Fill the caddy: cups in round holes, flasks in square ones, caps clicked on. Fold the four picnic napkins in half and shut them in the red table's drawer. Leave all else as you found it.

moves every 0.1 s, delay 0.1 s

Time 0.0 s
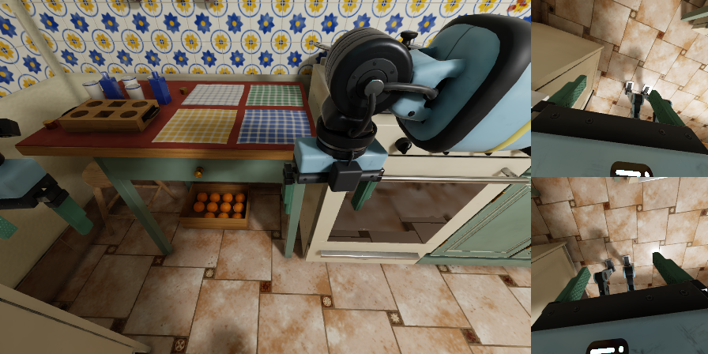C544 R524574305499600500600501505110e599531289 L412577294500600499600500505110e370503233 E496543

hold
E509500
E532500
E564500
E597500
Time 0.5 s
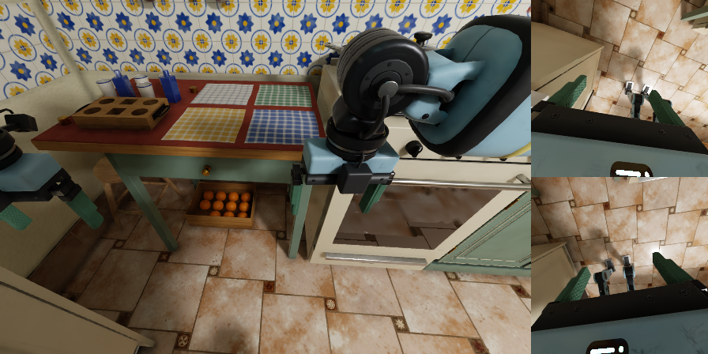C544 R532574302499600500600501494110e605531277 L419577304500600499600500494110e371503247 E503543

E623500
E637500
E637500
E623500
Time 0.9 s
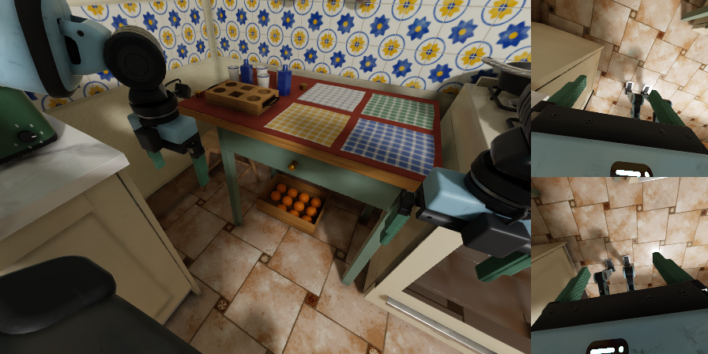C544 R566574274500600501582501443110e615531215 L471577334499600499582500443110e400503311 E534543

E597500
E562500
hold
hold
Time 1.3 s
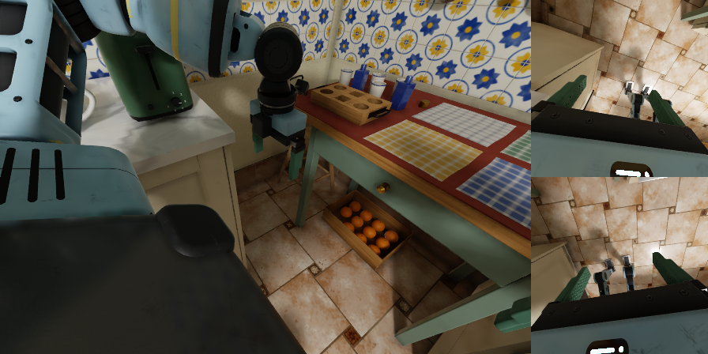C544 R577574249500600501558501419110e604531177 L508577338499600500558500419110e433503340 E554543

hold
hold
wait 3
R500498500 L500498500
R500493500e500503502 L500493500e500492498
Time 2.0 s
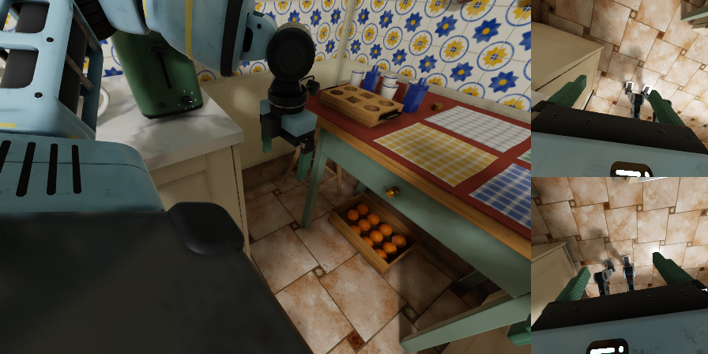C544 R578574248500600501557501418110e603531176 L509577338499600500557500418110e435503340 E554543

R500486500e500502503 L500486500e500484497
R500482500e499496502 L500481500e500479497
R500478500e498490502 L500478500e499477497
R500474500500500499500e497487502 L500475500e499476496
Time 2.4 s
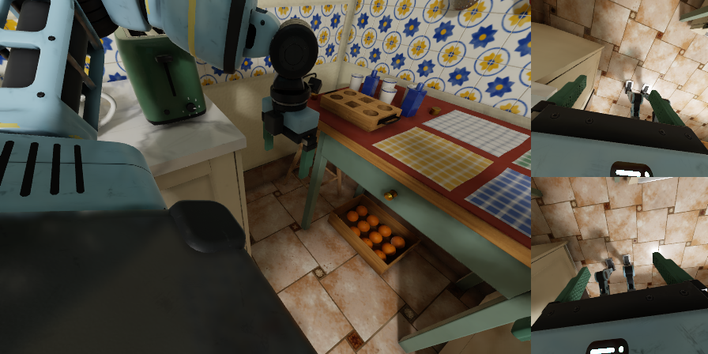C544 R579573249500600501557501418110e604537178 L511576339499600500557500418110e436502340 E554543

R500475500e497486502 L500475500500500500500e499477496
R500478500e497486501 L500478500e499478497
R500480500e497485500 L500480500e499478497
R500479501e497484500 L500479500e499478497
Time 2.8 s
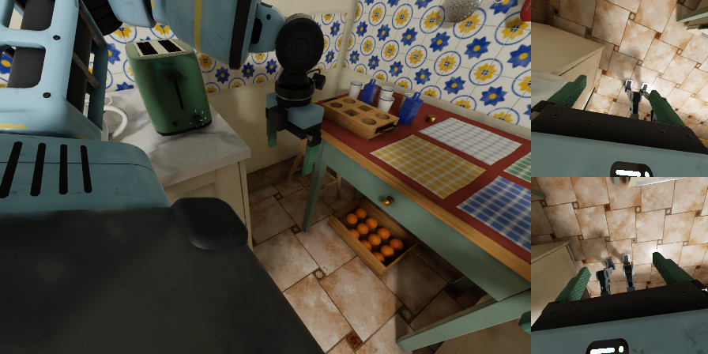C544 R581572251501600501557501418110e605539180 L513574340500600500557500418110e438502340 E554543

R500480500e498484500 L500480500e499479498
R500480500e498483500 L500480500501500500500e500479498
R500479500e497483500 L500479500e499478497
R500479500501500500500e497482500 L500479500e499478497
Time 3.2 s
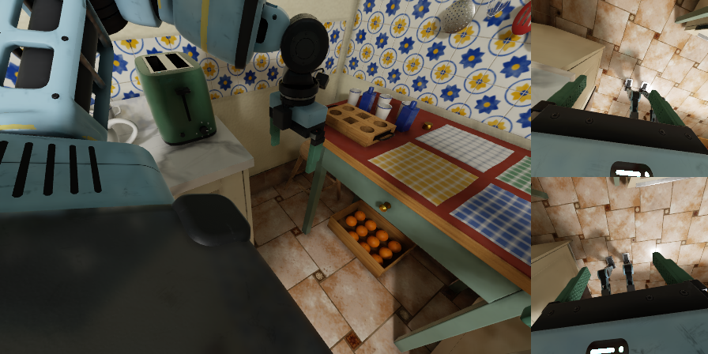C544 R583572252501600501557501418110e606541182 L515574342500600500557501418110e440501340 E554543

R499479500e497483499 L500479500e500479497
R500480500e497483500 L500480500e500480497
R500482500e497484500 L500482500e499480498
R500482500e496482500 L500482500500500499500e500479498
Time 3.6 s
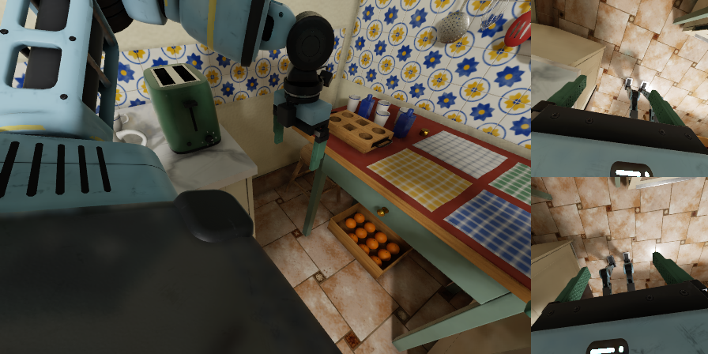C544 R585572254501600502557501418110e607542183 L517575343500600500557501418110e442501341 E554543

R500478500e496480500 L500478500e499476497
R500478500e495479500 L500478500e501475497
R500478500e495479499 L500478500e502475497
R500480500e494479499 L500480500e502475496
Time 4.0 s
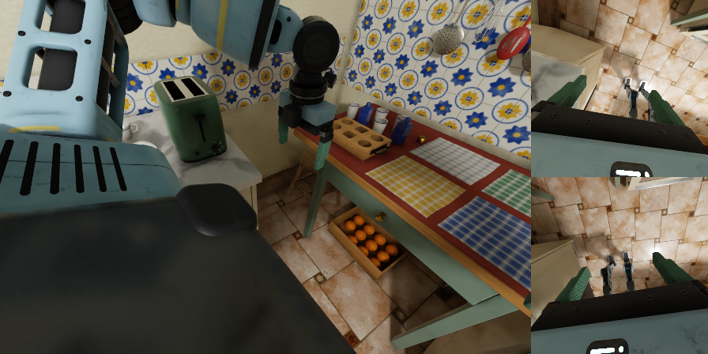C544 R589573256501600502557501418110e609544185 L521576346501600501557500418110e446502342 E554543

R500485500e494482498 L500485500500500501500e503477497
R500491500e494487498 L500490500499500501500e505482498
R501497500499500501500e496495500 Le503490500
R501501500 L500501500
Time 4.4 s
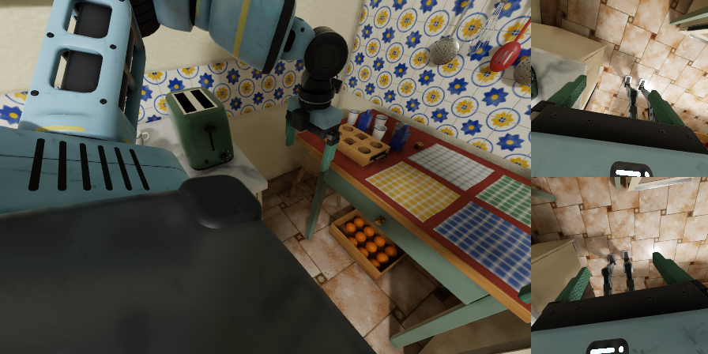C544 R593578259500600501557501418110e610548187 L525581349499600499557500418110e452503344 E554543

hold
hold
R499497500 L500498500500500500500
hold
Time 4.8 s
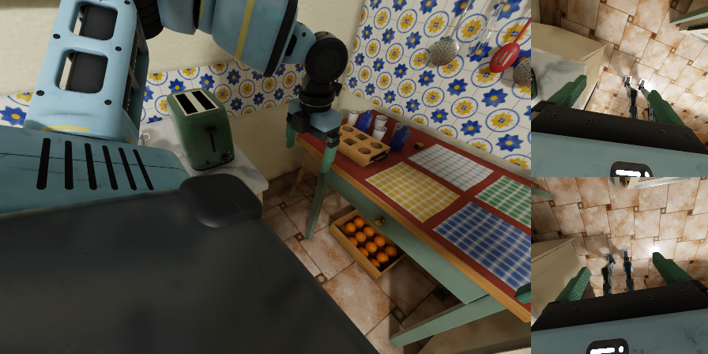C544 R593578259500600501557501418110e610548188 L525581349499600499557500418110e452503344 E554543

E492499
E468497
E435495
E404493
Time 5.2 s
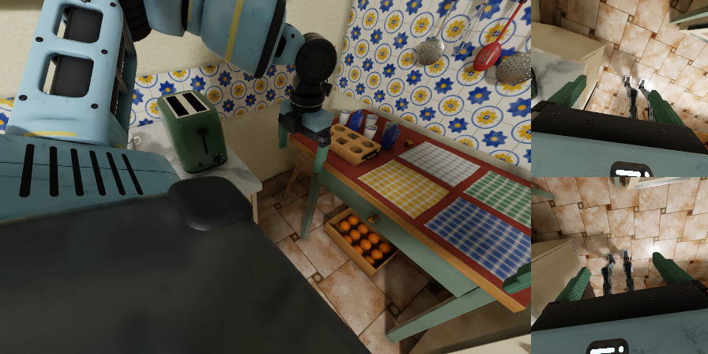C543 R589579269500600501566501425110e614548200 L511581351499600499566500425110e440504338 E548543

E386492
L500499500 E385492
E403493
E436495
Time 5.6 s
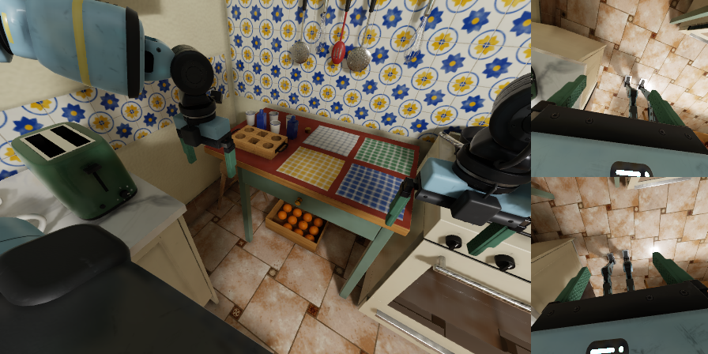C541 R561579306499600500593501463110e614549255 L454582342500600499593500463110e396504298 E521541

hold
hold
hold
hold
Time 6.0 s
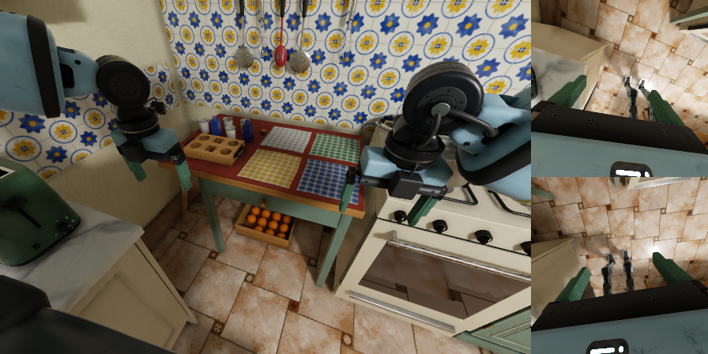C541 R551580312499600500597501474110e610549268 L441582336500600499597500474110e388504286 E514540

R500500500
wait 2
B503501500
B508503499
B515505498
B523507498
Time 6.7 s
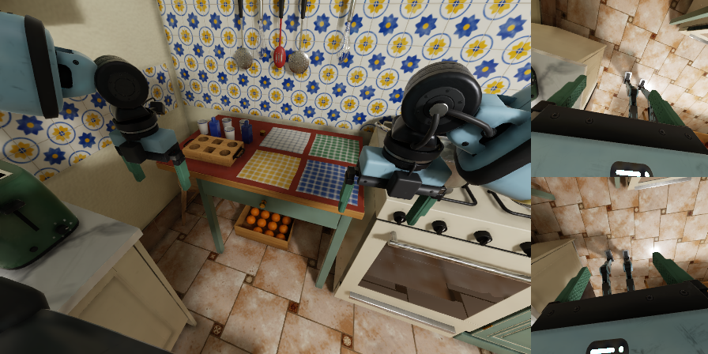C541 R551579312499600501597501474110e610549269 L441582337500600499597500474110e388505287 E514540

B530510498
B536512497
B542514496
B547516496
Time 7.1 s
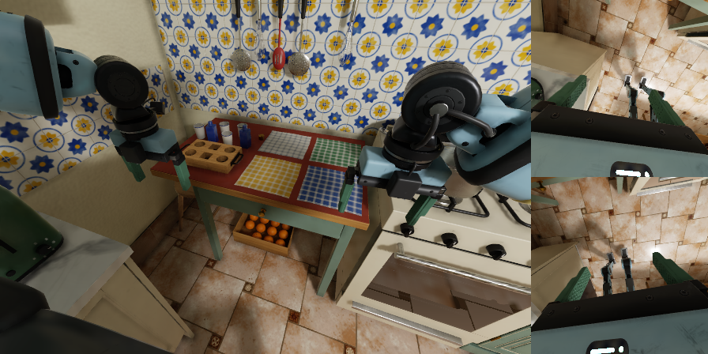C541 R551579312499600501597501474110e611549269 L441582337500600499597500474110e388504286 E514540

B552517495
B557518495
B560520494
B563521494
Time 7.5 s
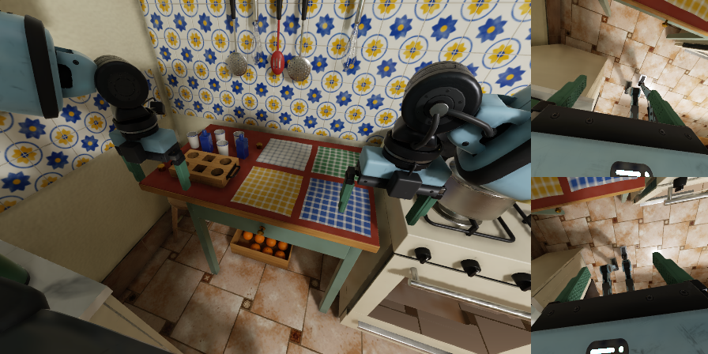C541 R551580312499600501597501474110e610549268 L441582336500600499597500474110e388504286 E514540

B565521494
B567522494
B568522494
B569522494
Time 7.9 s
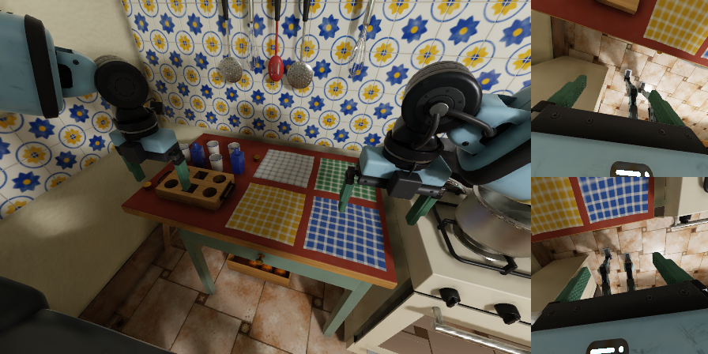C541 R551579312499600500597501474110e610549268 L441582336500600499597500474110e388504286 E514540

B569523494
B567522494
B565521494
B562520494
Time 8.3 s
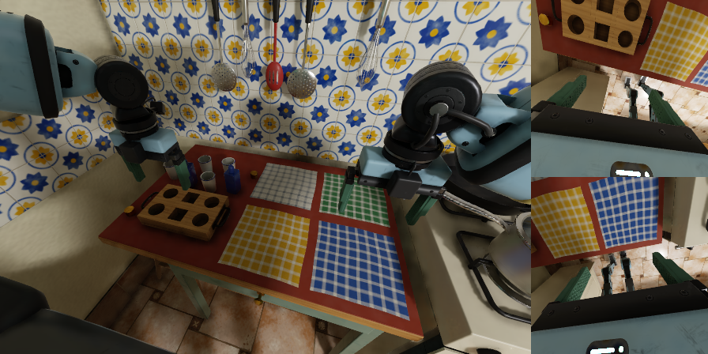C541 R551579312499600500597501474110e611549268 L441582336500600499597500474110e389504286 E514540

B558519495
B555518495
B549517496
B545515496
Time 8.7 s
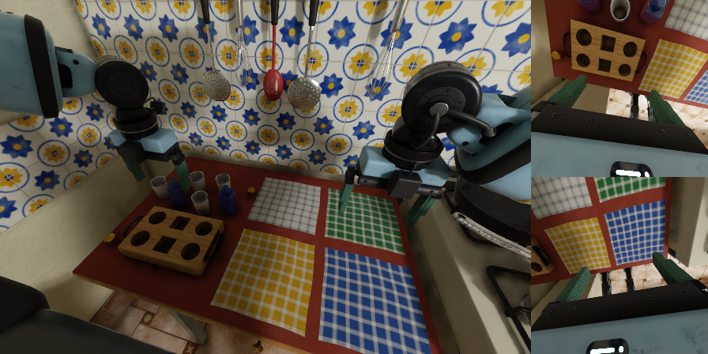C541 R551580312499600500597501474110e610549268 L441582336500600499597500474110e388504286 E514540

B539513496
B533511497
B526509498
B520506498
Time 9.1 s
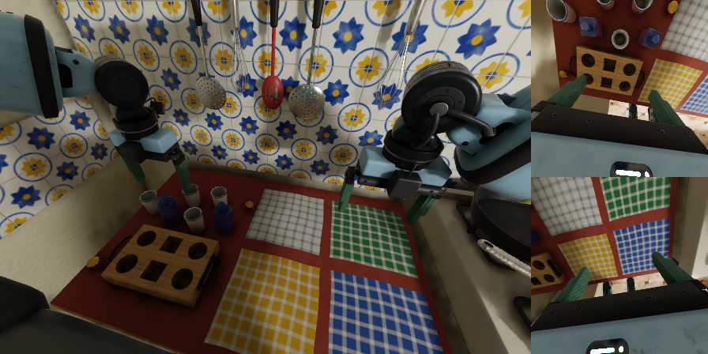C541 R551580312499600500597501474110e610549268 L441582336500600499597500474110e388504285 E514540

B513504499
hold
hold
hold
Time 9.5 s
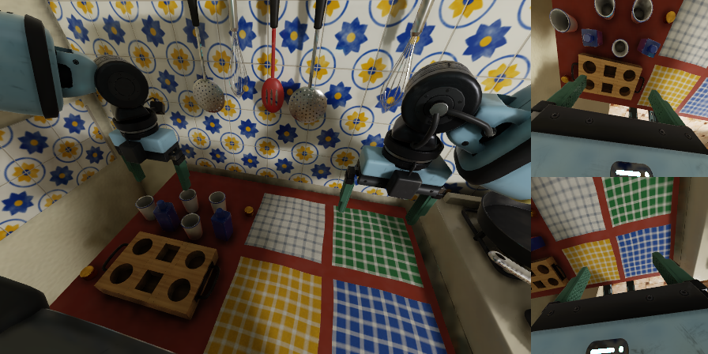C541 R551580312499600500597501474110e610549268 L441582336500600499597500474110e388504286 E514540

hold
hold
L500508504500500500497
L500516505500500500491
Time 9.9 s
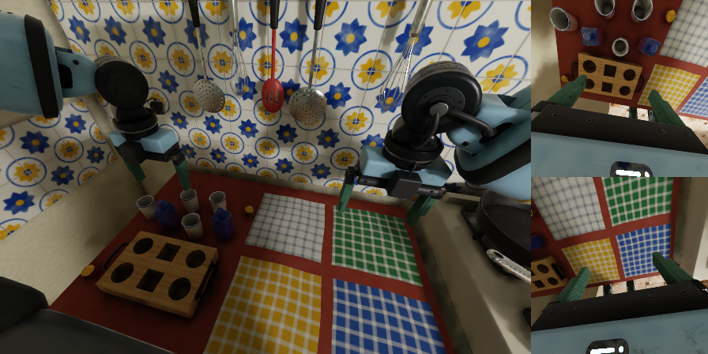C541 R551580312499600500597501474110e610549268 L441583337500600499597500474108e389505286 E514540

L501525507
L501532511500500500493
L501536512
L501536512501499500494
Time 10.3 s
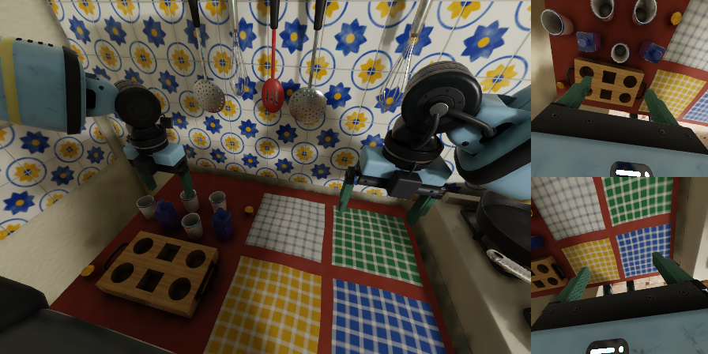C541 R551579312499600500597501474110e610549268 L442596341500600499597500474094e392509293 E514540

L501535512
L501534511501500500493e507518516
L501535511e506521516
L501535511500500499497e505523515
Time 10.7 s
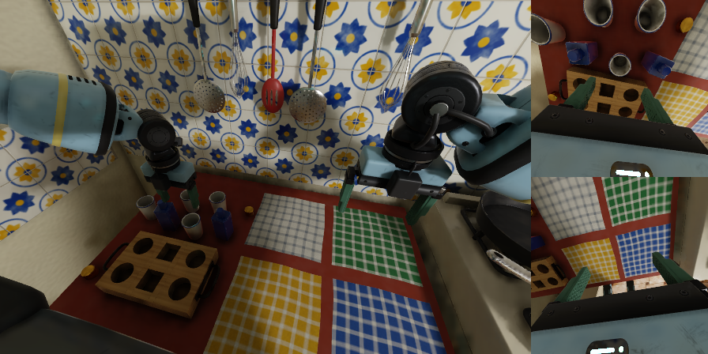C541 R551579312499600501597501474110e610549268 L442611346499600500597500475081e396517300 E514540

L501528509e505519512
L501519507501500500500e503514508
L501509504e504506505
hold
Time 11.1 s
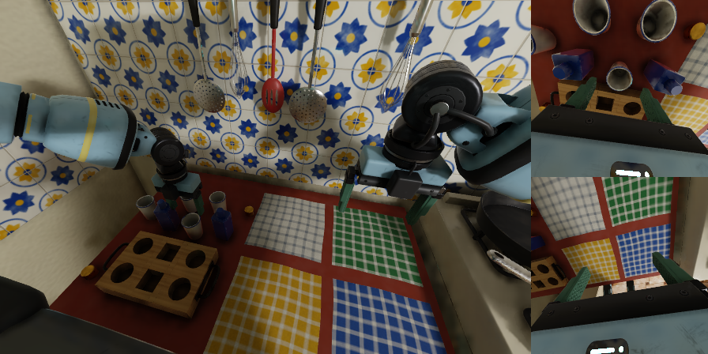C541 R551579312499600501597501474110e610549268 L443621349500600500597500475078e397523304 E514540

hold
L500500500
hold
L500505499
L500510499500500500497
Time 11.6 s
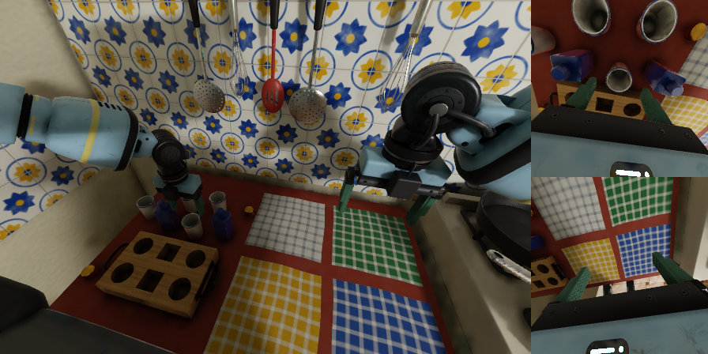C541 R551580312499600500597501474110e610549268 L442621349500600500597500475078e398523304 E514540

L500517500
L500522500e501514507
L500525499e501518506
L499523499500500500497e502516506
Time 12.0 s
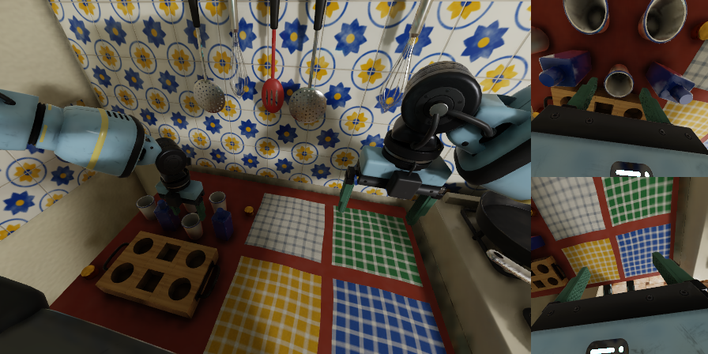C541 R551579312499600500597501474110e610549268 L442629349500600500597500475075e398529306 E514540

L500518500e504510505
L500513500e504507504
L500508500e502504502
L500502500e502500501
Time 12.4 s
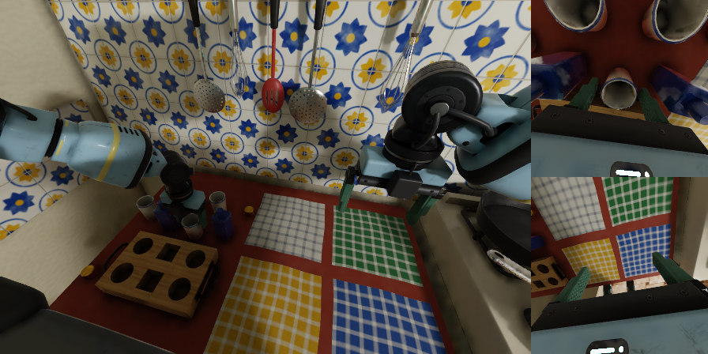C541 R551579312499600500597501474110e610549268 L442636349500600500597500475072e400532308 E514540

hold
hold
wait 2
L500500500500500500495
hold
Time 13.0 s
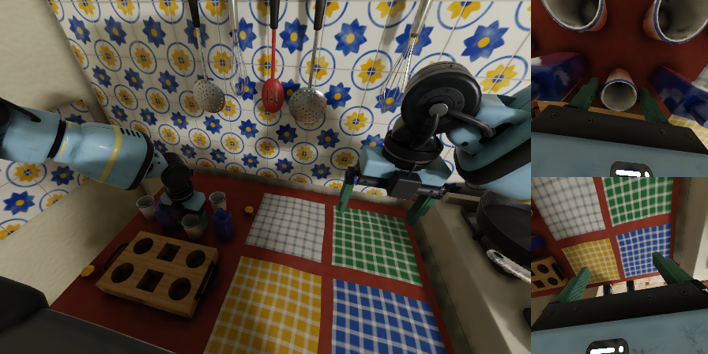C541 R551580312499600500597501474110e610549268 L442636349500600500597500475072e400532308 E514540

L500500500500500500495
hold
L500500500500500500495
hold
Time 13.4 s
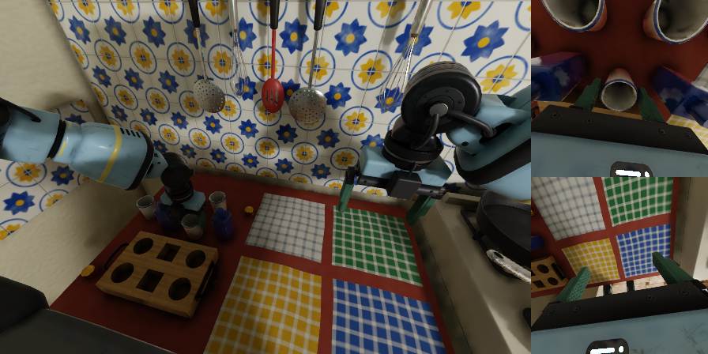C541 R551580312499600500597501474110e610549268 L442636349500600500597500475058e400532308 E514540

L500500500500500500495
hold
L500500500500500500495
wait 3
L500492500
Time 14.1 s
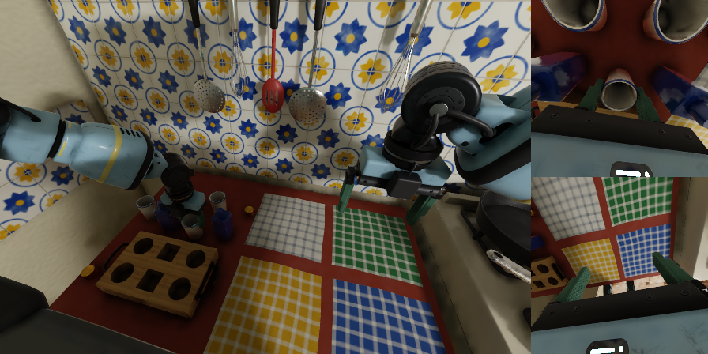C541 R551580312499600500597501474110e610549268 L442636349500600500597500475055e400532308 E514540

L500483500
L500472500
L500466500
L500465497
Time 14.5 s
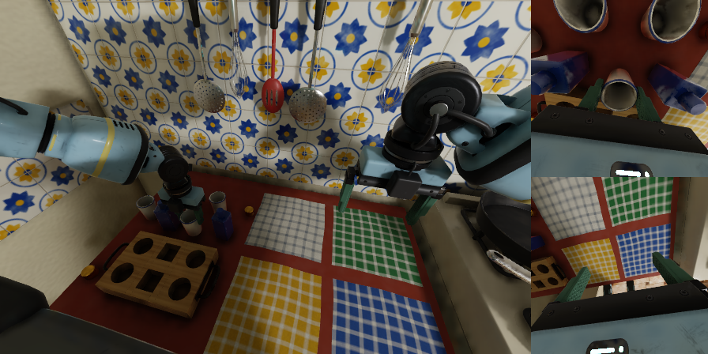C541 R551580312499600500597501474110e610549268 L442628349500600500597500475055e397526305 E514540

L501470493
L502479484
L502489475
L503496468
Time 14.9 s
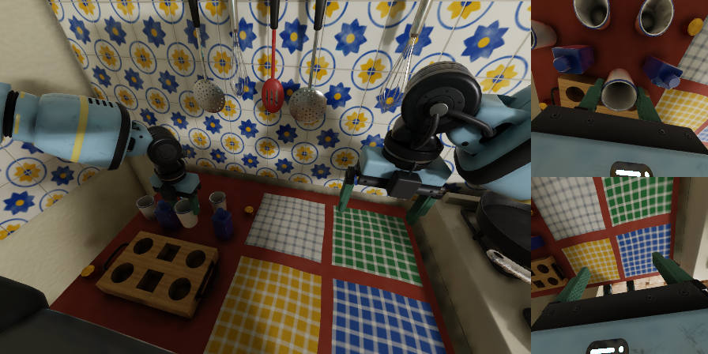C541 R551580312499600500597501474110e610549268 L443617344500600500597500475055e393520300 E514540

L504498465
L504500462
L504500463
L503501463
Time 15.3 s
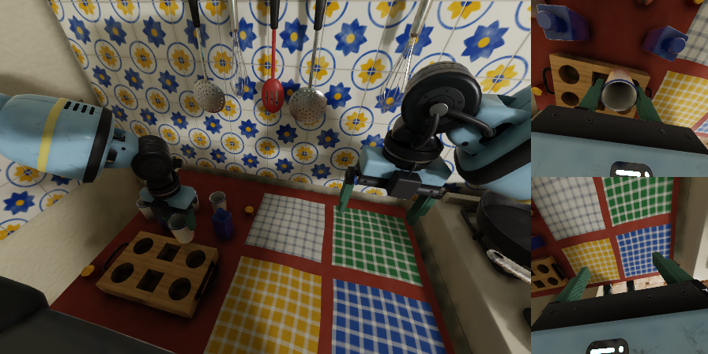C541 R551580312499600500597501474110e610549268 L444616328500600500597501475055e389517296 E514540

L503500463
L504500462499500500500
L504501463
L503505466
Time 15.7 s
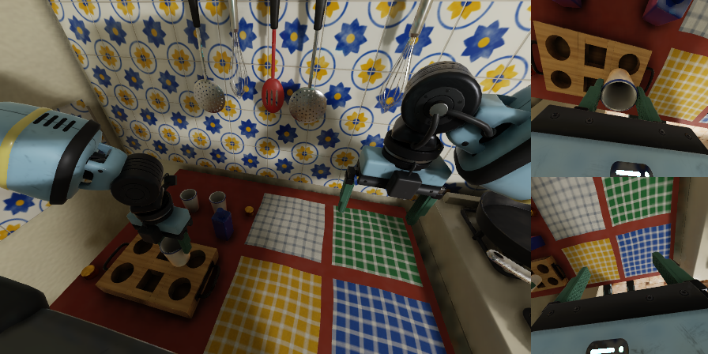C541 R551580312499600500597501474110e610549268 L446616312499600500597501475055e387515293 E514540

L503508472
L502512482
L501514492
L500509498499500499500
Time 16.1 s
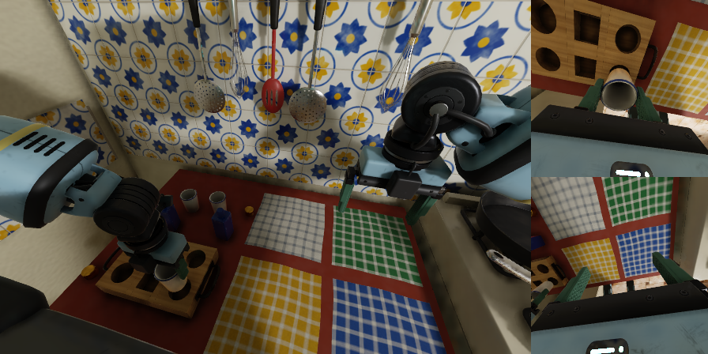C541 R551580312499600500597501474110e610549268 L447620302499600500597501475055e389516295 E514540

hold
hold
L500500500
hold
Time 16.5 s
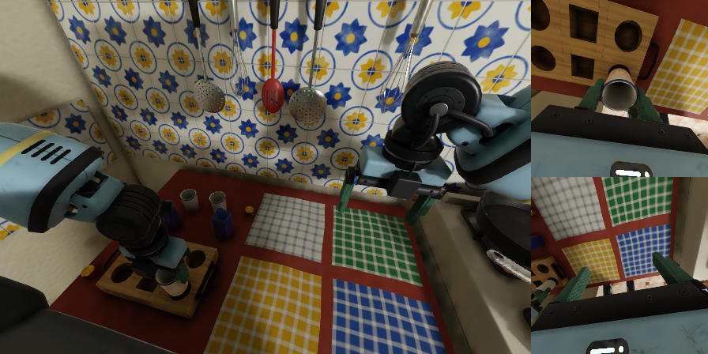C541 R551580312499600500597501474110e611549268 L447622302500600499597500475055e388517295 E514540

L500502500
L501504499
L501506499
L501506500
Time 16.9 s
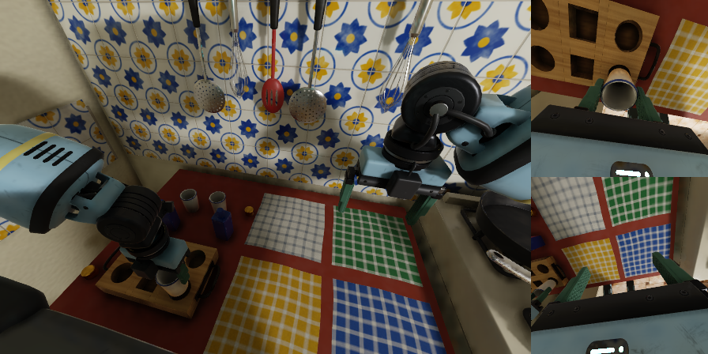C541 R551580312499600500597501474110e611549268 L447623302500600499597500475055e389518296 E514540

L500506500
L500505500
L500505500
L500505500
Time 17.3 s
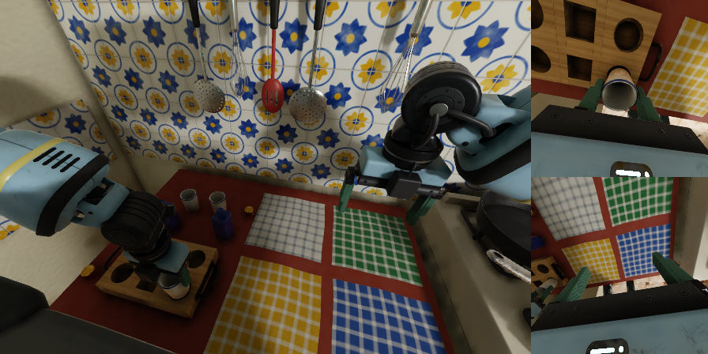C541 R551580312499600500597501474110e610549268 L447626302500600499597500475055e390519297 E514540

L500506500
L500506500
L500505500
L500505500
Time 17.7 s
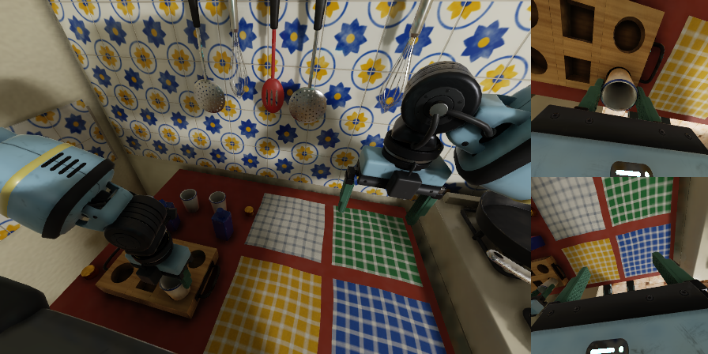C541 R551580312499600500597501474110e610549268 L447628302500600499597500475055e391521299 E514540

L500506500
L500506500
L500505500
L500505499
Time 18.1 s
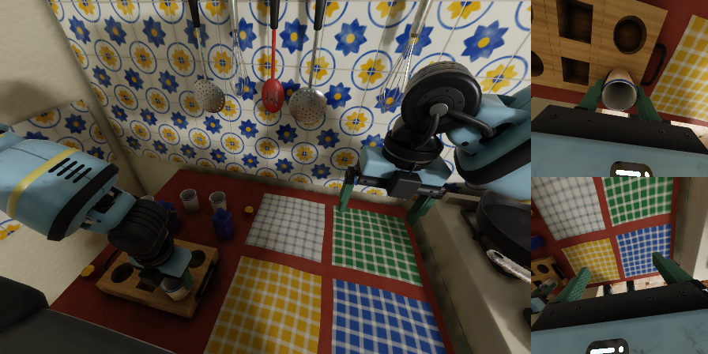C541 R551580312499600500597501474110e610549268 L447631302500600500597500475055e391522300 E514540

L500505499
L500505500
L500505500
L500506500
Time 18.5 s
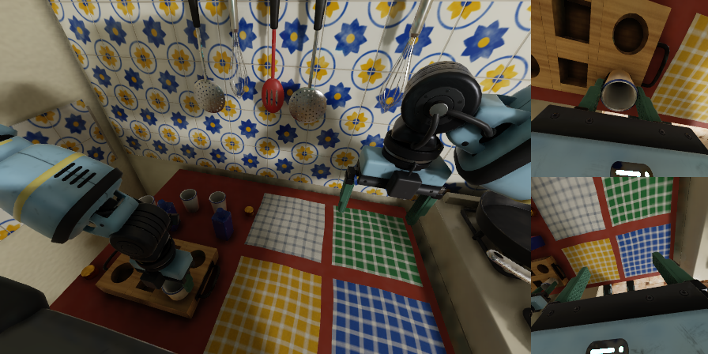C541 R551580312499600500597501474110e610549268 L447633302500600500597500475055e392524301 E514540

L500500500
hold
hold
hold
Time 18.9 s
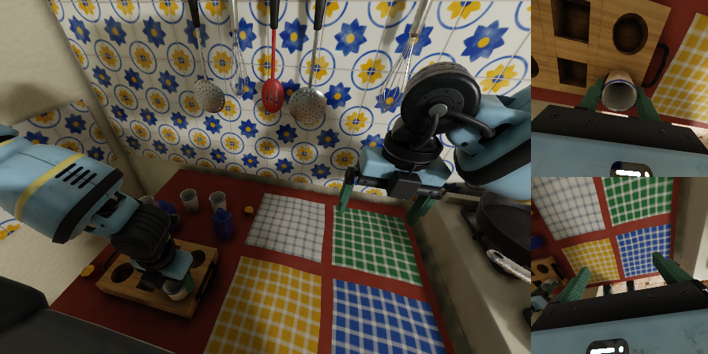C541 R551580312499600500597501474110e611549268 L447633302500600499597500475055e392524301 E514540

hold
hold
L500500500500500500518
hold
hold
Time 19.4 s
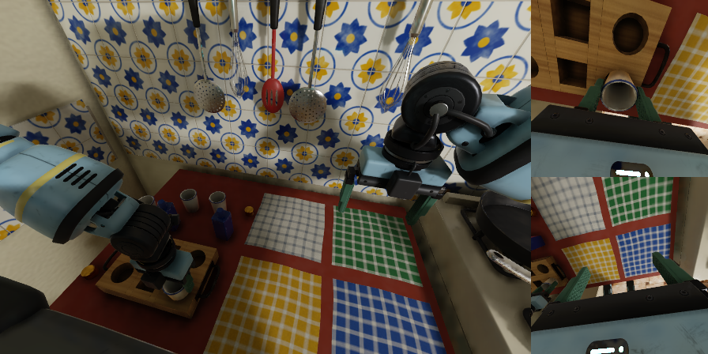C541 R551580312499600500597501474110e610549268 L447633302500600500597500475062e392524301 E514540

hold
hold
hold
L500490500
L500479500
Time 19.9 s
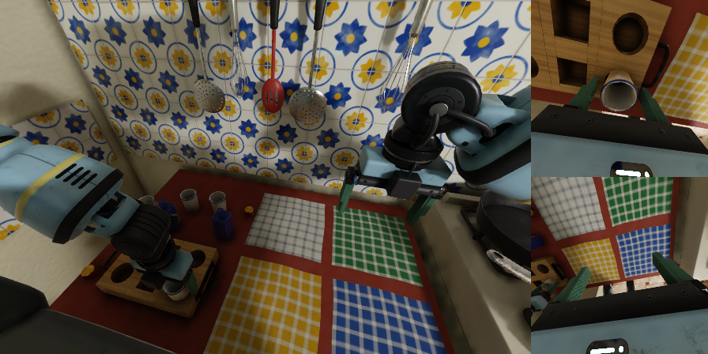C541 R551580312499600500597501474110e610549268 L447633302500600499597500475073e392523300 E514540

L500468500
L500462502
L501465509
L503473517500500501500
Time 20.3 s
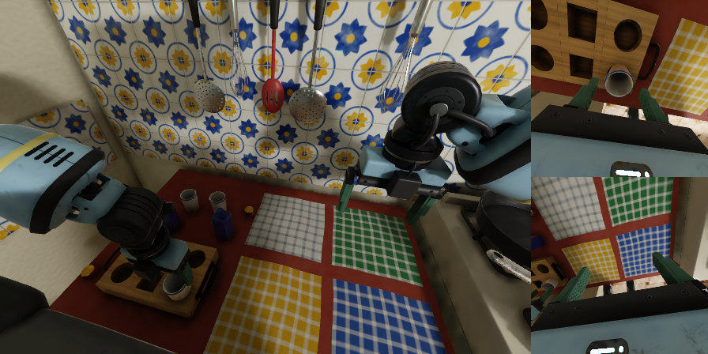C541 R551580312499600500597501474110e610549268 L447618302500600500597499475073e387514292 E514540

L505485529
L506495539
L506500543
L507500544
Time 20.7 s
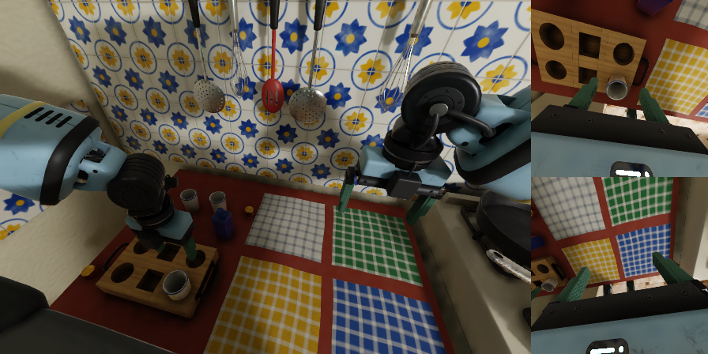C541 R551580312499600500597501474110e610549268 L449613316500600499597500475073e392513295 E514540

L507500544e513510515
L507500544501500500500e508517515
L507500544e509518515
L507500544e511518515
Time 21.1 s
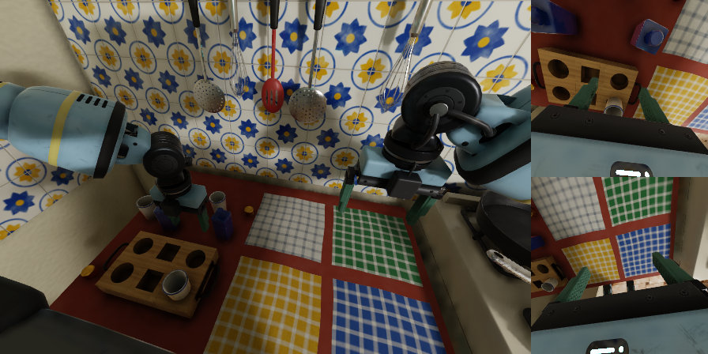C541 R551580312499600501597501474110e610549268 L452613335500600499597500475073e397519302 E514540

L506501543e514519516
L507500544e519515516
L507500544e523512516
L507501543
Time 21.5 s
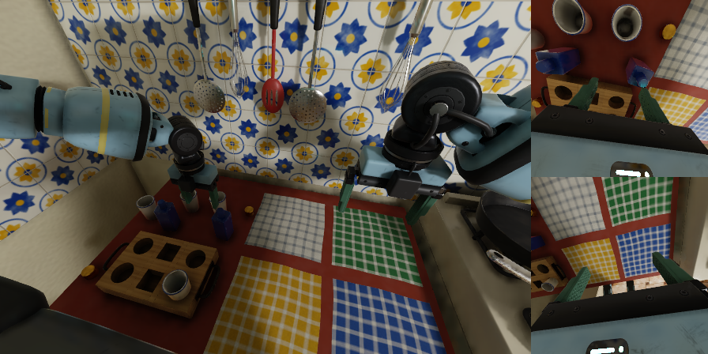C541 R551579312499600501597501474110e611550268 L455613354500600499597500475073e405526309 E514540

L506502541
L506505537
L504519526e517525511
L502531515e508532508
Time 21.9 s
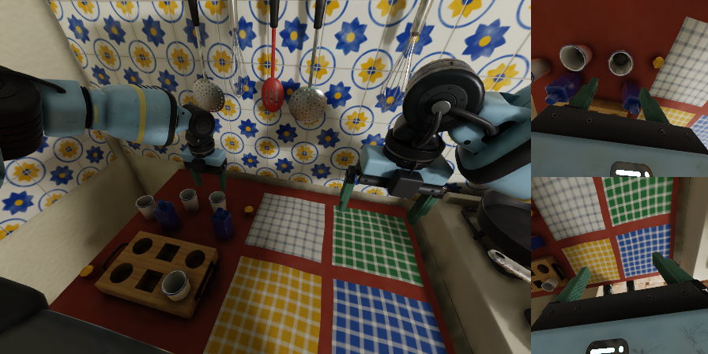C541 R551579312499600501597501474110e610549268 L458614370500600499597500475073e415534314 E514540

L500539506e503534506
L500541501e501532504
L499536499e500528502
L499525500e500520501
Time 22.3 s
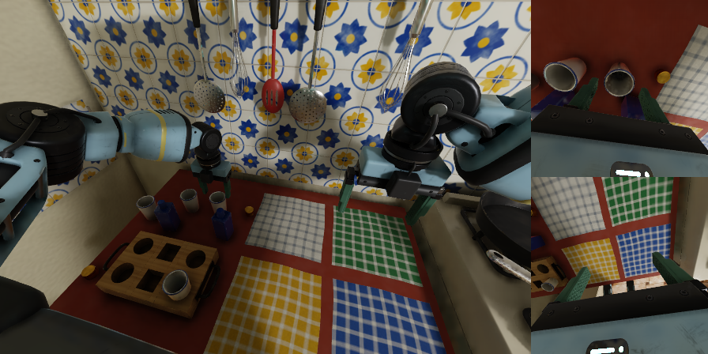C541 R551580312499600500597501474110e610549268 L458631373500600499597500475073e416548316 E514540

L500512501e500510500
hold
hold
hold
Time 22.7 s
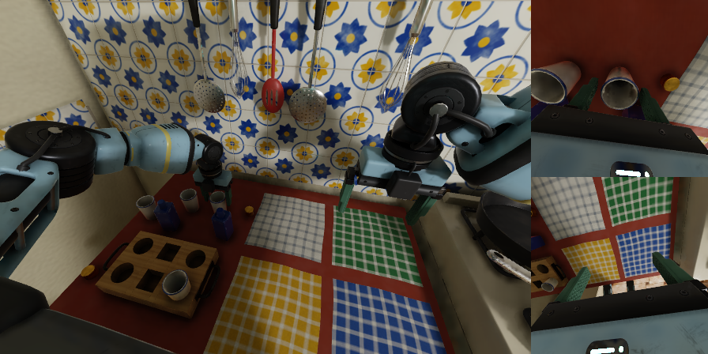C541 R551579312499600501597501474110e610549268 L458636373500600500597500475073e416551316 E514540

L499500499500500500495
hold
L500500500500500500495
hold
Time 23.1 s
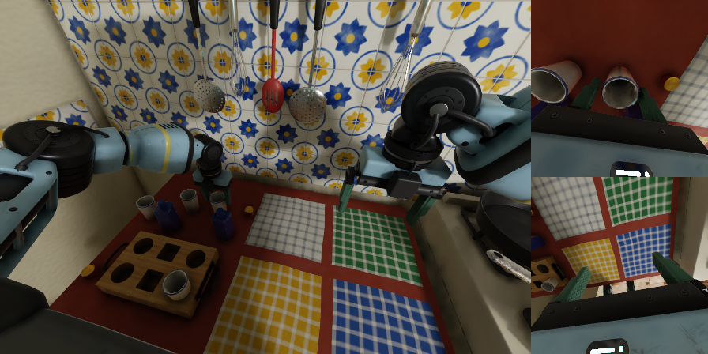C541 R551580312499600500597501474110e610549268 L458636373500600500597500475063e416550316 E514540

L500500500500500500495
L500500500
L500500500500500500495
hold
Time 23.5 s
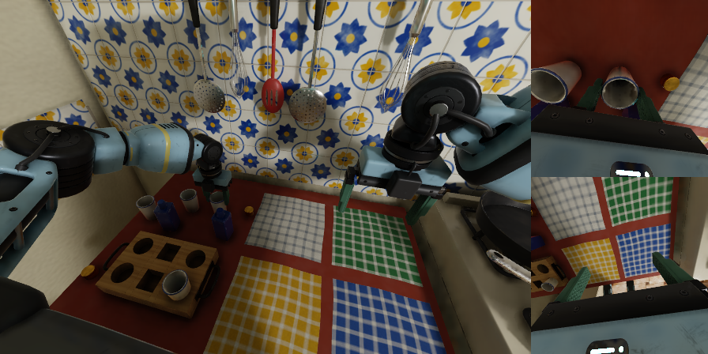C541 R551580312499600500597501474110e610549268 L458636373500600500597500475055e416550316 E514540

L500500500500500500495
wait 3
L500492500
L500483500
L501472501
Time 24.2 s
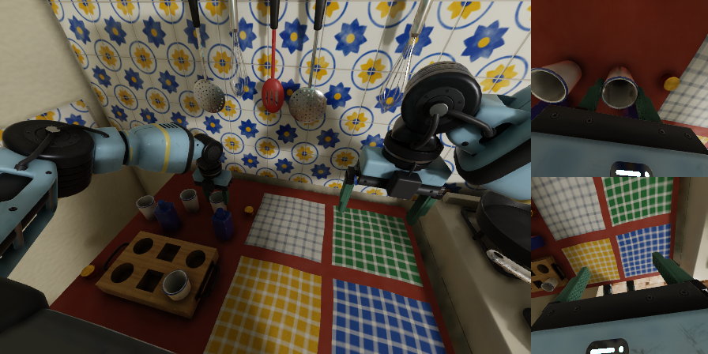C541 R551580312499600500597501474110e610549268 L458634373500600500597500475055e415548316 E514540

L500466500
L499465497
L496470493
L492479485
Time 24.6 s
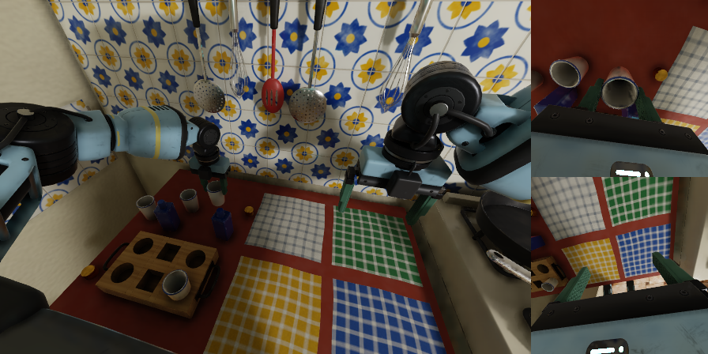C541 R551580312499600500597501474110e610549268 L458620372500600500597500475055e412540314 E514540

L488488477
L485495471
L483498468
L484500467
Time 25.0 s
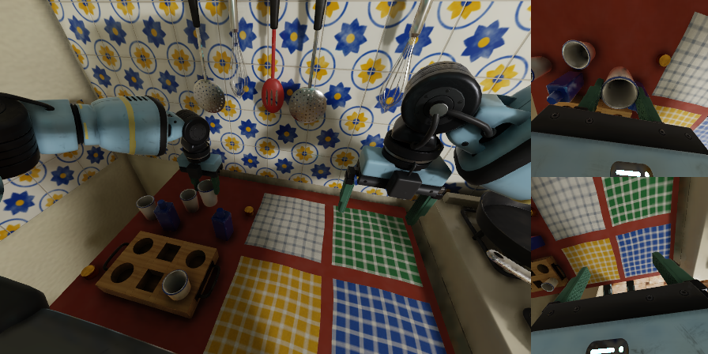C541 R551580312499600500597501474110e610549268 L453615362500600500597500475055e399536309 E514540

L487500466e472499484
L493500465e477501486
L499500464
L503500463
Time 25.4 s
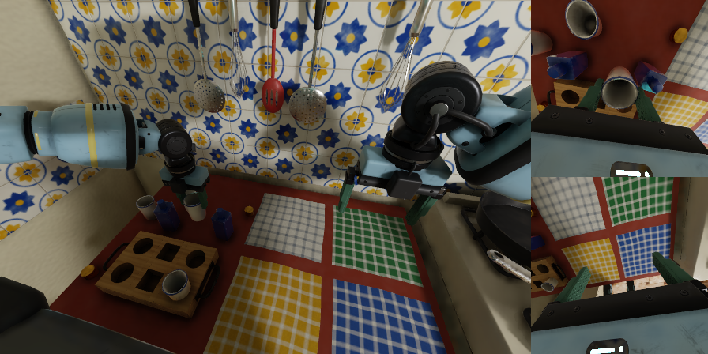C541 R551579312499600500597501474110e611549268 L448615347500600500597500475055e389535302 E514540

L505501463
L506501463
L506502464
L506504467
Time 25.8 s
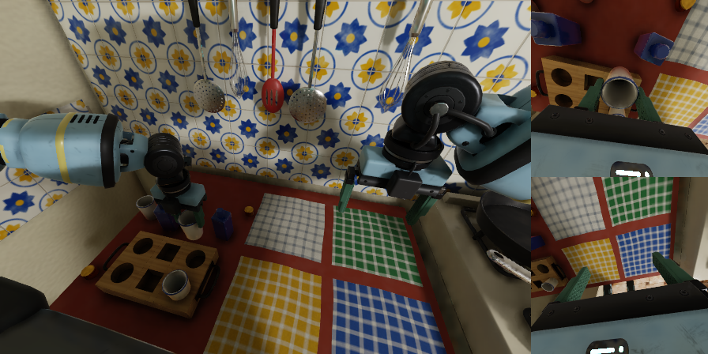C541 R551579312499600500597501474110e610549268 L450616331500600500597500475055e385534299 E514540

L505508471e494506497
L503512482e497509500
L501514493e500507502
L500509499e502502502
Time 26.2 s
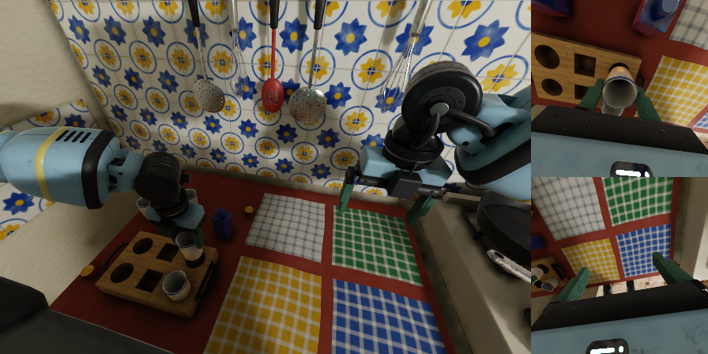C541 R551579312499600500597501474110e610549268 L451620320500600500597500475055e384536299 E514540

hold
hold
hold
L500500500
L500502500
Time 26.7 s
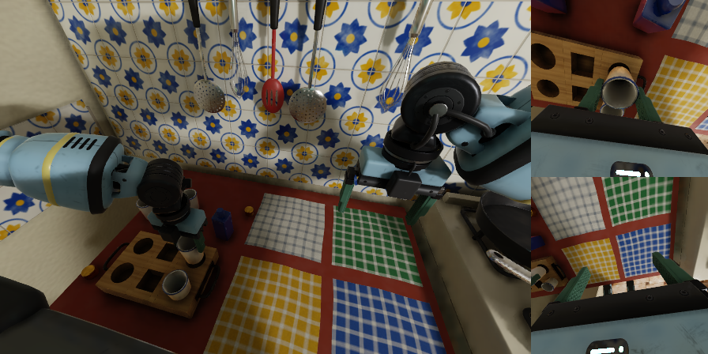C541 R551580312499600500597501474110e610549268 L451622320500600500597500475055e384537299 E514540

L500505499
L499506500
L499505500
L500505500
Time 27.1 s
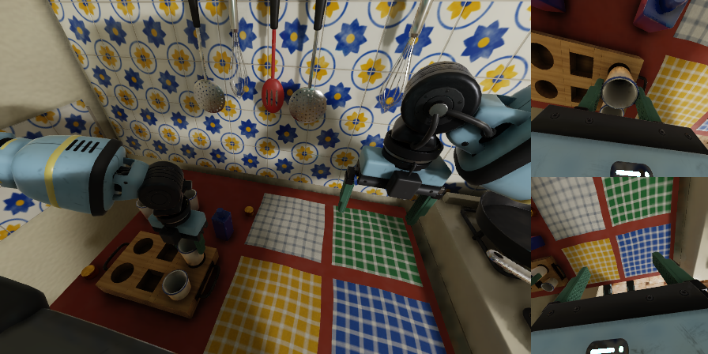C541 R551580312499600500597501474110e610549268 L451624320500600500597500475055e384537299 E514540

L500505500
L500505500
L500506500
L500506500
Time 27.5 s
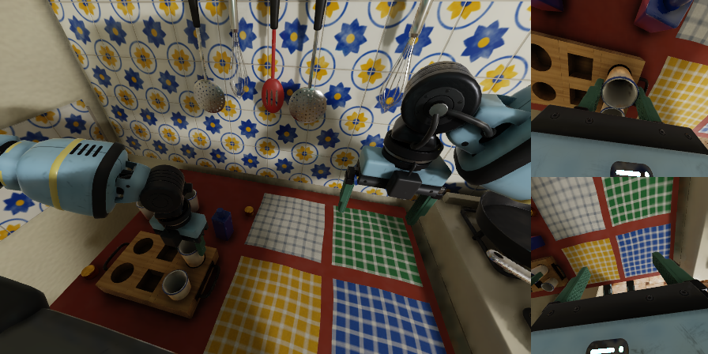C541 R551580312499600500597501474110e610549268 L451626320500600500597500475055e385538300 E514540

L500505500e503498502
L500505500e503497502
L500505500e503498502
L500506499e503499502
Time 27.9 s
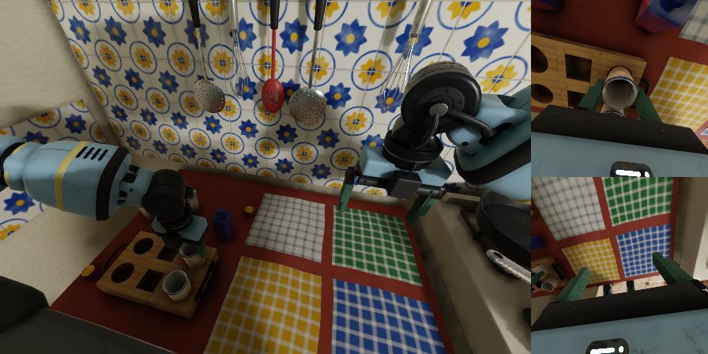C541 R551580312499600500597501474110e610549268 L451629320500600500597500475055e386538301 E514540

L500505500e503499502
L500505500
L500505500
L500505500
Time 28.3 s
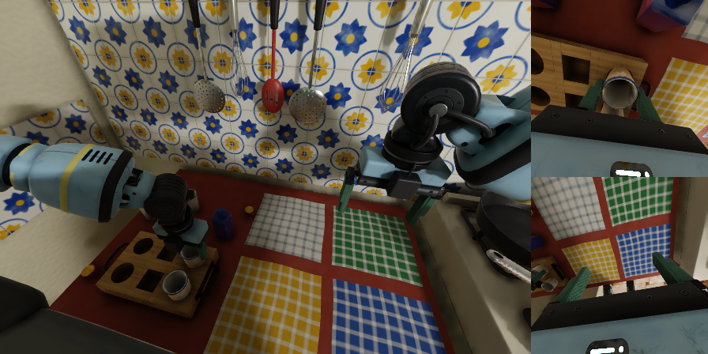C541 R551580312499600500597501474110e610549268 L451631320500600500597500475055e387538302 E514540

L500506500
L500506500
L500500500
hold
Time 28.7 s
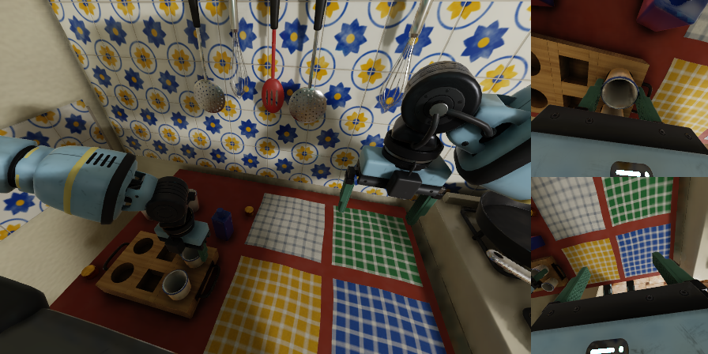C541 R551580312499600501597501474110e610549268 L451633320499600500597501475055e388538302 E514540

hold
hold
hold
hold
L500500500500500500517
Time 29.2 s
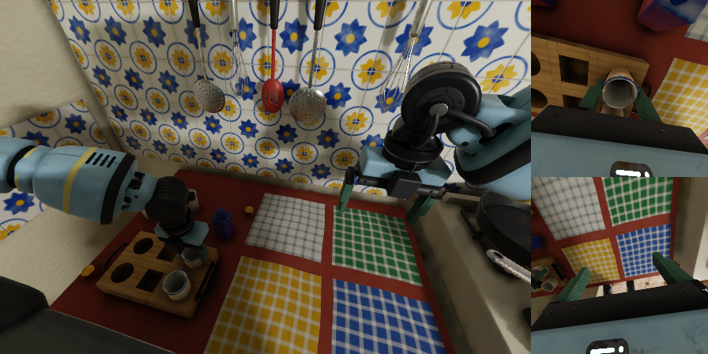C541 R551580312499600500597501474110e610549268 L451632320500600500597500475055e388538302 E514540

hold
hold
hold
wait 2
L500491501
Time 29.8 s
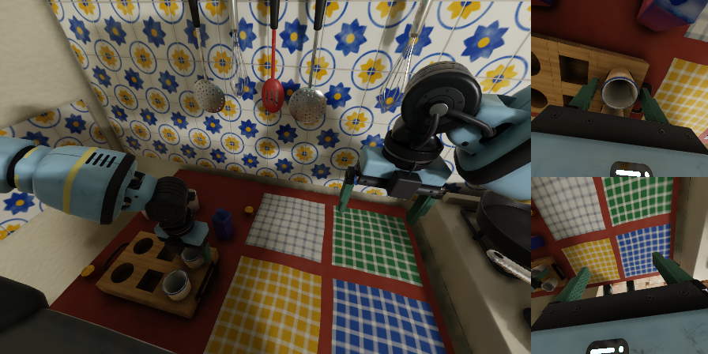C541 R551580312499600500597501474110e610549268 L451632320500600500597500475072e388538302 E514540

L500480501
L500469500
L499463501
L497465508
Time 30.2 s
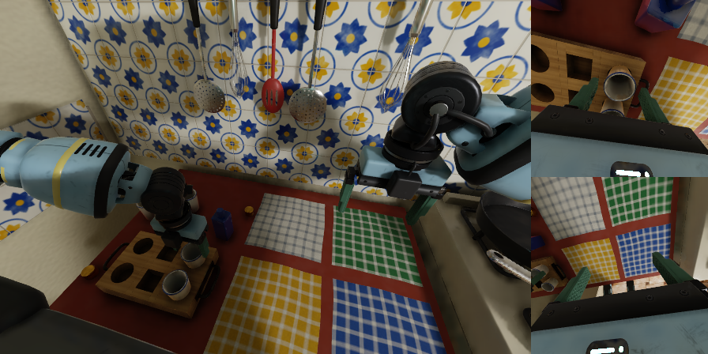C541 R551580312499600500597501474110e610549268 L451622320500600500597500475072e385533299 E514540

L494474516
L491486527e498500499
L488495536
L486500539
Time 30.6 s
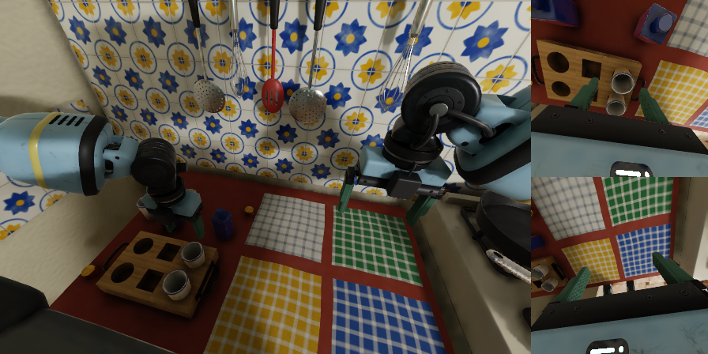C541 R551580312499600501597501474110e610549268 L448613329500600500597500475072e384532298 E514540

L486501541
L487501541
L486500541
L486500540
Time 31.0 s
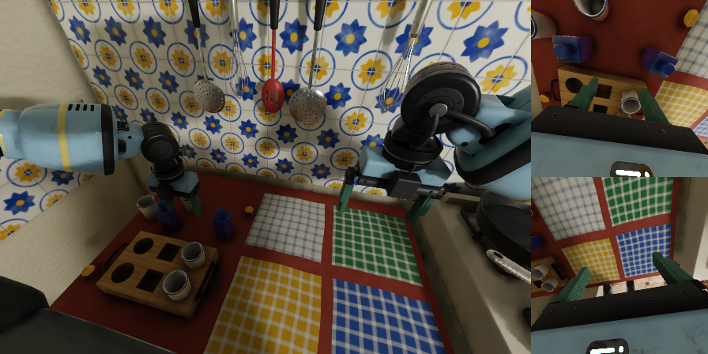C541 R551580312499600500597501474110e610549268 L442613347500600499597500475072e388532301 E514540

L486501540
L487500541
L486500541
L487503537
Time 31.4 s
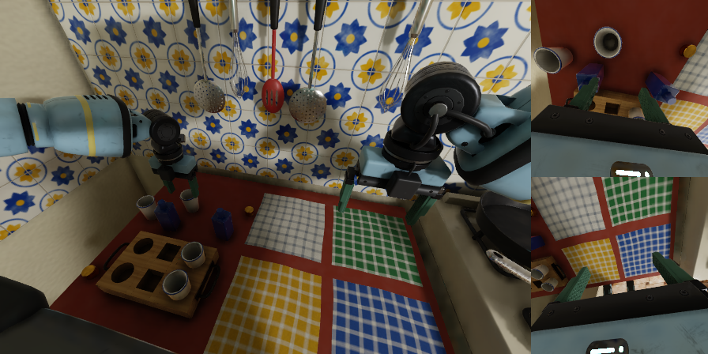C541 R551580312499600501597501474110e610549268 L437613365500600499597500475072e395535306 E514540

L489508532
L492519523
L496530512
L498539505
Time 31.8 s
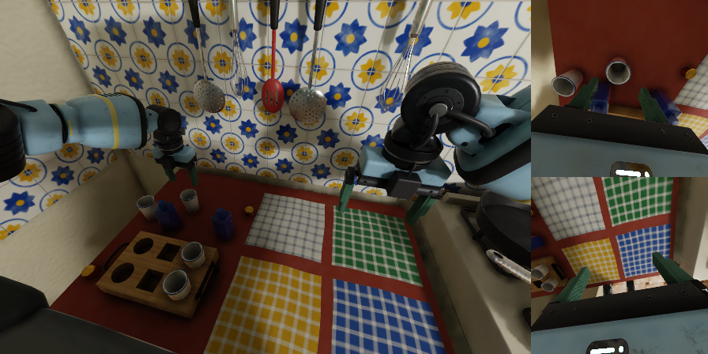C541 R551580312499600501597501474110e610549268 L432619377500600499597499475072e402541311 E514540

L500540501
L500534499
L500524499
L500512500
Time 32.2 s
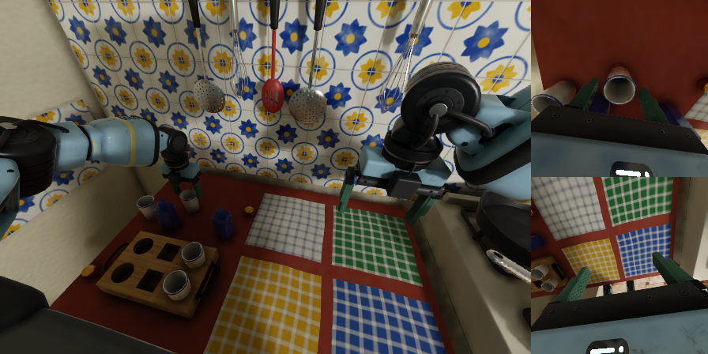C541 R551580312499600500597501474110e610549268 L432634377500600499597500475072e405549313 E514540

hold
hold
L500500500
L500500500500500500495
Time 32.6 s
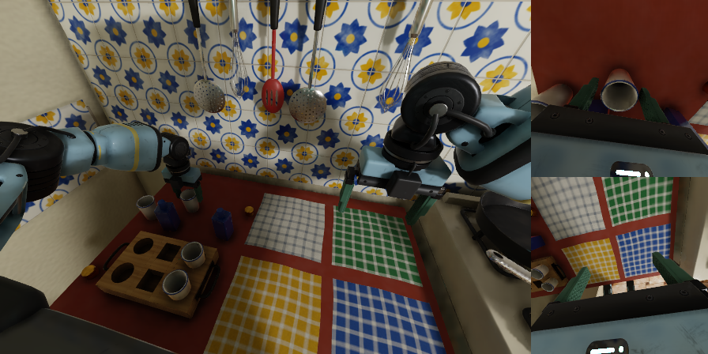C541 R551580312499600500597501474110e610549268 L432636377500600500597500475072e405549313 E514540

hold
L500500500500500500495
hold
L500500500500500500495
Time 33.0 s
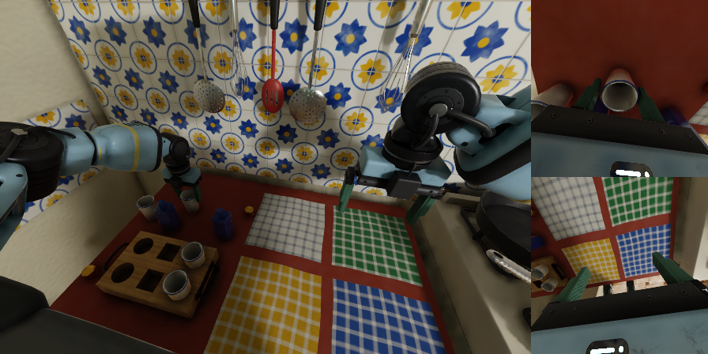C541 R551580312499600500597501474110e610549268 L432636377500600500597500475062e405549313 E514540

hold
L500500500500500500495
hold
L500500500500500500495
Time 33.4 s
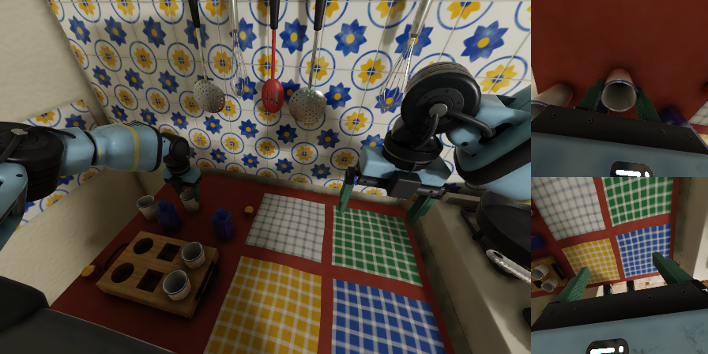C541 R551580312499600500597501474110e610549268 L432636377500600500597500475053e405549313 E514540

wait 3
L500492500
L501483500
L502472500e493489497
L502466499e493486497
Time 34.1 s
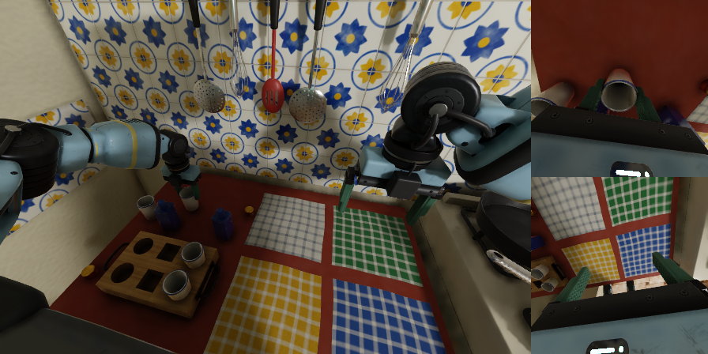C541 R551580312499600500597501474110e611549268 L433632377500600500597500475053e404546312 E514540

L503465497
L506468493
L509478485
L512487476
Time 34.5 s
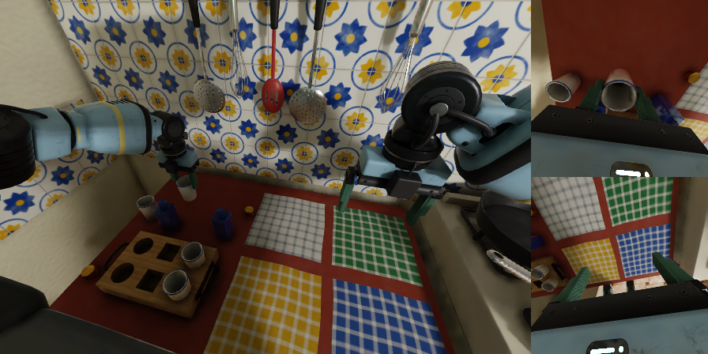C541 R551580312499600500597501474110e610549268 L435617375500600500597500475053e400539309 E514540

L513494470
L512497466
L508499465
L503500463
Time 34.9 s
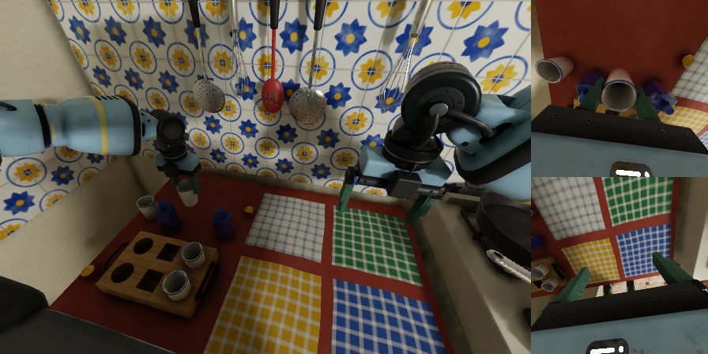C541 R551580312499600500597501474110e610549268 L440615362500600500597500475053e393534305 E514540

L498501462
L494500463
L491500464e476502481
L487501466e474506479
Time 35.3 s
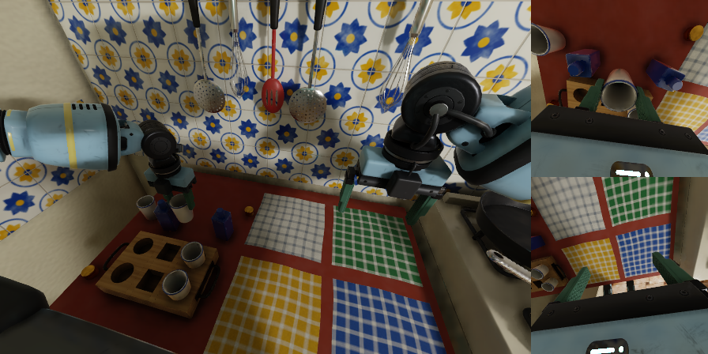C541 R551580312499600500597501474110e610549268 L438615346500600500597500475053e383533297 E514540

L481501469
L476501472
L473500474
L472501474
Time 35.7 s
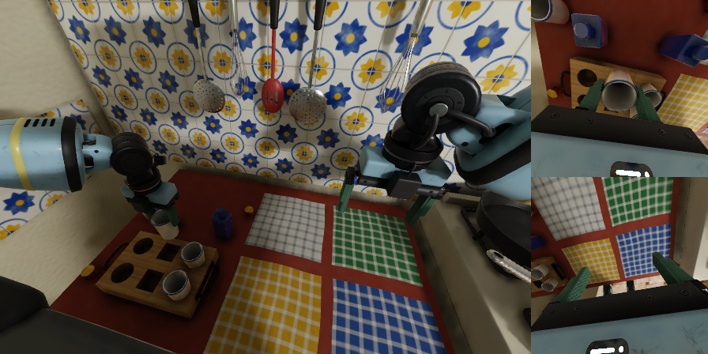C541 R551580312499600500597501474110e610549268 L429615333500600500597500475053e371537285 E514540

L472501475
L471500475
L471500475
L471501474
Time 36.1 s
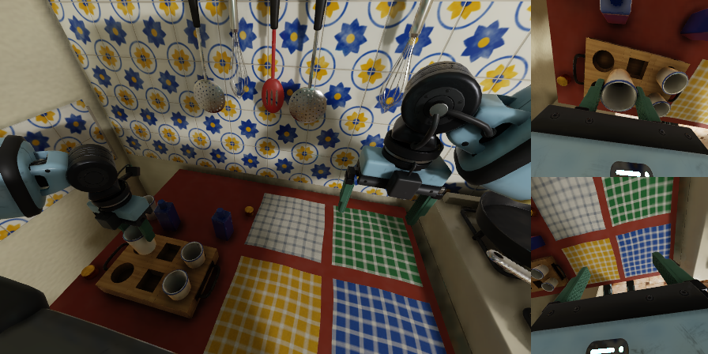C541 R551580312499600500597501474110e610549268 L417616322500600500597500475053e360547269 E514540

L474504477
L478508481
L486512488
L494514496
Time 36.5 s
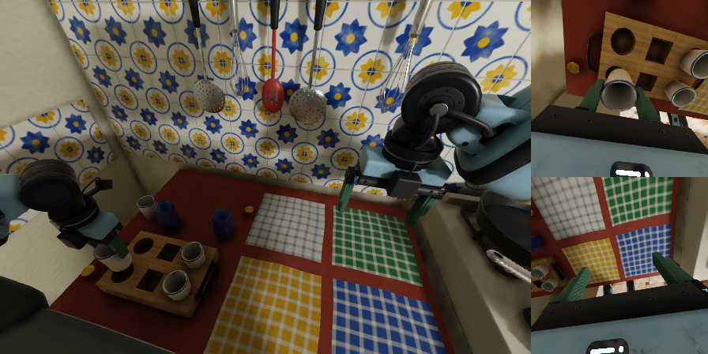C541 R551580312499600500597501474110e611549268 L407618313501600500597499475053e355559255 E514540

L499510499
hold
L500500500
hold
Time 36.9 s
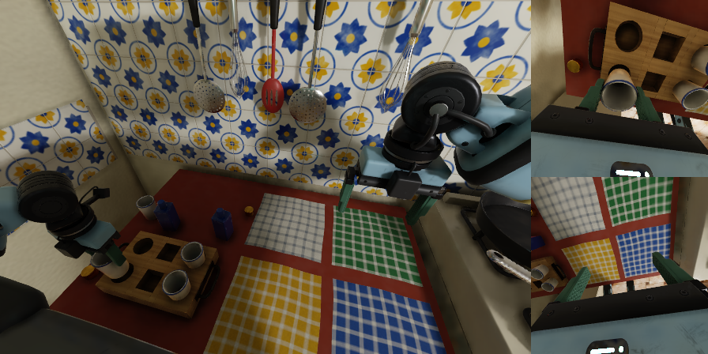C541 R551580312499600500597501474110e611549268 L406622312500600500597500475053e355560254 E514540

L500500500
L500502500
L500504499
L500505499
L501506500
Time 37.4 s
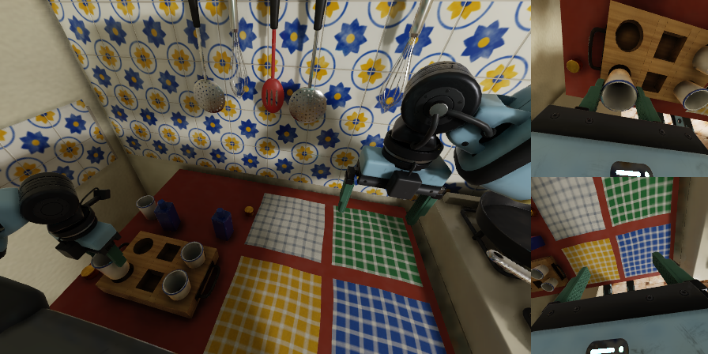C541 R551580312499600500597501474110e610549268 L406623312500600500597500475053e355560254 E514540

L500506500
L500505500
L500505500
L500505500
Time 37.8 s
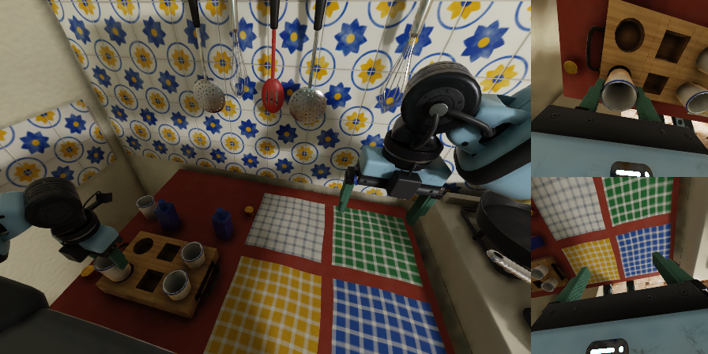C541 R551580312499600500597501474110e610549268 L406626312500600500597500475053e355559255 E514540

L500506500
L500506500
L500505500
L500505500
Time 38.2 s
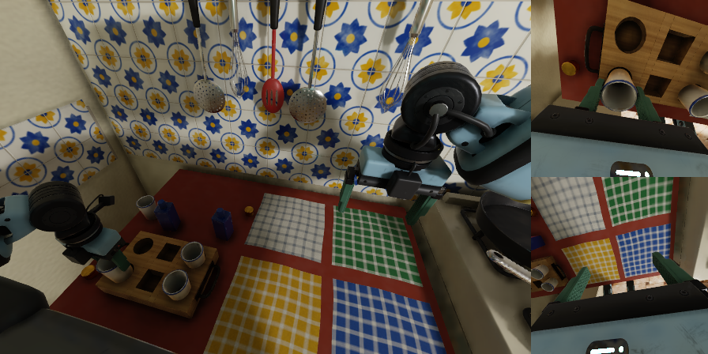C541 R551580312499600500597501474110e610549268 L406628312500600500597500475053e356559255 E514540

L500505500
L500506500
L500506500
L500505500
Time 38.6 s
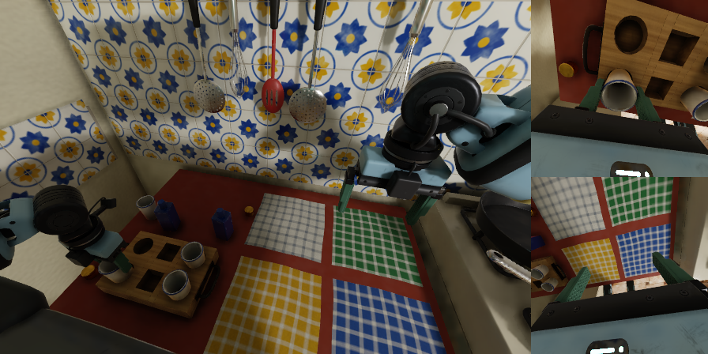C541 R551580312499600500597501474110e610549268 L406631312500600500597500475053e356558256 E514540

L500505500
L500505500
L500506500
L500505500
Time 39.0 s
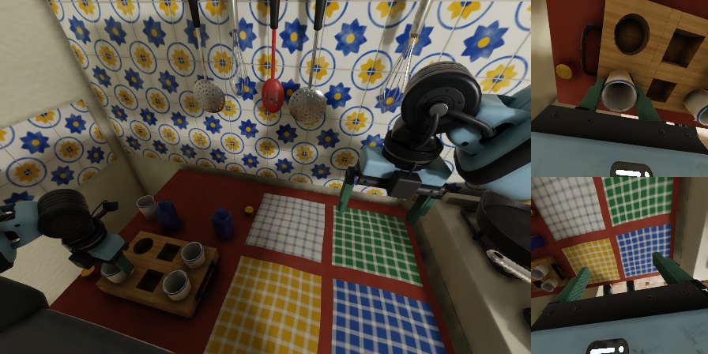C541 R551580312499600500597501474110e610549268 L406633312500600500597500475053e356558257 E514540

L500500500
L500500500500500500505
hold
hold
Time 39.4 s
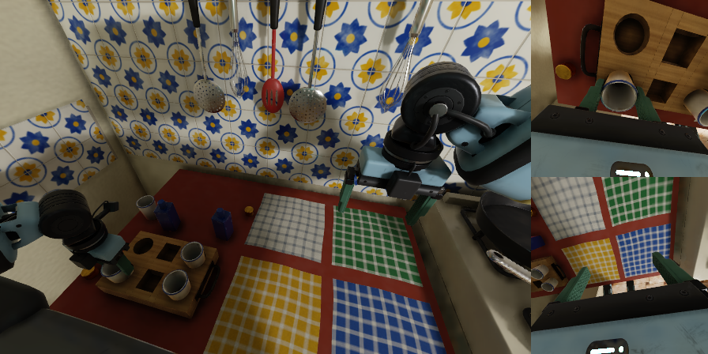C541 R551580312499600500597501474110e610549268 L406633312500600500597500475053e356558257 E514540

hold
hold
L500500500500500500519
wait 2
L500500500500499500500
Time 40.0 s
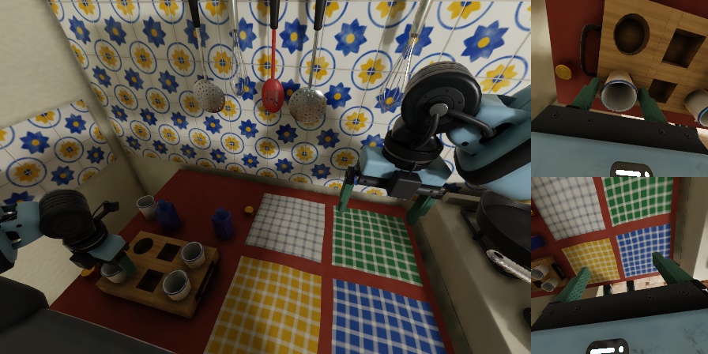C541 R551580312499600500597501474110e610549268 L406633312500600500597500475072e356558257 E514540

hold
hold
L500490500
L500479500
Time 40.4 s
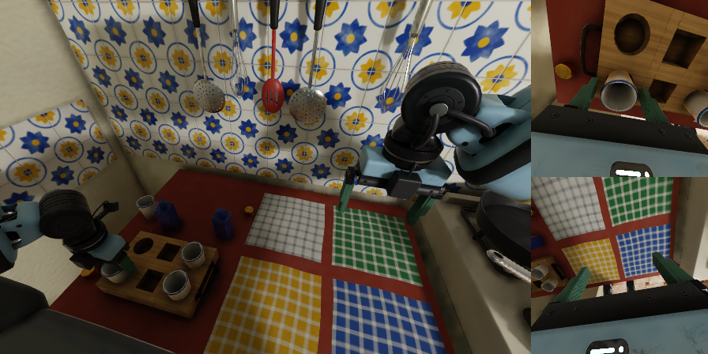C541 R551580312499600500597501474110e610549268 L406633312500600500597500476072e356558257 E514540

L500467500
L500461502
L499465510
L497475520
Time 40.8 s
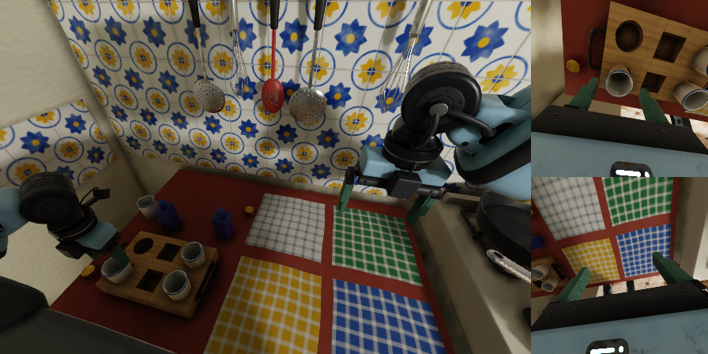C541 R551580312499600501597501474110e610549268 L406618313500600500597500476072e356559255 E514540

L496486532
L495495541
L494500545
L494500546
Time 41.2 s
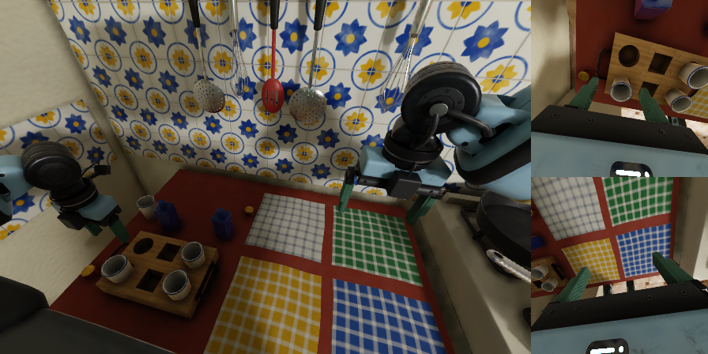C541 R551580312499600500597501474110e610549268 L404613327500600499597500476072e360547268 E514540

L494500546e518476535
L494500546
L494501545
L494500546
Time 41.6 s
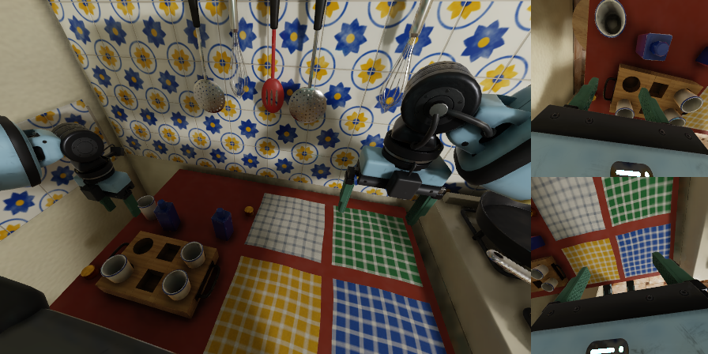C541 R551580312499600500597501474110e610549268 L402613347500600499597500476072e369537283 E514540

L494502544
L494505541
L496516530
L497529517
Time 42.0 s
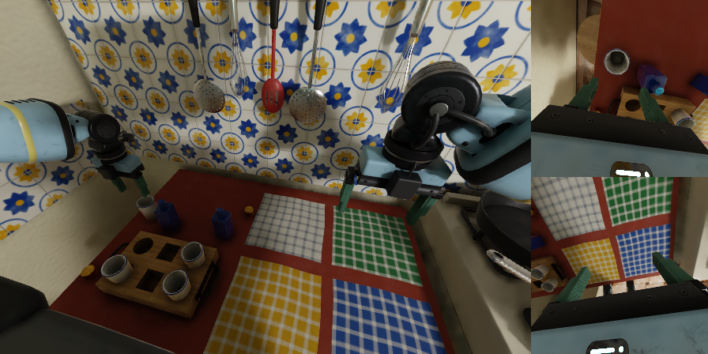C541 R551580312499600501597501474110e610549268 L400615365500600499597499476072e381537296 E514540

L498540506
L499542501
L500536499
L500526499e507507506
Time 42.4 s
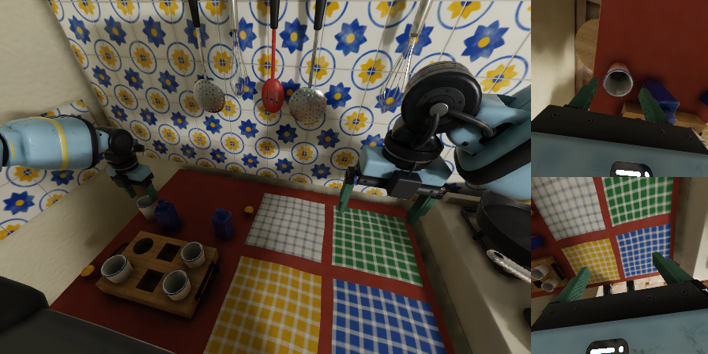C541 R551579312499600500597501474110e610549268 L399631368500600499597500476072e385544301 E514540

L500513500
L500504500
hold
hold
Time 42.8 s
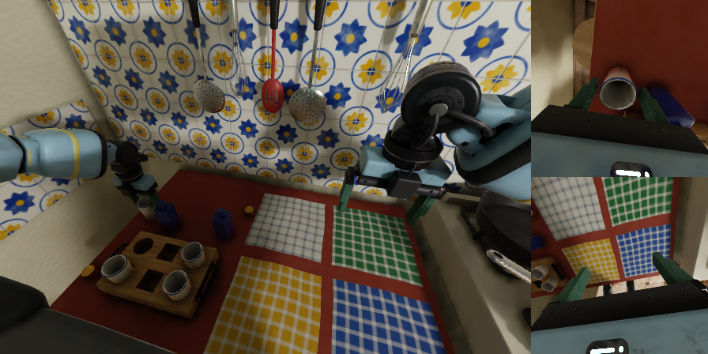C541 R551580312499600500597501474110e610549268 L399636368500600500597500476072e386545302 E514540

L499500500500501500495
hold
L500500500500500500495
hold
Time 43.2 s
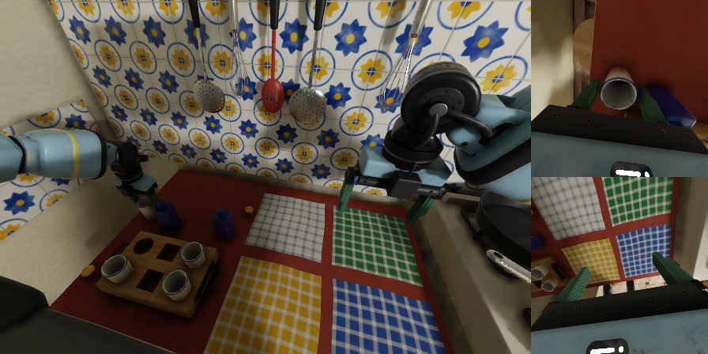C541 R551580312499600500597501474110e610549268 L399636368500600500597500475063e386545302 E514540

L500500500500500501495
hold
L500500500500500500495
hold
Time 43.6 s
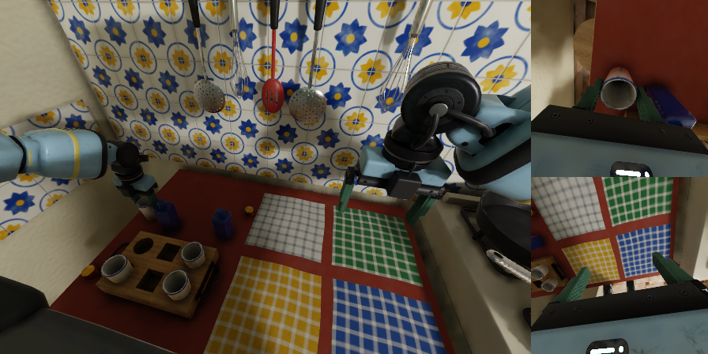C541 R551580312499600500597501474110e610549268 L399636368499600500597500475055e386544302 E514540

L500500500500500500495
hold
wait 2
L500492500
L500482500
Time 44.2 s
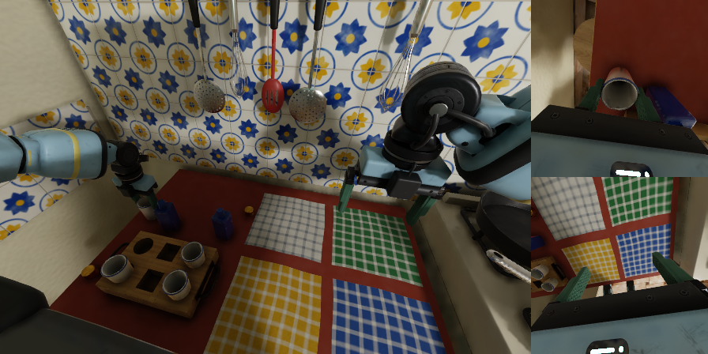C541 R551580312499600500597501474110e610549268 L399636368500600500597500475054e386544302 E514540

L500471500
L500465499
L500464497
L500470492
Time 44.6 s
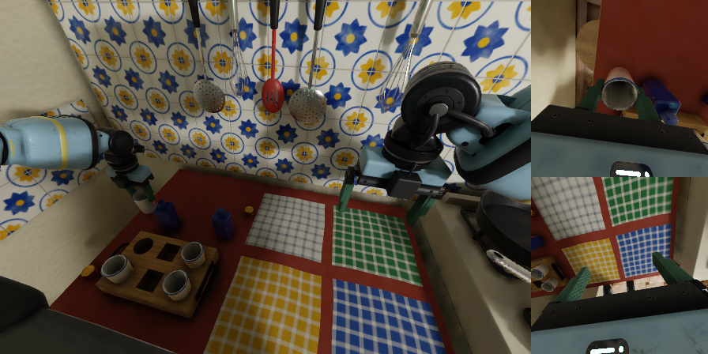C541 R551580312499600500597501474110e610549268 L399623368500600500597500475054e383537298 E514540

L499480482
L499489472
L499495466
L501498463
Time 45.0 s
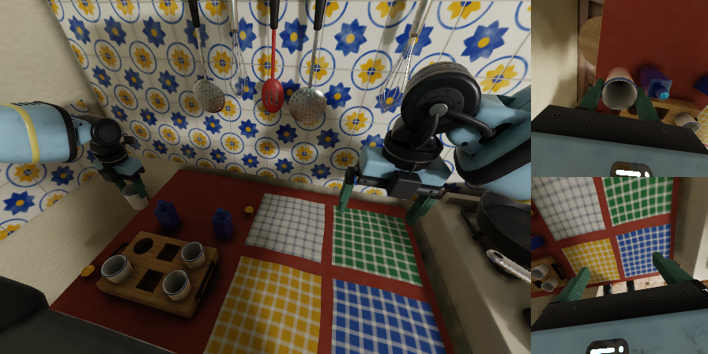C541 R551580312499600500597501474110e610549268 L399616359499600500597501475054e374534289 E514540

L507500463
L512501466
L517501467
L522502468
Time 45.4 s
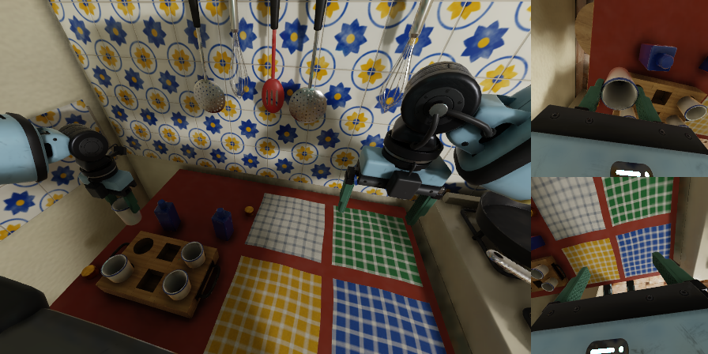C541 R551580312499600500597501474110e611549268 L402616343499600500597501475054e366537279 E514540

L521505471
L518508477
L511512485
L505514493e499506501
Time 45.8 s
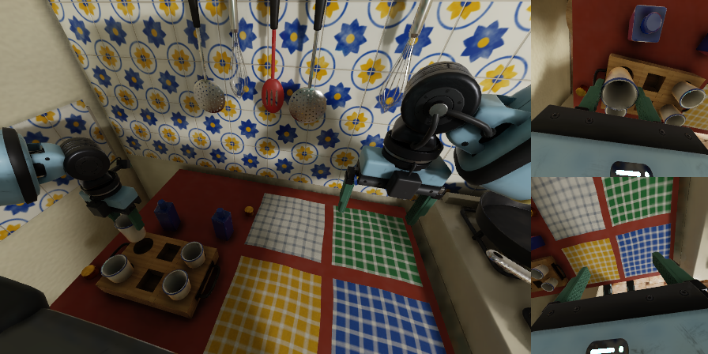C541 R551580312499600500597501474110e610549268 L410618332499600500597501475054e364539276 E514540

L501510499500500499500
L500504500
hold
hold
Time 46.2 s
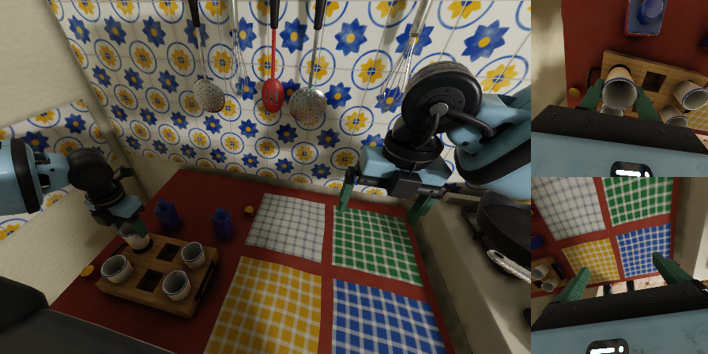C541 R551579312499600500597501474110e610549268 L411622331500600500597500475054e364541276 E514540

hold
L500502499
L501504499
L501505498
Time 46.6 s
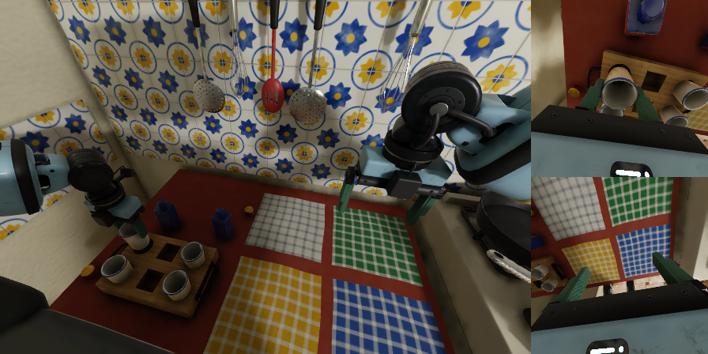C541 R551580312499600500597501474110e610549268 L411623331500600500597500475054e364541276 E514540

L501505498
L500505499
L500506500
L500506500
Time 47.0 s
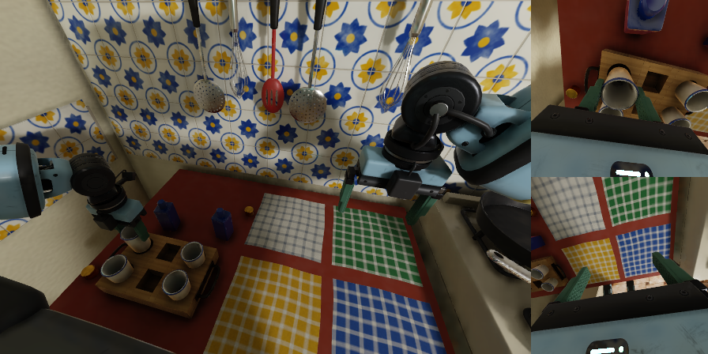C541 R551580312499600500597501474110e610549268 L411625330500600500597500475054e364541277 E514540

L500506500
L500505500
L500505500
L500505500
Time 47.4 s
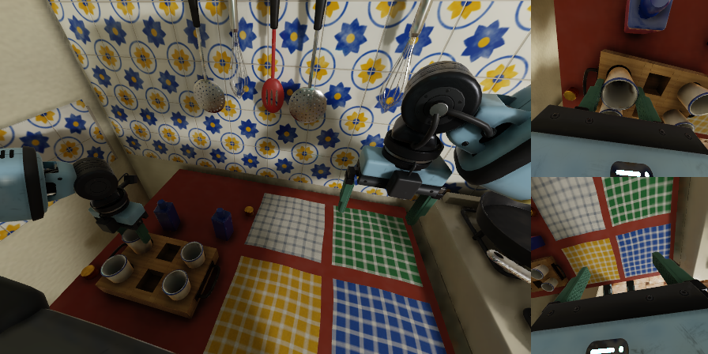C541 R551580312499600500597501474110e610549268 L411628330500600500597500475054e365541278 E514540

L500505500
L500505500
L500506500
L500506500
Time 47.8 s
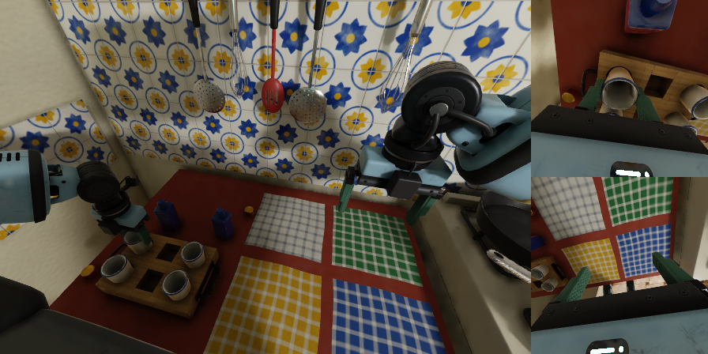C541 R551580312499600500597501474110e610549268 L411630330500600500597500475054e365541279 E514540

L500505500
L500505500
L500506500
L500506500
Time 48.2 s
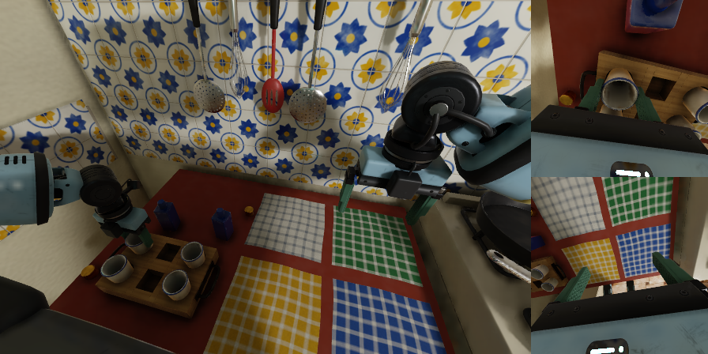C541 R551580312499600500597501474110e610549268 L411633330500600500597500475054e366541280 E514540

L500505500
L500500500
hold
hold
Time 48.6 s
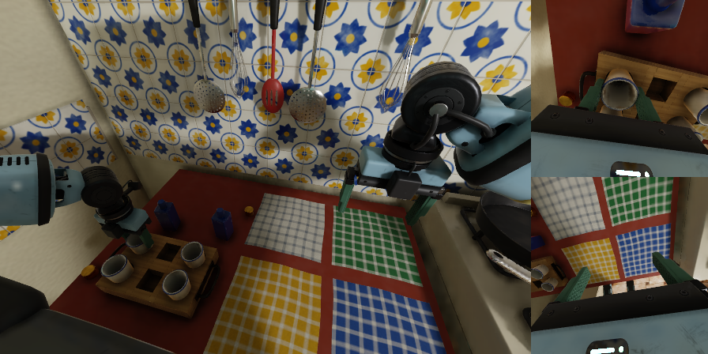C541 R551580312499600500597501474110e610549268 L411633330500600500597500475054e366541280 E514540

hold
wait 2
L500500500500500500518
hold
hold
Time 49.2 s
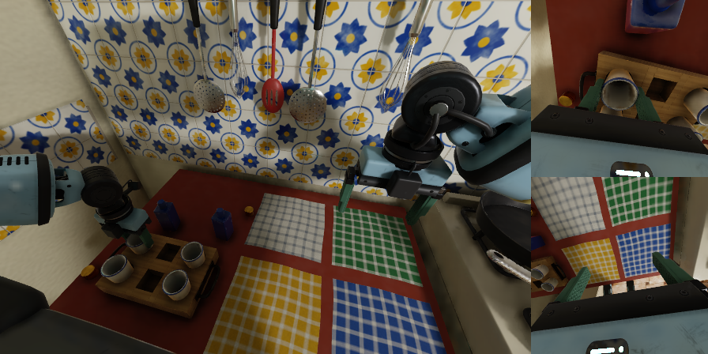C541 R551579312499600500597501474110e610549268 L411633330500600500597500475065e366541280 E514540

hold
hold
hold
L500491500
L500480500
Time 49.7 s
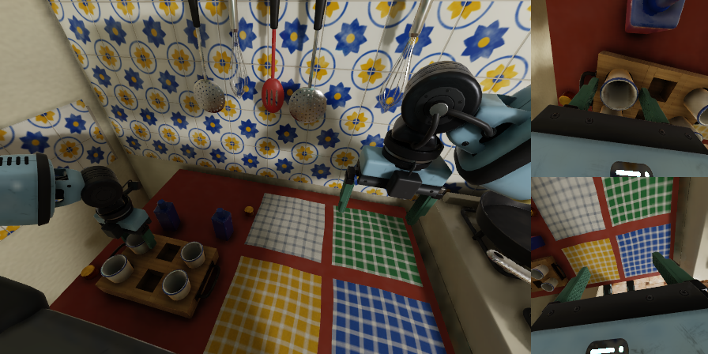C541 R551580312499600500597501474110e610549268 L411631330500600500597500475072e366541279 E514540

L500468500
L501462501
L503465508500499500500
L505474516499497500496
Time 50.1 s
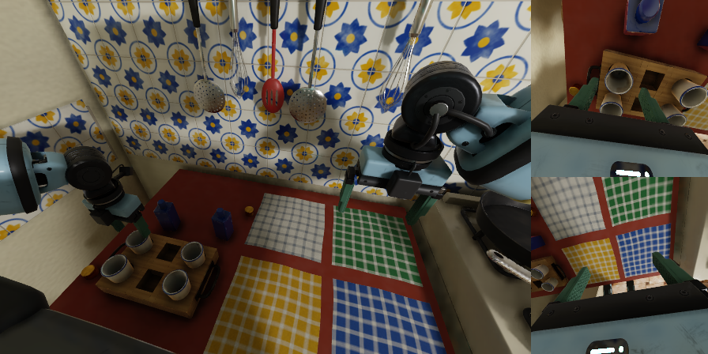C541 R551579312499600501597501474110e611549268 L412617332500600501597500476072e364539276 E514540

L508486527499495500500
L512494536500494500497
L514499540500494500500
L513501540500494500500
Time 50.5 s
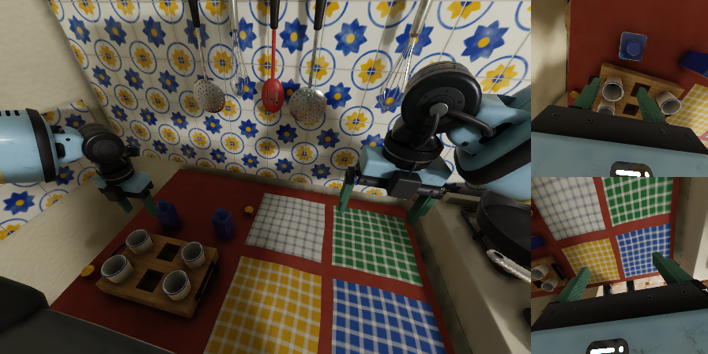C541 R551580312499600500597501474110e610549268 L416613346500600499599500484066e374531288 E514540

L511509534500495500500
L508518526501496500500
L504529514e512513516
L501536505
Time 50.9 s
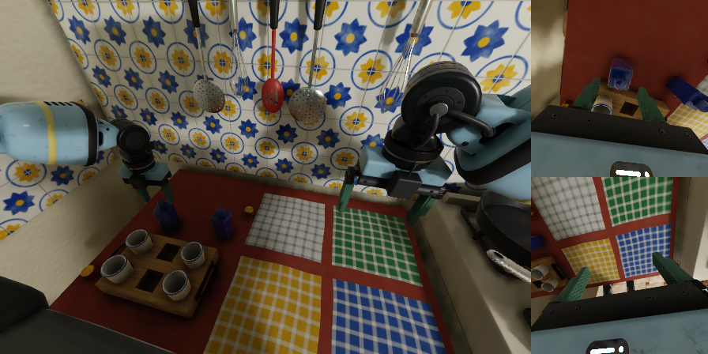C541 R551579312499600501597501474110e610549268 L420620357500600499599500490066e384532298 E514540

L499534500
L499524500
L500513499
hold
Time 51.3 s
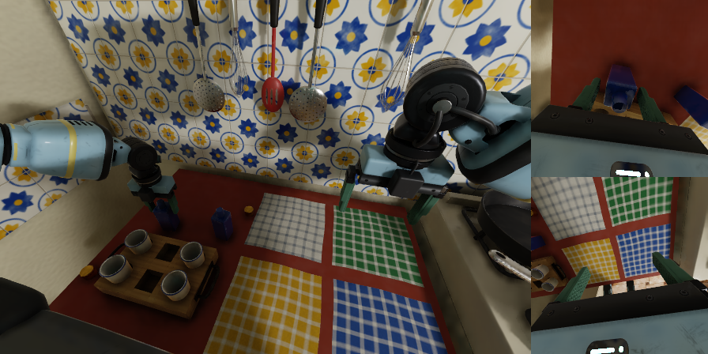C541 R551579312499600501597501474110e610549268 L420630357500600500599500490066e386536300 E514540

hold
hold
L500500500500500500495
hold
hold
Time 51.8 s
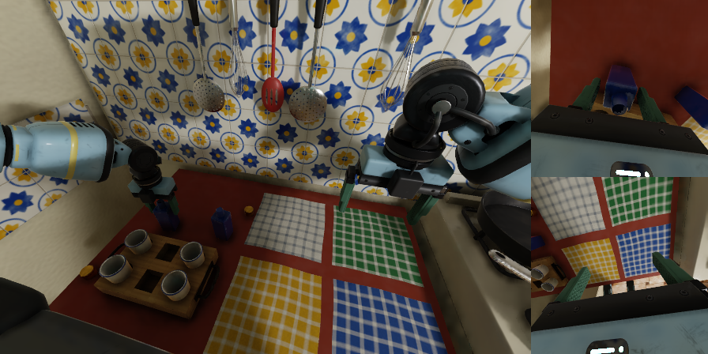C541 R551579312499600500597501474110e610549268 L420630357500600500599500490061e386536300 E514540

L500500500500500500495
hold
L500500500500500500495
hold
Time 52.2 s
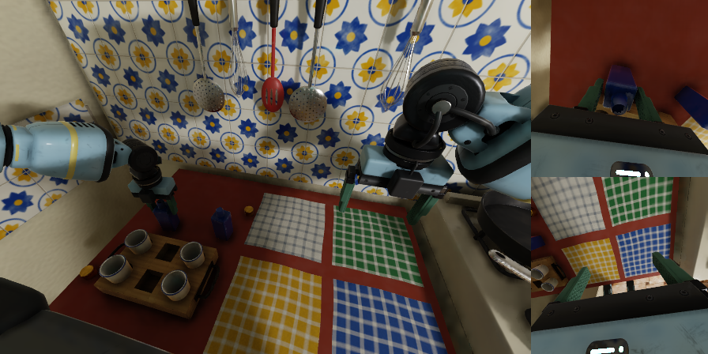C541 R551579312499600500597501474110e610549268 L420630357500600500599500490051e386536300 E514540

L500500500500500500495
hold
L500500500500500500495
hold
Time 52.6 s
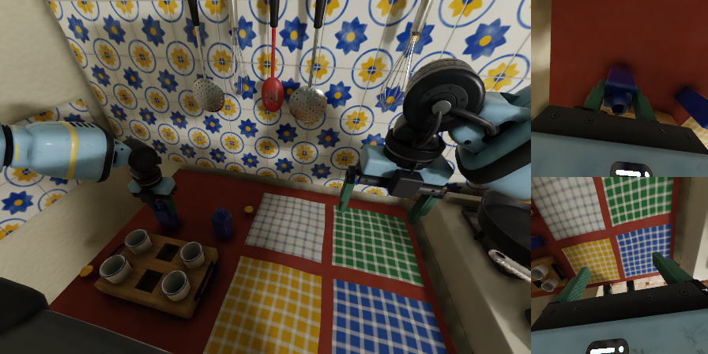C541 R551579312499600500597501474110e610549268 L420630357500600500599500490045e386536300 E514540

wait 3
L500492500
L500483500
L501472500
L500465500
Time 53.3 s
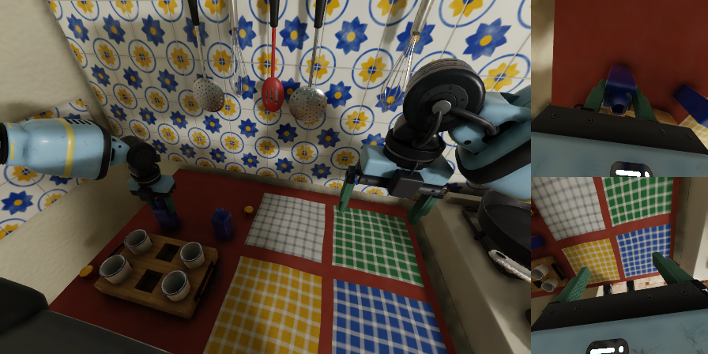C541 R551579311499600500597501474110e610549268 L420626356500600500599500490045e385533298 E514540

L500461501
L501463499
L503469495
L505476489499502500500
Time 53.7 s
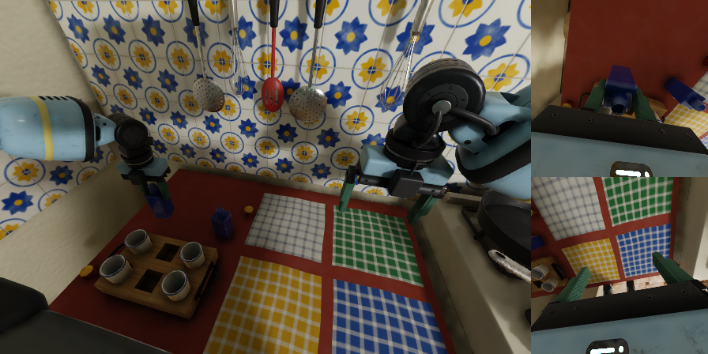C541 R551579312499600500597501474110e610549268 L420610356500600500599500490045e382527294 E514540

L509485480499504500500
L513493472500505500500
L515497468500506500500
L515498466500507500500
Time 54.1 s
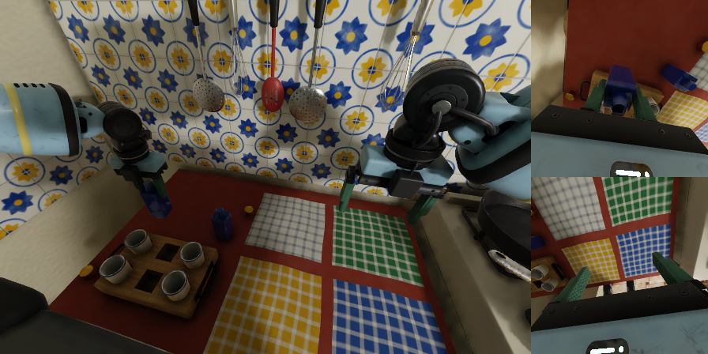C541 R551579312499600500597501474110e610549268 L425605346500600500599500484045e378525289 E514540

L512500466500506500500
L509500465499504500500e486507487
L504500464499502500500
L499501464
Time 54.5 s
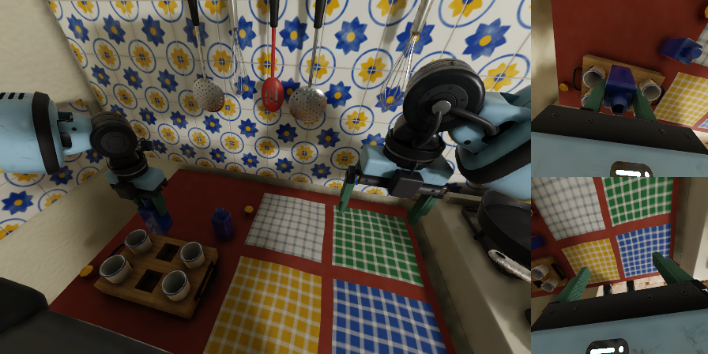C541 R551579312499600501597501474110e610549268 L429605332499600500597501476045e372528284 E514540

L497501464
L496500464
L496502464
L496506467
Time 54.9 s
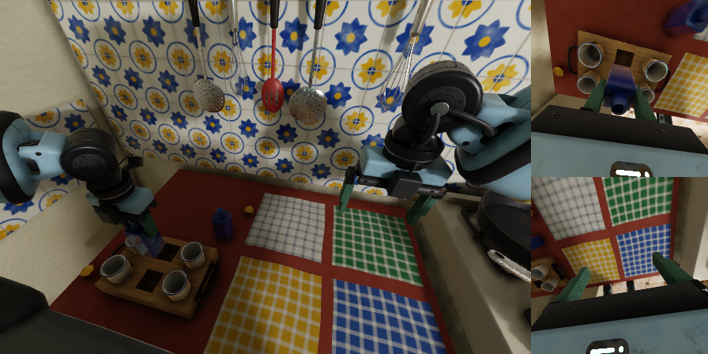C541 R551579312499600500597501474110e610549268 L428606316500600500597500476045e364536274 E514540

L497513475
L498520484
L499521492
L500518497
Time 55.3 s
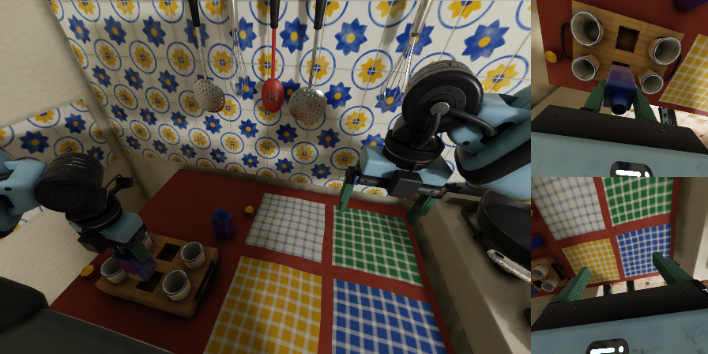C541 R551579312499600500597501474110e611549268 L426613307499600500597501476045e361542270 E514540

L500509500
hold
L500499500
hold
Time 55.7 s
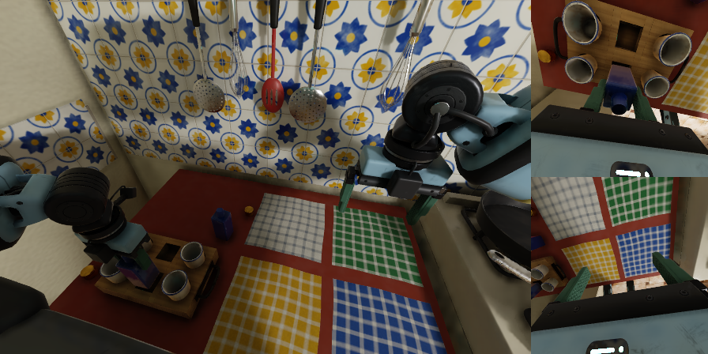C541 R551579312499600500597501474110e610549268 L426616307499600500597501476045e361542271 E514540

L501500500
L501502500
L500504500
L500505500
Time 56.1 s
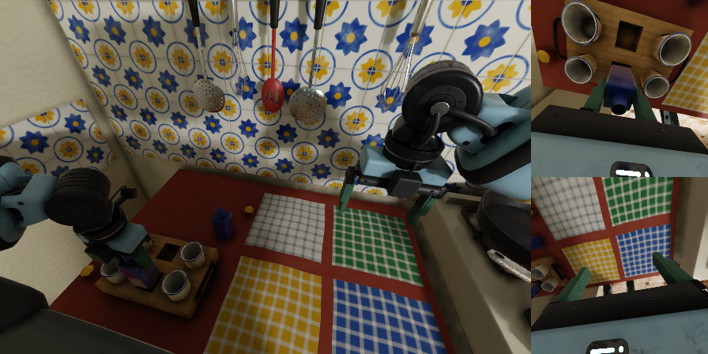C541 R551579312499600500597501474110e610549268 L426617306499600500597501476045e361542271 E514540

L500505500
L500504501
L501504501
L500505500
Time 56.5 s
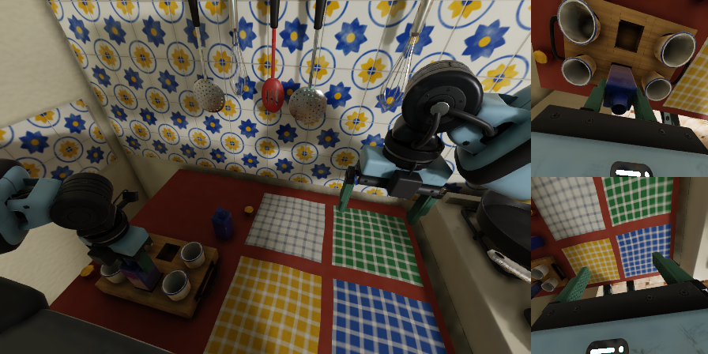C541 R551579312499600500597501474110e610549268 L426619307500600500597500476045e362541272 E514540

L500505499
L500505499
L500505500
L500505500
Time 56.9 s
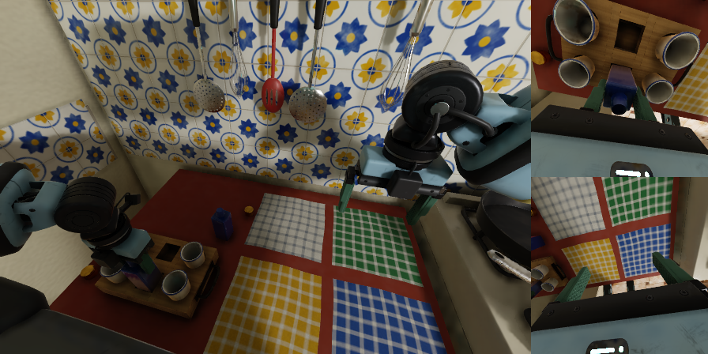C541 R551579312499600500597501474110e610549268 L426622307499600500597500476045e363541273 E514540

L500505500
L500505500
L500504500
L501504500
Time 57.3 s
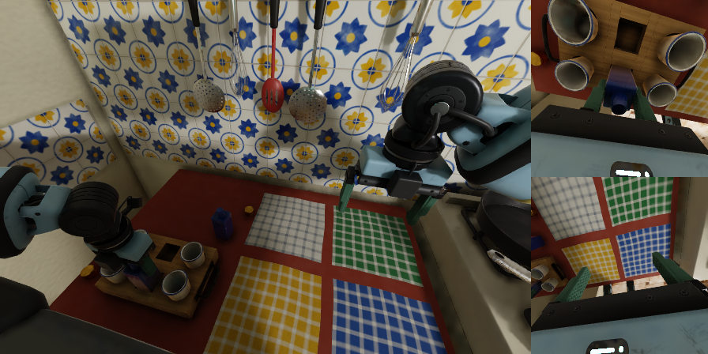C541 R551579312499600500597501474110e610549268 L426625307499600500597500476045e363541274 E514540

L501505500
L500505500
L500505500
L500505500
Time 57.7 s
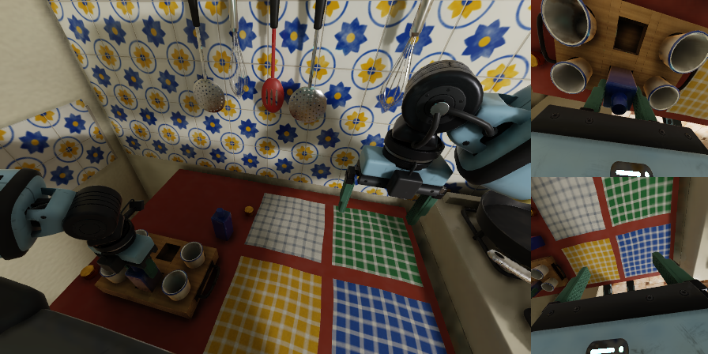C541 R551579312499600500597501474110e610549268 L426627307499600500597501476045e364540276 E514540

L500505500
L500499500
hold
hold
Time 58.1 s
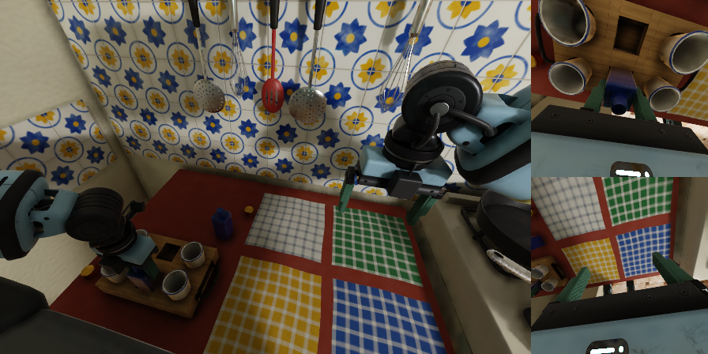C541 R551579312499600500597501474110e610549268 L427627307499600500597501476045e364540276 E514540

hold
hold
hold
L500500500500500500517
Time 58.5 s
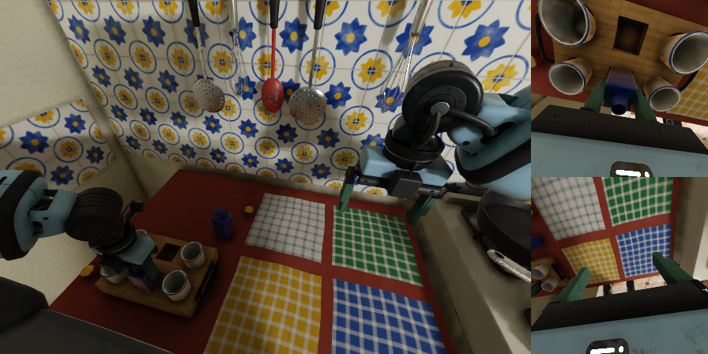C541 R551579312499600500597501474110e610549268 L427627307499600500597501476045e364540276 E514540

hold
hold
hold
hold
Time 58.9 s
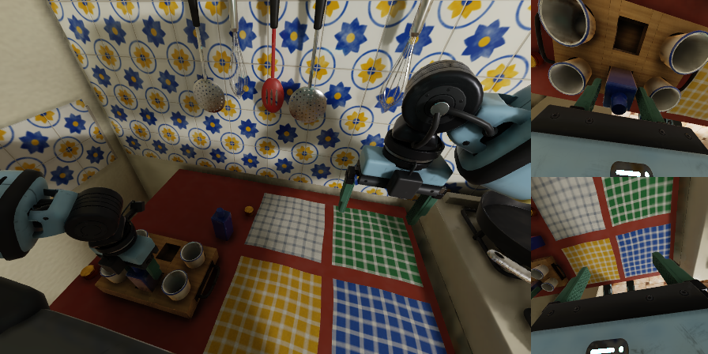C541 R551579312499600500597501474110e610549268 L427627307499600500597501476062e364540276 E514540

hold
L499491500
L500480500
L501467500
L502462502
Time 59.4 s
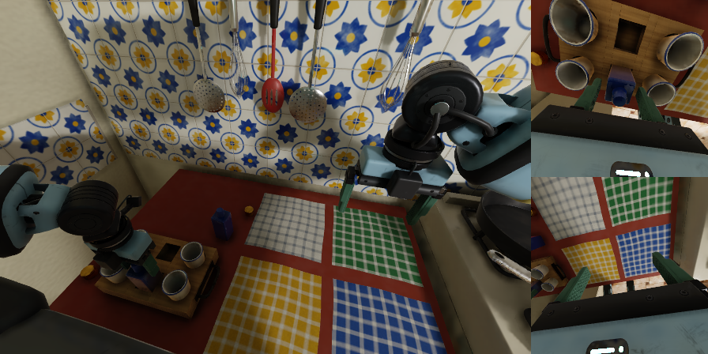C541 R551579312499600500597501474110e610549268 L427619307499600500597501476062e362541272 E514540

L508467509500501500500
L516478517499502500500
L524489526499503500500
L529497531500503500500e533470537
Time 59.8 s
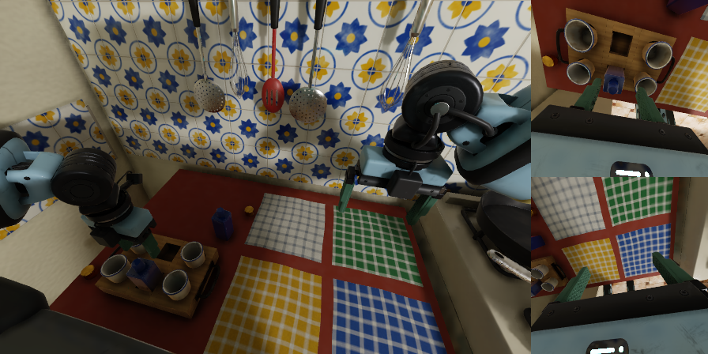C541 R551579312499600500597501474110e610549268 L433609314499600499596500473062e369529280 E514540

L531500532500503500500
L532500532500503499500
L532500533501503499500
L532500534501503499500
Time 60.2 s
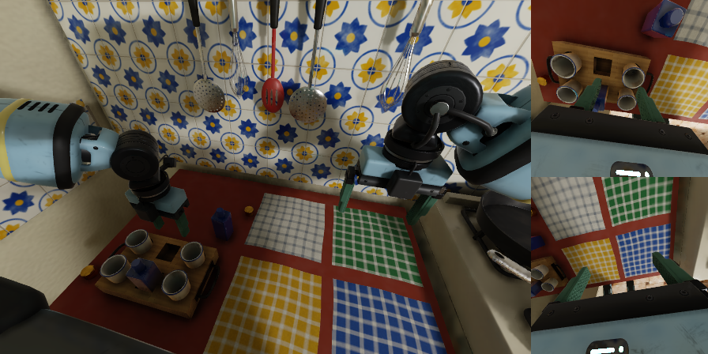C541 R551579312499600500597501474110e610549268 L446609328500600499595500469062e385522295 E514540

L531500533500503500500
L531500533500503500500
L530502532501503500500e531507521
L528505530501503499500e525518520
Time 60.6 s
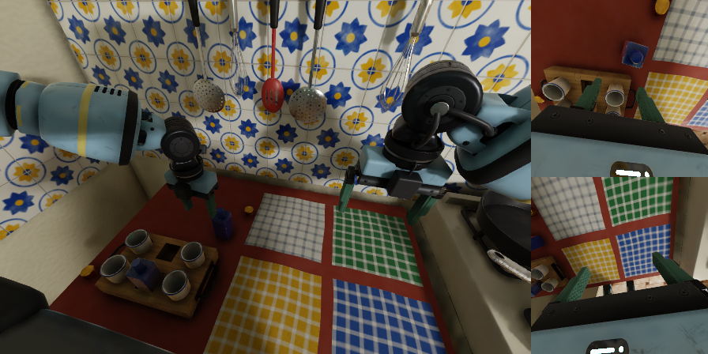C541 R551579312499600500597501474110e610549268 L460609342499600499594500465062e401522305 E514540

L521515522e520519517
L513526514500501500500e518518513
L505535507
L501540502
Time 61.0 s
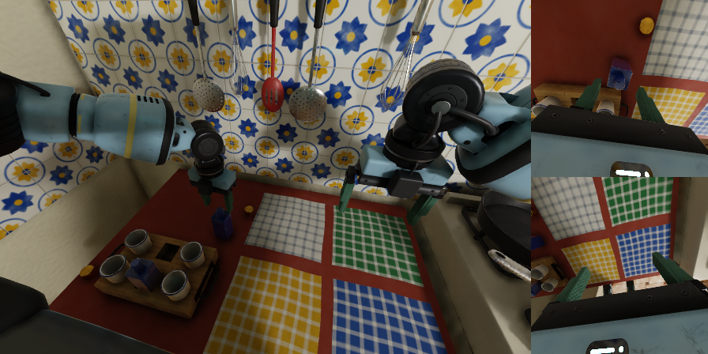C541 R551579312499600501597501474110e610549268 L467619349500600499593500463062e409530311 E514540

L499537499
L500526500
L500513500
hold
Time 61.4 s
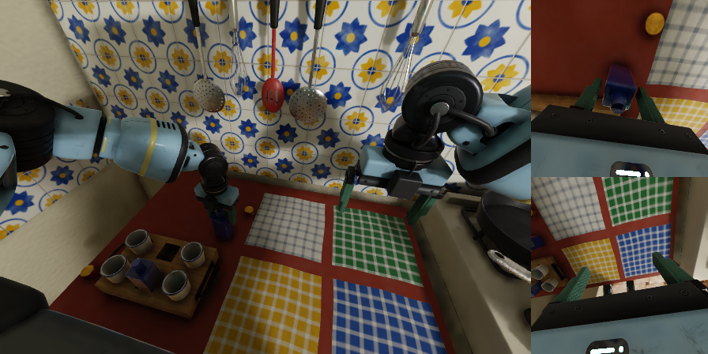C541 R551579312499600500597501474110e610549268 L467631349500600499593500463062e412536314 E514540

hold
L499500499500500500495
hold
L500500500500500500495
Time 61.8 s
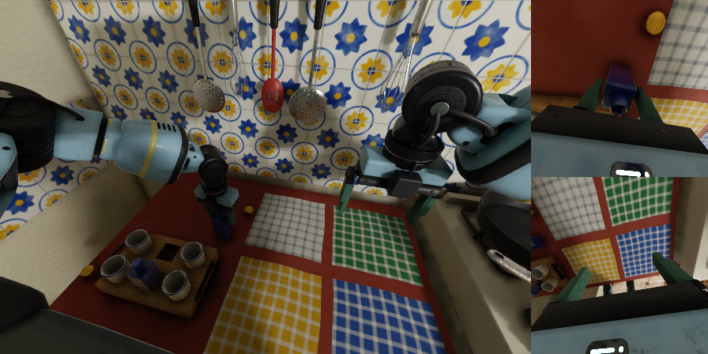C541 R551579312499600500597501474110e610549268 L466631348500600500593500463057e411536313 E514540

hold
L500500500500500500495
hold
L500500500500500500495
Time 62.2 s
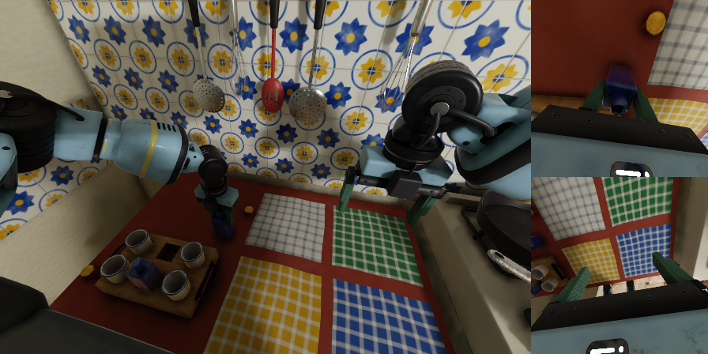C541 R551579312499600500597501474110e610549268 L466631349500600500593500463047e411536314 E514540

hold
L500500500500500500495
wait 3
L500493500
L500483500
L501472501
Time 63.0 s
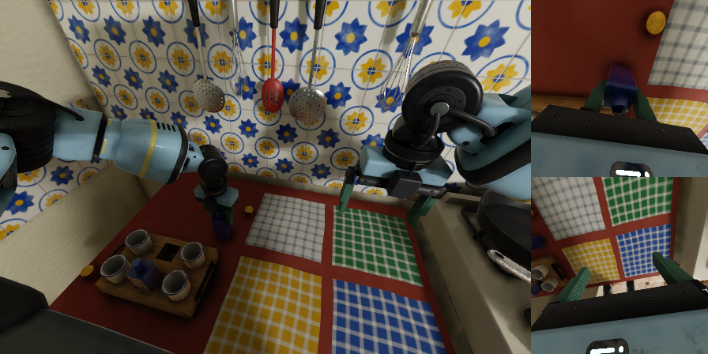C541 R551579312499600500597501474110e610549268 L466629348500600499593500463045e411534313 E514540

L501466500
L500462500
L499462500
L495468498
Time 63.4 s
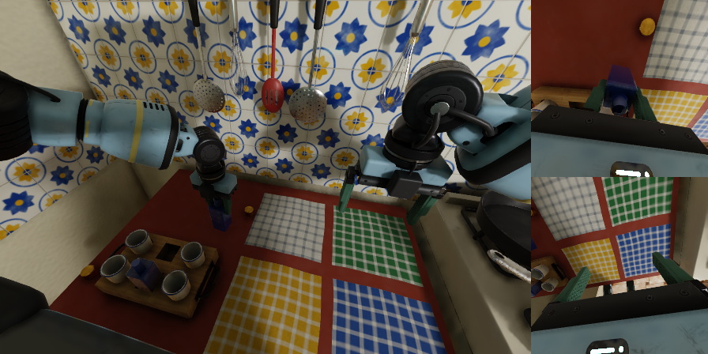C541 R551579312499600500597501474110e610549268 L466614349500600500593500463045e408526310 E514540

L489475496500499500500
L480484493500497500500
L472492490500495500500
L468498488500495500500e468504484
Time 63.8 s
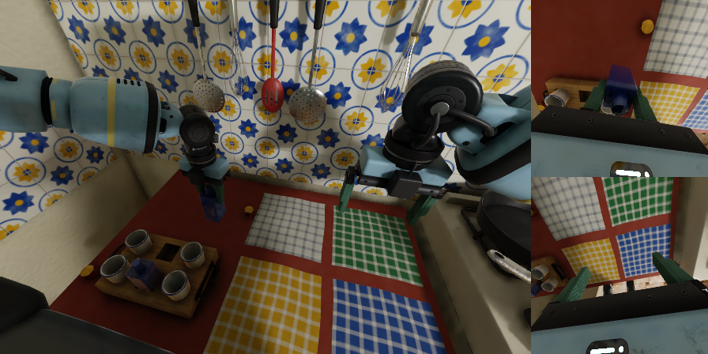C541 R551579312499600500597501474110e610549268 L460605346500600500594500466045e399523305 E514540

L466499487500495500500e468504482
L466499487500495500500e470504481
L467499486500495500500
L470500482
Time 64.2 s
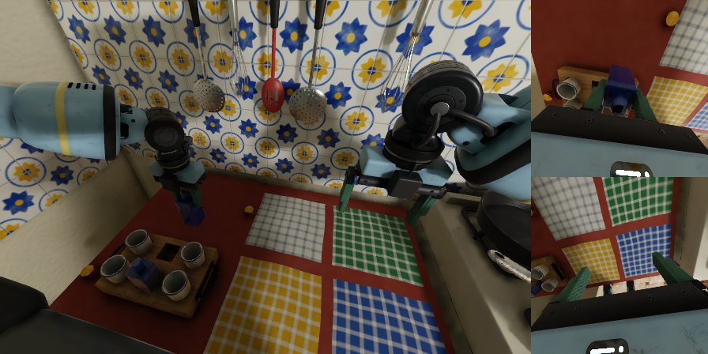C541 R551579312499600501597501474110e610549268 L445605341500600500596500473045e385525296 E514540

L473501478499498501500
L477502475
L482506474
L487514479500500500500
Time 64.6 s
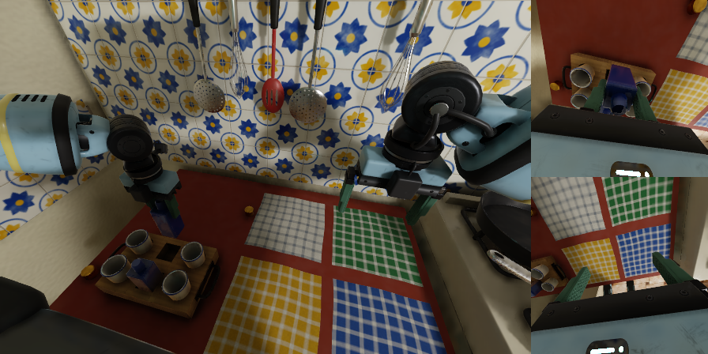C541 R551579312499600500597501474110e610549268 L434606331500600500597500476045e374529287 E514540

L492520486
L496521494
L499518498
L500510500
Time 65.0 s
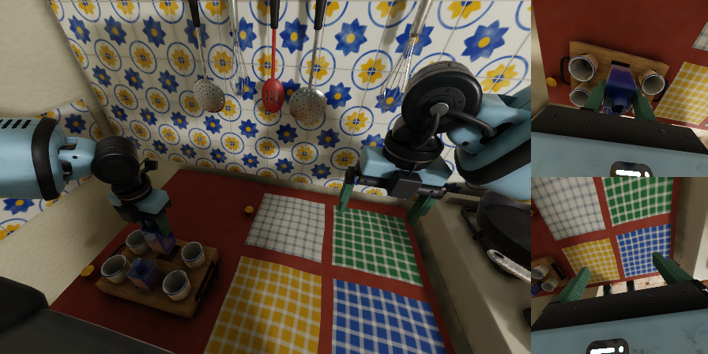C541 R551579312499600500597501474110e611549268 L431615326500600500597500476045e372532286 E514540

hold
L500499500
hold
hold
L500502500
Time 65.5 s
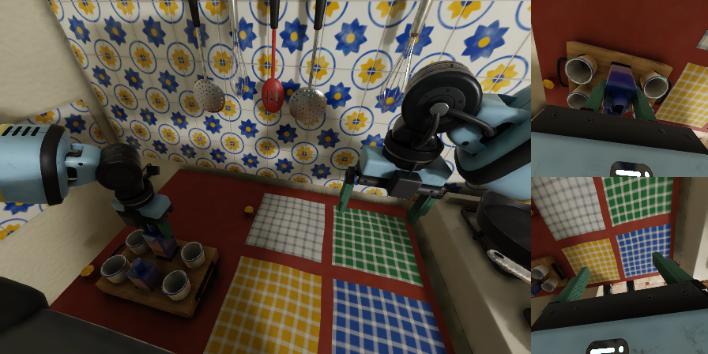C541 R551579312499600500597501474110e610549268 L431617326500600500597500475045e373532286 E514540

L500504499
L500505499
L500505499
L500505500
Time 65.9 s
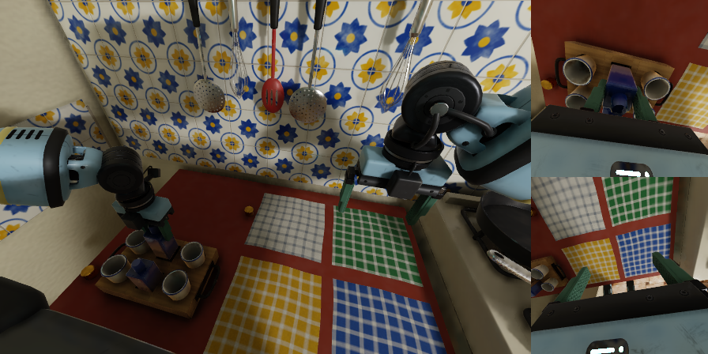C541 R551579312499600500597501474110e610549268 L431619326500600500597500475045e373533287 E514540

L500505500e499506501
L500505500e501505502
L500505500
L500504500
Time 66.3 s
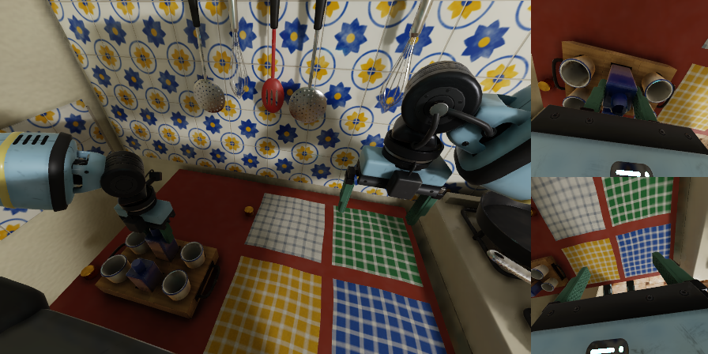C541 R551579312499600500597501474110e610549268 L431621326500600500597500476045e373534287 E514540

L500504500
L500505500
L500505500
L500505500
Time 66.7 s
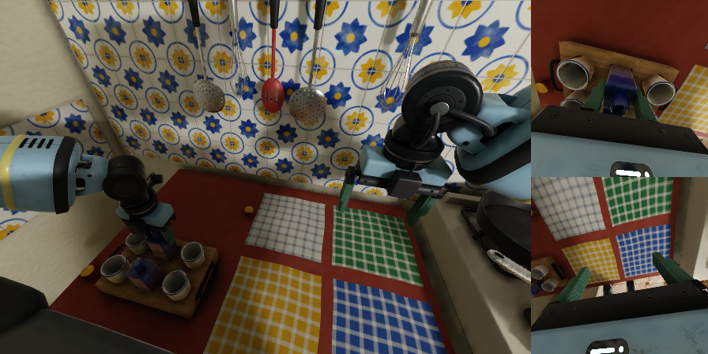C541 R551579312499600500597501474110e610549268 L431624326500600500597500476045e374535288 E514540

L501505500
L501505500
L500505500
L499505499
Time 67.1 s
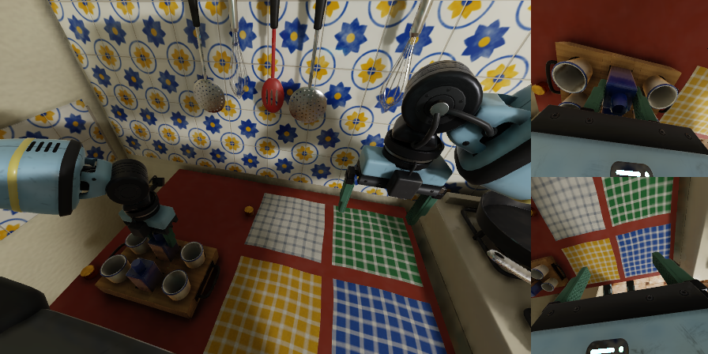C541 R551579312499600500597501474110e610549268 L431626326500600500597500476045e374535289 E514540

L500504499
L500504500
L500505500
L500499500
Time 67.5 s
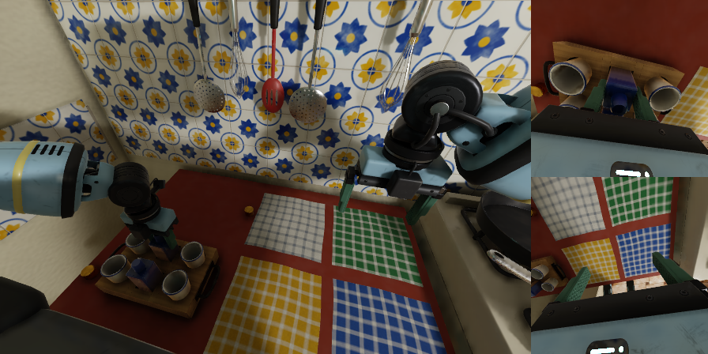C541 R551579312499600501597501474110e610549268 L431628326500600500597500475045e375536290 E514540

hold
hold
hold
hold
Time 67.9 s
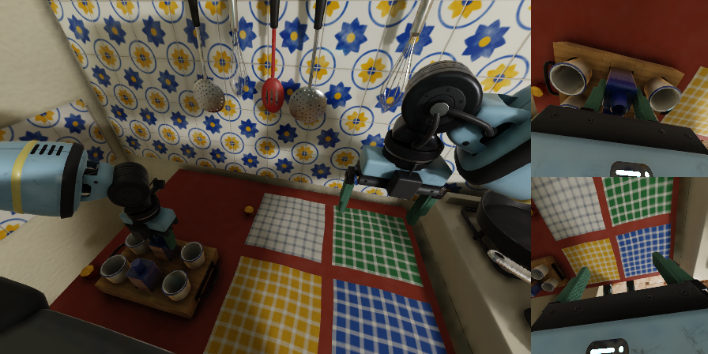C541 R551579312499600500597501474110e610549268 L431628326500600500597500476045e375536290 E514540

hold
L500500500500500500517
hold
hold
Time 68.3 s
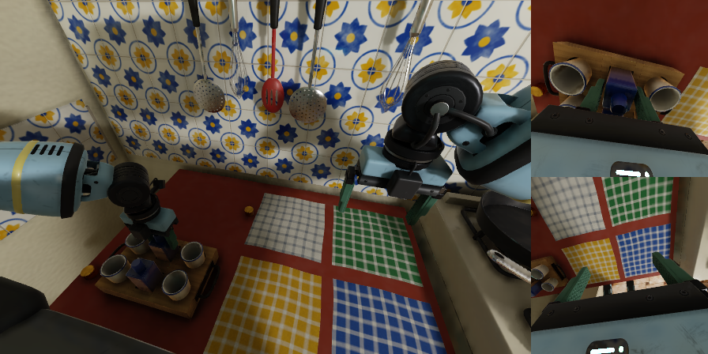C541 R551579312499600500597501474110e610549268 L431628326500600500597500476062e375536290 E514540

hold
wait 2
L500491500
L500480500
L500468500
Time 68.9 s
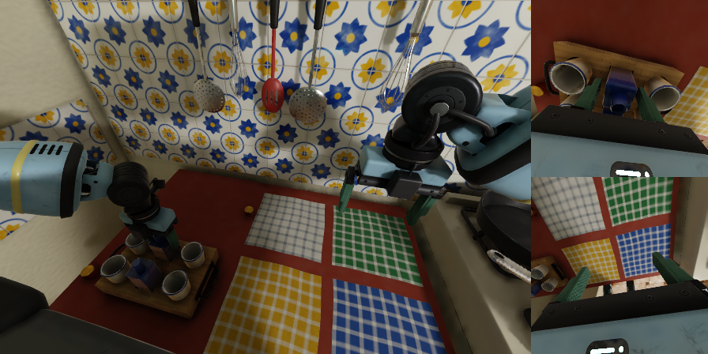C541 R551579312499600500597501474110e610549268 L431625326500600500597500476062e374534288 E514540

L498462500
L491466499
L481477496500500500497
L470490494
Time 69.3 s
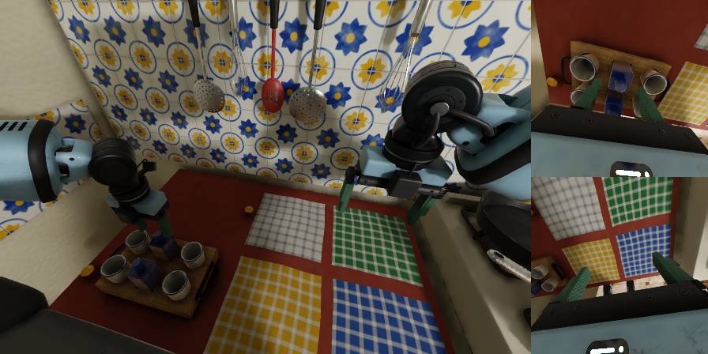C541 R551579312499600500597501474110e610549268 L429611326500600500597500475061e368534281 E514540

L461499493
L457505492
L456506491499500501496
L455507491
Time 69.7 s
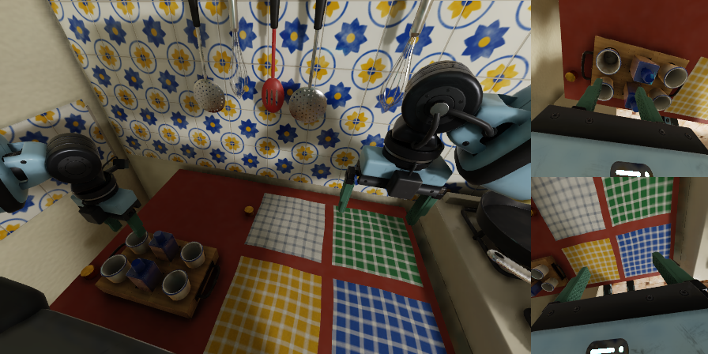C541 R551579312499600500597501474110e611549268 L412610322501600500597499475055e358549265 E514540

L455507492e490544463
L455507492e495538466
L455507491500500501496e499531471
L457508492e500526473
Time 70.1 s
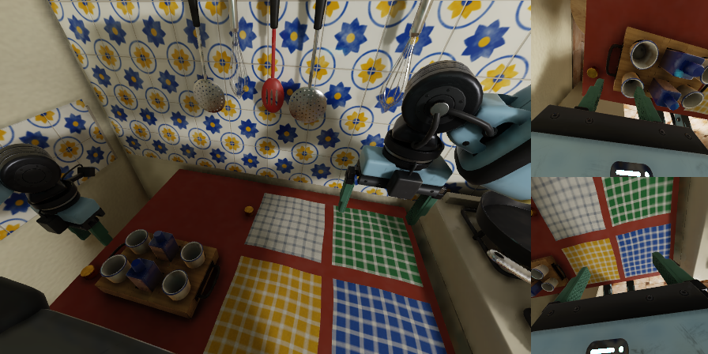C541 R551579312499600501597501474110e611549268 L393613319501600500597499475051e356567250 E514540

L461512492
L471520495
L482530497
L491538498
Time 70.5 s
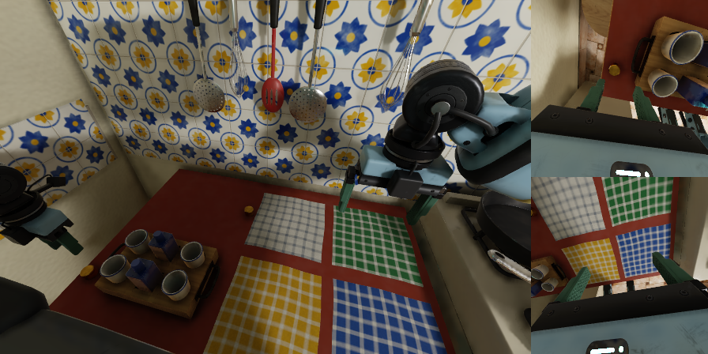C541 R551579312499600501597501474110e610549268 L379620316501600500597499475051e356573243 E514540

L497543499
L499544500
L499543500
L500535500e500498505
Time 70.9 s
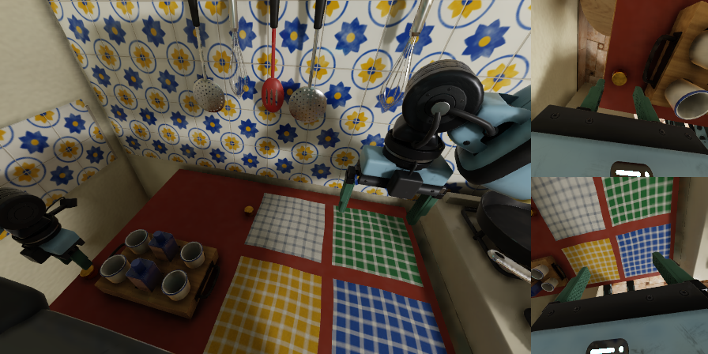C541 R551579312499600500597501474110e610549268 L378638316500600499597499475051e357575242 E514540

L500525500e500498505
L500512500
L500504500
hold
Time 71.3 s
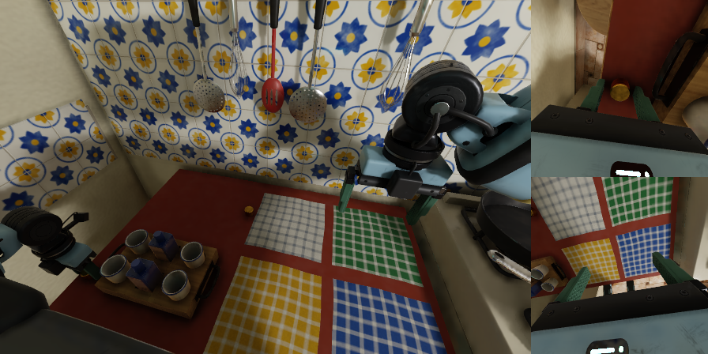C541 R551579312499600500597501474110e610549268 L378648316500600500597500475051e357575244 E514540

hold
L500500500500500501460
L500500500500500501460
L500499500500500500460
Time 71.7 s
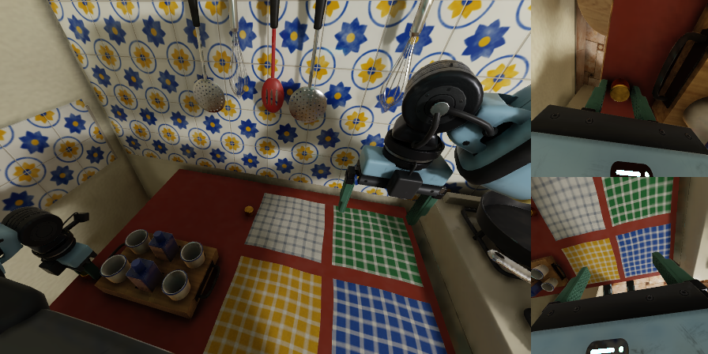C541 R551579312499600500597501474110e610549268 L378648316500600500597500475032e357575244 E514540

L500500500500500500469
L500500500
hold
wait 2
L500492500
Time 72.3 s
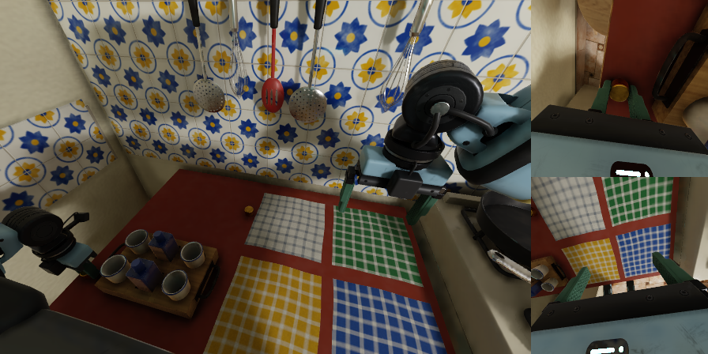C541 R551579312499600500597501474110e610549268 L378648316500600500597500475031e357575244 E514540

L500482500
L501471500
L501464500
L501461500
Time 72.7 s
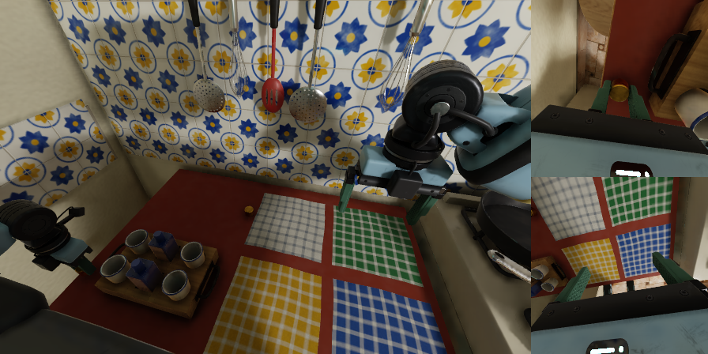C541 R551579312499600500597501474110e610549268 L378638316500600500597500475031e356574242 E514540

L501461500
L504463500
L509465500
L518470498
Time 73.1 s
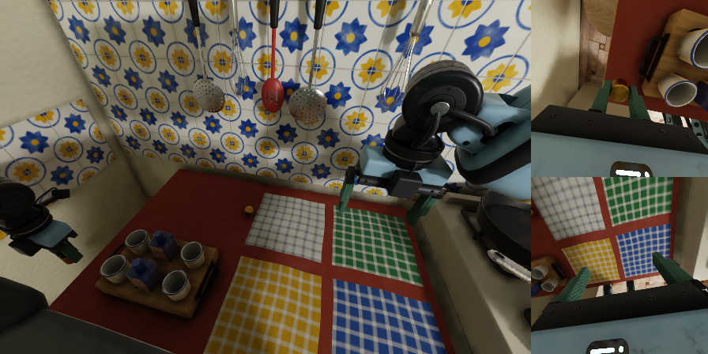C541 R551579312499600500597501474110e610549268 L379622316500600500597500475031e356573243 E514540

L526475496
L530478495
L533479495500500499500
L535484494
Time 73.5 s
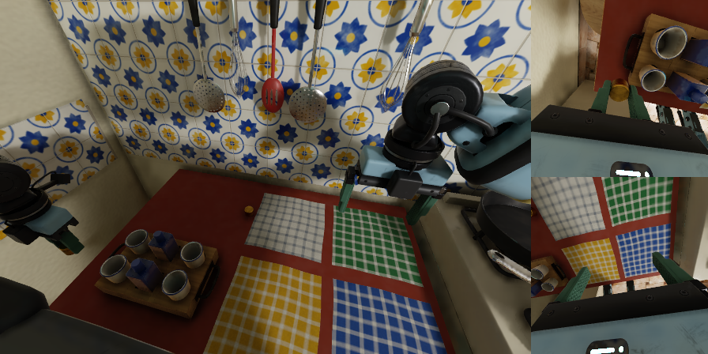C541 R551579312499600500597501474110e610549268 L390611314499600500597501475031e356570247 E514540

L536487494
L538493494
L539497494
L540499493
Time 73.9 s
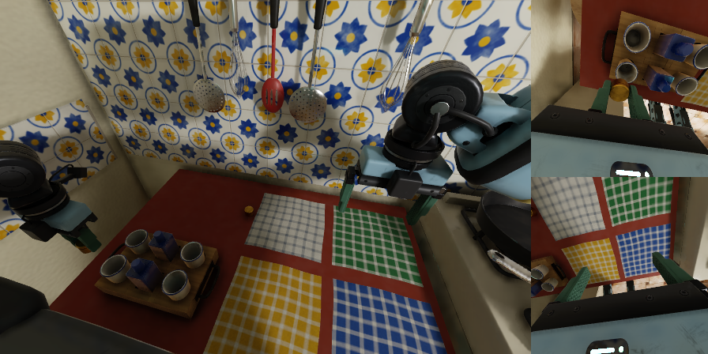C541 R551579312499600500597501474110e610549268 L406606311499600500597501475031e356561255 E514540

L540499493
L538501493
L533505494
L522510496
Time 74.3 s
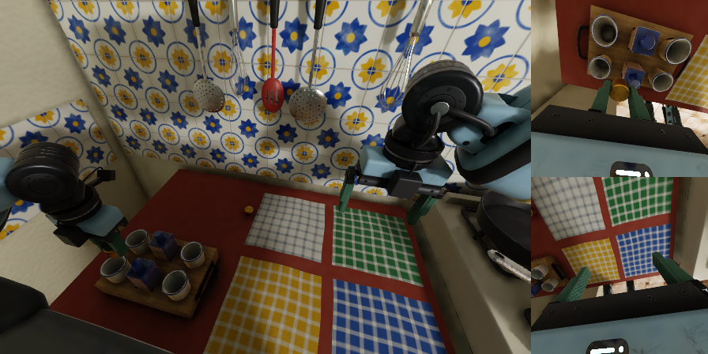C541 R551579312499600500597501474110e610549268 L422606308499600500597501475031e359546267 E514540

L511512498
L503508499
L500503500500500499500
hold
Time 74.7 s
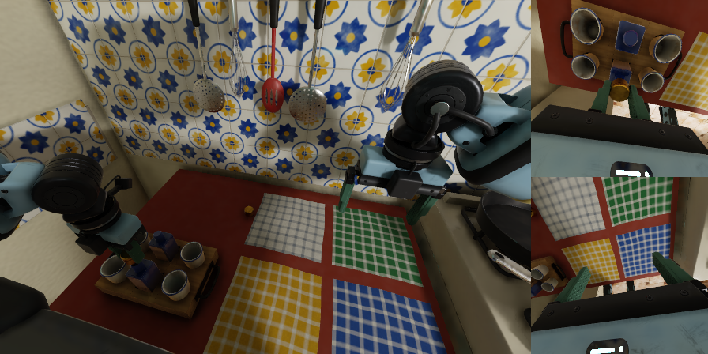C541 R551579312499600500597501474110e610549268 L426610307499600500597501475031e360544269 E514540

hold
hold
L500502500
L500505499
L501506499
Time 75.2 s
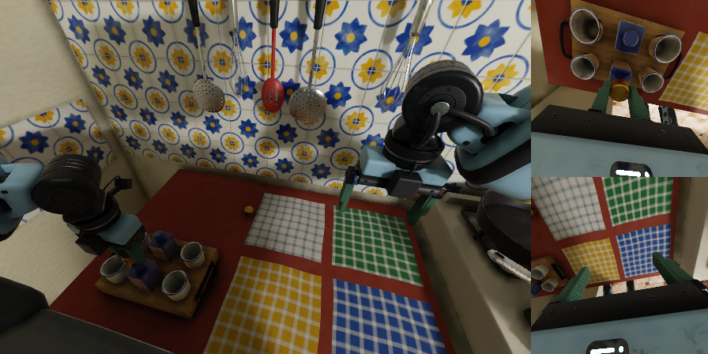C541 R551579312499600500597501474110e610549268 L426611307500600500597500475031e360544269 E514540

L501506499
L500506499
L500505499
L500505500
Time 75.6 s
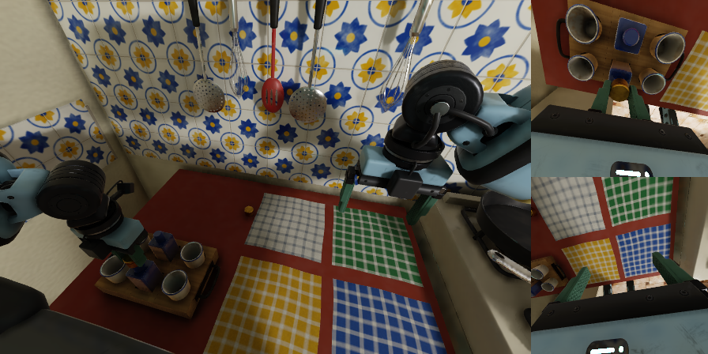C541 R551579312499600500597501474110e610549268 L426613306500600500597500475031e360544270 E514540

L500505500
L500506500
L500506500
L500506500
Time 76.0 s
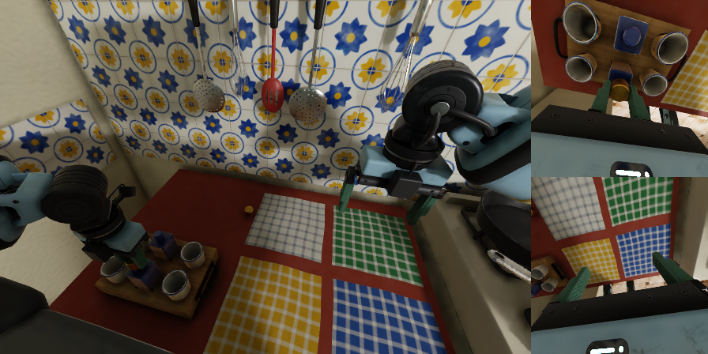C541 R551579312499600500597501474110e610549268 L427616306500600500597500475031e361544270 E514540

L500505500
L500505501e500503502
L500506501
L500500500
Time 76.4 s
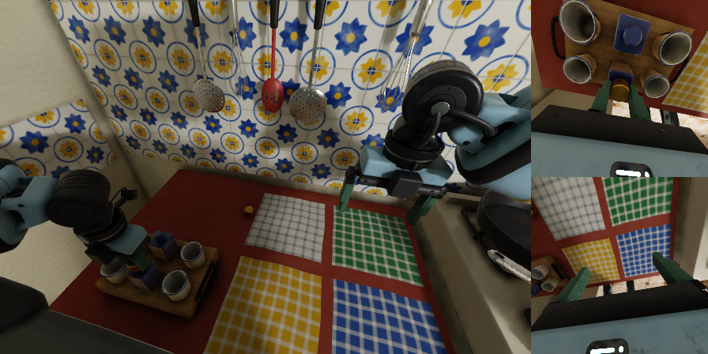C541 R551579312499600500597501474110e610549268 L426617306500600500597500475031e361544271 E514540

hold
hold
hold
hold
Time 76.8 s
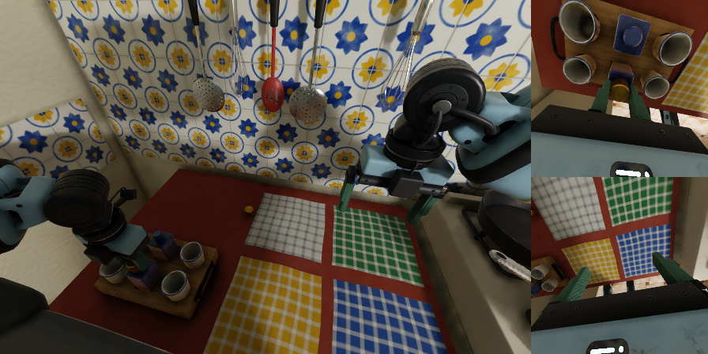C541 R551579311499600500597501474110e610549268 L427617306500600500597500475031e361544270 E514540

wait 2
L500500500
L500501500
L500502500
L499503500
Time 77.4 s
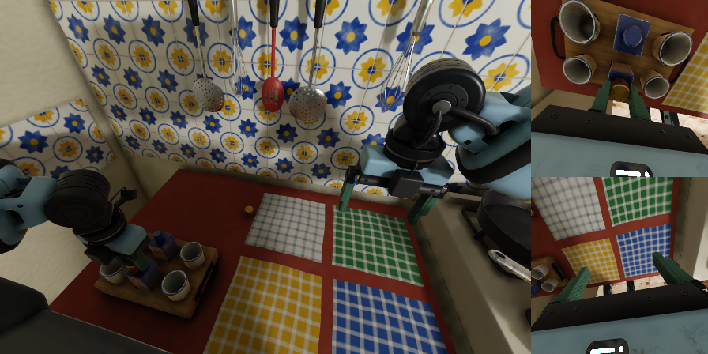C541 R551579312499600501597501474110e610549268 L427617306500600500597500475031e361544271 E514540

L499504500
L499505500
L499506500
L499507500
L499508500
L499500501
hold
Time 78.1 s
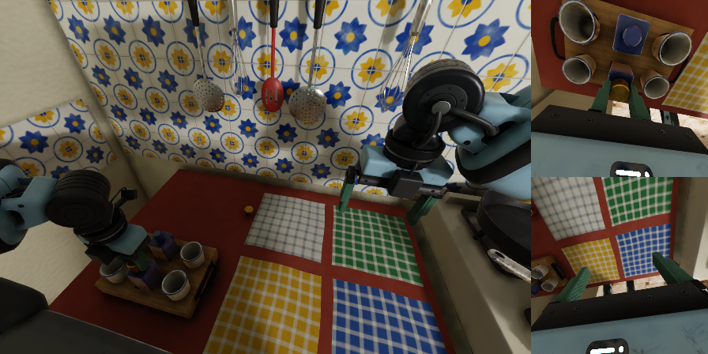C541 R551579312499600501597501474110e610549268 L426617306500600500597500475031e361544271 E514540

hold
hold
hold
L500501500
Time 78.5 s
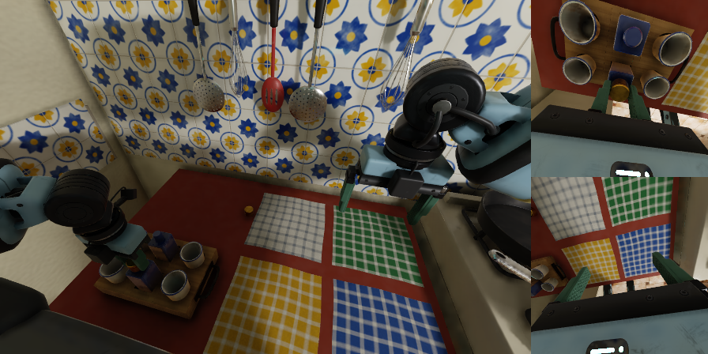C541 R551579312499600501597501474110e610549268 L426617306500600500597500475031e361544271 E514540

L500501500500500500519
hold
hold
hold
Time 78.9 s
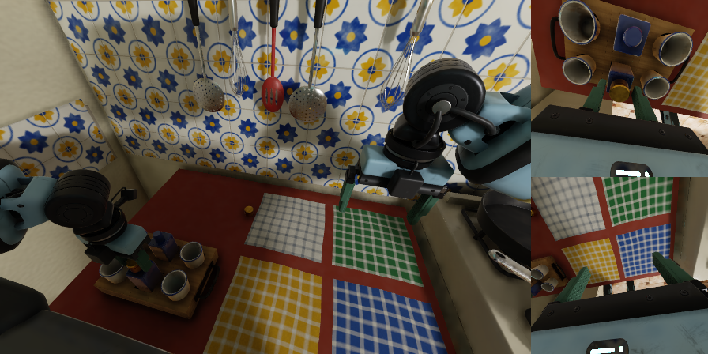C541 R551579312499600500597501474110e610549268 L426617306500600500597500475050e361544271 E514540

hold
hold
L500493499
L500486500
L500478500
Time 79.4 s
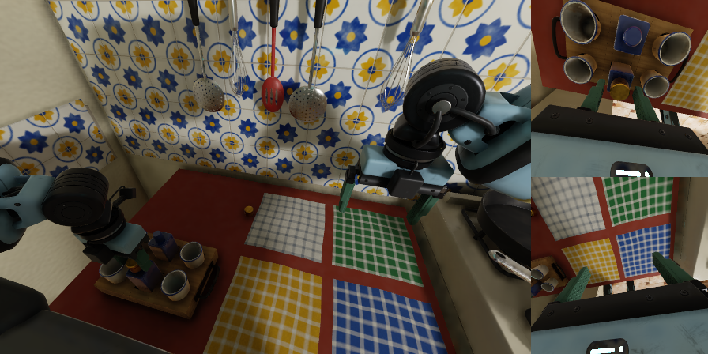C541 R551579312499600500597501474110e610549268 L426614306500600500597500475050e360544270 E514540

L500473500
L501470501
L501470502
L502470504
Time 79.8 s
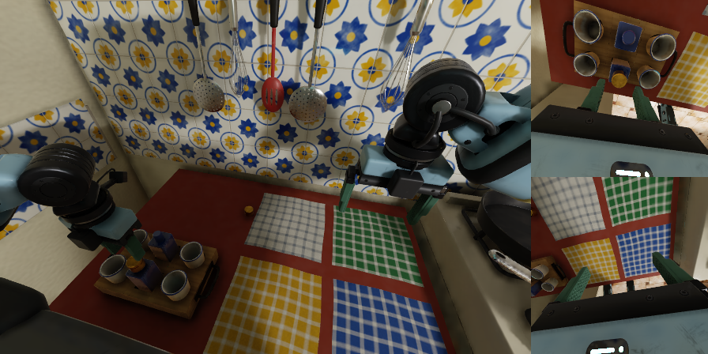C541 R551579312499600500597501474110e610549268 L427602307500600500597500475050e360543268 E514540

L503472505
L503477505
L503484504
L501492502
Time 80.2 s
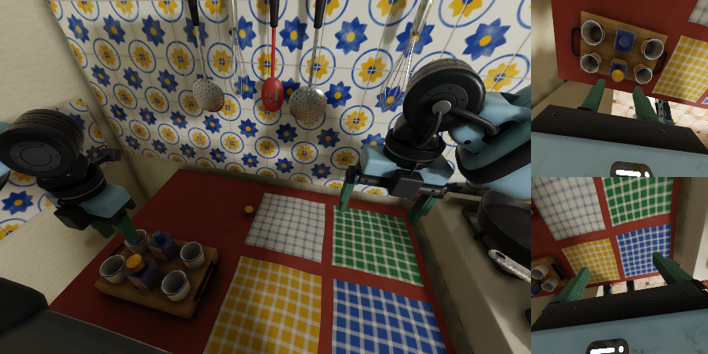C541 R551579312499600500597501474110e610549268 L428592308500600500597500475050e361537270 E514540

hold
hold
L500500500
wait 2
L499500501500499500500
L498500501
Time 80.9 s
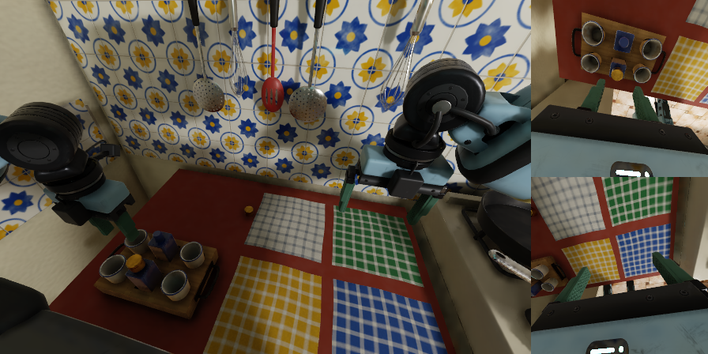C541 R551579312499600500597501474110e610549268 L428591309500600500597500476050e361537270 E514540

L497501501500498499500
L496501502500497499500
L495501503500497499500
L495501503500497499500e497503495
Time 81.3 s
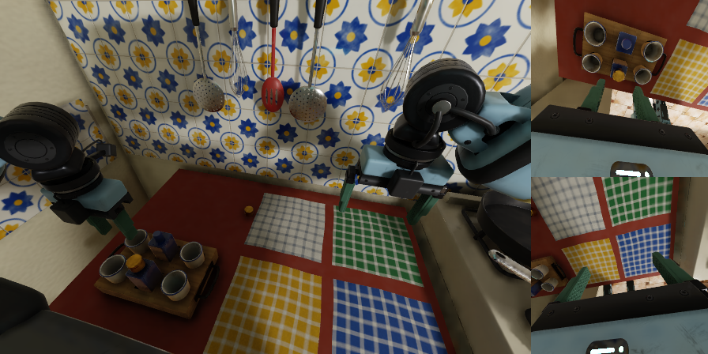C541 R551579312499600500597501474110e610549268 L426591310501600500598499479050e360539269 E514540

L494501503500496498500e498503494
L493501504500495498500e496506493
L493503504500495498500e497509494
L494503504500495497500e498510494
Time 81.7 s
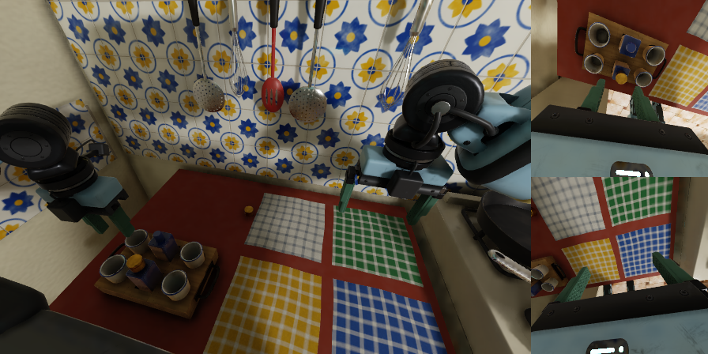C541 R551579312499600500597501474110e610549268 L423592311504600500599496486050e359542266 E514540

L495504504499495497500e496511494
L495504504499495497500e497512495
L495505505499495496500e498514497
L497506505499496496500
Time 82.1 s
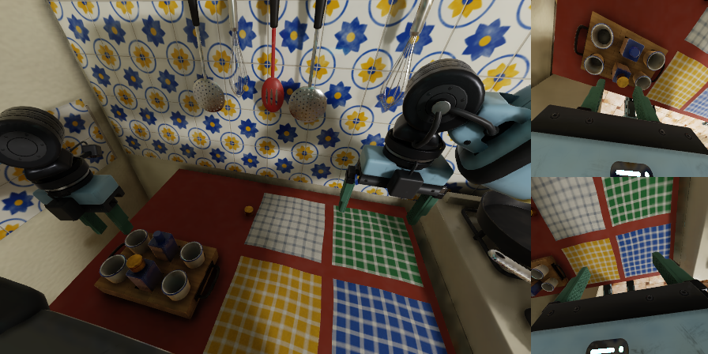C541 R551579312499600501597501474110e610549268 L421594313510600499599490493050e358547264 E514540

R500501500 L498507505499496496500e499514497
L500507506499496496500e499510499
L503507507498497495500e500502500
L505507507498497495500e501487502
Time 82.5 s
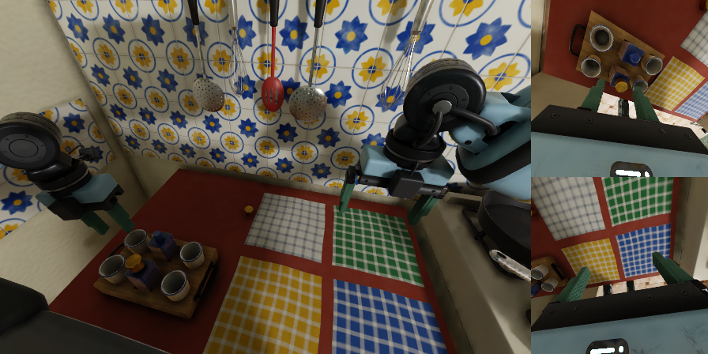C541 R551578311499600500597501474110e610549268 L421596315517599497599483499050e357550263 E514540

Re501497498 L507508507499498495500e504531507
L509508508499499495500e507545511
L516508510498501494500e510550517
L523506514499503494500e513538523
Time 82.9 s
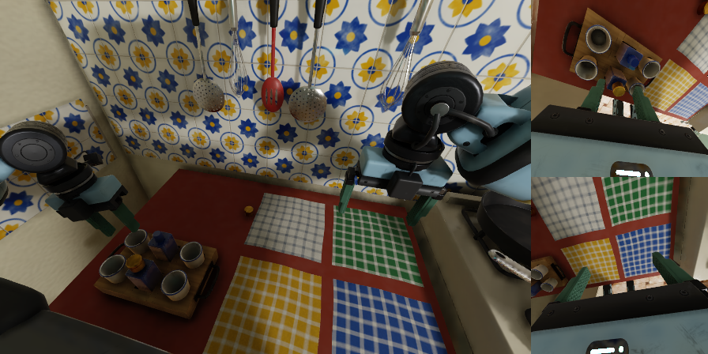C541 R551579312499600500597501474110e611549268 L423600318522597496597478503050e358557264 E514540

L526509515498503495500e515529526
L526508514498504497500e515521526
L521503512499503498500e513510521
L519504509499503499500e511507518
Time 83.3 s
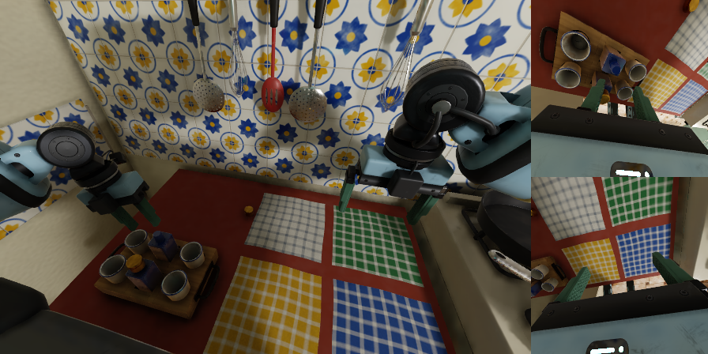C541 R551579312499600500597501474110e610549268 L432603323527596492596473499050e364567274 E514540

L519502510500504499500e512504519
L519500510500504500500e512501519
L519499510501504501500e513499520
L519499510501504502500e513497520
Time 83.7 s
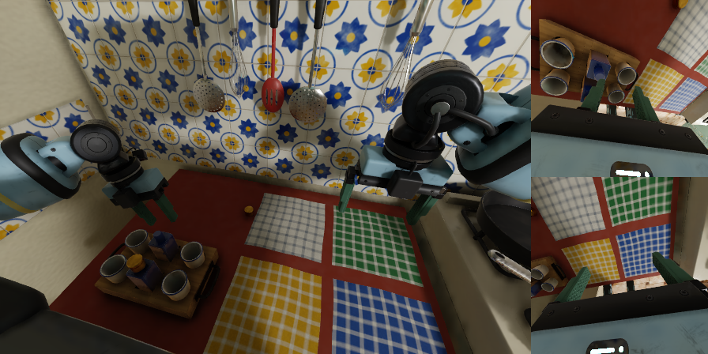C541 R551579312499600500597501474110e610549268 L441603327526596491596473493050e370568283 E514540

L518498509501505502500e514494520
L516496510501505503500e513492519
L514496509502504504500e513490518
L513496509502504504500e513490516
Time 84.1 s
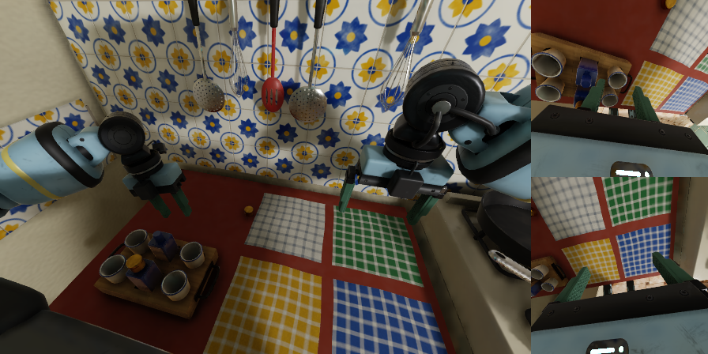C541 R551579311499600500597501474110e610549268 L448602331521597490597478486050e376564291 E514540

L511495509502504504500e513488515
L510495509502503505500e512487514
L508495508503503505500e512488513
L507493508503502505500e510486511
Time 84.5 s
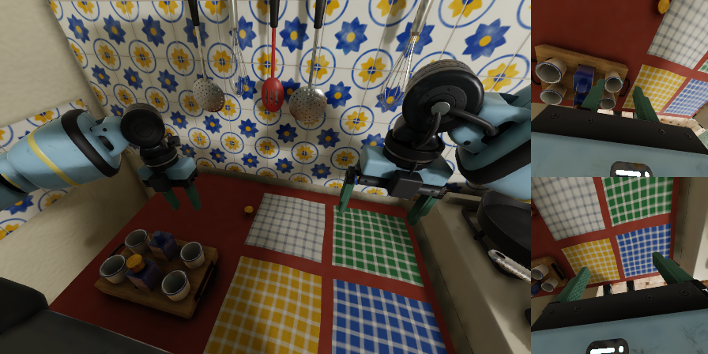C541 R551579312499600500597501474110e610549268 L452600335513599493597486480050e381559297 E514540

L505494507503502505500e509486509
L504494507503502505500e510486509
L503494507502502504500e508487507
L502495506502501504500e507489506
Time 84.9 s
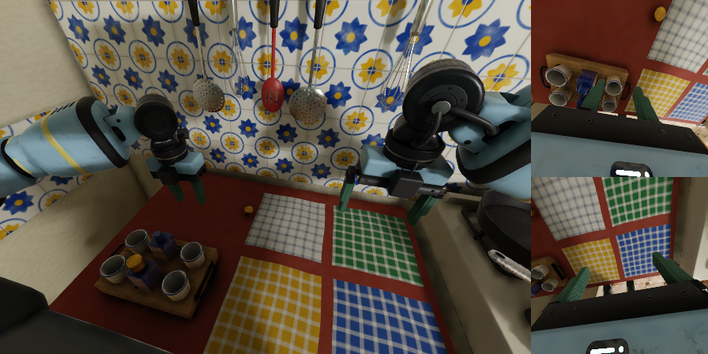C541 R551579312499600500597501474110e610549268 L454597338506600496597494477050e385553301 E514540

L502495505502501503500e506490505
L501496504502501503500e505492504
L500497504e503493502
L500497503501500502500
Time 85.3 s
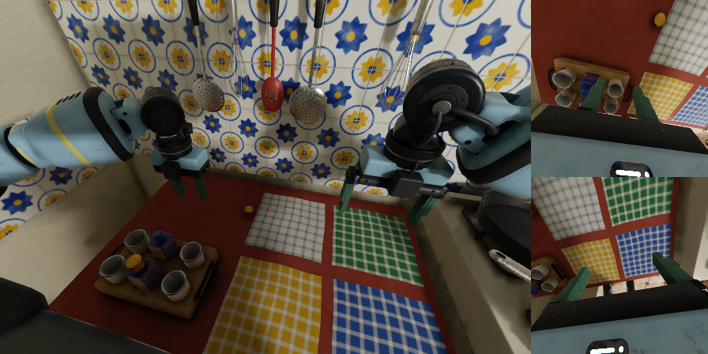C541 R551579311499600500597501474110e610549268 L455595340501600499597498476050e387549303 E514540

hold
hold
L500500501
hold
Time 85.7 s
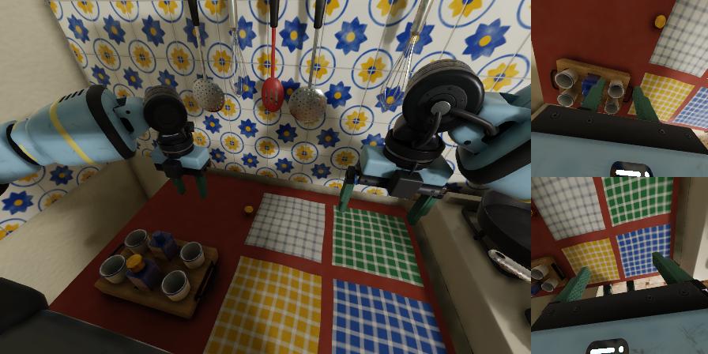C541 R551579312499600500597501474110e610549268 L455595341500600500597500476050e388549303 E514540

hold
hold
L505505504
L510512510
L516520516
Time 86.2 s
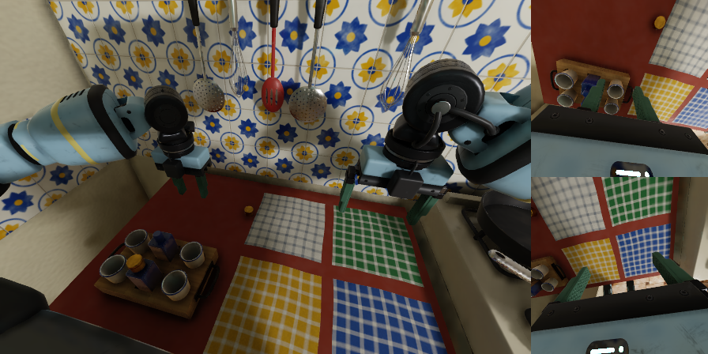C541 R551579312499600501597501474110e611549268 L456596342500600500597500476050e390550305 E514540

L521525520
L522527521
L522527522501500500500
L522527522
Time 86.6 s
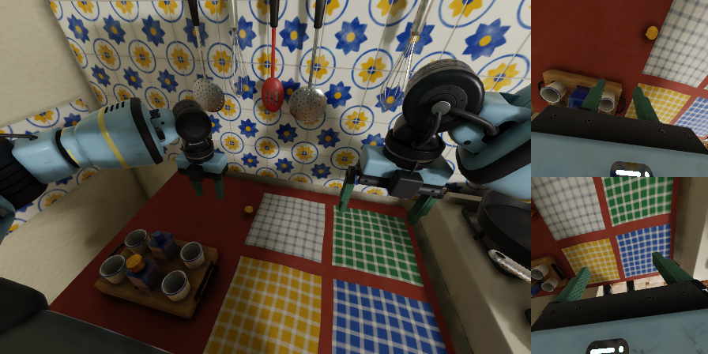C541 R551579312499600500597501474110e610549268 L465607350500600499597500476050e401555310 E514540

L523527522e530509512
L523527522e531508511
L522527522
L522528522
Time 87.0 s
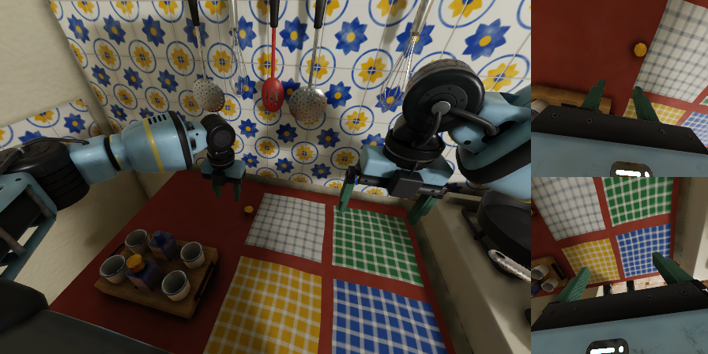C541 R551579312499600500597501474110e610549268 L475619360500600499597500476050e414559315 E514540

L522527522
L519529519
L515531515
L508536509
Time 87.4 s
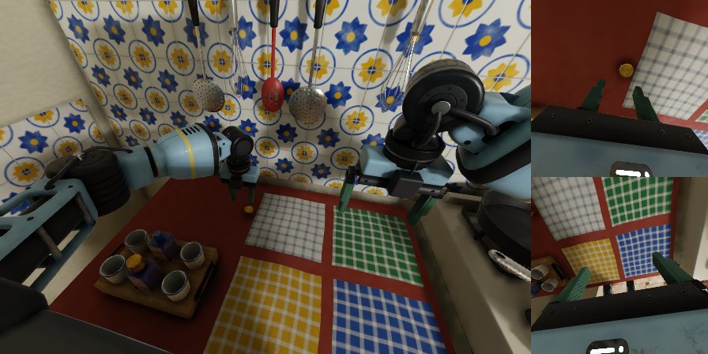C541 R551579312499600500597501474110e610549268 L484631368500600499597499476050e429566317 E514540

L503538503
L500532501
L500523500501500501500
L501512500
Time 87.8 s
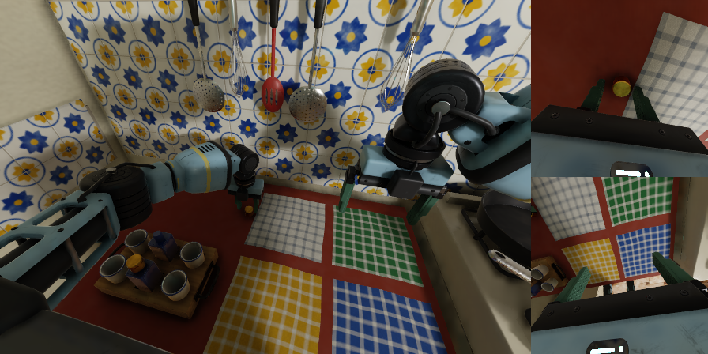C541 R551579312499600500597501474110e611549268 L485645370500600500597500476050e434573315 E514540

L500504500
hold
hold
L501499500500500500494
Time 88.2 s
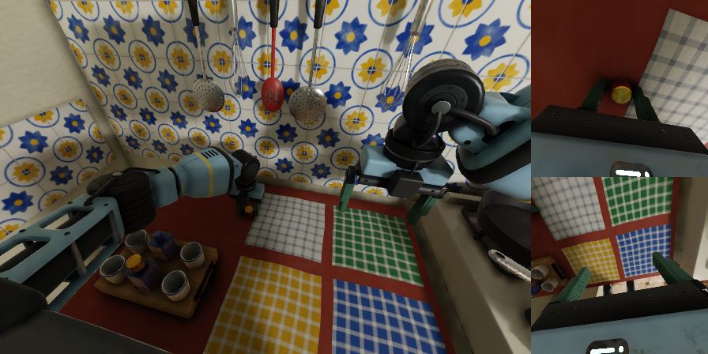C541 R551579312499600501597501474110e611549268 L485647370500600500597500476050e434574315 E514540

L502499500500500500460
L502499500500500500460
L500499500500500500469
hold
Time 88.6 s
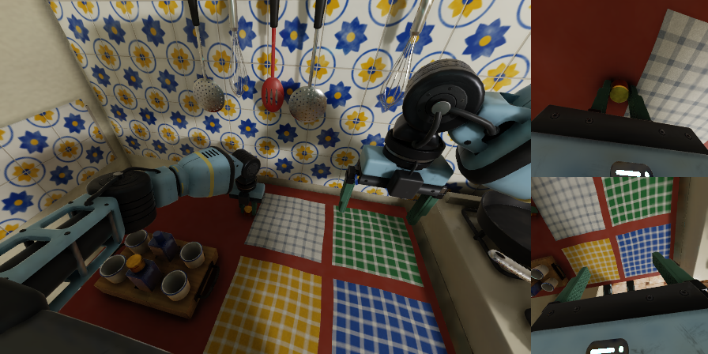C541 R551579312499600500597501474110e610549268 L486647370500600500597500476031e434573315 E514540

L500500500
hold
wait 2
L500490500e496492502
L500480499e493486503
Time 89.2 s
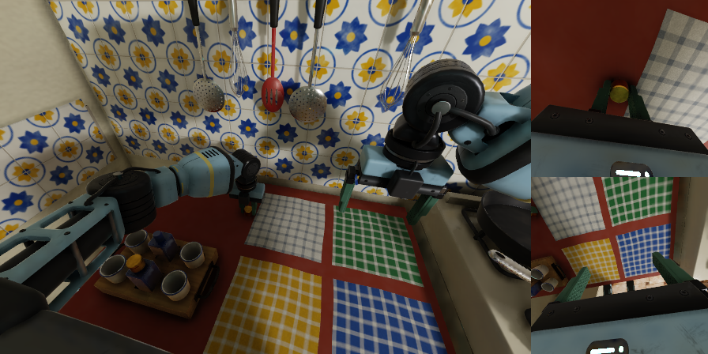C541 R551579312499600500597501474110e610549268 L486647370500600500597500476031e434572316 E514540

L497469498
L493464495
L486466489
L479471482
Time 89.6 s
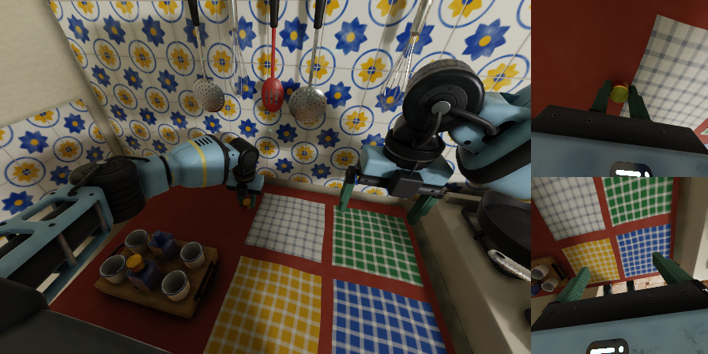C541 R551579312499600500597501474110e610549268 L484633368500600501597500476031e425565317 E514540

L473474478
L471475477499500499500
L471476476e460486489
L472476476e464485488
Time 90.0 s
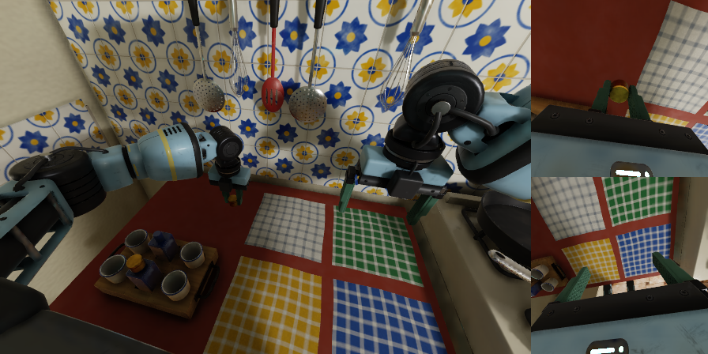C541 R551579312499600500597501474110e611549268 L472622359500600501597500476031e407560313 E514540

L471475477
L471476476
L471477476
L470479476
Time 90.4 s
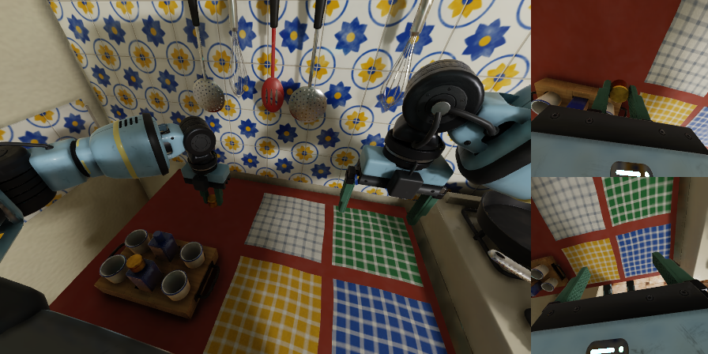C541 R551579312499600500597501474110e611549268 L459612349500600501597500476031e392555306 E514540

L469485474
L468491472
L467495472
L467497472
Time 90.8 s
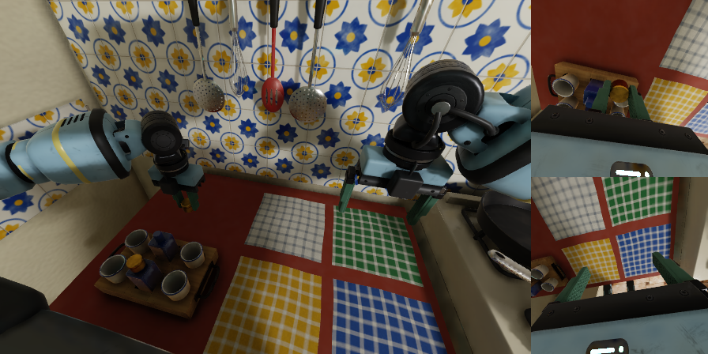C541 R551579312499600500597501474110e611549268 L446606338500600501597500476031e378553295 E514540

L468500472
L471503474
L481508483
L491512492
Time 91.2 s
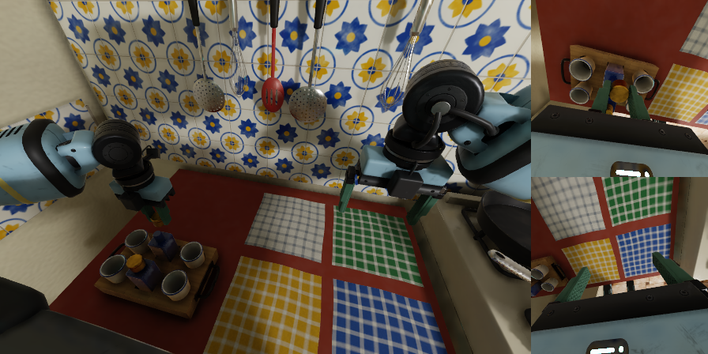C541 R551579312499600501597501474110e611549268 L433606327500600500597500476031e368553283 E514540

L497509498
hold
hold
hold
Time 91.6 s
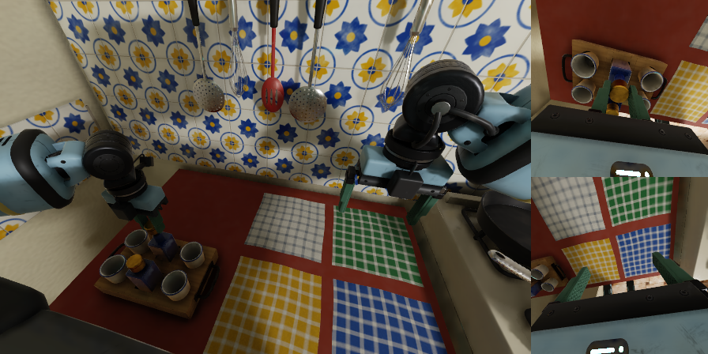C541 R551579312499600500597501474110e611549268 L431609325500600500597500476031e367553282 E514540

L500502500
L500504501
L500505501
L500506500
L500506500
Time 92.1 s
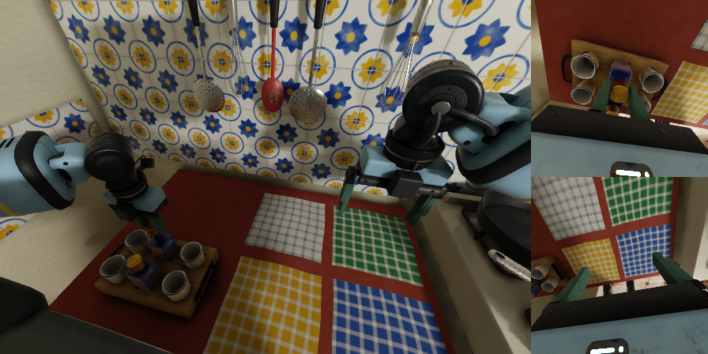C541 R551579312499600500597501474110e610549268 L431611326500600500597500476031e367554282 E514540

L500505500
L500505500
L500506500
L500506500
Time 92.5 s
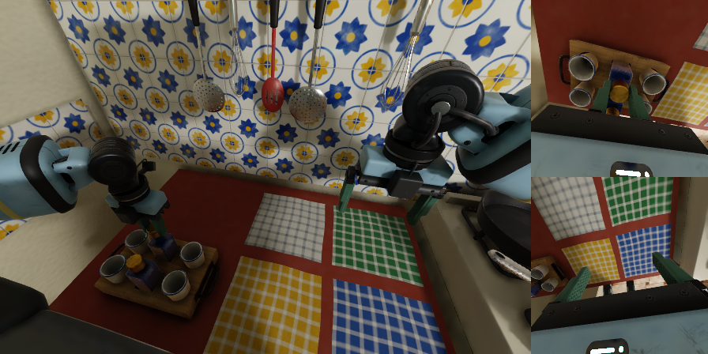C541 R551579312499600500597501474110e610549268 L431613326500600500597500476031e367555282 E514540

L500506500
L500505500e501499501
L500505500e502497502
L500505500
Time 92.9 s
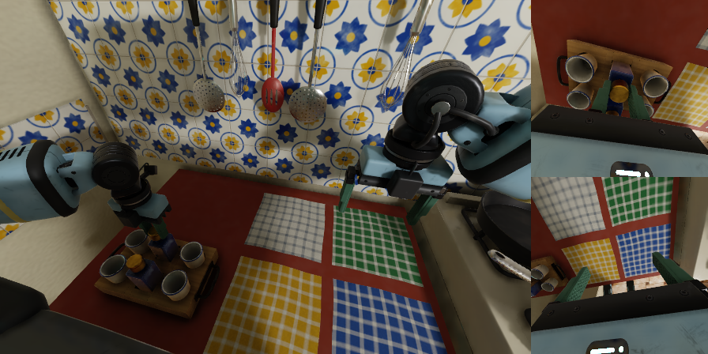C541 R551579312499600500597501474110e611549268 L431616326500600500597500476031e367554282 E514540

L500506500
L500506500
L500508500
L499511500
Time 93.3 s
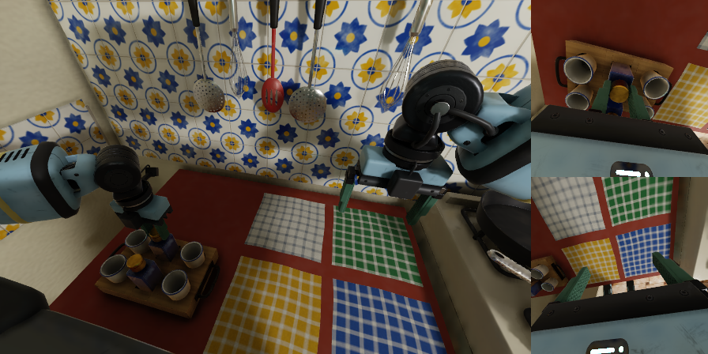C541 R551579312499600501597501474110e610549268 L431617326500600500597500476031e367555283 E514540

L500500501500500500500
hold
hold
hold
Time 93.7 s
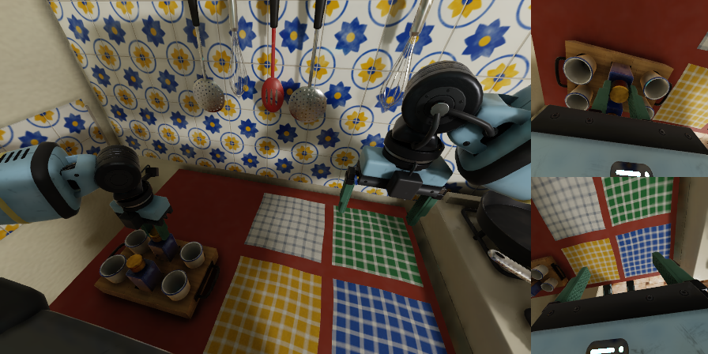C541 R551579312499600500597501474110e611549268 L432617326500600500597500476031e368555282 E514540

hold
hold
L499499499500500500519
hold
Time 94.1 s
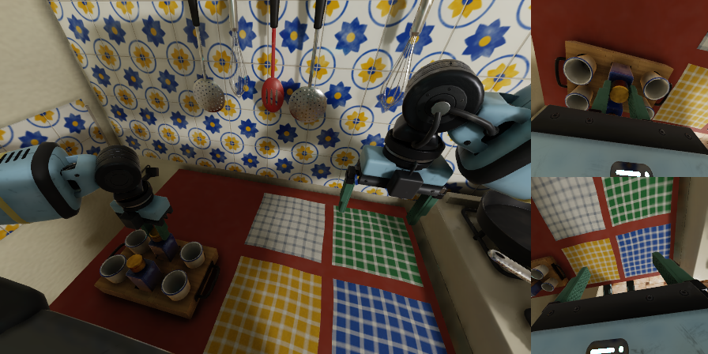C541 R551579312499600500597501474110e611549268 L431617326500600500597500476031e367555282 E514540

hold
hold
hold
hold
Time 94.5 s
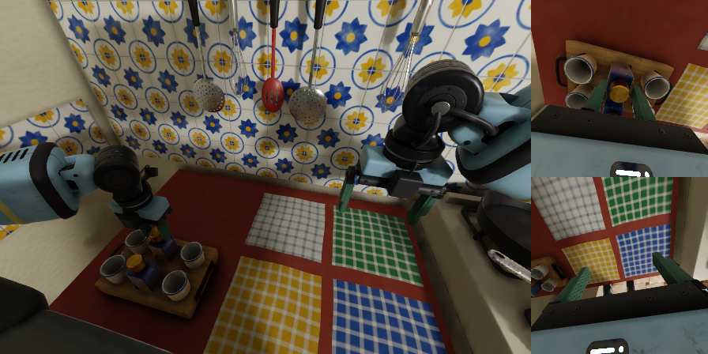C541 R551579312499600501597501474110e610549268 L431617326500600500597500476050e367555282 E514540

hold
hold
L500492500
L501482500
L501472500
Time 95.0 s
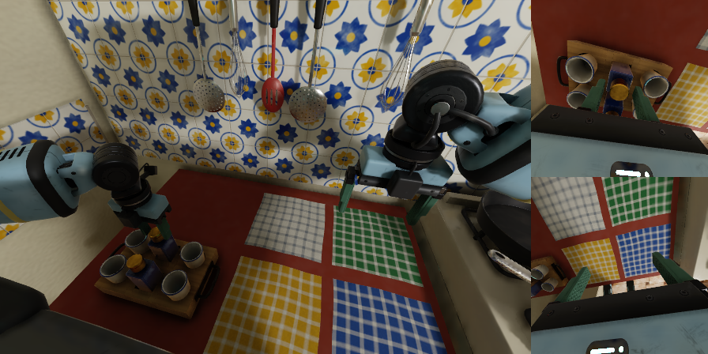C541 R551579312499600500597501474110e611549268 L431613326500600501597500476050e367554282 E514540

L501466500499501500500
L504467502499503500500
L509473504500506500500
L515483505500510500500
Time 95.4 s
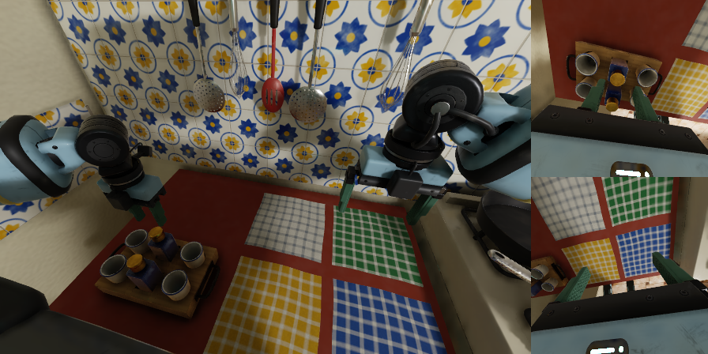C541 R551579312499600500597501474110e611549268 L433600326500600500596500471050e369551284 E514540

L519489507500515500500
L522494508500517500500e517496520
L523495509500518500500e518495520
L524495509500518500500
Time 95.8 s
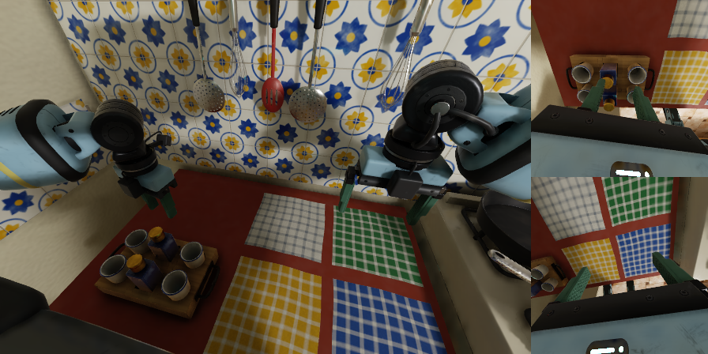C541 R551579312499600500597501474110e611549268 L442596330500600500586500449050e375550292 E514540

L523495509500518500500
L523496509500518500500
L523495509501517500500
L523495509501517500500
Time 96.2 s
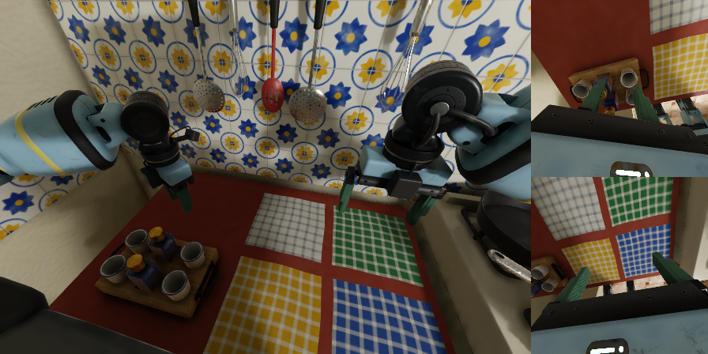C541 R551579312499600500597501474110e611549268 L452594334500600500569500428050e383549300 E514540

L523495509500518500500
L523495509500518500500
L524495509500518500497
L523496509501517500500
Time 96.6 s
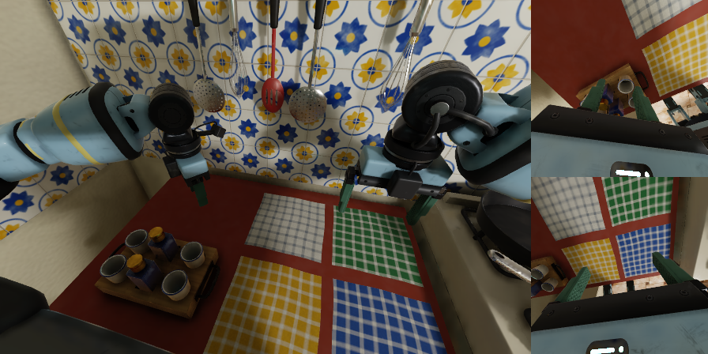C541 R551579312499600500597501474110e611549268 L462592337500600500548500412049e393549306 E514540

L523496508501517500500
L523495508500518500500e521494511
L523495509500518500500
L523495509500517500500
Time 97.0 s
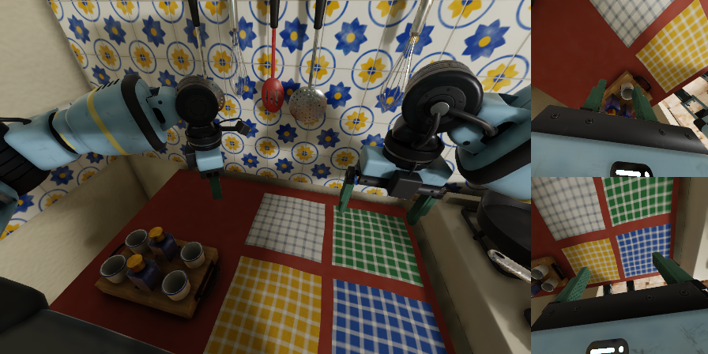C541 R551579312499600500597501474110e610549268 L472590341500600500523500403047e402547311 E514540

L523495509500517500500
L523495509501518500500
L523496509501518500500
L523495509500517500500
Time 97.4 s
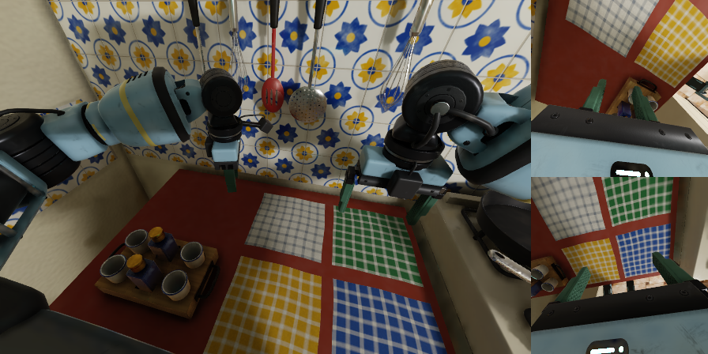C541 R551579312499600500597501474110e611549268 L483588345500600500496500400047e412546315 E514540

L522495508500516500500
L518496507501514500500
L513498505501510500500
L506499502500505499500
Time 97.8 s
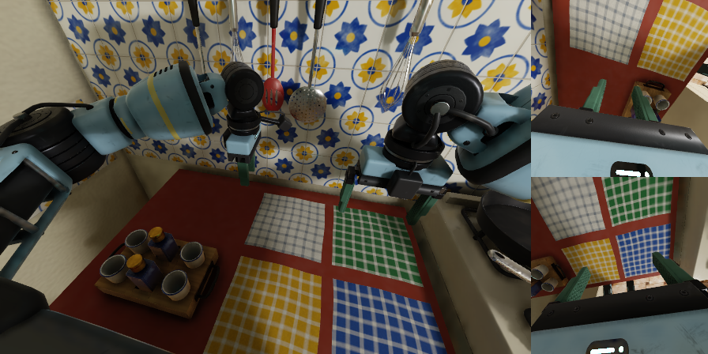C541 R551579312499600500597501474110e610549268 L490586348499600500476500403047e421545317 E514540

hold
L500500500
hold
hold
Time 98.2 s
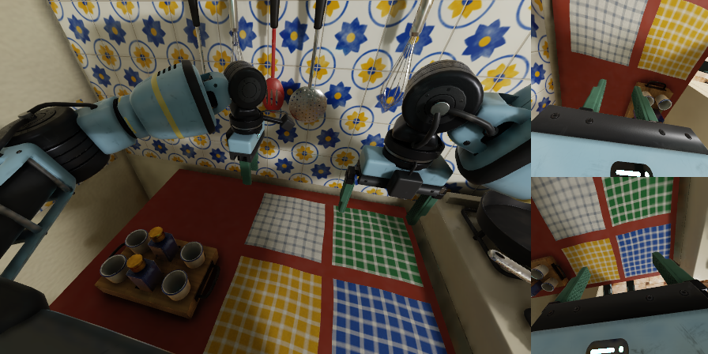C541 R551579312499600500597501474110e611549268 L491586348500600500474500403047e421545317 E514540

B495499500
B487498500
B477496500
L499498497 B467494500
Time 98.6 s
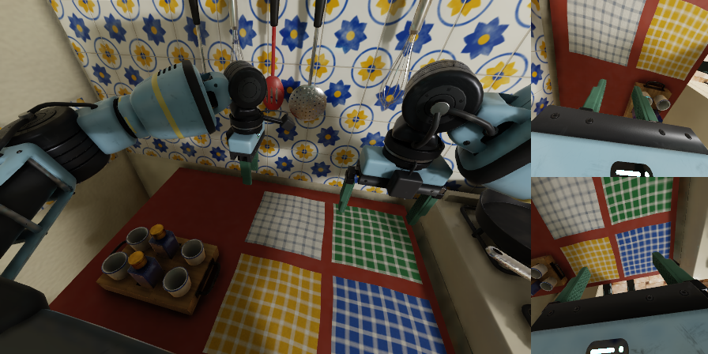C541 R551579312499600500597501474110e610549267 L491586348500600499474499403047e421545316 E514540

B459493500
B451492500
B445490500
B440489500
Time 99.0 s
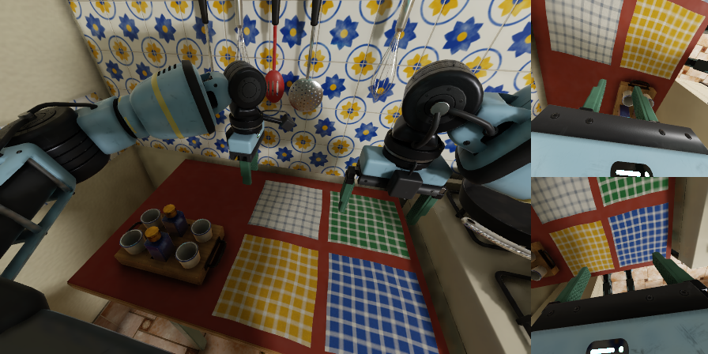C541 R551579312499600500597501474110e611549267 L491586348500600500474500403047e421545316 E514540

B437489500
B434489499
B432488499
B432488500
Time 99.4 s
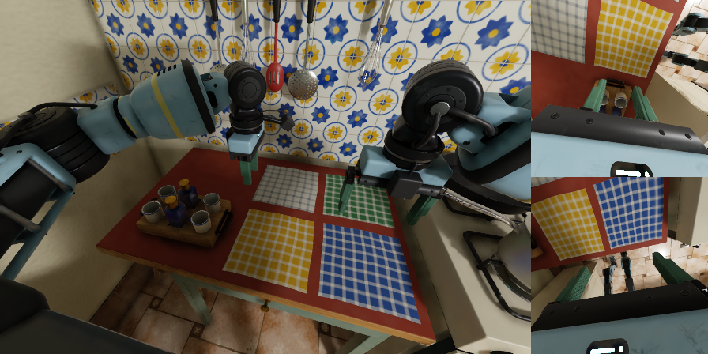C541 R551579312499600500597501474110e611549268 L491586348500600500474500403047e421545317 E514540

B434489500
B436489500
B440490500
B446491500
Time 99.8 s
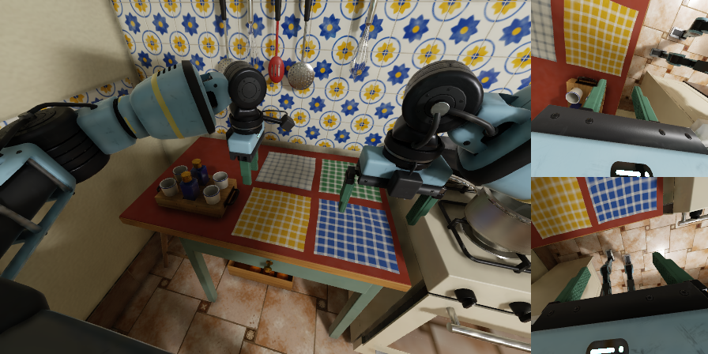C541 R551579312499600501597501474110e611549268 L491586348500600500474500403047e421545317 E514540

B453492500
B461493500
B470494500
B478496500
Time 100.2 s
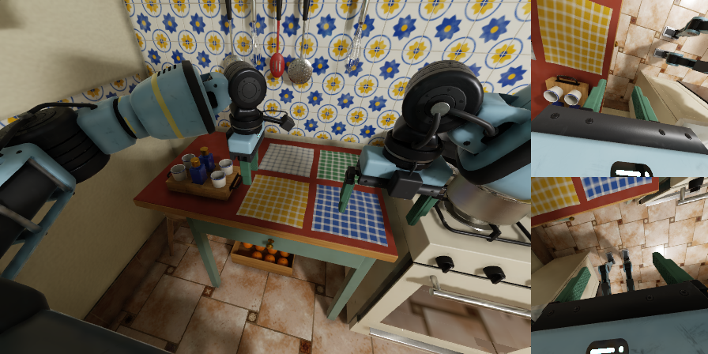C541 R551579312499600501597501474110e611549269 L491586348500600500474500403047e421545318 E514540

B487498500
hold
hold
hold
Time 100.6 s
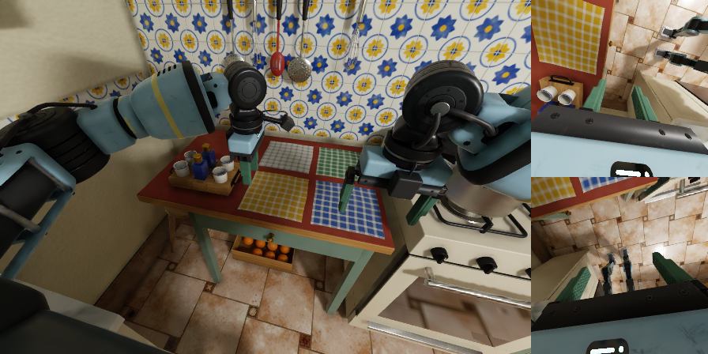C541 R551579312499600501597501474110e611549268 L491586348500600500474500403047e421545317 E514540

hold
hold
hold
hold
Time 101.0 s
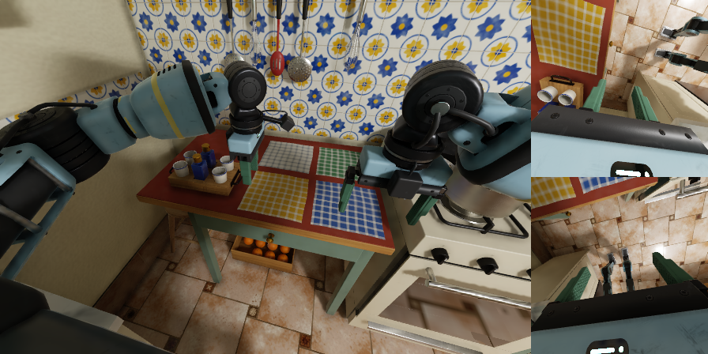C541 R551579312499600501597501474110e611549268 L491586348500600500474500403047e421545317 E514540

hold
R500502500 L500502500
R500508500499500500500e500512503 L500509500499500500500e502519503
R500517500e500524506 L500518500e503537506
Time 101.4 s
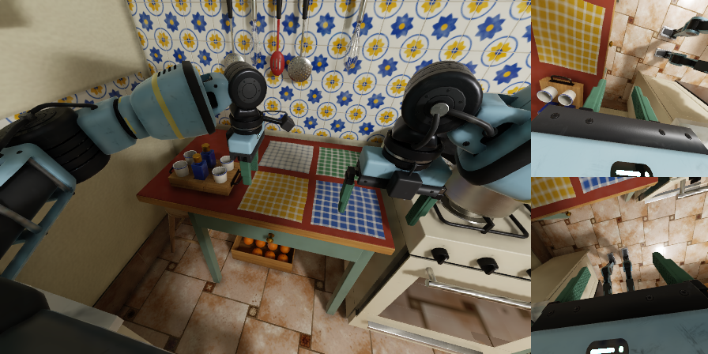C541 R551580311499600500597501474110e610550268 L491587348501600499474500403047e421547317 E514540

R500525501e501532508 L500526500499500501500e503545507
R500525501500500500500e502532507 L500525501e503543507
R500524500e501532506 L500525500500500500500e503542506
R500520500e501527505 L500520499e502535505
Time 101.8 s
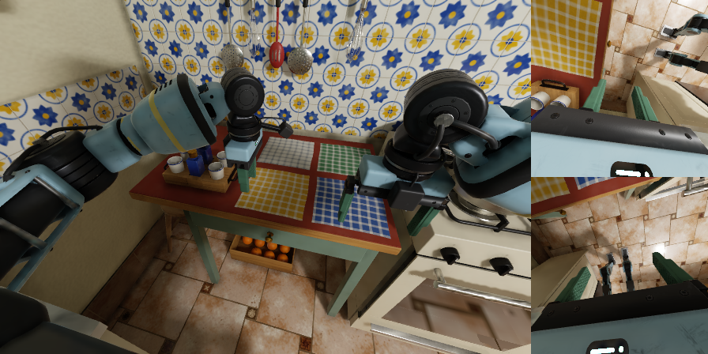C541 R550581306499600499597501474110e609553266 L489588342500600498474498403047e421556315 E514540

R500518500e501524505 L500518499e502530504
R500518500e501524505 L500518500e503529504
R500518500e500525504 L501519500e503530504
R500519499e500525504 L500519500e503530503
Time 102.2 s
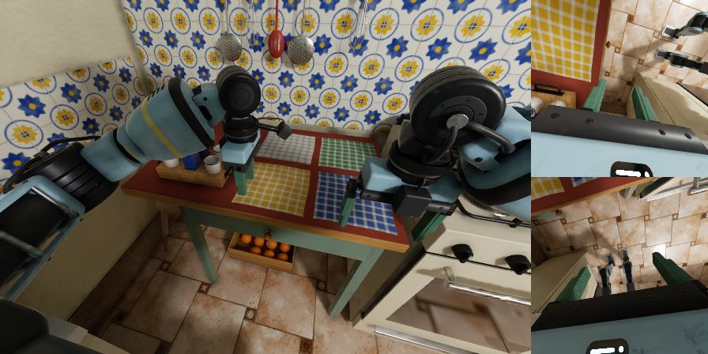C541 R549579302499600499597501474110e609554264 L488586338500600498474499403047e421559313 E514540

R500518500501500500500e500523504 L500518500e503527503
R500518500e500523504 L500518500501500500500e501524503
R500517500e500522504 L500516500e500521503
R500512500e499517504 L500511500e500516503
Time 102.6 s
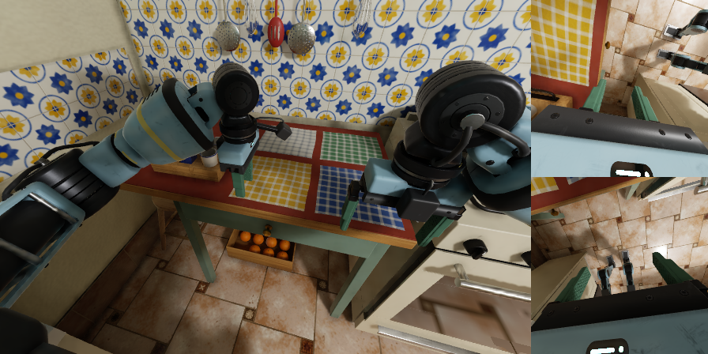C541 R548577300499600500597501474110e608554263 L488584336500600499474500403047e421560311 E514540

R500504500 L500503500
hold
hold
L500502500500500500500
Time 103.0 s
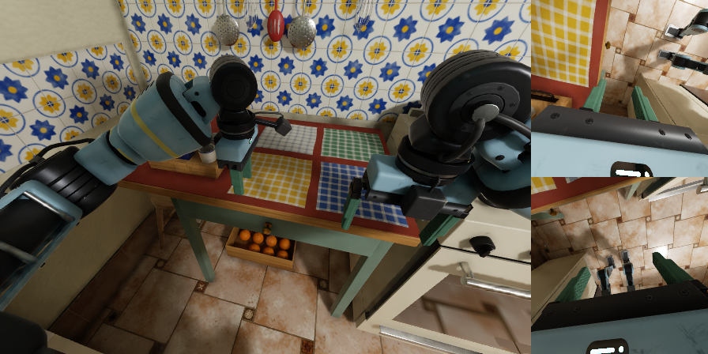C541 R548575299499600500597501474110e608554263 L488582335500600500474500403047e421559311 E514540

hold
E498501
E483510
E461524
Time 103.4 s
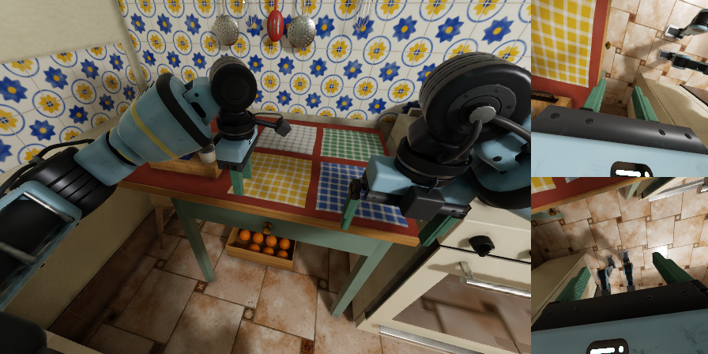C541 R547575300499600500597501476110e607554264 L486582335500600500476500403047e420559310 E513541

E443534
E445533
R500500500
R500500500501500500500
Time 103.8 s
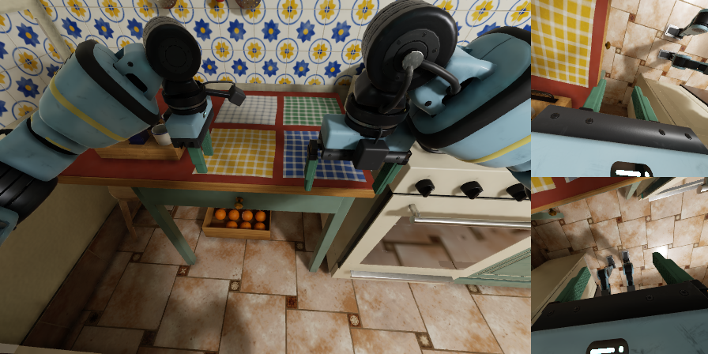C549 R530572309499600500600501497110e597551288 L463579330500600500497500400047e404556292 E501548

hold
hold
hold
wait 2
R494506501502500500496e498497501
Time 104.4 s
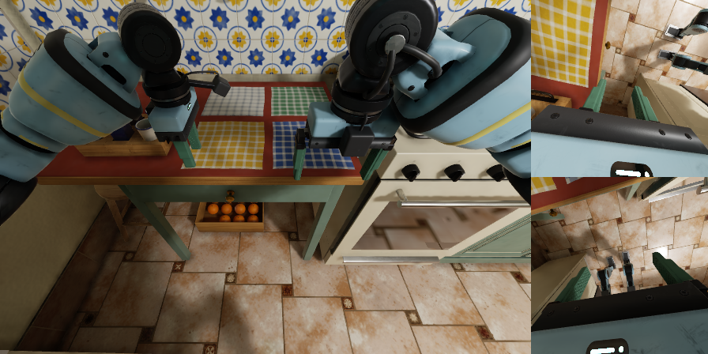C549 R529572310499600501600501499110e596551290 L461579330500600500499500400047e403556290 E500549

R487514502506500500489e498492501
R478522503510500500500e497489502
R473527504512500500492e491488504
R471529505513500500500e486489506
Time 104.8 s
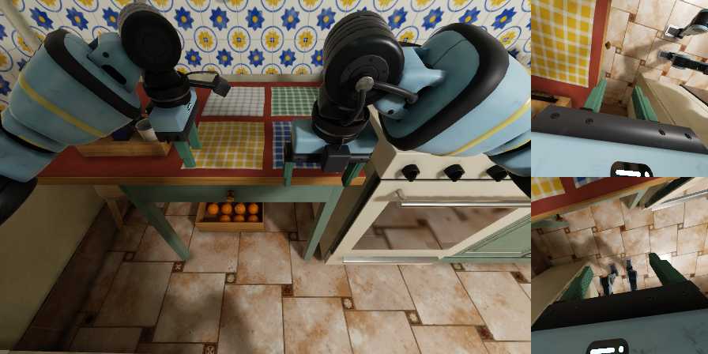C549 R520581311500599513600500499091e594547291 L461579330500600500499500400047e403556290 E500549

R470529505514500500493e482494507
R471529505514500500500e479504507
R470529505514499500493
R470530504513499500500
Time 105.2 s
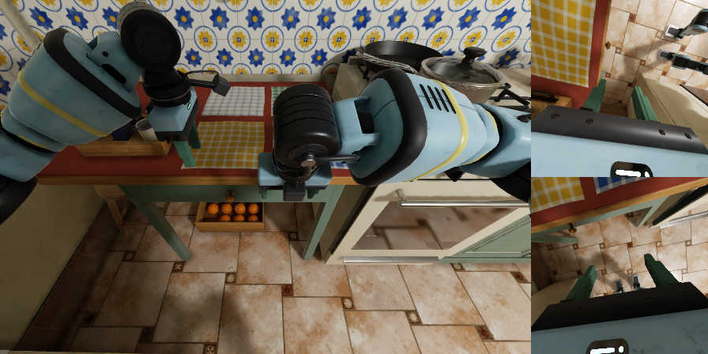C549 R508594314501594533600500499077e584547294 L461579330500600500499500400047e403556290 E500549

R470529504513500501492
R470529505514500501500
R471528505514500500493
R470528505514500500500
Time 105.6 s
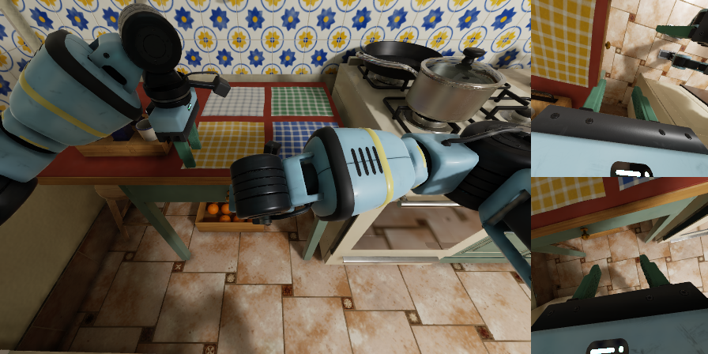C549 R495606316501586551600500499062e571554296 L461579330500600500499500400047e403556290 E500549

R470527507514500500500
R471525511512500500500
R471524516509500500500
R472522520507500500500
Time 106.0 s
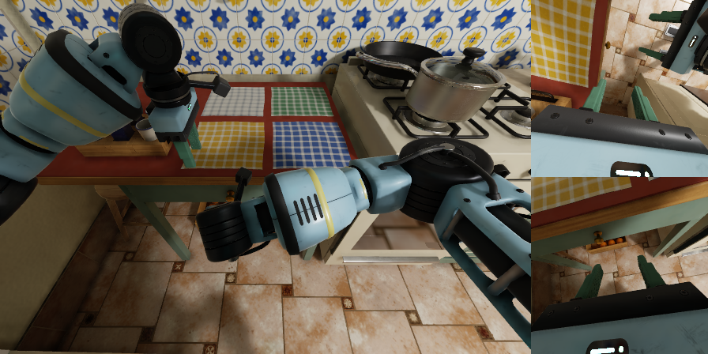C549 R482617321501576565600499499062e556560295 L461579330500600500499500400047e403556290 E500549

R474521524506499501497
R478521526505499501500
R483522527504500500500
R490520522502500500500
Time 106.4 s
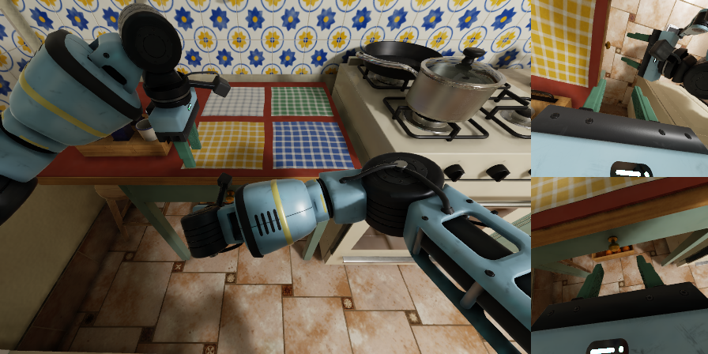C549 R472627332501570571600499499059e546566293 L461579330500600500499500400047e403556290 E500549

R497516517
R501509509
hold
hold
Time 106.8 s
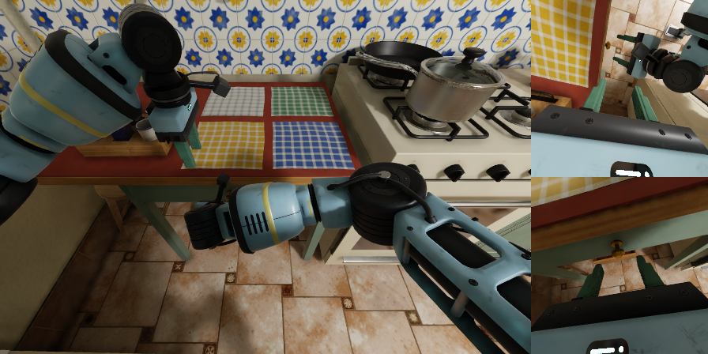C549 R472631336501570571600500499059e544568292 L461579330500600500499500400047e403556290 E500549

R500500501
hold
hold
R500503503
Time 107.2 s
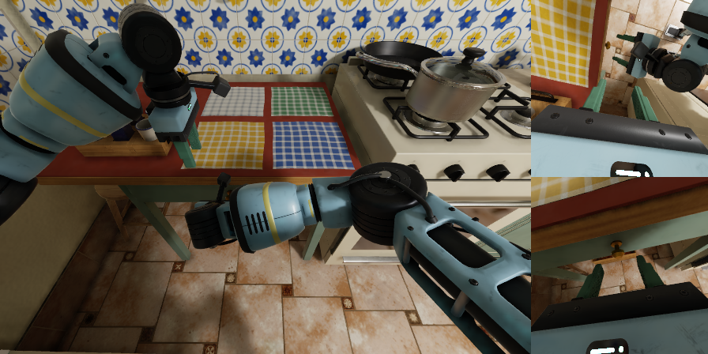C549 R472631336501570571600500499059e544568292 L461579330500600500499500400047e403556290 E500549

R500506506500500500493
R500510510
R499513512500500500493
R499514513
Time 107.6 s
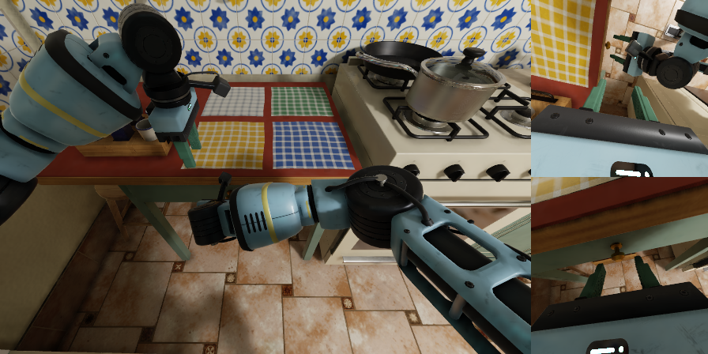C549 R472635340501570571600500499048e543570291 L461579330500600500499500400047e403556290 E500549

R499513513500500500497
R499510511
R500508508
R500504504
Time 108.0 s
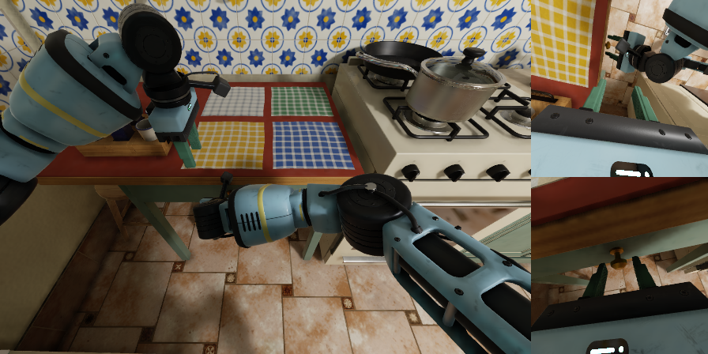C549 R472640345501570571600499499045e541572289 L461579330500600500499500400047e403556290 E500549

R500501501
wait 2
R500500500500500500460
R500500500500500500460
R500500500500500500460
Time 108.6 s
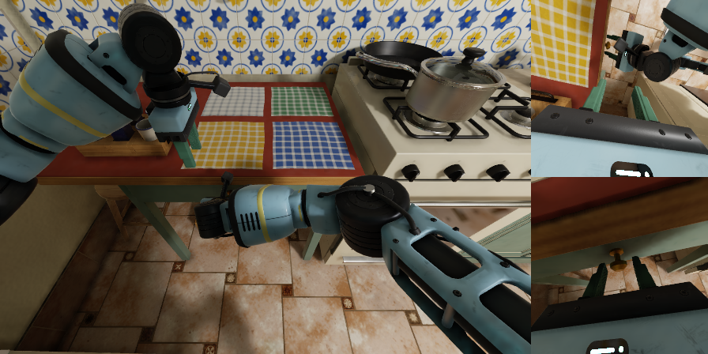C549 R471640345501570571600500499037e540572289 L461579330500600500499500400047e403556290 E500549

R500500500500500500471
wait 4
R500500498
R500500493
R500500487
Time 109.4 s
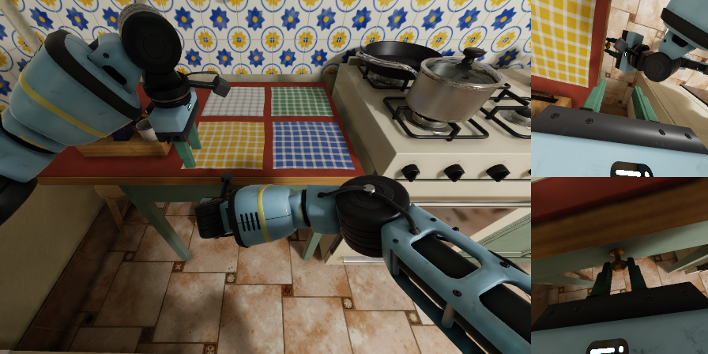C549 R471640345501570571600500499028e541572289 L461579330500600500499500400047e403556290 E500549

R500500481
R500500478
R500500477
R500500477
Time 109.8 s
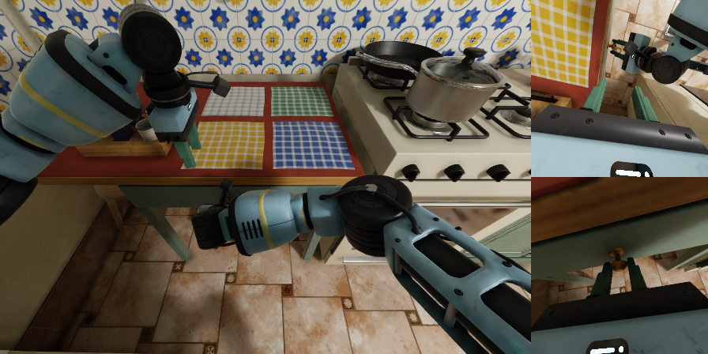C549 R471640337501570572600500499028e542572290 L461579330501600500499500400047e403556290 E500549

R501500477
R501500477
R501500478
R501500479
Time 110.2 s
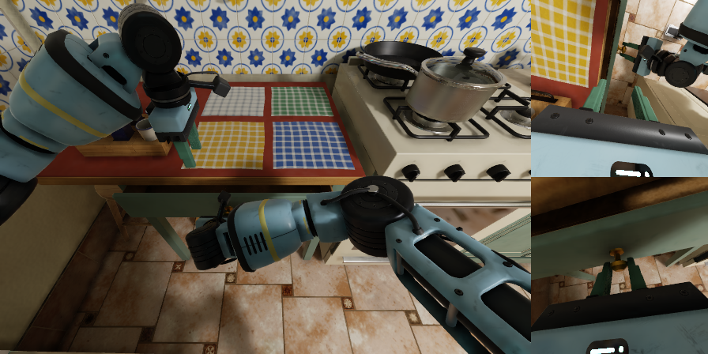C549 R471640328501570572600500499028e543573289 L461579330501600500499500400047e403556290 E500549

R501499478
R501499478
R501499478
R501499477
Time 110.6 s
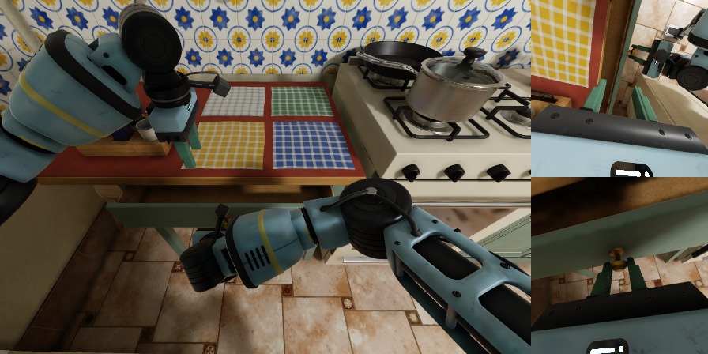C550 R471640319500570572600500499028e542574289 L461579330501600500499500400047e403556290 E500549

R501499477
R501499478
R501499478
R501499478
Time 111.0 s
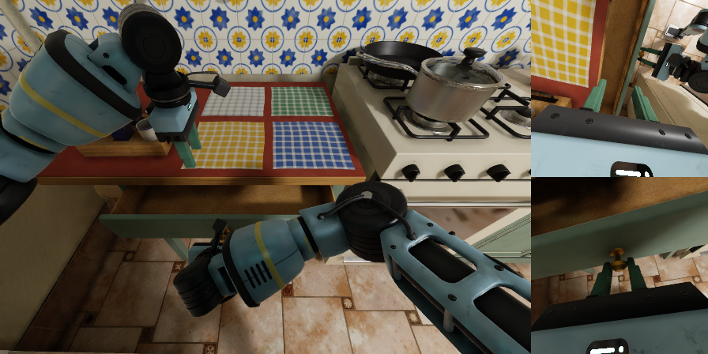C549 R471640310500570572600500499028e541576288 L461579330501600500499500400047e403556290 E500549

R501499477
R501499477
R501499478
R501499477
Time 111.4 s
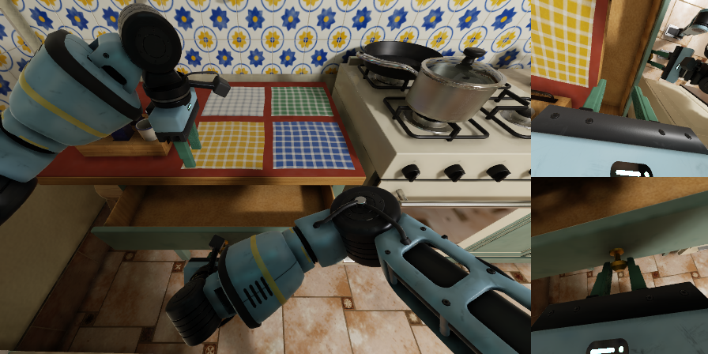C550 R471640301501570572600500499028e539577287 L461579330501600500499500400047e403556290 E500549

R501499477
R501499480
R501499484
R501499490
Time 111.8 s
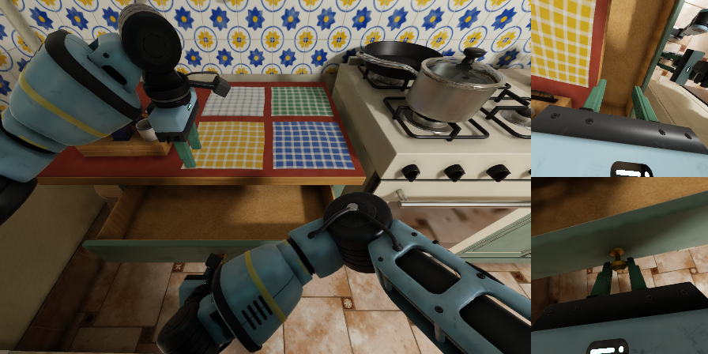C549 R471640292501570572600500499028e537579285 L461579330501600500499500400047e403556290 E500549

R501499495
hold
hold
R501499497499500500500
R501499495498500500500
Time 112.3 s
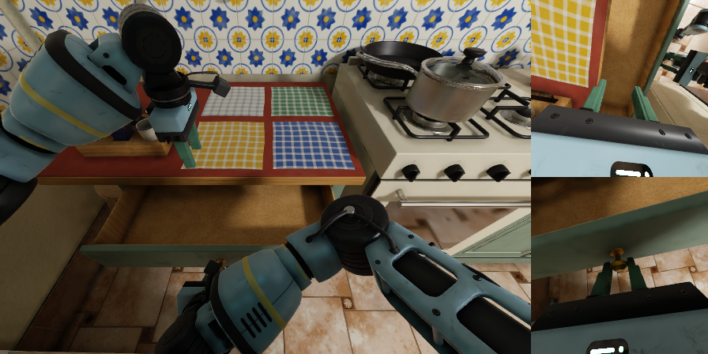C549 R471640290501570572600500499028e536579285 L461579330501600500499500400047e403556290 E500549

R501499493497500500500e499496502
R501499492496500500500e498494503
R501499492496500500500e498494502
R501499492496500500500e499495502
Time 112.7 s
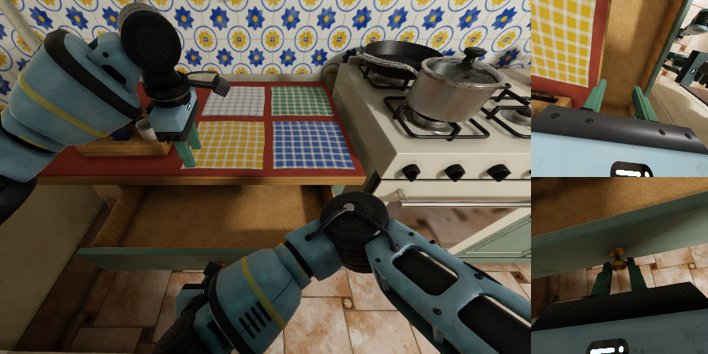C550 R471640288500573569600500499028e536577285 L461579330501600500499500400047e403556290 E500549

R501499492496500500500
R501499492496500499500
R501499492496500499500
R501499492496500500500
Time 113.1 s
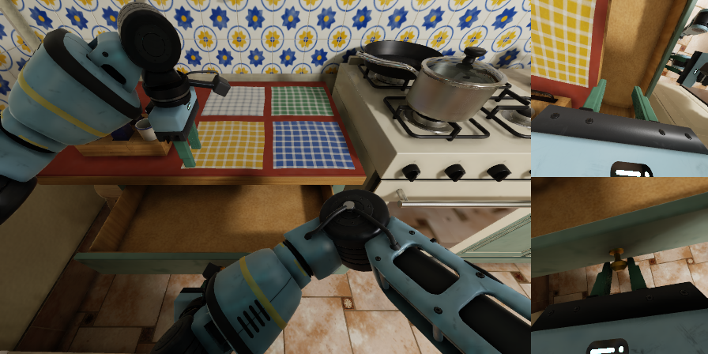C549 R471640285500576565600500499028e535577286 L461579330501600500499500400047e403556290 E500549

R501499492496500500500
R501499492496500500500
R501499492496500500500
R501499492496500500500
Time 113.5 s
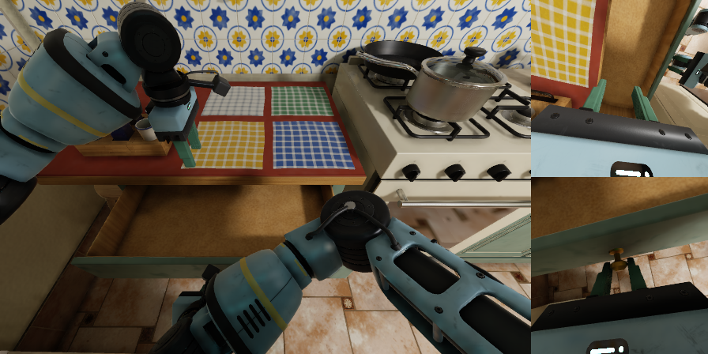C549 R471640282500579561600500499028e536577286 L461579330501600500499500400047e403556290 E500549

R501499492496500500500
R501500492496500500500
R501500492496500500500
R501500491496500499500
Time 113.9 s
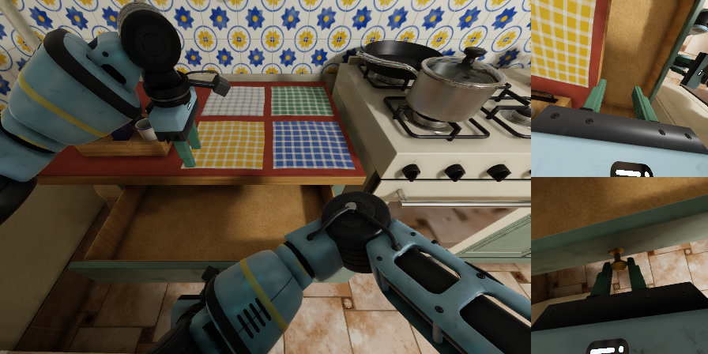C549 R471640280500582558600500499028e536578285 L461579330501600500499500400047e403556290 E500549

R501500491495500499500
R501500491495500500500
R501500492496500500500
R501500492496500500500
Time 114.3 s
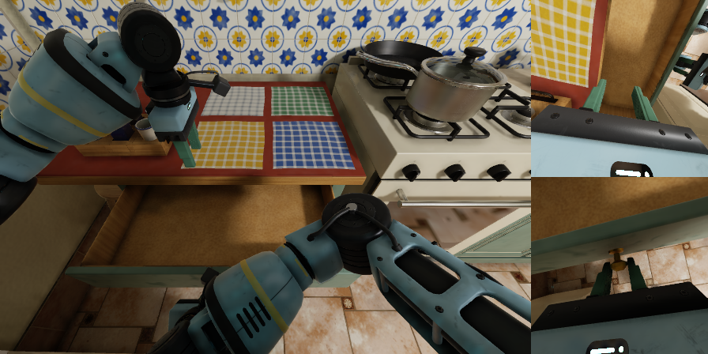C549 R471640277500584554600500499028e536579285 L461579330501600500499500400047e403556290 E500549

R501500492496500500500
R501500492495500500500
R501500492495500500500
R501500492496500500500
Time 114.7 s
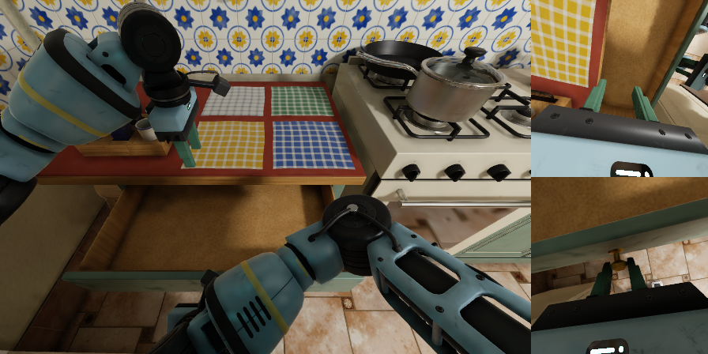C549 R471640274500587549600500499028e537579285 L461579330501600500499500400047e403556290 E500549

R501500492496500500500
R501500491496500500500
R501500492495500500500
R501500492495500500500
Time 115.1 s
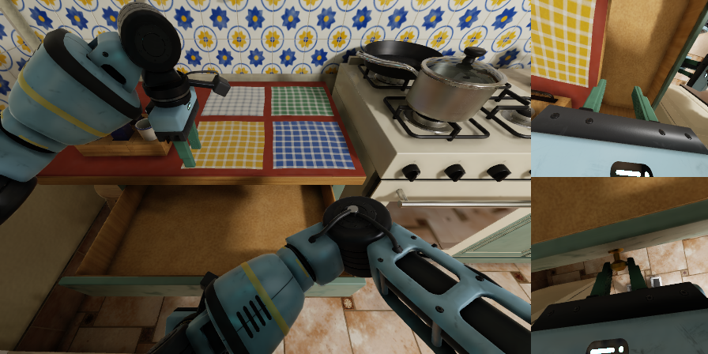C549 R471640271500589545600500499028e537580285 L461579330501600500499500400047e403556290 E500549

R501500492496500500500
R501500491496500499500
R501500491496500499500
R501500492496500500500
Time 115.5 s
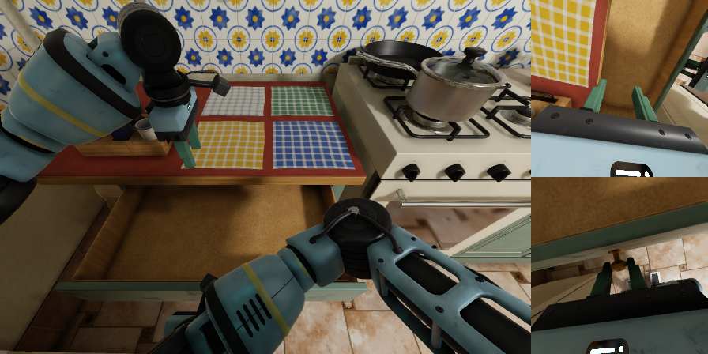C549 R471640268500591541600500499028e537581284 L461579330501600500499500400047e403556290 E500549

R501501492496500500500
R501501492496500500500
R501501492496500500500
R501501492496500499500
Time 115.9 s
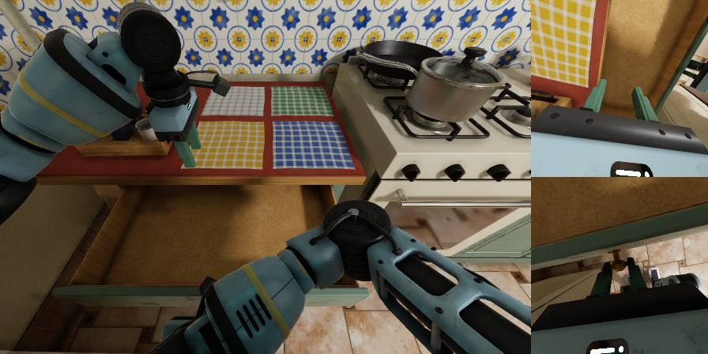C549 R471640265500593537600500499028e537582284 L461579330500600500499500400047e403556290 E500549

R502501492
R501501491497500500500
R501501492
R501501492
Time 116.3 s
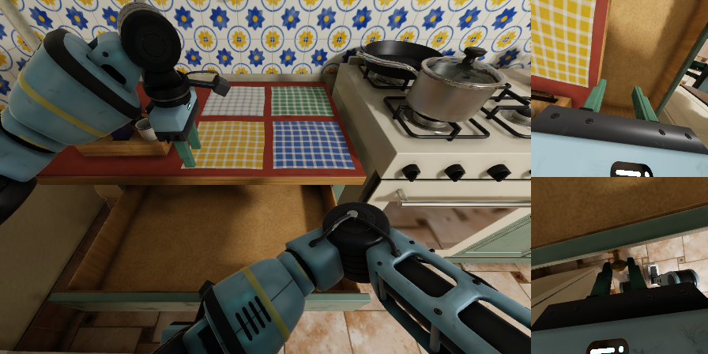C549 R471640263500594535600500499028e537582283 L461579330500600500499500400047e403556290 E500549

R502501492
R502501492
R502501493
R501500493
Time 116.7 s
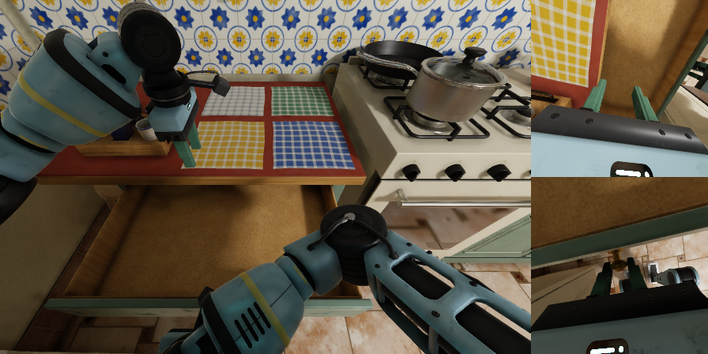C549 R471640260500594535600500499028e536583283 L461579330501600500499500400047e403556290 E500549

R501500493
R501500492
R502500492e500505497
R502500492
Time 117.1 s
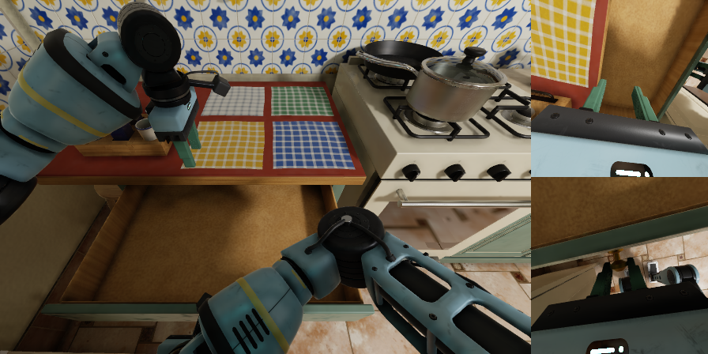C549 R471640258500594535600500499028e535584282 L461579330501600500499500400047e403556290 E500549

R502500493
R501500493
hold
R502500497
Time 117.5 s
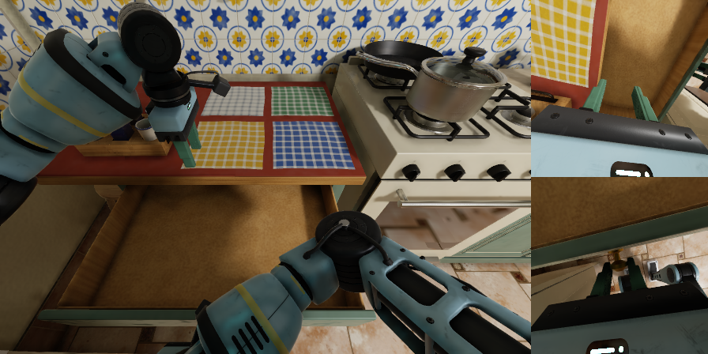C549 R471640256500594535600500499028e534585281 L461579330500600500499500400047e403556290 E500549

hold
hold
R500500500500500500500
hold
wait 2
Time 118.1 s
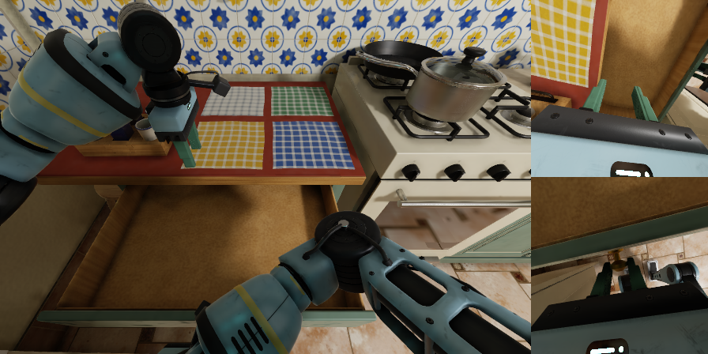C549 R471640256500594535600500499028e534585281 L461579330500600500499500400047e403556290 E500549

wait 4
R500500500500500500522
hold
hold
hold
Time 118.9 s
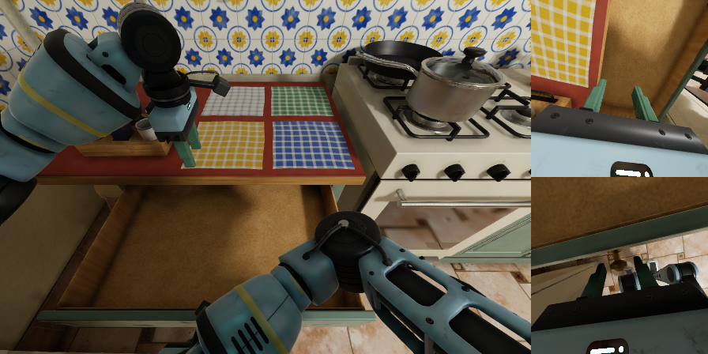C549 R471640256500594535600500499050e534585281 L461579330500600500499500400047e403556290 E500549

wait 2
R501491498498500499500
R501480496496500499500
R501468495495500500500e497479510
R501461495494500500500e495467514
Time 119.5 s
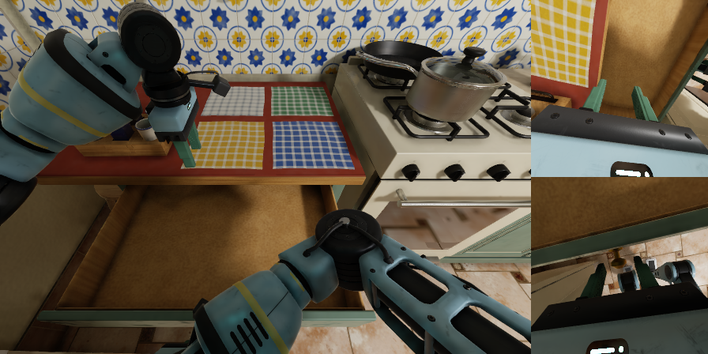C549 R471634254501595531600500499050e533581283 L461579330500600500499500400047e403556290 E500549

R504462501494502500500e499462516
R508468509494506500500e507461517
R513476521494511501500e519463518
R517483530494515501500e529473516
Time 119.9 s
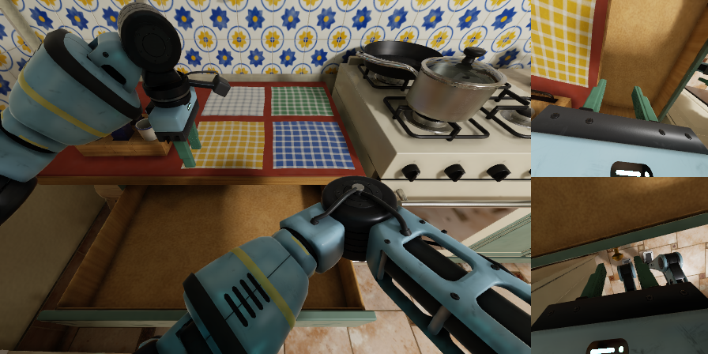C549 R473619256501597523600500493050e537564291 L461579330500600500499500400047e403556290 E500549

R519487534495517501500
R520488535495518501500
R520488535495517501500
R519488534495517501500
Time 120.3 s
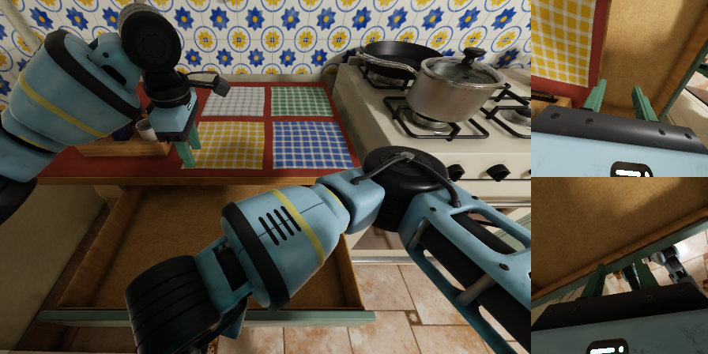C549 R482613271504599514595501468050e552560295 L461579330501600500499500400047e403556290 E500549

R517489532496517501500
R515490530497517501500
R513492527499518501500
R511493523499517501500
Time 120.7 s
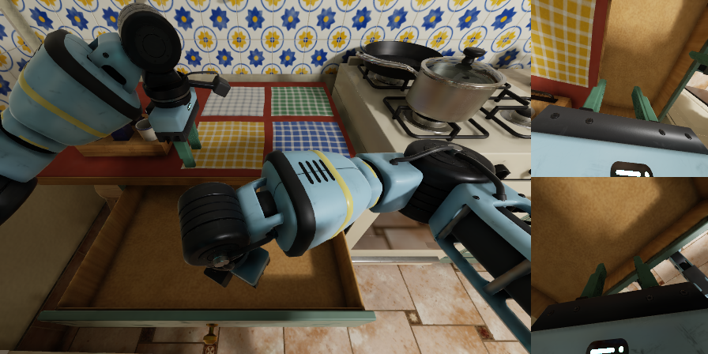C549 R489608285505600507583500445050e563559296 L461579330501600500499500400047e403556290 E500549

R510493522499517501500e515489502
R510493522500518501500e513483502
R510493523500518501500e513487501
R510493523499517501500
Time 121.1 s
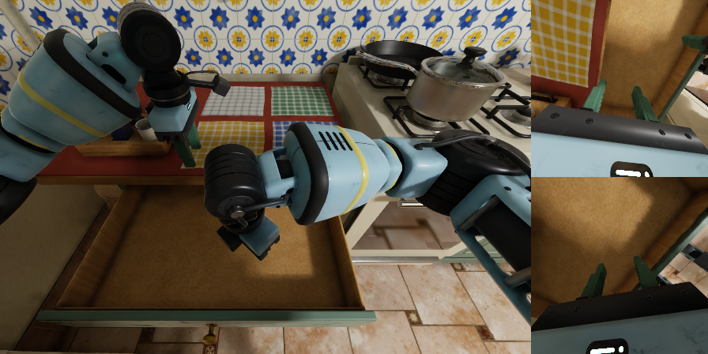C549 R493605294505600505566501425050e569554296 L461579330500600500499500400047e403556290 E500549

R510493523499517501500
R510493523500518502497
R509493522500518502500
R509493522499518501500
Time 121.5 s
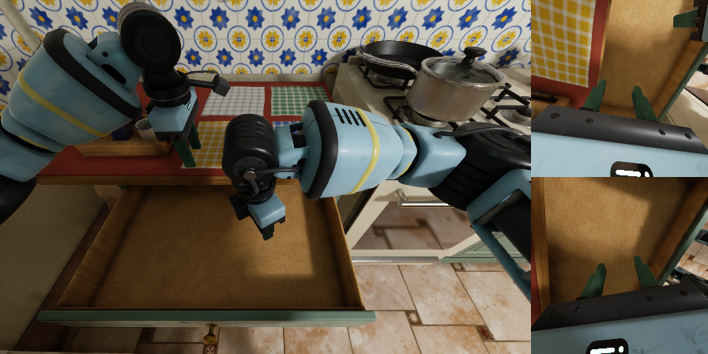C549 R498602304503600503544501410047e573553296 L461579330500600500499500400047e403556290 E500549

R510493523499517501500
R510493523500517501500
R510493523500518501500
R509493522499517502500
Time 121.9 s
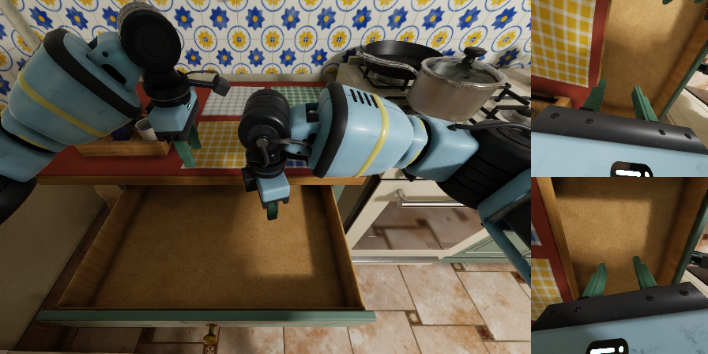C549 R502599314502600501518500402047e576551296 L461579330500600500499500400047e403556290 E500549

R507494517499514501500
R505496513500510501500
R502498507
R501500502500502500500
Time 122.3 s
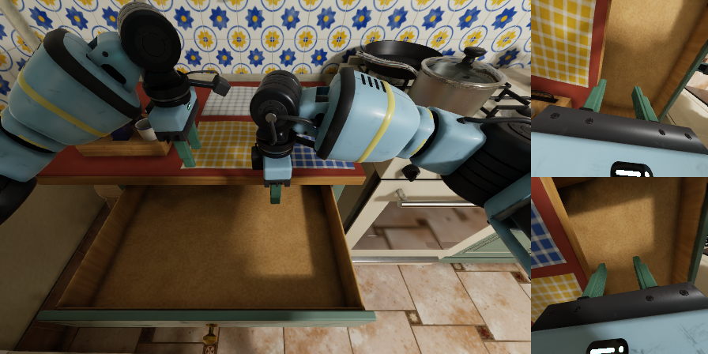C549 R505597321500600499500499400047e577551295 L461579330500600500499500400047e403556290 E500549

hold
hold
R500499500
R500495500e500496499 L500495500e500495499
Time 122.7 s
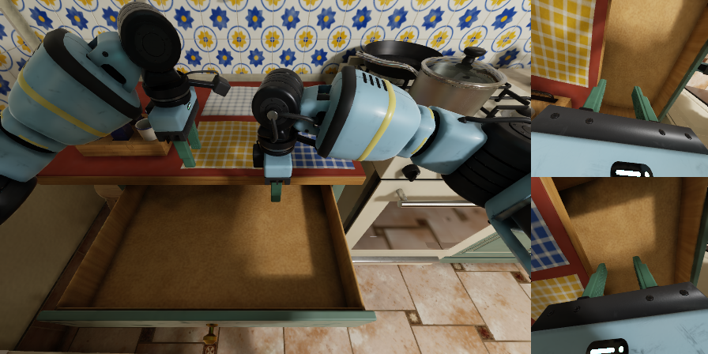C549 R505597321500600499499499400047e577551295 L461579330500600500499500400047e403556290 E500549

R500488500501499500500e500490498 L500488500e500488499
R500481500e499483498 L500480500501500500500e501481498
R500476500e499479497 L500476500e502478498
R500471501e498475497 L500471500e503475498
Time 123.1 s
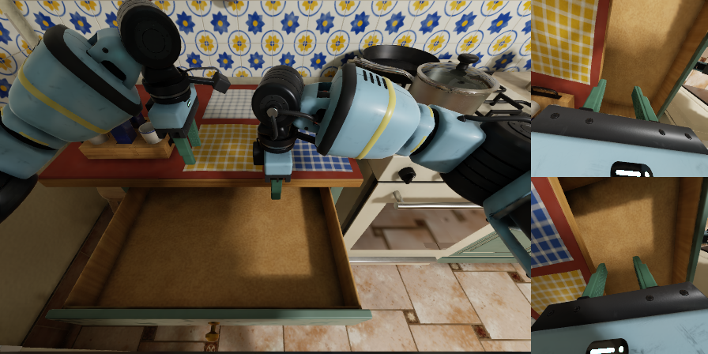C549 R505595323500600500500500400047e577551296 L461577332500600501499501400047e403555291 E500549

R500474500e498476497 L500474500e503476498
R500477500501501500500e499478496 L500477500e502478497
R500478500e499477496 L500478500e502478496
R500478500e499476495 L500478500501500500500e502478496
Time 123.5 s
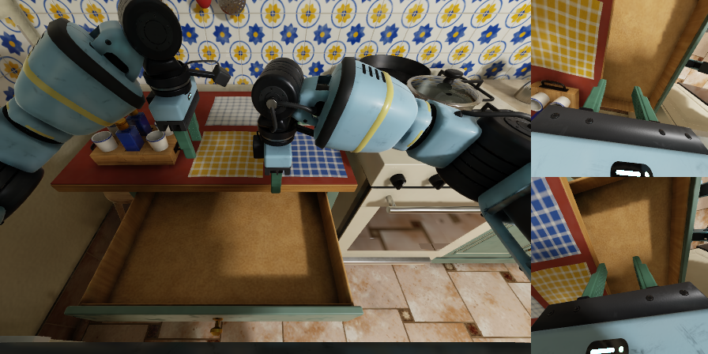C549 R505594326500600501499501400047e576550298 L461577335500600501499501400047e405555293 E500549

R499478500e498476495 L500477500e503478496
R500479500e498477495 L500480500e503479495
R500481500e498477494 L500481500e504480495
R500485500e498479493 L500485500499500500500e504482494
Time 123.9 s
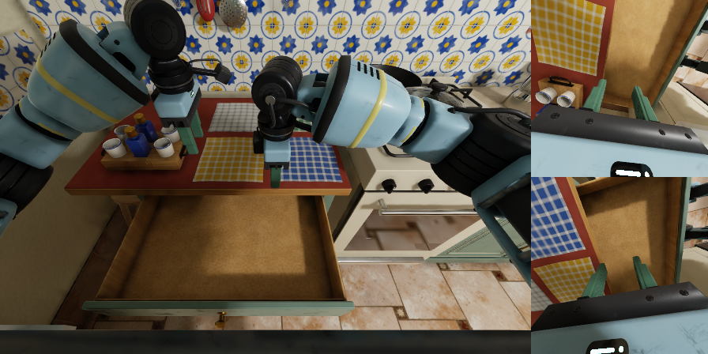C549 R505596331500600501499501400047e575551300 L461578339500600501499501400047e406557296 E500549

R500492500499500500500e497483492 L500491500e503484493
R500499499 L500500501499500500500
R500503499499500500500 L500504500
hold
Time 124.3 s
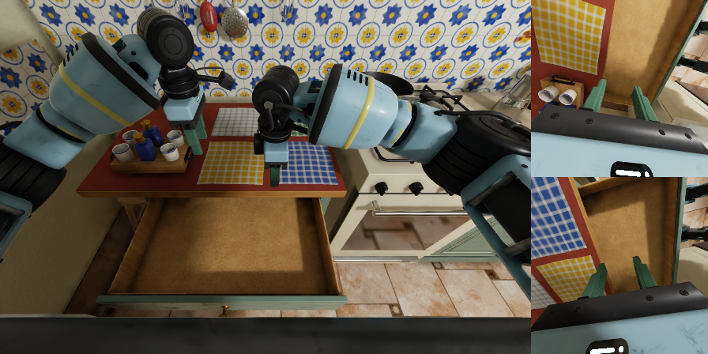C549 R505602334500600499499499400047e575554302 L461584343501600499499499400047e407560298 E500549

hold
hold
hold
B507502500
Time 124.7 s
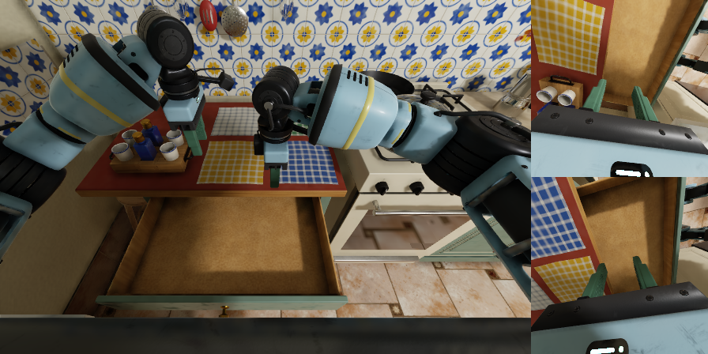C549 R505601334500600500499500400047e575553302 L461583343501600500499500400047e407559297 E500549

B521505500
B536508500
B547510500
B553512500
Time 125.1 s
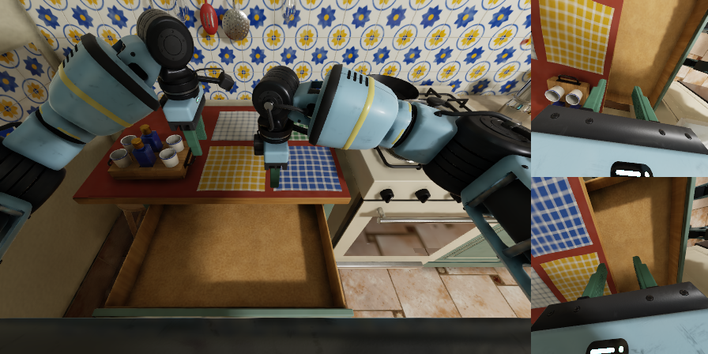C549 R505600334500600500499500400047e575553302 L461583343501600500499500400047e407559298 E500549

B553512500
B547511500
B537508500
B523505500
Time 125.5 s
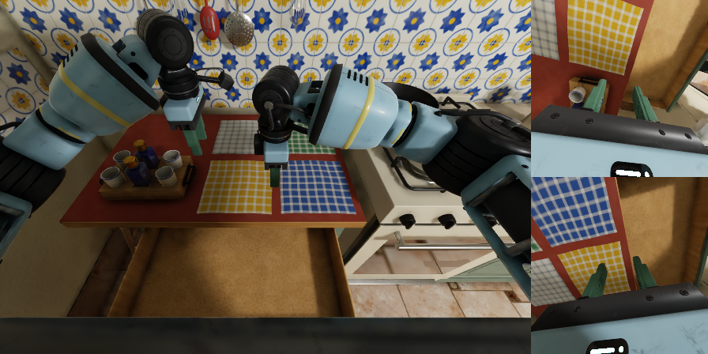C550 R505601334500600499499499400047e575553301 L461583343501600500499500400047e407559296 E500549

hold
hold
hold
hold
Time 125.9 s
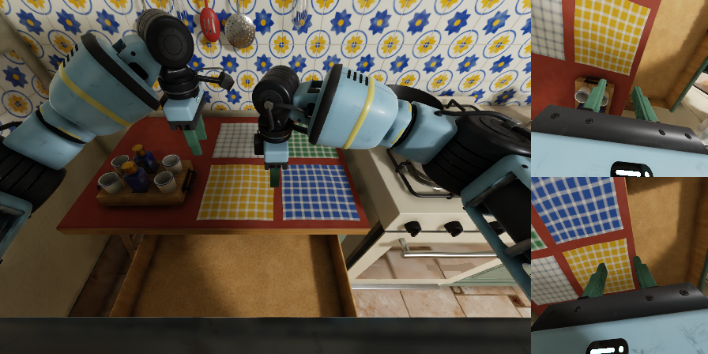C549 R505600334500600500499500400047e575553303 L461582343501600500499500400047e407559298 E500549

hold
hold
hold
hold
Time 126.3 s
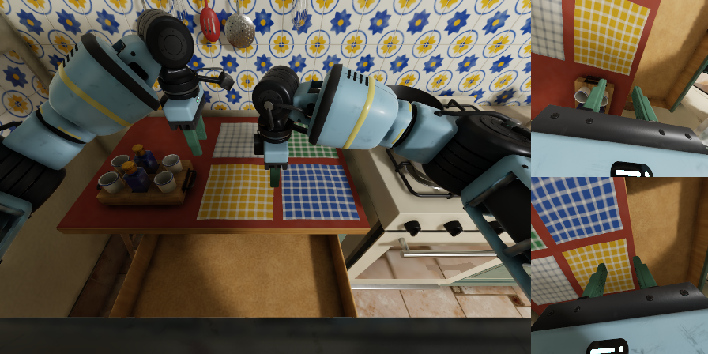C549 R505600334500600500499500400047e575553302 L461583343501600500499500400047e407559297 E500549

hold
R500500501
R500500500
Le494488499
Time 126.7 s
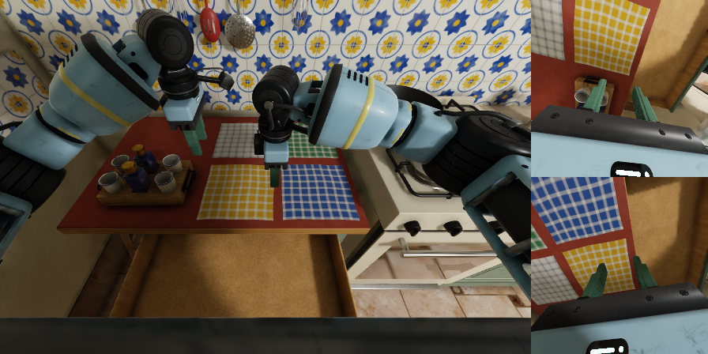C549 R505600334500600500499500400047e575553302 L461583343501600500499500400047e407559297 E500549

Le490478499
Le490475498
Le492476498
Le493475497
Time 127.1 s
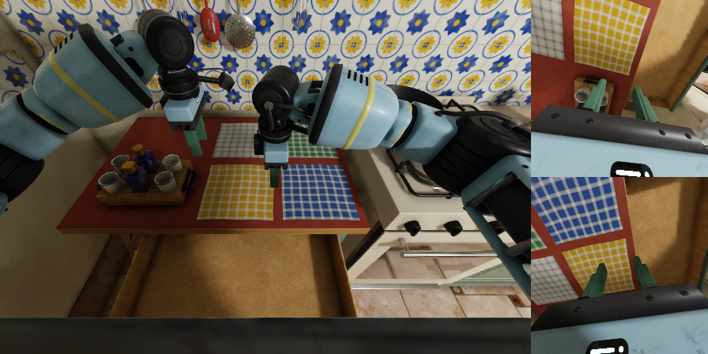C549 R505600334500600500499500400047e575553302 L461583343500600500499500400047e403549297 E500549

Le494476497
Le496475497
L500500500e498474497
Le498475496
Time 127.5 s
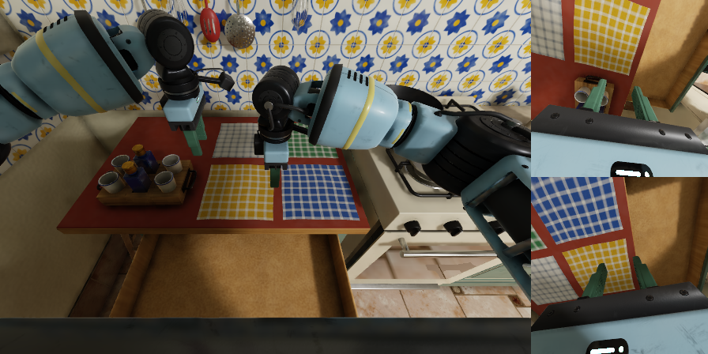C549 R505600334500600500499500400047e575553302 L461583343500600500499500400047e401538295 E500549

Le500475496
Le502475496
hold
L500500500
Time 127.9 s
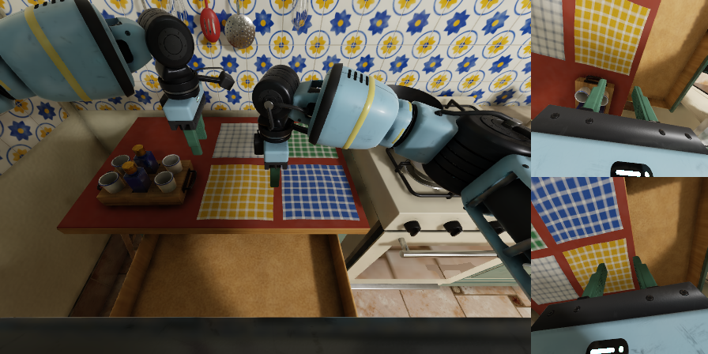C549 R505600334500600500499500400047e575553302 L461583343500600500499500400047e401529294 E500549

hold
hold
hold
R499505504 L499507502
R498511508 L498516505e500505501
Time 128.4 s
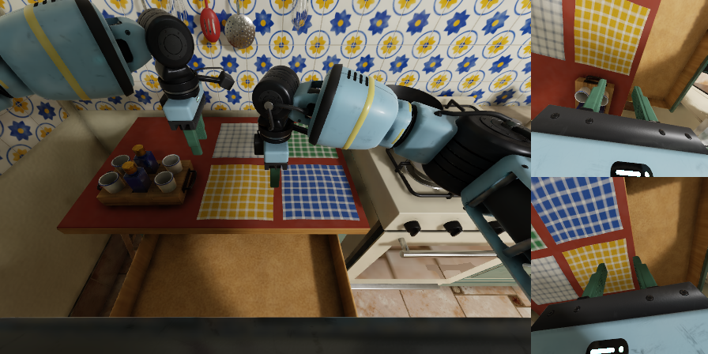C549 R505601334500600500499500400047e574553302 L461583343500600500499500400047e401530294 E500549

R497517513 L496525508e500510502
R496520516 L495530510e501513503
R496523518 L494534511
R496524518 L494535511
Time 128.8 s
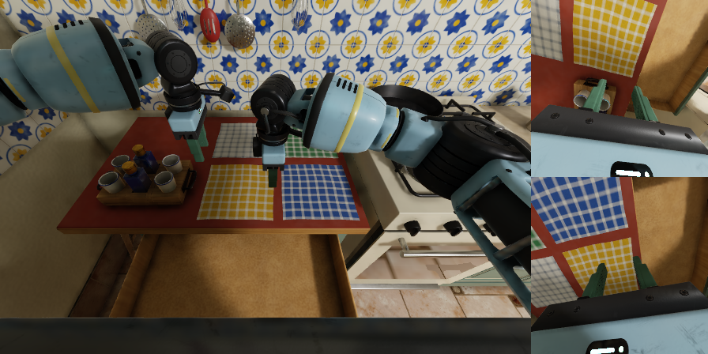C549 R504608340500600499499499400047e570557302 L460594347500600500499500400047e402535295 E500549

R497523518 L495535511
R496523517 L495534511
R496522517 L495534510
R496522518 L495535510e506515503
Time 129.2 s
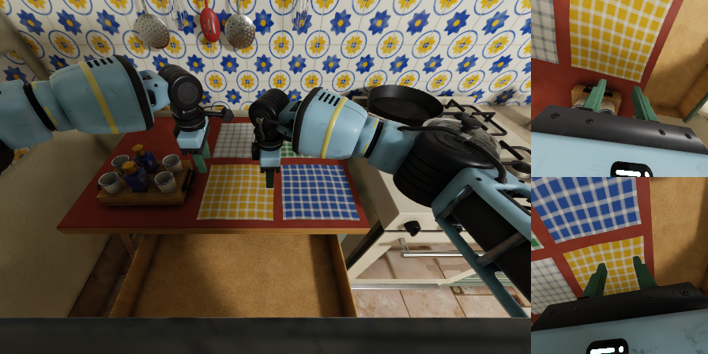C549 R502618348500600499499499400047e563561302 L457609351501600499499499400047e404544297 E500549

R496523518 L494534511
R497523517501500501500 L494534511
R497524516 L495534510
R497525513 L495534509501500501500
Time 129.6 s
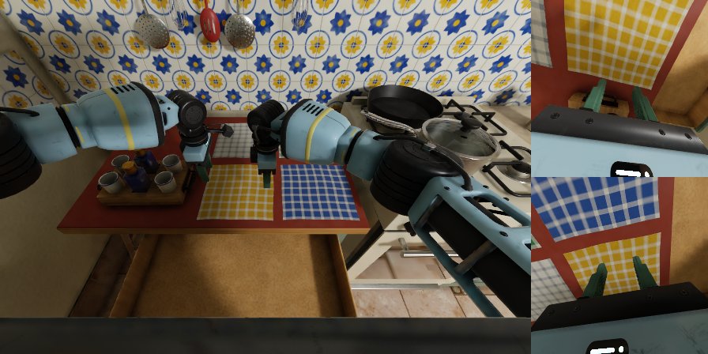C549 R501628355500600500499500400047e554565301 L455624356501600499499499400047e408552299 E500549

R497525509 L496534507
R498526505 L498534504
R499522503 L499528502e509514501
R500516501 L500520501e506508501
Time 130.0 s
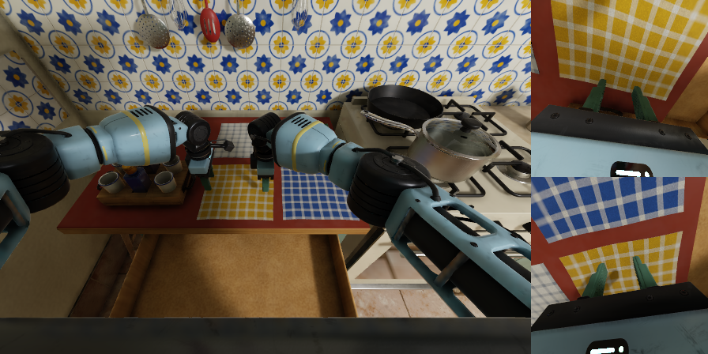C549 R500640359500600500499500400047e545569298 L454639359500600500499500400047e412560299 E500549

R500508501 L500510501
L500505499
hold
hold
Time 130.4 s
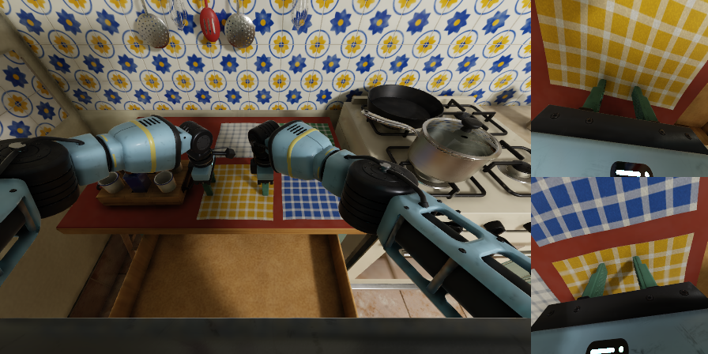C549 R500642359500600500499500400047e544570297 L454643359500600500500500400047e413561299 E500549

hold
R501501500 L500501500
R500503500 L500502500
R500504500 L500503500
R500503499 L500503500
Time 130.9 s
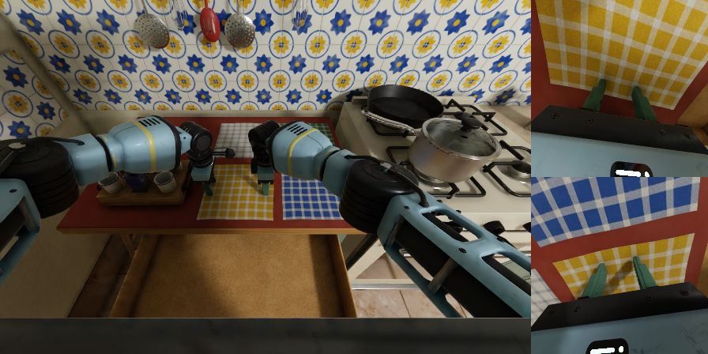C549 R500643359500600500499500400047e543571297 L454643359500600500500500400047e413561299 E500549

R500503500 L500503500
R500504500 L500503500
R500504500 L500503500
R500503500 L500504500
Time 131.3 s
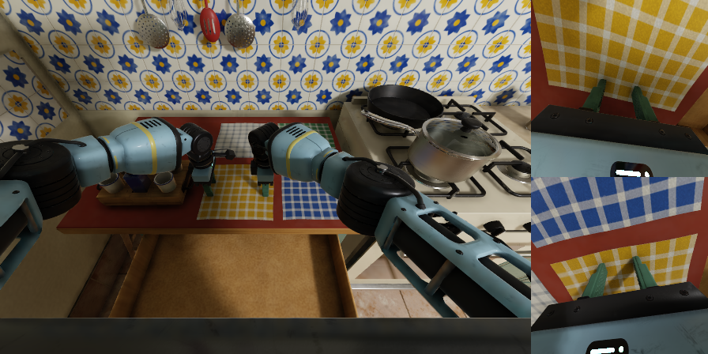C549 R500645359500600500499500400047e543571297 L454644359500600500500500400047e413562299 E500549

R500504500
R500504500500500500493 L500504500500500500493
L500503500
hold
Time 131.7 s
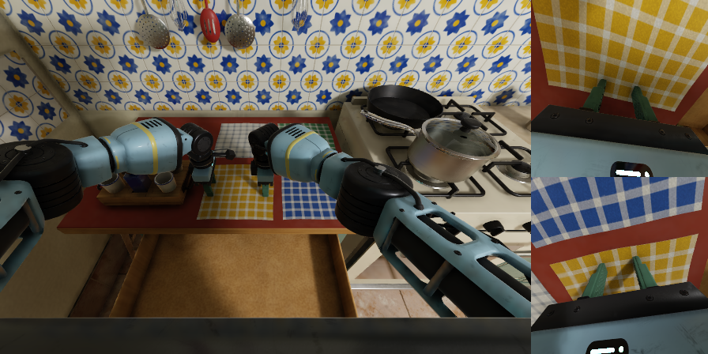C549 R500645359500600500499500400041e542571297 L454644359500600500499500400040e413562300 E500549

R500503501
R500503501500500500494 L500503501500500500495
hold
R500503501500500500495 L500503501501500500494
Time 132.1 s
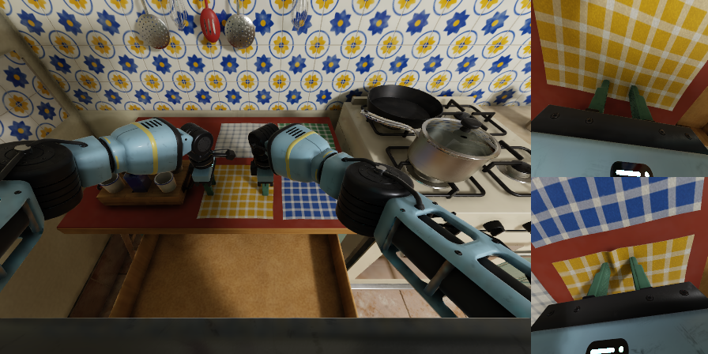C549 R500645359500600500499500400035e542571297 L454644359500600499499499400036e413562299 E500549

hold
R500502500500500500494 L499503501500500499495
hold
R500503501500500500496 L500503502500500500495
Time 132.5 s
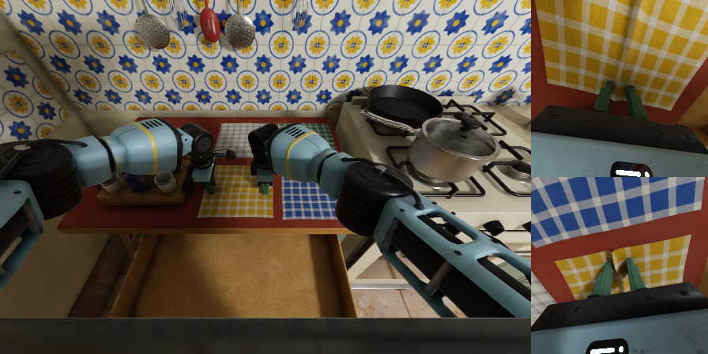C549 R500645359500600500499500400025e543571297 L454644359500600499499499400026e413562299 E500549

hold
R500503500500500500494 L499503500501500500495
hold
R500503500500500500495 L499504501500500500495
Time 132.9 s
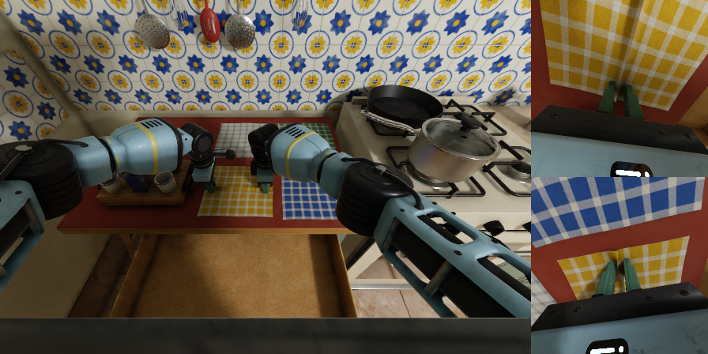C549 R500645359500600500499500400017e542571297 L454644359500600500499500400016e413562299 E500549

hold
R501504501499500500495 L499503501500500500495
hold
R501504500500500500495 L499504500500500500495
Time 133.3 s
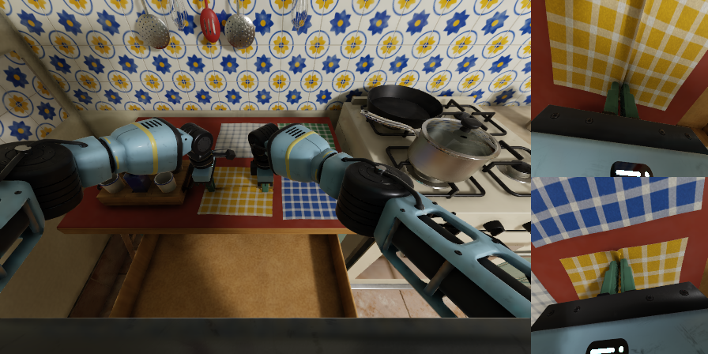C549 R500645359499600500499500400005e541571297 L454644359500600500499500400005e413562299 E500549

R501503500
hold
hold
R501504499
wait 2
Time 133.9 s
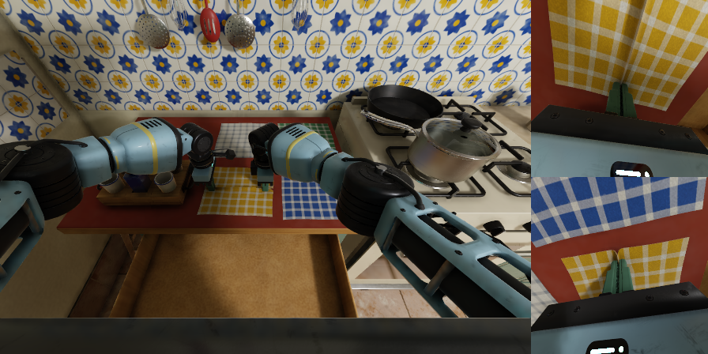C549 R500645359499600501499501400002e543571297 L454644359500600500499500400002e413562299 E500549

R501500499 L499499499
R501495498 L499494498
R501487497 L500487498
R501481496 L500481497
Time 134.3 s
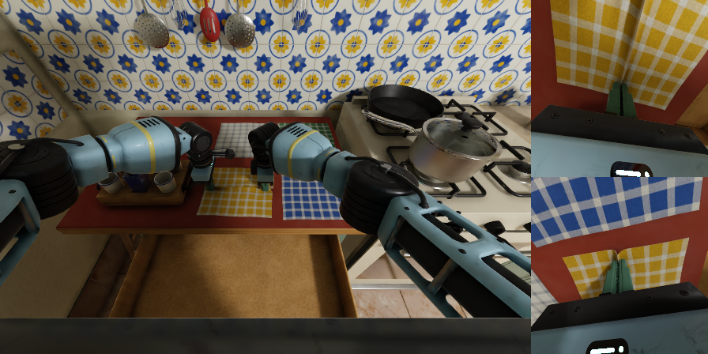C550 R500642358500600500499500400002e546570298 L454641358500600500499500400002e412560299 E500549

R500479496 L500480496
R500479496 L500480496
R500480497 L500480497
R500480497 L500480497
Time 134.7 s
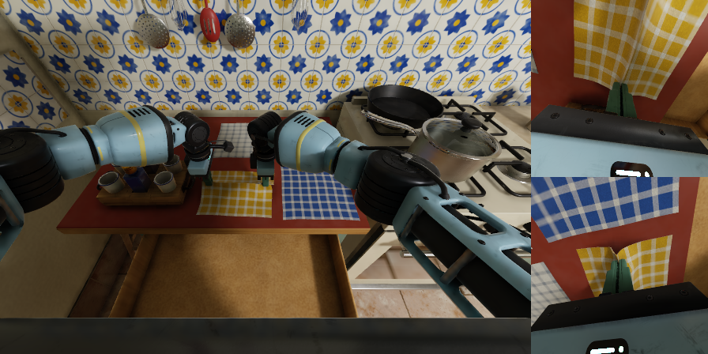C549 R500633357499600500499500400002e552566300 L454633357500600500499500400002e408556298 E500549

R501481496 L500481497e495486499
R500481496 L500481496
R500480497 L500480497
R500480497 L500480497
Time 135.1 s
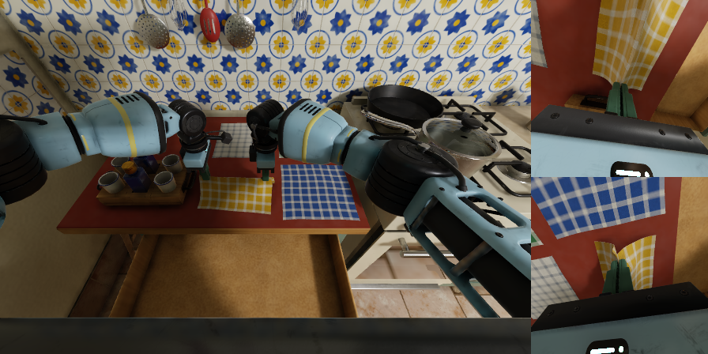C549 R500624355499600500499500400002e555562301 L454624355500600500499500400002e406550298 E500549

R500480497500500499500 L500480497
R500481496 L500482496
R500485497 L500485497
R500489498 L500489498
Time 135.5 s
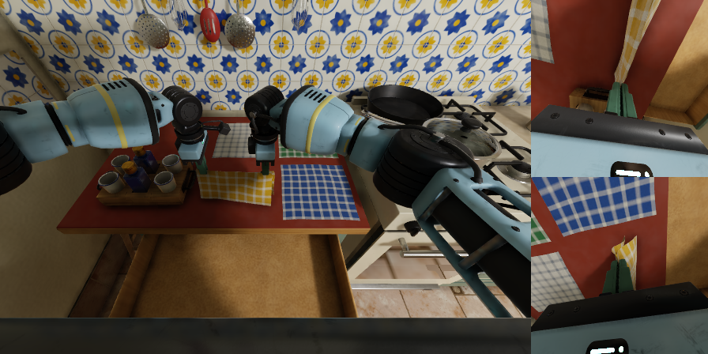C549 R500616354500600501499501400002e557558302 L454616354500600500499500400002e404546297 E500549

R500495499 L500494500
R500498500
hold
hold
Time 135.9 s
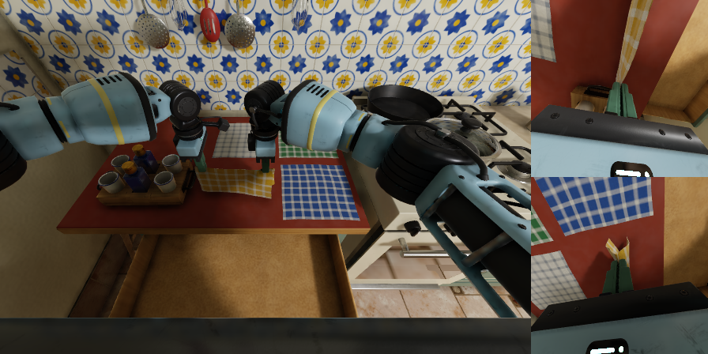C549 R500615354500600500499500400002e558558302 L454614354500600500499500400002e403546297 E500549

hold
hold
hold
hold
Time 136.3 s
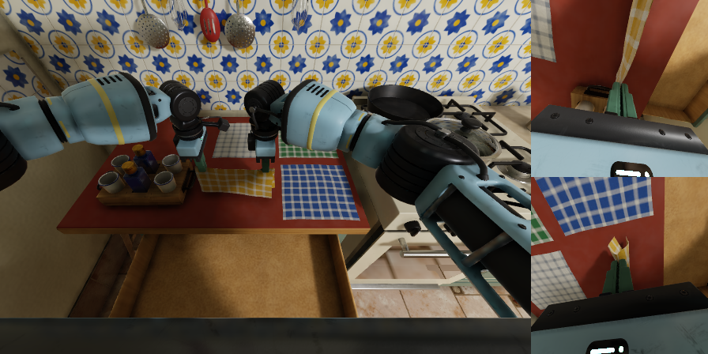C549 R500615354500600500499500400002e558558302 L454615354500600500499500400002e403546297 E500549

hold
hold
hold
hold
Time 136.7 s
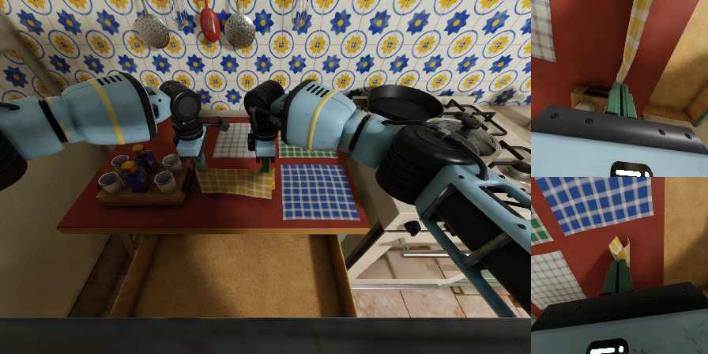C549 R500615354500600500499500400002e558558302 L454615354500600500499500400002e403546297 E500549

hold
hold
hold
hold
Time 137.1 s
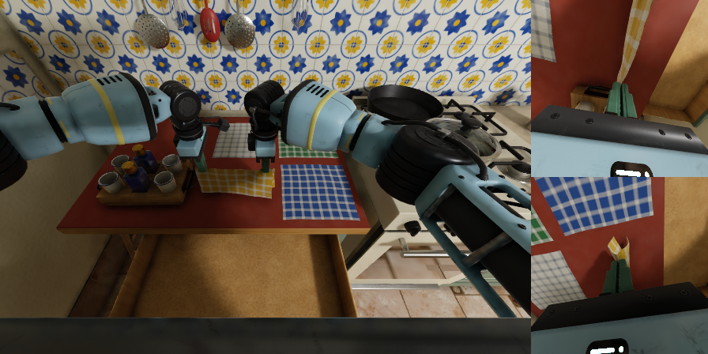C549 R500615354500600500499500400002e558558302 L454615354500600500499500400002e403546297 E500549

hold
hold
hold
hold
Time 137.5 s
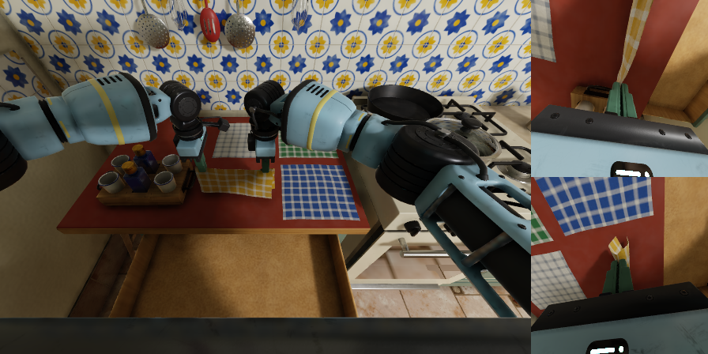C549 R500615354500600500499500400002e558558302 L454615354500600500499500400002e403546297 E500549

R498500494 L497500494
R495501487 L495501487
R491501479 L491501479e481495490
R489502473 L489501473e477493487
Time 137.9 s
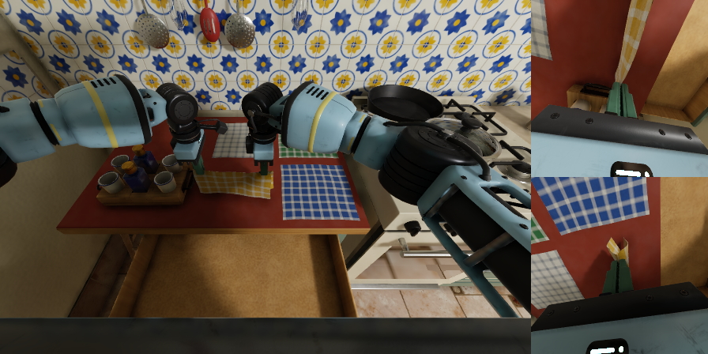C549 R498615349500600501499501400002e559558302 L452615349500600500499500400002e398545294 E500549

R488502471 L488501471
R488503471 L488502471
R488501472 L488501472
R488501471 L488501471
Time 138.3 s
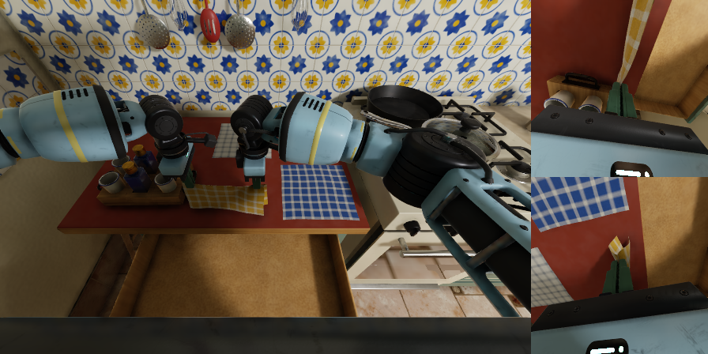C549 R492616337500600501499501400002e562560302 L446616337500600500499500400002e388544288 E500549

R488501471 L488501470
R488502471 L488501471
R488502471 L488502471e481497483
R489502472 L488503472
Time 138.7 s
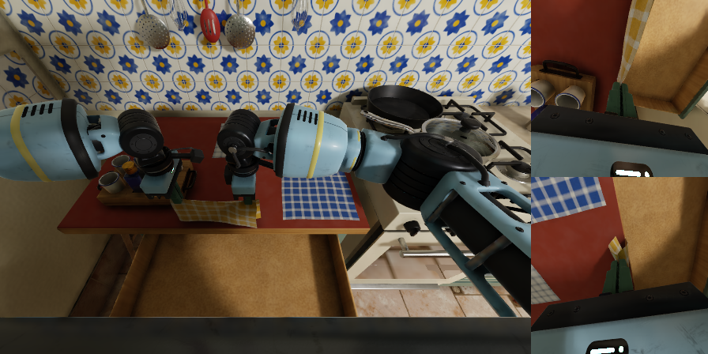C549 R487617324500600501499501400002e561561302 L441616324500600500499500400002e379544281 E500549

R490505475 L489505475
R491510480 L491510480
R493517485 L494517485
R496522491 L496522491
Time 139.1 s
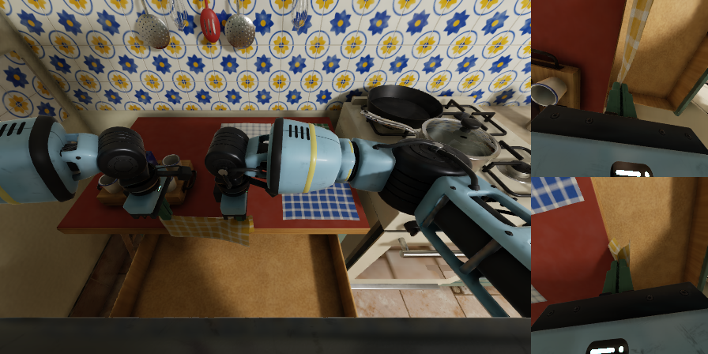C549 R483621315500600500499500400002e559565301 L437621315500600500499500400002e374545275 E500549

R499527495 L498527495
R500530498 L500530498
R500531499 L500531499e505512505
R500531500 L500531500e505511505
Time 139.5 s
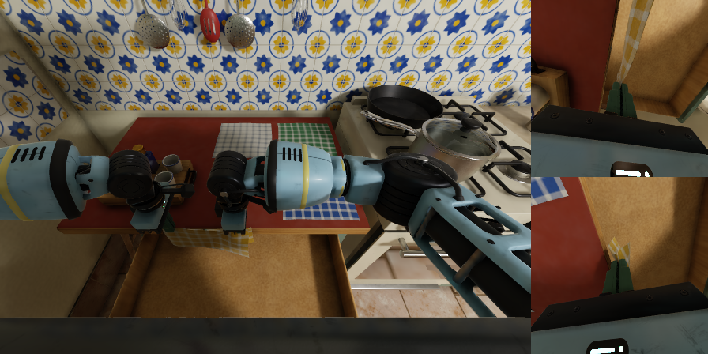C549 R483633313500600500499500400002e558571299 L436633313500600500499500400002e375551276 E500549

R500531500 L500531499e505512504
R500530499 L500530499e505513504
R500524499 L500525499
R500518500 L500518499
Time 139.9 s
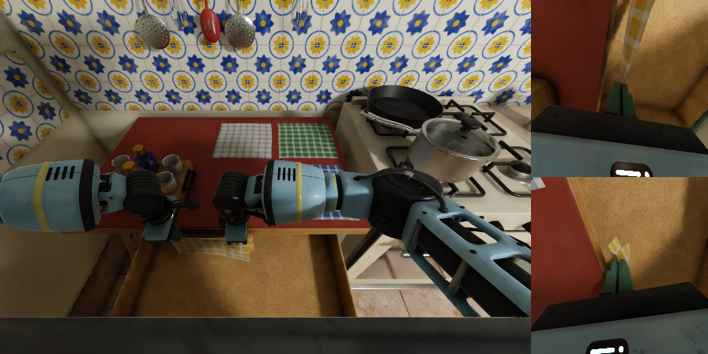C549 R483646313500600500499500400002e557577297 L437646313500600500499500400002e377556278 E500549

R500509500 L500508500
hold
hold
hold
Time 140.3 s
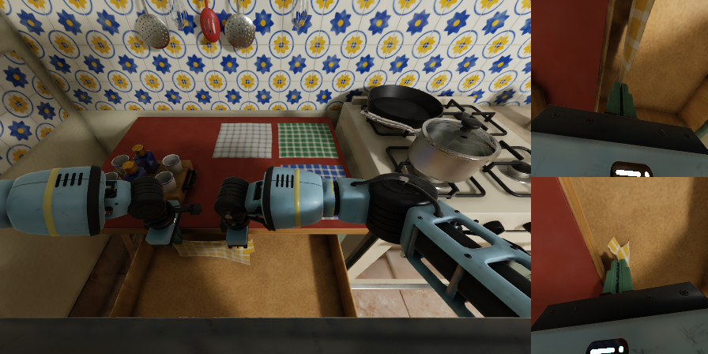C549 R483648313500600500499500400002e557578297 L437648313500600500499500400002e377557278 E500549

hold
hold
hold
hold
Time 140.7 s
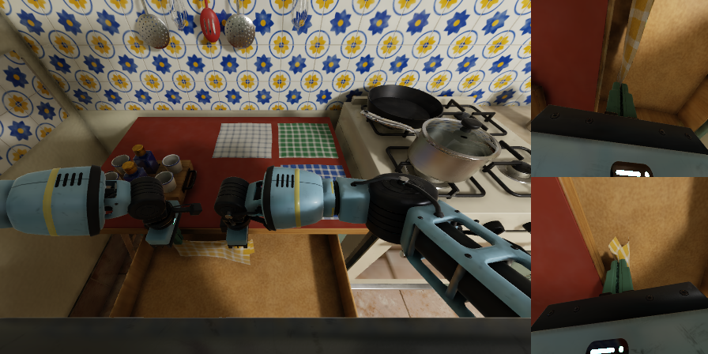C549 R483648313500600500499500400002e557578297 L437648313500600500499500400002e377557278 E500549

hold
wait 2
R500503499 L500503499
R500506497 L500506497
R500510494 L500510495
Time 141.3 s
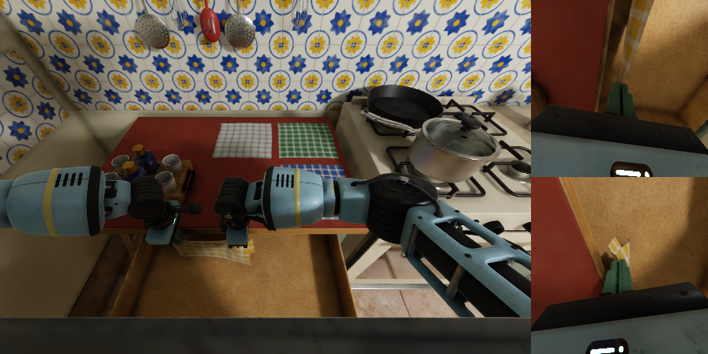C549 R483649313500600500499500400002e557579297 L437649312500600500500500400002e377558278 E500549

R500512493 L500512493
R500513491 L500513491
R500512490 L500512490
R500510489 L500510489
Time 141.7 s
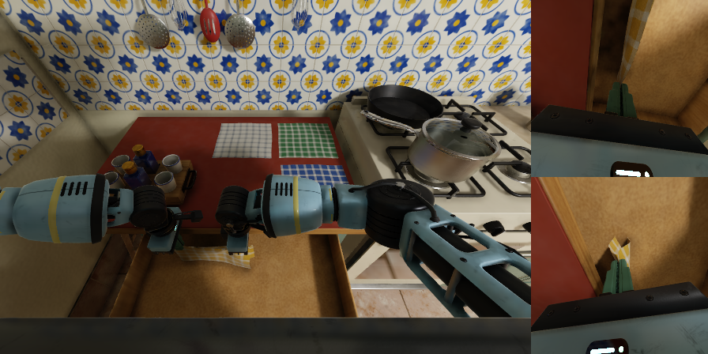C549 R483654309500600500499500400002e557582295 L437654309500600500499500400002e377561278 E500549

R500508488 L500508488
R500508486 L500508487
R500508486 L500508486
R500508487 L500508486
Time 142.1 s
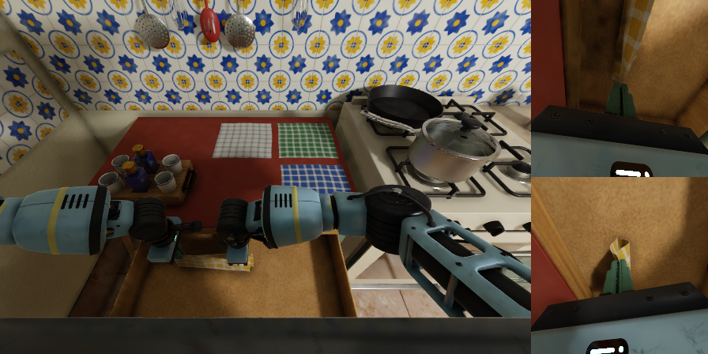C549 R483658304500600500499500400002e557584294 L437657304500600500500500400002e376563276 E500549

R500508487 L500508486
R500509487 L500509487
R500509487 L500509487e499503498
R500509488 L500509488e500503499
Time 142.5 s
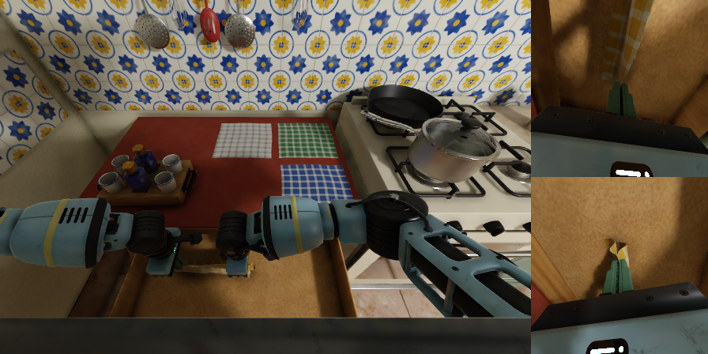C549 R483661298500600500499500400002e557587293 L436661298500600500500500400002e375565275 E500549

R500510488 L500510488
R500511488 L500511488
R500510488 L500510489
R500510489 L500510489
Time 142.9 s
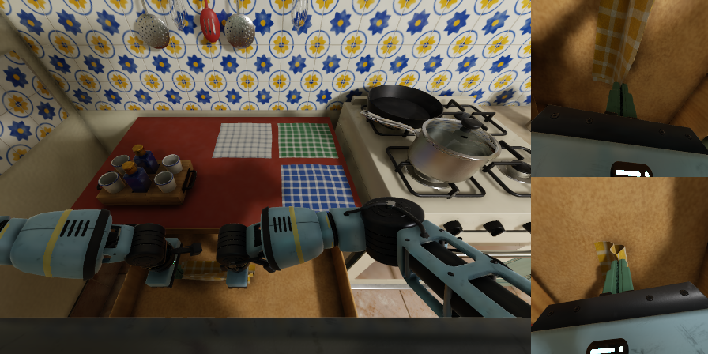C549 R483666293500600500499500400002e557590291 L436665293500600500500500400002e375568274 E500549

R500511489 L500511488
R500511490 L500511489
R500511490 L500512489
R500512490 L500512490
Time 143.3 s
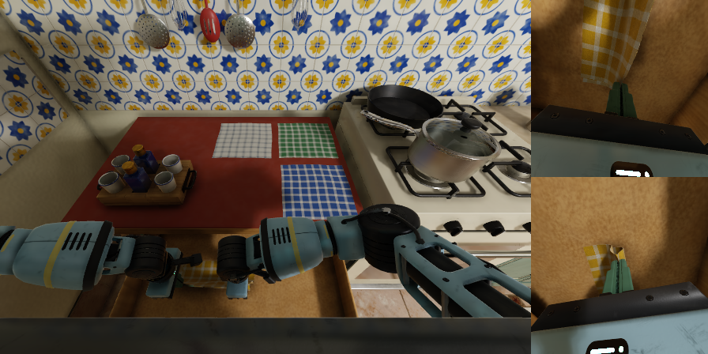C549 R483671289500600500499500400002e556593289 L436670288500600500500500400002e376571272 E500549

R500511490 L500511491
R500509492 L500509493
R500507494 L499507494
hold
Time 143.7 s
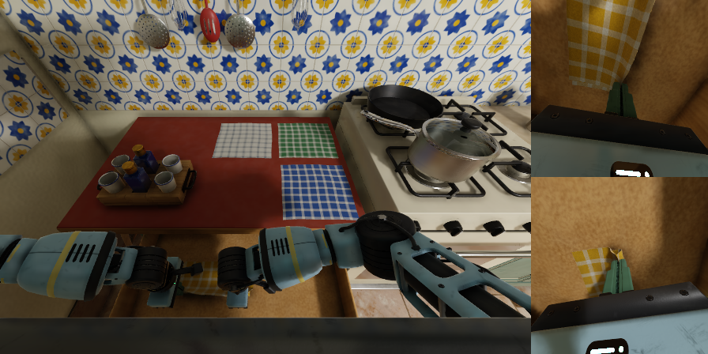C549 R483675285500600500499500400002e556596287 L436675285500600500500500400002e376574271 E500549

R500501500 L500501500
hold
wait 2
R500501499 L500501499
R500503498 L500503498
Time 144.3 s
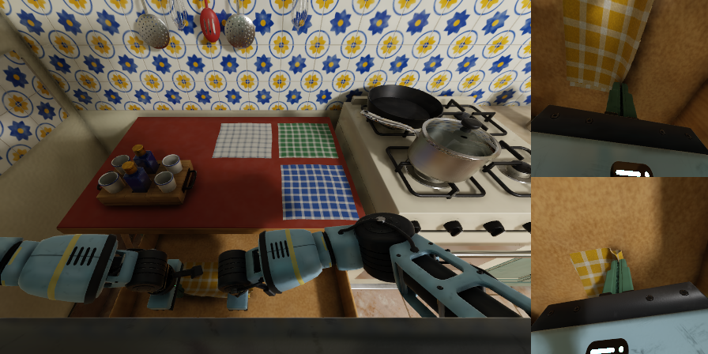C549 R483676284500600500499500400002e556596287 L436675284500600500500500400002e376574271 E500549

R500505497 L500505497
R500505497 L500505497
R500506497 L500506497
R500506497 L500506497
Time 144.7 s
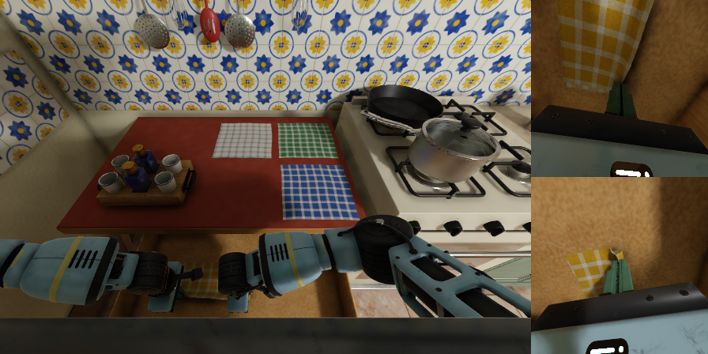C549 R483678283500600500499500400002e555597286 L436677283500600500500500400002e376575271 E500549

R500505497 L500505497
R500503498 L500504498
R500502499 L500502499
hold
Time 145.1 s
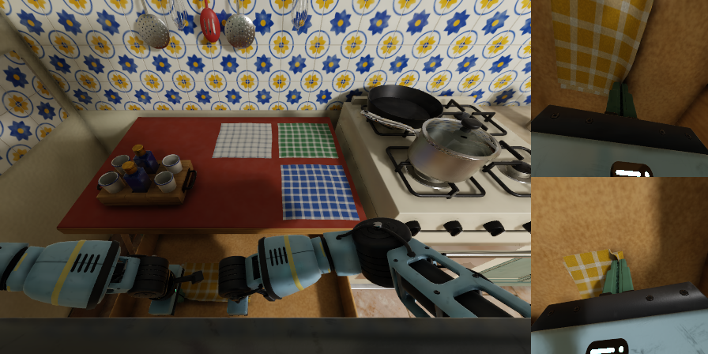C549 R482679282500600500499500400002e555598286 L436679282500600500500500400002e377576271 E500549

hold
hold
R500500500500500500522 L500500500500500500522
hold
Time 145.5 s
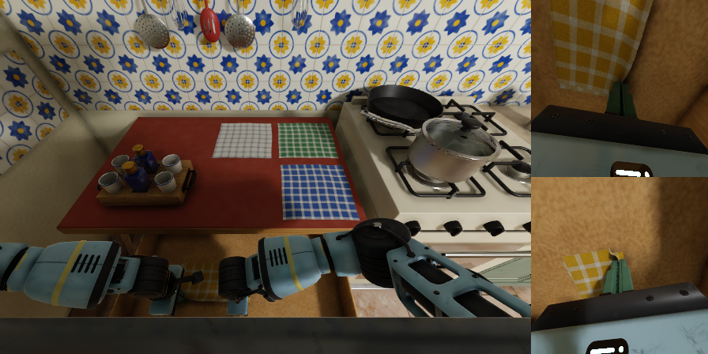C549 R482680282500600500499500400011e555598285 L436679282500600500500500400012e377576271 E500549

hold
hold
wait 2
R500496499 L500496499
R500491497 L500491497
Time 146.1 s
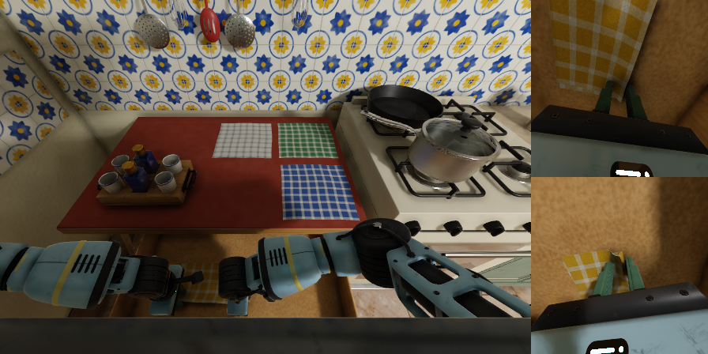C549 R482679282500600500499500400024e555598286 L436679282500600500500500400024e376576271 E500549

R500485496 L500485496e495490500
R500482496 L500482496
R500480498 L500480499
R500479501 L500480501
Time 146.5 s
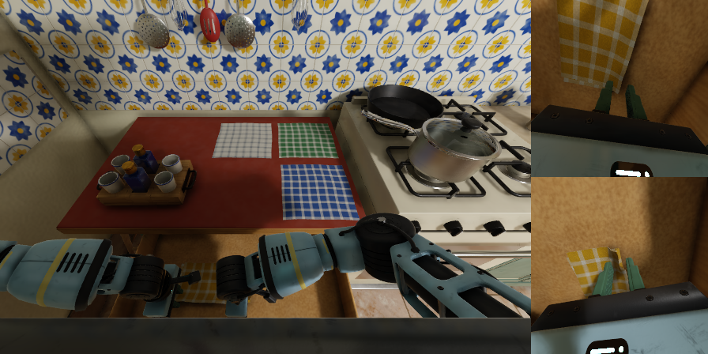C549 R482672280500600500499500400024e556595288 L436671280500600500500500400024e374572270 E500549

R500479503 L500479503
R500481503 L500480503
R500484503 L500484503
R500488502 L500489502
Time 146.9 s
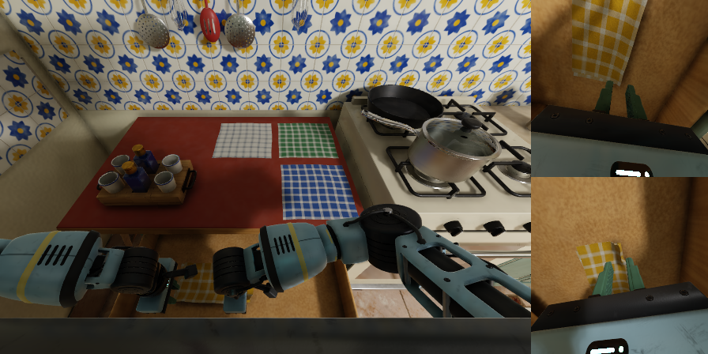C549 R482663282500600500499500400024e557591290 L436663281500600500500500400024e372567269 E500549

L500494501
R500498501
hold
R500500500
R500499501 L501499501
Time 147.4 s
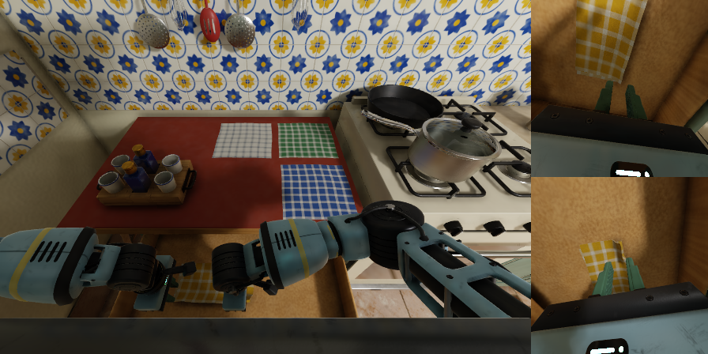C549 R482662282500600500499500400024e557590291 L436661282500600500500500400024e371567269 E500549

R502494505 L502493506
R505486511 L504486511
R508477517 L506478518
R510471522 L509471523e504483511
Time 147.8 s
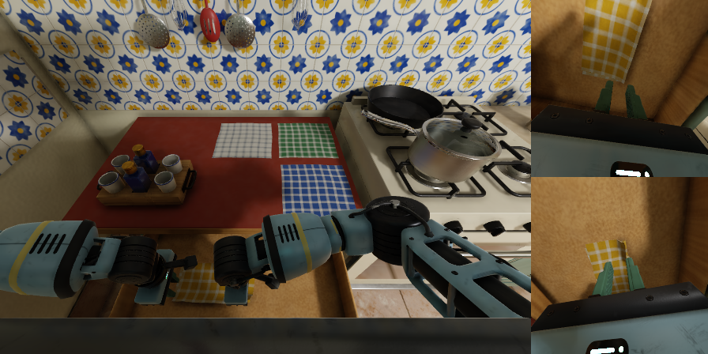C549 R484656286500600500499500400024e560587293 L438655286500600500500500400024e372564270 E500549

R511469525 L510469525e505481512
R512471525 L511470525e507483512
R516474525 L514474525
R520478524500500500504 L519478525500500500505
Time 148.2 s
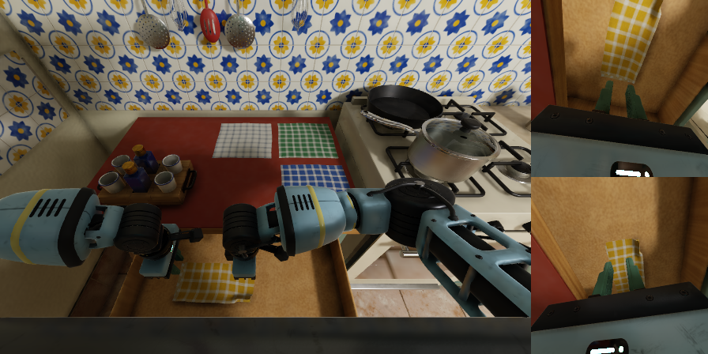C549 R490644298500600500499500400024e567579297 L443643297500600500499500400024e375557276 E500549

R525483524 L525482525
R528486525500500500503 L529486525
R531489525 L531489524
R532489524500500500503 L532490525500500499505
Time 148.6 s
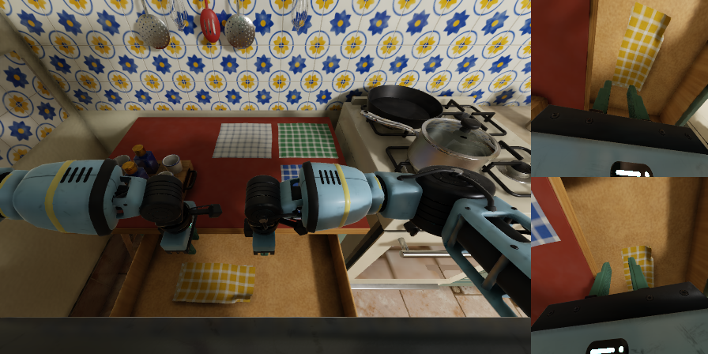C549 R502637308500600500499500400031e578573297 L455637308500600500499500400029e385556286 E500549

R532490524 L533490525e531495522
R532490524500500500503 L533490525500500500503
R533490525 L532490525
R533490525 L532490524
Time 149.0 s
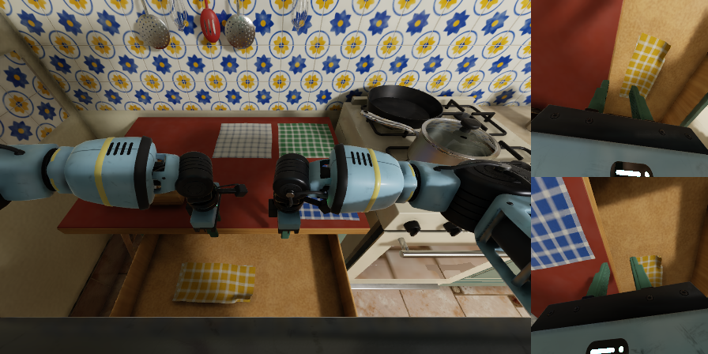C549 R516632318499600500499500400037e590569295 L469632318500600500499500400037e399554295 E500549

R532490524 L532489524
R532491524499500500505 L532490525500500500505
R532490524 L532490525
R532490525500500499503 L532490524501500500503e535496511
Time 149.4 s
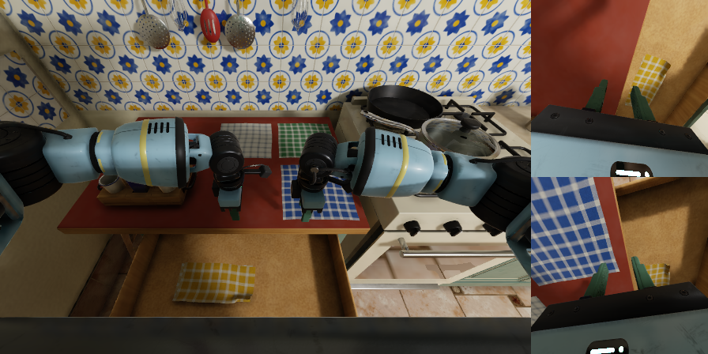C549 R531628329499600500499500400042e599565293 L483628329500600499499499400042e414554300 E500549

R532490525 L532490524e536496509
R532490524 L531490524e537498507
R526491520 L526492520e531499504
R519496513 L518495514e523500502
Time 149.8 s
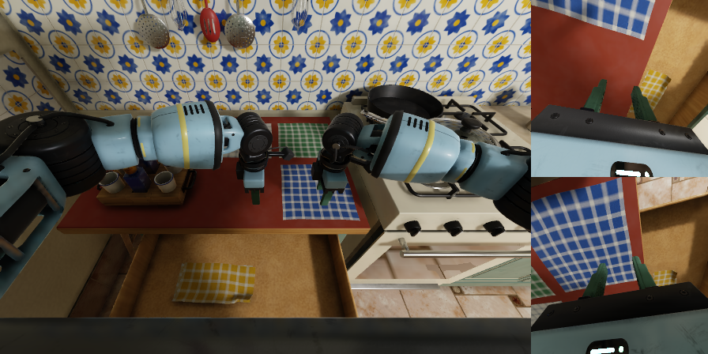C549 R544624339500600500499500400045e604561291 L496623338500600500499500400045e429552303 E500549

R509497507 L509497507
hold
hold
hold
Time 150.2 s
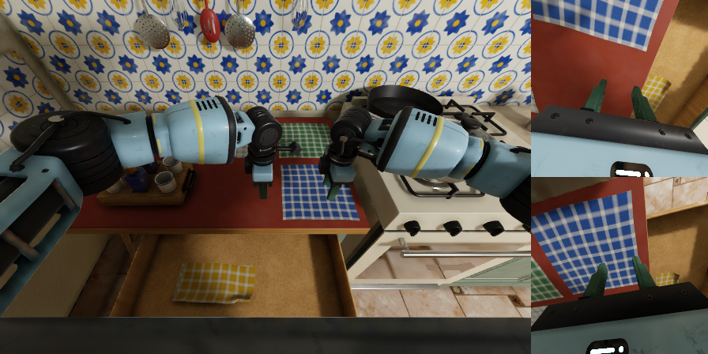C549 R546623341500600500499500400045e604561290 L499623340500600500499500400045e432553304 E500549

hold
B500495500
B500488500
L502500500 B500480500
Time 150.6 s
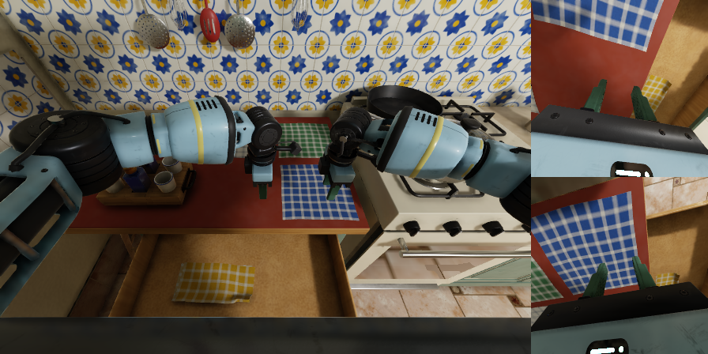C549 R546623341501600500499500400045e605561290 L499623340500600500499500400045e433553304 E500549

B500474500
B500470500
B500469500
B500472500
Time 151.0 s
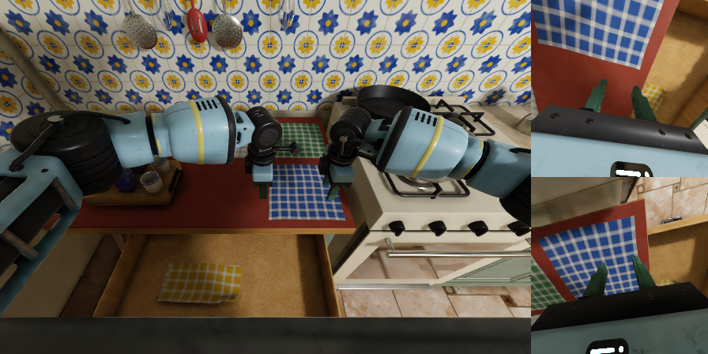C549 R546623341500600500499500400045e604561290 L499623340500600500499500400045e432553303 E500549

B500477500
B500484500
hold
R498500500500500500500
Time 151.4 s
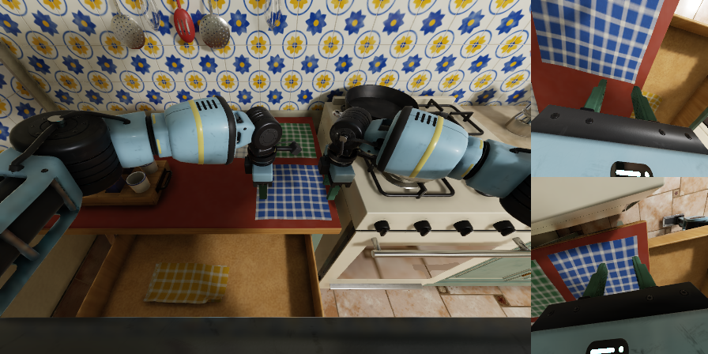C549 R546623341500600500499500400045e603561291 L498623340500600500500500400045e431553303 E500549

hold
hold
hold
hold
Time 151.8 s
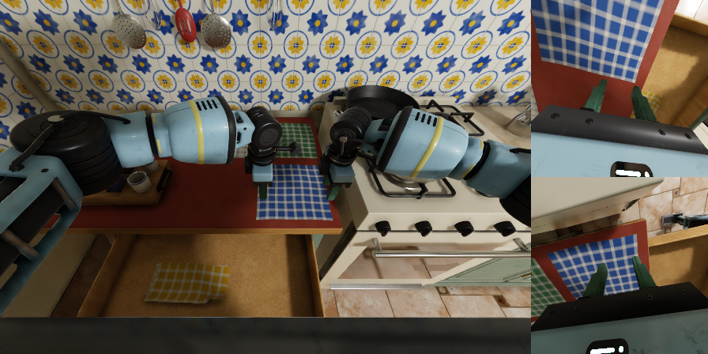C549 R546623341500600500499500400045e604561290 L499623340500600500499500400045e432553304 E500549

hold
hold
R500504505 L500504505
R501509512 L501509512
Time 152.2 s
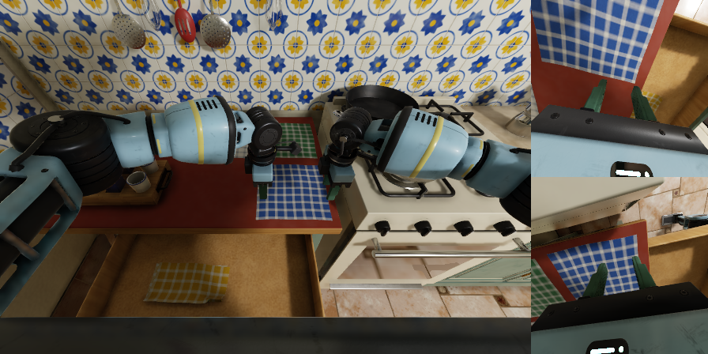C549 R546624341500600500499500400045e604561291 L499623341500600500499500400045e433553304 E500549

R500514518 L501515518
R500518523 L501518523
R501520525 L500520525
R500519525 L500521524
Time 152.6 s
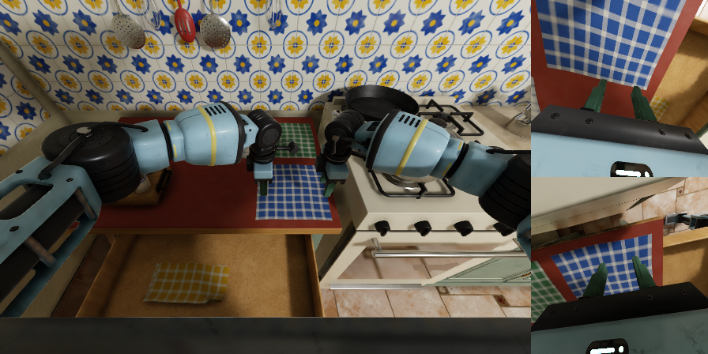C549 R546631350500600500499500400045e597564293 L499631350500600500499500400045e440559303 E500549

R500522521 L500523521
R500524517 L501524517
R500521512 L501521512
R500516507 L500517507
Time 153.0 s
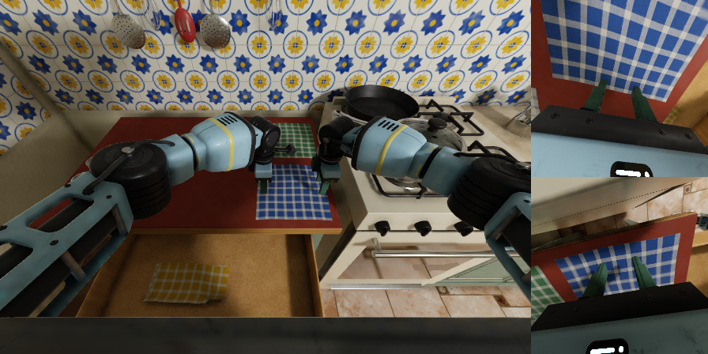C549 R546641358500600499499499400045e589569296 L500640357501600499499499400045e452566300 E500549

R500508502 L499509503
R500502500
R500500500
hold
hold
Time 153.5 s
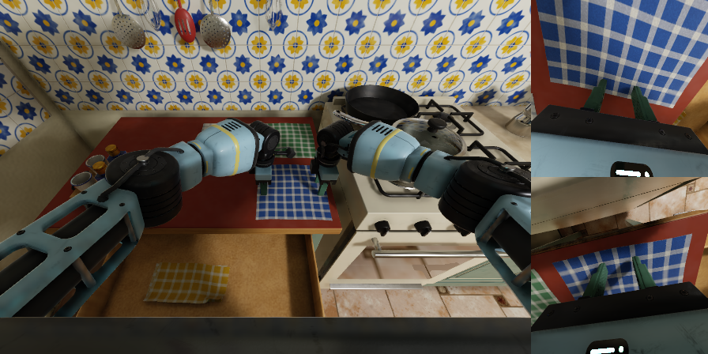C549 R546643359500600500499500400045e588570296 L499643358500600500499500400045e453567300 E500549

R500501500 L500501501
R500503500 L500503500
R500504500 L501504499
R500504500 L500503500
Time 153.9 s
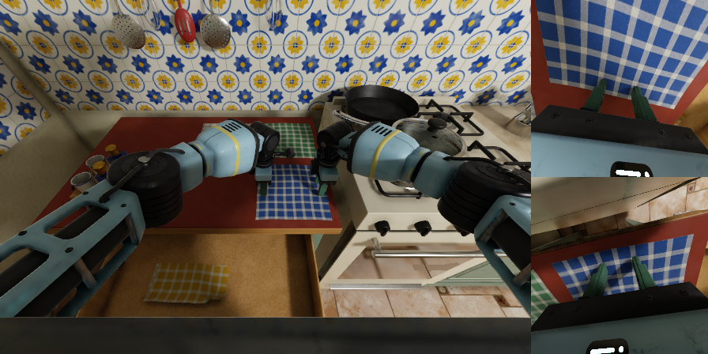C549 R546644359500600500499500400045e587570296 L499644358500600500500500400045e454568299 E500549

R500503500 L500502500
R500503500 L500503500
R500503500 L500503500
R500504500 L500504500
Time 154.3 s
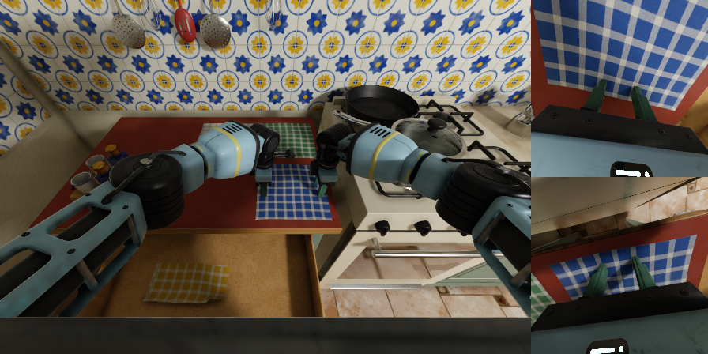C549 R547645359500600500499500400045e587571296 L499645359501600500500500400045e455569299 E500549

hold
R500504500500500500495 L500504500500500501495
hold
L500503501
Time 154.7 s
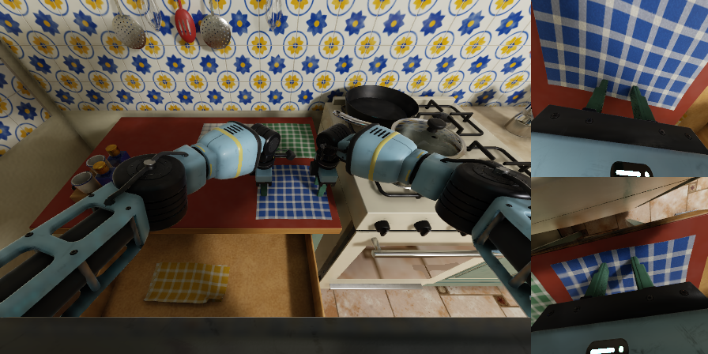C549 R547645359500600501499501400041e587571296 L499645358500600500500500400040e456569299 E500549

hold
R500503500499500500494 L500503502501500499495
hold
R500503500500500500495 L500503502500500500494
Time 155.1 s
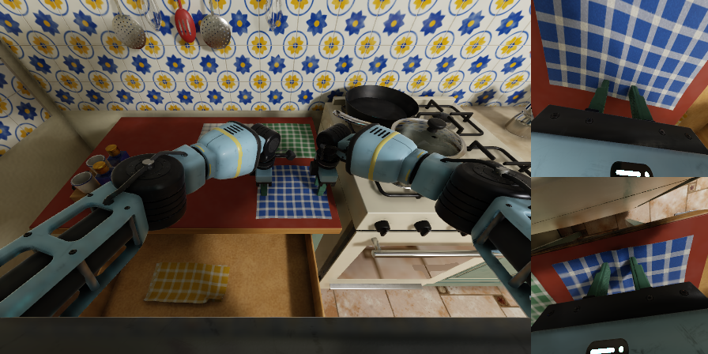C549 R547645359500600500499500400035e587571296 L500645358500600500499500400036e455569299 E500549

hold
R501503499499500500495 L500502501501500500495
hold
R500503500500500500494 L500503501500500500495
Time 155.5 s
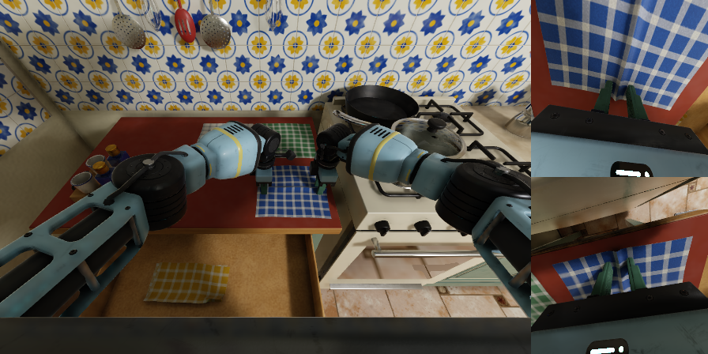C549 R547645359500600500499500400026e587571296 L500644358500600500499500400026e455569299 E500549

L500503501500500500500
R500504499499500500495 L500503501500500500494
hold
R500504500500500500495 L499503501500500499496
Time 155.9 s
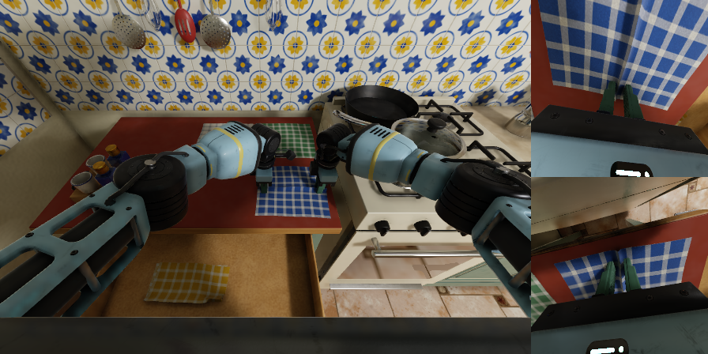C549 R546645359500600500499500400016e587571296 L500645359500600500500500400016e456569299 E500549

hold
R501503499499500500495 L499504501501500500494
L500503501500500500494
R500504500500500500495
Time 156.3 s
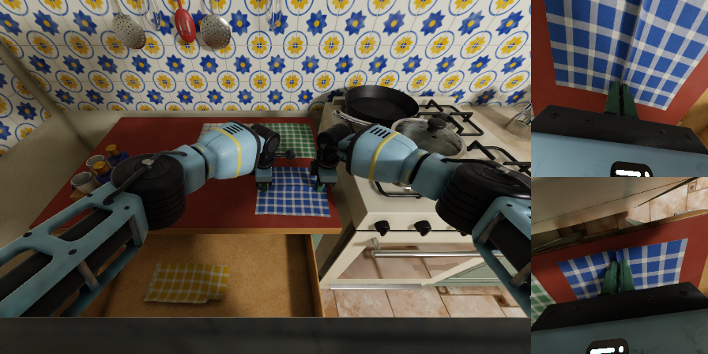C549 R547645359500600500499500400005e587571296 L500645359500600500500500400004e455569299 E500549

L500504499500500500495
R500503500
hold
hold
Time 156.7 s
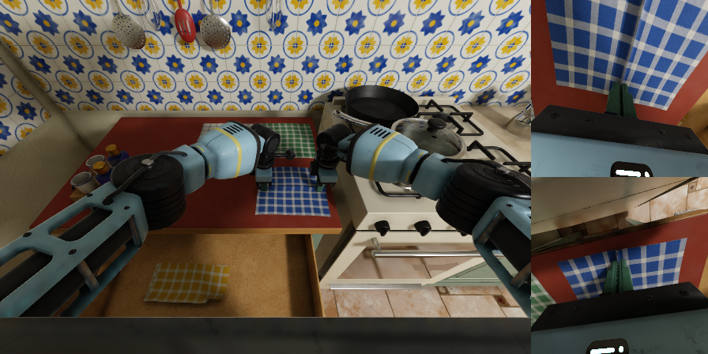C549 R546645359500600500499500400002e587571296 L500644359500600501500501400002e455569299 E500549

L500503499
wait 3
R500499499 L499499498
R500494498 L499494497
R499486496 L499485496
R499480495 L498479495
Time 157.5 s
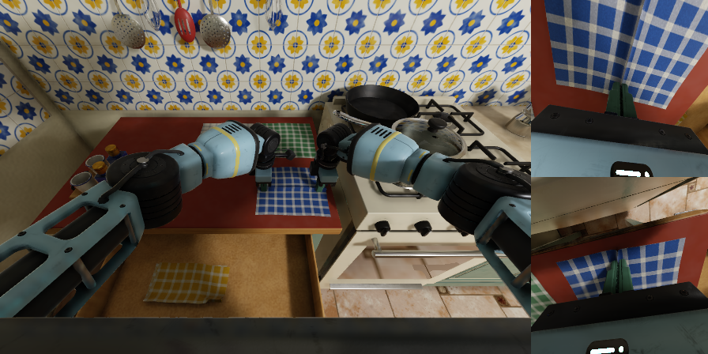C550 R546643358500600500499500400002e589569295 L499643358500600500499500400002e451567300 E500549

R498478495 L498479494
R499478495 L498479495
R499479494 L499479495
R498480494 L499479494
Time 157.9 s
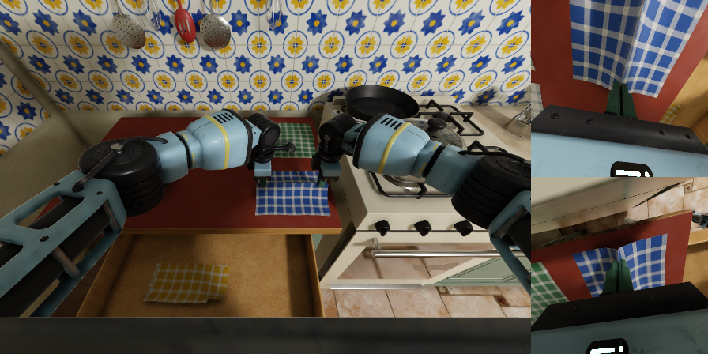C549 R546634356500600501499501400002e593565295 L499633355500600501500501400002e444561302 E500549

R498480493 L498480492
R498481491 L497480492e487486503
R497481491 L497481491e487486502
R497482490 L497482490e487488501
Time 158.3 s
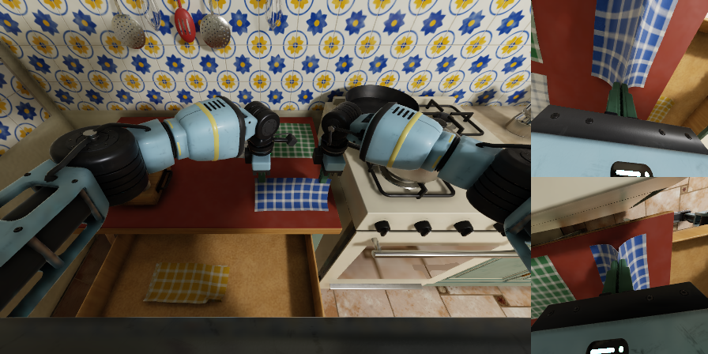C549 R545625352500600501499501400002e596561295 L498624352500600501499501400002e438556303 E500549

R496482488 L497483488e486489501
R497483488 L497484488
R498487490 L497487489
R498490493 L498489493
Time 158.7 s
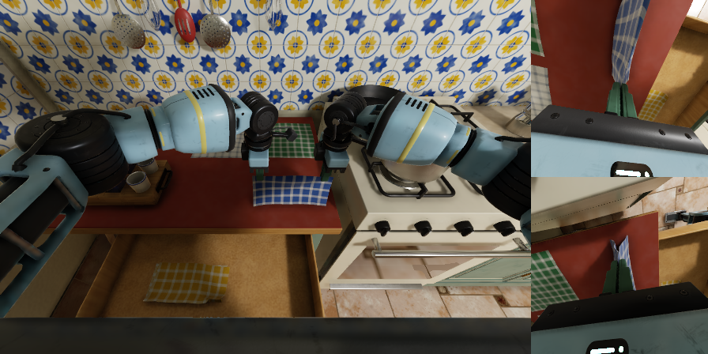C549 R543617348500600501499501400002e599558294 L496617347500600501499501400002e432551304 E500549

R498496496 L499496496
R499499499 L500499499
hold
hold
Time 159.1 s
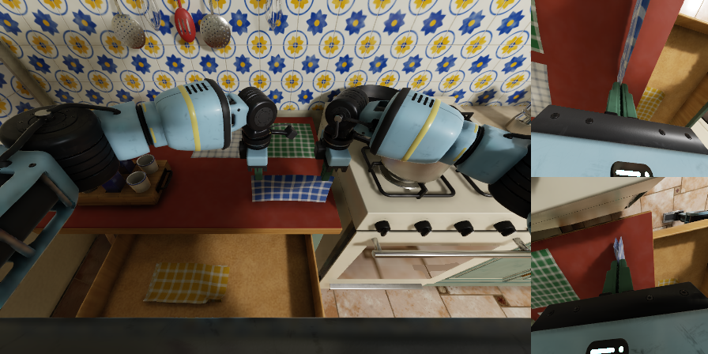C549 R543615346500600500499500400002e600558294 L496615346500600500500500400002e431551303 E500549

hold
hold
hold
hold
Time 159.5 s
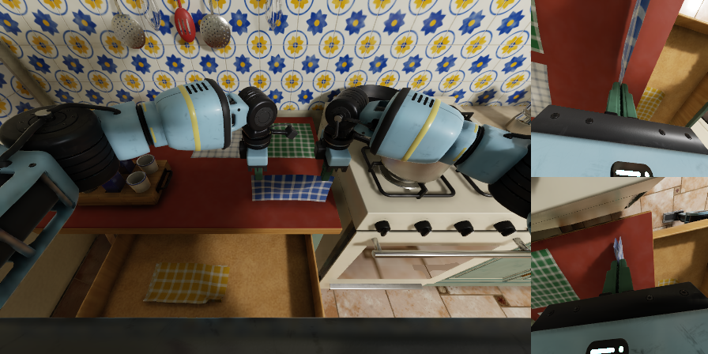C549 R543615346500600500499500400002e600558294 L496615346500600500499500400002e431551304 E500549

hold
hold
hold
hold
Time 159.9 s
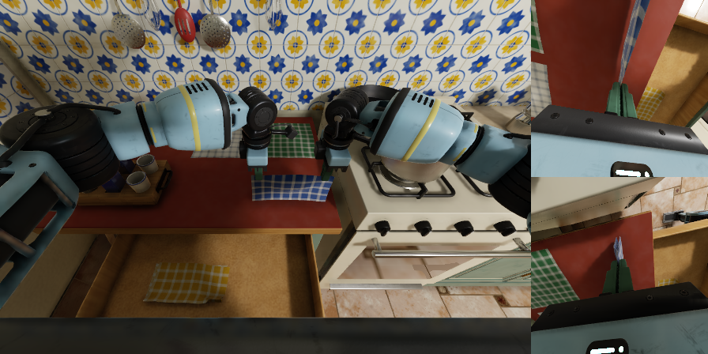C549 R543615346500600500499500400002e600558294 L496615346500600500499500400002e431551304 E500549

hold
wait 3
R497500494 L496501494
R493501487 L493501487
R489501480 L488501480
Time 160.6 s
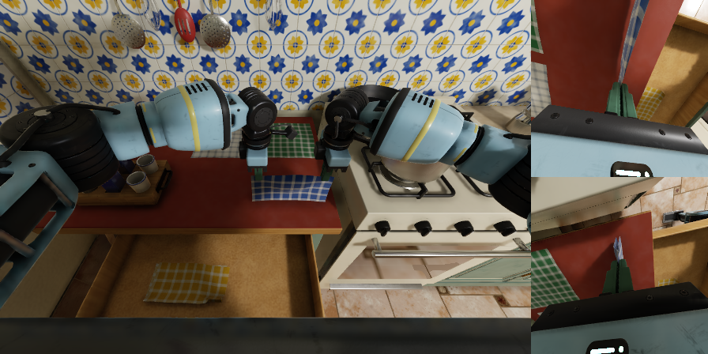C549 R542615344500600500499500400002e600558293 L495615344500600501499501400002e428551303 E500549

R485501475 L485501476
R484502473 L484501473
R484502473 L484501472499500500500e475496495
R484502473 L484502473e476496494
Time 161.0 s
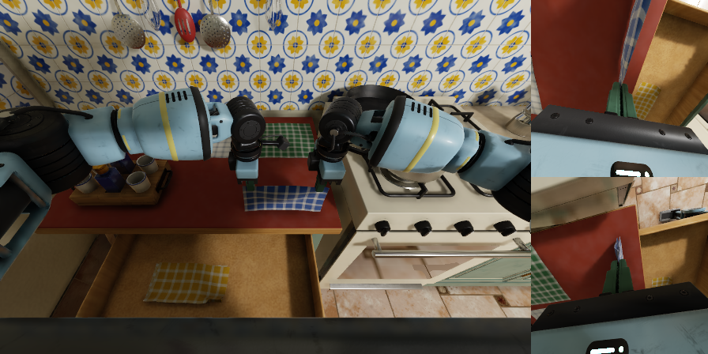C549 R535616334500600501499501400002e601559293 L488615333500600501499501400002e417550301 E500549

R484502472 L484502473e477498493
R484501472 L485502472e476499492
R484502473 L485502473
R486506476 L486505476
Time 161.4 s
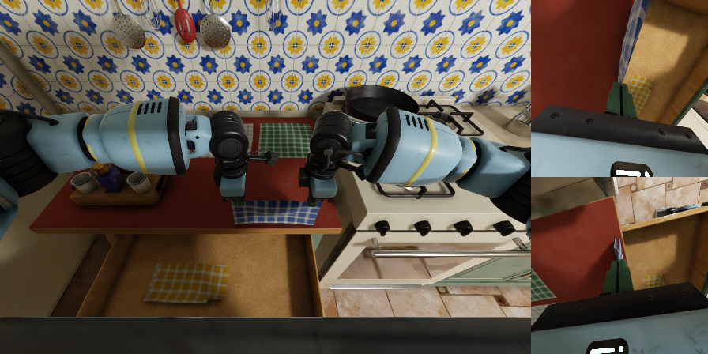C549 R528617322500600500499500400002e600561293 L481616322500600501499501400002e407550299 E500549

R489510480 L488509480
R492516486 L492517485
R495521491 L495522491
R497526495 L498527495
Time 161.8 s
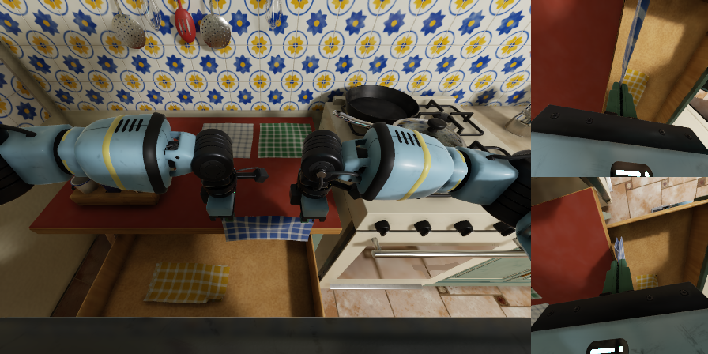C549 R524622314500600500499500400002e598565293 L477622314500600500499500400002e403553297 E500549

R499530498 L499530498
R500532499 L500532499e503514500
R500532500 L500531500
R500531499 L500531499
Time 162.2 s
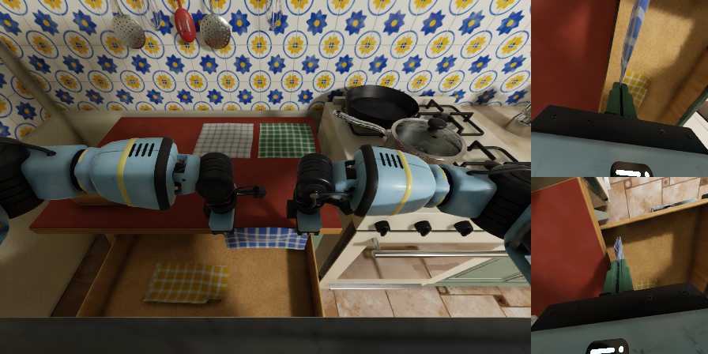C549 R523635313500600500499500400002e597571292 L476635313500600500499500400002e404560296 E500549

R500530499e496511498 L499531499
R500525499 L500525500
R500517500 L500517500
R500509499 L500509499
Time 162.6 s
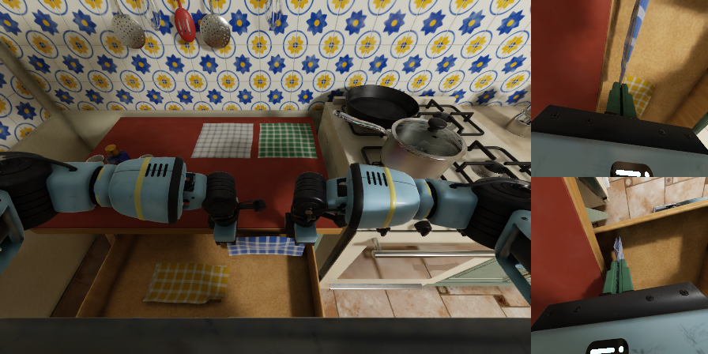C549 R523647313500600500499500400002e596576291 L476646313500600500500500400002e406566296 E500549

R500503500 L500503500
hold
hold
hold
hold
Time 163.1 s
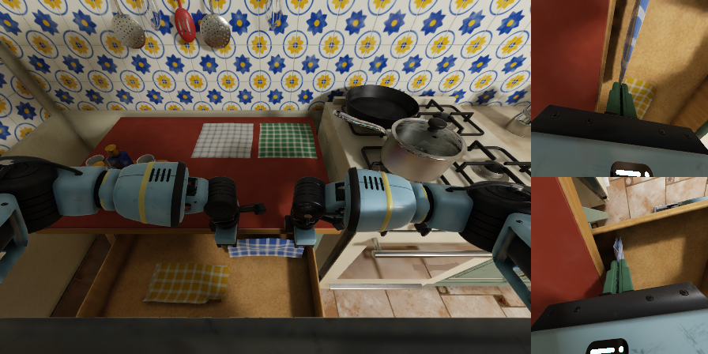C549 R523648313500600500499500400002e595576291 L476648313500600500500500400002e406566296 E500549

R500503498 L500503498
R500506497 L500506496
R500510494 L500510494
R500512493 L500512493
R500513491 L500513492
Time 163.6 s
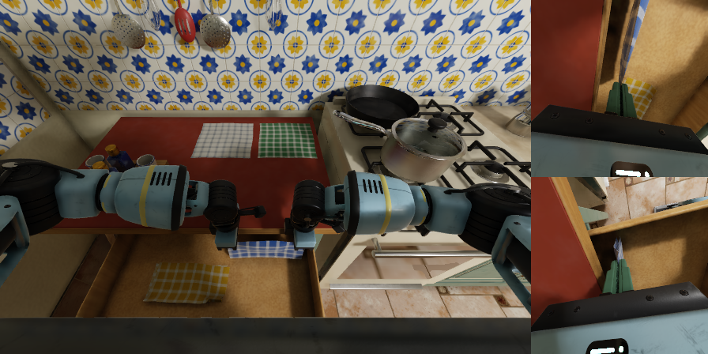C549 R523651311500600500499500400002e595578290 L476651311500600500500500400002e406569295 E500549

R500512490 L500512490
R500511488 L500511488
R500509487 L500509487e500503499
R500507487 L500508487
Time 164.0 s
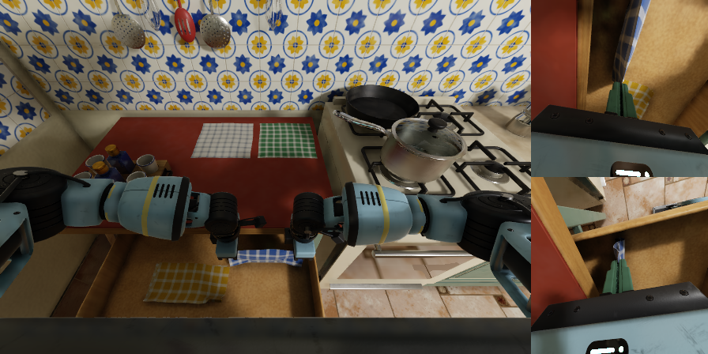C549 R523656307500600500499500400002e596581288 L476656306500600500500500400002e406571294 E500549

R500508486 L500508486
R500509485 L500508485
R500508486 L500508486
R500508487 L500509487
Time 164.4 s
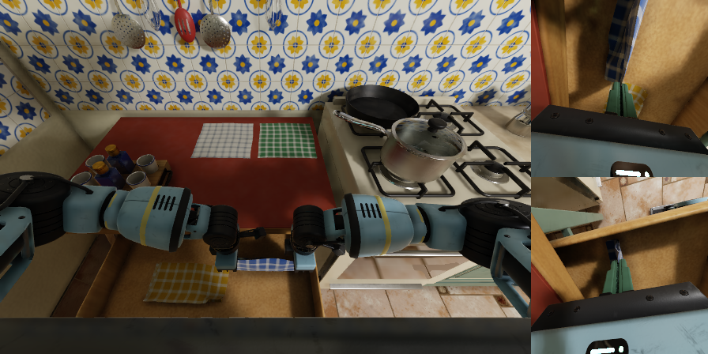C549 R523660301500600500499500400002e596584286 L476659300500600500500500400002e406574293 E500549

R500509487 L500510487
R500510488 L500510488
R500511488 L500510488
R500511488 L500511488
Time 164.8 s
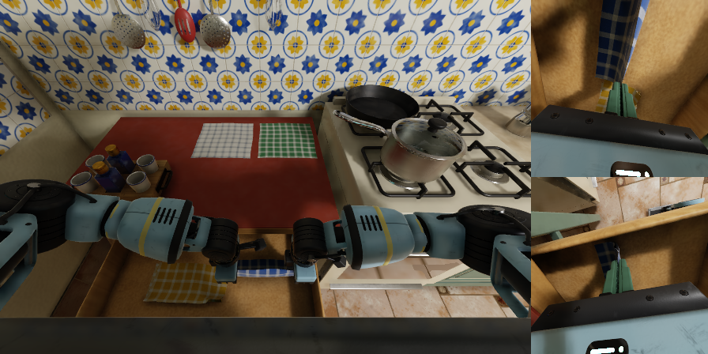C549 R523664295500600500499500400002e597587285 L476664295500600500500500400002e406577292 E500549

R500510488 L500511488
R500510489 L500511489
R500512489 L500511488
R500512489 L500511489
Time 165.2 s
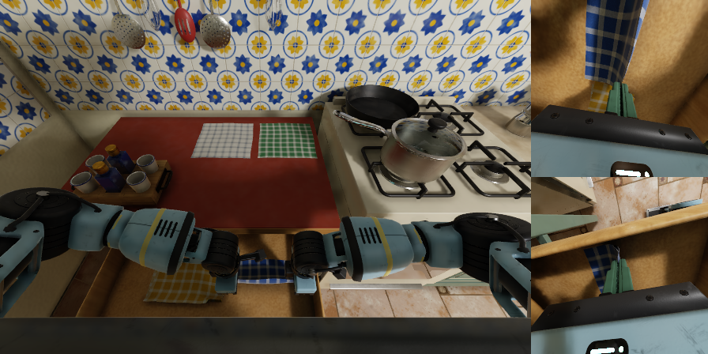C549 R523669290500600500499500400002e596590283 L476669290500600500500500400002e406581290 E500549

R500512489 L500512490
R500512490 L500513490
R500512491 L500512490e503506498
R500513491 L500513490
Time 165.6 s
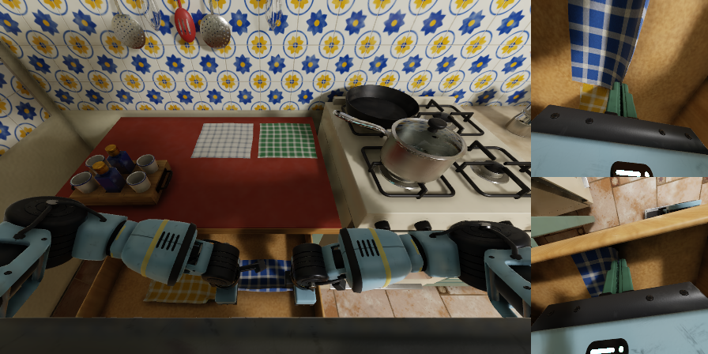C549 R523674286500600500499500400002e596593281 L476674285500600500500500400002e407585289 E500549

R500513491 L500513492
R500510494 L500511494
R500508495 L500507495
L500504498
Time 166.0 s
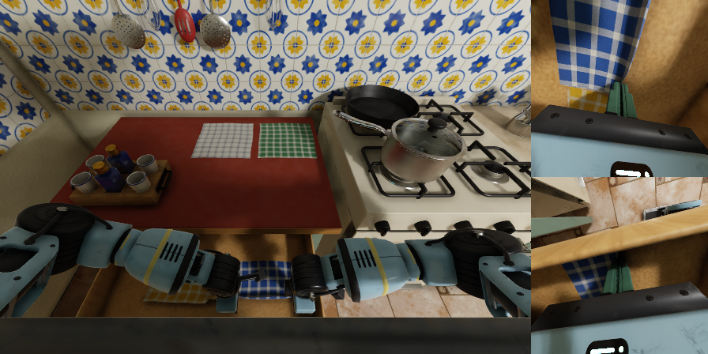C549 R523679282500600500499500400002e595596279 L476679282500600500500500400002e408588288 E500549

hold
hold
hold
R500500500500500500522 L499500500500500500522
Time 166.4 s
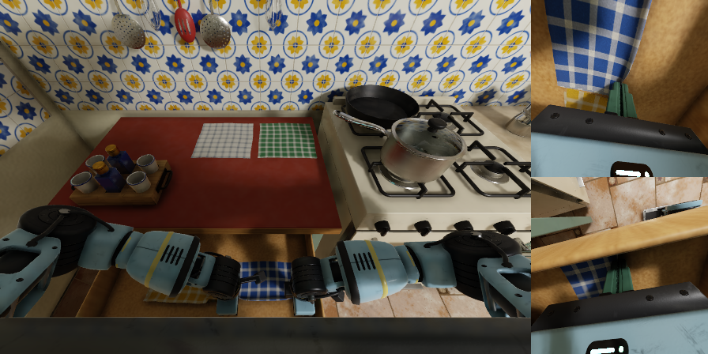C549 R523680282500600500499500400002e595596279 L476679282500600501500501400002e408588288 E500549

hold
hold
hold
hold
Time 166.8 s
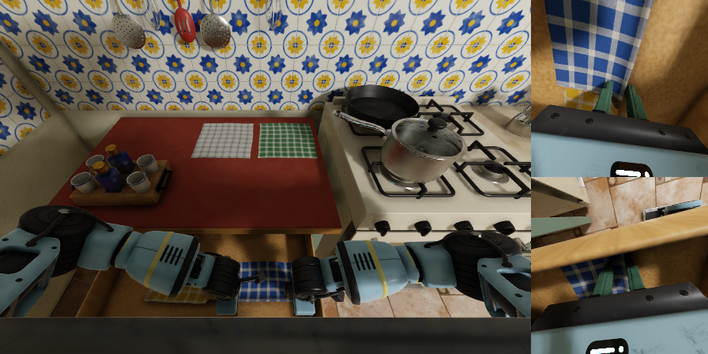C549 R523680282500600500499500400024e595596279 L476679282500600501500501400024e408588287 E500549

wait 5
R500498496 L501497496
R500494493 L501494493
R500488492 L500488492
R500483493e503492505 L499483493
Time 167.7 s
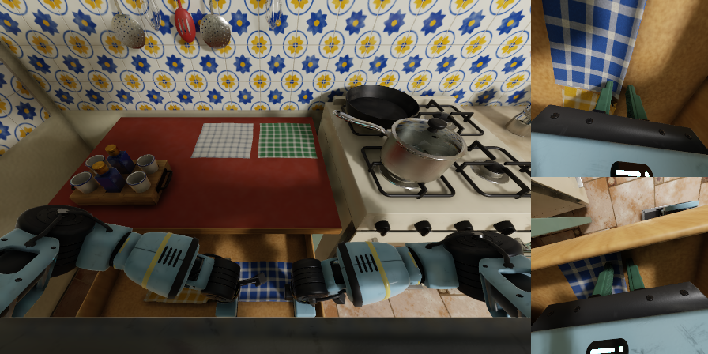C549 R523677280500600500499500400024e596596279 L476677279500600501500501400024e407587287 E500549

R500479496 L500480496
R500478499 L500478499
R500478501 L501478501
R500479502 L501479502e498486506
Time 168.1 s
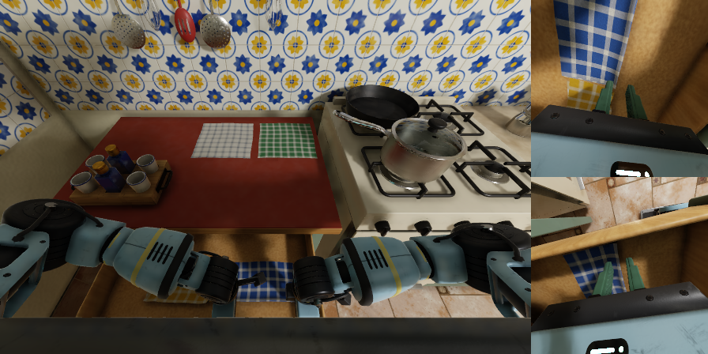C549 R523668279500600500499500400024e598592281 L476667279500600501500501400024e405583289 E500549

R500483503 L500483502
R500488502 L500487502
R500494500 L500494500
L500498500
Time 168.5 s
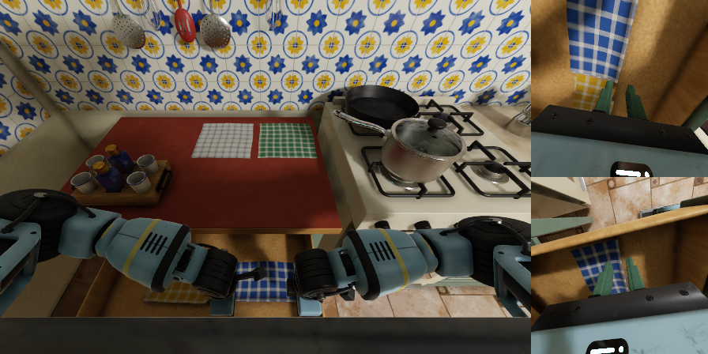C549 R523662280500600500499500400024e598589282 L476662279500600501500501400024e405580290 E500549

hold
hold
R501498500500496500500 L499493505500497500500
R503495500500492500503 L497485509499494500505
R504492500500488500500 L496476514500490500500
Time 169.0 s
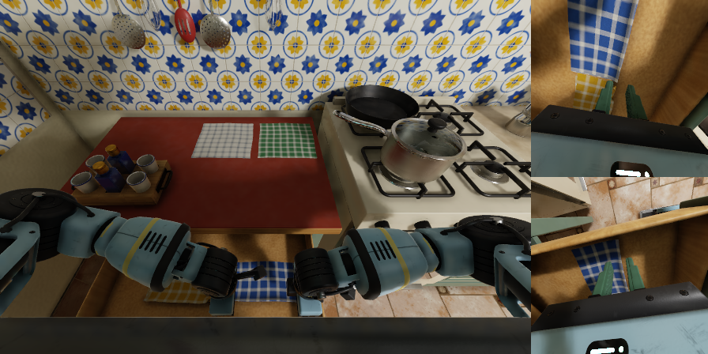C549 R523661280500600500503500400024e599588283 L476660281500600501503501400024e403578291 E500549

R505491499500484500503 L494470517500487500503
R505490499500483500500 L494469518500485499500
R505490500500483500500 L493474517500485499508
R506489500500483499500 L493481516501484499500
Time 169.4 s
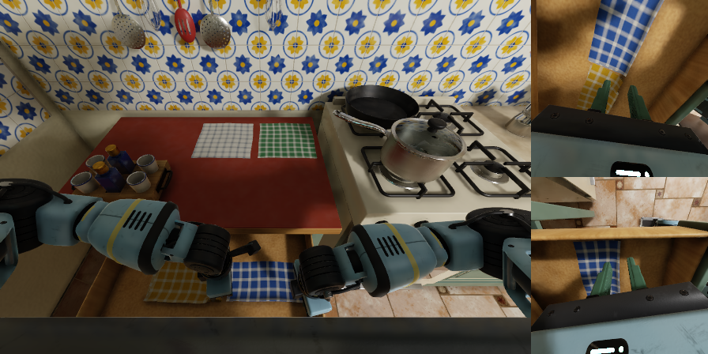C549 R525657279500600500526501403028e601583284 L473647288501600501522500402039e398571290 E500549

R506490499499483499500 L492488515502483499507e490492497
R505491499499482500503 L491492513502482499500e489494496
R505493500500483500500 L492492512502482498507e489496495
R506496500500483500500 L492492513502482498500
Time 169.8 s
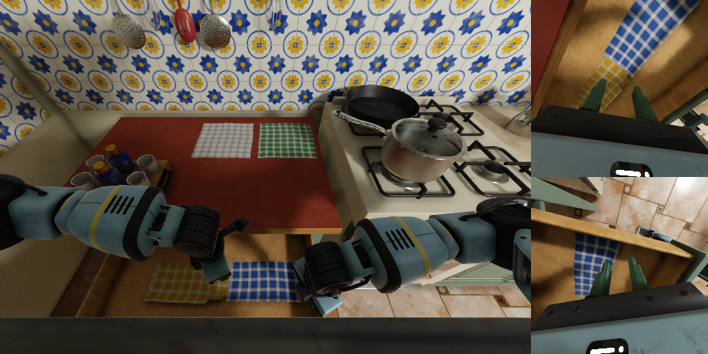C549 R528653279500600500550500414031e603578286 L470642294502600503546502411053e393569288 E500549

R506499500500483500500 L492492513503482498507
R506500500500483500500 L492492513503482498500
R506500500500483500500e503490502 L492492513502482498507
R506500500499483500500 L491492513502482498500
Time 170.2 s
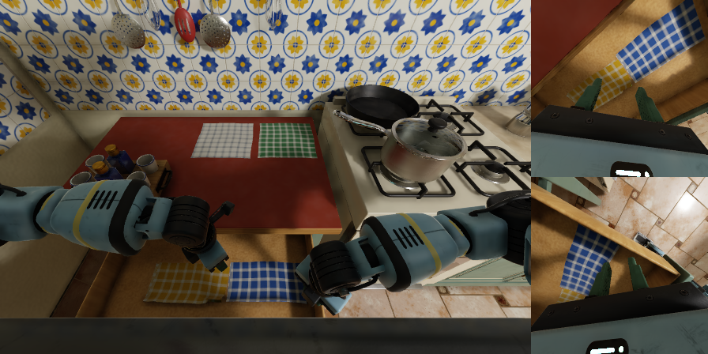C549 R530652279500600500571500429031e604575286 L466638299504600508569503427067e389568286 E500549

R506500500499482500500 L491492513502482499507
R506501500500483500500 L492492513502483499500
R506501500500483500503 L492492513502482498507
R506500500500483500500 L491492513503482498500
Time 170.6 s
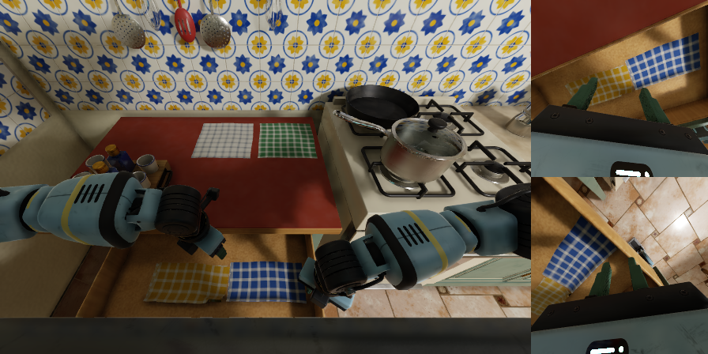C549 R533653279500600500587500450031e606572287 L463635305503599512586503448081e386567284 E500549

R506500500500483500500 L491492513503482498507
R506501500500483500500 L492492513502482498500e496495498
R505501500500483500500 L491492513502483498508
R504505500500483500500 L491492513502483498500
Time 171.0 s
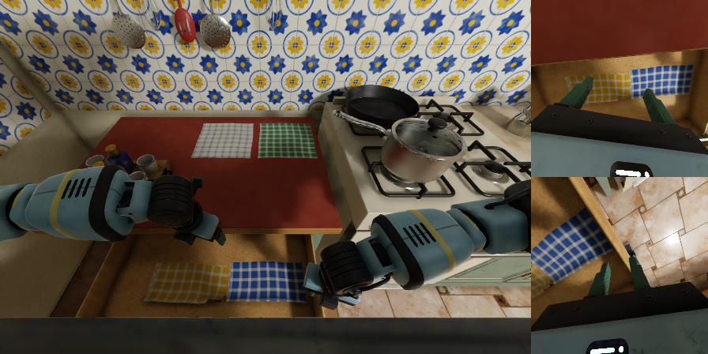C549 R536653279500600500597500474034e607569287 L459631311502599516596502474096e383565282 E500549

R503509500499483500500 L491492513502483499503
R501510500500486500500 L493494510502486499500
R500509500500490500500e495499503 L495495508502489499500
R500505500500495500500
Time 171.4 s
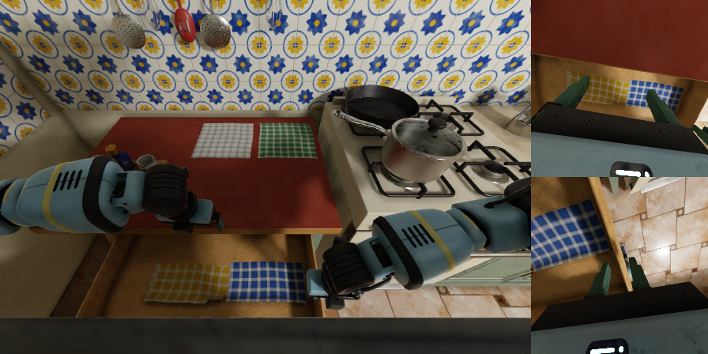C549 R536657279500600500600500497034e606569287 L456628315501598520600500496100e382565281 E500549

L499499501
hold
R500500500 L500500500500500500500
R500501500500500500497
R500504500
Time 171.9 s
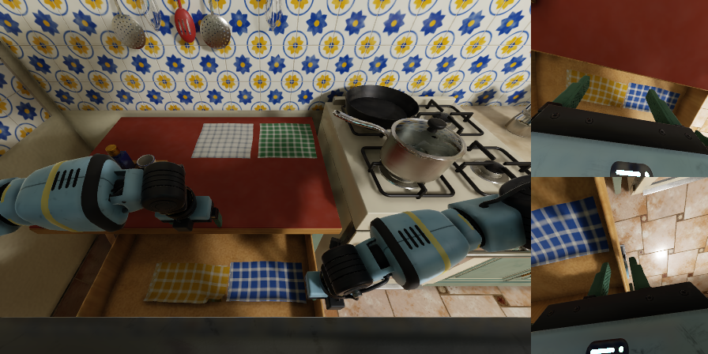C549 R537658279500600500600500499034e605569288 L455628316500598520600500499100e382565281 E500549

R500507500500500500497
R500511499
R500514499
R500513500
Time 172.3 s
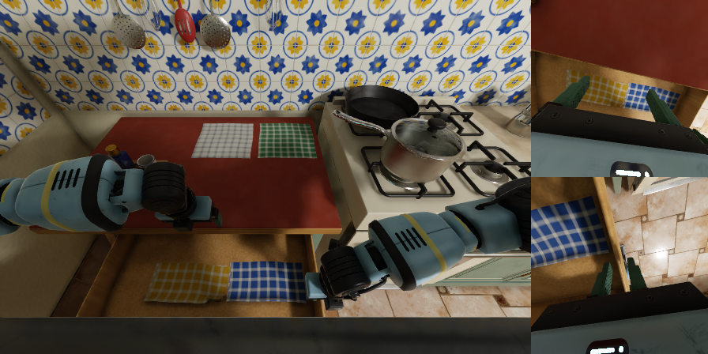C549 R537661279500600500600500499028e605572287 L455628316500598520600500499100e382565281 E500549

R500509500
R500505500
R499501500500500500497
R499500500
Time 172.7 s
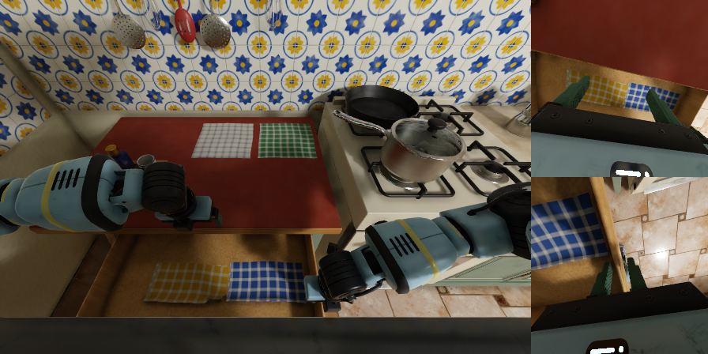C549 R537665279500600500600500499028e604573287 L455628316500598520600500499100e382565281 E500549

hold
R500500500500500500475
hold
hold
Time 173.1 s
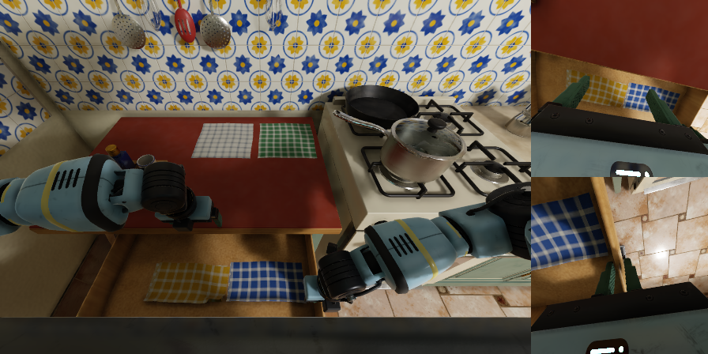C549 R536665279500600500600500499007e604573287 L455628316500598520600500499100e382565281 E500549

hold
hold
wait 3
B502500500
B505500500
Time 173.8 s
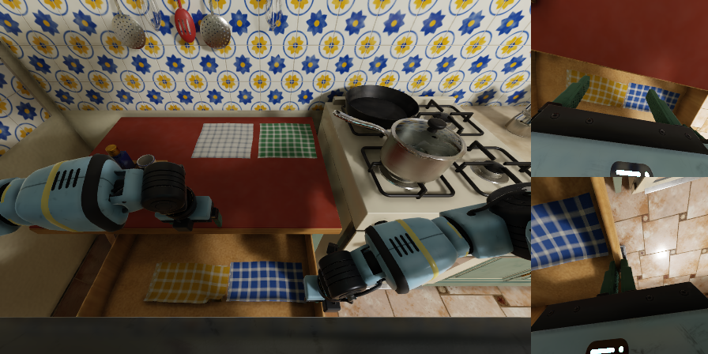C549 R536665279500600500600500499007e604573287 L455628316500598520600500499100e382565282 E500549

B507500500
B509500500
B511500500
B512500500
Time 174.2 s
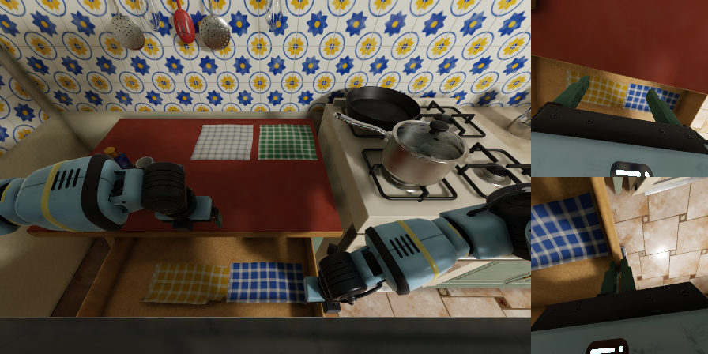C549 R536665279500600500600500499007e604573287 L455628316500598520600500499100e382565282 E500549

B513500500
B514500500
B515500500
B516500500
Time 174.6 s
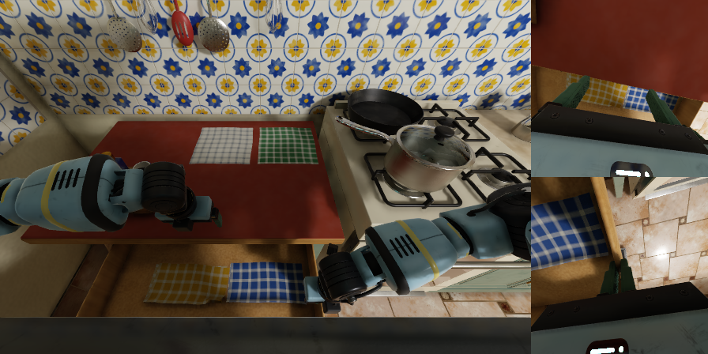C549 R536665279500600500600500499007e604573287 L455628316500598520600500499100e382565282 E500549

B516500500
B516500500
B514500500
B513500500
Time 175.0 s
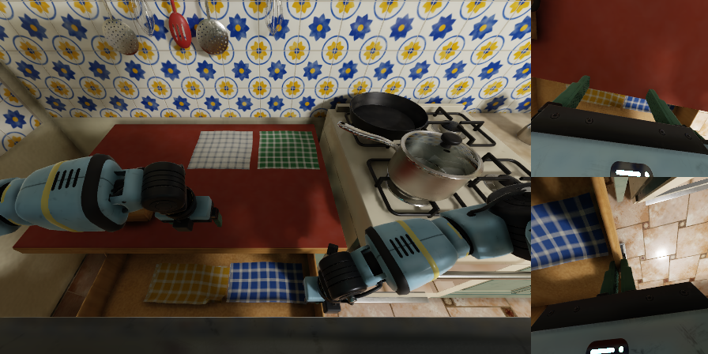C549 R536665279500600500600500499007e604573287 L455628316500598520600500499100e382565281 E500549

B512500500
B511500500
B509500500
B507500500
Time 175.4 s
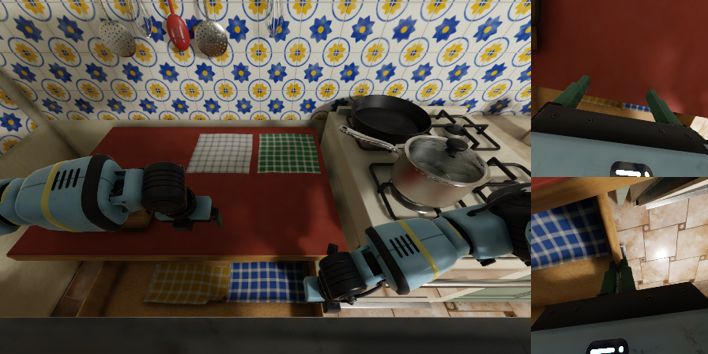C549 R536665279500600500600500499007e604573287 L455628316500598520600500499100e382565281 E500549

B504500500
hold
hold
R500500500500500500517
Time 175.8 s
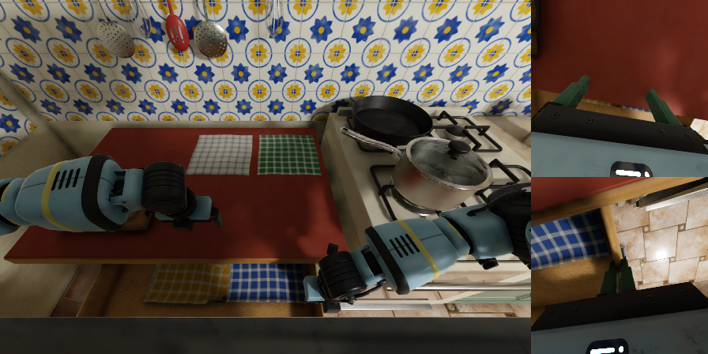C549 R536665279500600500600500499007e604573287 L455628316500598520600500499100e382565281 E500549

hold
hold
hold
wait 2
R500491499 L500500505
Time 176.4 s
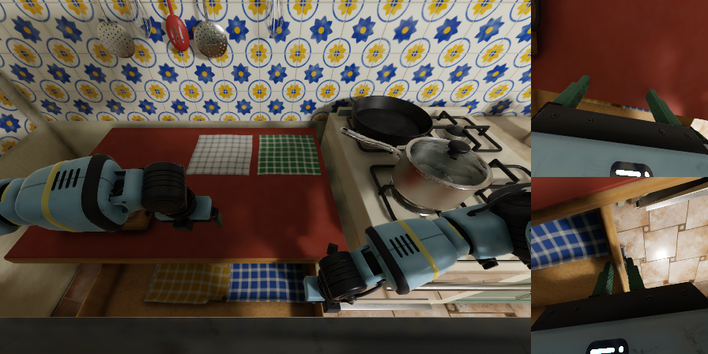C549 R536665279500600500600500499024e604573287 L455628316500598520600500499100e382565281 E500549

R500480499500500500503 L500501510501500500500
R499469501 L500501516502500500500
R497463502500500499509 L500502521502500500500
R494460508502500499500 L500502523502500500500
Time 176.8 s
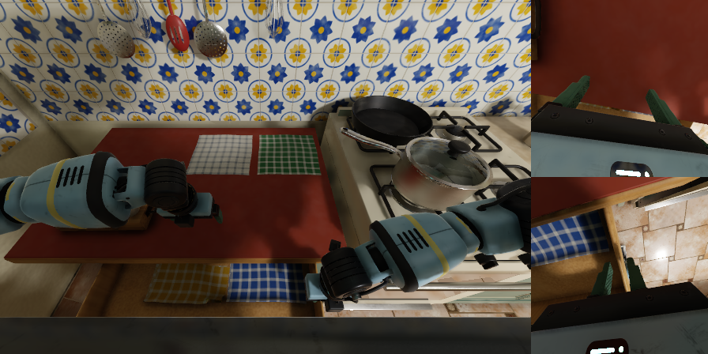C549 R536655279500600500600500499034e606567288 L455629321500598522600500499100e384565283 E500549

R490462513503500500510 L500502523503500500500
R488463518504500500500e492475509 L500502523503500500500
R487465521504500500513e490476509 L500502522503500500500
R487473526505500500500e490480508 L499501523
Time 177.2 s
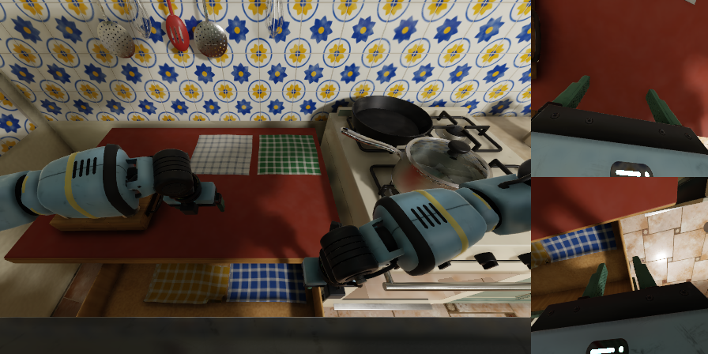C549 R532638285500600505600500499053e604556292 L456630331500597525600500499100e387566285 E500549

R488482532504500500513 L500501523502500500500
R488490538504500500500 L500501523503500500500
R488495541504500500514 L499502522503500500500
R489497542505500500500 L500502522503500500500e508498506
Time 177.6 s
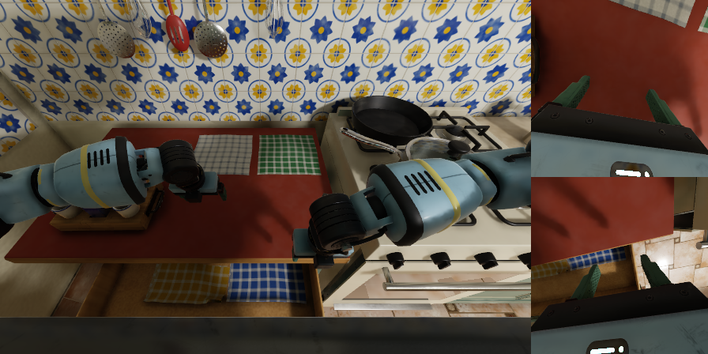C549 R526631299500599511600500499079e599552294 L455630341500596528600500500100e390566287 E500549

R489497543505500500514 L500502523
R489497543505500500500 L500502523502500500500
R490498543505500500500 L500502522503500500500
R493500544505500500500 L499501522503500500500
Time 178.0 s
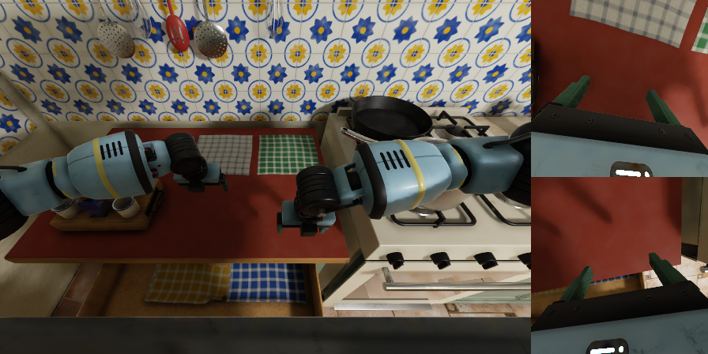C549 R522630318500598518600500499100e593551297 L456631351500595531600500499100e394566290 E500549

R496502544505500500500 L500501523503500500500
R499503544505500500500e489500504 L500502523503500500500
R500503543505500500500e489500504 L500502522
R500503544506500500500e488503504 L499502522502500500500
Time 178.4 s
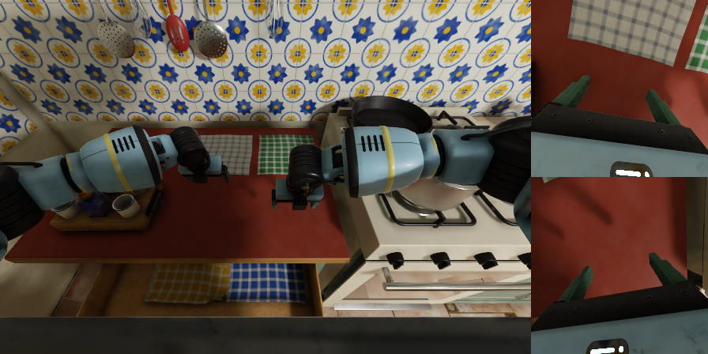C549 R521630337501597525600500499100e588552299 L456632361500594535600500499100e398567292 E500549

R500503545506500500500e487505503 L500501523503500500500
R500503544506500501500e485506504 L500502522503500500500
R500503544506500501500 L500504521503500500500
R500505544505499500500 L500509520
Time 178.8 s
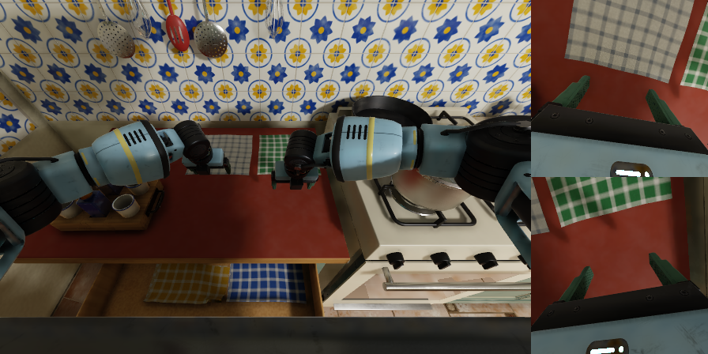C549 R521632356500595533600500499100e582554301 L456633370500593538600500499100e404568294 E500549

R499504544505500500500 L500509520
R500511540504500500500 L500512518
R500518537503500500500 L499513516
R499518528 L499511512
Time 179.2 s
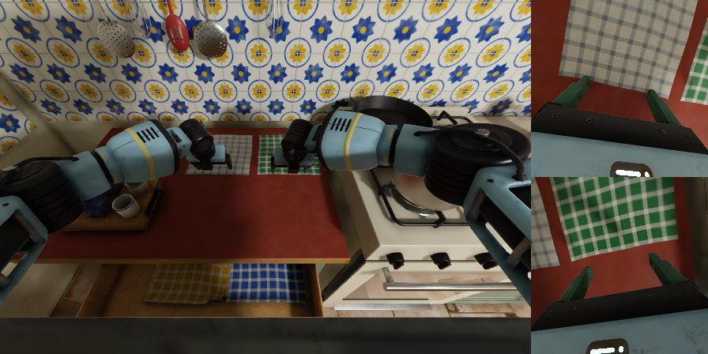C549 R521635374500593538600500499100e570560302 L456637379500592539600500499100e412571297 E500549

R499514520 L500508509
R499508510 L500504505
hold
hold
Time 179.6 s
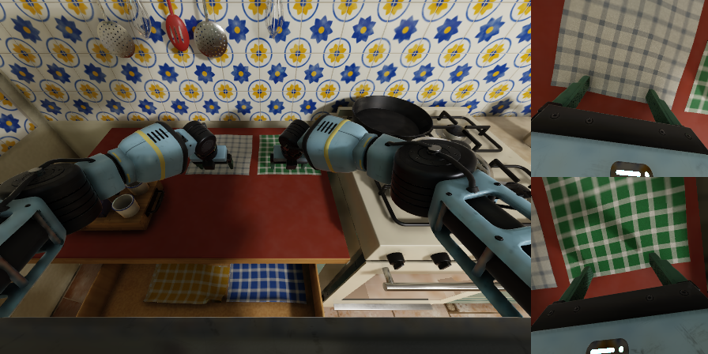C549 R521640382500592539600500499100e563565301 L456640382500592539600500500100e415572297 E500549

hold
R500501500 L500501501
R500503501 L500502501
R500505502 L501504502
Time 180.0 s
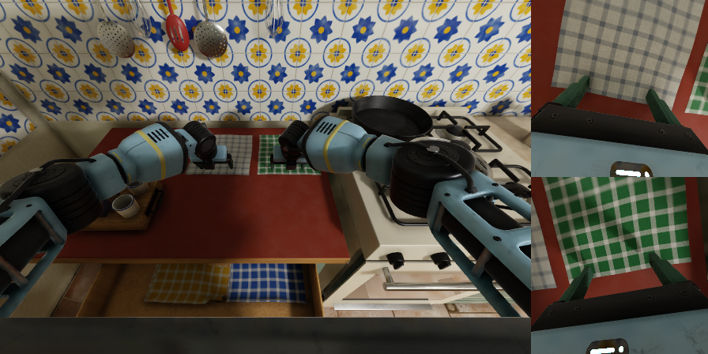C549 R521641382500592539600500499100e563565301 L456641382500592539600500499100e415572297 E500549

R500505503 L500505502
R500505503 L500505502
R500504502 L500503501
hold
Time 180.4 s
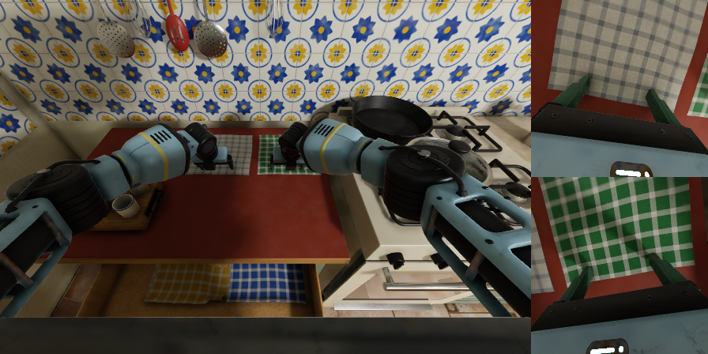C549 R521643383500592539600500499100e561567301 L456643383501592539600500499100e417573297 E500549

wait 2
R500501500 L499501500
hold
R500502500 L500502500
R500502500 L500502500
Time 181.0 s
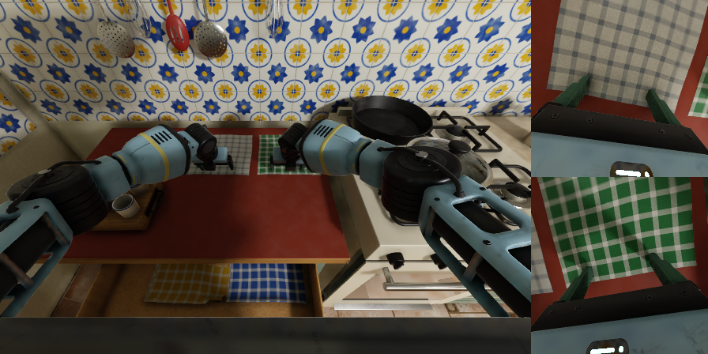C549 R521643383500592539600500499100e560567301 L456643383500592539600500499100e417573297 E500549

R500503500 L500503500
R500503500
R500503500 L501501500
L501502501
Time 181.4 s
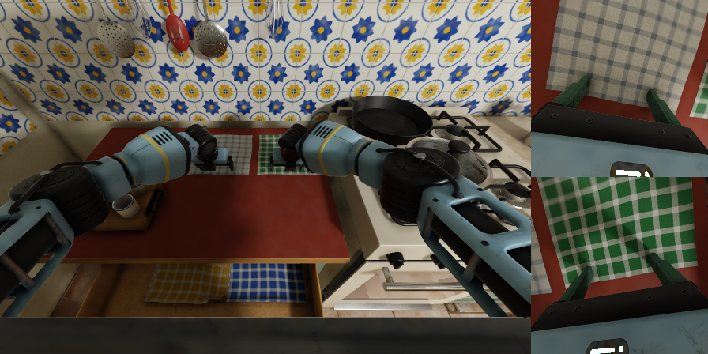C549 R521644383500592539600500499099e560568301 L456644383500592539600500500100e417574297 E500549

hold
L500502500
R500503498 L500502498
R500503494 L500502494
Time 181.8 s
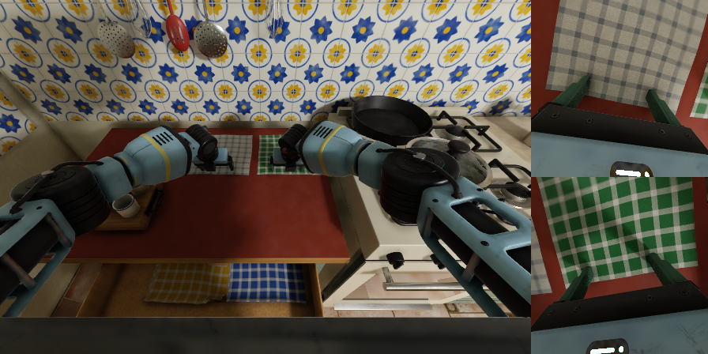C549 R521644383500592539600500499099e561567301 L456644383500592539600500499100e417574297 E500549

R500503487 L500502488
R500503481 L500502482
R500503478 L500502479
R500503477 L500502478499500500500
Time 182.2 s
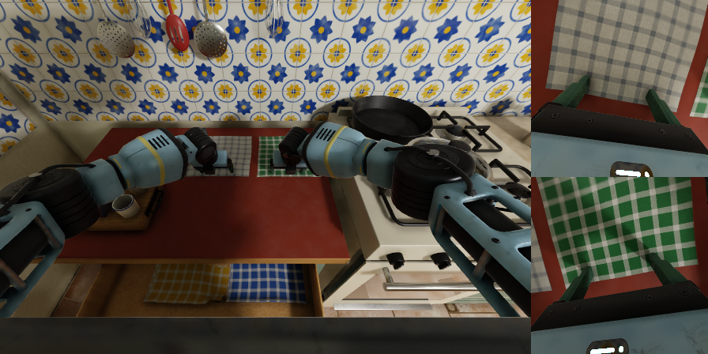C549 R520644378500592540600500499100e568565301 L456644378500592540600500499100e411574295 E500549

R500503477 L500503478
R500503478 L500503478
R500503478 L500503478
R500503477 L500503478
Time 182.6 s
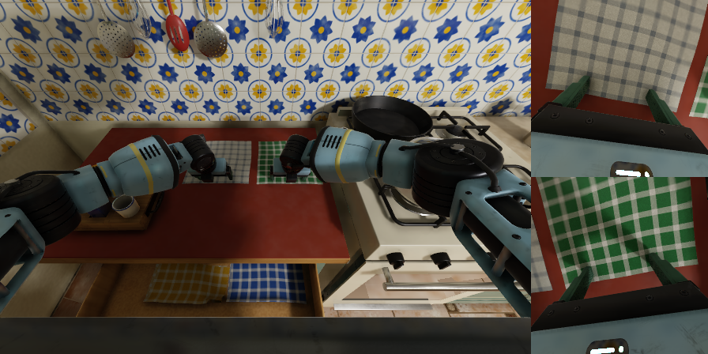C549 R520644369500592540600501499100e574563301 L456644369500592540600500499100e404575292 E500549

R500503477 L500503477
R500503478 L500503478
R500503477 L500503478
R500503477 L499503477
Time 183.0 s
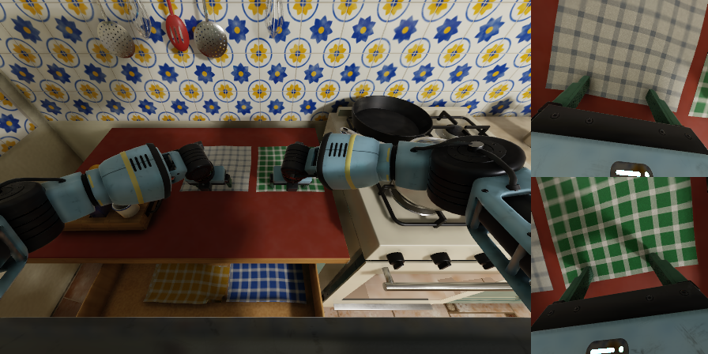C549 R520644361500592540600501499100e579561300 L456644361500592540600500499100e398575289 E500549

R500503477 L500503477
R500503477 L500503478
R500503478 L500503478
R500503478 L499503477
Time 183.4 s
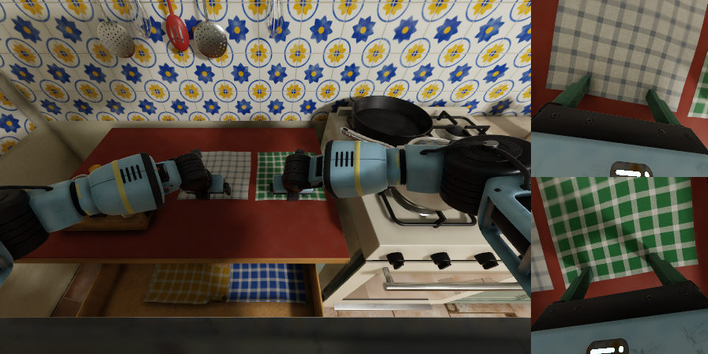C549 R519644352500592540600501499100e583561299 L456644352500592540600500499100e394576286 E500549

R500503477 L499503477
R500503477 L500503477
R500503477 L500503477
R500503478 L500503478
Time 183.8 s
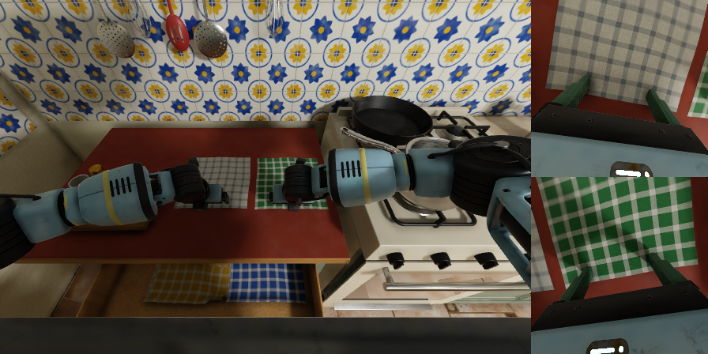C549 R519644343500592540600501499100e586561299 L456644343500592540600500499100e390577283 E500549

R500503478 L500503478
R500503477 L500503477
R500503477 L499503477
R500503477 L499503477
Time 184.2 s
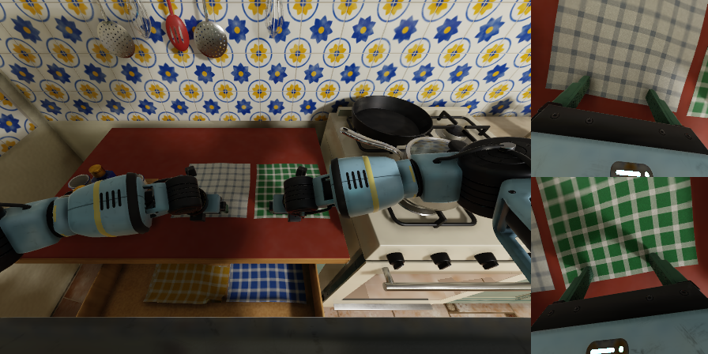C549 R519644334500592540600501499100e588561298 L455644335500592540600500499100e386578280 E500549

R500503477 L500503477
R500503477 L500503477
R500503477 L500503477
R500503477 L500503477
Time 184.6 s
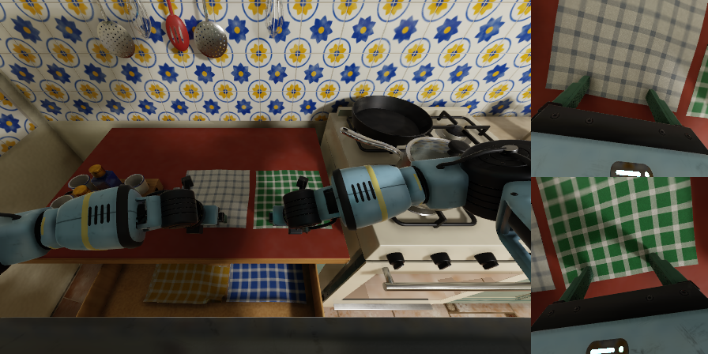C549 R518644326500592540600501499100e589562297 L455644326500592540600500499100e384579277 E500549

R500503478 L499503477
R500503477 L499503477
R500503479 L500503480
R500503483 L500503484
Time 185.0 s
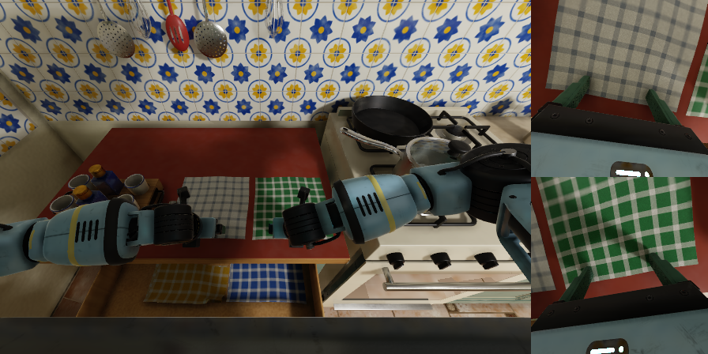C549 R518644317500592540600501499100e589563297 L455644317500592540600500499100e382581274 E500549

R500503489 L500503488
R500503494
hold
hold
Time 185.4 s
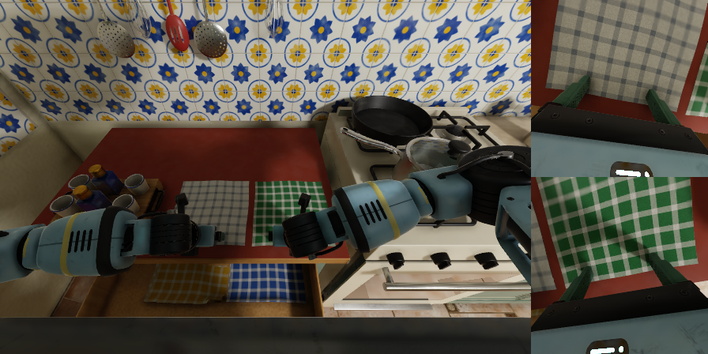C549 R518644314500592540600501499100e589564297 L455644314500592540600500499100e381581273 E500549

R501495498499500499497 L500495499498500500496
R501487500499500500490 L500487501498501500490
R502481505499503501495 L503481505499504500496
R504483507498507501500 L507482507499507501500
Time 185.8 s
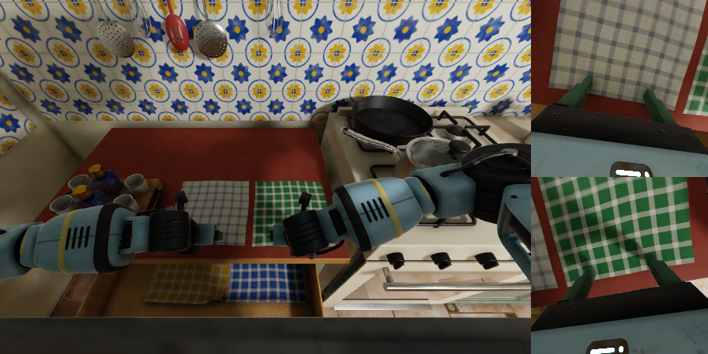C549 R518640314500592539600501498090e590561297 L455640314500592539600501498090e381579274 E500549

R507488507497512502496 L511487508498511502500
R509493508497515503492 L513493508497514503494e508490513
R509496508497516503500 L513496508496516503500
R509496507497516503496 L514496507496516503494
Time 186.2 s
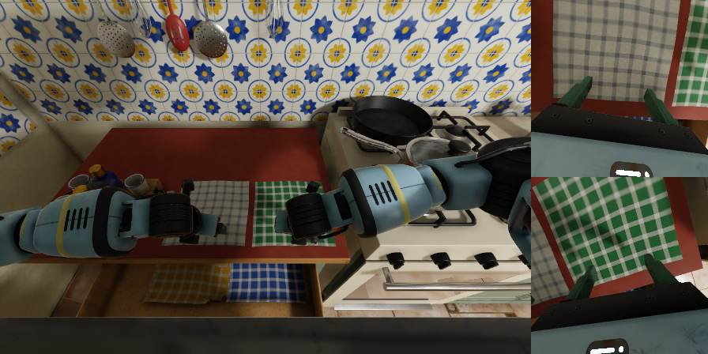C549 R521635317504594535598504480084e593559296 L460635318504594535598503480084e384575279 E500549

R509496507497515503500 L513496507497515503500
R509495507497515503496 L514495508497516503495
R508496506497516503500 L514496507497516503500
R508496507497516503495 L514495507497515503496
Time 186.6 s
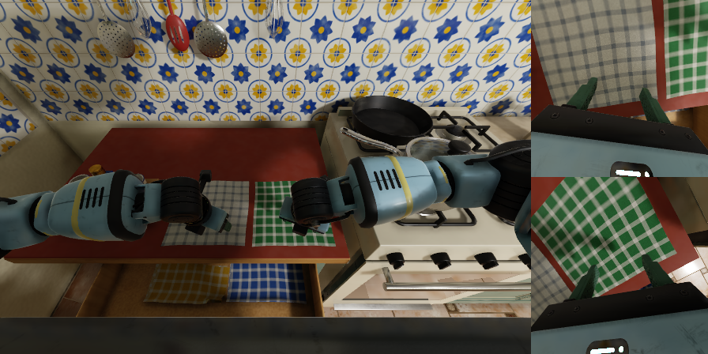C549 R525633320507595529590507458076e595560295 L466633321507595529590506457076e389572284 E500549

R508496507497515503500 L513496507497515504500
R509495507497515503497 L513495508497516504496
R509495507497516503500 L513496507497516503500
R508496507497516503496 L513496507497515503496
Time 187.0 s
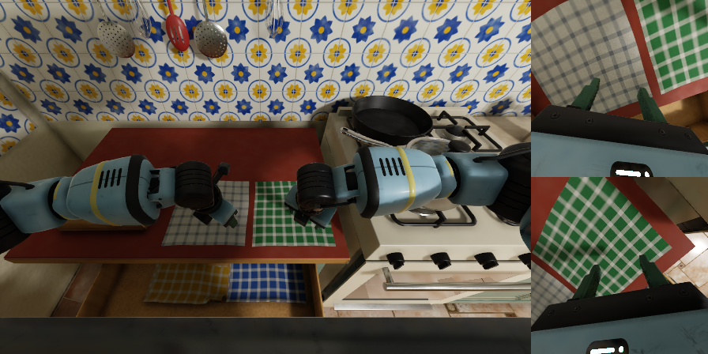C549 R529631323508597523577508437068e598560294 L472631324508597523577508437068e395570289 E500549

R508497507497515503500 L513497507497515503500e515492511
R509498506497515503497 L514498507497515503497e516492511
R509499506497516503500 L515499507497516503500
R509501505497516503496 L515500505497516503497
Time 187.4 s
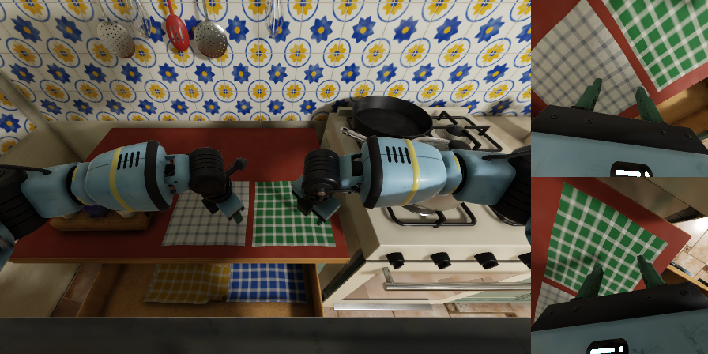C549 R533630326508598516560508420061e600560293 L478630327508598516560508420061e402567294 E500549

R510501505497515503500 L515501505497515503500
R510501505497515503497 L516501505497515503497
R510501505496516503500 L516501505497515503500
R509501506497516503497e505499497 L515501506497516503496
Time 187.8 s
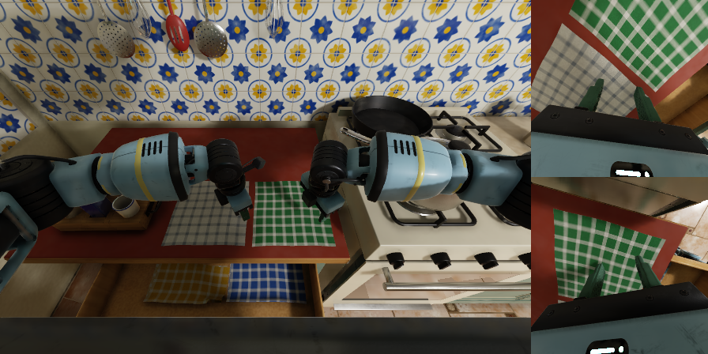C549 R537630328507599510539506408054e602562291 L485630329507599509539506408055e410566297 E500549

R509501506497516503500 L515502506497516503500
R509501505497515503497 L515501506497515503497
R509502505497515503500 L515502505497515504500
R509501505497515503500 L515501505498515503500
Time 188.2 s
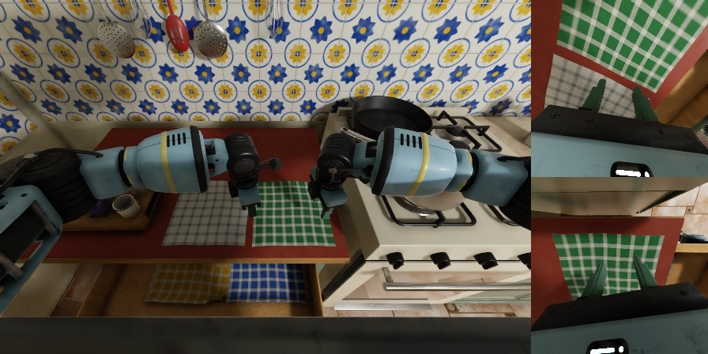C549 R541631331504600504516503401048e605562290 L491631332503600503516503401048e420566300 E500549

R507501504498512503500 L512501504498512502500
R505501503499509502500 L508500503498509502500
R503500502499505501500 L504500502
R501500501499501500497
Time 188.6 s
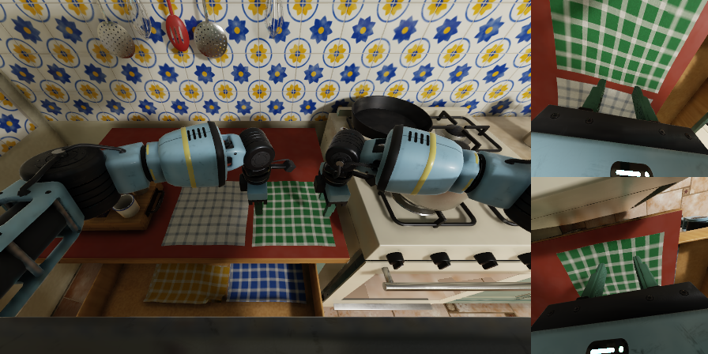C549 R544631333500600500500500400048e606563289 L496631333500600500499500400048e426566301 E500549

R500500500500500500497 L500500500
hold
hold
hold
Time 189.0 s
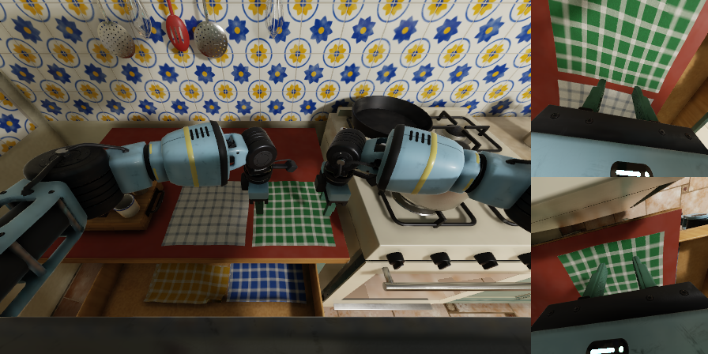C549 R544631333500600500499500400045e606563289 L496631333500600500500500400048e426566301 E500549

R500504502 L500504501
R500509505 L500509503
R500514507 L501515505
R500517508 L501517506
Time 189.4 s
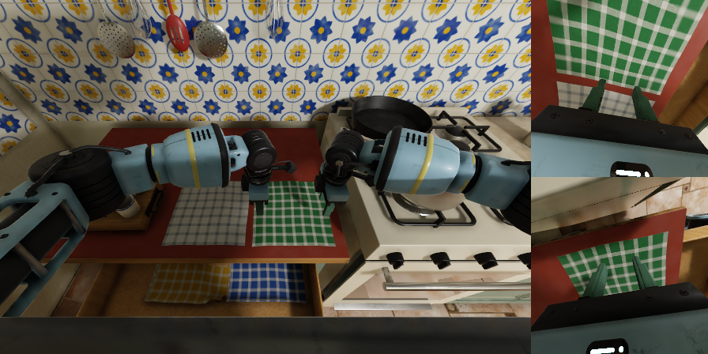C549 R544635335500600500499500400045e605565290 L496635335500600500500500400048e428568301 E500549

R500519507 L501519505
R500518506 L501519504e506506499
R500515504 L500515502
R500512502 L500510502
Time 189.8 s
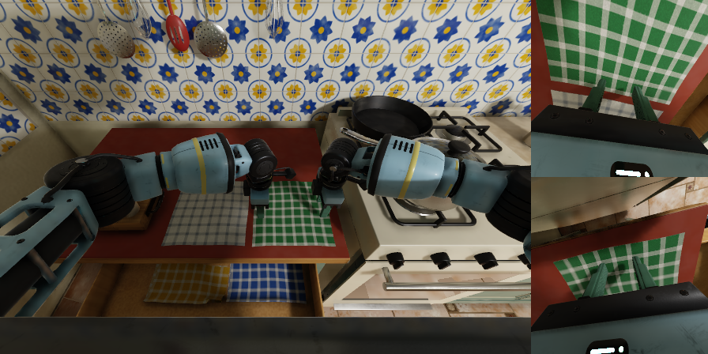C549 R544642337500600500499500400045e602568290 L497642336500600500500500400048e430570300 E500549

R500506501 L500506501
hold
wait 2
R500501500 L500501499
R500502500 L500502500
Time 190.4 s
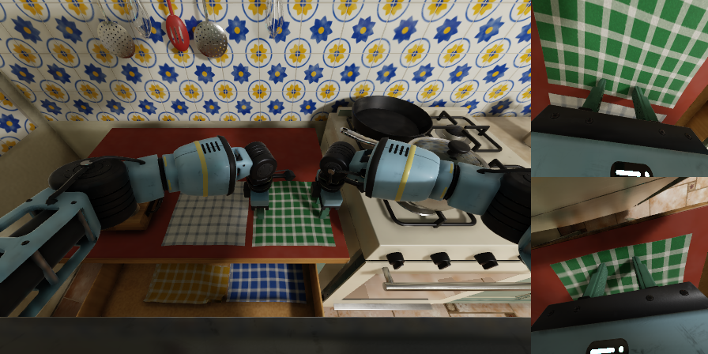C549 R544644337500600500499500400045e602569290 L497644336500600500500500400048e431571300 E500549

R500503500 L500503500
R500503500 L500503500
R500503500 L500503500
R500503500 L500503500500501500497
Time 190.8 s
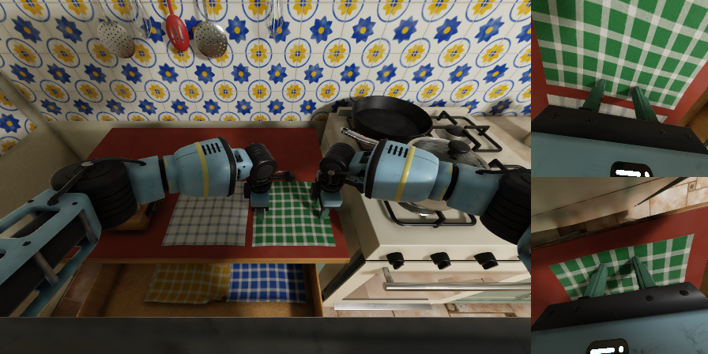C549 R544645337500600500499500400045e601570290 L497645336500600500500500400048e431572300 E500549

R500504500 L500504500500501500508
hold
L500503500
hold
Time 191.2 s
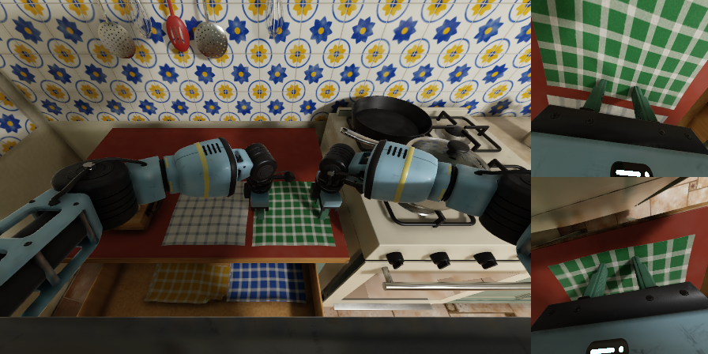C549 R544645338500600500499500400045e601570290 L497645337500600500499500400046e431572300 E500549

R500503500500500500495 L500503500500500500494
hold
hold
hold
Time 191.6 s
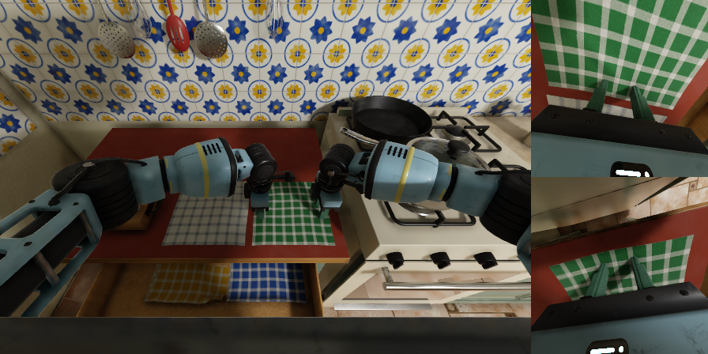C549 R544645338500600501499501400041e601570290 L497645337500600500499500400040e431572300 E500549

R500502500499500500494 L500502501500500500495
hold
R500503500
L500503500
R500503500500500500495 L500503500500500500495
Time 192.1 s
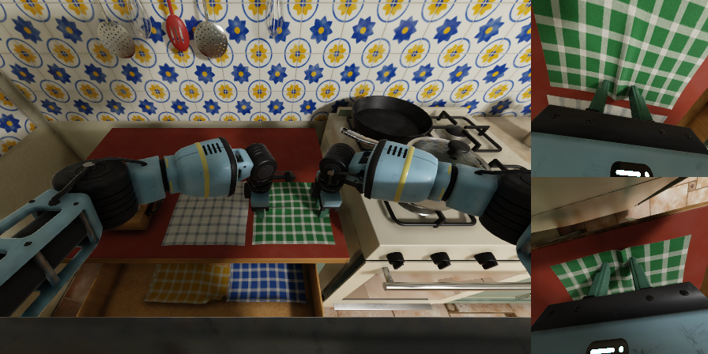C549 R544645338500600500499500400035e601570290 L497645337500600500499500400035e431572300 E500549

hold
hold
hold
R500503499499500500495 L500503500500500500494
hold
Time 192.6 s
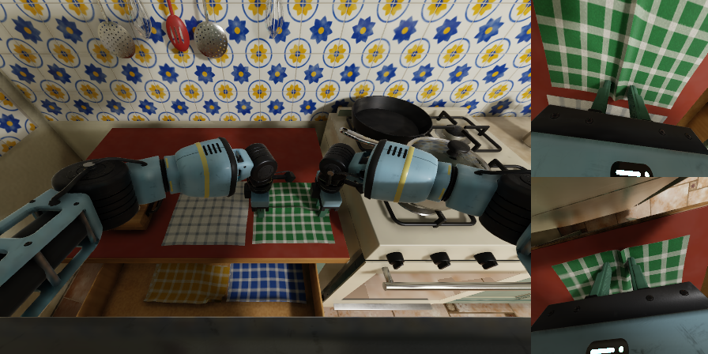C549 R544645338500600500499500400026e601570290 L497645337500600500499500400026e431572300 E500549

hold
hold
R500504499500499500495 L499503500500500500495
hold
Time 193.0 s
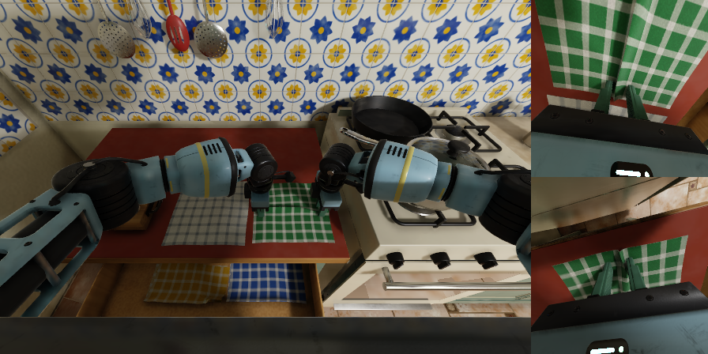C549 R544645338500600501499501400022e601570290 L497645337500600500499500400021e431572300 E500549

R501503499499500500500
hold
R500503499500500500495 L499503501500500500495
R501504499
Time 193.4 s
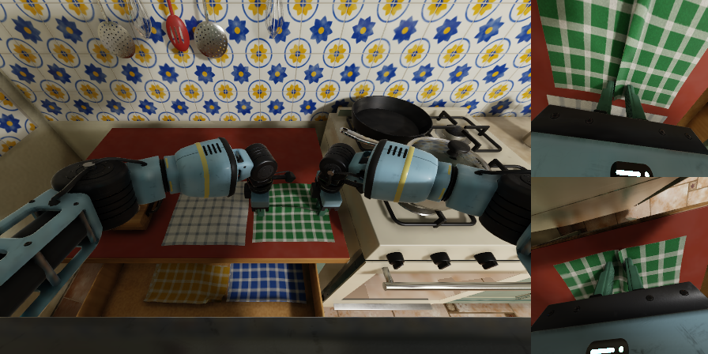C549 R544645338500600501499501400017e601570290 L497645337500600500499500400017e431572300 E500549

R501504499499500500500 L500503500
hold
R500503499499500500495 L500503500500500500494
hold
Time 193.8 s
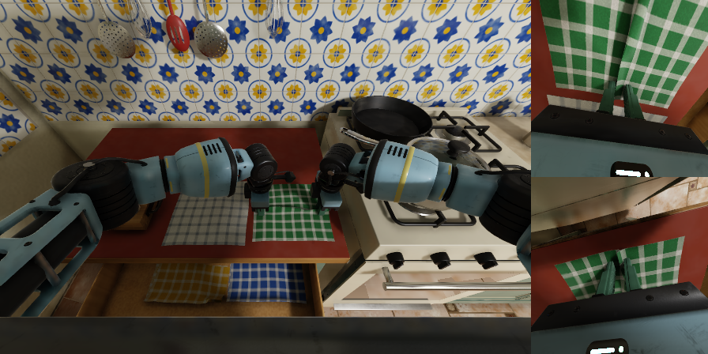C549 R544645338500600500499500400013e601570290 L497645337500600500499500400011e431572300 E500549

R501504499
hold
R501504499500500500494 L499503500500500500496
R501503500500500499494
R501504500499500499504 L499503500500500500503
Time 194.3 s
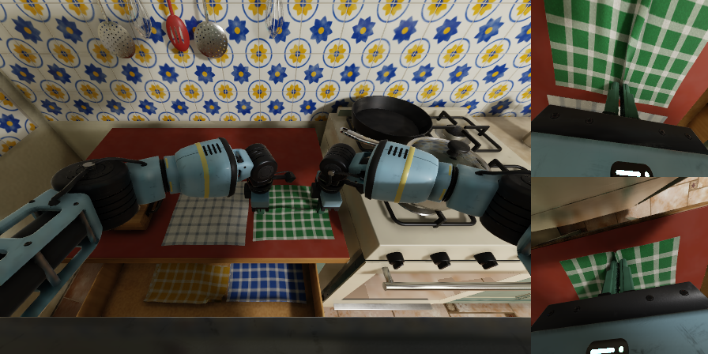C549 R544645338500600501499501400004e601570290 L497645337500600500499500400005e431572300 E500549

hold
R501503499500500500495 L499504500500500500495
R501503499500500500500
hold
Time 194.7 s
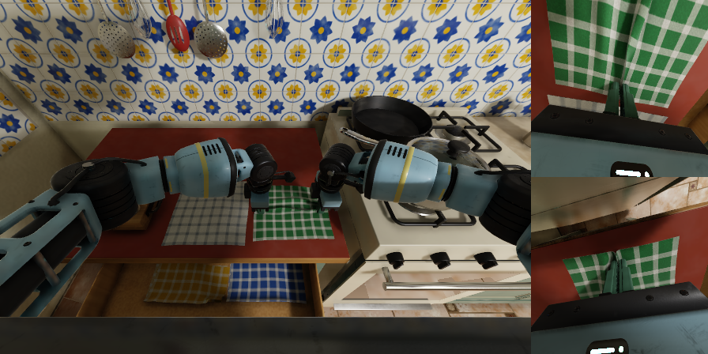C549 R544645338500600501499501400002e601570290 L497645337500600501499501400002e431572300 E500549

R501504500 L499503499
hold
hold
hold
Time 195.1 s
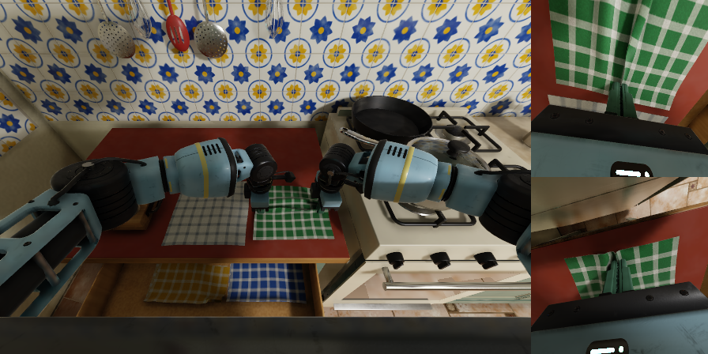C549 R544645338500600500499500400002e601570290 L497645337500600501499501400002e431572300 E500549

hold
hold
R500499499 L499499498
R500494498 L498494497
R499486497 L498486497
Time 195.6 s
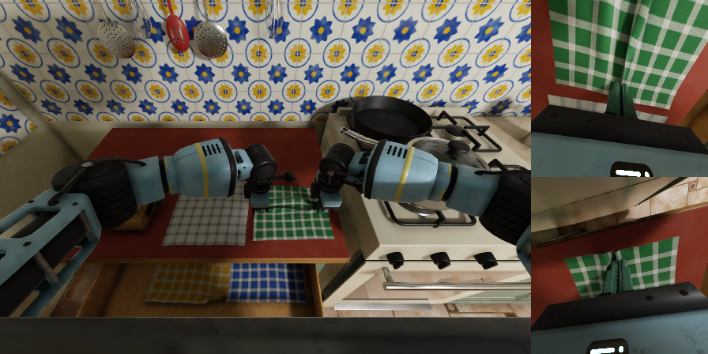C549 R544645337500600500500500400002e602569290 L497644336500600501499501400002e430571300 E500549

R499480495 L498480496
R499479494 L498479495
R499479495 L498479495
R498480495 L497479495
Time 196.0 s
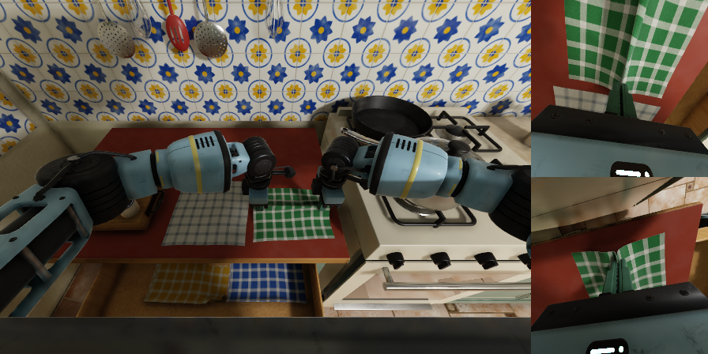C549 R543636335500600500499500400002e604565290 L496636334500600501499501400002e427567301 E500549

R498479495 L497479495
R498480494 L497480494499500500500
R497481493 L497481493
R496481492 L496481492e492488501
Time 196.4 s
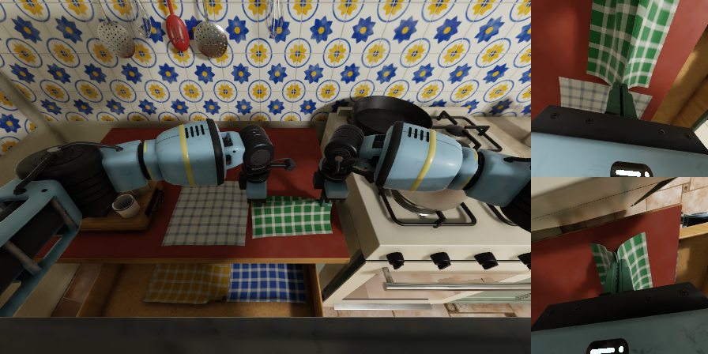C549 R542627333500600500499500400002e606561290 L495627332500600500499500400002e423563301 E500549

R496482491 L496481490e491487501
R496482489 L495482489
R496483489 L495483489
R496486491 L496486491
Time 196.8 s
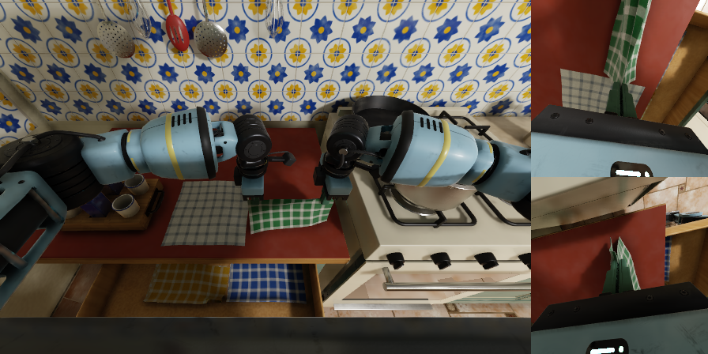C549 R540619328500600500499500400002e607558289 L493619327500600500499500400002e419558301 E500549

R497491493 L497491494
R499496496 L498496497
R500499499
L500500499
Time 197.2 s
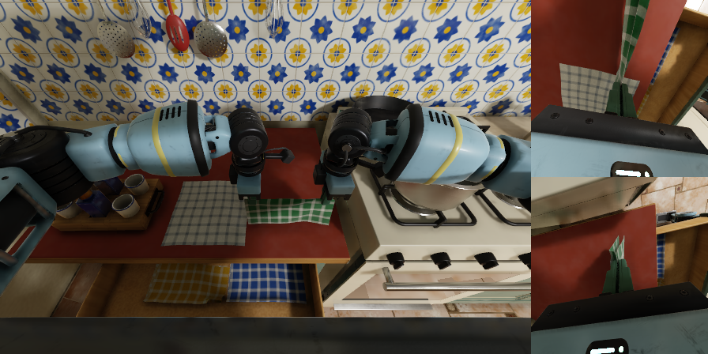C549 R539615326500600500499500400002e607557289 L492615325500600500499500400002e418557301 E500549

hold
hold
hold
hold
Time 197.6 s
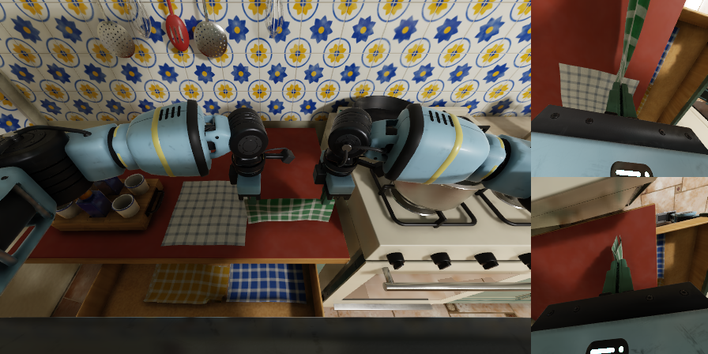C549 R539615326500600500499500400002e607557289 L492615325500600500499500400002e418557301 E500549

hold
hold
hold
hold
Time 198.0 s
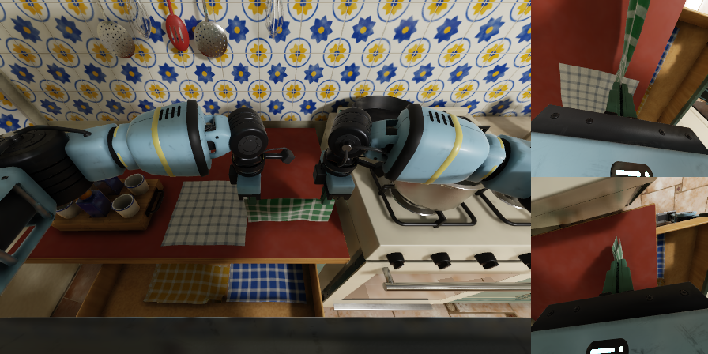C549 R539615326500600500499500400002e607557289 L492615325500600500499500400002e418557301 E500549

hold
hold
hold
B499500500
B491500500
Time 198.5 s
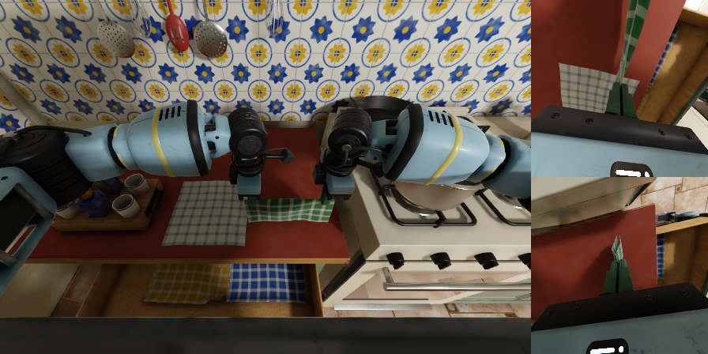C549 R539615326500600500499500400002e607557289 L492615325500600500499500400002e418557301 E500549

B476501500
B461502500
B454502500
B457502500
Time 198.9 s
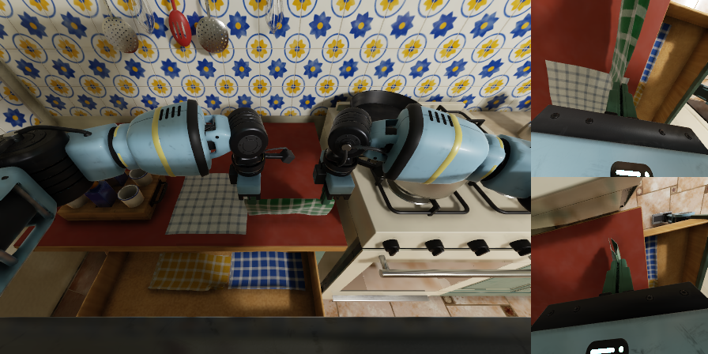C549 R539615326500600500499500400002e607557290 L492615325500600500499500400002e418557301 E500549

B468501500
B485501500
hold
hold
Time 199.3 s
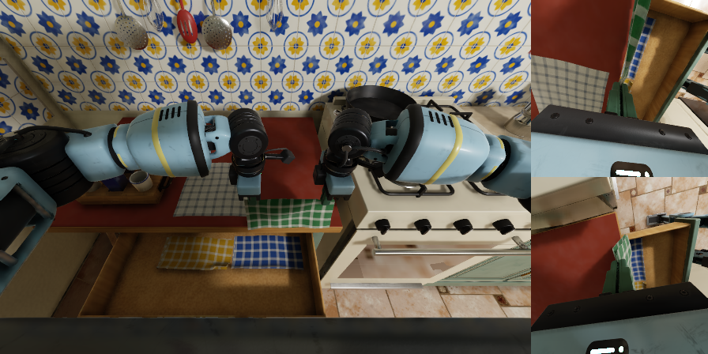C549 R539615326500600500499500400002e607557290 L492615325500600500499500400002e418557302 E500549

hold
hold
hold
hold
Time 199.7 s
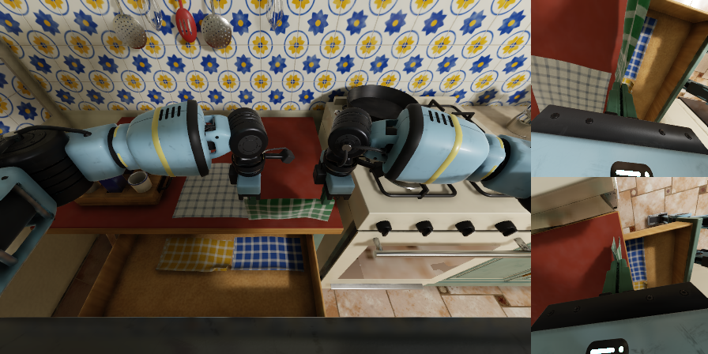C549 R539615326500600500499500400002e607557290 L492615325500600500499500400002e418557301 E500549

hold
hold
hold
hold
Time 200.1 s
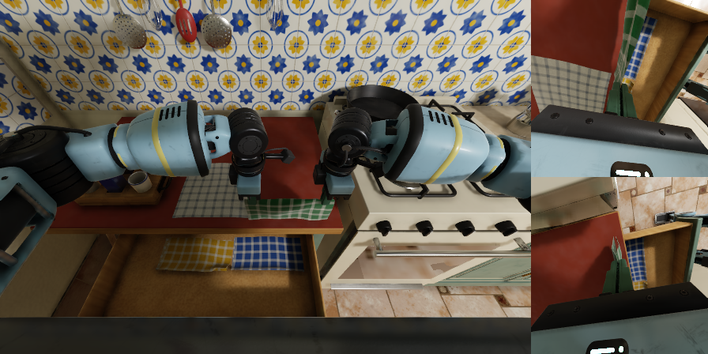C549 R539615326500600500499500400002e607557290 L492615325500600500499500400002e418557301 E500549

hold
hold
hold
R495501496 L495501496
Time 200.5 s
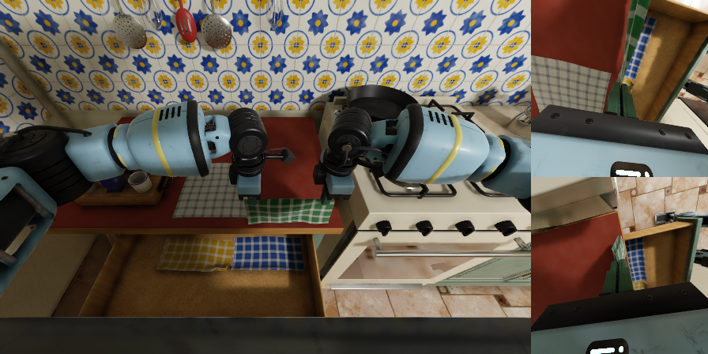C549 R539615326500600500499500400002e607557289 L492615325500600500499500400002e418557301 E500549

R489503491 L489503491
R483505485 L483505485
R479506482 L478507482
R478507481 L477508481
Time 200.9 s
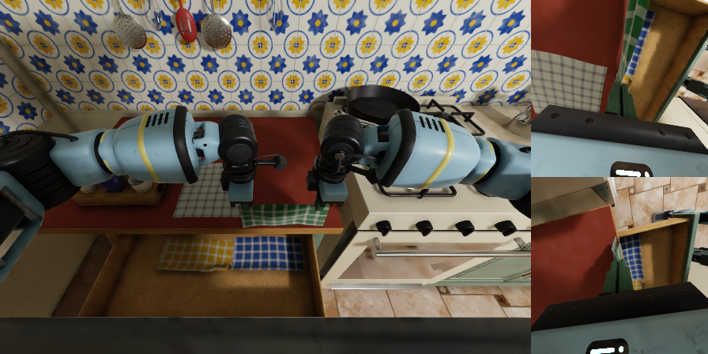C549 R532617320500600500499500400002e604559291 L485617319500600500499500400002e410559299 E500549

R480510483 L479510483
R484515486 L484514486
R489520490 L489520490
R495525494 L494526494
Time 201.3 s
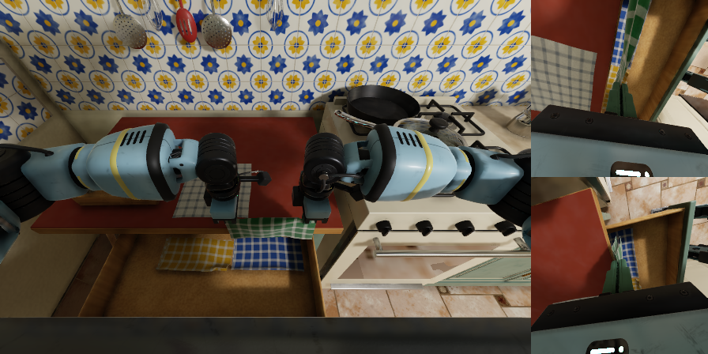C549 R525623314500600500499500400002e599563293 L478623313500600500499500400002e403562295 E500549

R498530497 L498530497
R500531498 L499531499e502513498
R500531499 L500531499e503512498
R501531499 L500531499
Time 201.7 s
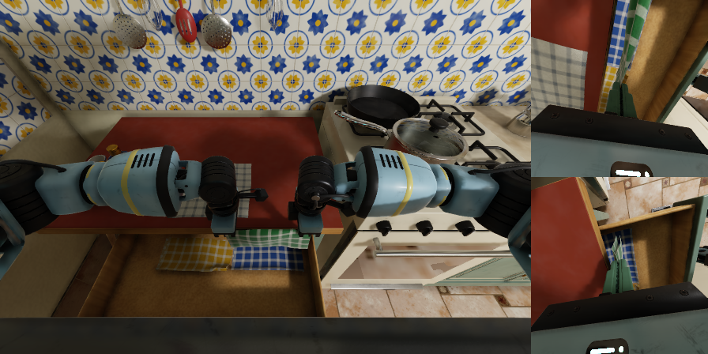C549 R524637313500600500499500400002e598569292 L477636312500600500499500400002e403568294 E500549

R501530499 L500531498
R500525499 L500525498
R500518499 L499517499
R500509500 L499509500
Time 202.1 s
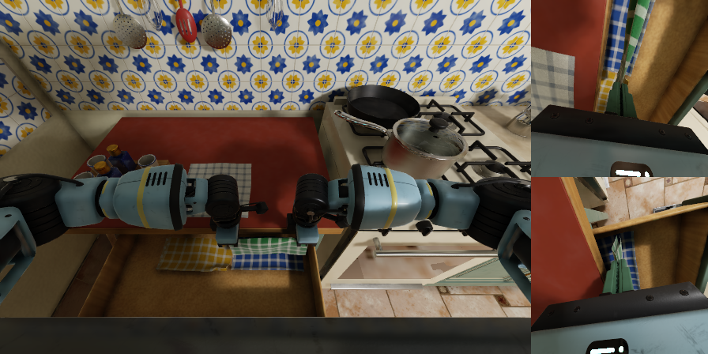C549 R524648313500600500499500400002e596575291 L477647312500600500499500400002e405574293 E500549

hold
hold
hold
hold
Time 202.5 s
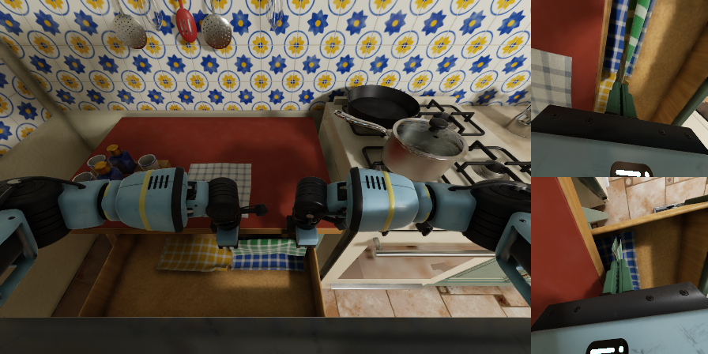C549 R524648313500600500499500400002e596575291 L477648312500600500499500400002e405574293 E500549

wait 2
R500503498 L499503498
R499506496 L499506496
R499510493 L499510494
R499512492 L498512492
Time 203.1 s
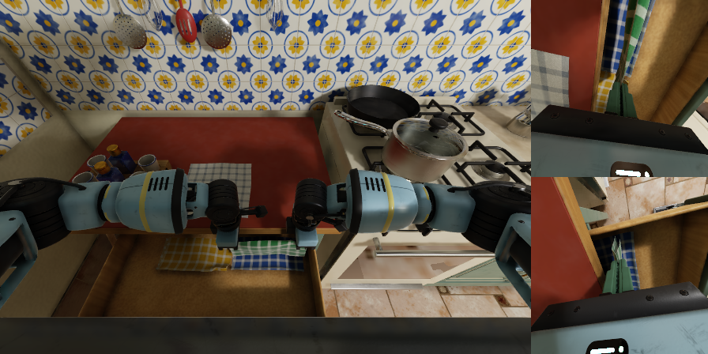C549 R524650312500600500499500400002e596577290 L477650311500600500499500400002e404576292 E500549

R499512491 L498512490
R499511490 L498511489
R499509488 L499510488
R500509486 L500509487
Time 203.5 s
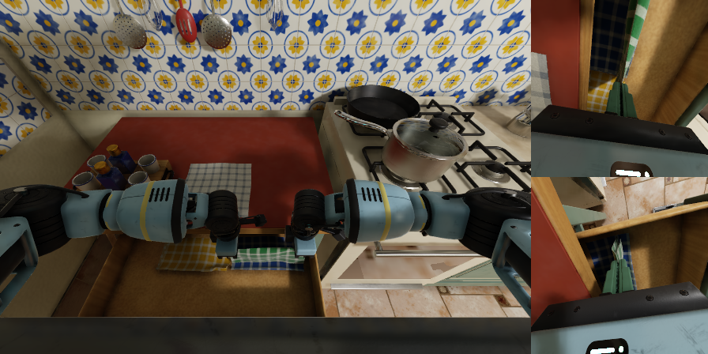C549 R524655308500600500499500400002e596580289 L476655306500600500499500400002e404579290 E500549

R501508487e502503498 L500508487
R501508487e501502498 L500508486
R500508487 L499508487
R500509486 L499508487
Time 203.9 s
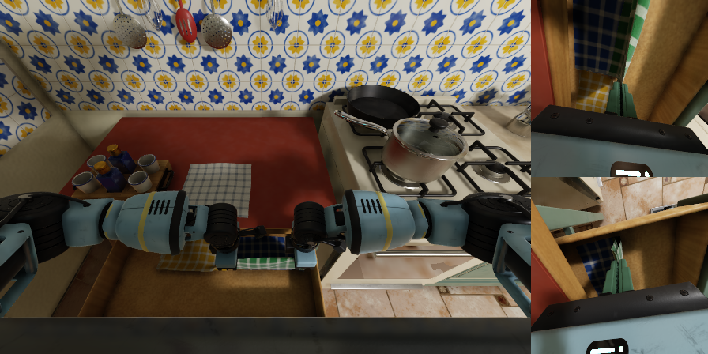C549 R524659302500600500499500400002e596582288 L476658301500600500499500400002e403581289 E500549

R500509487 L500509486
R500509488 L500509487e501504499
R500510488 L500510489
R501511488 L500511489
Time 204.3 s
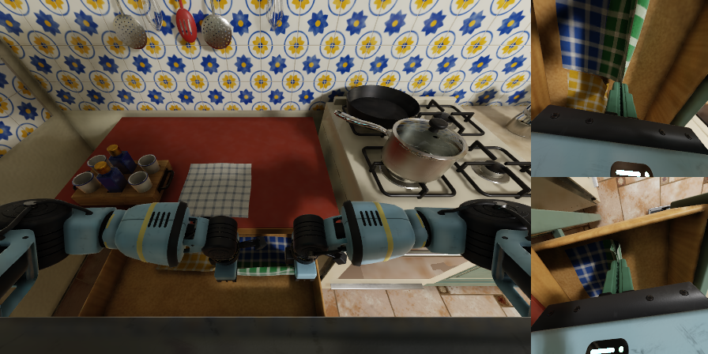C549 R523663296500600500499500400002e596585286 L476662295500600500499500400002e403584288 E500549

R501511488 L500511488
R500511489 L500511487
R500511489 L500511489
R500511489 L499511489
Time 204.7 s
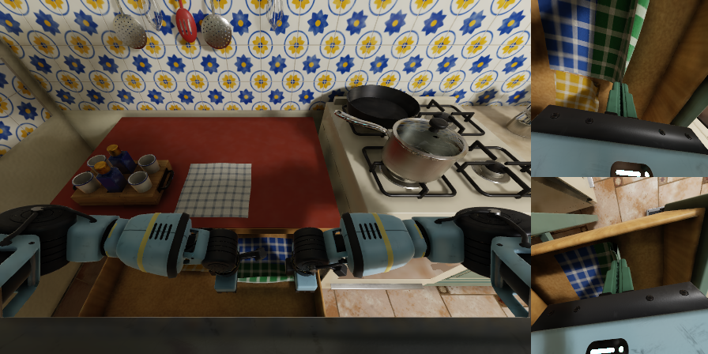C549 R523667291500600500499500400002e596588284 L476667290500600500499500400002e403587286 E500549

R500511489 L499511489
R500512489 L499512489
R500512490 L500513490
R500512491 L500513491
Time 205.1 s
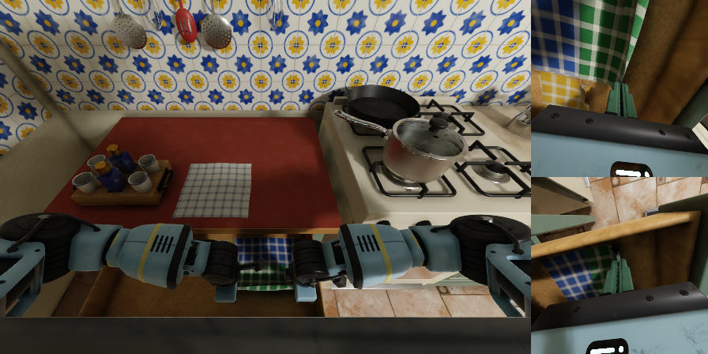C549 R523672287500600500499500400002e596591282 L476672286500600500499500400002e404591284 E500549

R501513492 L500513492
R501513493 L499513492
R500511494 L499511494
R500508496 L499508496
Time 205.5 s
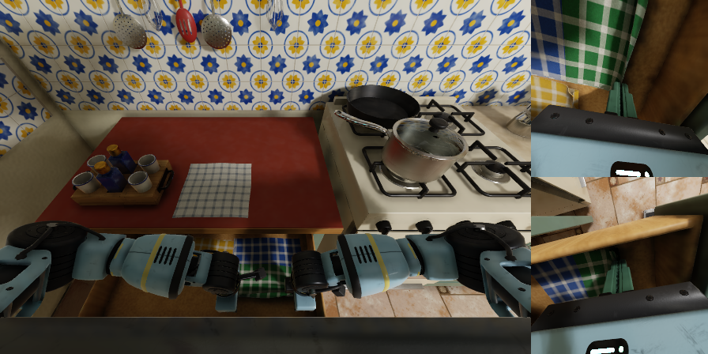C549 R523678283500600500499500400002e595594280 L476678282500600500499500400002e404594282 E500549

R501504498 L500504498
hold
hold
hold
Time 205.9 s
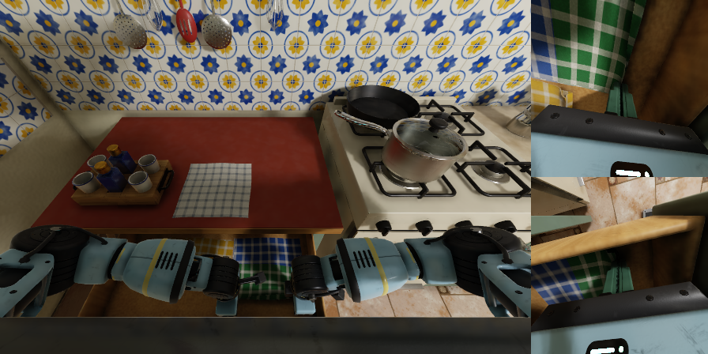C549 R523679282500600500500500400002e595595280 L476679281500600500499500400002e405594282 E500549

R501499499 L500498500
R502497498500500500518 L500496499500500500518
R501497499
R500498499 L500499499
hold
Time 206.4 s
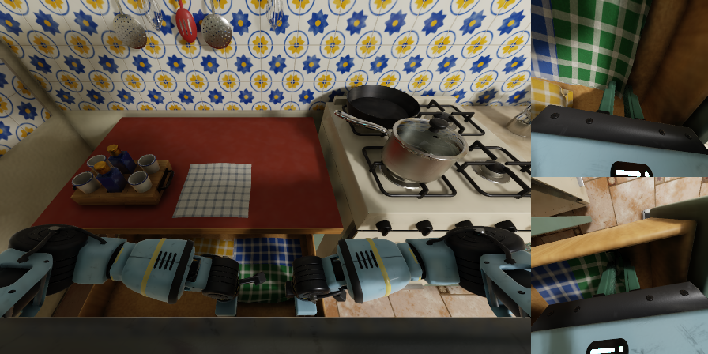C549 R524678282500600500500500400020e596594280 L476678281500600500499500400020e404594282 E500549

hold
hold
R500499498 L500497497
R500496495 L500494495
R500489496 L500487497e498493505
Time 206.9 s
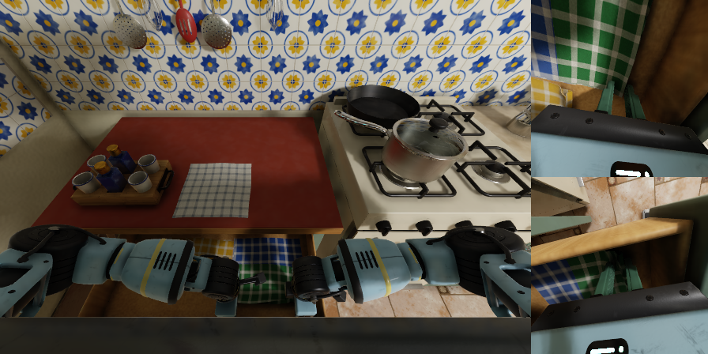C549 R524677281500600500499500400020e596594280 L476677280500600500499500400020e404594281 E500549

R500482499 L500481499
R500478502e503488507 L500479501
R500478503 L500479502
R500479504 L501478504
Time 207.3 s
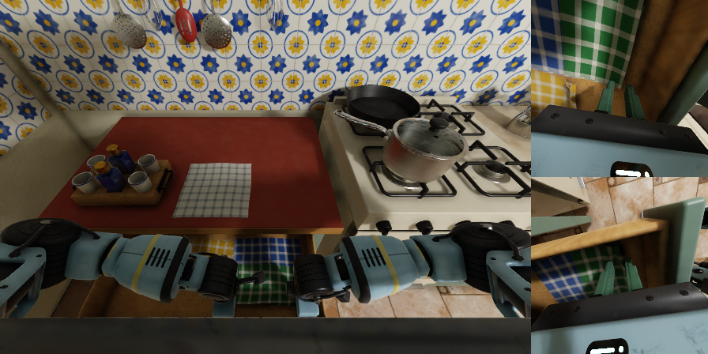C549 R523669281499600500500500400020e597590282 L476669280500600500499500400020e402589284 E500549

R500480503 L500479504
R500483503 L500483503
R500488502 L500489502
R500494502 L500494501
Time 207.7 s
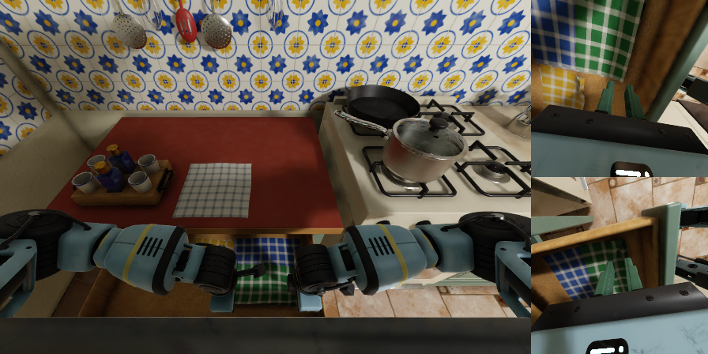C549 R523662282499600500499500400020e599587284 L476661281500600500499500400020e401586285 E500549

L500498501
hold
hold
R498493504 L498493504
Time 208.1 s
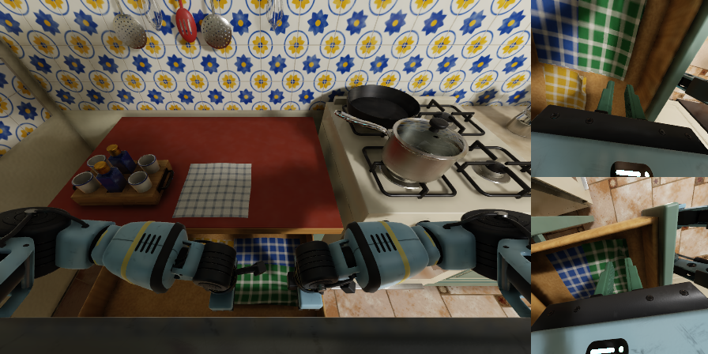C549 R524661282500600500499500400020e599586284 L476660281500600500499500400020e401586286 E500549

R495484509500500500505 L495484510500500500505
R492474516 L492475516
R490469520500500500504 L490469520500500500504
R489466522 L489465522
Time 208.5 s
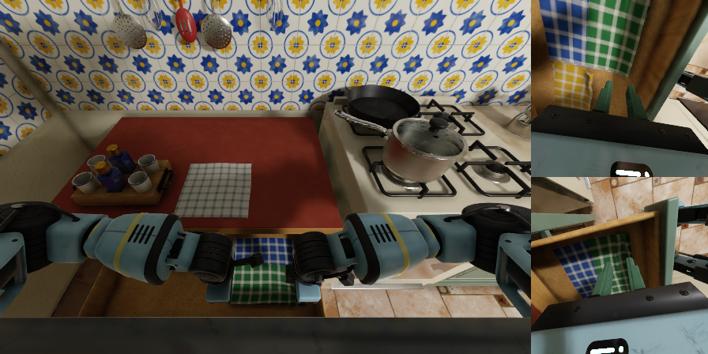C549 R521652287499600500500500400029e597581287 L474652286500600500499500400029e397579287 E500549

R489467523500500499504 L488466523499500500504e488473504
R488471526 L488471526
R487476529500500500504 L487476530500500500504
R485481533 L486482534
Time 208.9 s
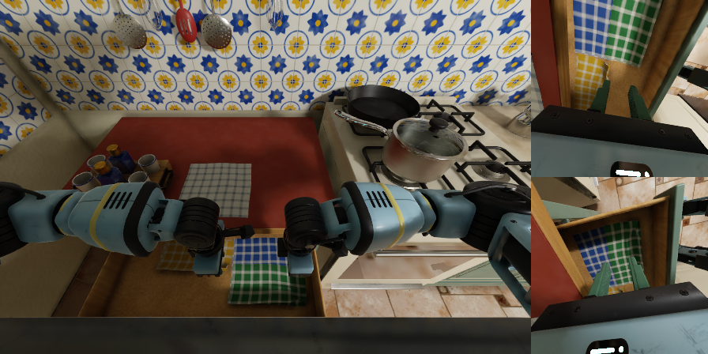C549 R516639298500600500500500400037e592574293 L469639297500600500499500400037e392569288 E500549

R485486536500500500504e482486511 L485485537500500500504
R484488538 L484488538
R484488538500500500505 L484488538501500500505
R485489538 L484490538
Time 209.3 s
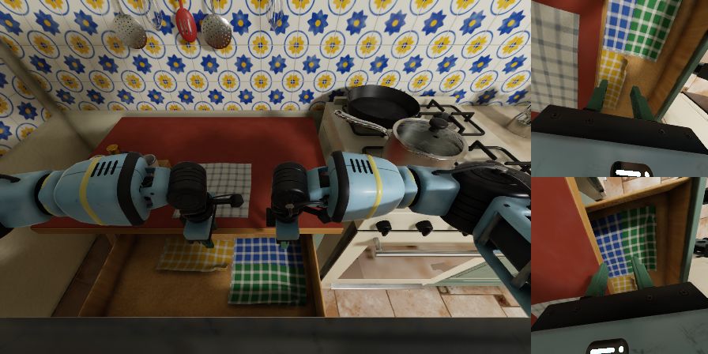C549 R509633314500600500500500400046e583569297 L462632313500600500499500400046e390564288 E500549

R486491539 L486490539
R488494540 L488494540
R491497541 L490497541e512494509
R493500542 L492500542
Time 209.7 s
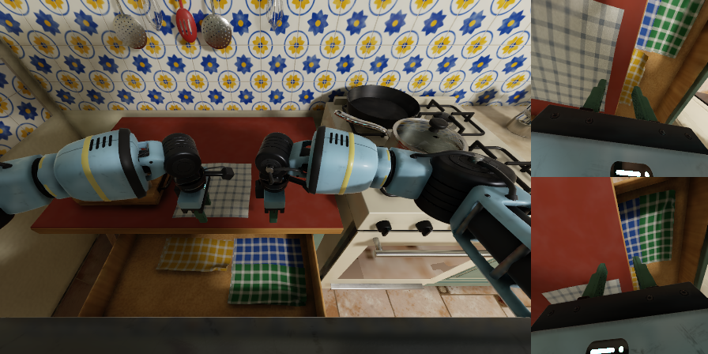C549 R504629331500600499499499400046e573567300 L456629330500600500499500400046e392562290 E500549

R493501542 L494501542
R493502543 L494503542
R493502542 L494502541
R494502534 L494503533501500501500
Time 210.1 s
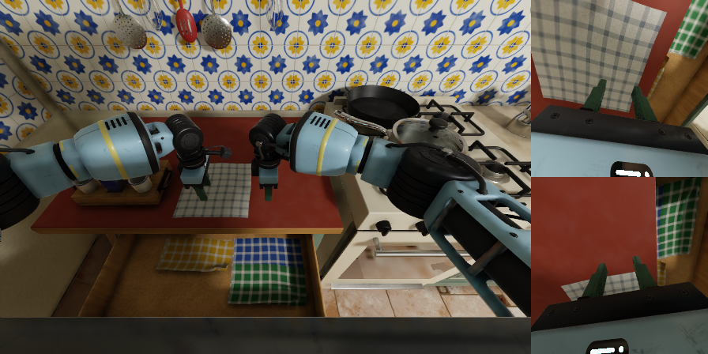C549 R501630349500600499499499400046e558565301 L454629348501600500499500400046e401562295 E500549

R496501524 L496502524
R498500513 L499501513
hold
hold
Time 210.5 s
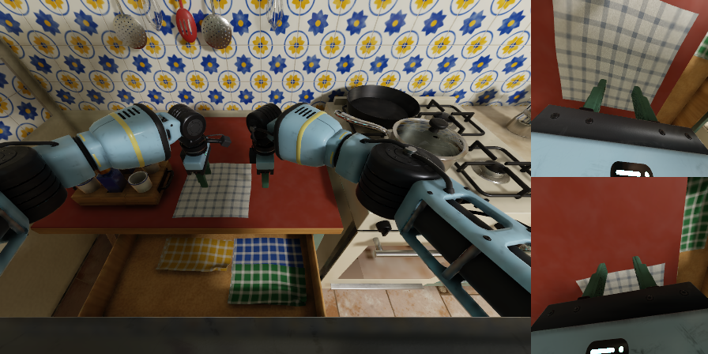C549 R500630358500600499499499400046e550564300 L453630357500600500499500400046e406563297 E500549

hold
R500501501
B500505500
B501512500
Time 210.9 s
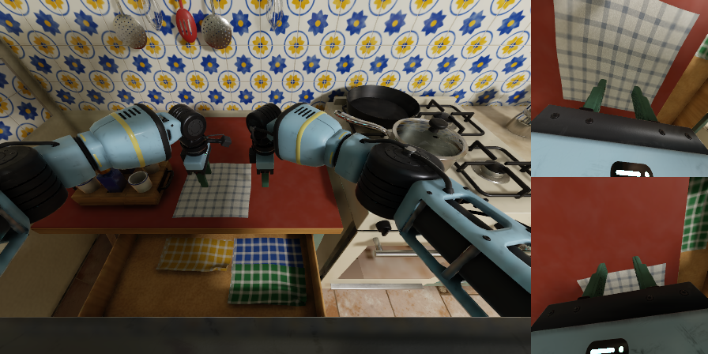C549 R500630358500600500499500400046e549564300 L453630357500600500499500400046e405563297 E500549

L498500500 B501521500
B501527500
B501530500
B501529500
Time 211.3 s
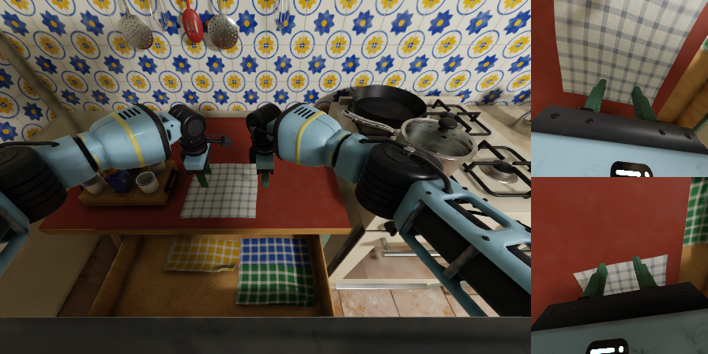C549 R500630358500600500500500400046e549565300 L453630357500600500499500400046e404563297 E500549

B501525500
B501519500
B500511500
hold
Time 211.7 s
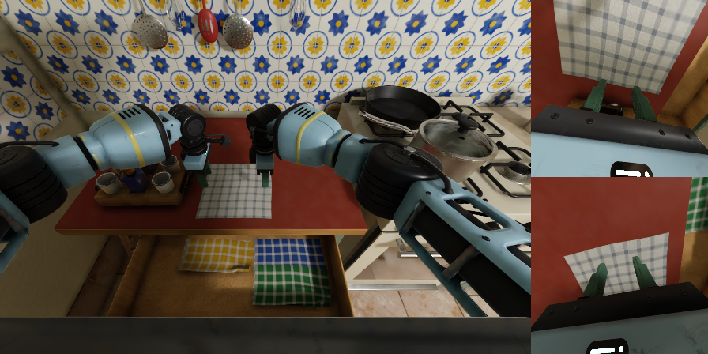C549 R500630358500600500499500400046e550565300 L453630357500600500499500400046e406563296 E500549

hold
hold
R500500500
hold
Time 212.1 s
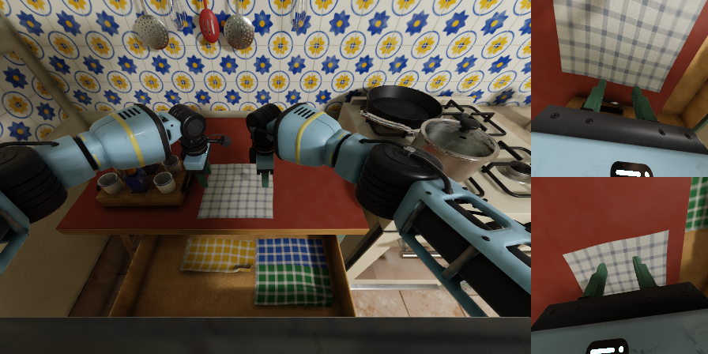C549 R500630358500600500499500400046e550565300 L453630357500600500499500400046e406563297 E500549

hold
hold
hold
R500504501 L500504501
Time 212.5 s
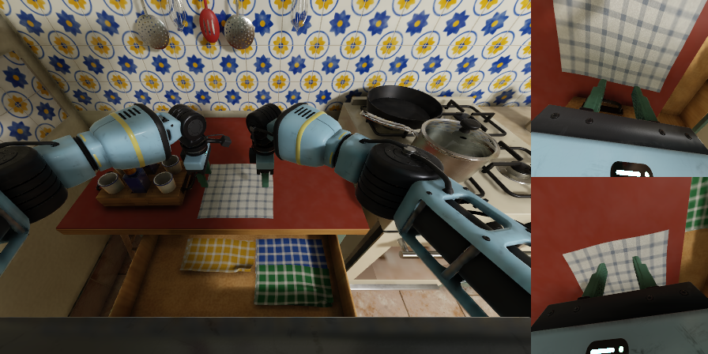C549 R500630358500600500499500400046e550565300 L453630357500600500499500400046e406563297 E500549

R500509502 L501509502
R500515504 L501515503
R500519505 L501519504
R500521504 L501521504
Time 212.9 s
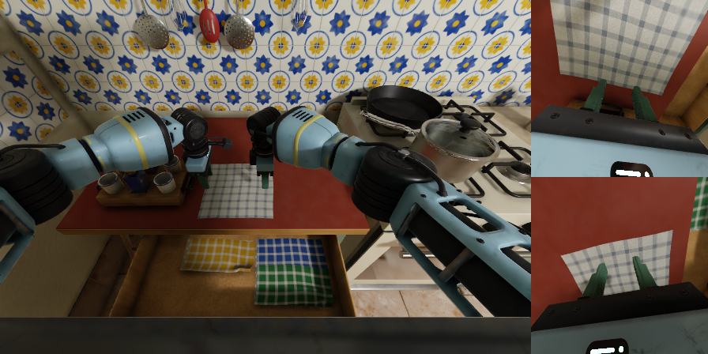C549 R500635359500600500499500400046e546567299 L453634358500600500499500400046e408566297 E500549

R499519504 L501520504
R499516504 L500516503
R500512502 L500512502
R500506501
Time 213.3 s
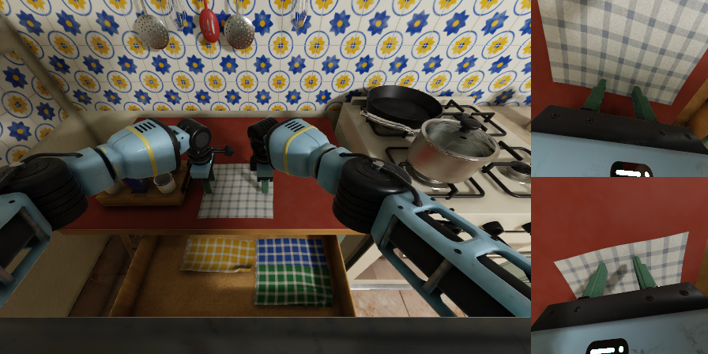C549 R500643360500600499500499400046e538570296 L453642360500600500499500400046e412569297 E500549

L500501500
hold
hold
L500501500
R500501500 L500502500
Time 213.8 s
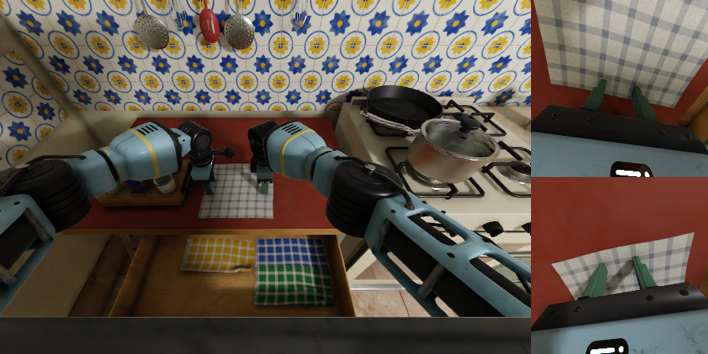C549 R500644361500600500500500400046e538570296 L453643360500600500499500400046e412570297 E500549

R500502500 L500503500
R500503500 L500503500
R500504500 L500503500
R500504500 L500503500
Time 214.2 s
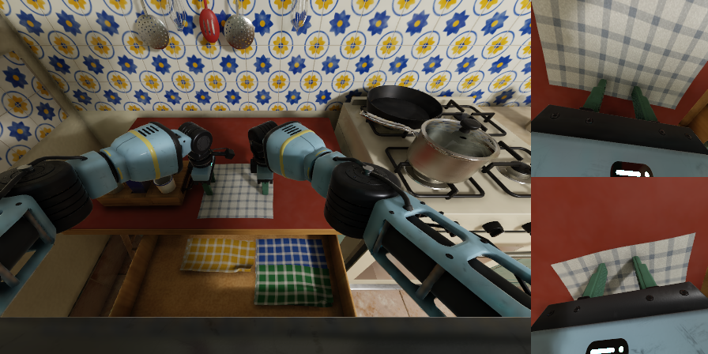C549 R500645361500600500500500400046e536570295 L453644360500600500499500400046e412570297 E500549

R500503500 L500503500
R500503500 L500504500
R500504500
hold
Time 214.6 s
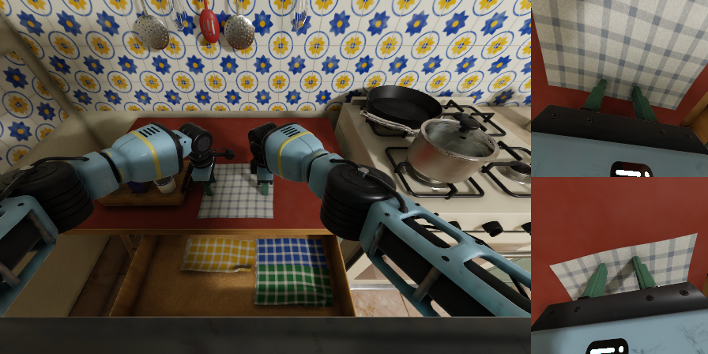C549 R500645361500600500500500400046e534570295 L453645360500600500499500400046e413571297 E500549

R500503500500500500494 L500503500500500500494
hold
hold
hold
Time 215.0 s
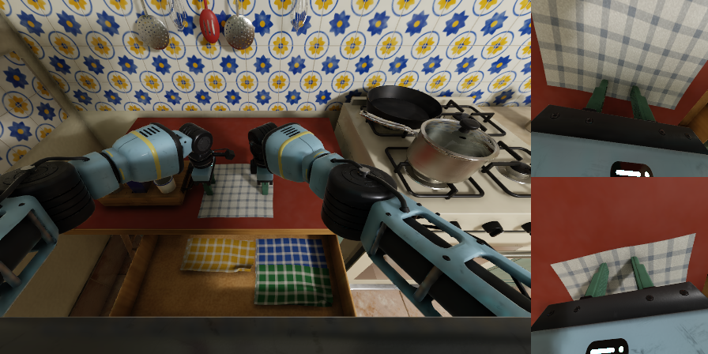C549 R500645361500600500500500400041e535571296 L453645360500600500499500400040e413571297 E500549

R500503501499500500494 L500503501501500500494
hold
R500502500500500500495 L500503502501500500495
R500503500
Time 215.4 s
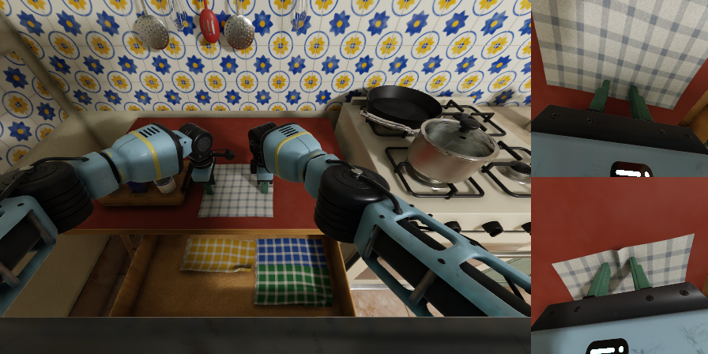C549 R500645361500600500499500400031e534570295 L453645360500600500499500400031e413571297 E500549

R500503500500500500495 L500502502501500500495
hold
R500503500499500500495 L500503502500500500495
hold
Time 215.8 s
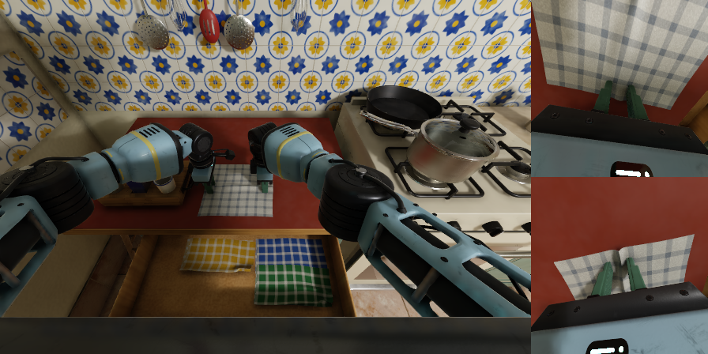C549 R500645361500600500500500400022e533570295 L453645360500600500499500400022e413571297 E500549

R500503499500500500494 L500503501501500500494
R500504499
R501504499500500500495 L500503501500500500495
hold
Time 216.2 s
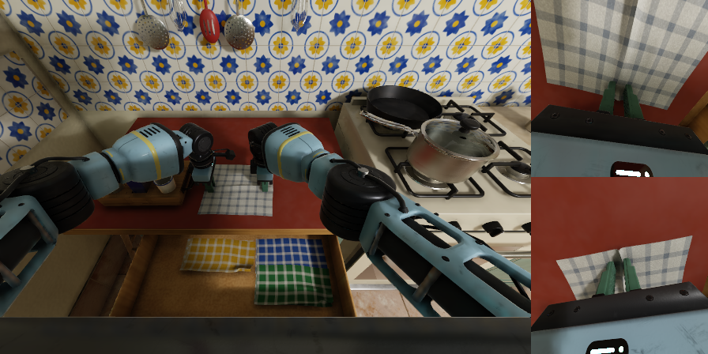C549 R500645361500600500500500400012e535571295 L453645360499600500499500400012e413571297 E500549

R501503500499500500496 L499503501500500500495
hold
L499503501501500500495
R501504501
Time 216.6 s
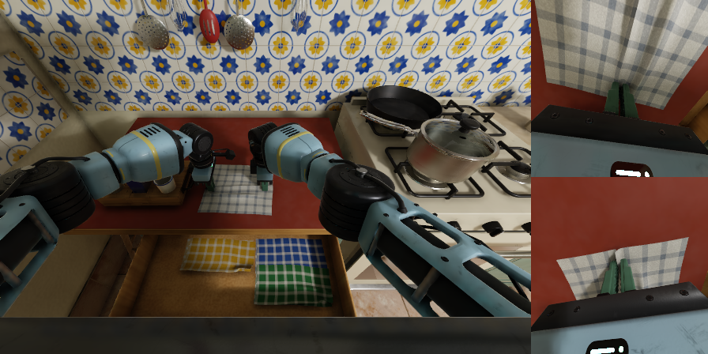C549 R500645361500600500500500400006e534570295 L454645360500600500499500400002e413571297 E500549

L500503501500500500500
R501503501
L499504501
R501503501500500500495
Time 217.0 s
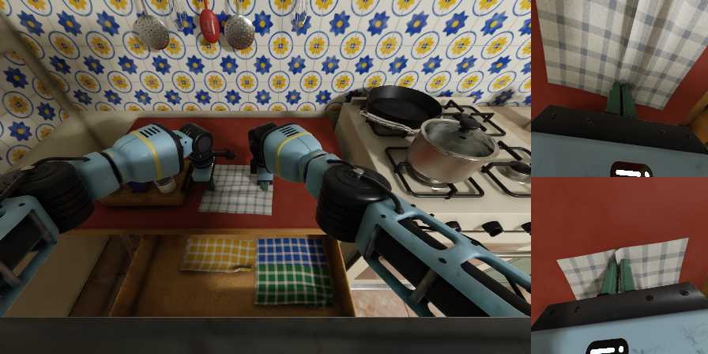C549 R500645361500600500500500400006e533570295 L454645360500600500499500400002e413571297 E500549

hold
L499503501
R501504501
hold
R501503501 L500504501
hold
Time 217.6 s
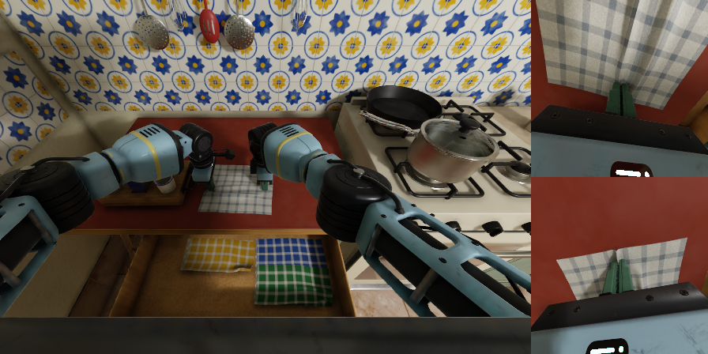C549 R500645361500600500499500400002e533570295 L453645360500600500499500400002e413571297 E500549

hold
R501499500 L499499500
R501494499 L499494499
R501486498 L500486498
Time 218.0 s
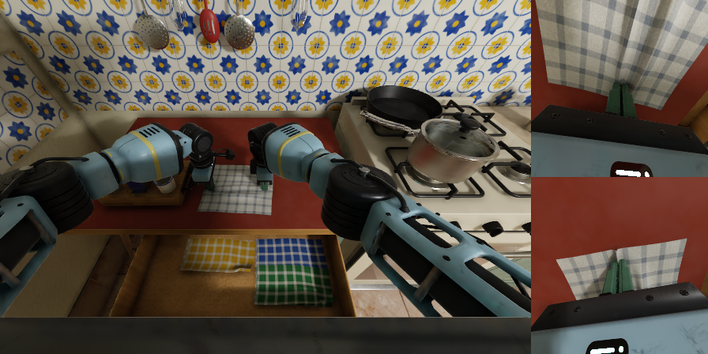C549 R500644360500600500500500400002e538570296 L453644359500600500499500400002e412570297 E500549

R501480495 L500480495
R501478494 L500479494
R501479494 L500479495
R500480495 L500480495
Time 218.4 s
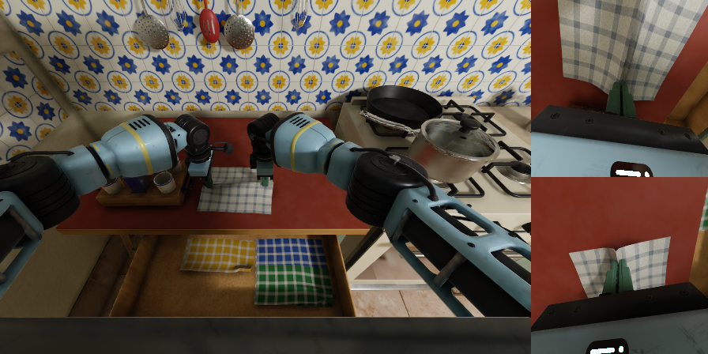C549 R500635358500600500500500400002e548567300 L453635357500600501499501400002e407566296 E500549

R500480495 L500480495
R500480493 L499480494
R501480492 L500481492
R501480492 L500480492e491488498
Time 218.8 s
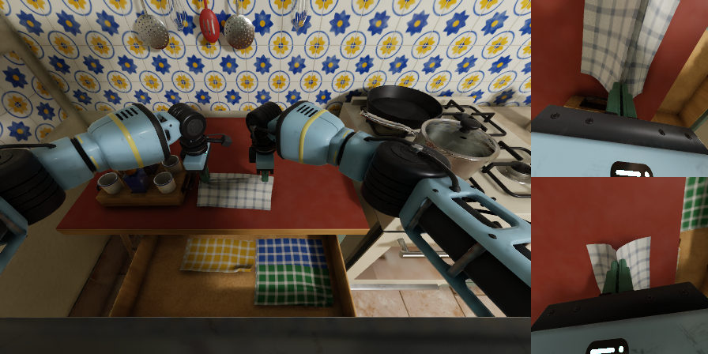C549 R500626356500600500500500400002e554563301 L453626355500600501499501400002e404562296 E500549

R501482491 L500481491e491488498
R500482489 L500482489
R500483488 L500483489
R500486490 L500486491
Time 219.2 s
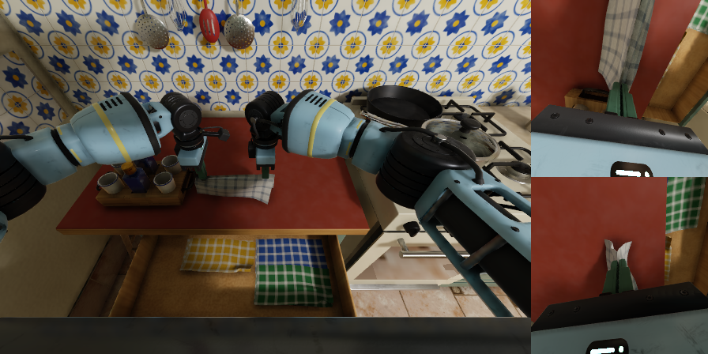C549 R500618351499600500500500400002e560559302 L453618350499600501499501400002e400558295 E500549

R501490494 L500491493
R500495497 L500495496
R500499499
hold
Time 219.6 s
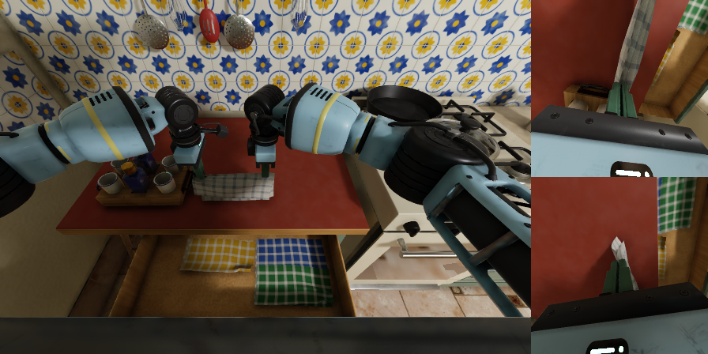C549 R500615349499600500500500400002e561558302 L453615348500600501499501400002e398557294 E500549

hold
hold
hold
hold
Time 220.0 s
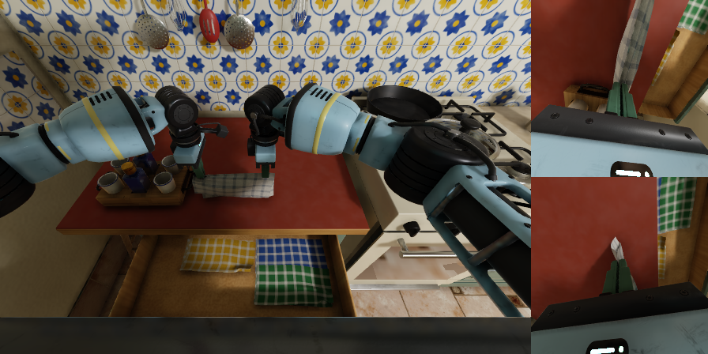C549 R500615349499600500500500400002e561558302 L453615348500600501499500400002e398557294 E500549

hold
hold
hold
hold
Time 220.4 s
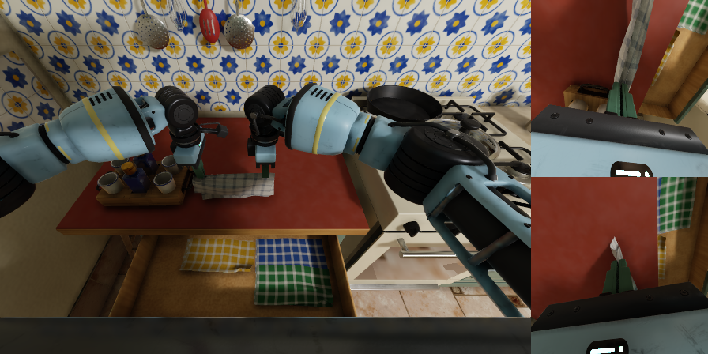C549 R500615349499600500500500400002e561558302 L453615348500600500499500400002e398557294 E500549

hold
hold
hold
hold
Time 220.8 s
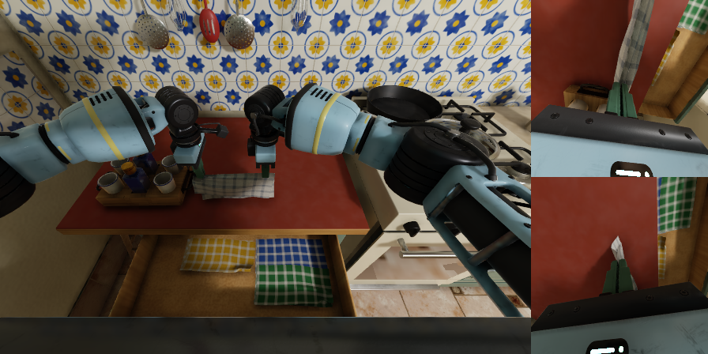C549 R500615349499600500500500400002e561558302 L453615348500600500499500400002e398557294 E500549

hold
hold
hold
hold
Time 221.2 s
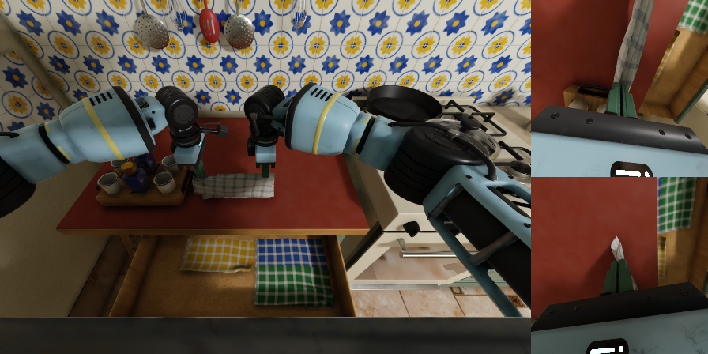C549 R500615349499600500500500400002e561558302 L453615348500600500499500400002e398557294 E500549

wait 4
R498500494 L498500494
R496500487 L496500487
R494500479500500499500 L493500479
R493499474 L492499474
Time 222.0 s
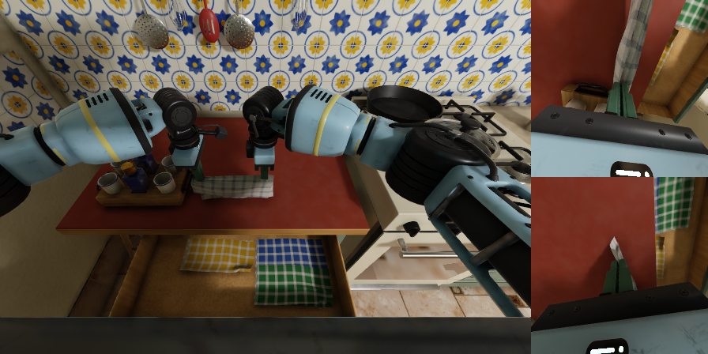C549 R499615346500600500499500400002e563558302 L452615345499600501499501400002e394557292 E500549

R492499472 L491499472
R491500472 L491499472e479497486
R490501472 L490500473e480497485
R489501473 L488501473e480498484
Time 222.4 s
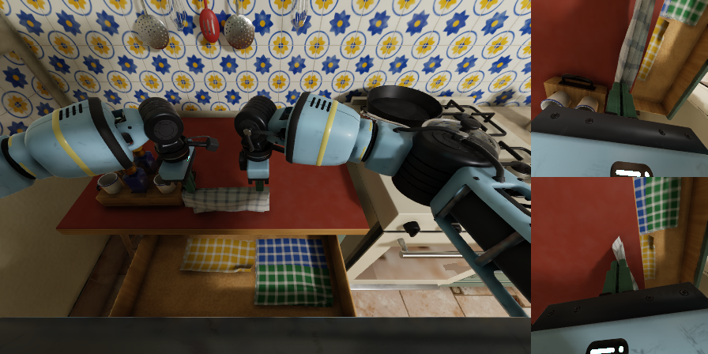C549 R495615334500600500500500400002e565559302 L448615333499600501499501400002e385556285 E500549

R487500474 L486502474
R485502474 L485503475
R484502475 L484502476
R485504476 L485503476
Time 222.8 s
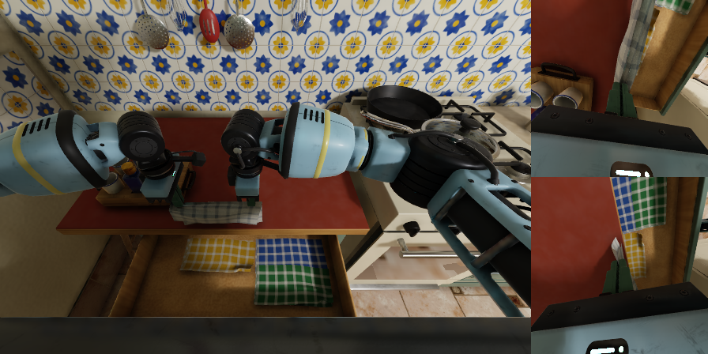C549 R489616323500600500499500400002e563561302 L442616322499600501499501400002e377557278 E500549

R487507479 L487507478
R490511483 L489511483
R494518489 L493518489
R497524494 L496525494
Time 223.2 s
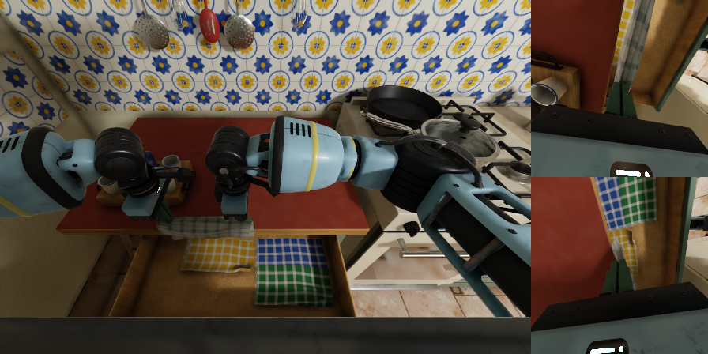C549 R483620314500600500500500400002e559564301 L437619313499600501499501400002e371558272 E500549

R499528498 L499528498
R500529499 L499529499
R500529499 L500530499
R500529499 L500529499e503509501
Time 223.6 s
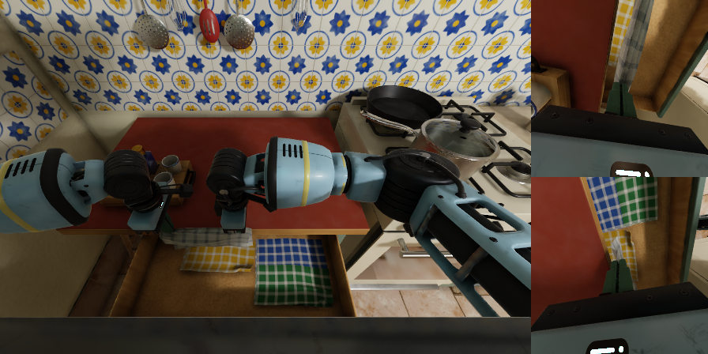C549 R483632313500600499500499400002e558570300 L436632312499600500499500400002e372564271 E500549

R500529499 L500529500e503508501
R500528499 L499528499
R500523499 L499524499
R501517499 L500516499
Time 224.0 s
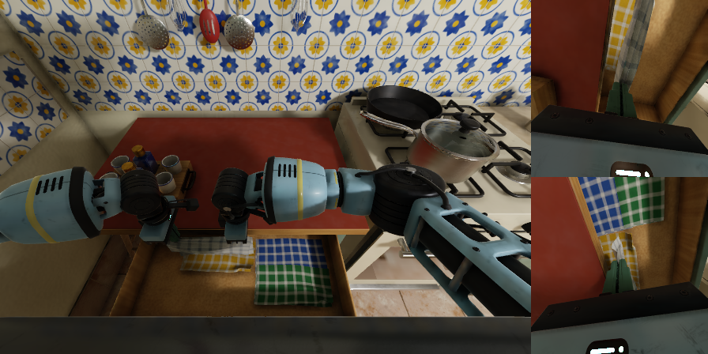C549 R483644313500600499500499400002e557576298 L436644312499600500499500400002e374568272 E500549

R501509500 L500508500
L500503500
hold
hold
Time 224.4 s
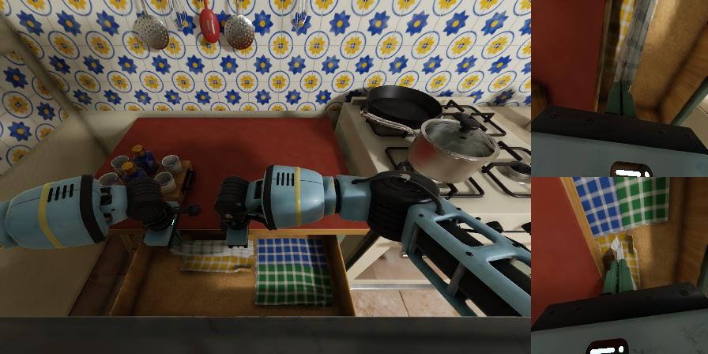C549 R483647313500600500500500400002e557577297 L436647312500600501499501400002e374569272 E500549

hold
hold
hold
hold
hold
R500500500
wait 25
R500503498 L500503498
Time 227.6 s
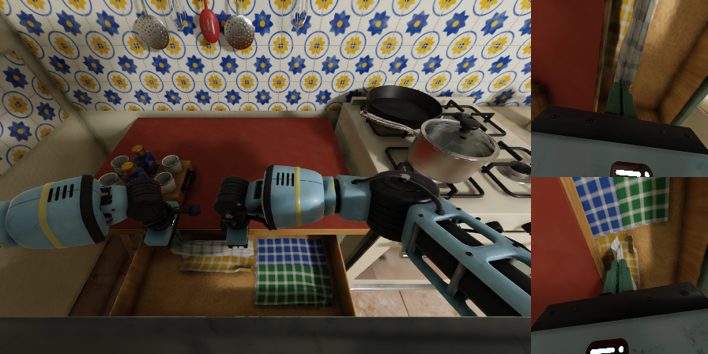C549 R483647313500600500500500400002e557577297 L436647312500600501499501400002e374569272 E500549

R500506496 L500506496
R500510494 L499510494
R500512493 L499512493
R500513492 L499513491
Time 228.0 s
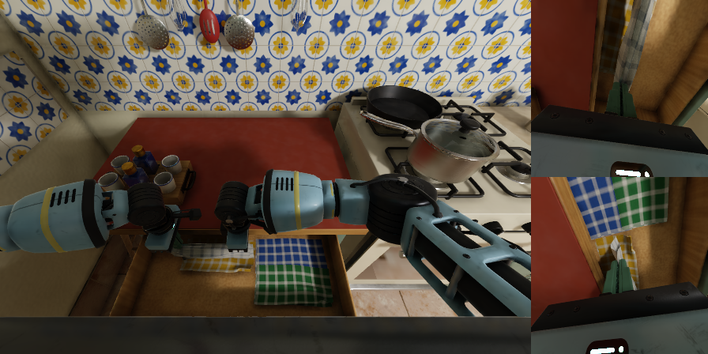C549 R483651310500600500499500400002e557579297 L436651310500600500499500400002e374571271 E500549

R500512491 L500512490
R501510489 L500510489
R501509487 L500510488
R500508487 L500509487
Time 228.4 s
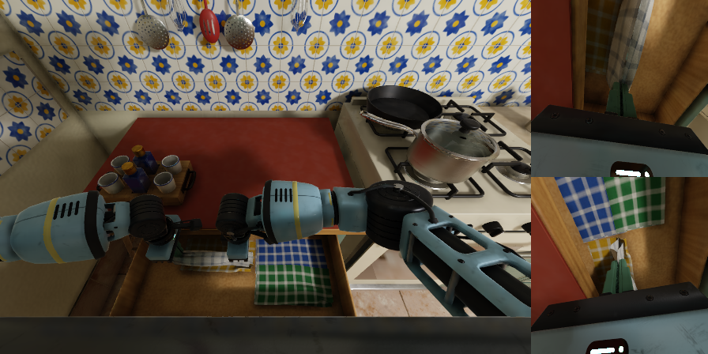C549 R483656306500600500500500400002e557582295 L436656305500600501499501400002e374573269 E500549

R500508486 L500508486
R500508486 L499508486
R501508487 L499508487
R501509487 L500509487
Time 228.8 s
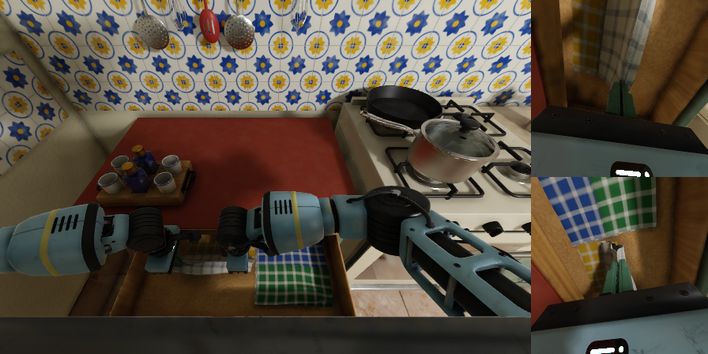C549 R483659300500600500500500400002e557585294 L436659299500600501499501400002e372575267 E500549

R500509487 L500509488
R500509488 L499510488
R500510488 L499511488
R500511488500500500500 L500511488
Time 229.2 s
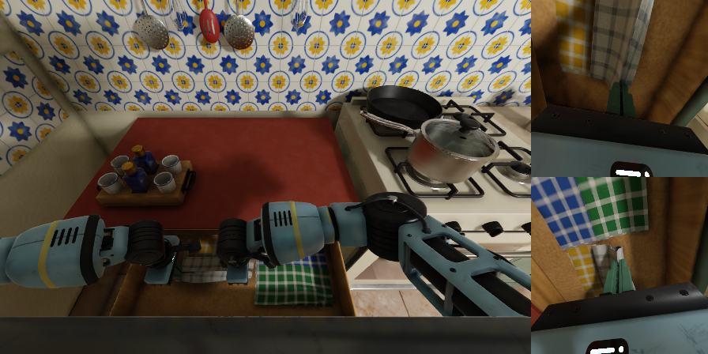C549 R483664294500600500499500400002e557588293 L436664294500600501499501400002e372577265 E500549

R500511489 L500510488e499502498
R501511489 L499511489
R501511489 L499511490
R500512490 L500512490
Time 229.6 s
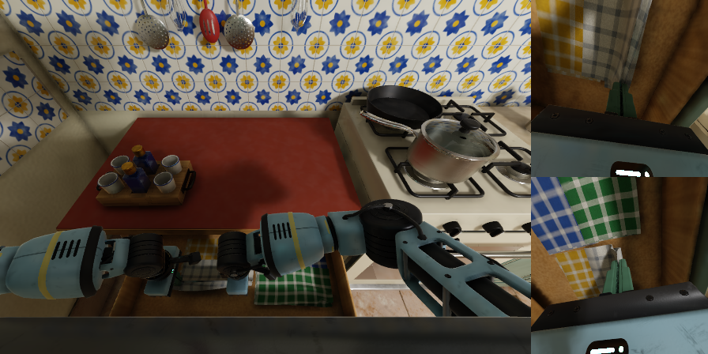C549 R483668290500600500500500400002e557591291 L436668289500600501499501400002e372578263 E500549

R500512490 L500512490
R501512491 L499512490
R501513491 L499513490
R500513491 L500514491
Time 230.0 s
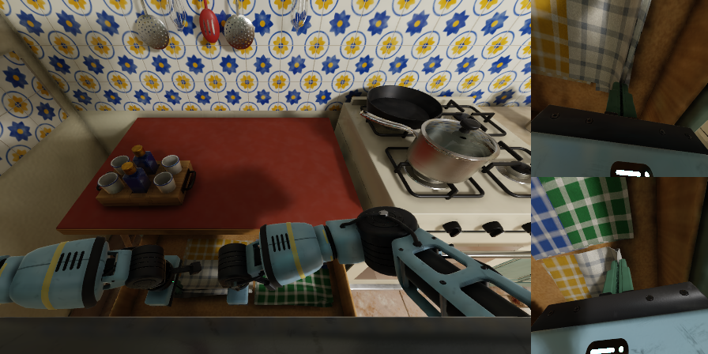C549 R483674285500600500499500400002e556594289 L436674285500600501499501400002e372581262 E500549

R500513492 L499513492
R500510494 L499510494
R500508495 L499507496
L500504498
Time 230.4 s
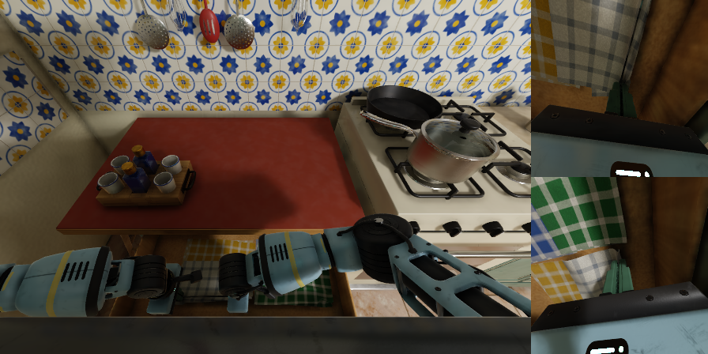C549 R483678283500600500500500400002e555597287 L436678282500600501499501400002e373583261 E500549

L500502499
hold
hold
R501495502 L500495502
R501489504 L500489504
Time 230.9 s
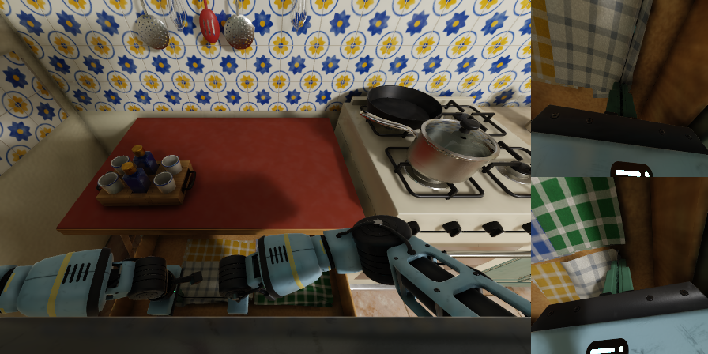C549 R483679282500600500500500400002e555596287 L436679282500600501499501400002e373583261 E500549

R501483507 L499483506
R500479508 L499479508
R500477509 L500477510
R501477510 L500477510
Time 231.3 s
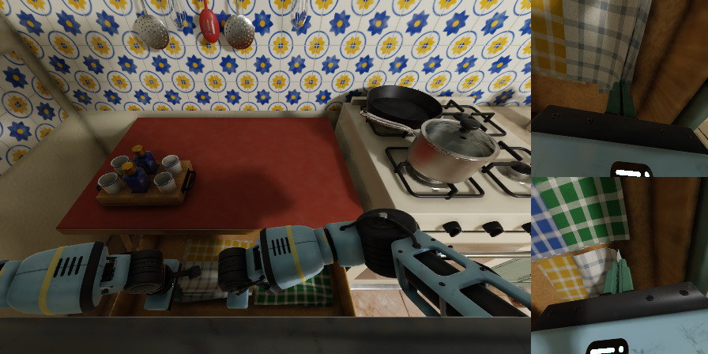C549 R483671285500600500500500400002e557592290 L436671285500600501499501400002e371579262 E500549

R501478511 L500477511e497487505
R500478513 L500478512e498487506
R500478513 L500479513
R500479513 L500479513
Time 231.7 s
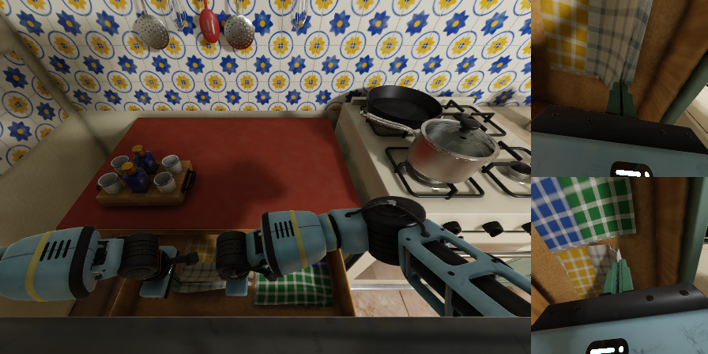C549 R483661290500600500500500400002e558587293 L436661290500600501499501400002e370574263 E500549

R500479513 L500479514
R500480514 L500480515
R500484516 L500484516
R500487519 L500487519
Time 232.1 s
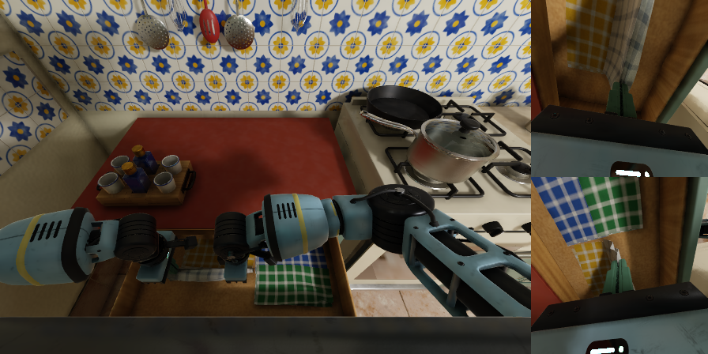C549 R483652296500600500500500400002e559582296 L436652296500600501499501400002e370571265 E500549

R500491522 L500491522
R500494524 L500493524
R500496525 L500495524
R500496524 L500496524
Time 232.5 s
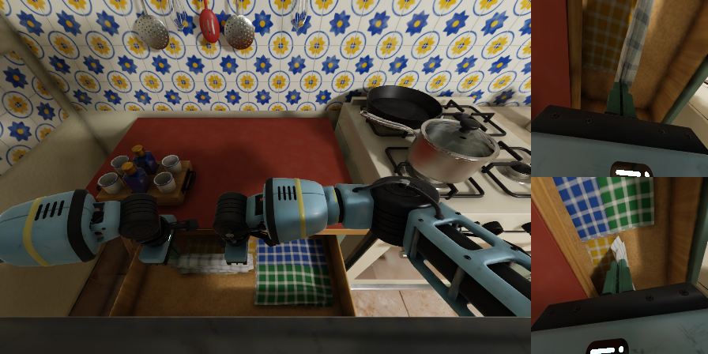C549 R483648306500600500499500400002e558579297 L436648305500600500499500400002e373570269 E500549

R500497519 L499498520
R500497514 L499498515
R500499507 L500499507e502496504
hold
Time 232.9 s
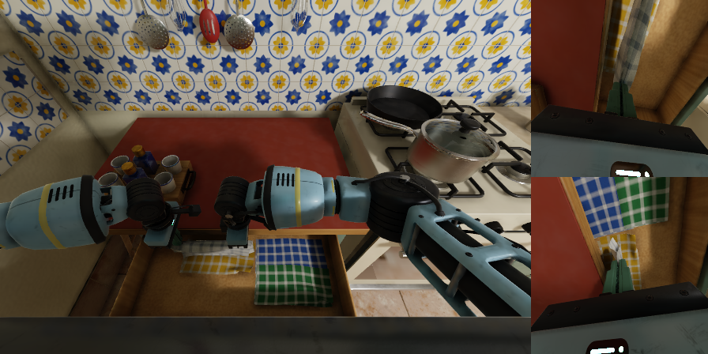C549 R483647314500600500499500400002e557577297 L436647313500600500499500400002e375569272 E500549

hold
hold
hold
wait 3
R500500496 L500500496
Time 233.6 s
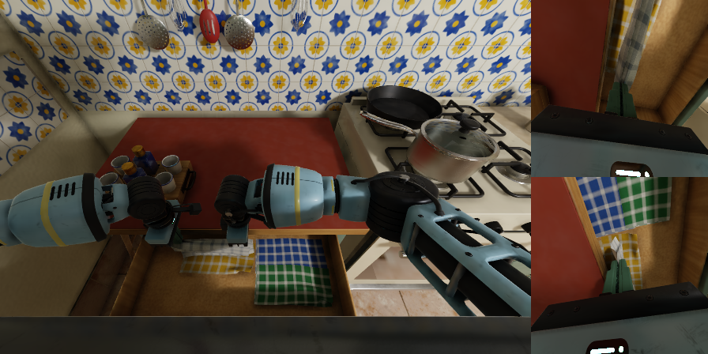C549 R483648314500600500500500400002e557578297 L436647313500600501499501400002e375569272 E500549

R501499492 L500500491
R501499486 L499500486
R500500482 L499499483
R500500481 L500499481
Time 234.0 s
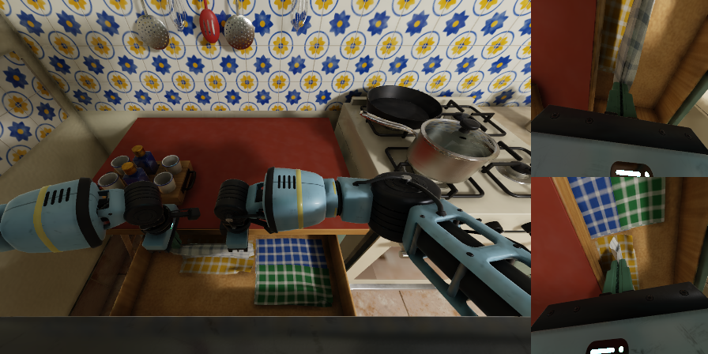C549 R483647308500600500499500400002e558578297 L436647308500600501499501400002e373569270 E500549

R500500481 L500500480
R501500481 L500500481
R501500480 L500500481
R500499481 L499500481
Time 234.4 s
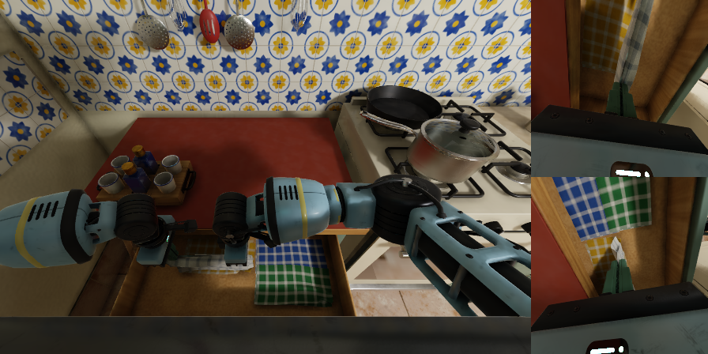C549 R483647300500600500500500400002e559579297 L436647299500600501499501400002e370569266 E500549

R500500481 L499500480
R500501481 L499501481
R501502481 L500502481
R501503481 L500503481
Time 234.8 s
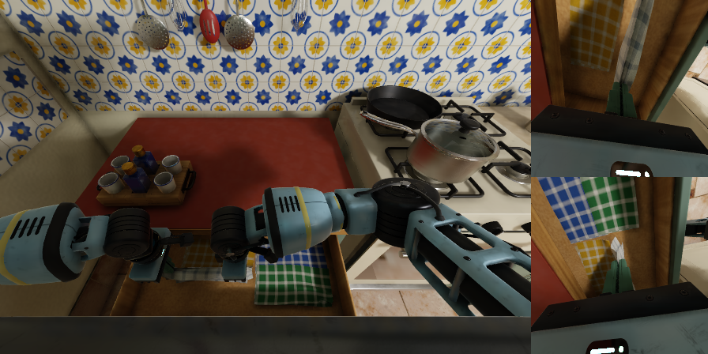C549 R483647292500600500500500400002e559581296 L436647291500600501499501400002e368569263 E500549

R500503481 L500504481
R500504481 L499504481
R500504481 L499504481
R500504481 L500504481e495500494
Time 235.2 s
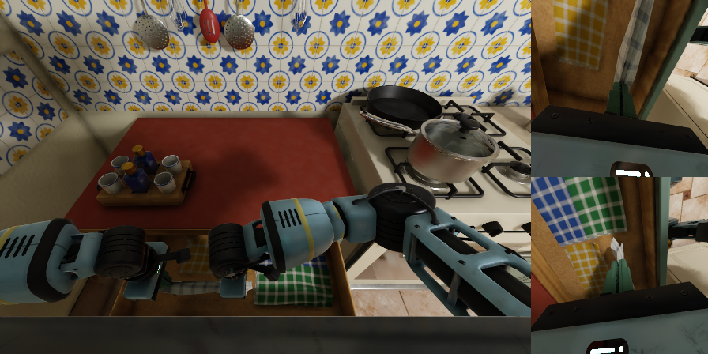C549 R483649283500600500499500400002e558583295 L436649283500600501499501400002e366571259 E500549

R501504481 L500504481e496500495
R501504481 L500504481e497501494
R500503482 L499504482499500500500
R500503485 L499503485
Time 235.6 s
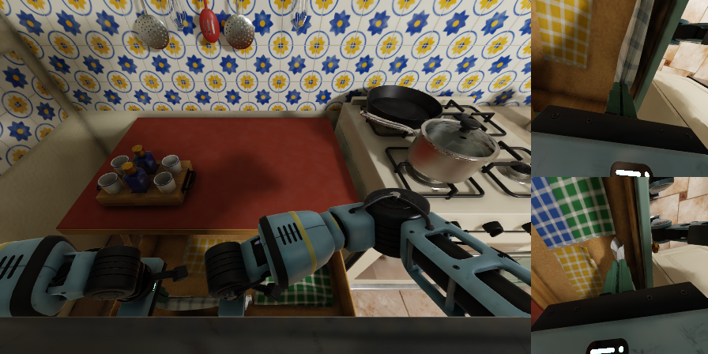C549 R483651275500600500499500400002e557586294 L436651275500600501499501400002e365571257 E500549

R501503489 L500503489
R501501495 L500501494
hold
R500500500
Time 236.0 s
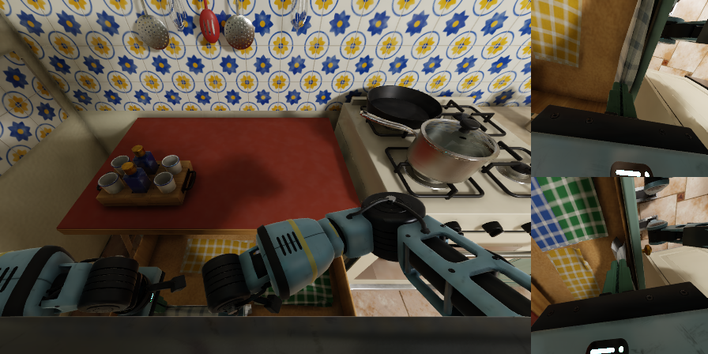C549 R483651272500600500500500400002e557587293 L436651272500600500499500400002e364571255 E500549

hold
hold
hold
hold
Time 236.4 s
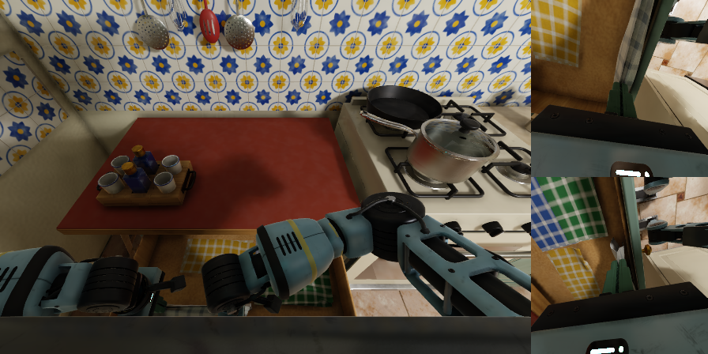C549 R483651272500600500499500400002e557587293 L436651272500600500499500400002e364571255 E500549

hold
hold
hold
hold
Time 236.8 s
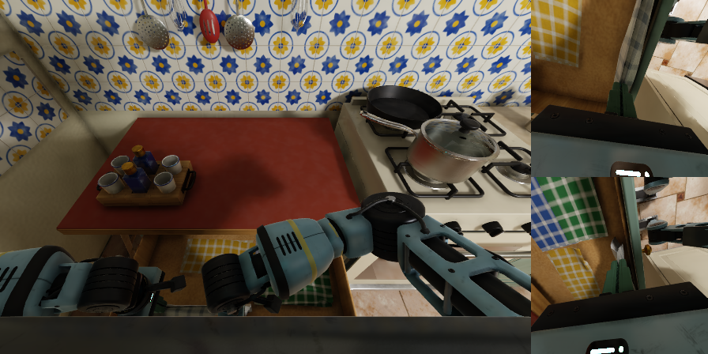C549 R483651272500600500499500400002e557587293 L436651272500600500499500400002e364571255 E500549

hold
hold
hold
hold
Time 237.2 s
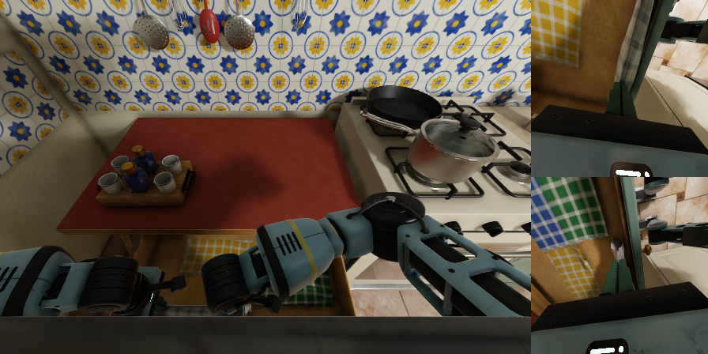C549 R483651272500600500499500400002e557587293 L436651272500600500499500400002e364571255 E500549

R500502500 L500502500
R500504501 L500505501
R500506501 L500507501
R500508502 L500508502
R500508503 L500508504
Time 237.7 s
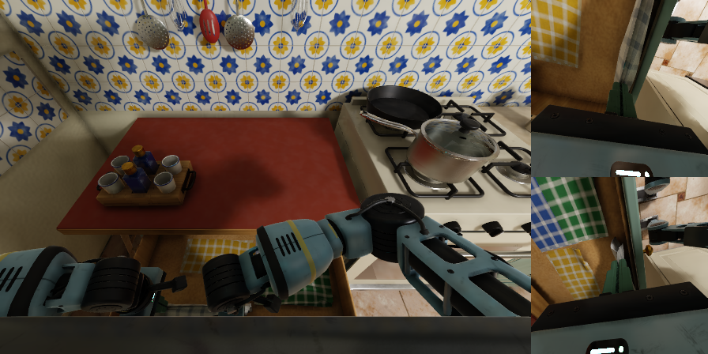C549 R483653273500600500499500400002e557588292 L436654272500600500499500400002e365573256 E500549

R500507505 L499507505
R500507506 L499506506
R501507506 L500507506
R501507505 L500507505
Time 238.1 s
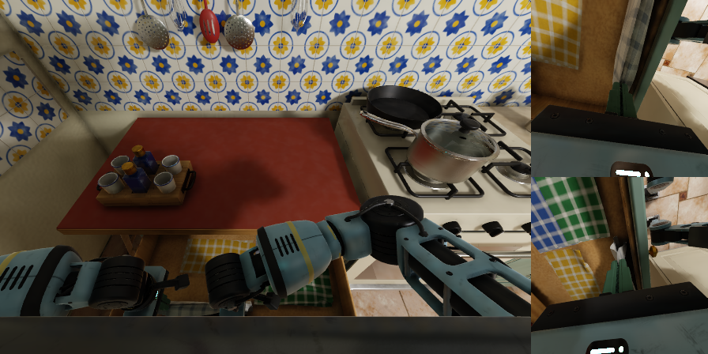C549 R483657275500600500500500400002e557589292 L436657274500600500499500400002e366574257 E500549

R500508504 L500508504
R500509503 L499509503
R500509503 L499509502
R500508502 L500508502
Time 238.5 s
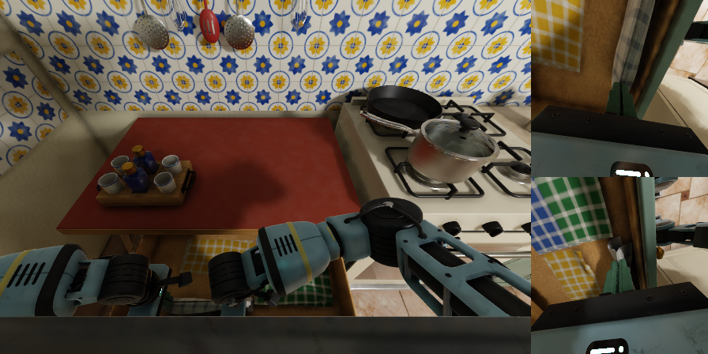C549 R483660277500600500499500400002e557590291 L436660276500600500499500400002e367575258 E500549

R500508502 L500508503
R500507502 L500507502
R500505501 L499505501
hold
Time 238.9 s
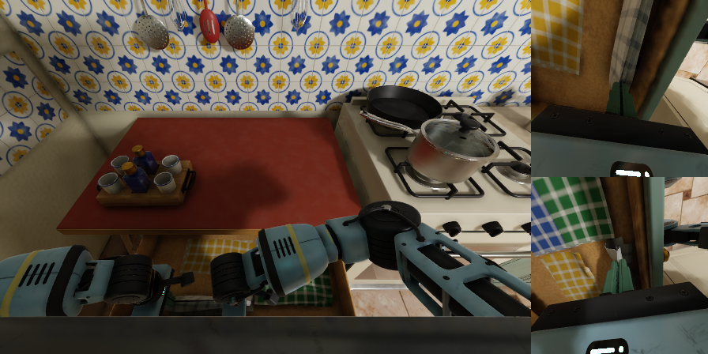C549 R483663277500600500499500400002e557591290 L436664277500600500499500400002e368577258 E500549

L500501500
hold
hold
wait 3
R500499500498500500500 L500499500498500500500
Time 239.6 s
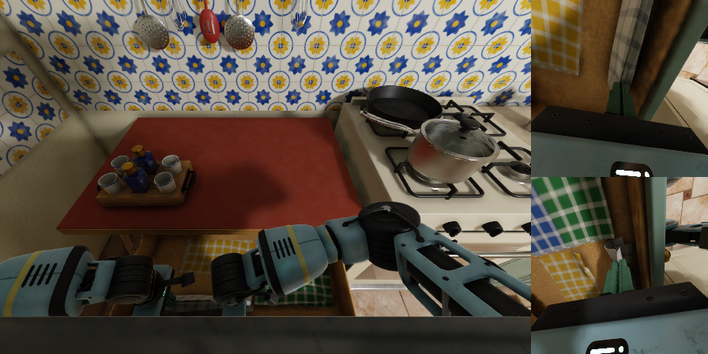C549 R483664277500600500500500400002e557591290 L436664277500600500499500400002e368577258 E500549

R500498500495500500500 L500497500495500500500
R500496500492500500500 L500495500492500500500
R500494499489500500500 L500494500490500500500
R500494499488500500500 L500494499489500500500
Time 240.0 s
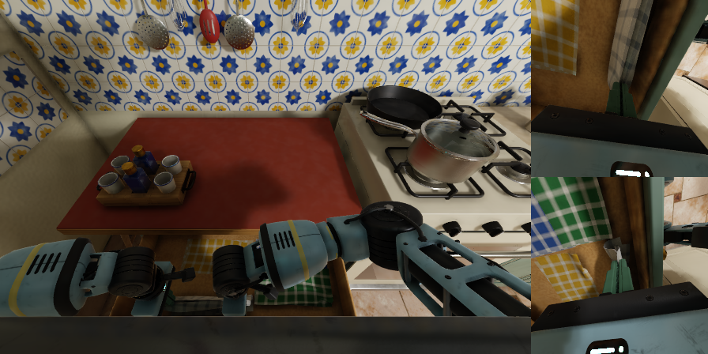C549 R482662277500599489500489401002e558591291 L436662277500599489499489401002e369576260 E500549

R500494499489500500500 L501494499488500500500
R500494498489500500500 L500494499488500500500
R499494498488500500500 L500495499489500500500e506497511
R500497498488500500500 L500497499489500500500
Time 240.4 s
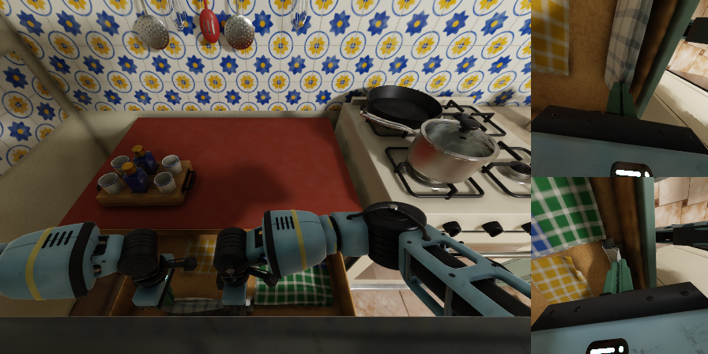C549 R482659277500596472500472404002e558591291 L436660276500596472499472404002e371575264 E500549

R500499498489500500500 L500499498489500500500
R500500498489500500500 L500500498489500500500
R499499498489500500500 L500500498488500501500
R500500498489500500500 L500500498488500501500
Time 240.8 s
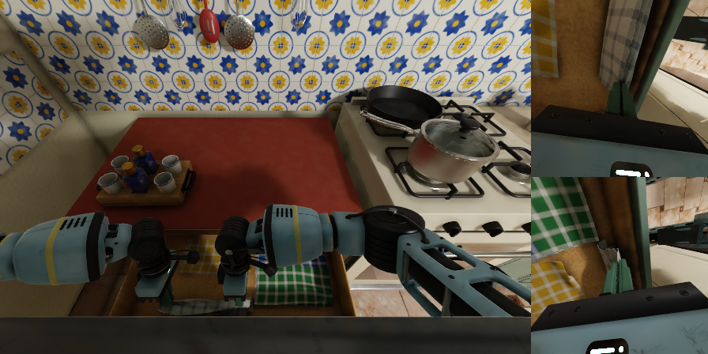C549 R482659276499590456500456410002e557593289 L436659275499590456499456410002e374576268 E500549

R500500498489500500500 L500500498489500500500
R500500498491500500500 L500500498491500500500
R500499498493500500500 L500500498494500500500
L500500499497500500500
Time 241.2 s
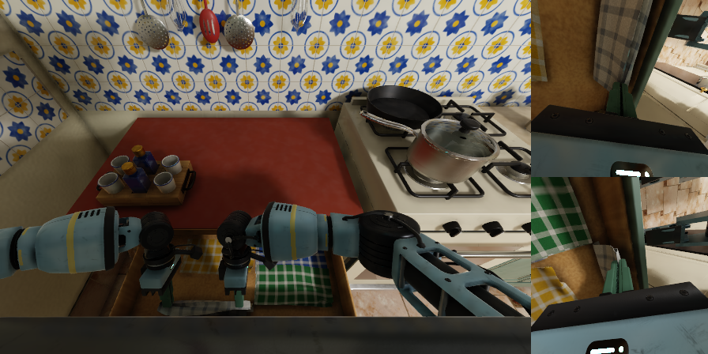C549 R482659275499583444500444417002e556595288 L436659274499583445499445417002e377578270 E500549

R500500500
hold
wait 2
R500502500 L500502499
R500505501499500499500 L500505497499500500500
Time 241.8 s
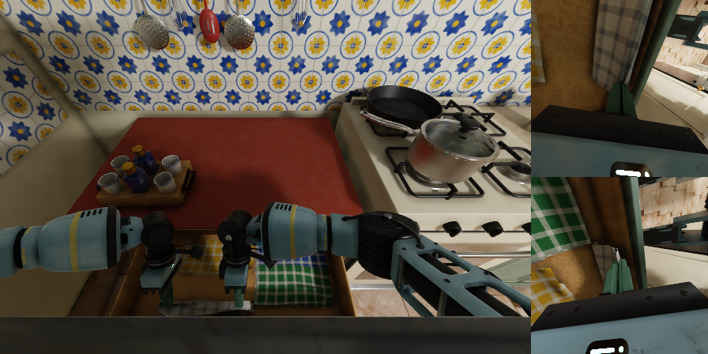C549 R482659275499583444500444417002e555595288 L436659274499583444499444417002e377578271 E500549

R500508501498500499500 L499508496498500500500
R500509501 L499510496
R501510503499500500500 L500512497
R501510504 L500512499
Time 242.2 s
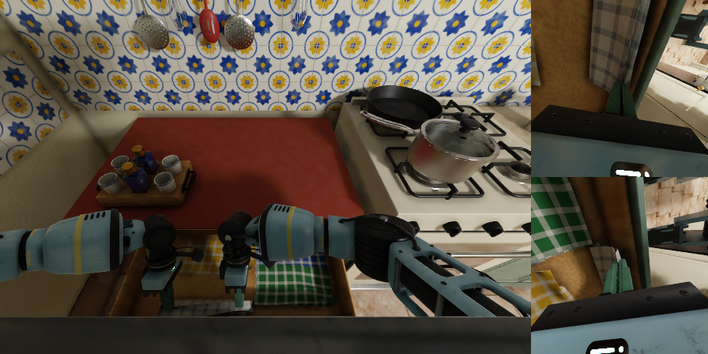C549 R482663275500581442499442419002e553596287 L436663273499582442499442418002e378580270 E500549

R500510504 L499510503
R500509505501500500500 L499508506502501500500
R500507508503500500500 L500506509503501500500
R500506510505500501500 L500505511504500500500
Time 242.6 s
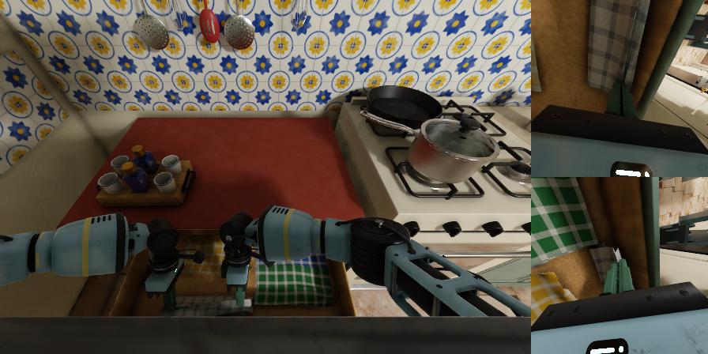C549 R482667278500582442499442418002e552597286 L436667274499583444498444417002e380582271 E500549

R500505512506500500500 L500504513505500500500
R500505512507500500500 L500504514506500500500
R500504512508500500500 L500504514507500500500e500496503
R500504511509500500500 L500504513508500500500
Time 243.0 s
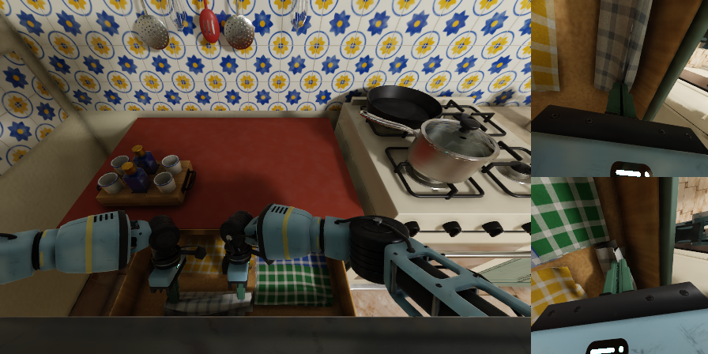C549 R482669283500587450500450413002e552596287 L436669280499587450499450413002e380581272 E500549

R500505511509500500500 L500504513509500500500
R500506511509500500500 L500504514509500500500
R500506511509500500500 L500505513509500500500
R500507510510500500500 L500507512510500500500
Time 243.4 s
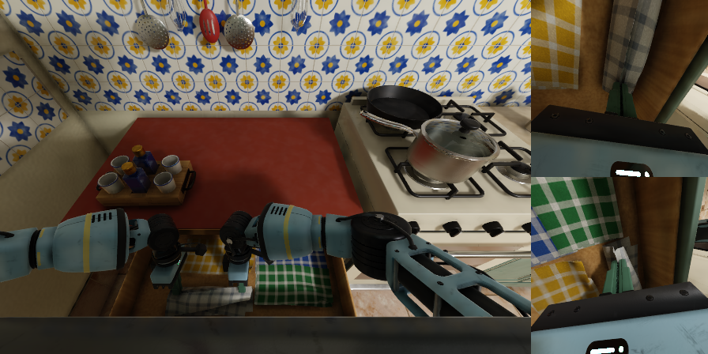C549 R482671287500593462499462407002e553594288 L436671286499592462498462408002e380581272 E500549

R500508509510500500500 L500508511510500500500
R500509509509500500500 L500509511509500500500
R500509508508500500500 L500510510508500500500
R500509506506500500500 L500510508507500500500
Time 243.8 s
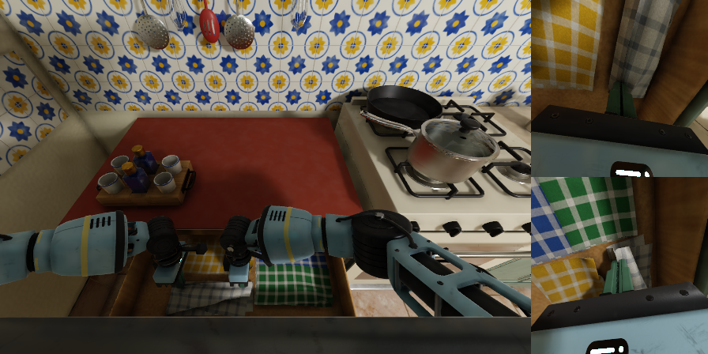C549 R482675292500597476499476403002e553594288 L436674291500597475499475403002e379582271 E500549

R500508504504500500500 L500508506506500500500
R500506504503500500500 L500506504504500500500
R500503502502500500500 L500504502502500500500
hold
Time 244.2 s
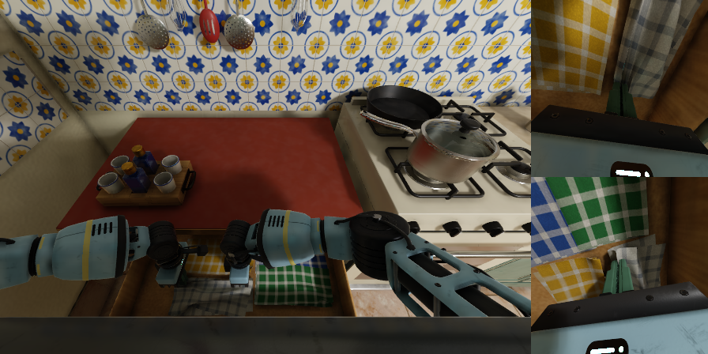C549 R482678293500598481499481402002e552595288 L436678293500598482499482402002e379583270 E500549

hold
hold
hold
R501499501501500500500 L500499501501500500500
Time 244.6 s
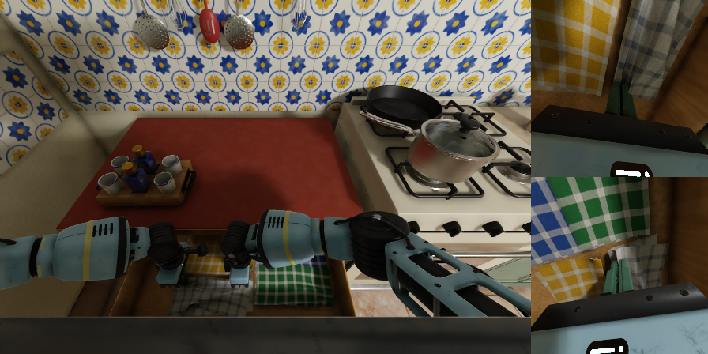C549 R482678293500598482499482402002e552595288 L436678293500598482499482402002e379583270 E500549

R502498503502500500500 L501497501502500500500
R503496504503500500500 L503496502503500500500
R504495505504500500500 L504496502504500500500
R504496506505500500500 L504496502504500500500
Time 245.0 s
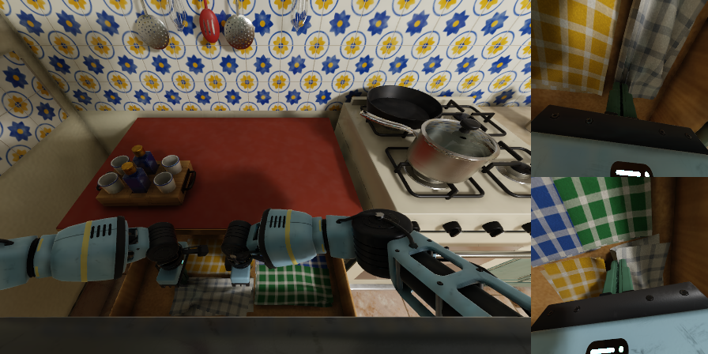C549 R484676295500599486499486401002e554593289 L437676294500599487499487401002e379582270 E500549

R504497506505500500500 L503496503504500500500
R502500507505500500500 L503499504505500500500
R501502508504500500500 L502502504505500500500
R500503506504500500500 L500503503504500500500
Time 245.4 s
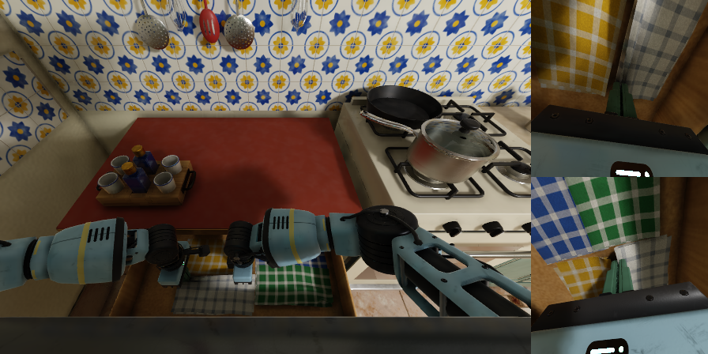C549 R485676298500600493499493400002e555593289 L439676295500600493499493400002e379582269 E500549

R500503504503500500500 L500503502504500500500
R500502502
hold
hold
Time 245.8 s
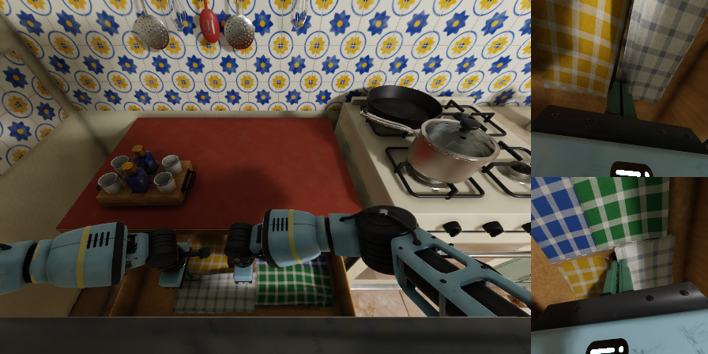C549 R485677299500600495499495400002e555593289 L439677296500600497499497400002e378583269 E500549

R500500500500500500518 L500500501500500500518
hold
L500500500
hold
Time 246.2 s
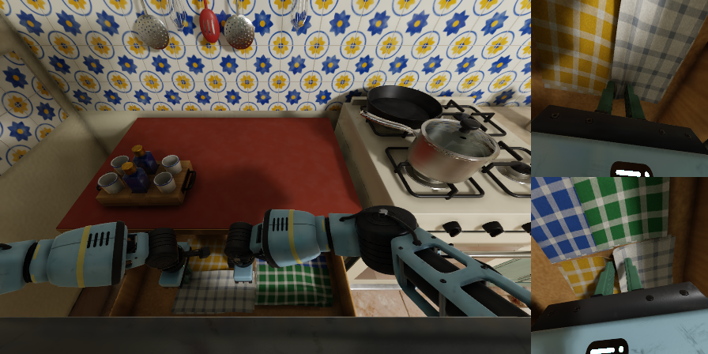C549 R485677299500600495499495400020e555593289 L439677296500600497499497400020e378583269 E500549

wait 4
R500496500501500500500 L500496501
R500491500 L500491501
R500486501502500500500 L500485501501500500500
R500482500 L500482500502500500500e494489500
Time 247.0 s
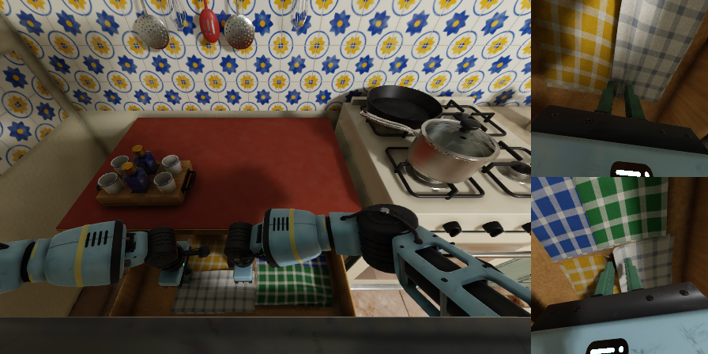C549 R485674299500600497499497400020e556591291 L439674296500600497499497400020e377581268 E500549

R501480499501500500500 L500481499
R501481497501500500500 L500481498501500500500
R500482496 L500481498501500500500
R499481496501500500500 L500481498
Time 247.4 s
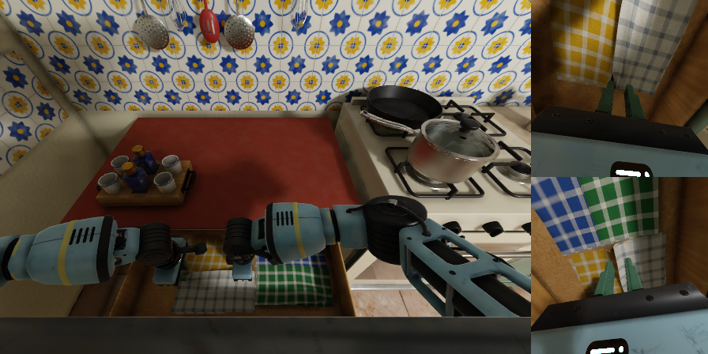C549 R485666298500600499500499400020e559587293 L439666296500600499499499400020e374577268 E500549

R500484497 L500485498
R500489498 L500489498
R501495499 L500494499501500500500
hold
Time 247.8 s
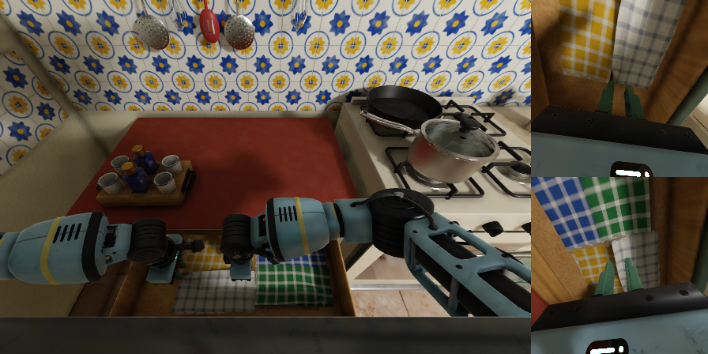C549 R485660297500600500500500400020e560585294 L439660295500600500498500400020e373575267 E500549

R500500500
hold
R500500500500500500496 L500501500499500500496
R500503500 L500503500
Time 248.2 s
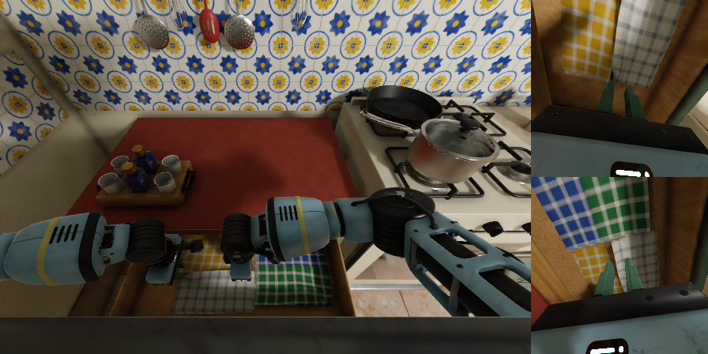C549 R485660297500600500499500400019e560585294 L438660295500600501499501400019e373575267 E500549

R500507500500500500494 L500506501500500500494
R500511500 L500510501
R500513501500500500497 L500513501500500500497
R500514501 L501514501
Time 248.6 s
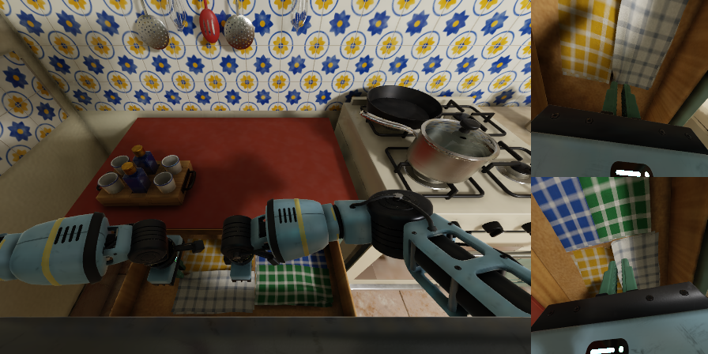C549 R485663297500600499499499400004e559587293 L438663295500600500499500400003e374577267 E500549

R499514500 L500515501
R500514500 L500515501
R500513500 L500514501
R500511500 L500511500
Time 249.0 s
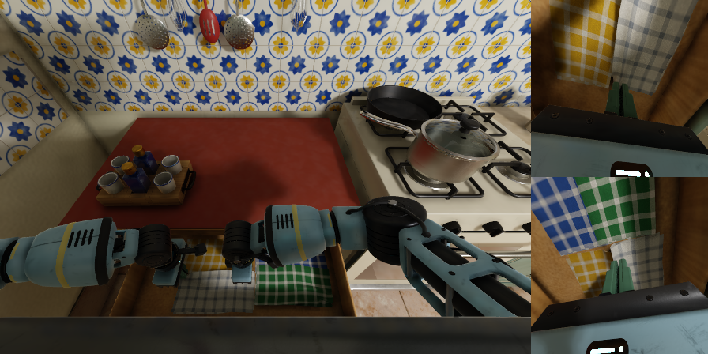C549 R485669298500600499499499400003e558590291 L439669296500600500499500400003e376580268 E500549

R500509500 L500508500
L500504500
hold
hold
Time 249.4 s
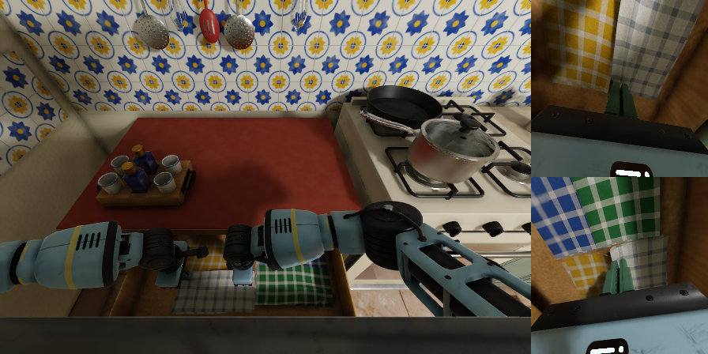C549 R485672297500600499500499400003e557591291 L439672296500600500499500400003e376581268 E500549

R500500500
hold
R500501500 L500501501
R500503500 L500503501
R500504501 L500504501
R500505501 L500505502
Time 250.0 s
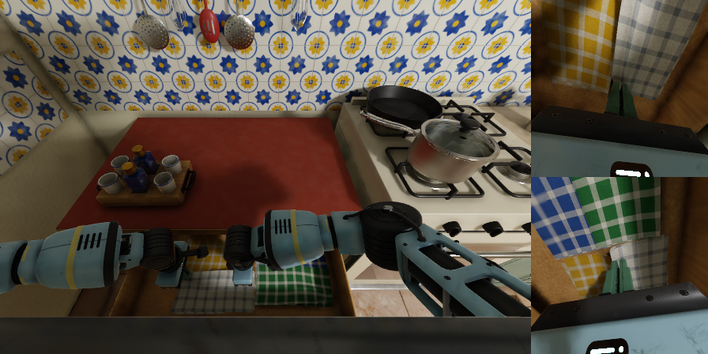C549 R485673298500600499500499400003e557591290 L439673296500600500499500400003e377581268 E500549

R500505501 L500505502
R500505501 L500505502
R500505501 L500505502
R500506501 L500505502
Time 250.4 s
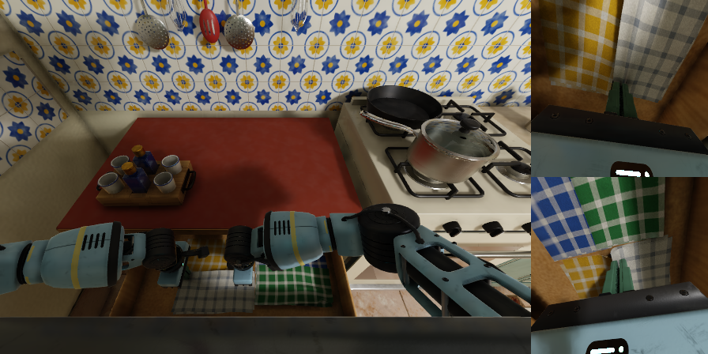C549 R485675298500600499499499400003e556592290 L439676297500600500499500400003e377582268 E500549

R500506501 L500505502e503500504
R499505501 L500506502
R499505501 L500505502
R500505501 L500505501
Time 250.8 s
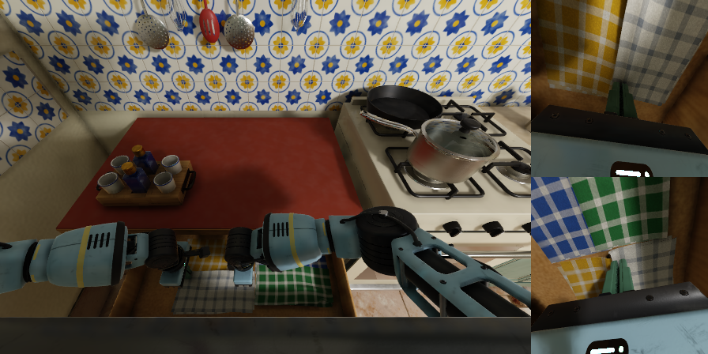C549 R485678299500600499499499400003e555593289 L439678298500600500499500400003e379583269 E500549

R500506500 L500506501
R500506500 L500506502
R500506501 L500505502
R501505501 L500504502500500500497
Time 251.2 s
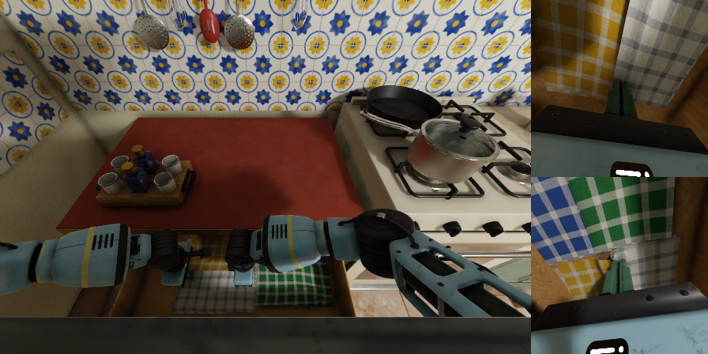C549 R485680299500600500499500400003e555594288 L439680298500600500499500400003e380584269 E500549

R500503500500500500497 L500503501
L500503500500500500506
R500502500500500500506
R500500500 L500500500
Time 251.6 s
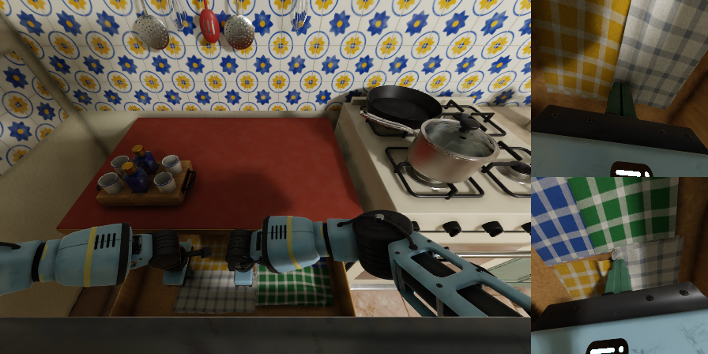C549 R484681299500600500499500400002e554595288 L439680299500600500499500400001e380584270 E500549

hold
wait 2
L499501500
hold
L500500500
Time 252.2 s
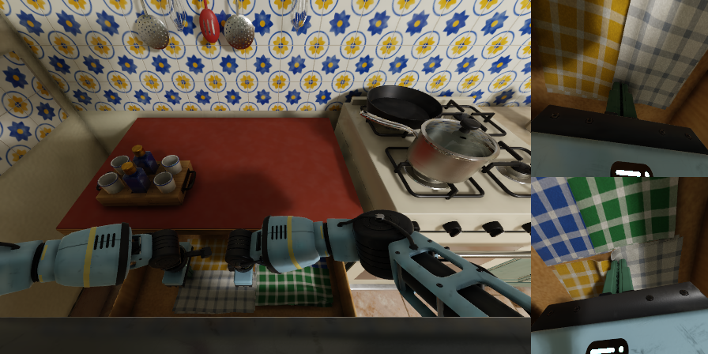C549 R485681299500600500499500400002e555594288 L439680299500600500499500400002e380584270 E500549

R501497500 L500497499
R501492500 L500492499
R500486500 L500486500
R500482500 L500482500
R500480500 L500480498
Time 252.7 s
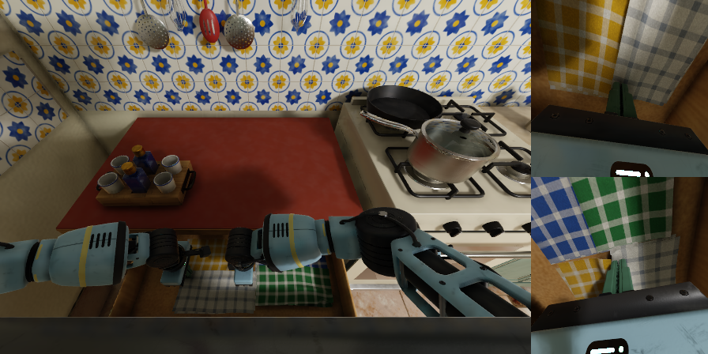C549 R485676299500600500500500400002e556592290 L439676298500600500499500400002e378582269 E500549

R500480499 L500480497
R500481498 L501481496
R500482497 L500481495
R500481497 L500481495
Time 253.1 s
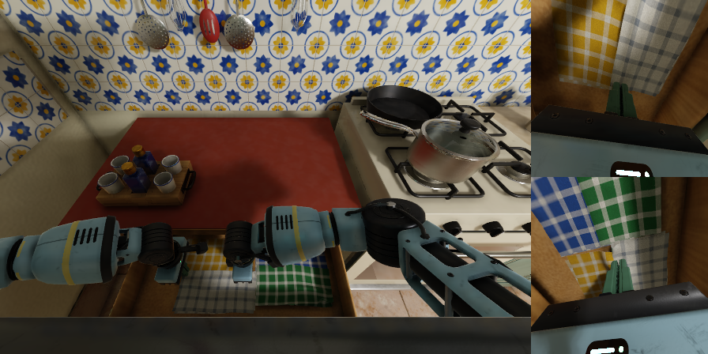C549 R485668298500600500499500400002e558588292 L439667297500600500499500400002e375578268 E500549

R500481498 L500482495
R500485498 L500485496
R500490499 L500489497
R500495500
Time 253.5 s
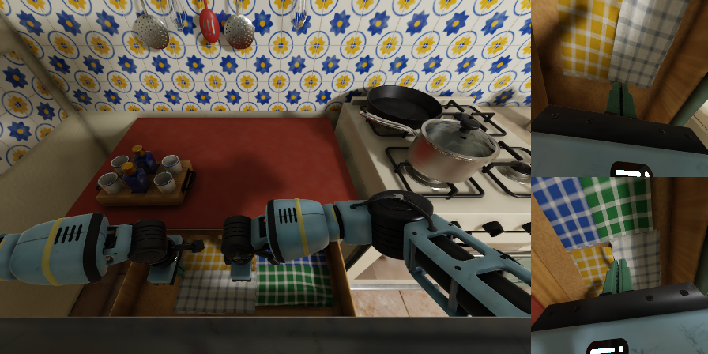C549 R485661297500600500499500400002e560585294 L439660295500600500498500400002e373575267 E500549

R500498500 L500498500
hold
hold
R499497494 L500497500500500500505
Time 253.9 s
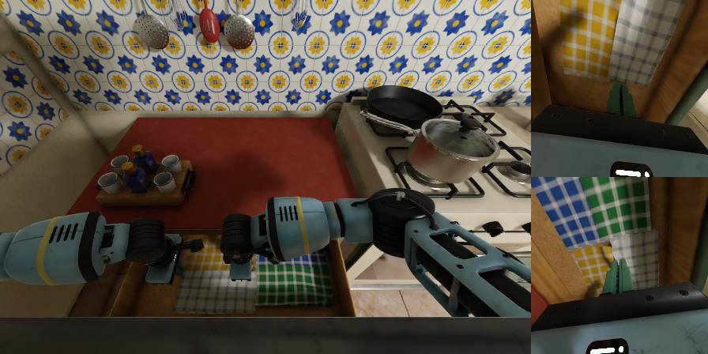C549 R485660297500600500499500400002e560585294 L439659295500600500499500400002e373575267 E500549

R499493488500500500495 L500493500500500500507
R498488481 L499488501
R498485475 L499485501500500500503
R498483472 L499483501
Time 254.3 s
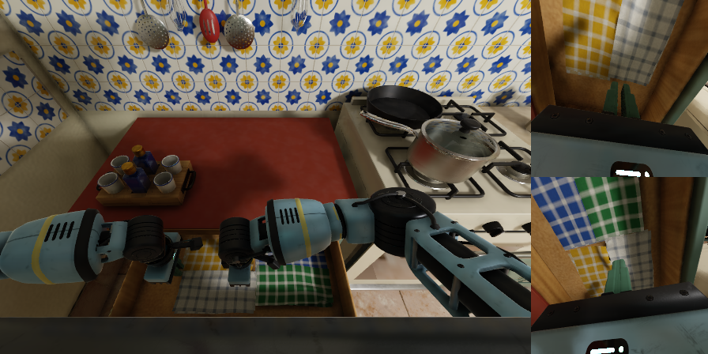C549 R484656291500600500499500400000e560585294 L438655295500600500499500400011e371573266 E500549

R498484472 L500482501500500500504e497489502
R497488472501500500500 L499483501
R496493471 L499483501500500500503
R496496470501500499500 L499483501
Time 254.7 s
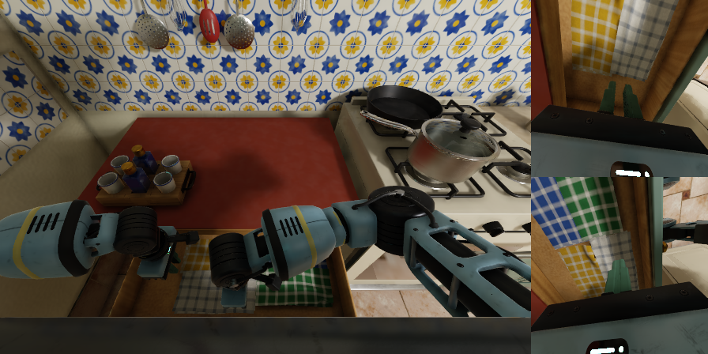C549 R483650279499600501499501400000e558585294 L438648295500600500499500400018e370569266 E500549

R496499469502500499500 L500483502500500500506
R497500469502500500500 L499484503
R496500468502500500500 L500484504500500500508
R496500469502500500500 L500484505
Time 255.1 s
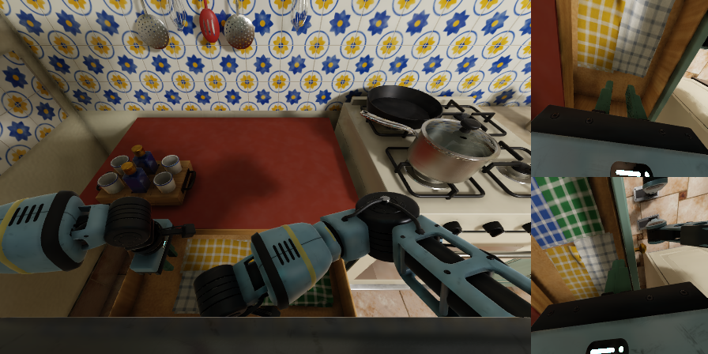C549 R481649265500600503499503400000e552588292 L438640296500600501499501400031e369566266 E500549

R496500469502500500500 L500484507500500500509
R496500469502500500500 L500485508
R496502470502500500500 L500485508500500500508
R497508476503500500500 L500484508
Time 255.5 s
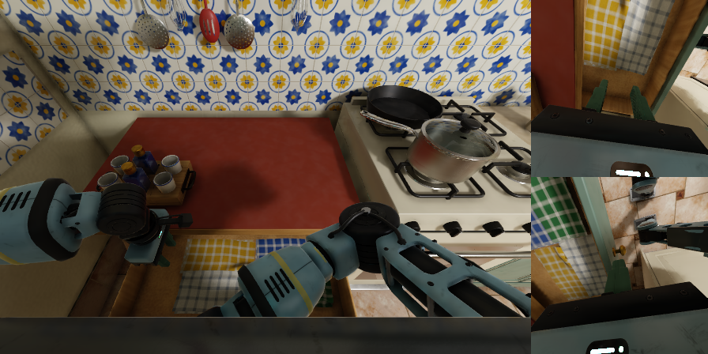C549 R479649252500600506499506400000e544592288 L438634299500600501498501400048e369563267 E500549

R498515483504500500500 L500485508500500500508
R499523492504500500500 L500485508
R499529498504500500500 L501485508500500500509
R500531500505500500500 L500485508
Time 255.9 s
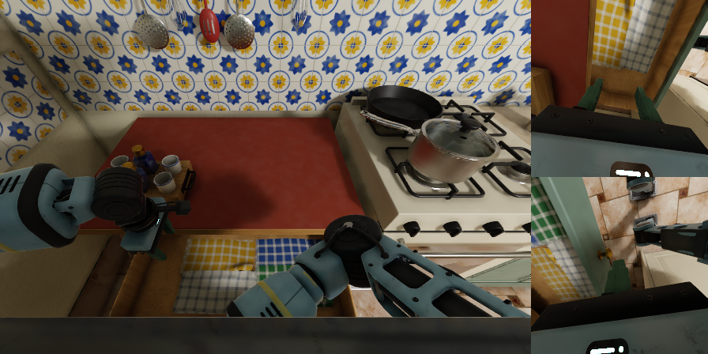C549 R479657246500599512499512401000e540596284 L438627302500600501498501400064e369561268 E500549

R500530499505499500500 L500485507500500500504
R500525500504499500500 L500488506
R500518500503500501500 L500491504
R500509500
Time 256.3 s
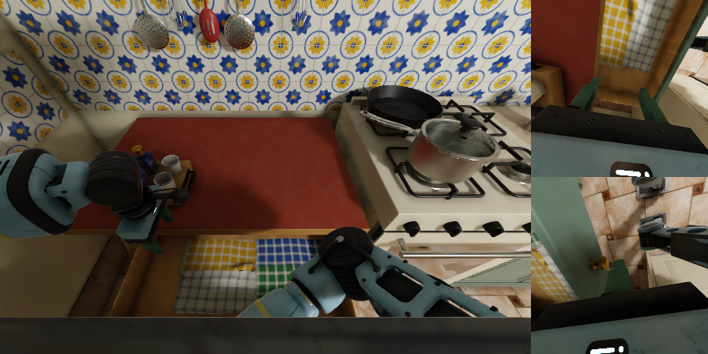C549 R478669246500598519500519402000e539600280 L438621305500600501498501400070e370559269 E500549

R500503500 L500499501
hold
hold
R500501502
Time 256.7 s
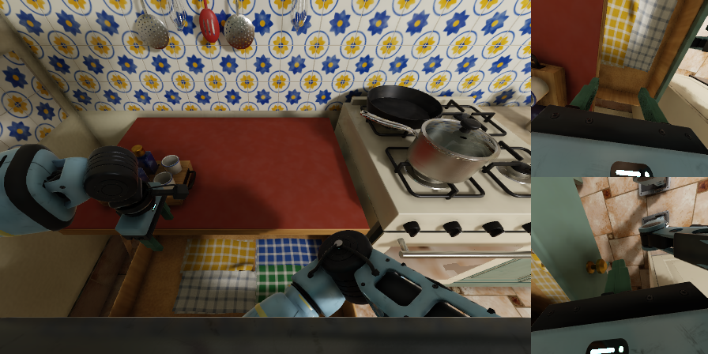C549 R478670246500598520499520402000e539600280 L438620306500600501498501400070e370558269 E500549

R500501505
R500502509501500500500
R499503510
R499503509501500500500
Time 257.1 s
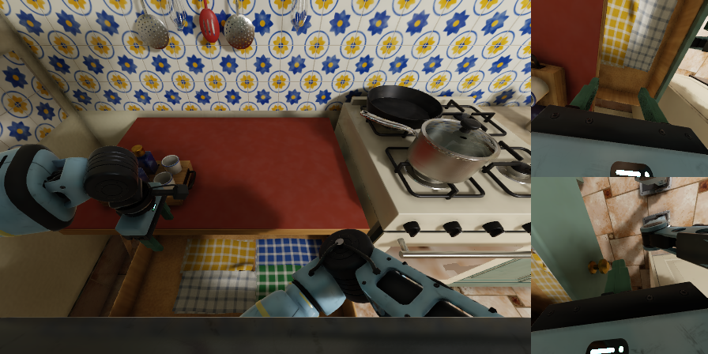C549 R478671248500598520500520402000e540600281 L438620306500600501498501400070e370559269 E500549

R500502508
R500501509502500500500
R500500511
R500500518502500500500
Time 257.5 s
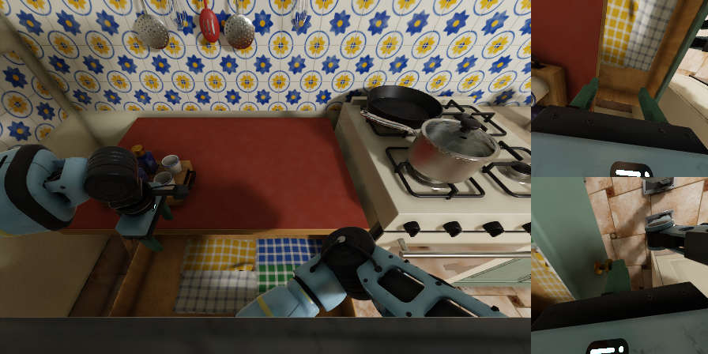C549 R478672251500598522500522402000e541599282 L438620306500600501498501400070e370559269 E500549

R499501523503500500500
R499501525504500500500
R499501525504500500500
R500501526503500500500 L500500500
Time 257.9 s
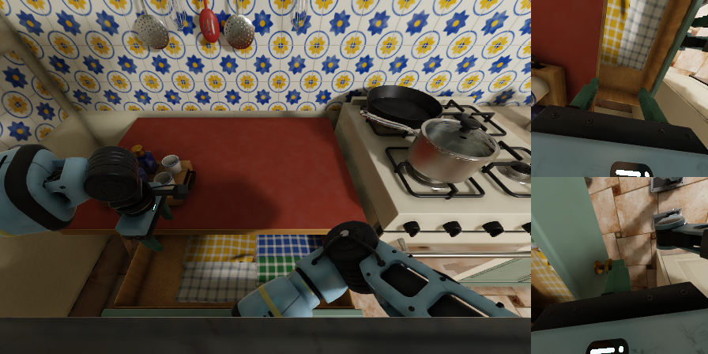C549 R478672260500597525500525403000e542596284 L438620306500600501498501400070e369559269 E500549

R500501525503500500500
R500501526504500500500
R500501526505500500500
R499500526505500500500
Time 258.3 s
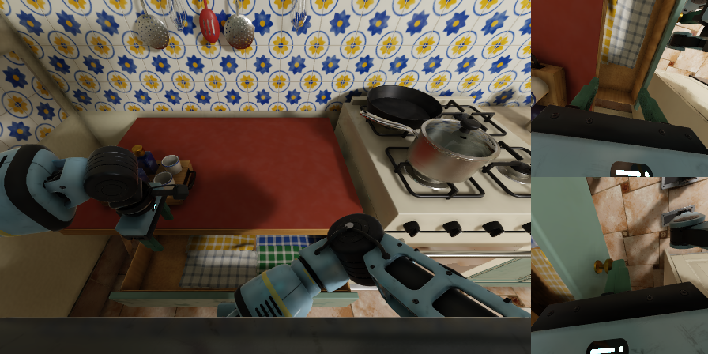C549 R478672270500596529500529404000e544594286 L438620306500600501498501400070e370559269 E500549

R499500525506500500500
R499500526506500500500
R499500526506500500500
R499500526507500501500
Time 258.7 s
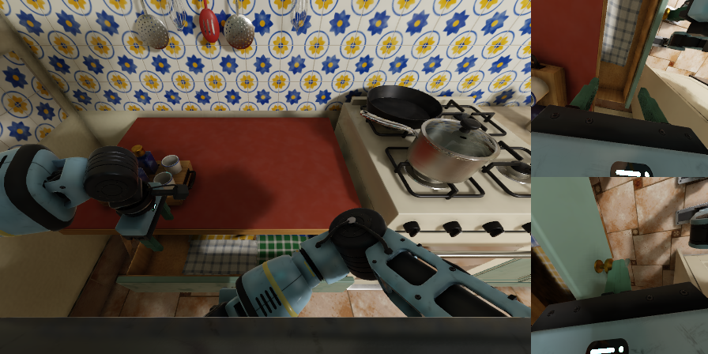C549 R478672280501593536500536407000e544592288 L438620306500600501498501400070e370558269 E500549

R499500525507500501500
R499500525506500500500e498492503
R499500526507500500500
R499500526508500500500
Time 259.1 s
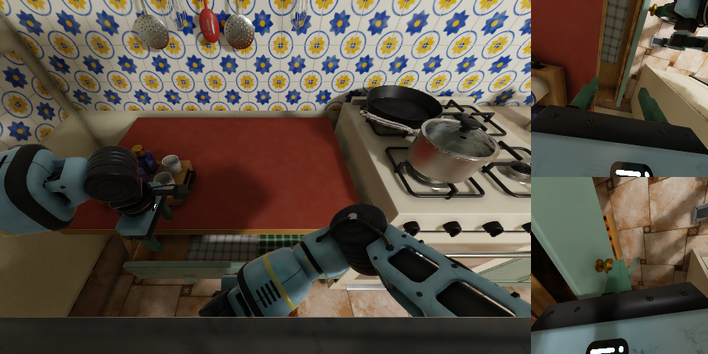C549 R478673290500590544499544410000e543590289 L438621306500600501498501400070e370558269 E500549

R499500525508500500500
R499500526508500500500
R499500526508500500500
R499500526507499501500
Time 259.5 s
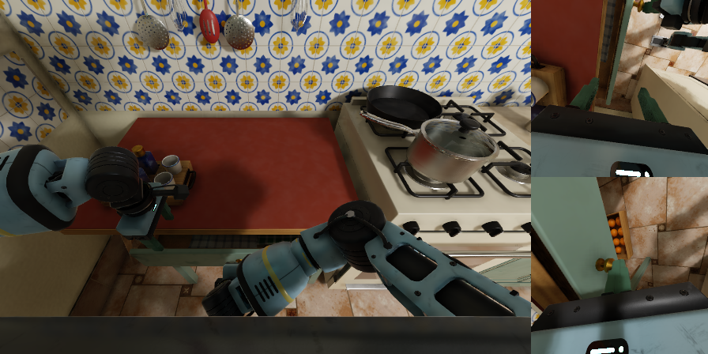C549 R478673300501584554499554416000e543589289 L438621306500600501498501400070e370559270 E500549

R499500524507499501500
R499500521507500500500
R499500515505500500500
R499500508
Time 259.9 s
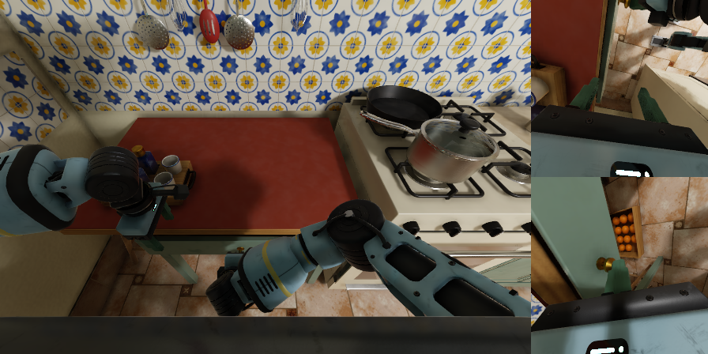C549 R478673309501579562500562421000e542589289 L438621306500600501498501400070e370559269 E500549

hold
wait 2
R500500503501500500500
R500500505502500500500
R500500506503500500500
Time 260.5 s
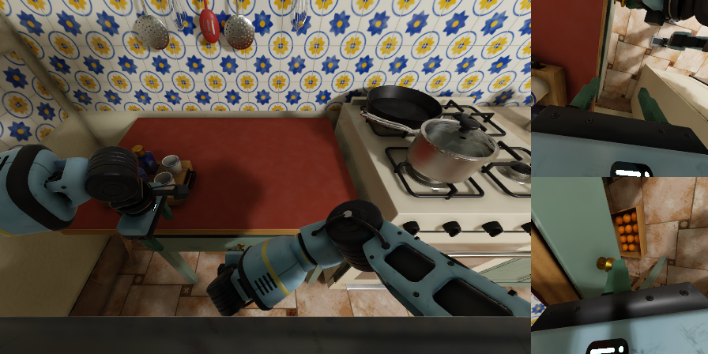C549 R479673310500578563500563422000e542589289 L438621306500600501498501400070e370559269 E500549

R500500506503500500500
R500500506503500500500
R500500507
R500500507502500500500
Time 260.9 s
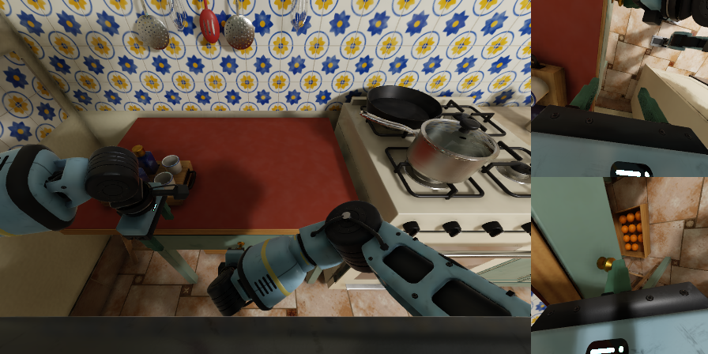C549 R479673312500575566500566425000e541589289 L438621306500600501498501400070e370559269 E500549

R500500507503500500500
R500500506503500500500
R500500506502500500500
R500500506
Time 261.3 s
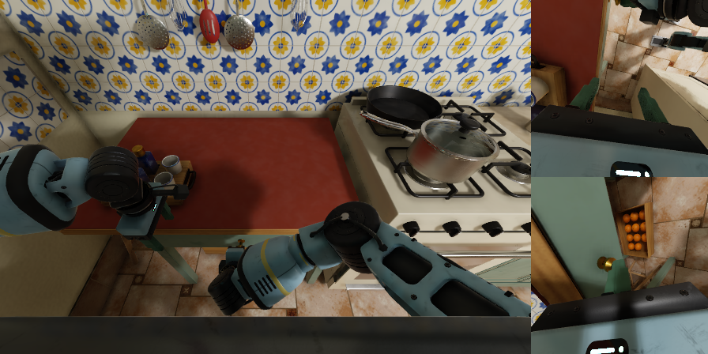C549 R479673315500573568500568427000e541589289 L438621306500600501498501400070e370559269 E500549

R500500506501500500500
R500500506
R500500507501500500500
R500500507501500500500
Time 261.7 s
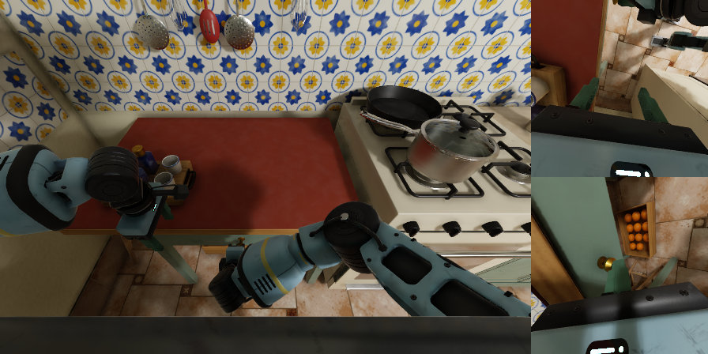C549 R479673316500573569500569427000e541589289 L438621306500600501498501400070e370559269 E500549

R500500506
R500500506501500500500
R500500508
R500500500500500500500
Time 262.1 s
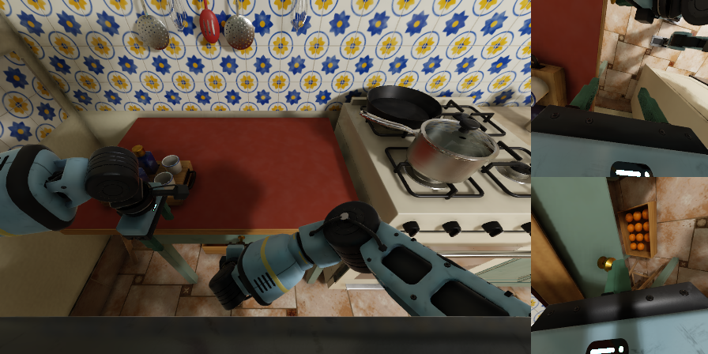C549 R479673318500572569500569428000e541589289 L438621306500600501498501400070e370559270 E500549

hold
hold
R500501501501500500500
hold
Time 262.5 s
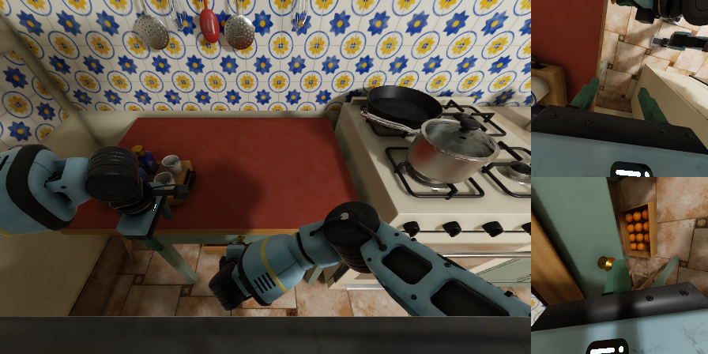C549 R479673317500572569500569428000e541589289 L438621306500600501498501400070e370559269 E500549

hold
R500499493
R501498485498500500500
R502496476497500500500
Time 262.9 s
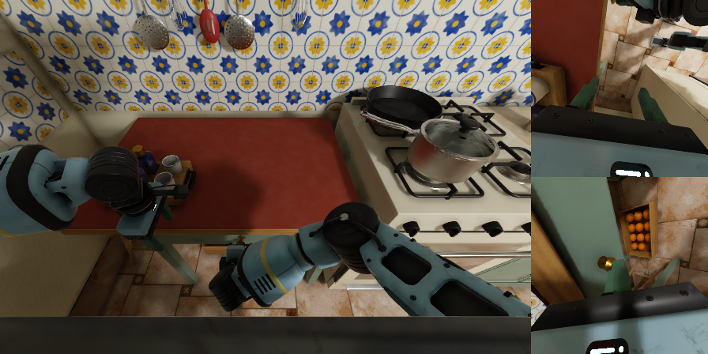C549 R479673315500572569500569428000e541589288 L438621306500600501498501400070e370559269 E500549

R505493472495500500510
R511489473493500500500
R518485479491500500514
R521483481490500500500
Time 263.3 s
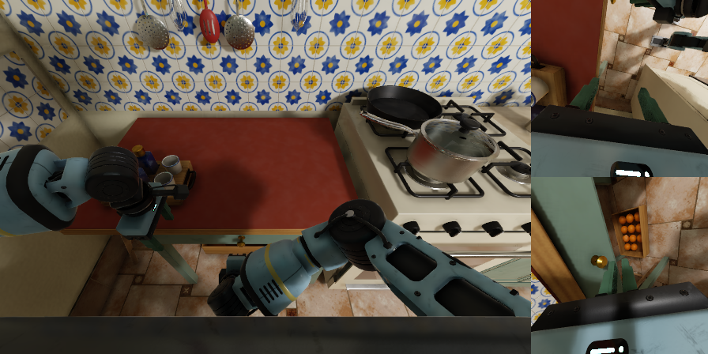C549 R482669304500578563500563422017e547587292 L438621306500600501498501400070e370559269 E500549

R523481483490500500510
R524481483490500500500
R524481484490500499509
R524481484490500499500
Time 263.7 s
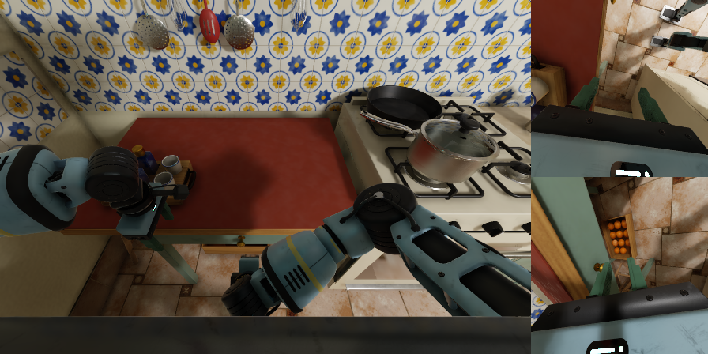C549 R492661297499586551500551414036e559581296 L438621306500600501498501400070e370559269 E500549

R524481484490501500509
R525482486491501500500
R527482488491500499510e529482504
R529483490492500499500e531481503
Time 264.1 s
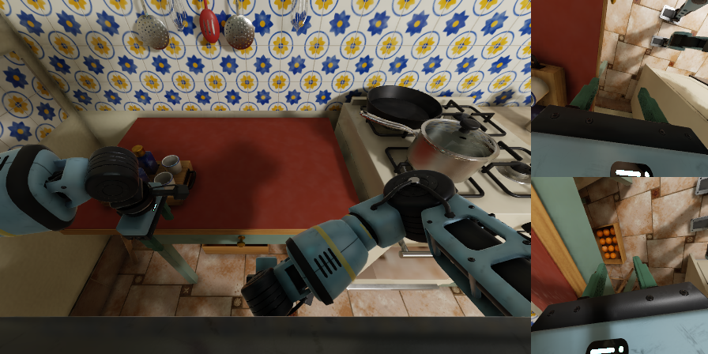C549 R503653290500592538499538408054e571575298 L438621306500600501498501400070e370559269 E500549

R530484492492500500509e533482501
R530485492492500500500
R530484492492500500509
R530484492492500500500
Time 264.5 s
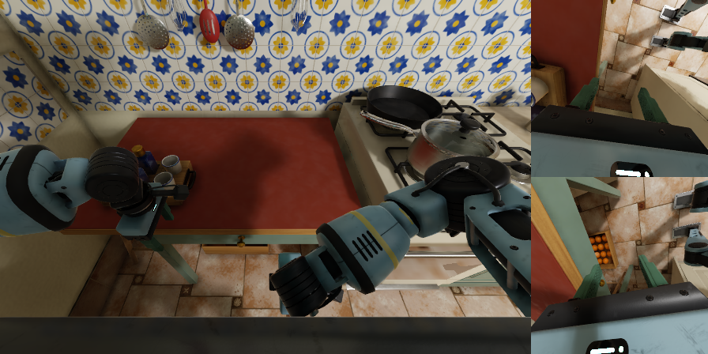C549 R515645286500596527500527404073e586567297 L438621306500600501498501400070e370558269 E500549

R529485492492500499505
R523487493493500499500
R516491495495500500500
R509496498
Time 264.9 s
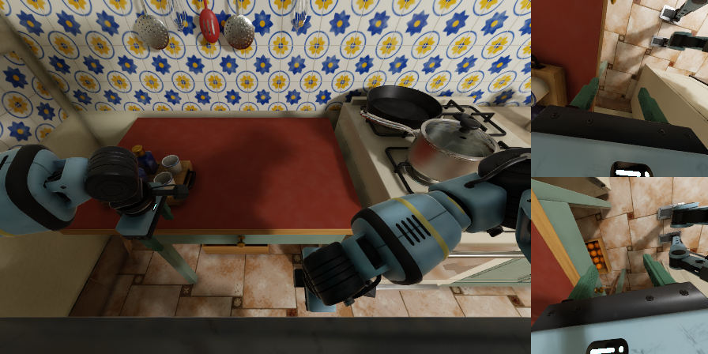C549 R527639283500599517500517401080e598562294 L438621306500600501498501400070e370559269 E500549

hold
R500500500
hold
hold
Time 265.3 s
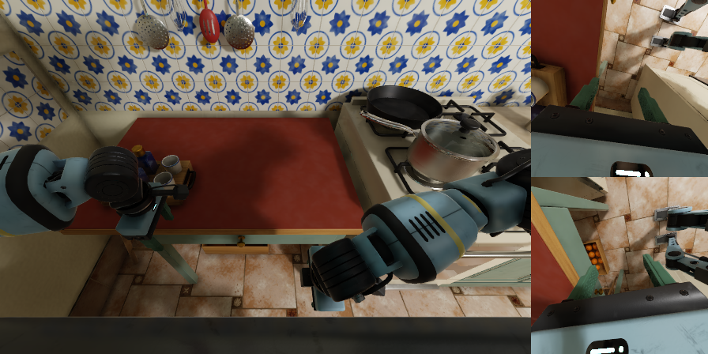C549 R528639283500599516500516401080e599561293 L438621306500600501498501400070e370559269 E500549

hold
hold
hold
hold
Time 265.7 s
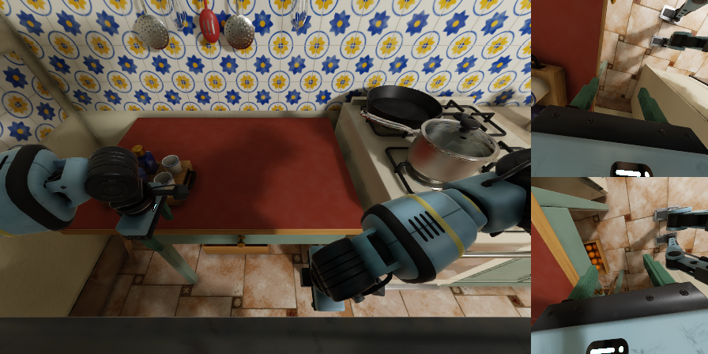C549 R528639283500599516500516401080e599561293 L438621306500600501498501400070e370559269 E500549

hold
hold
hold
hold
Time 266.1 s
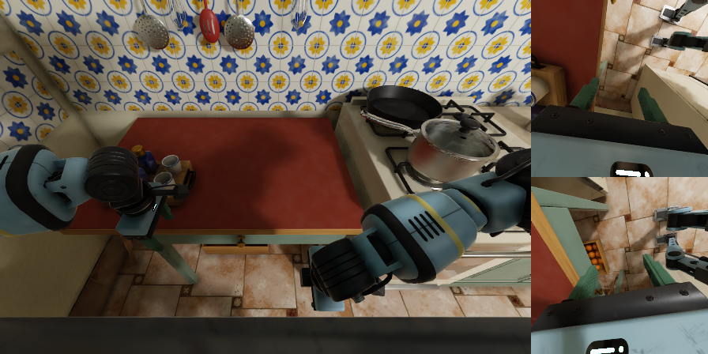C549 R528639283500599516500516401080e599561293 L438621306500600501498501400070e370559269 E500549

done
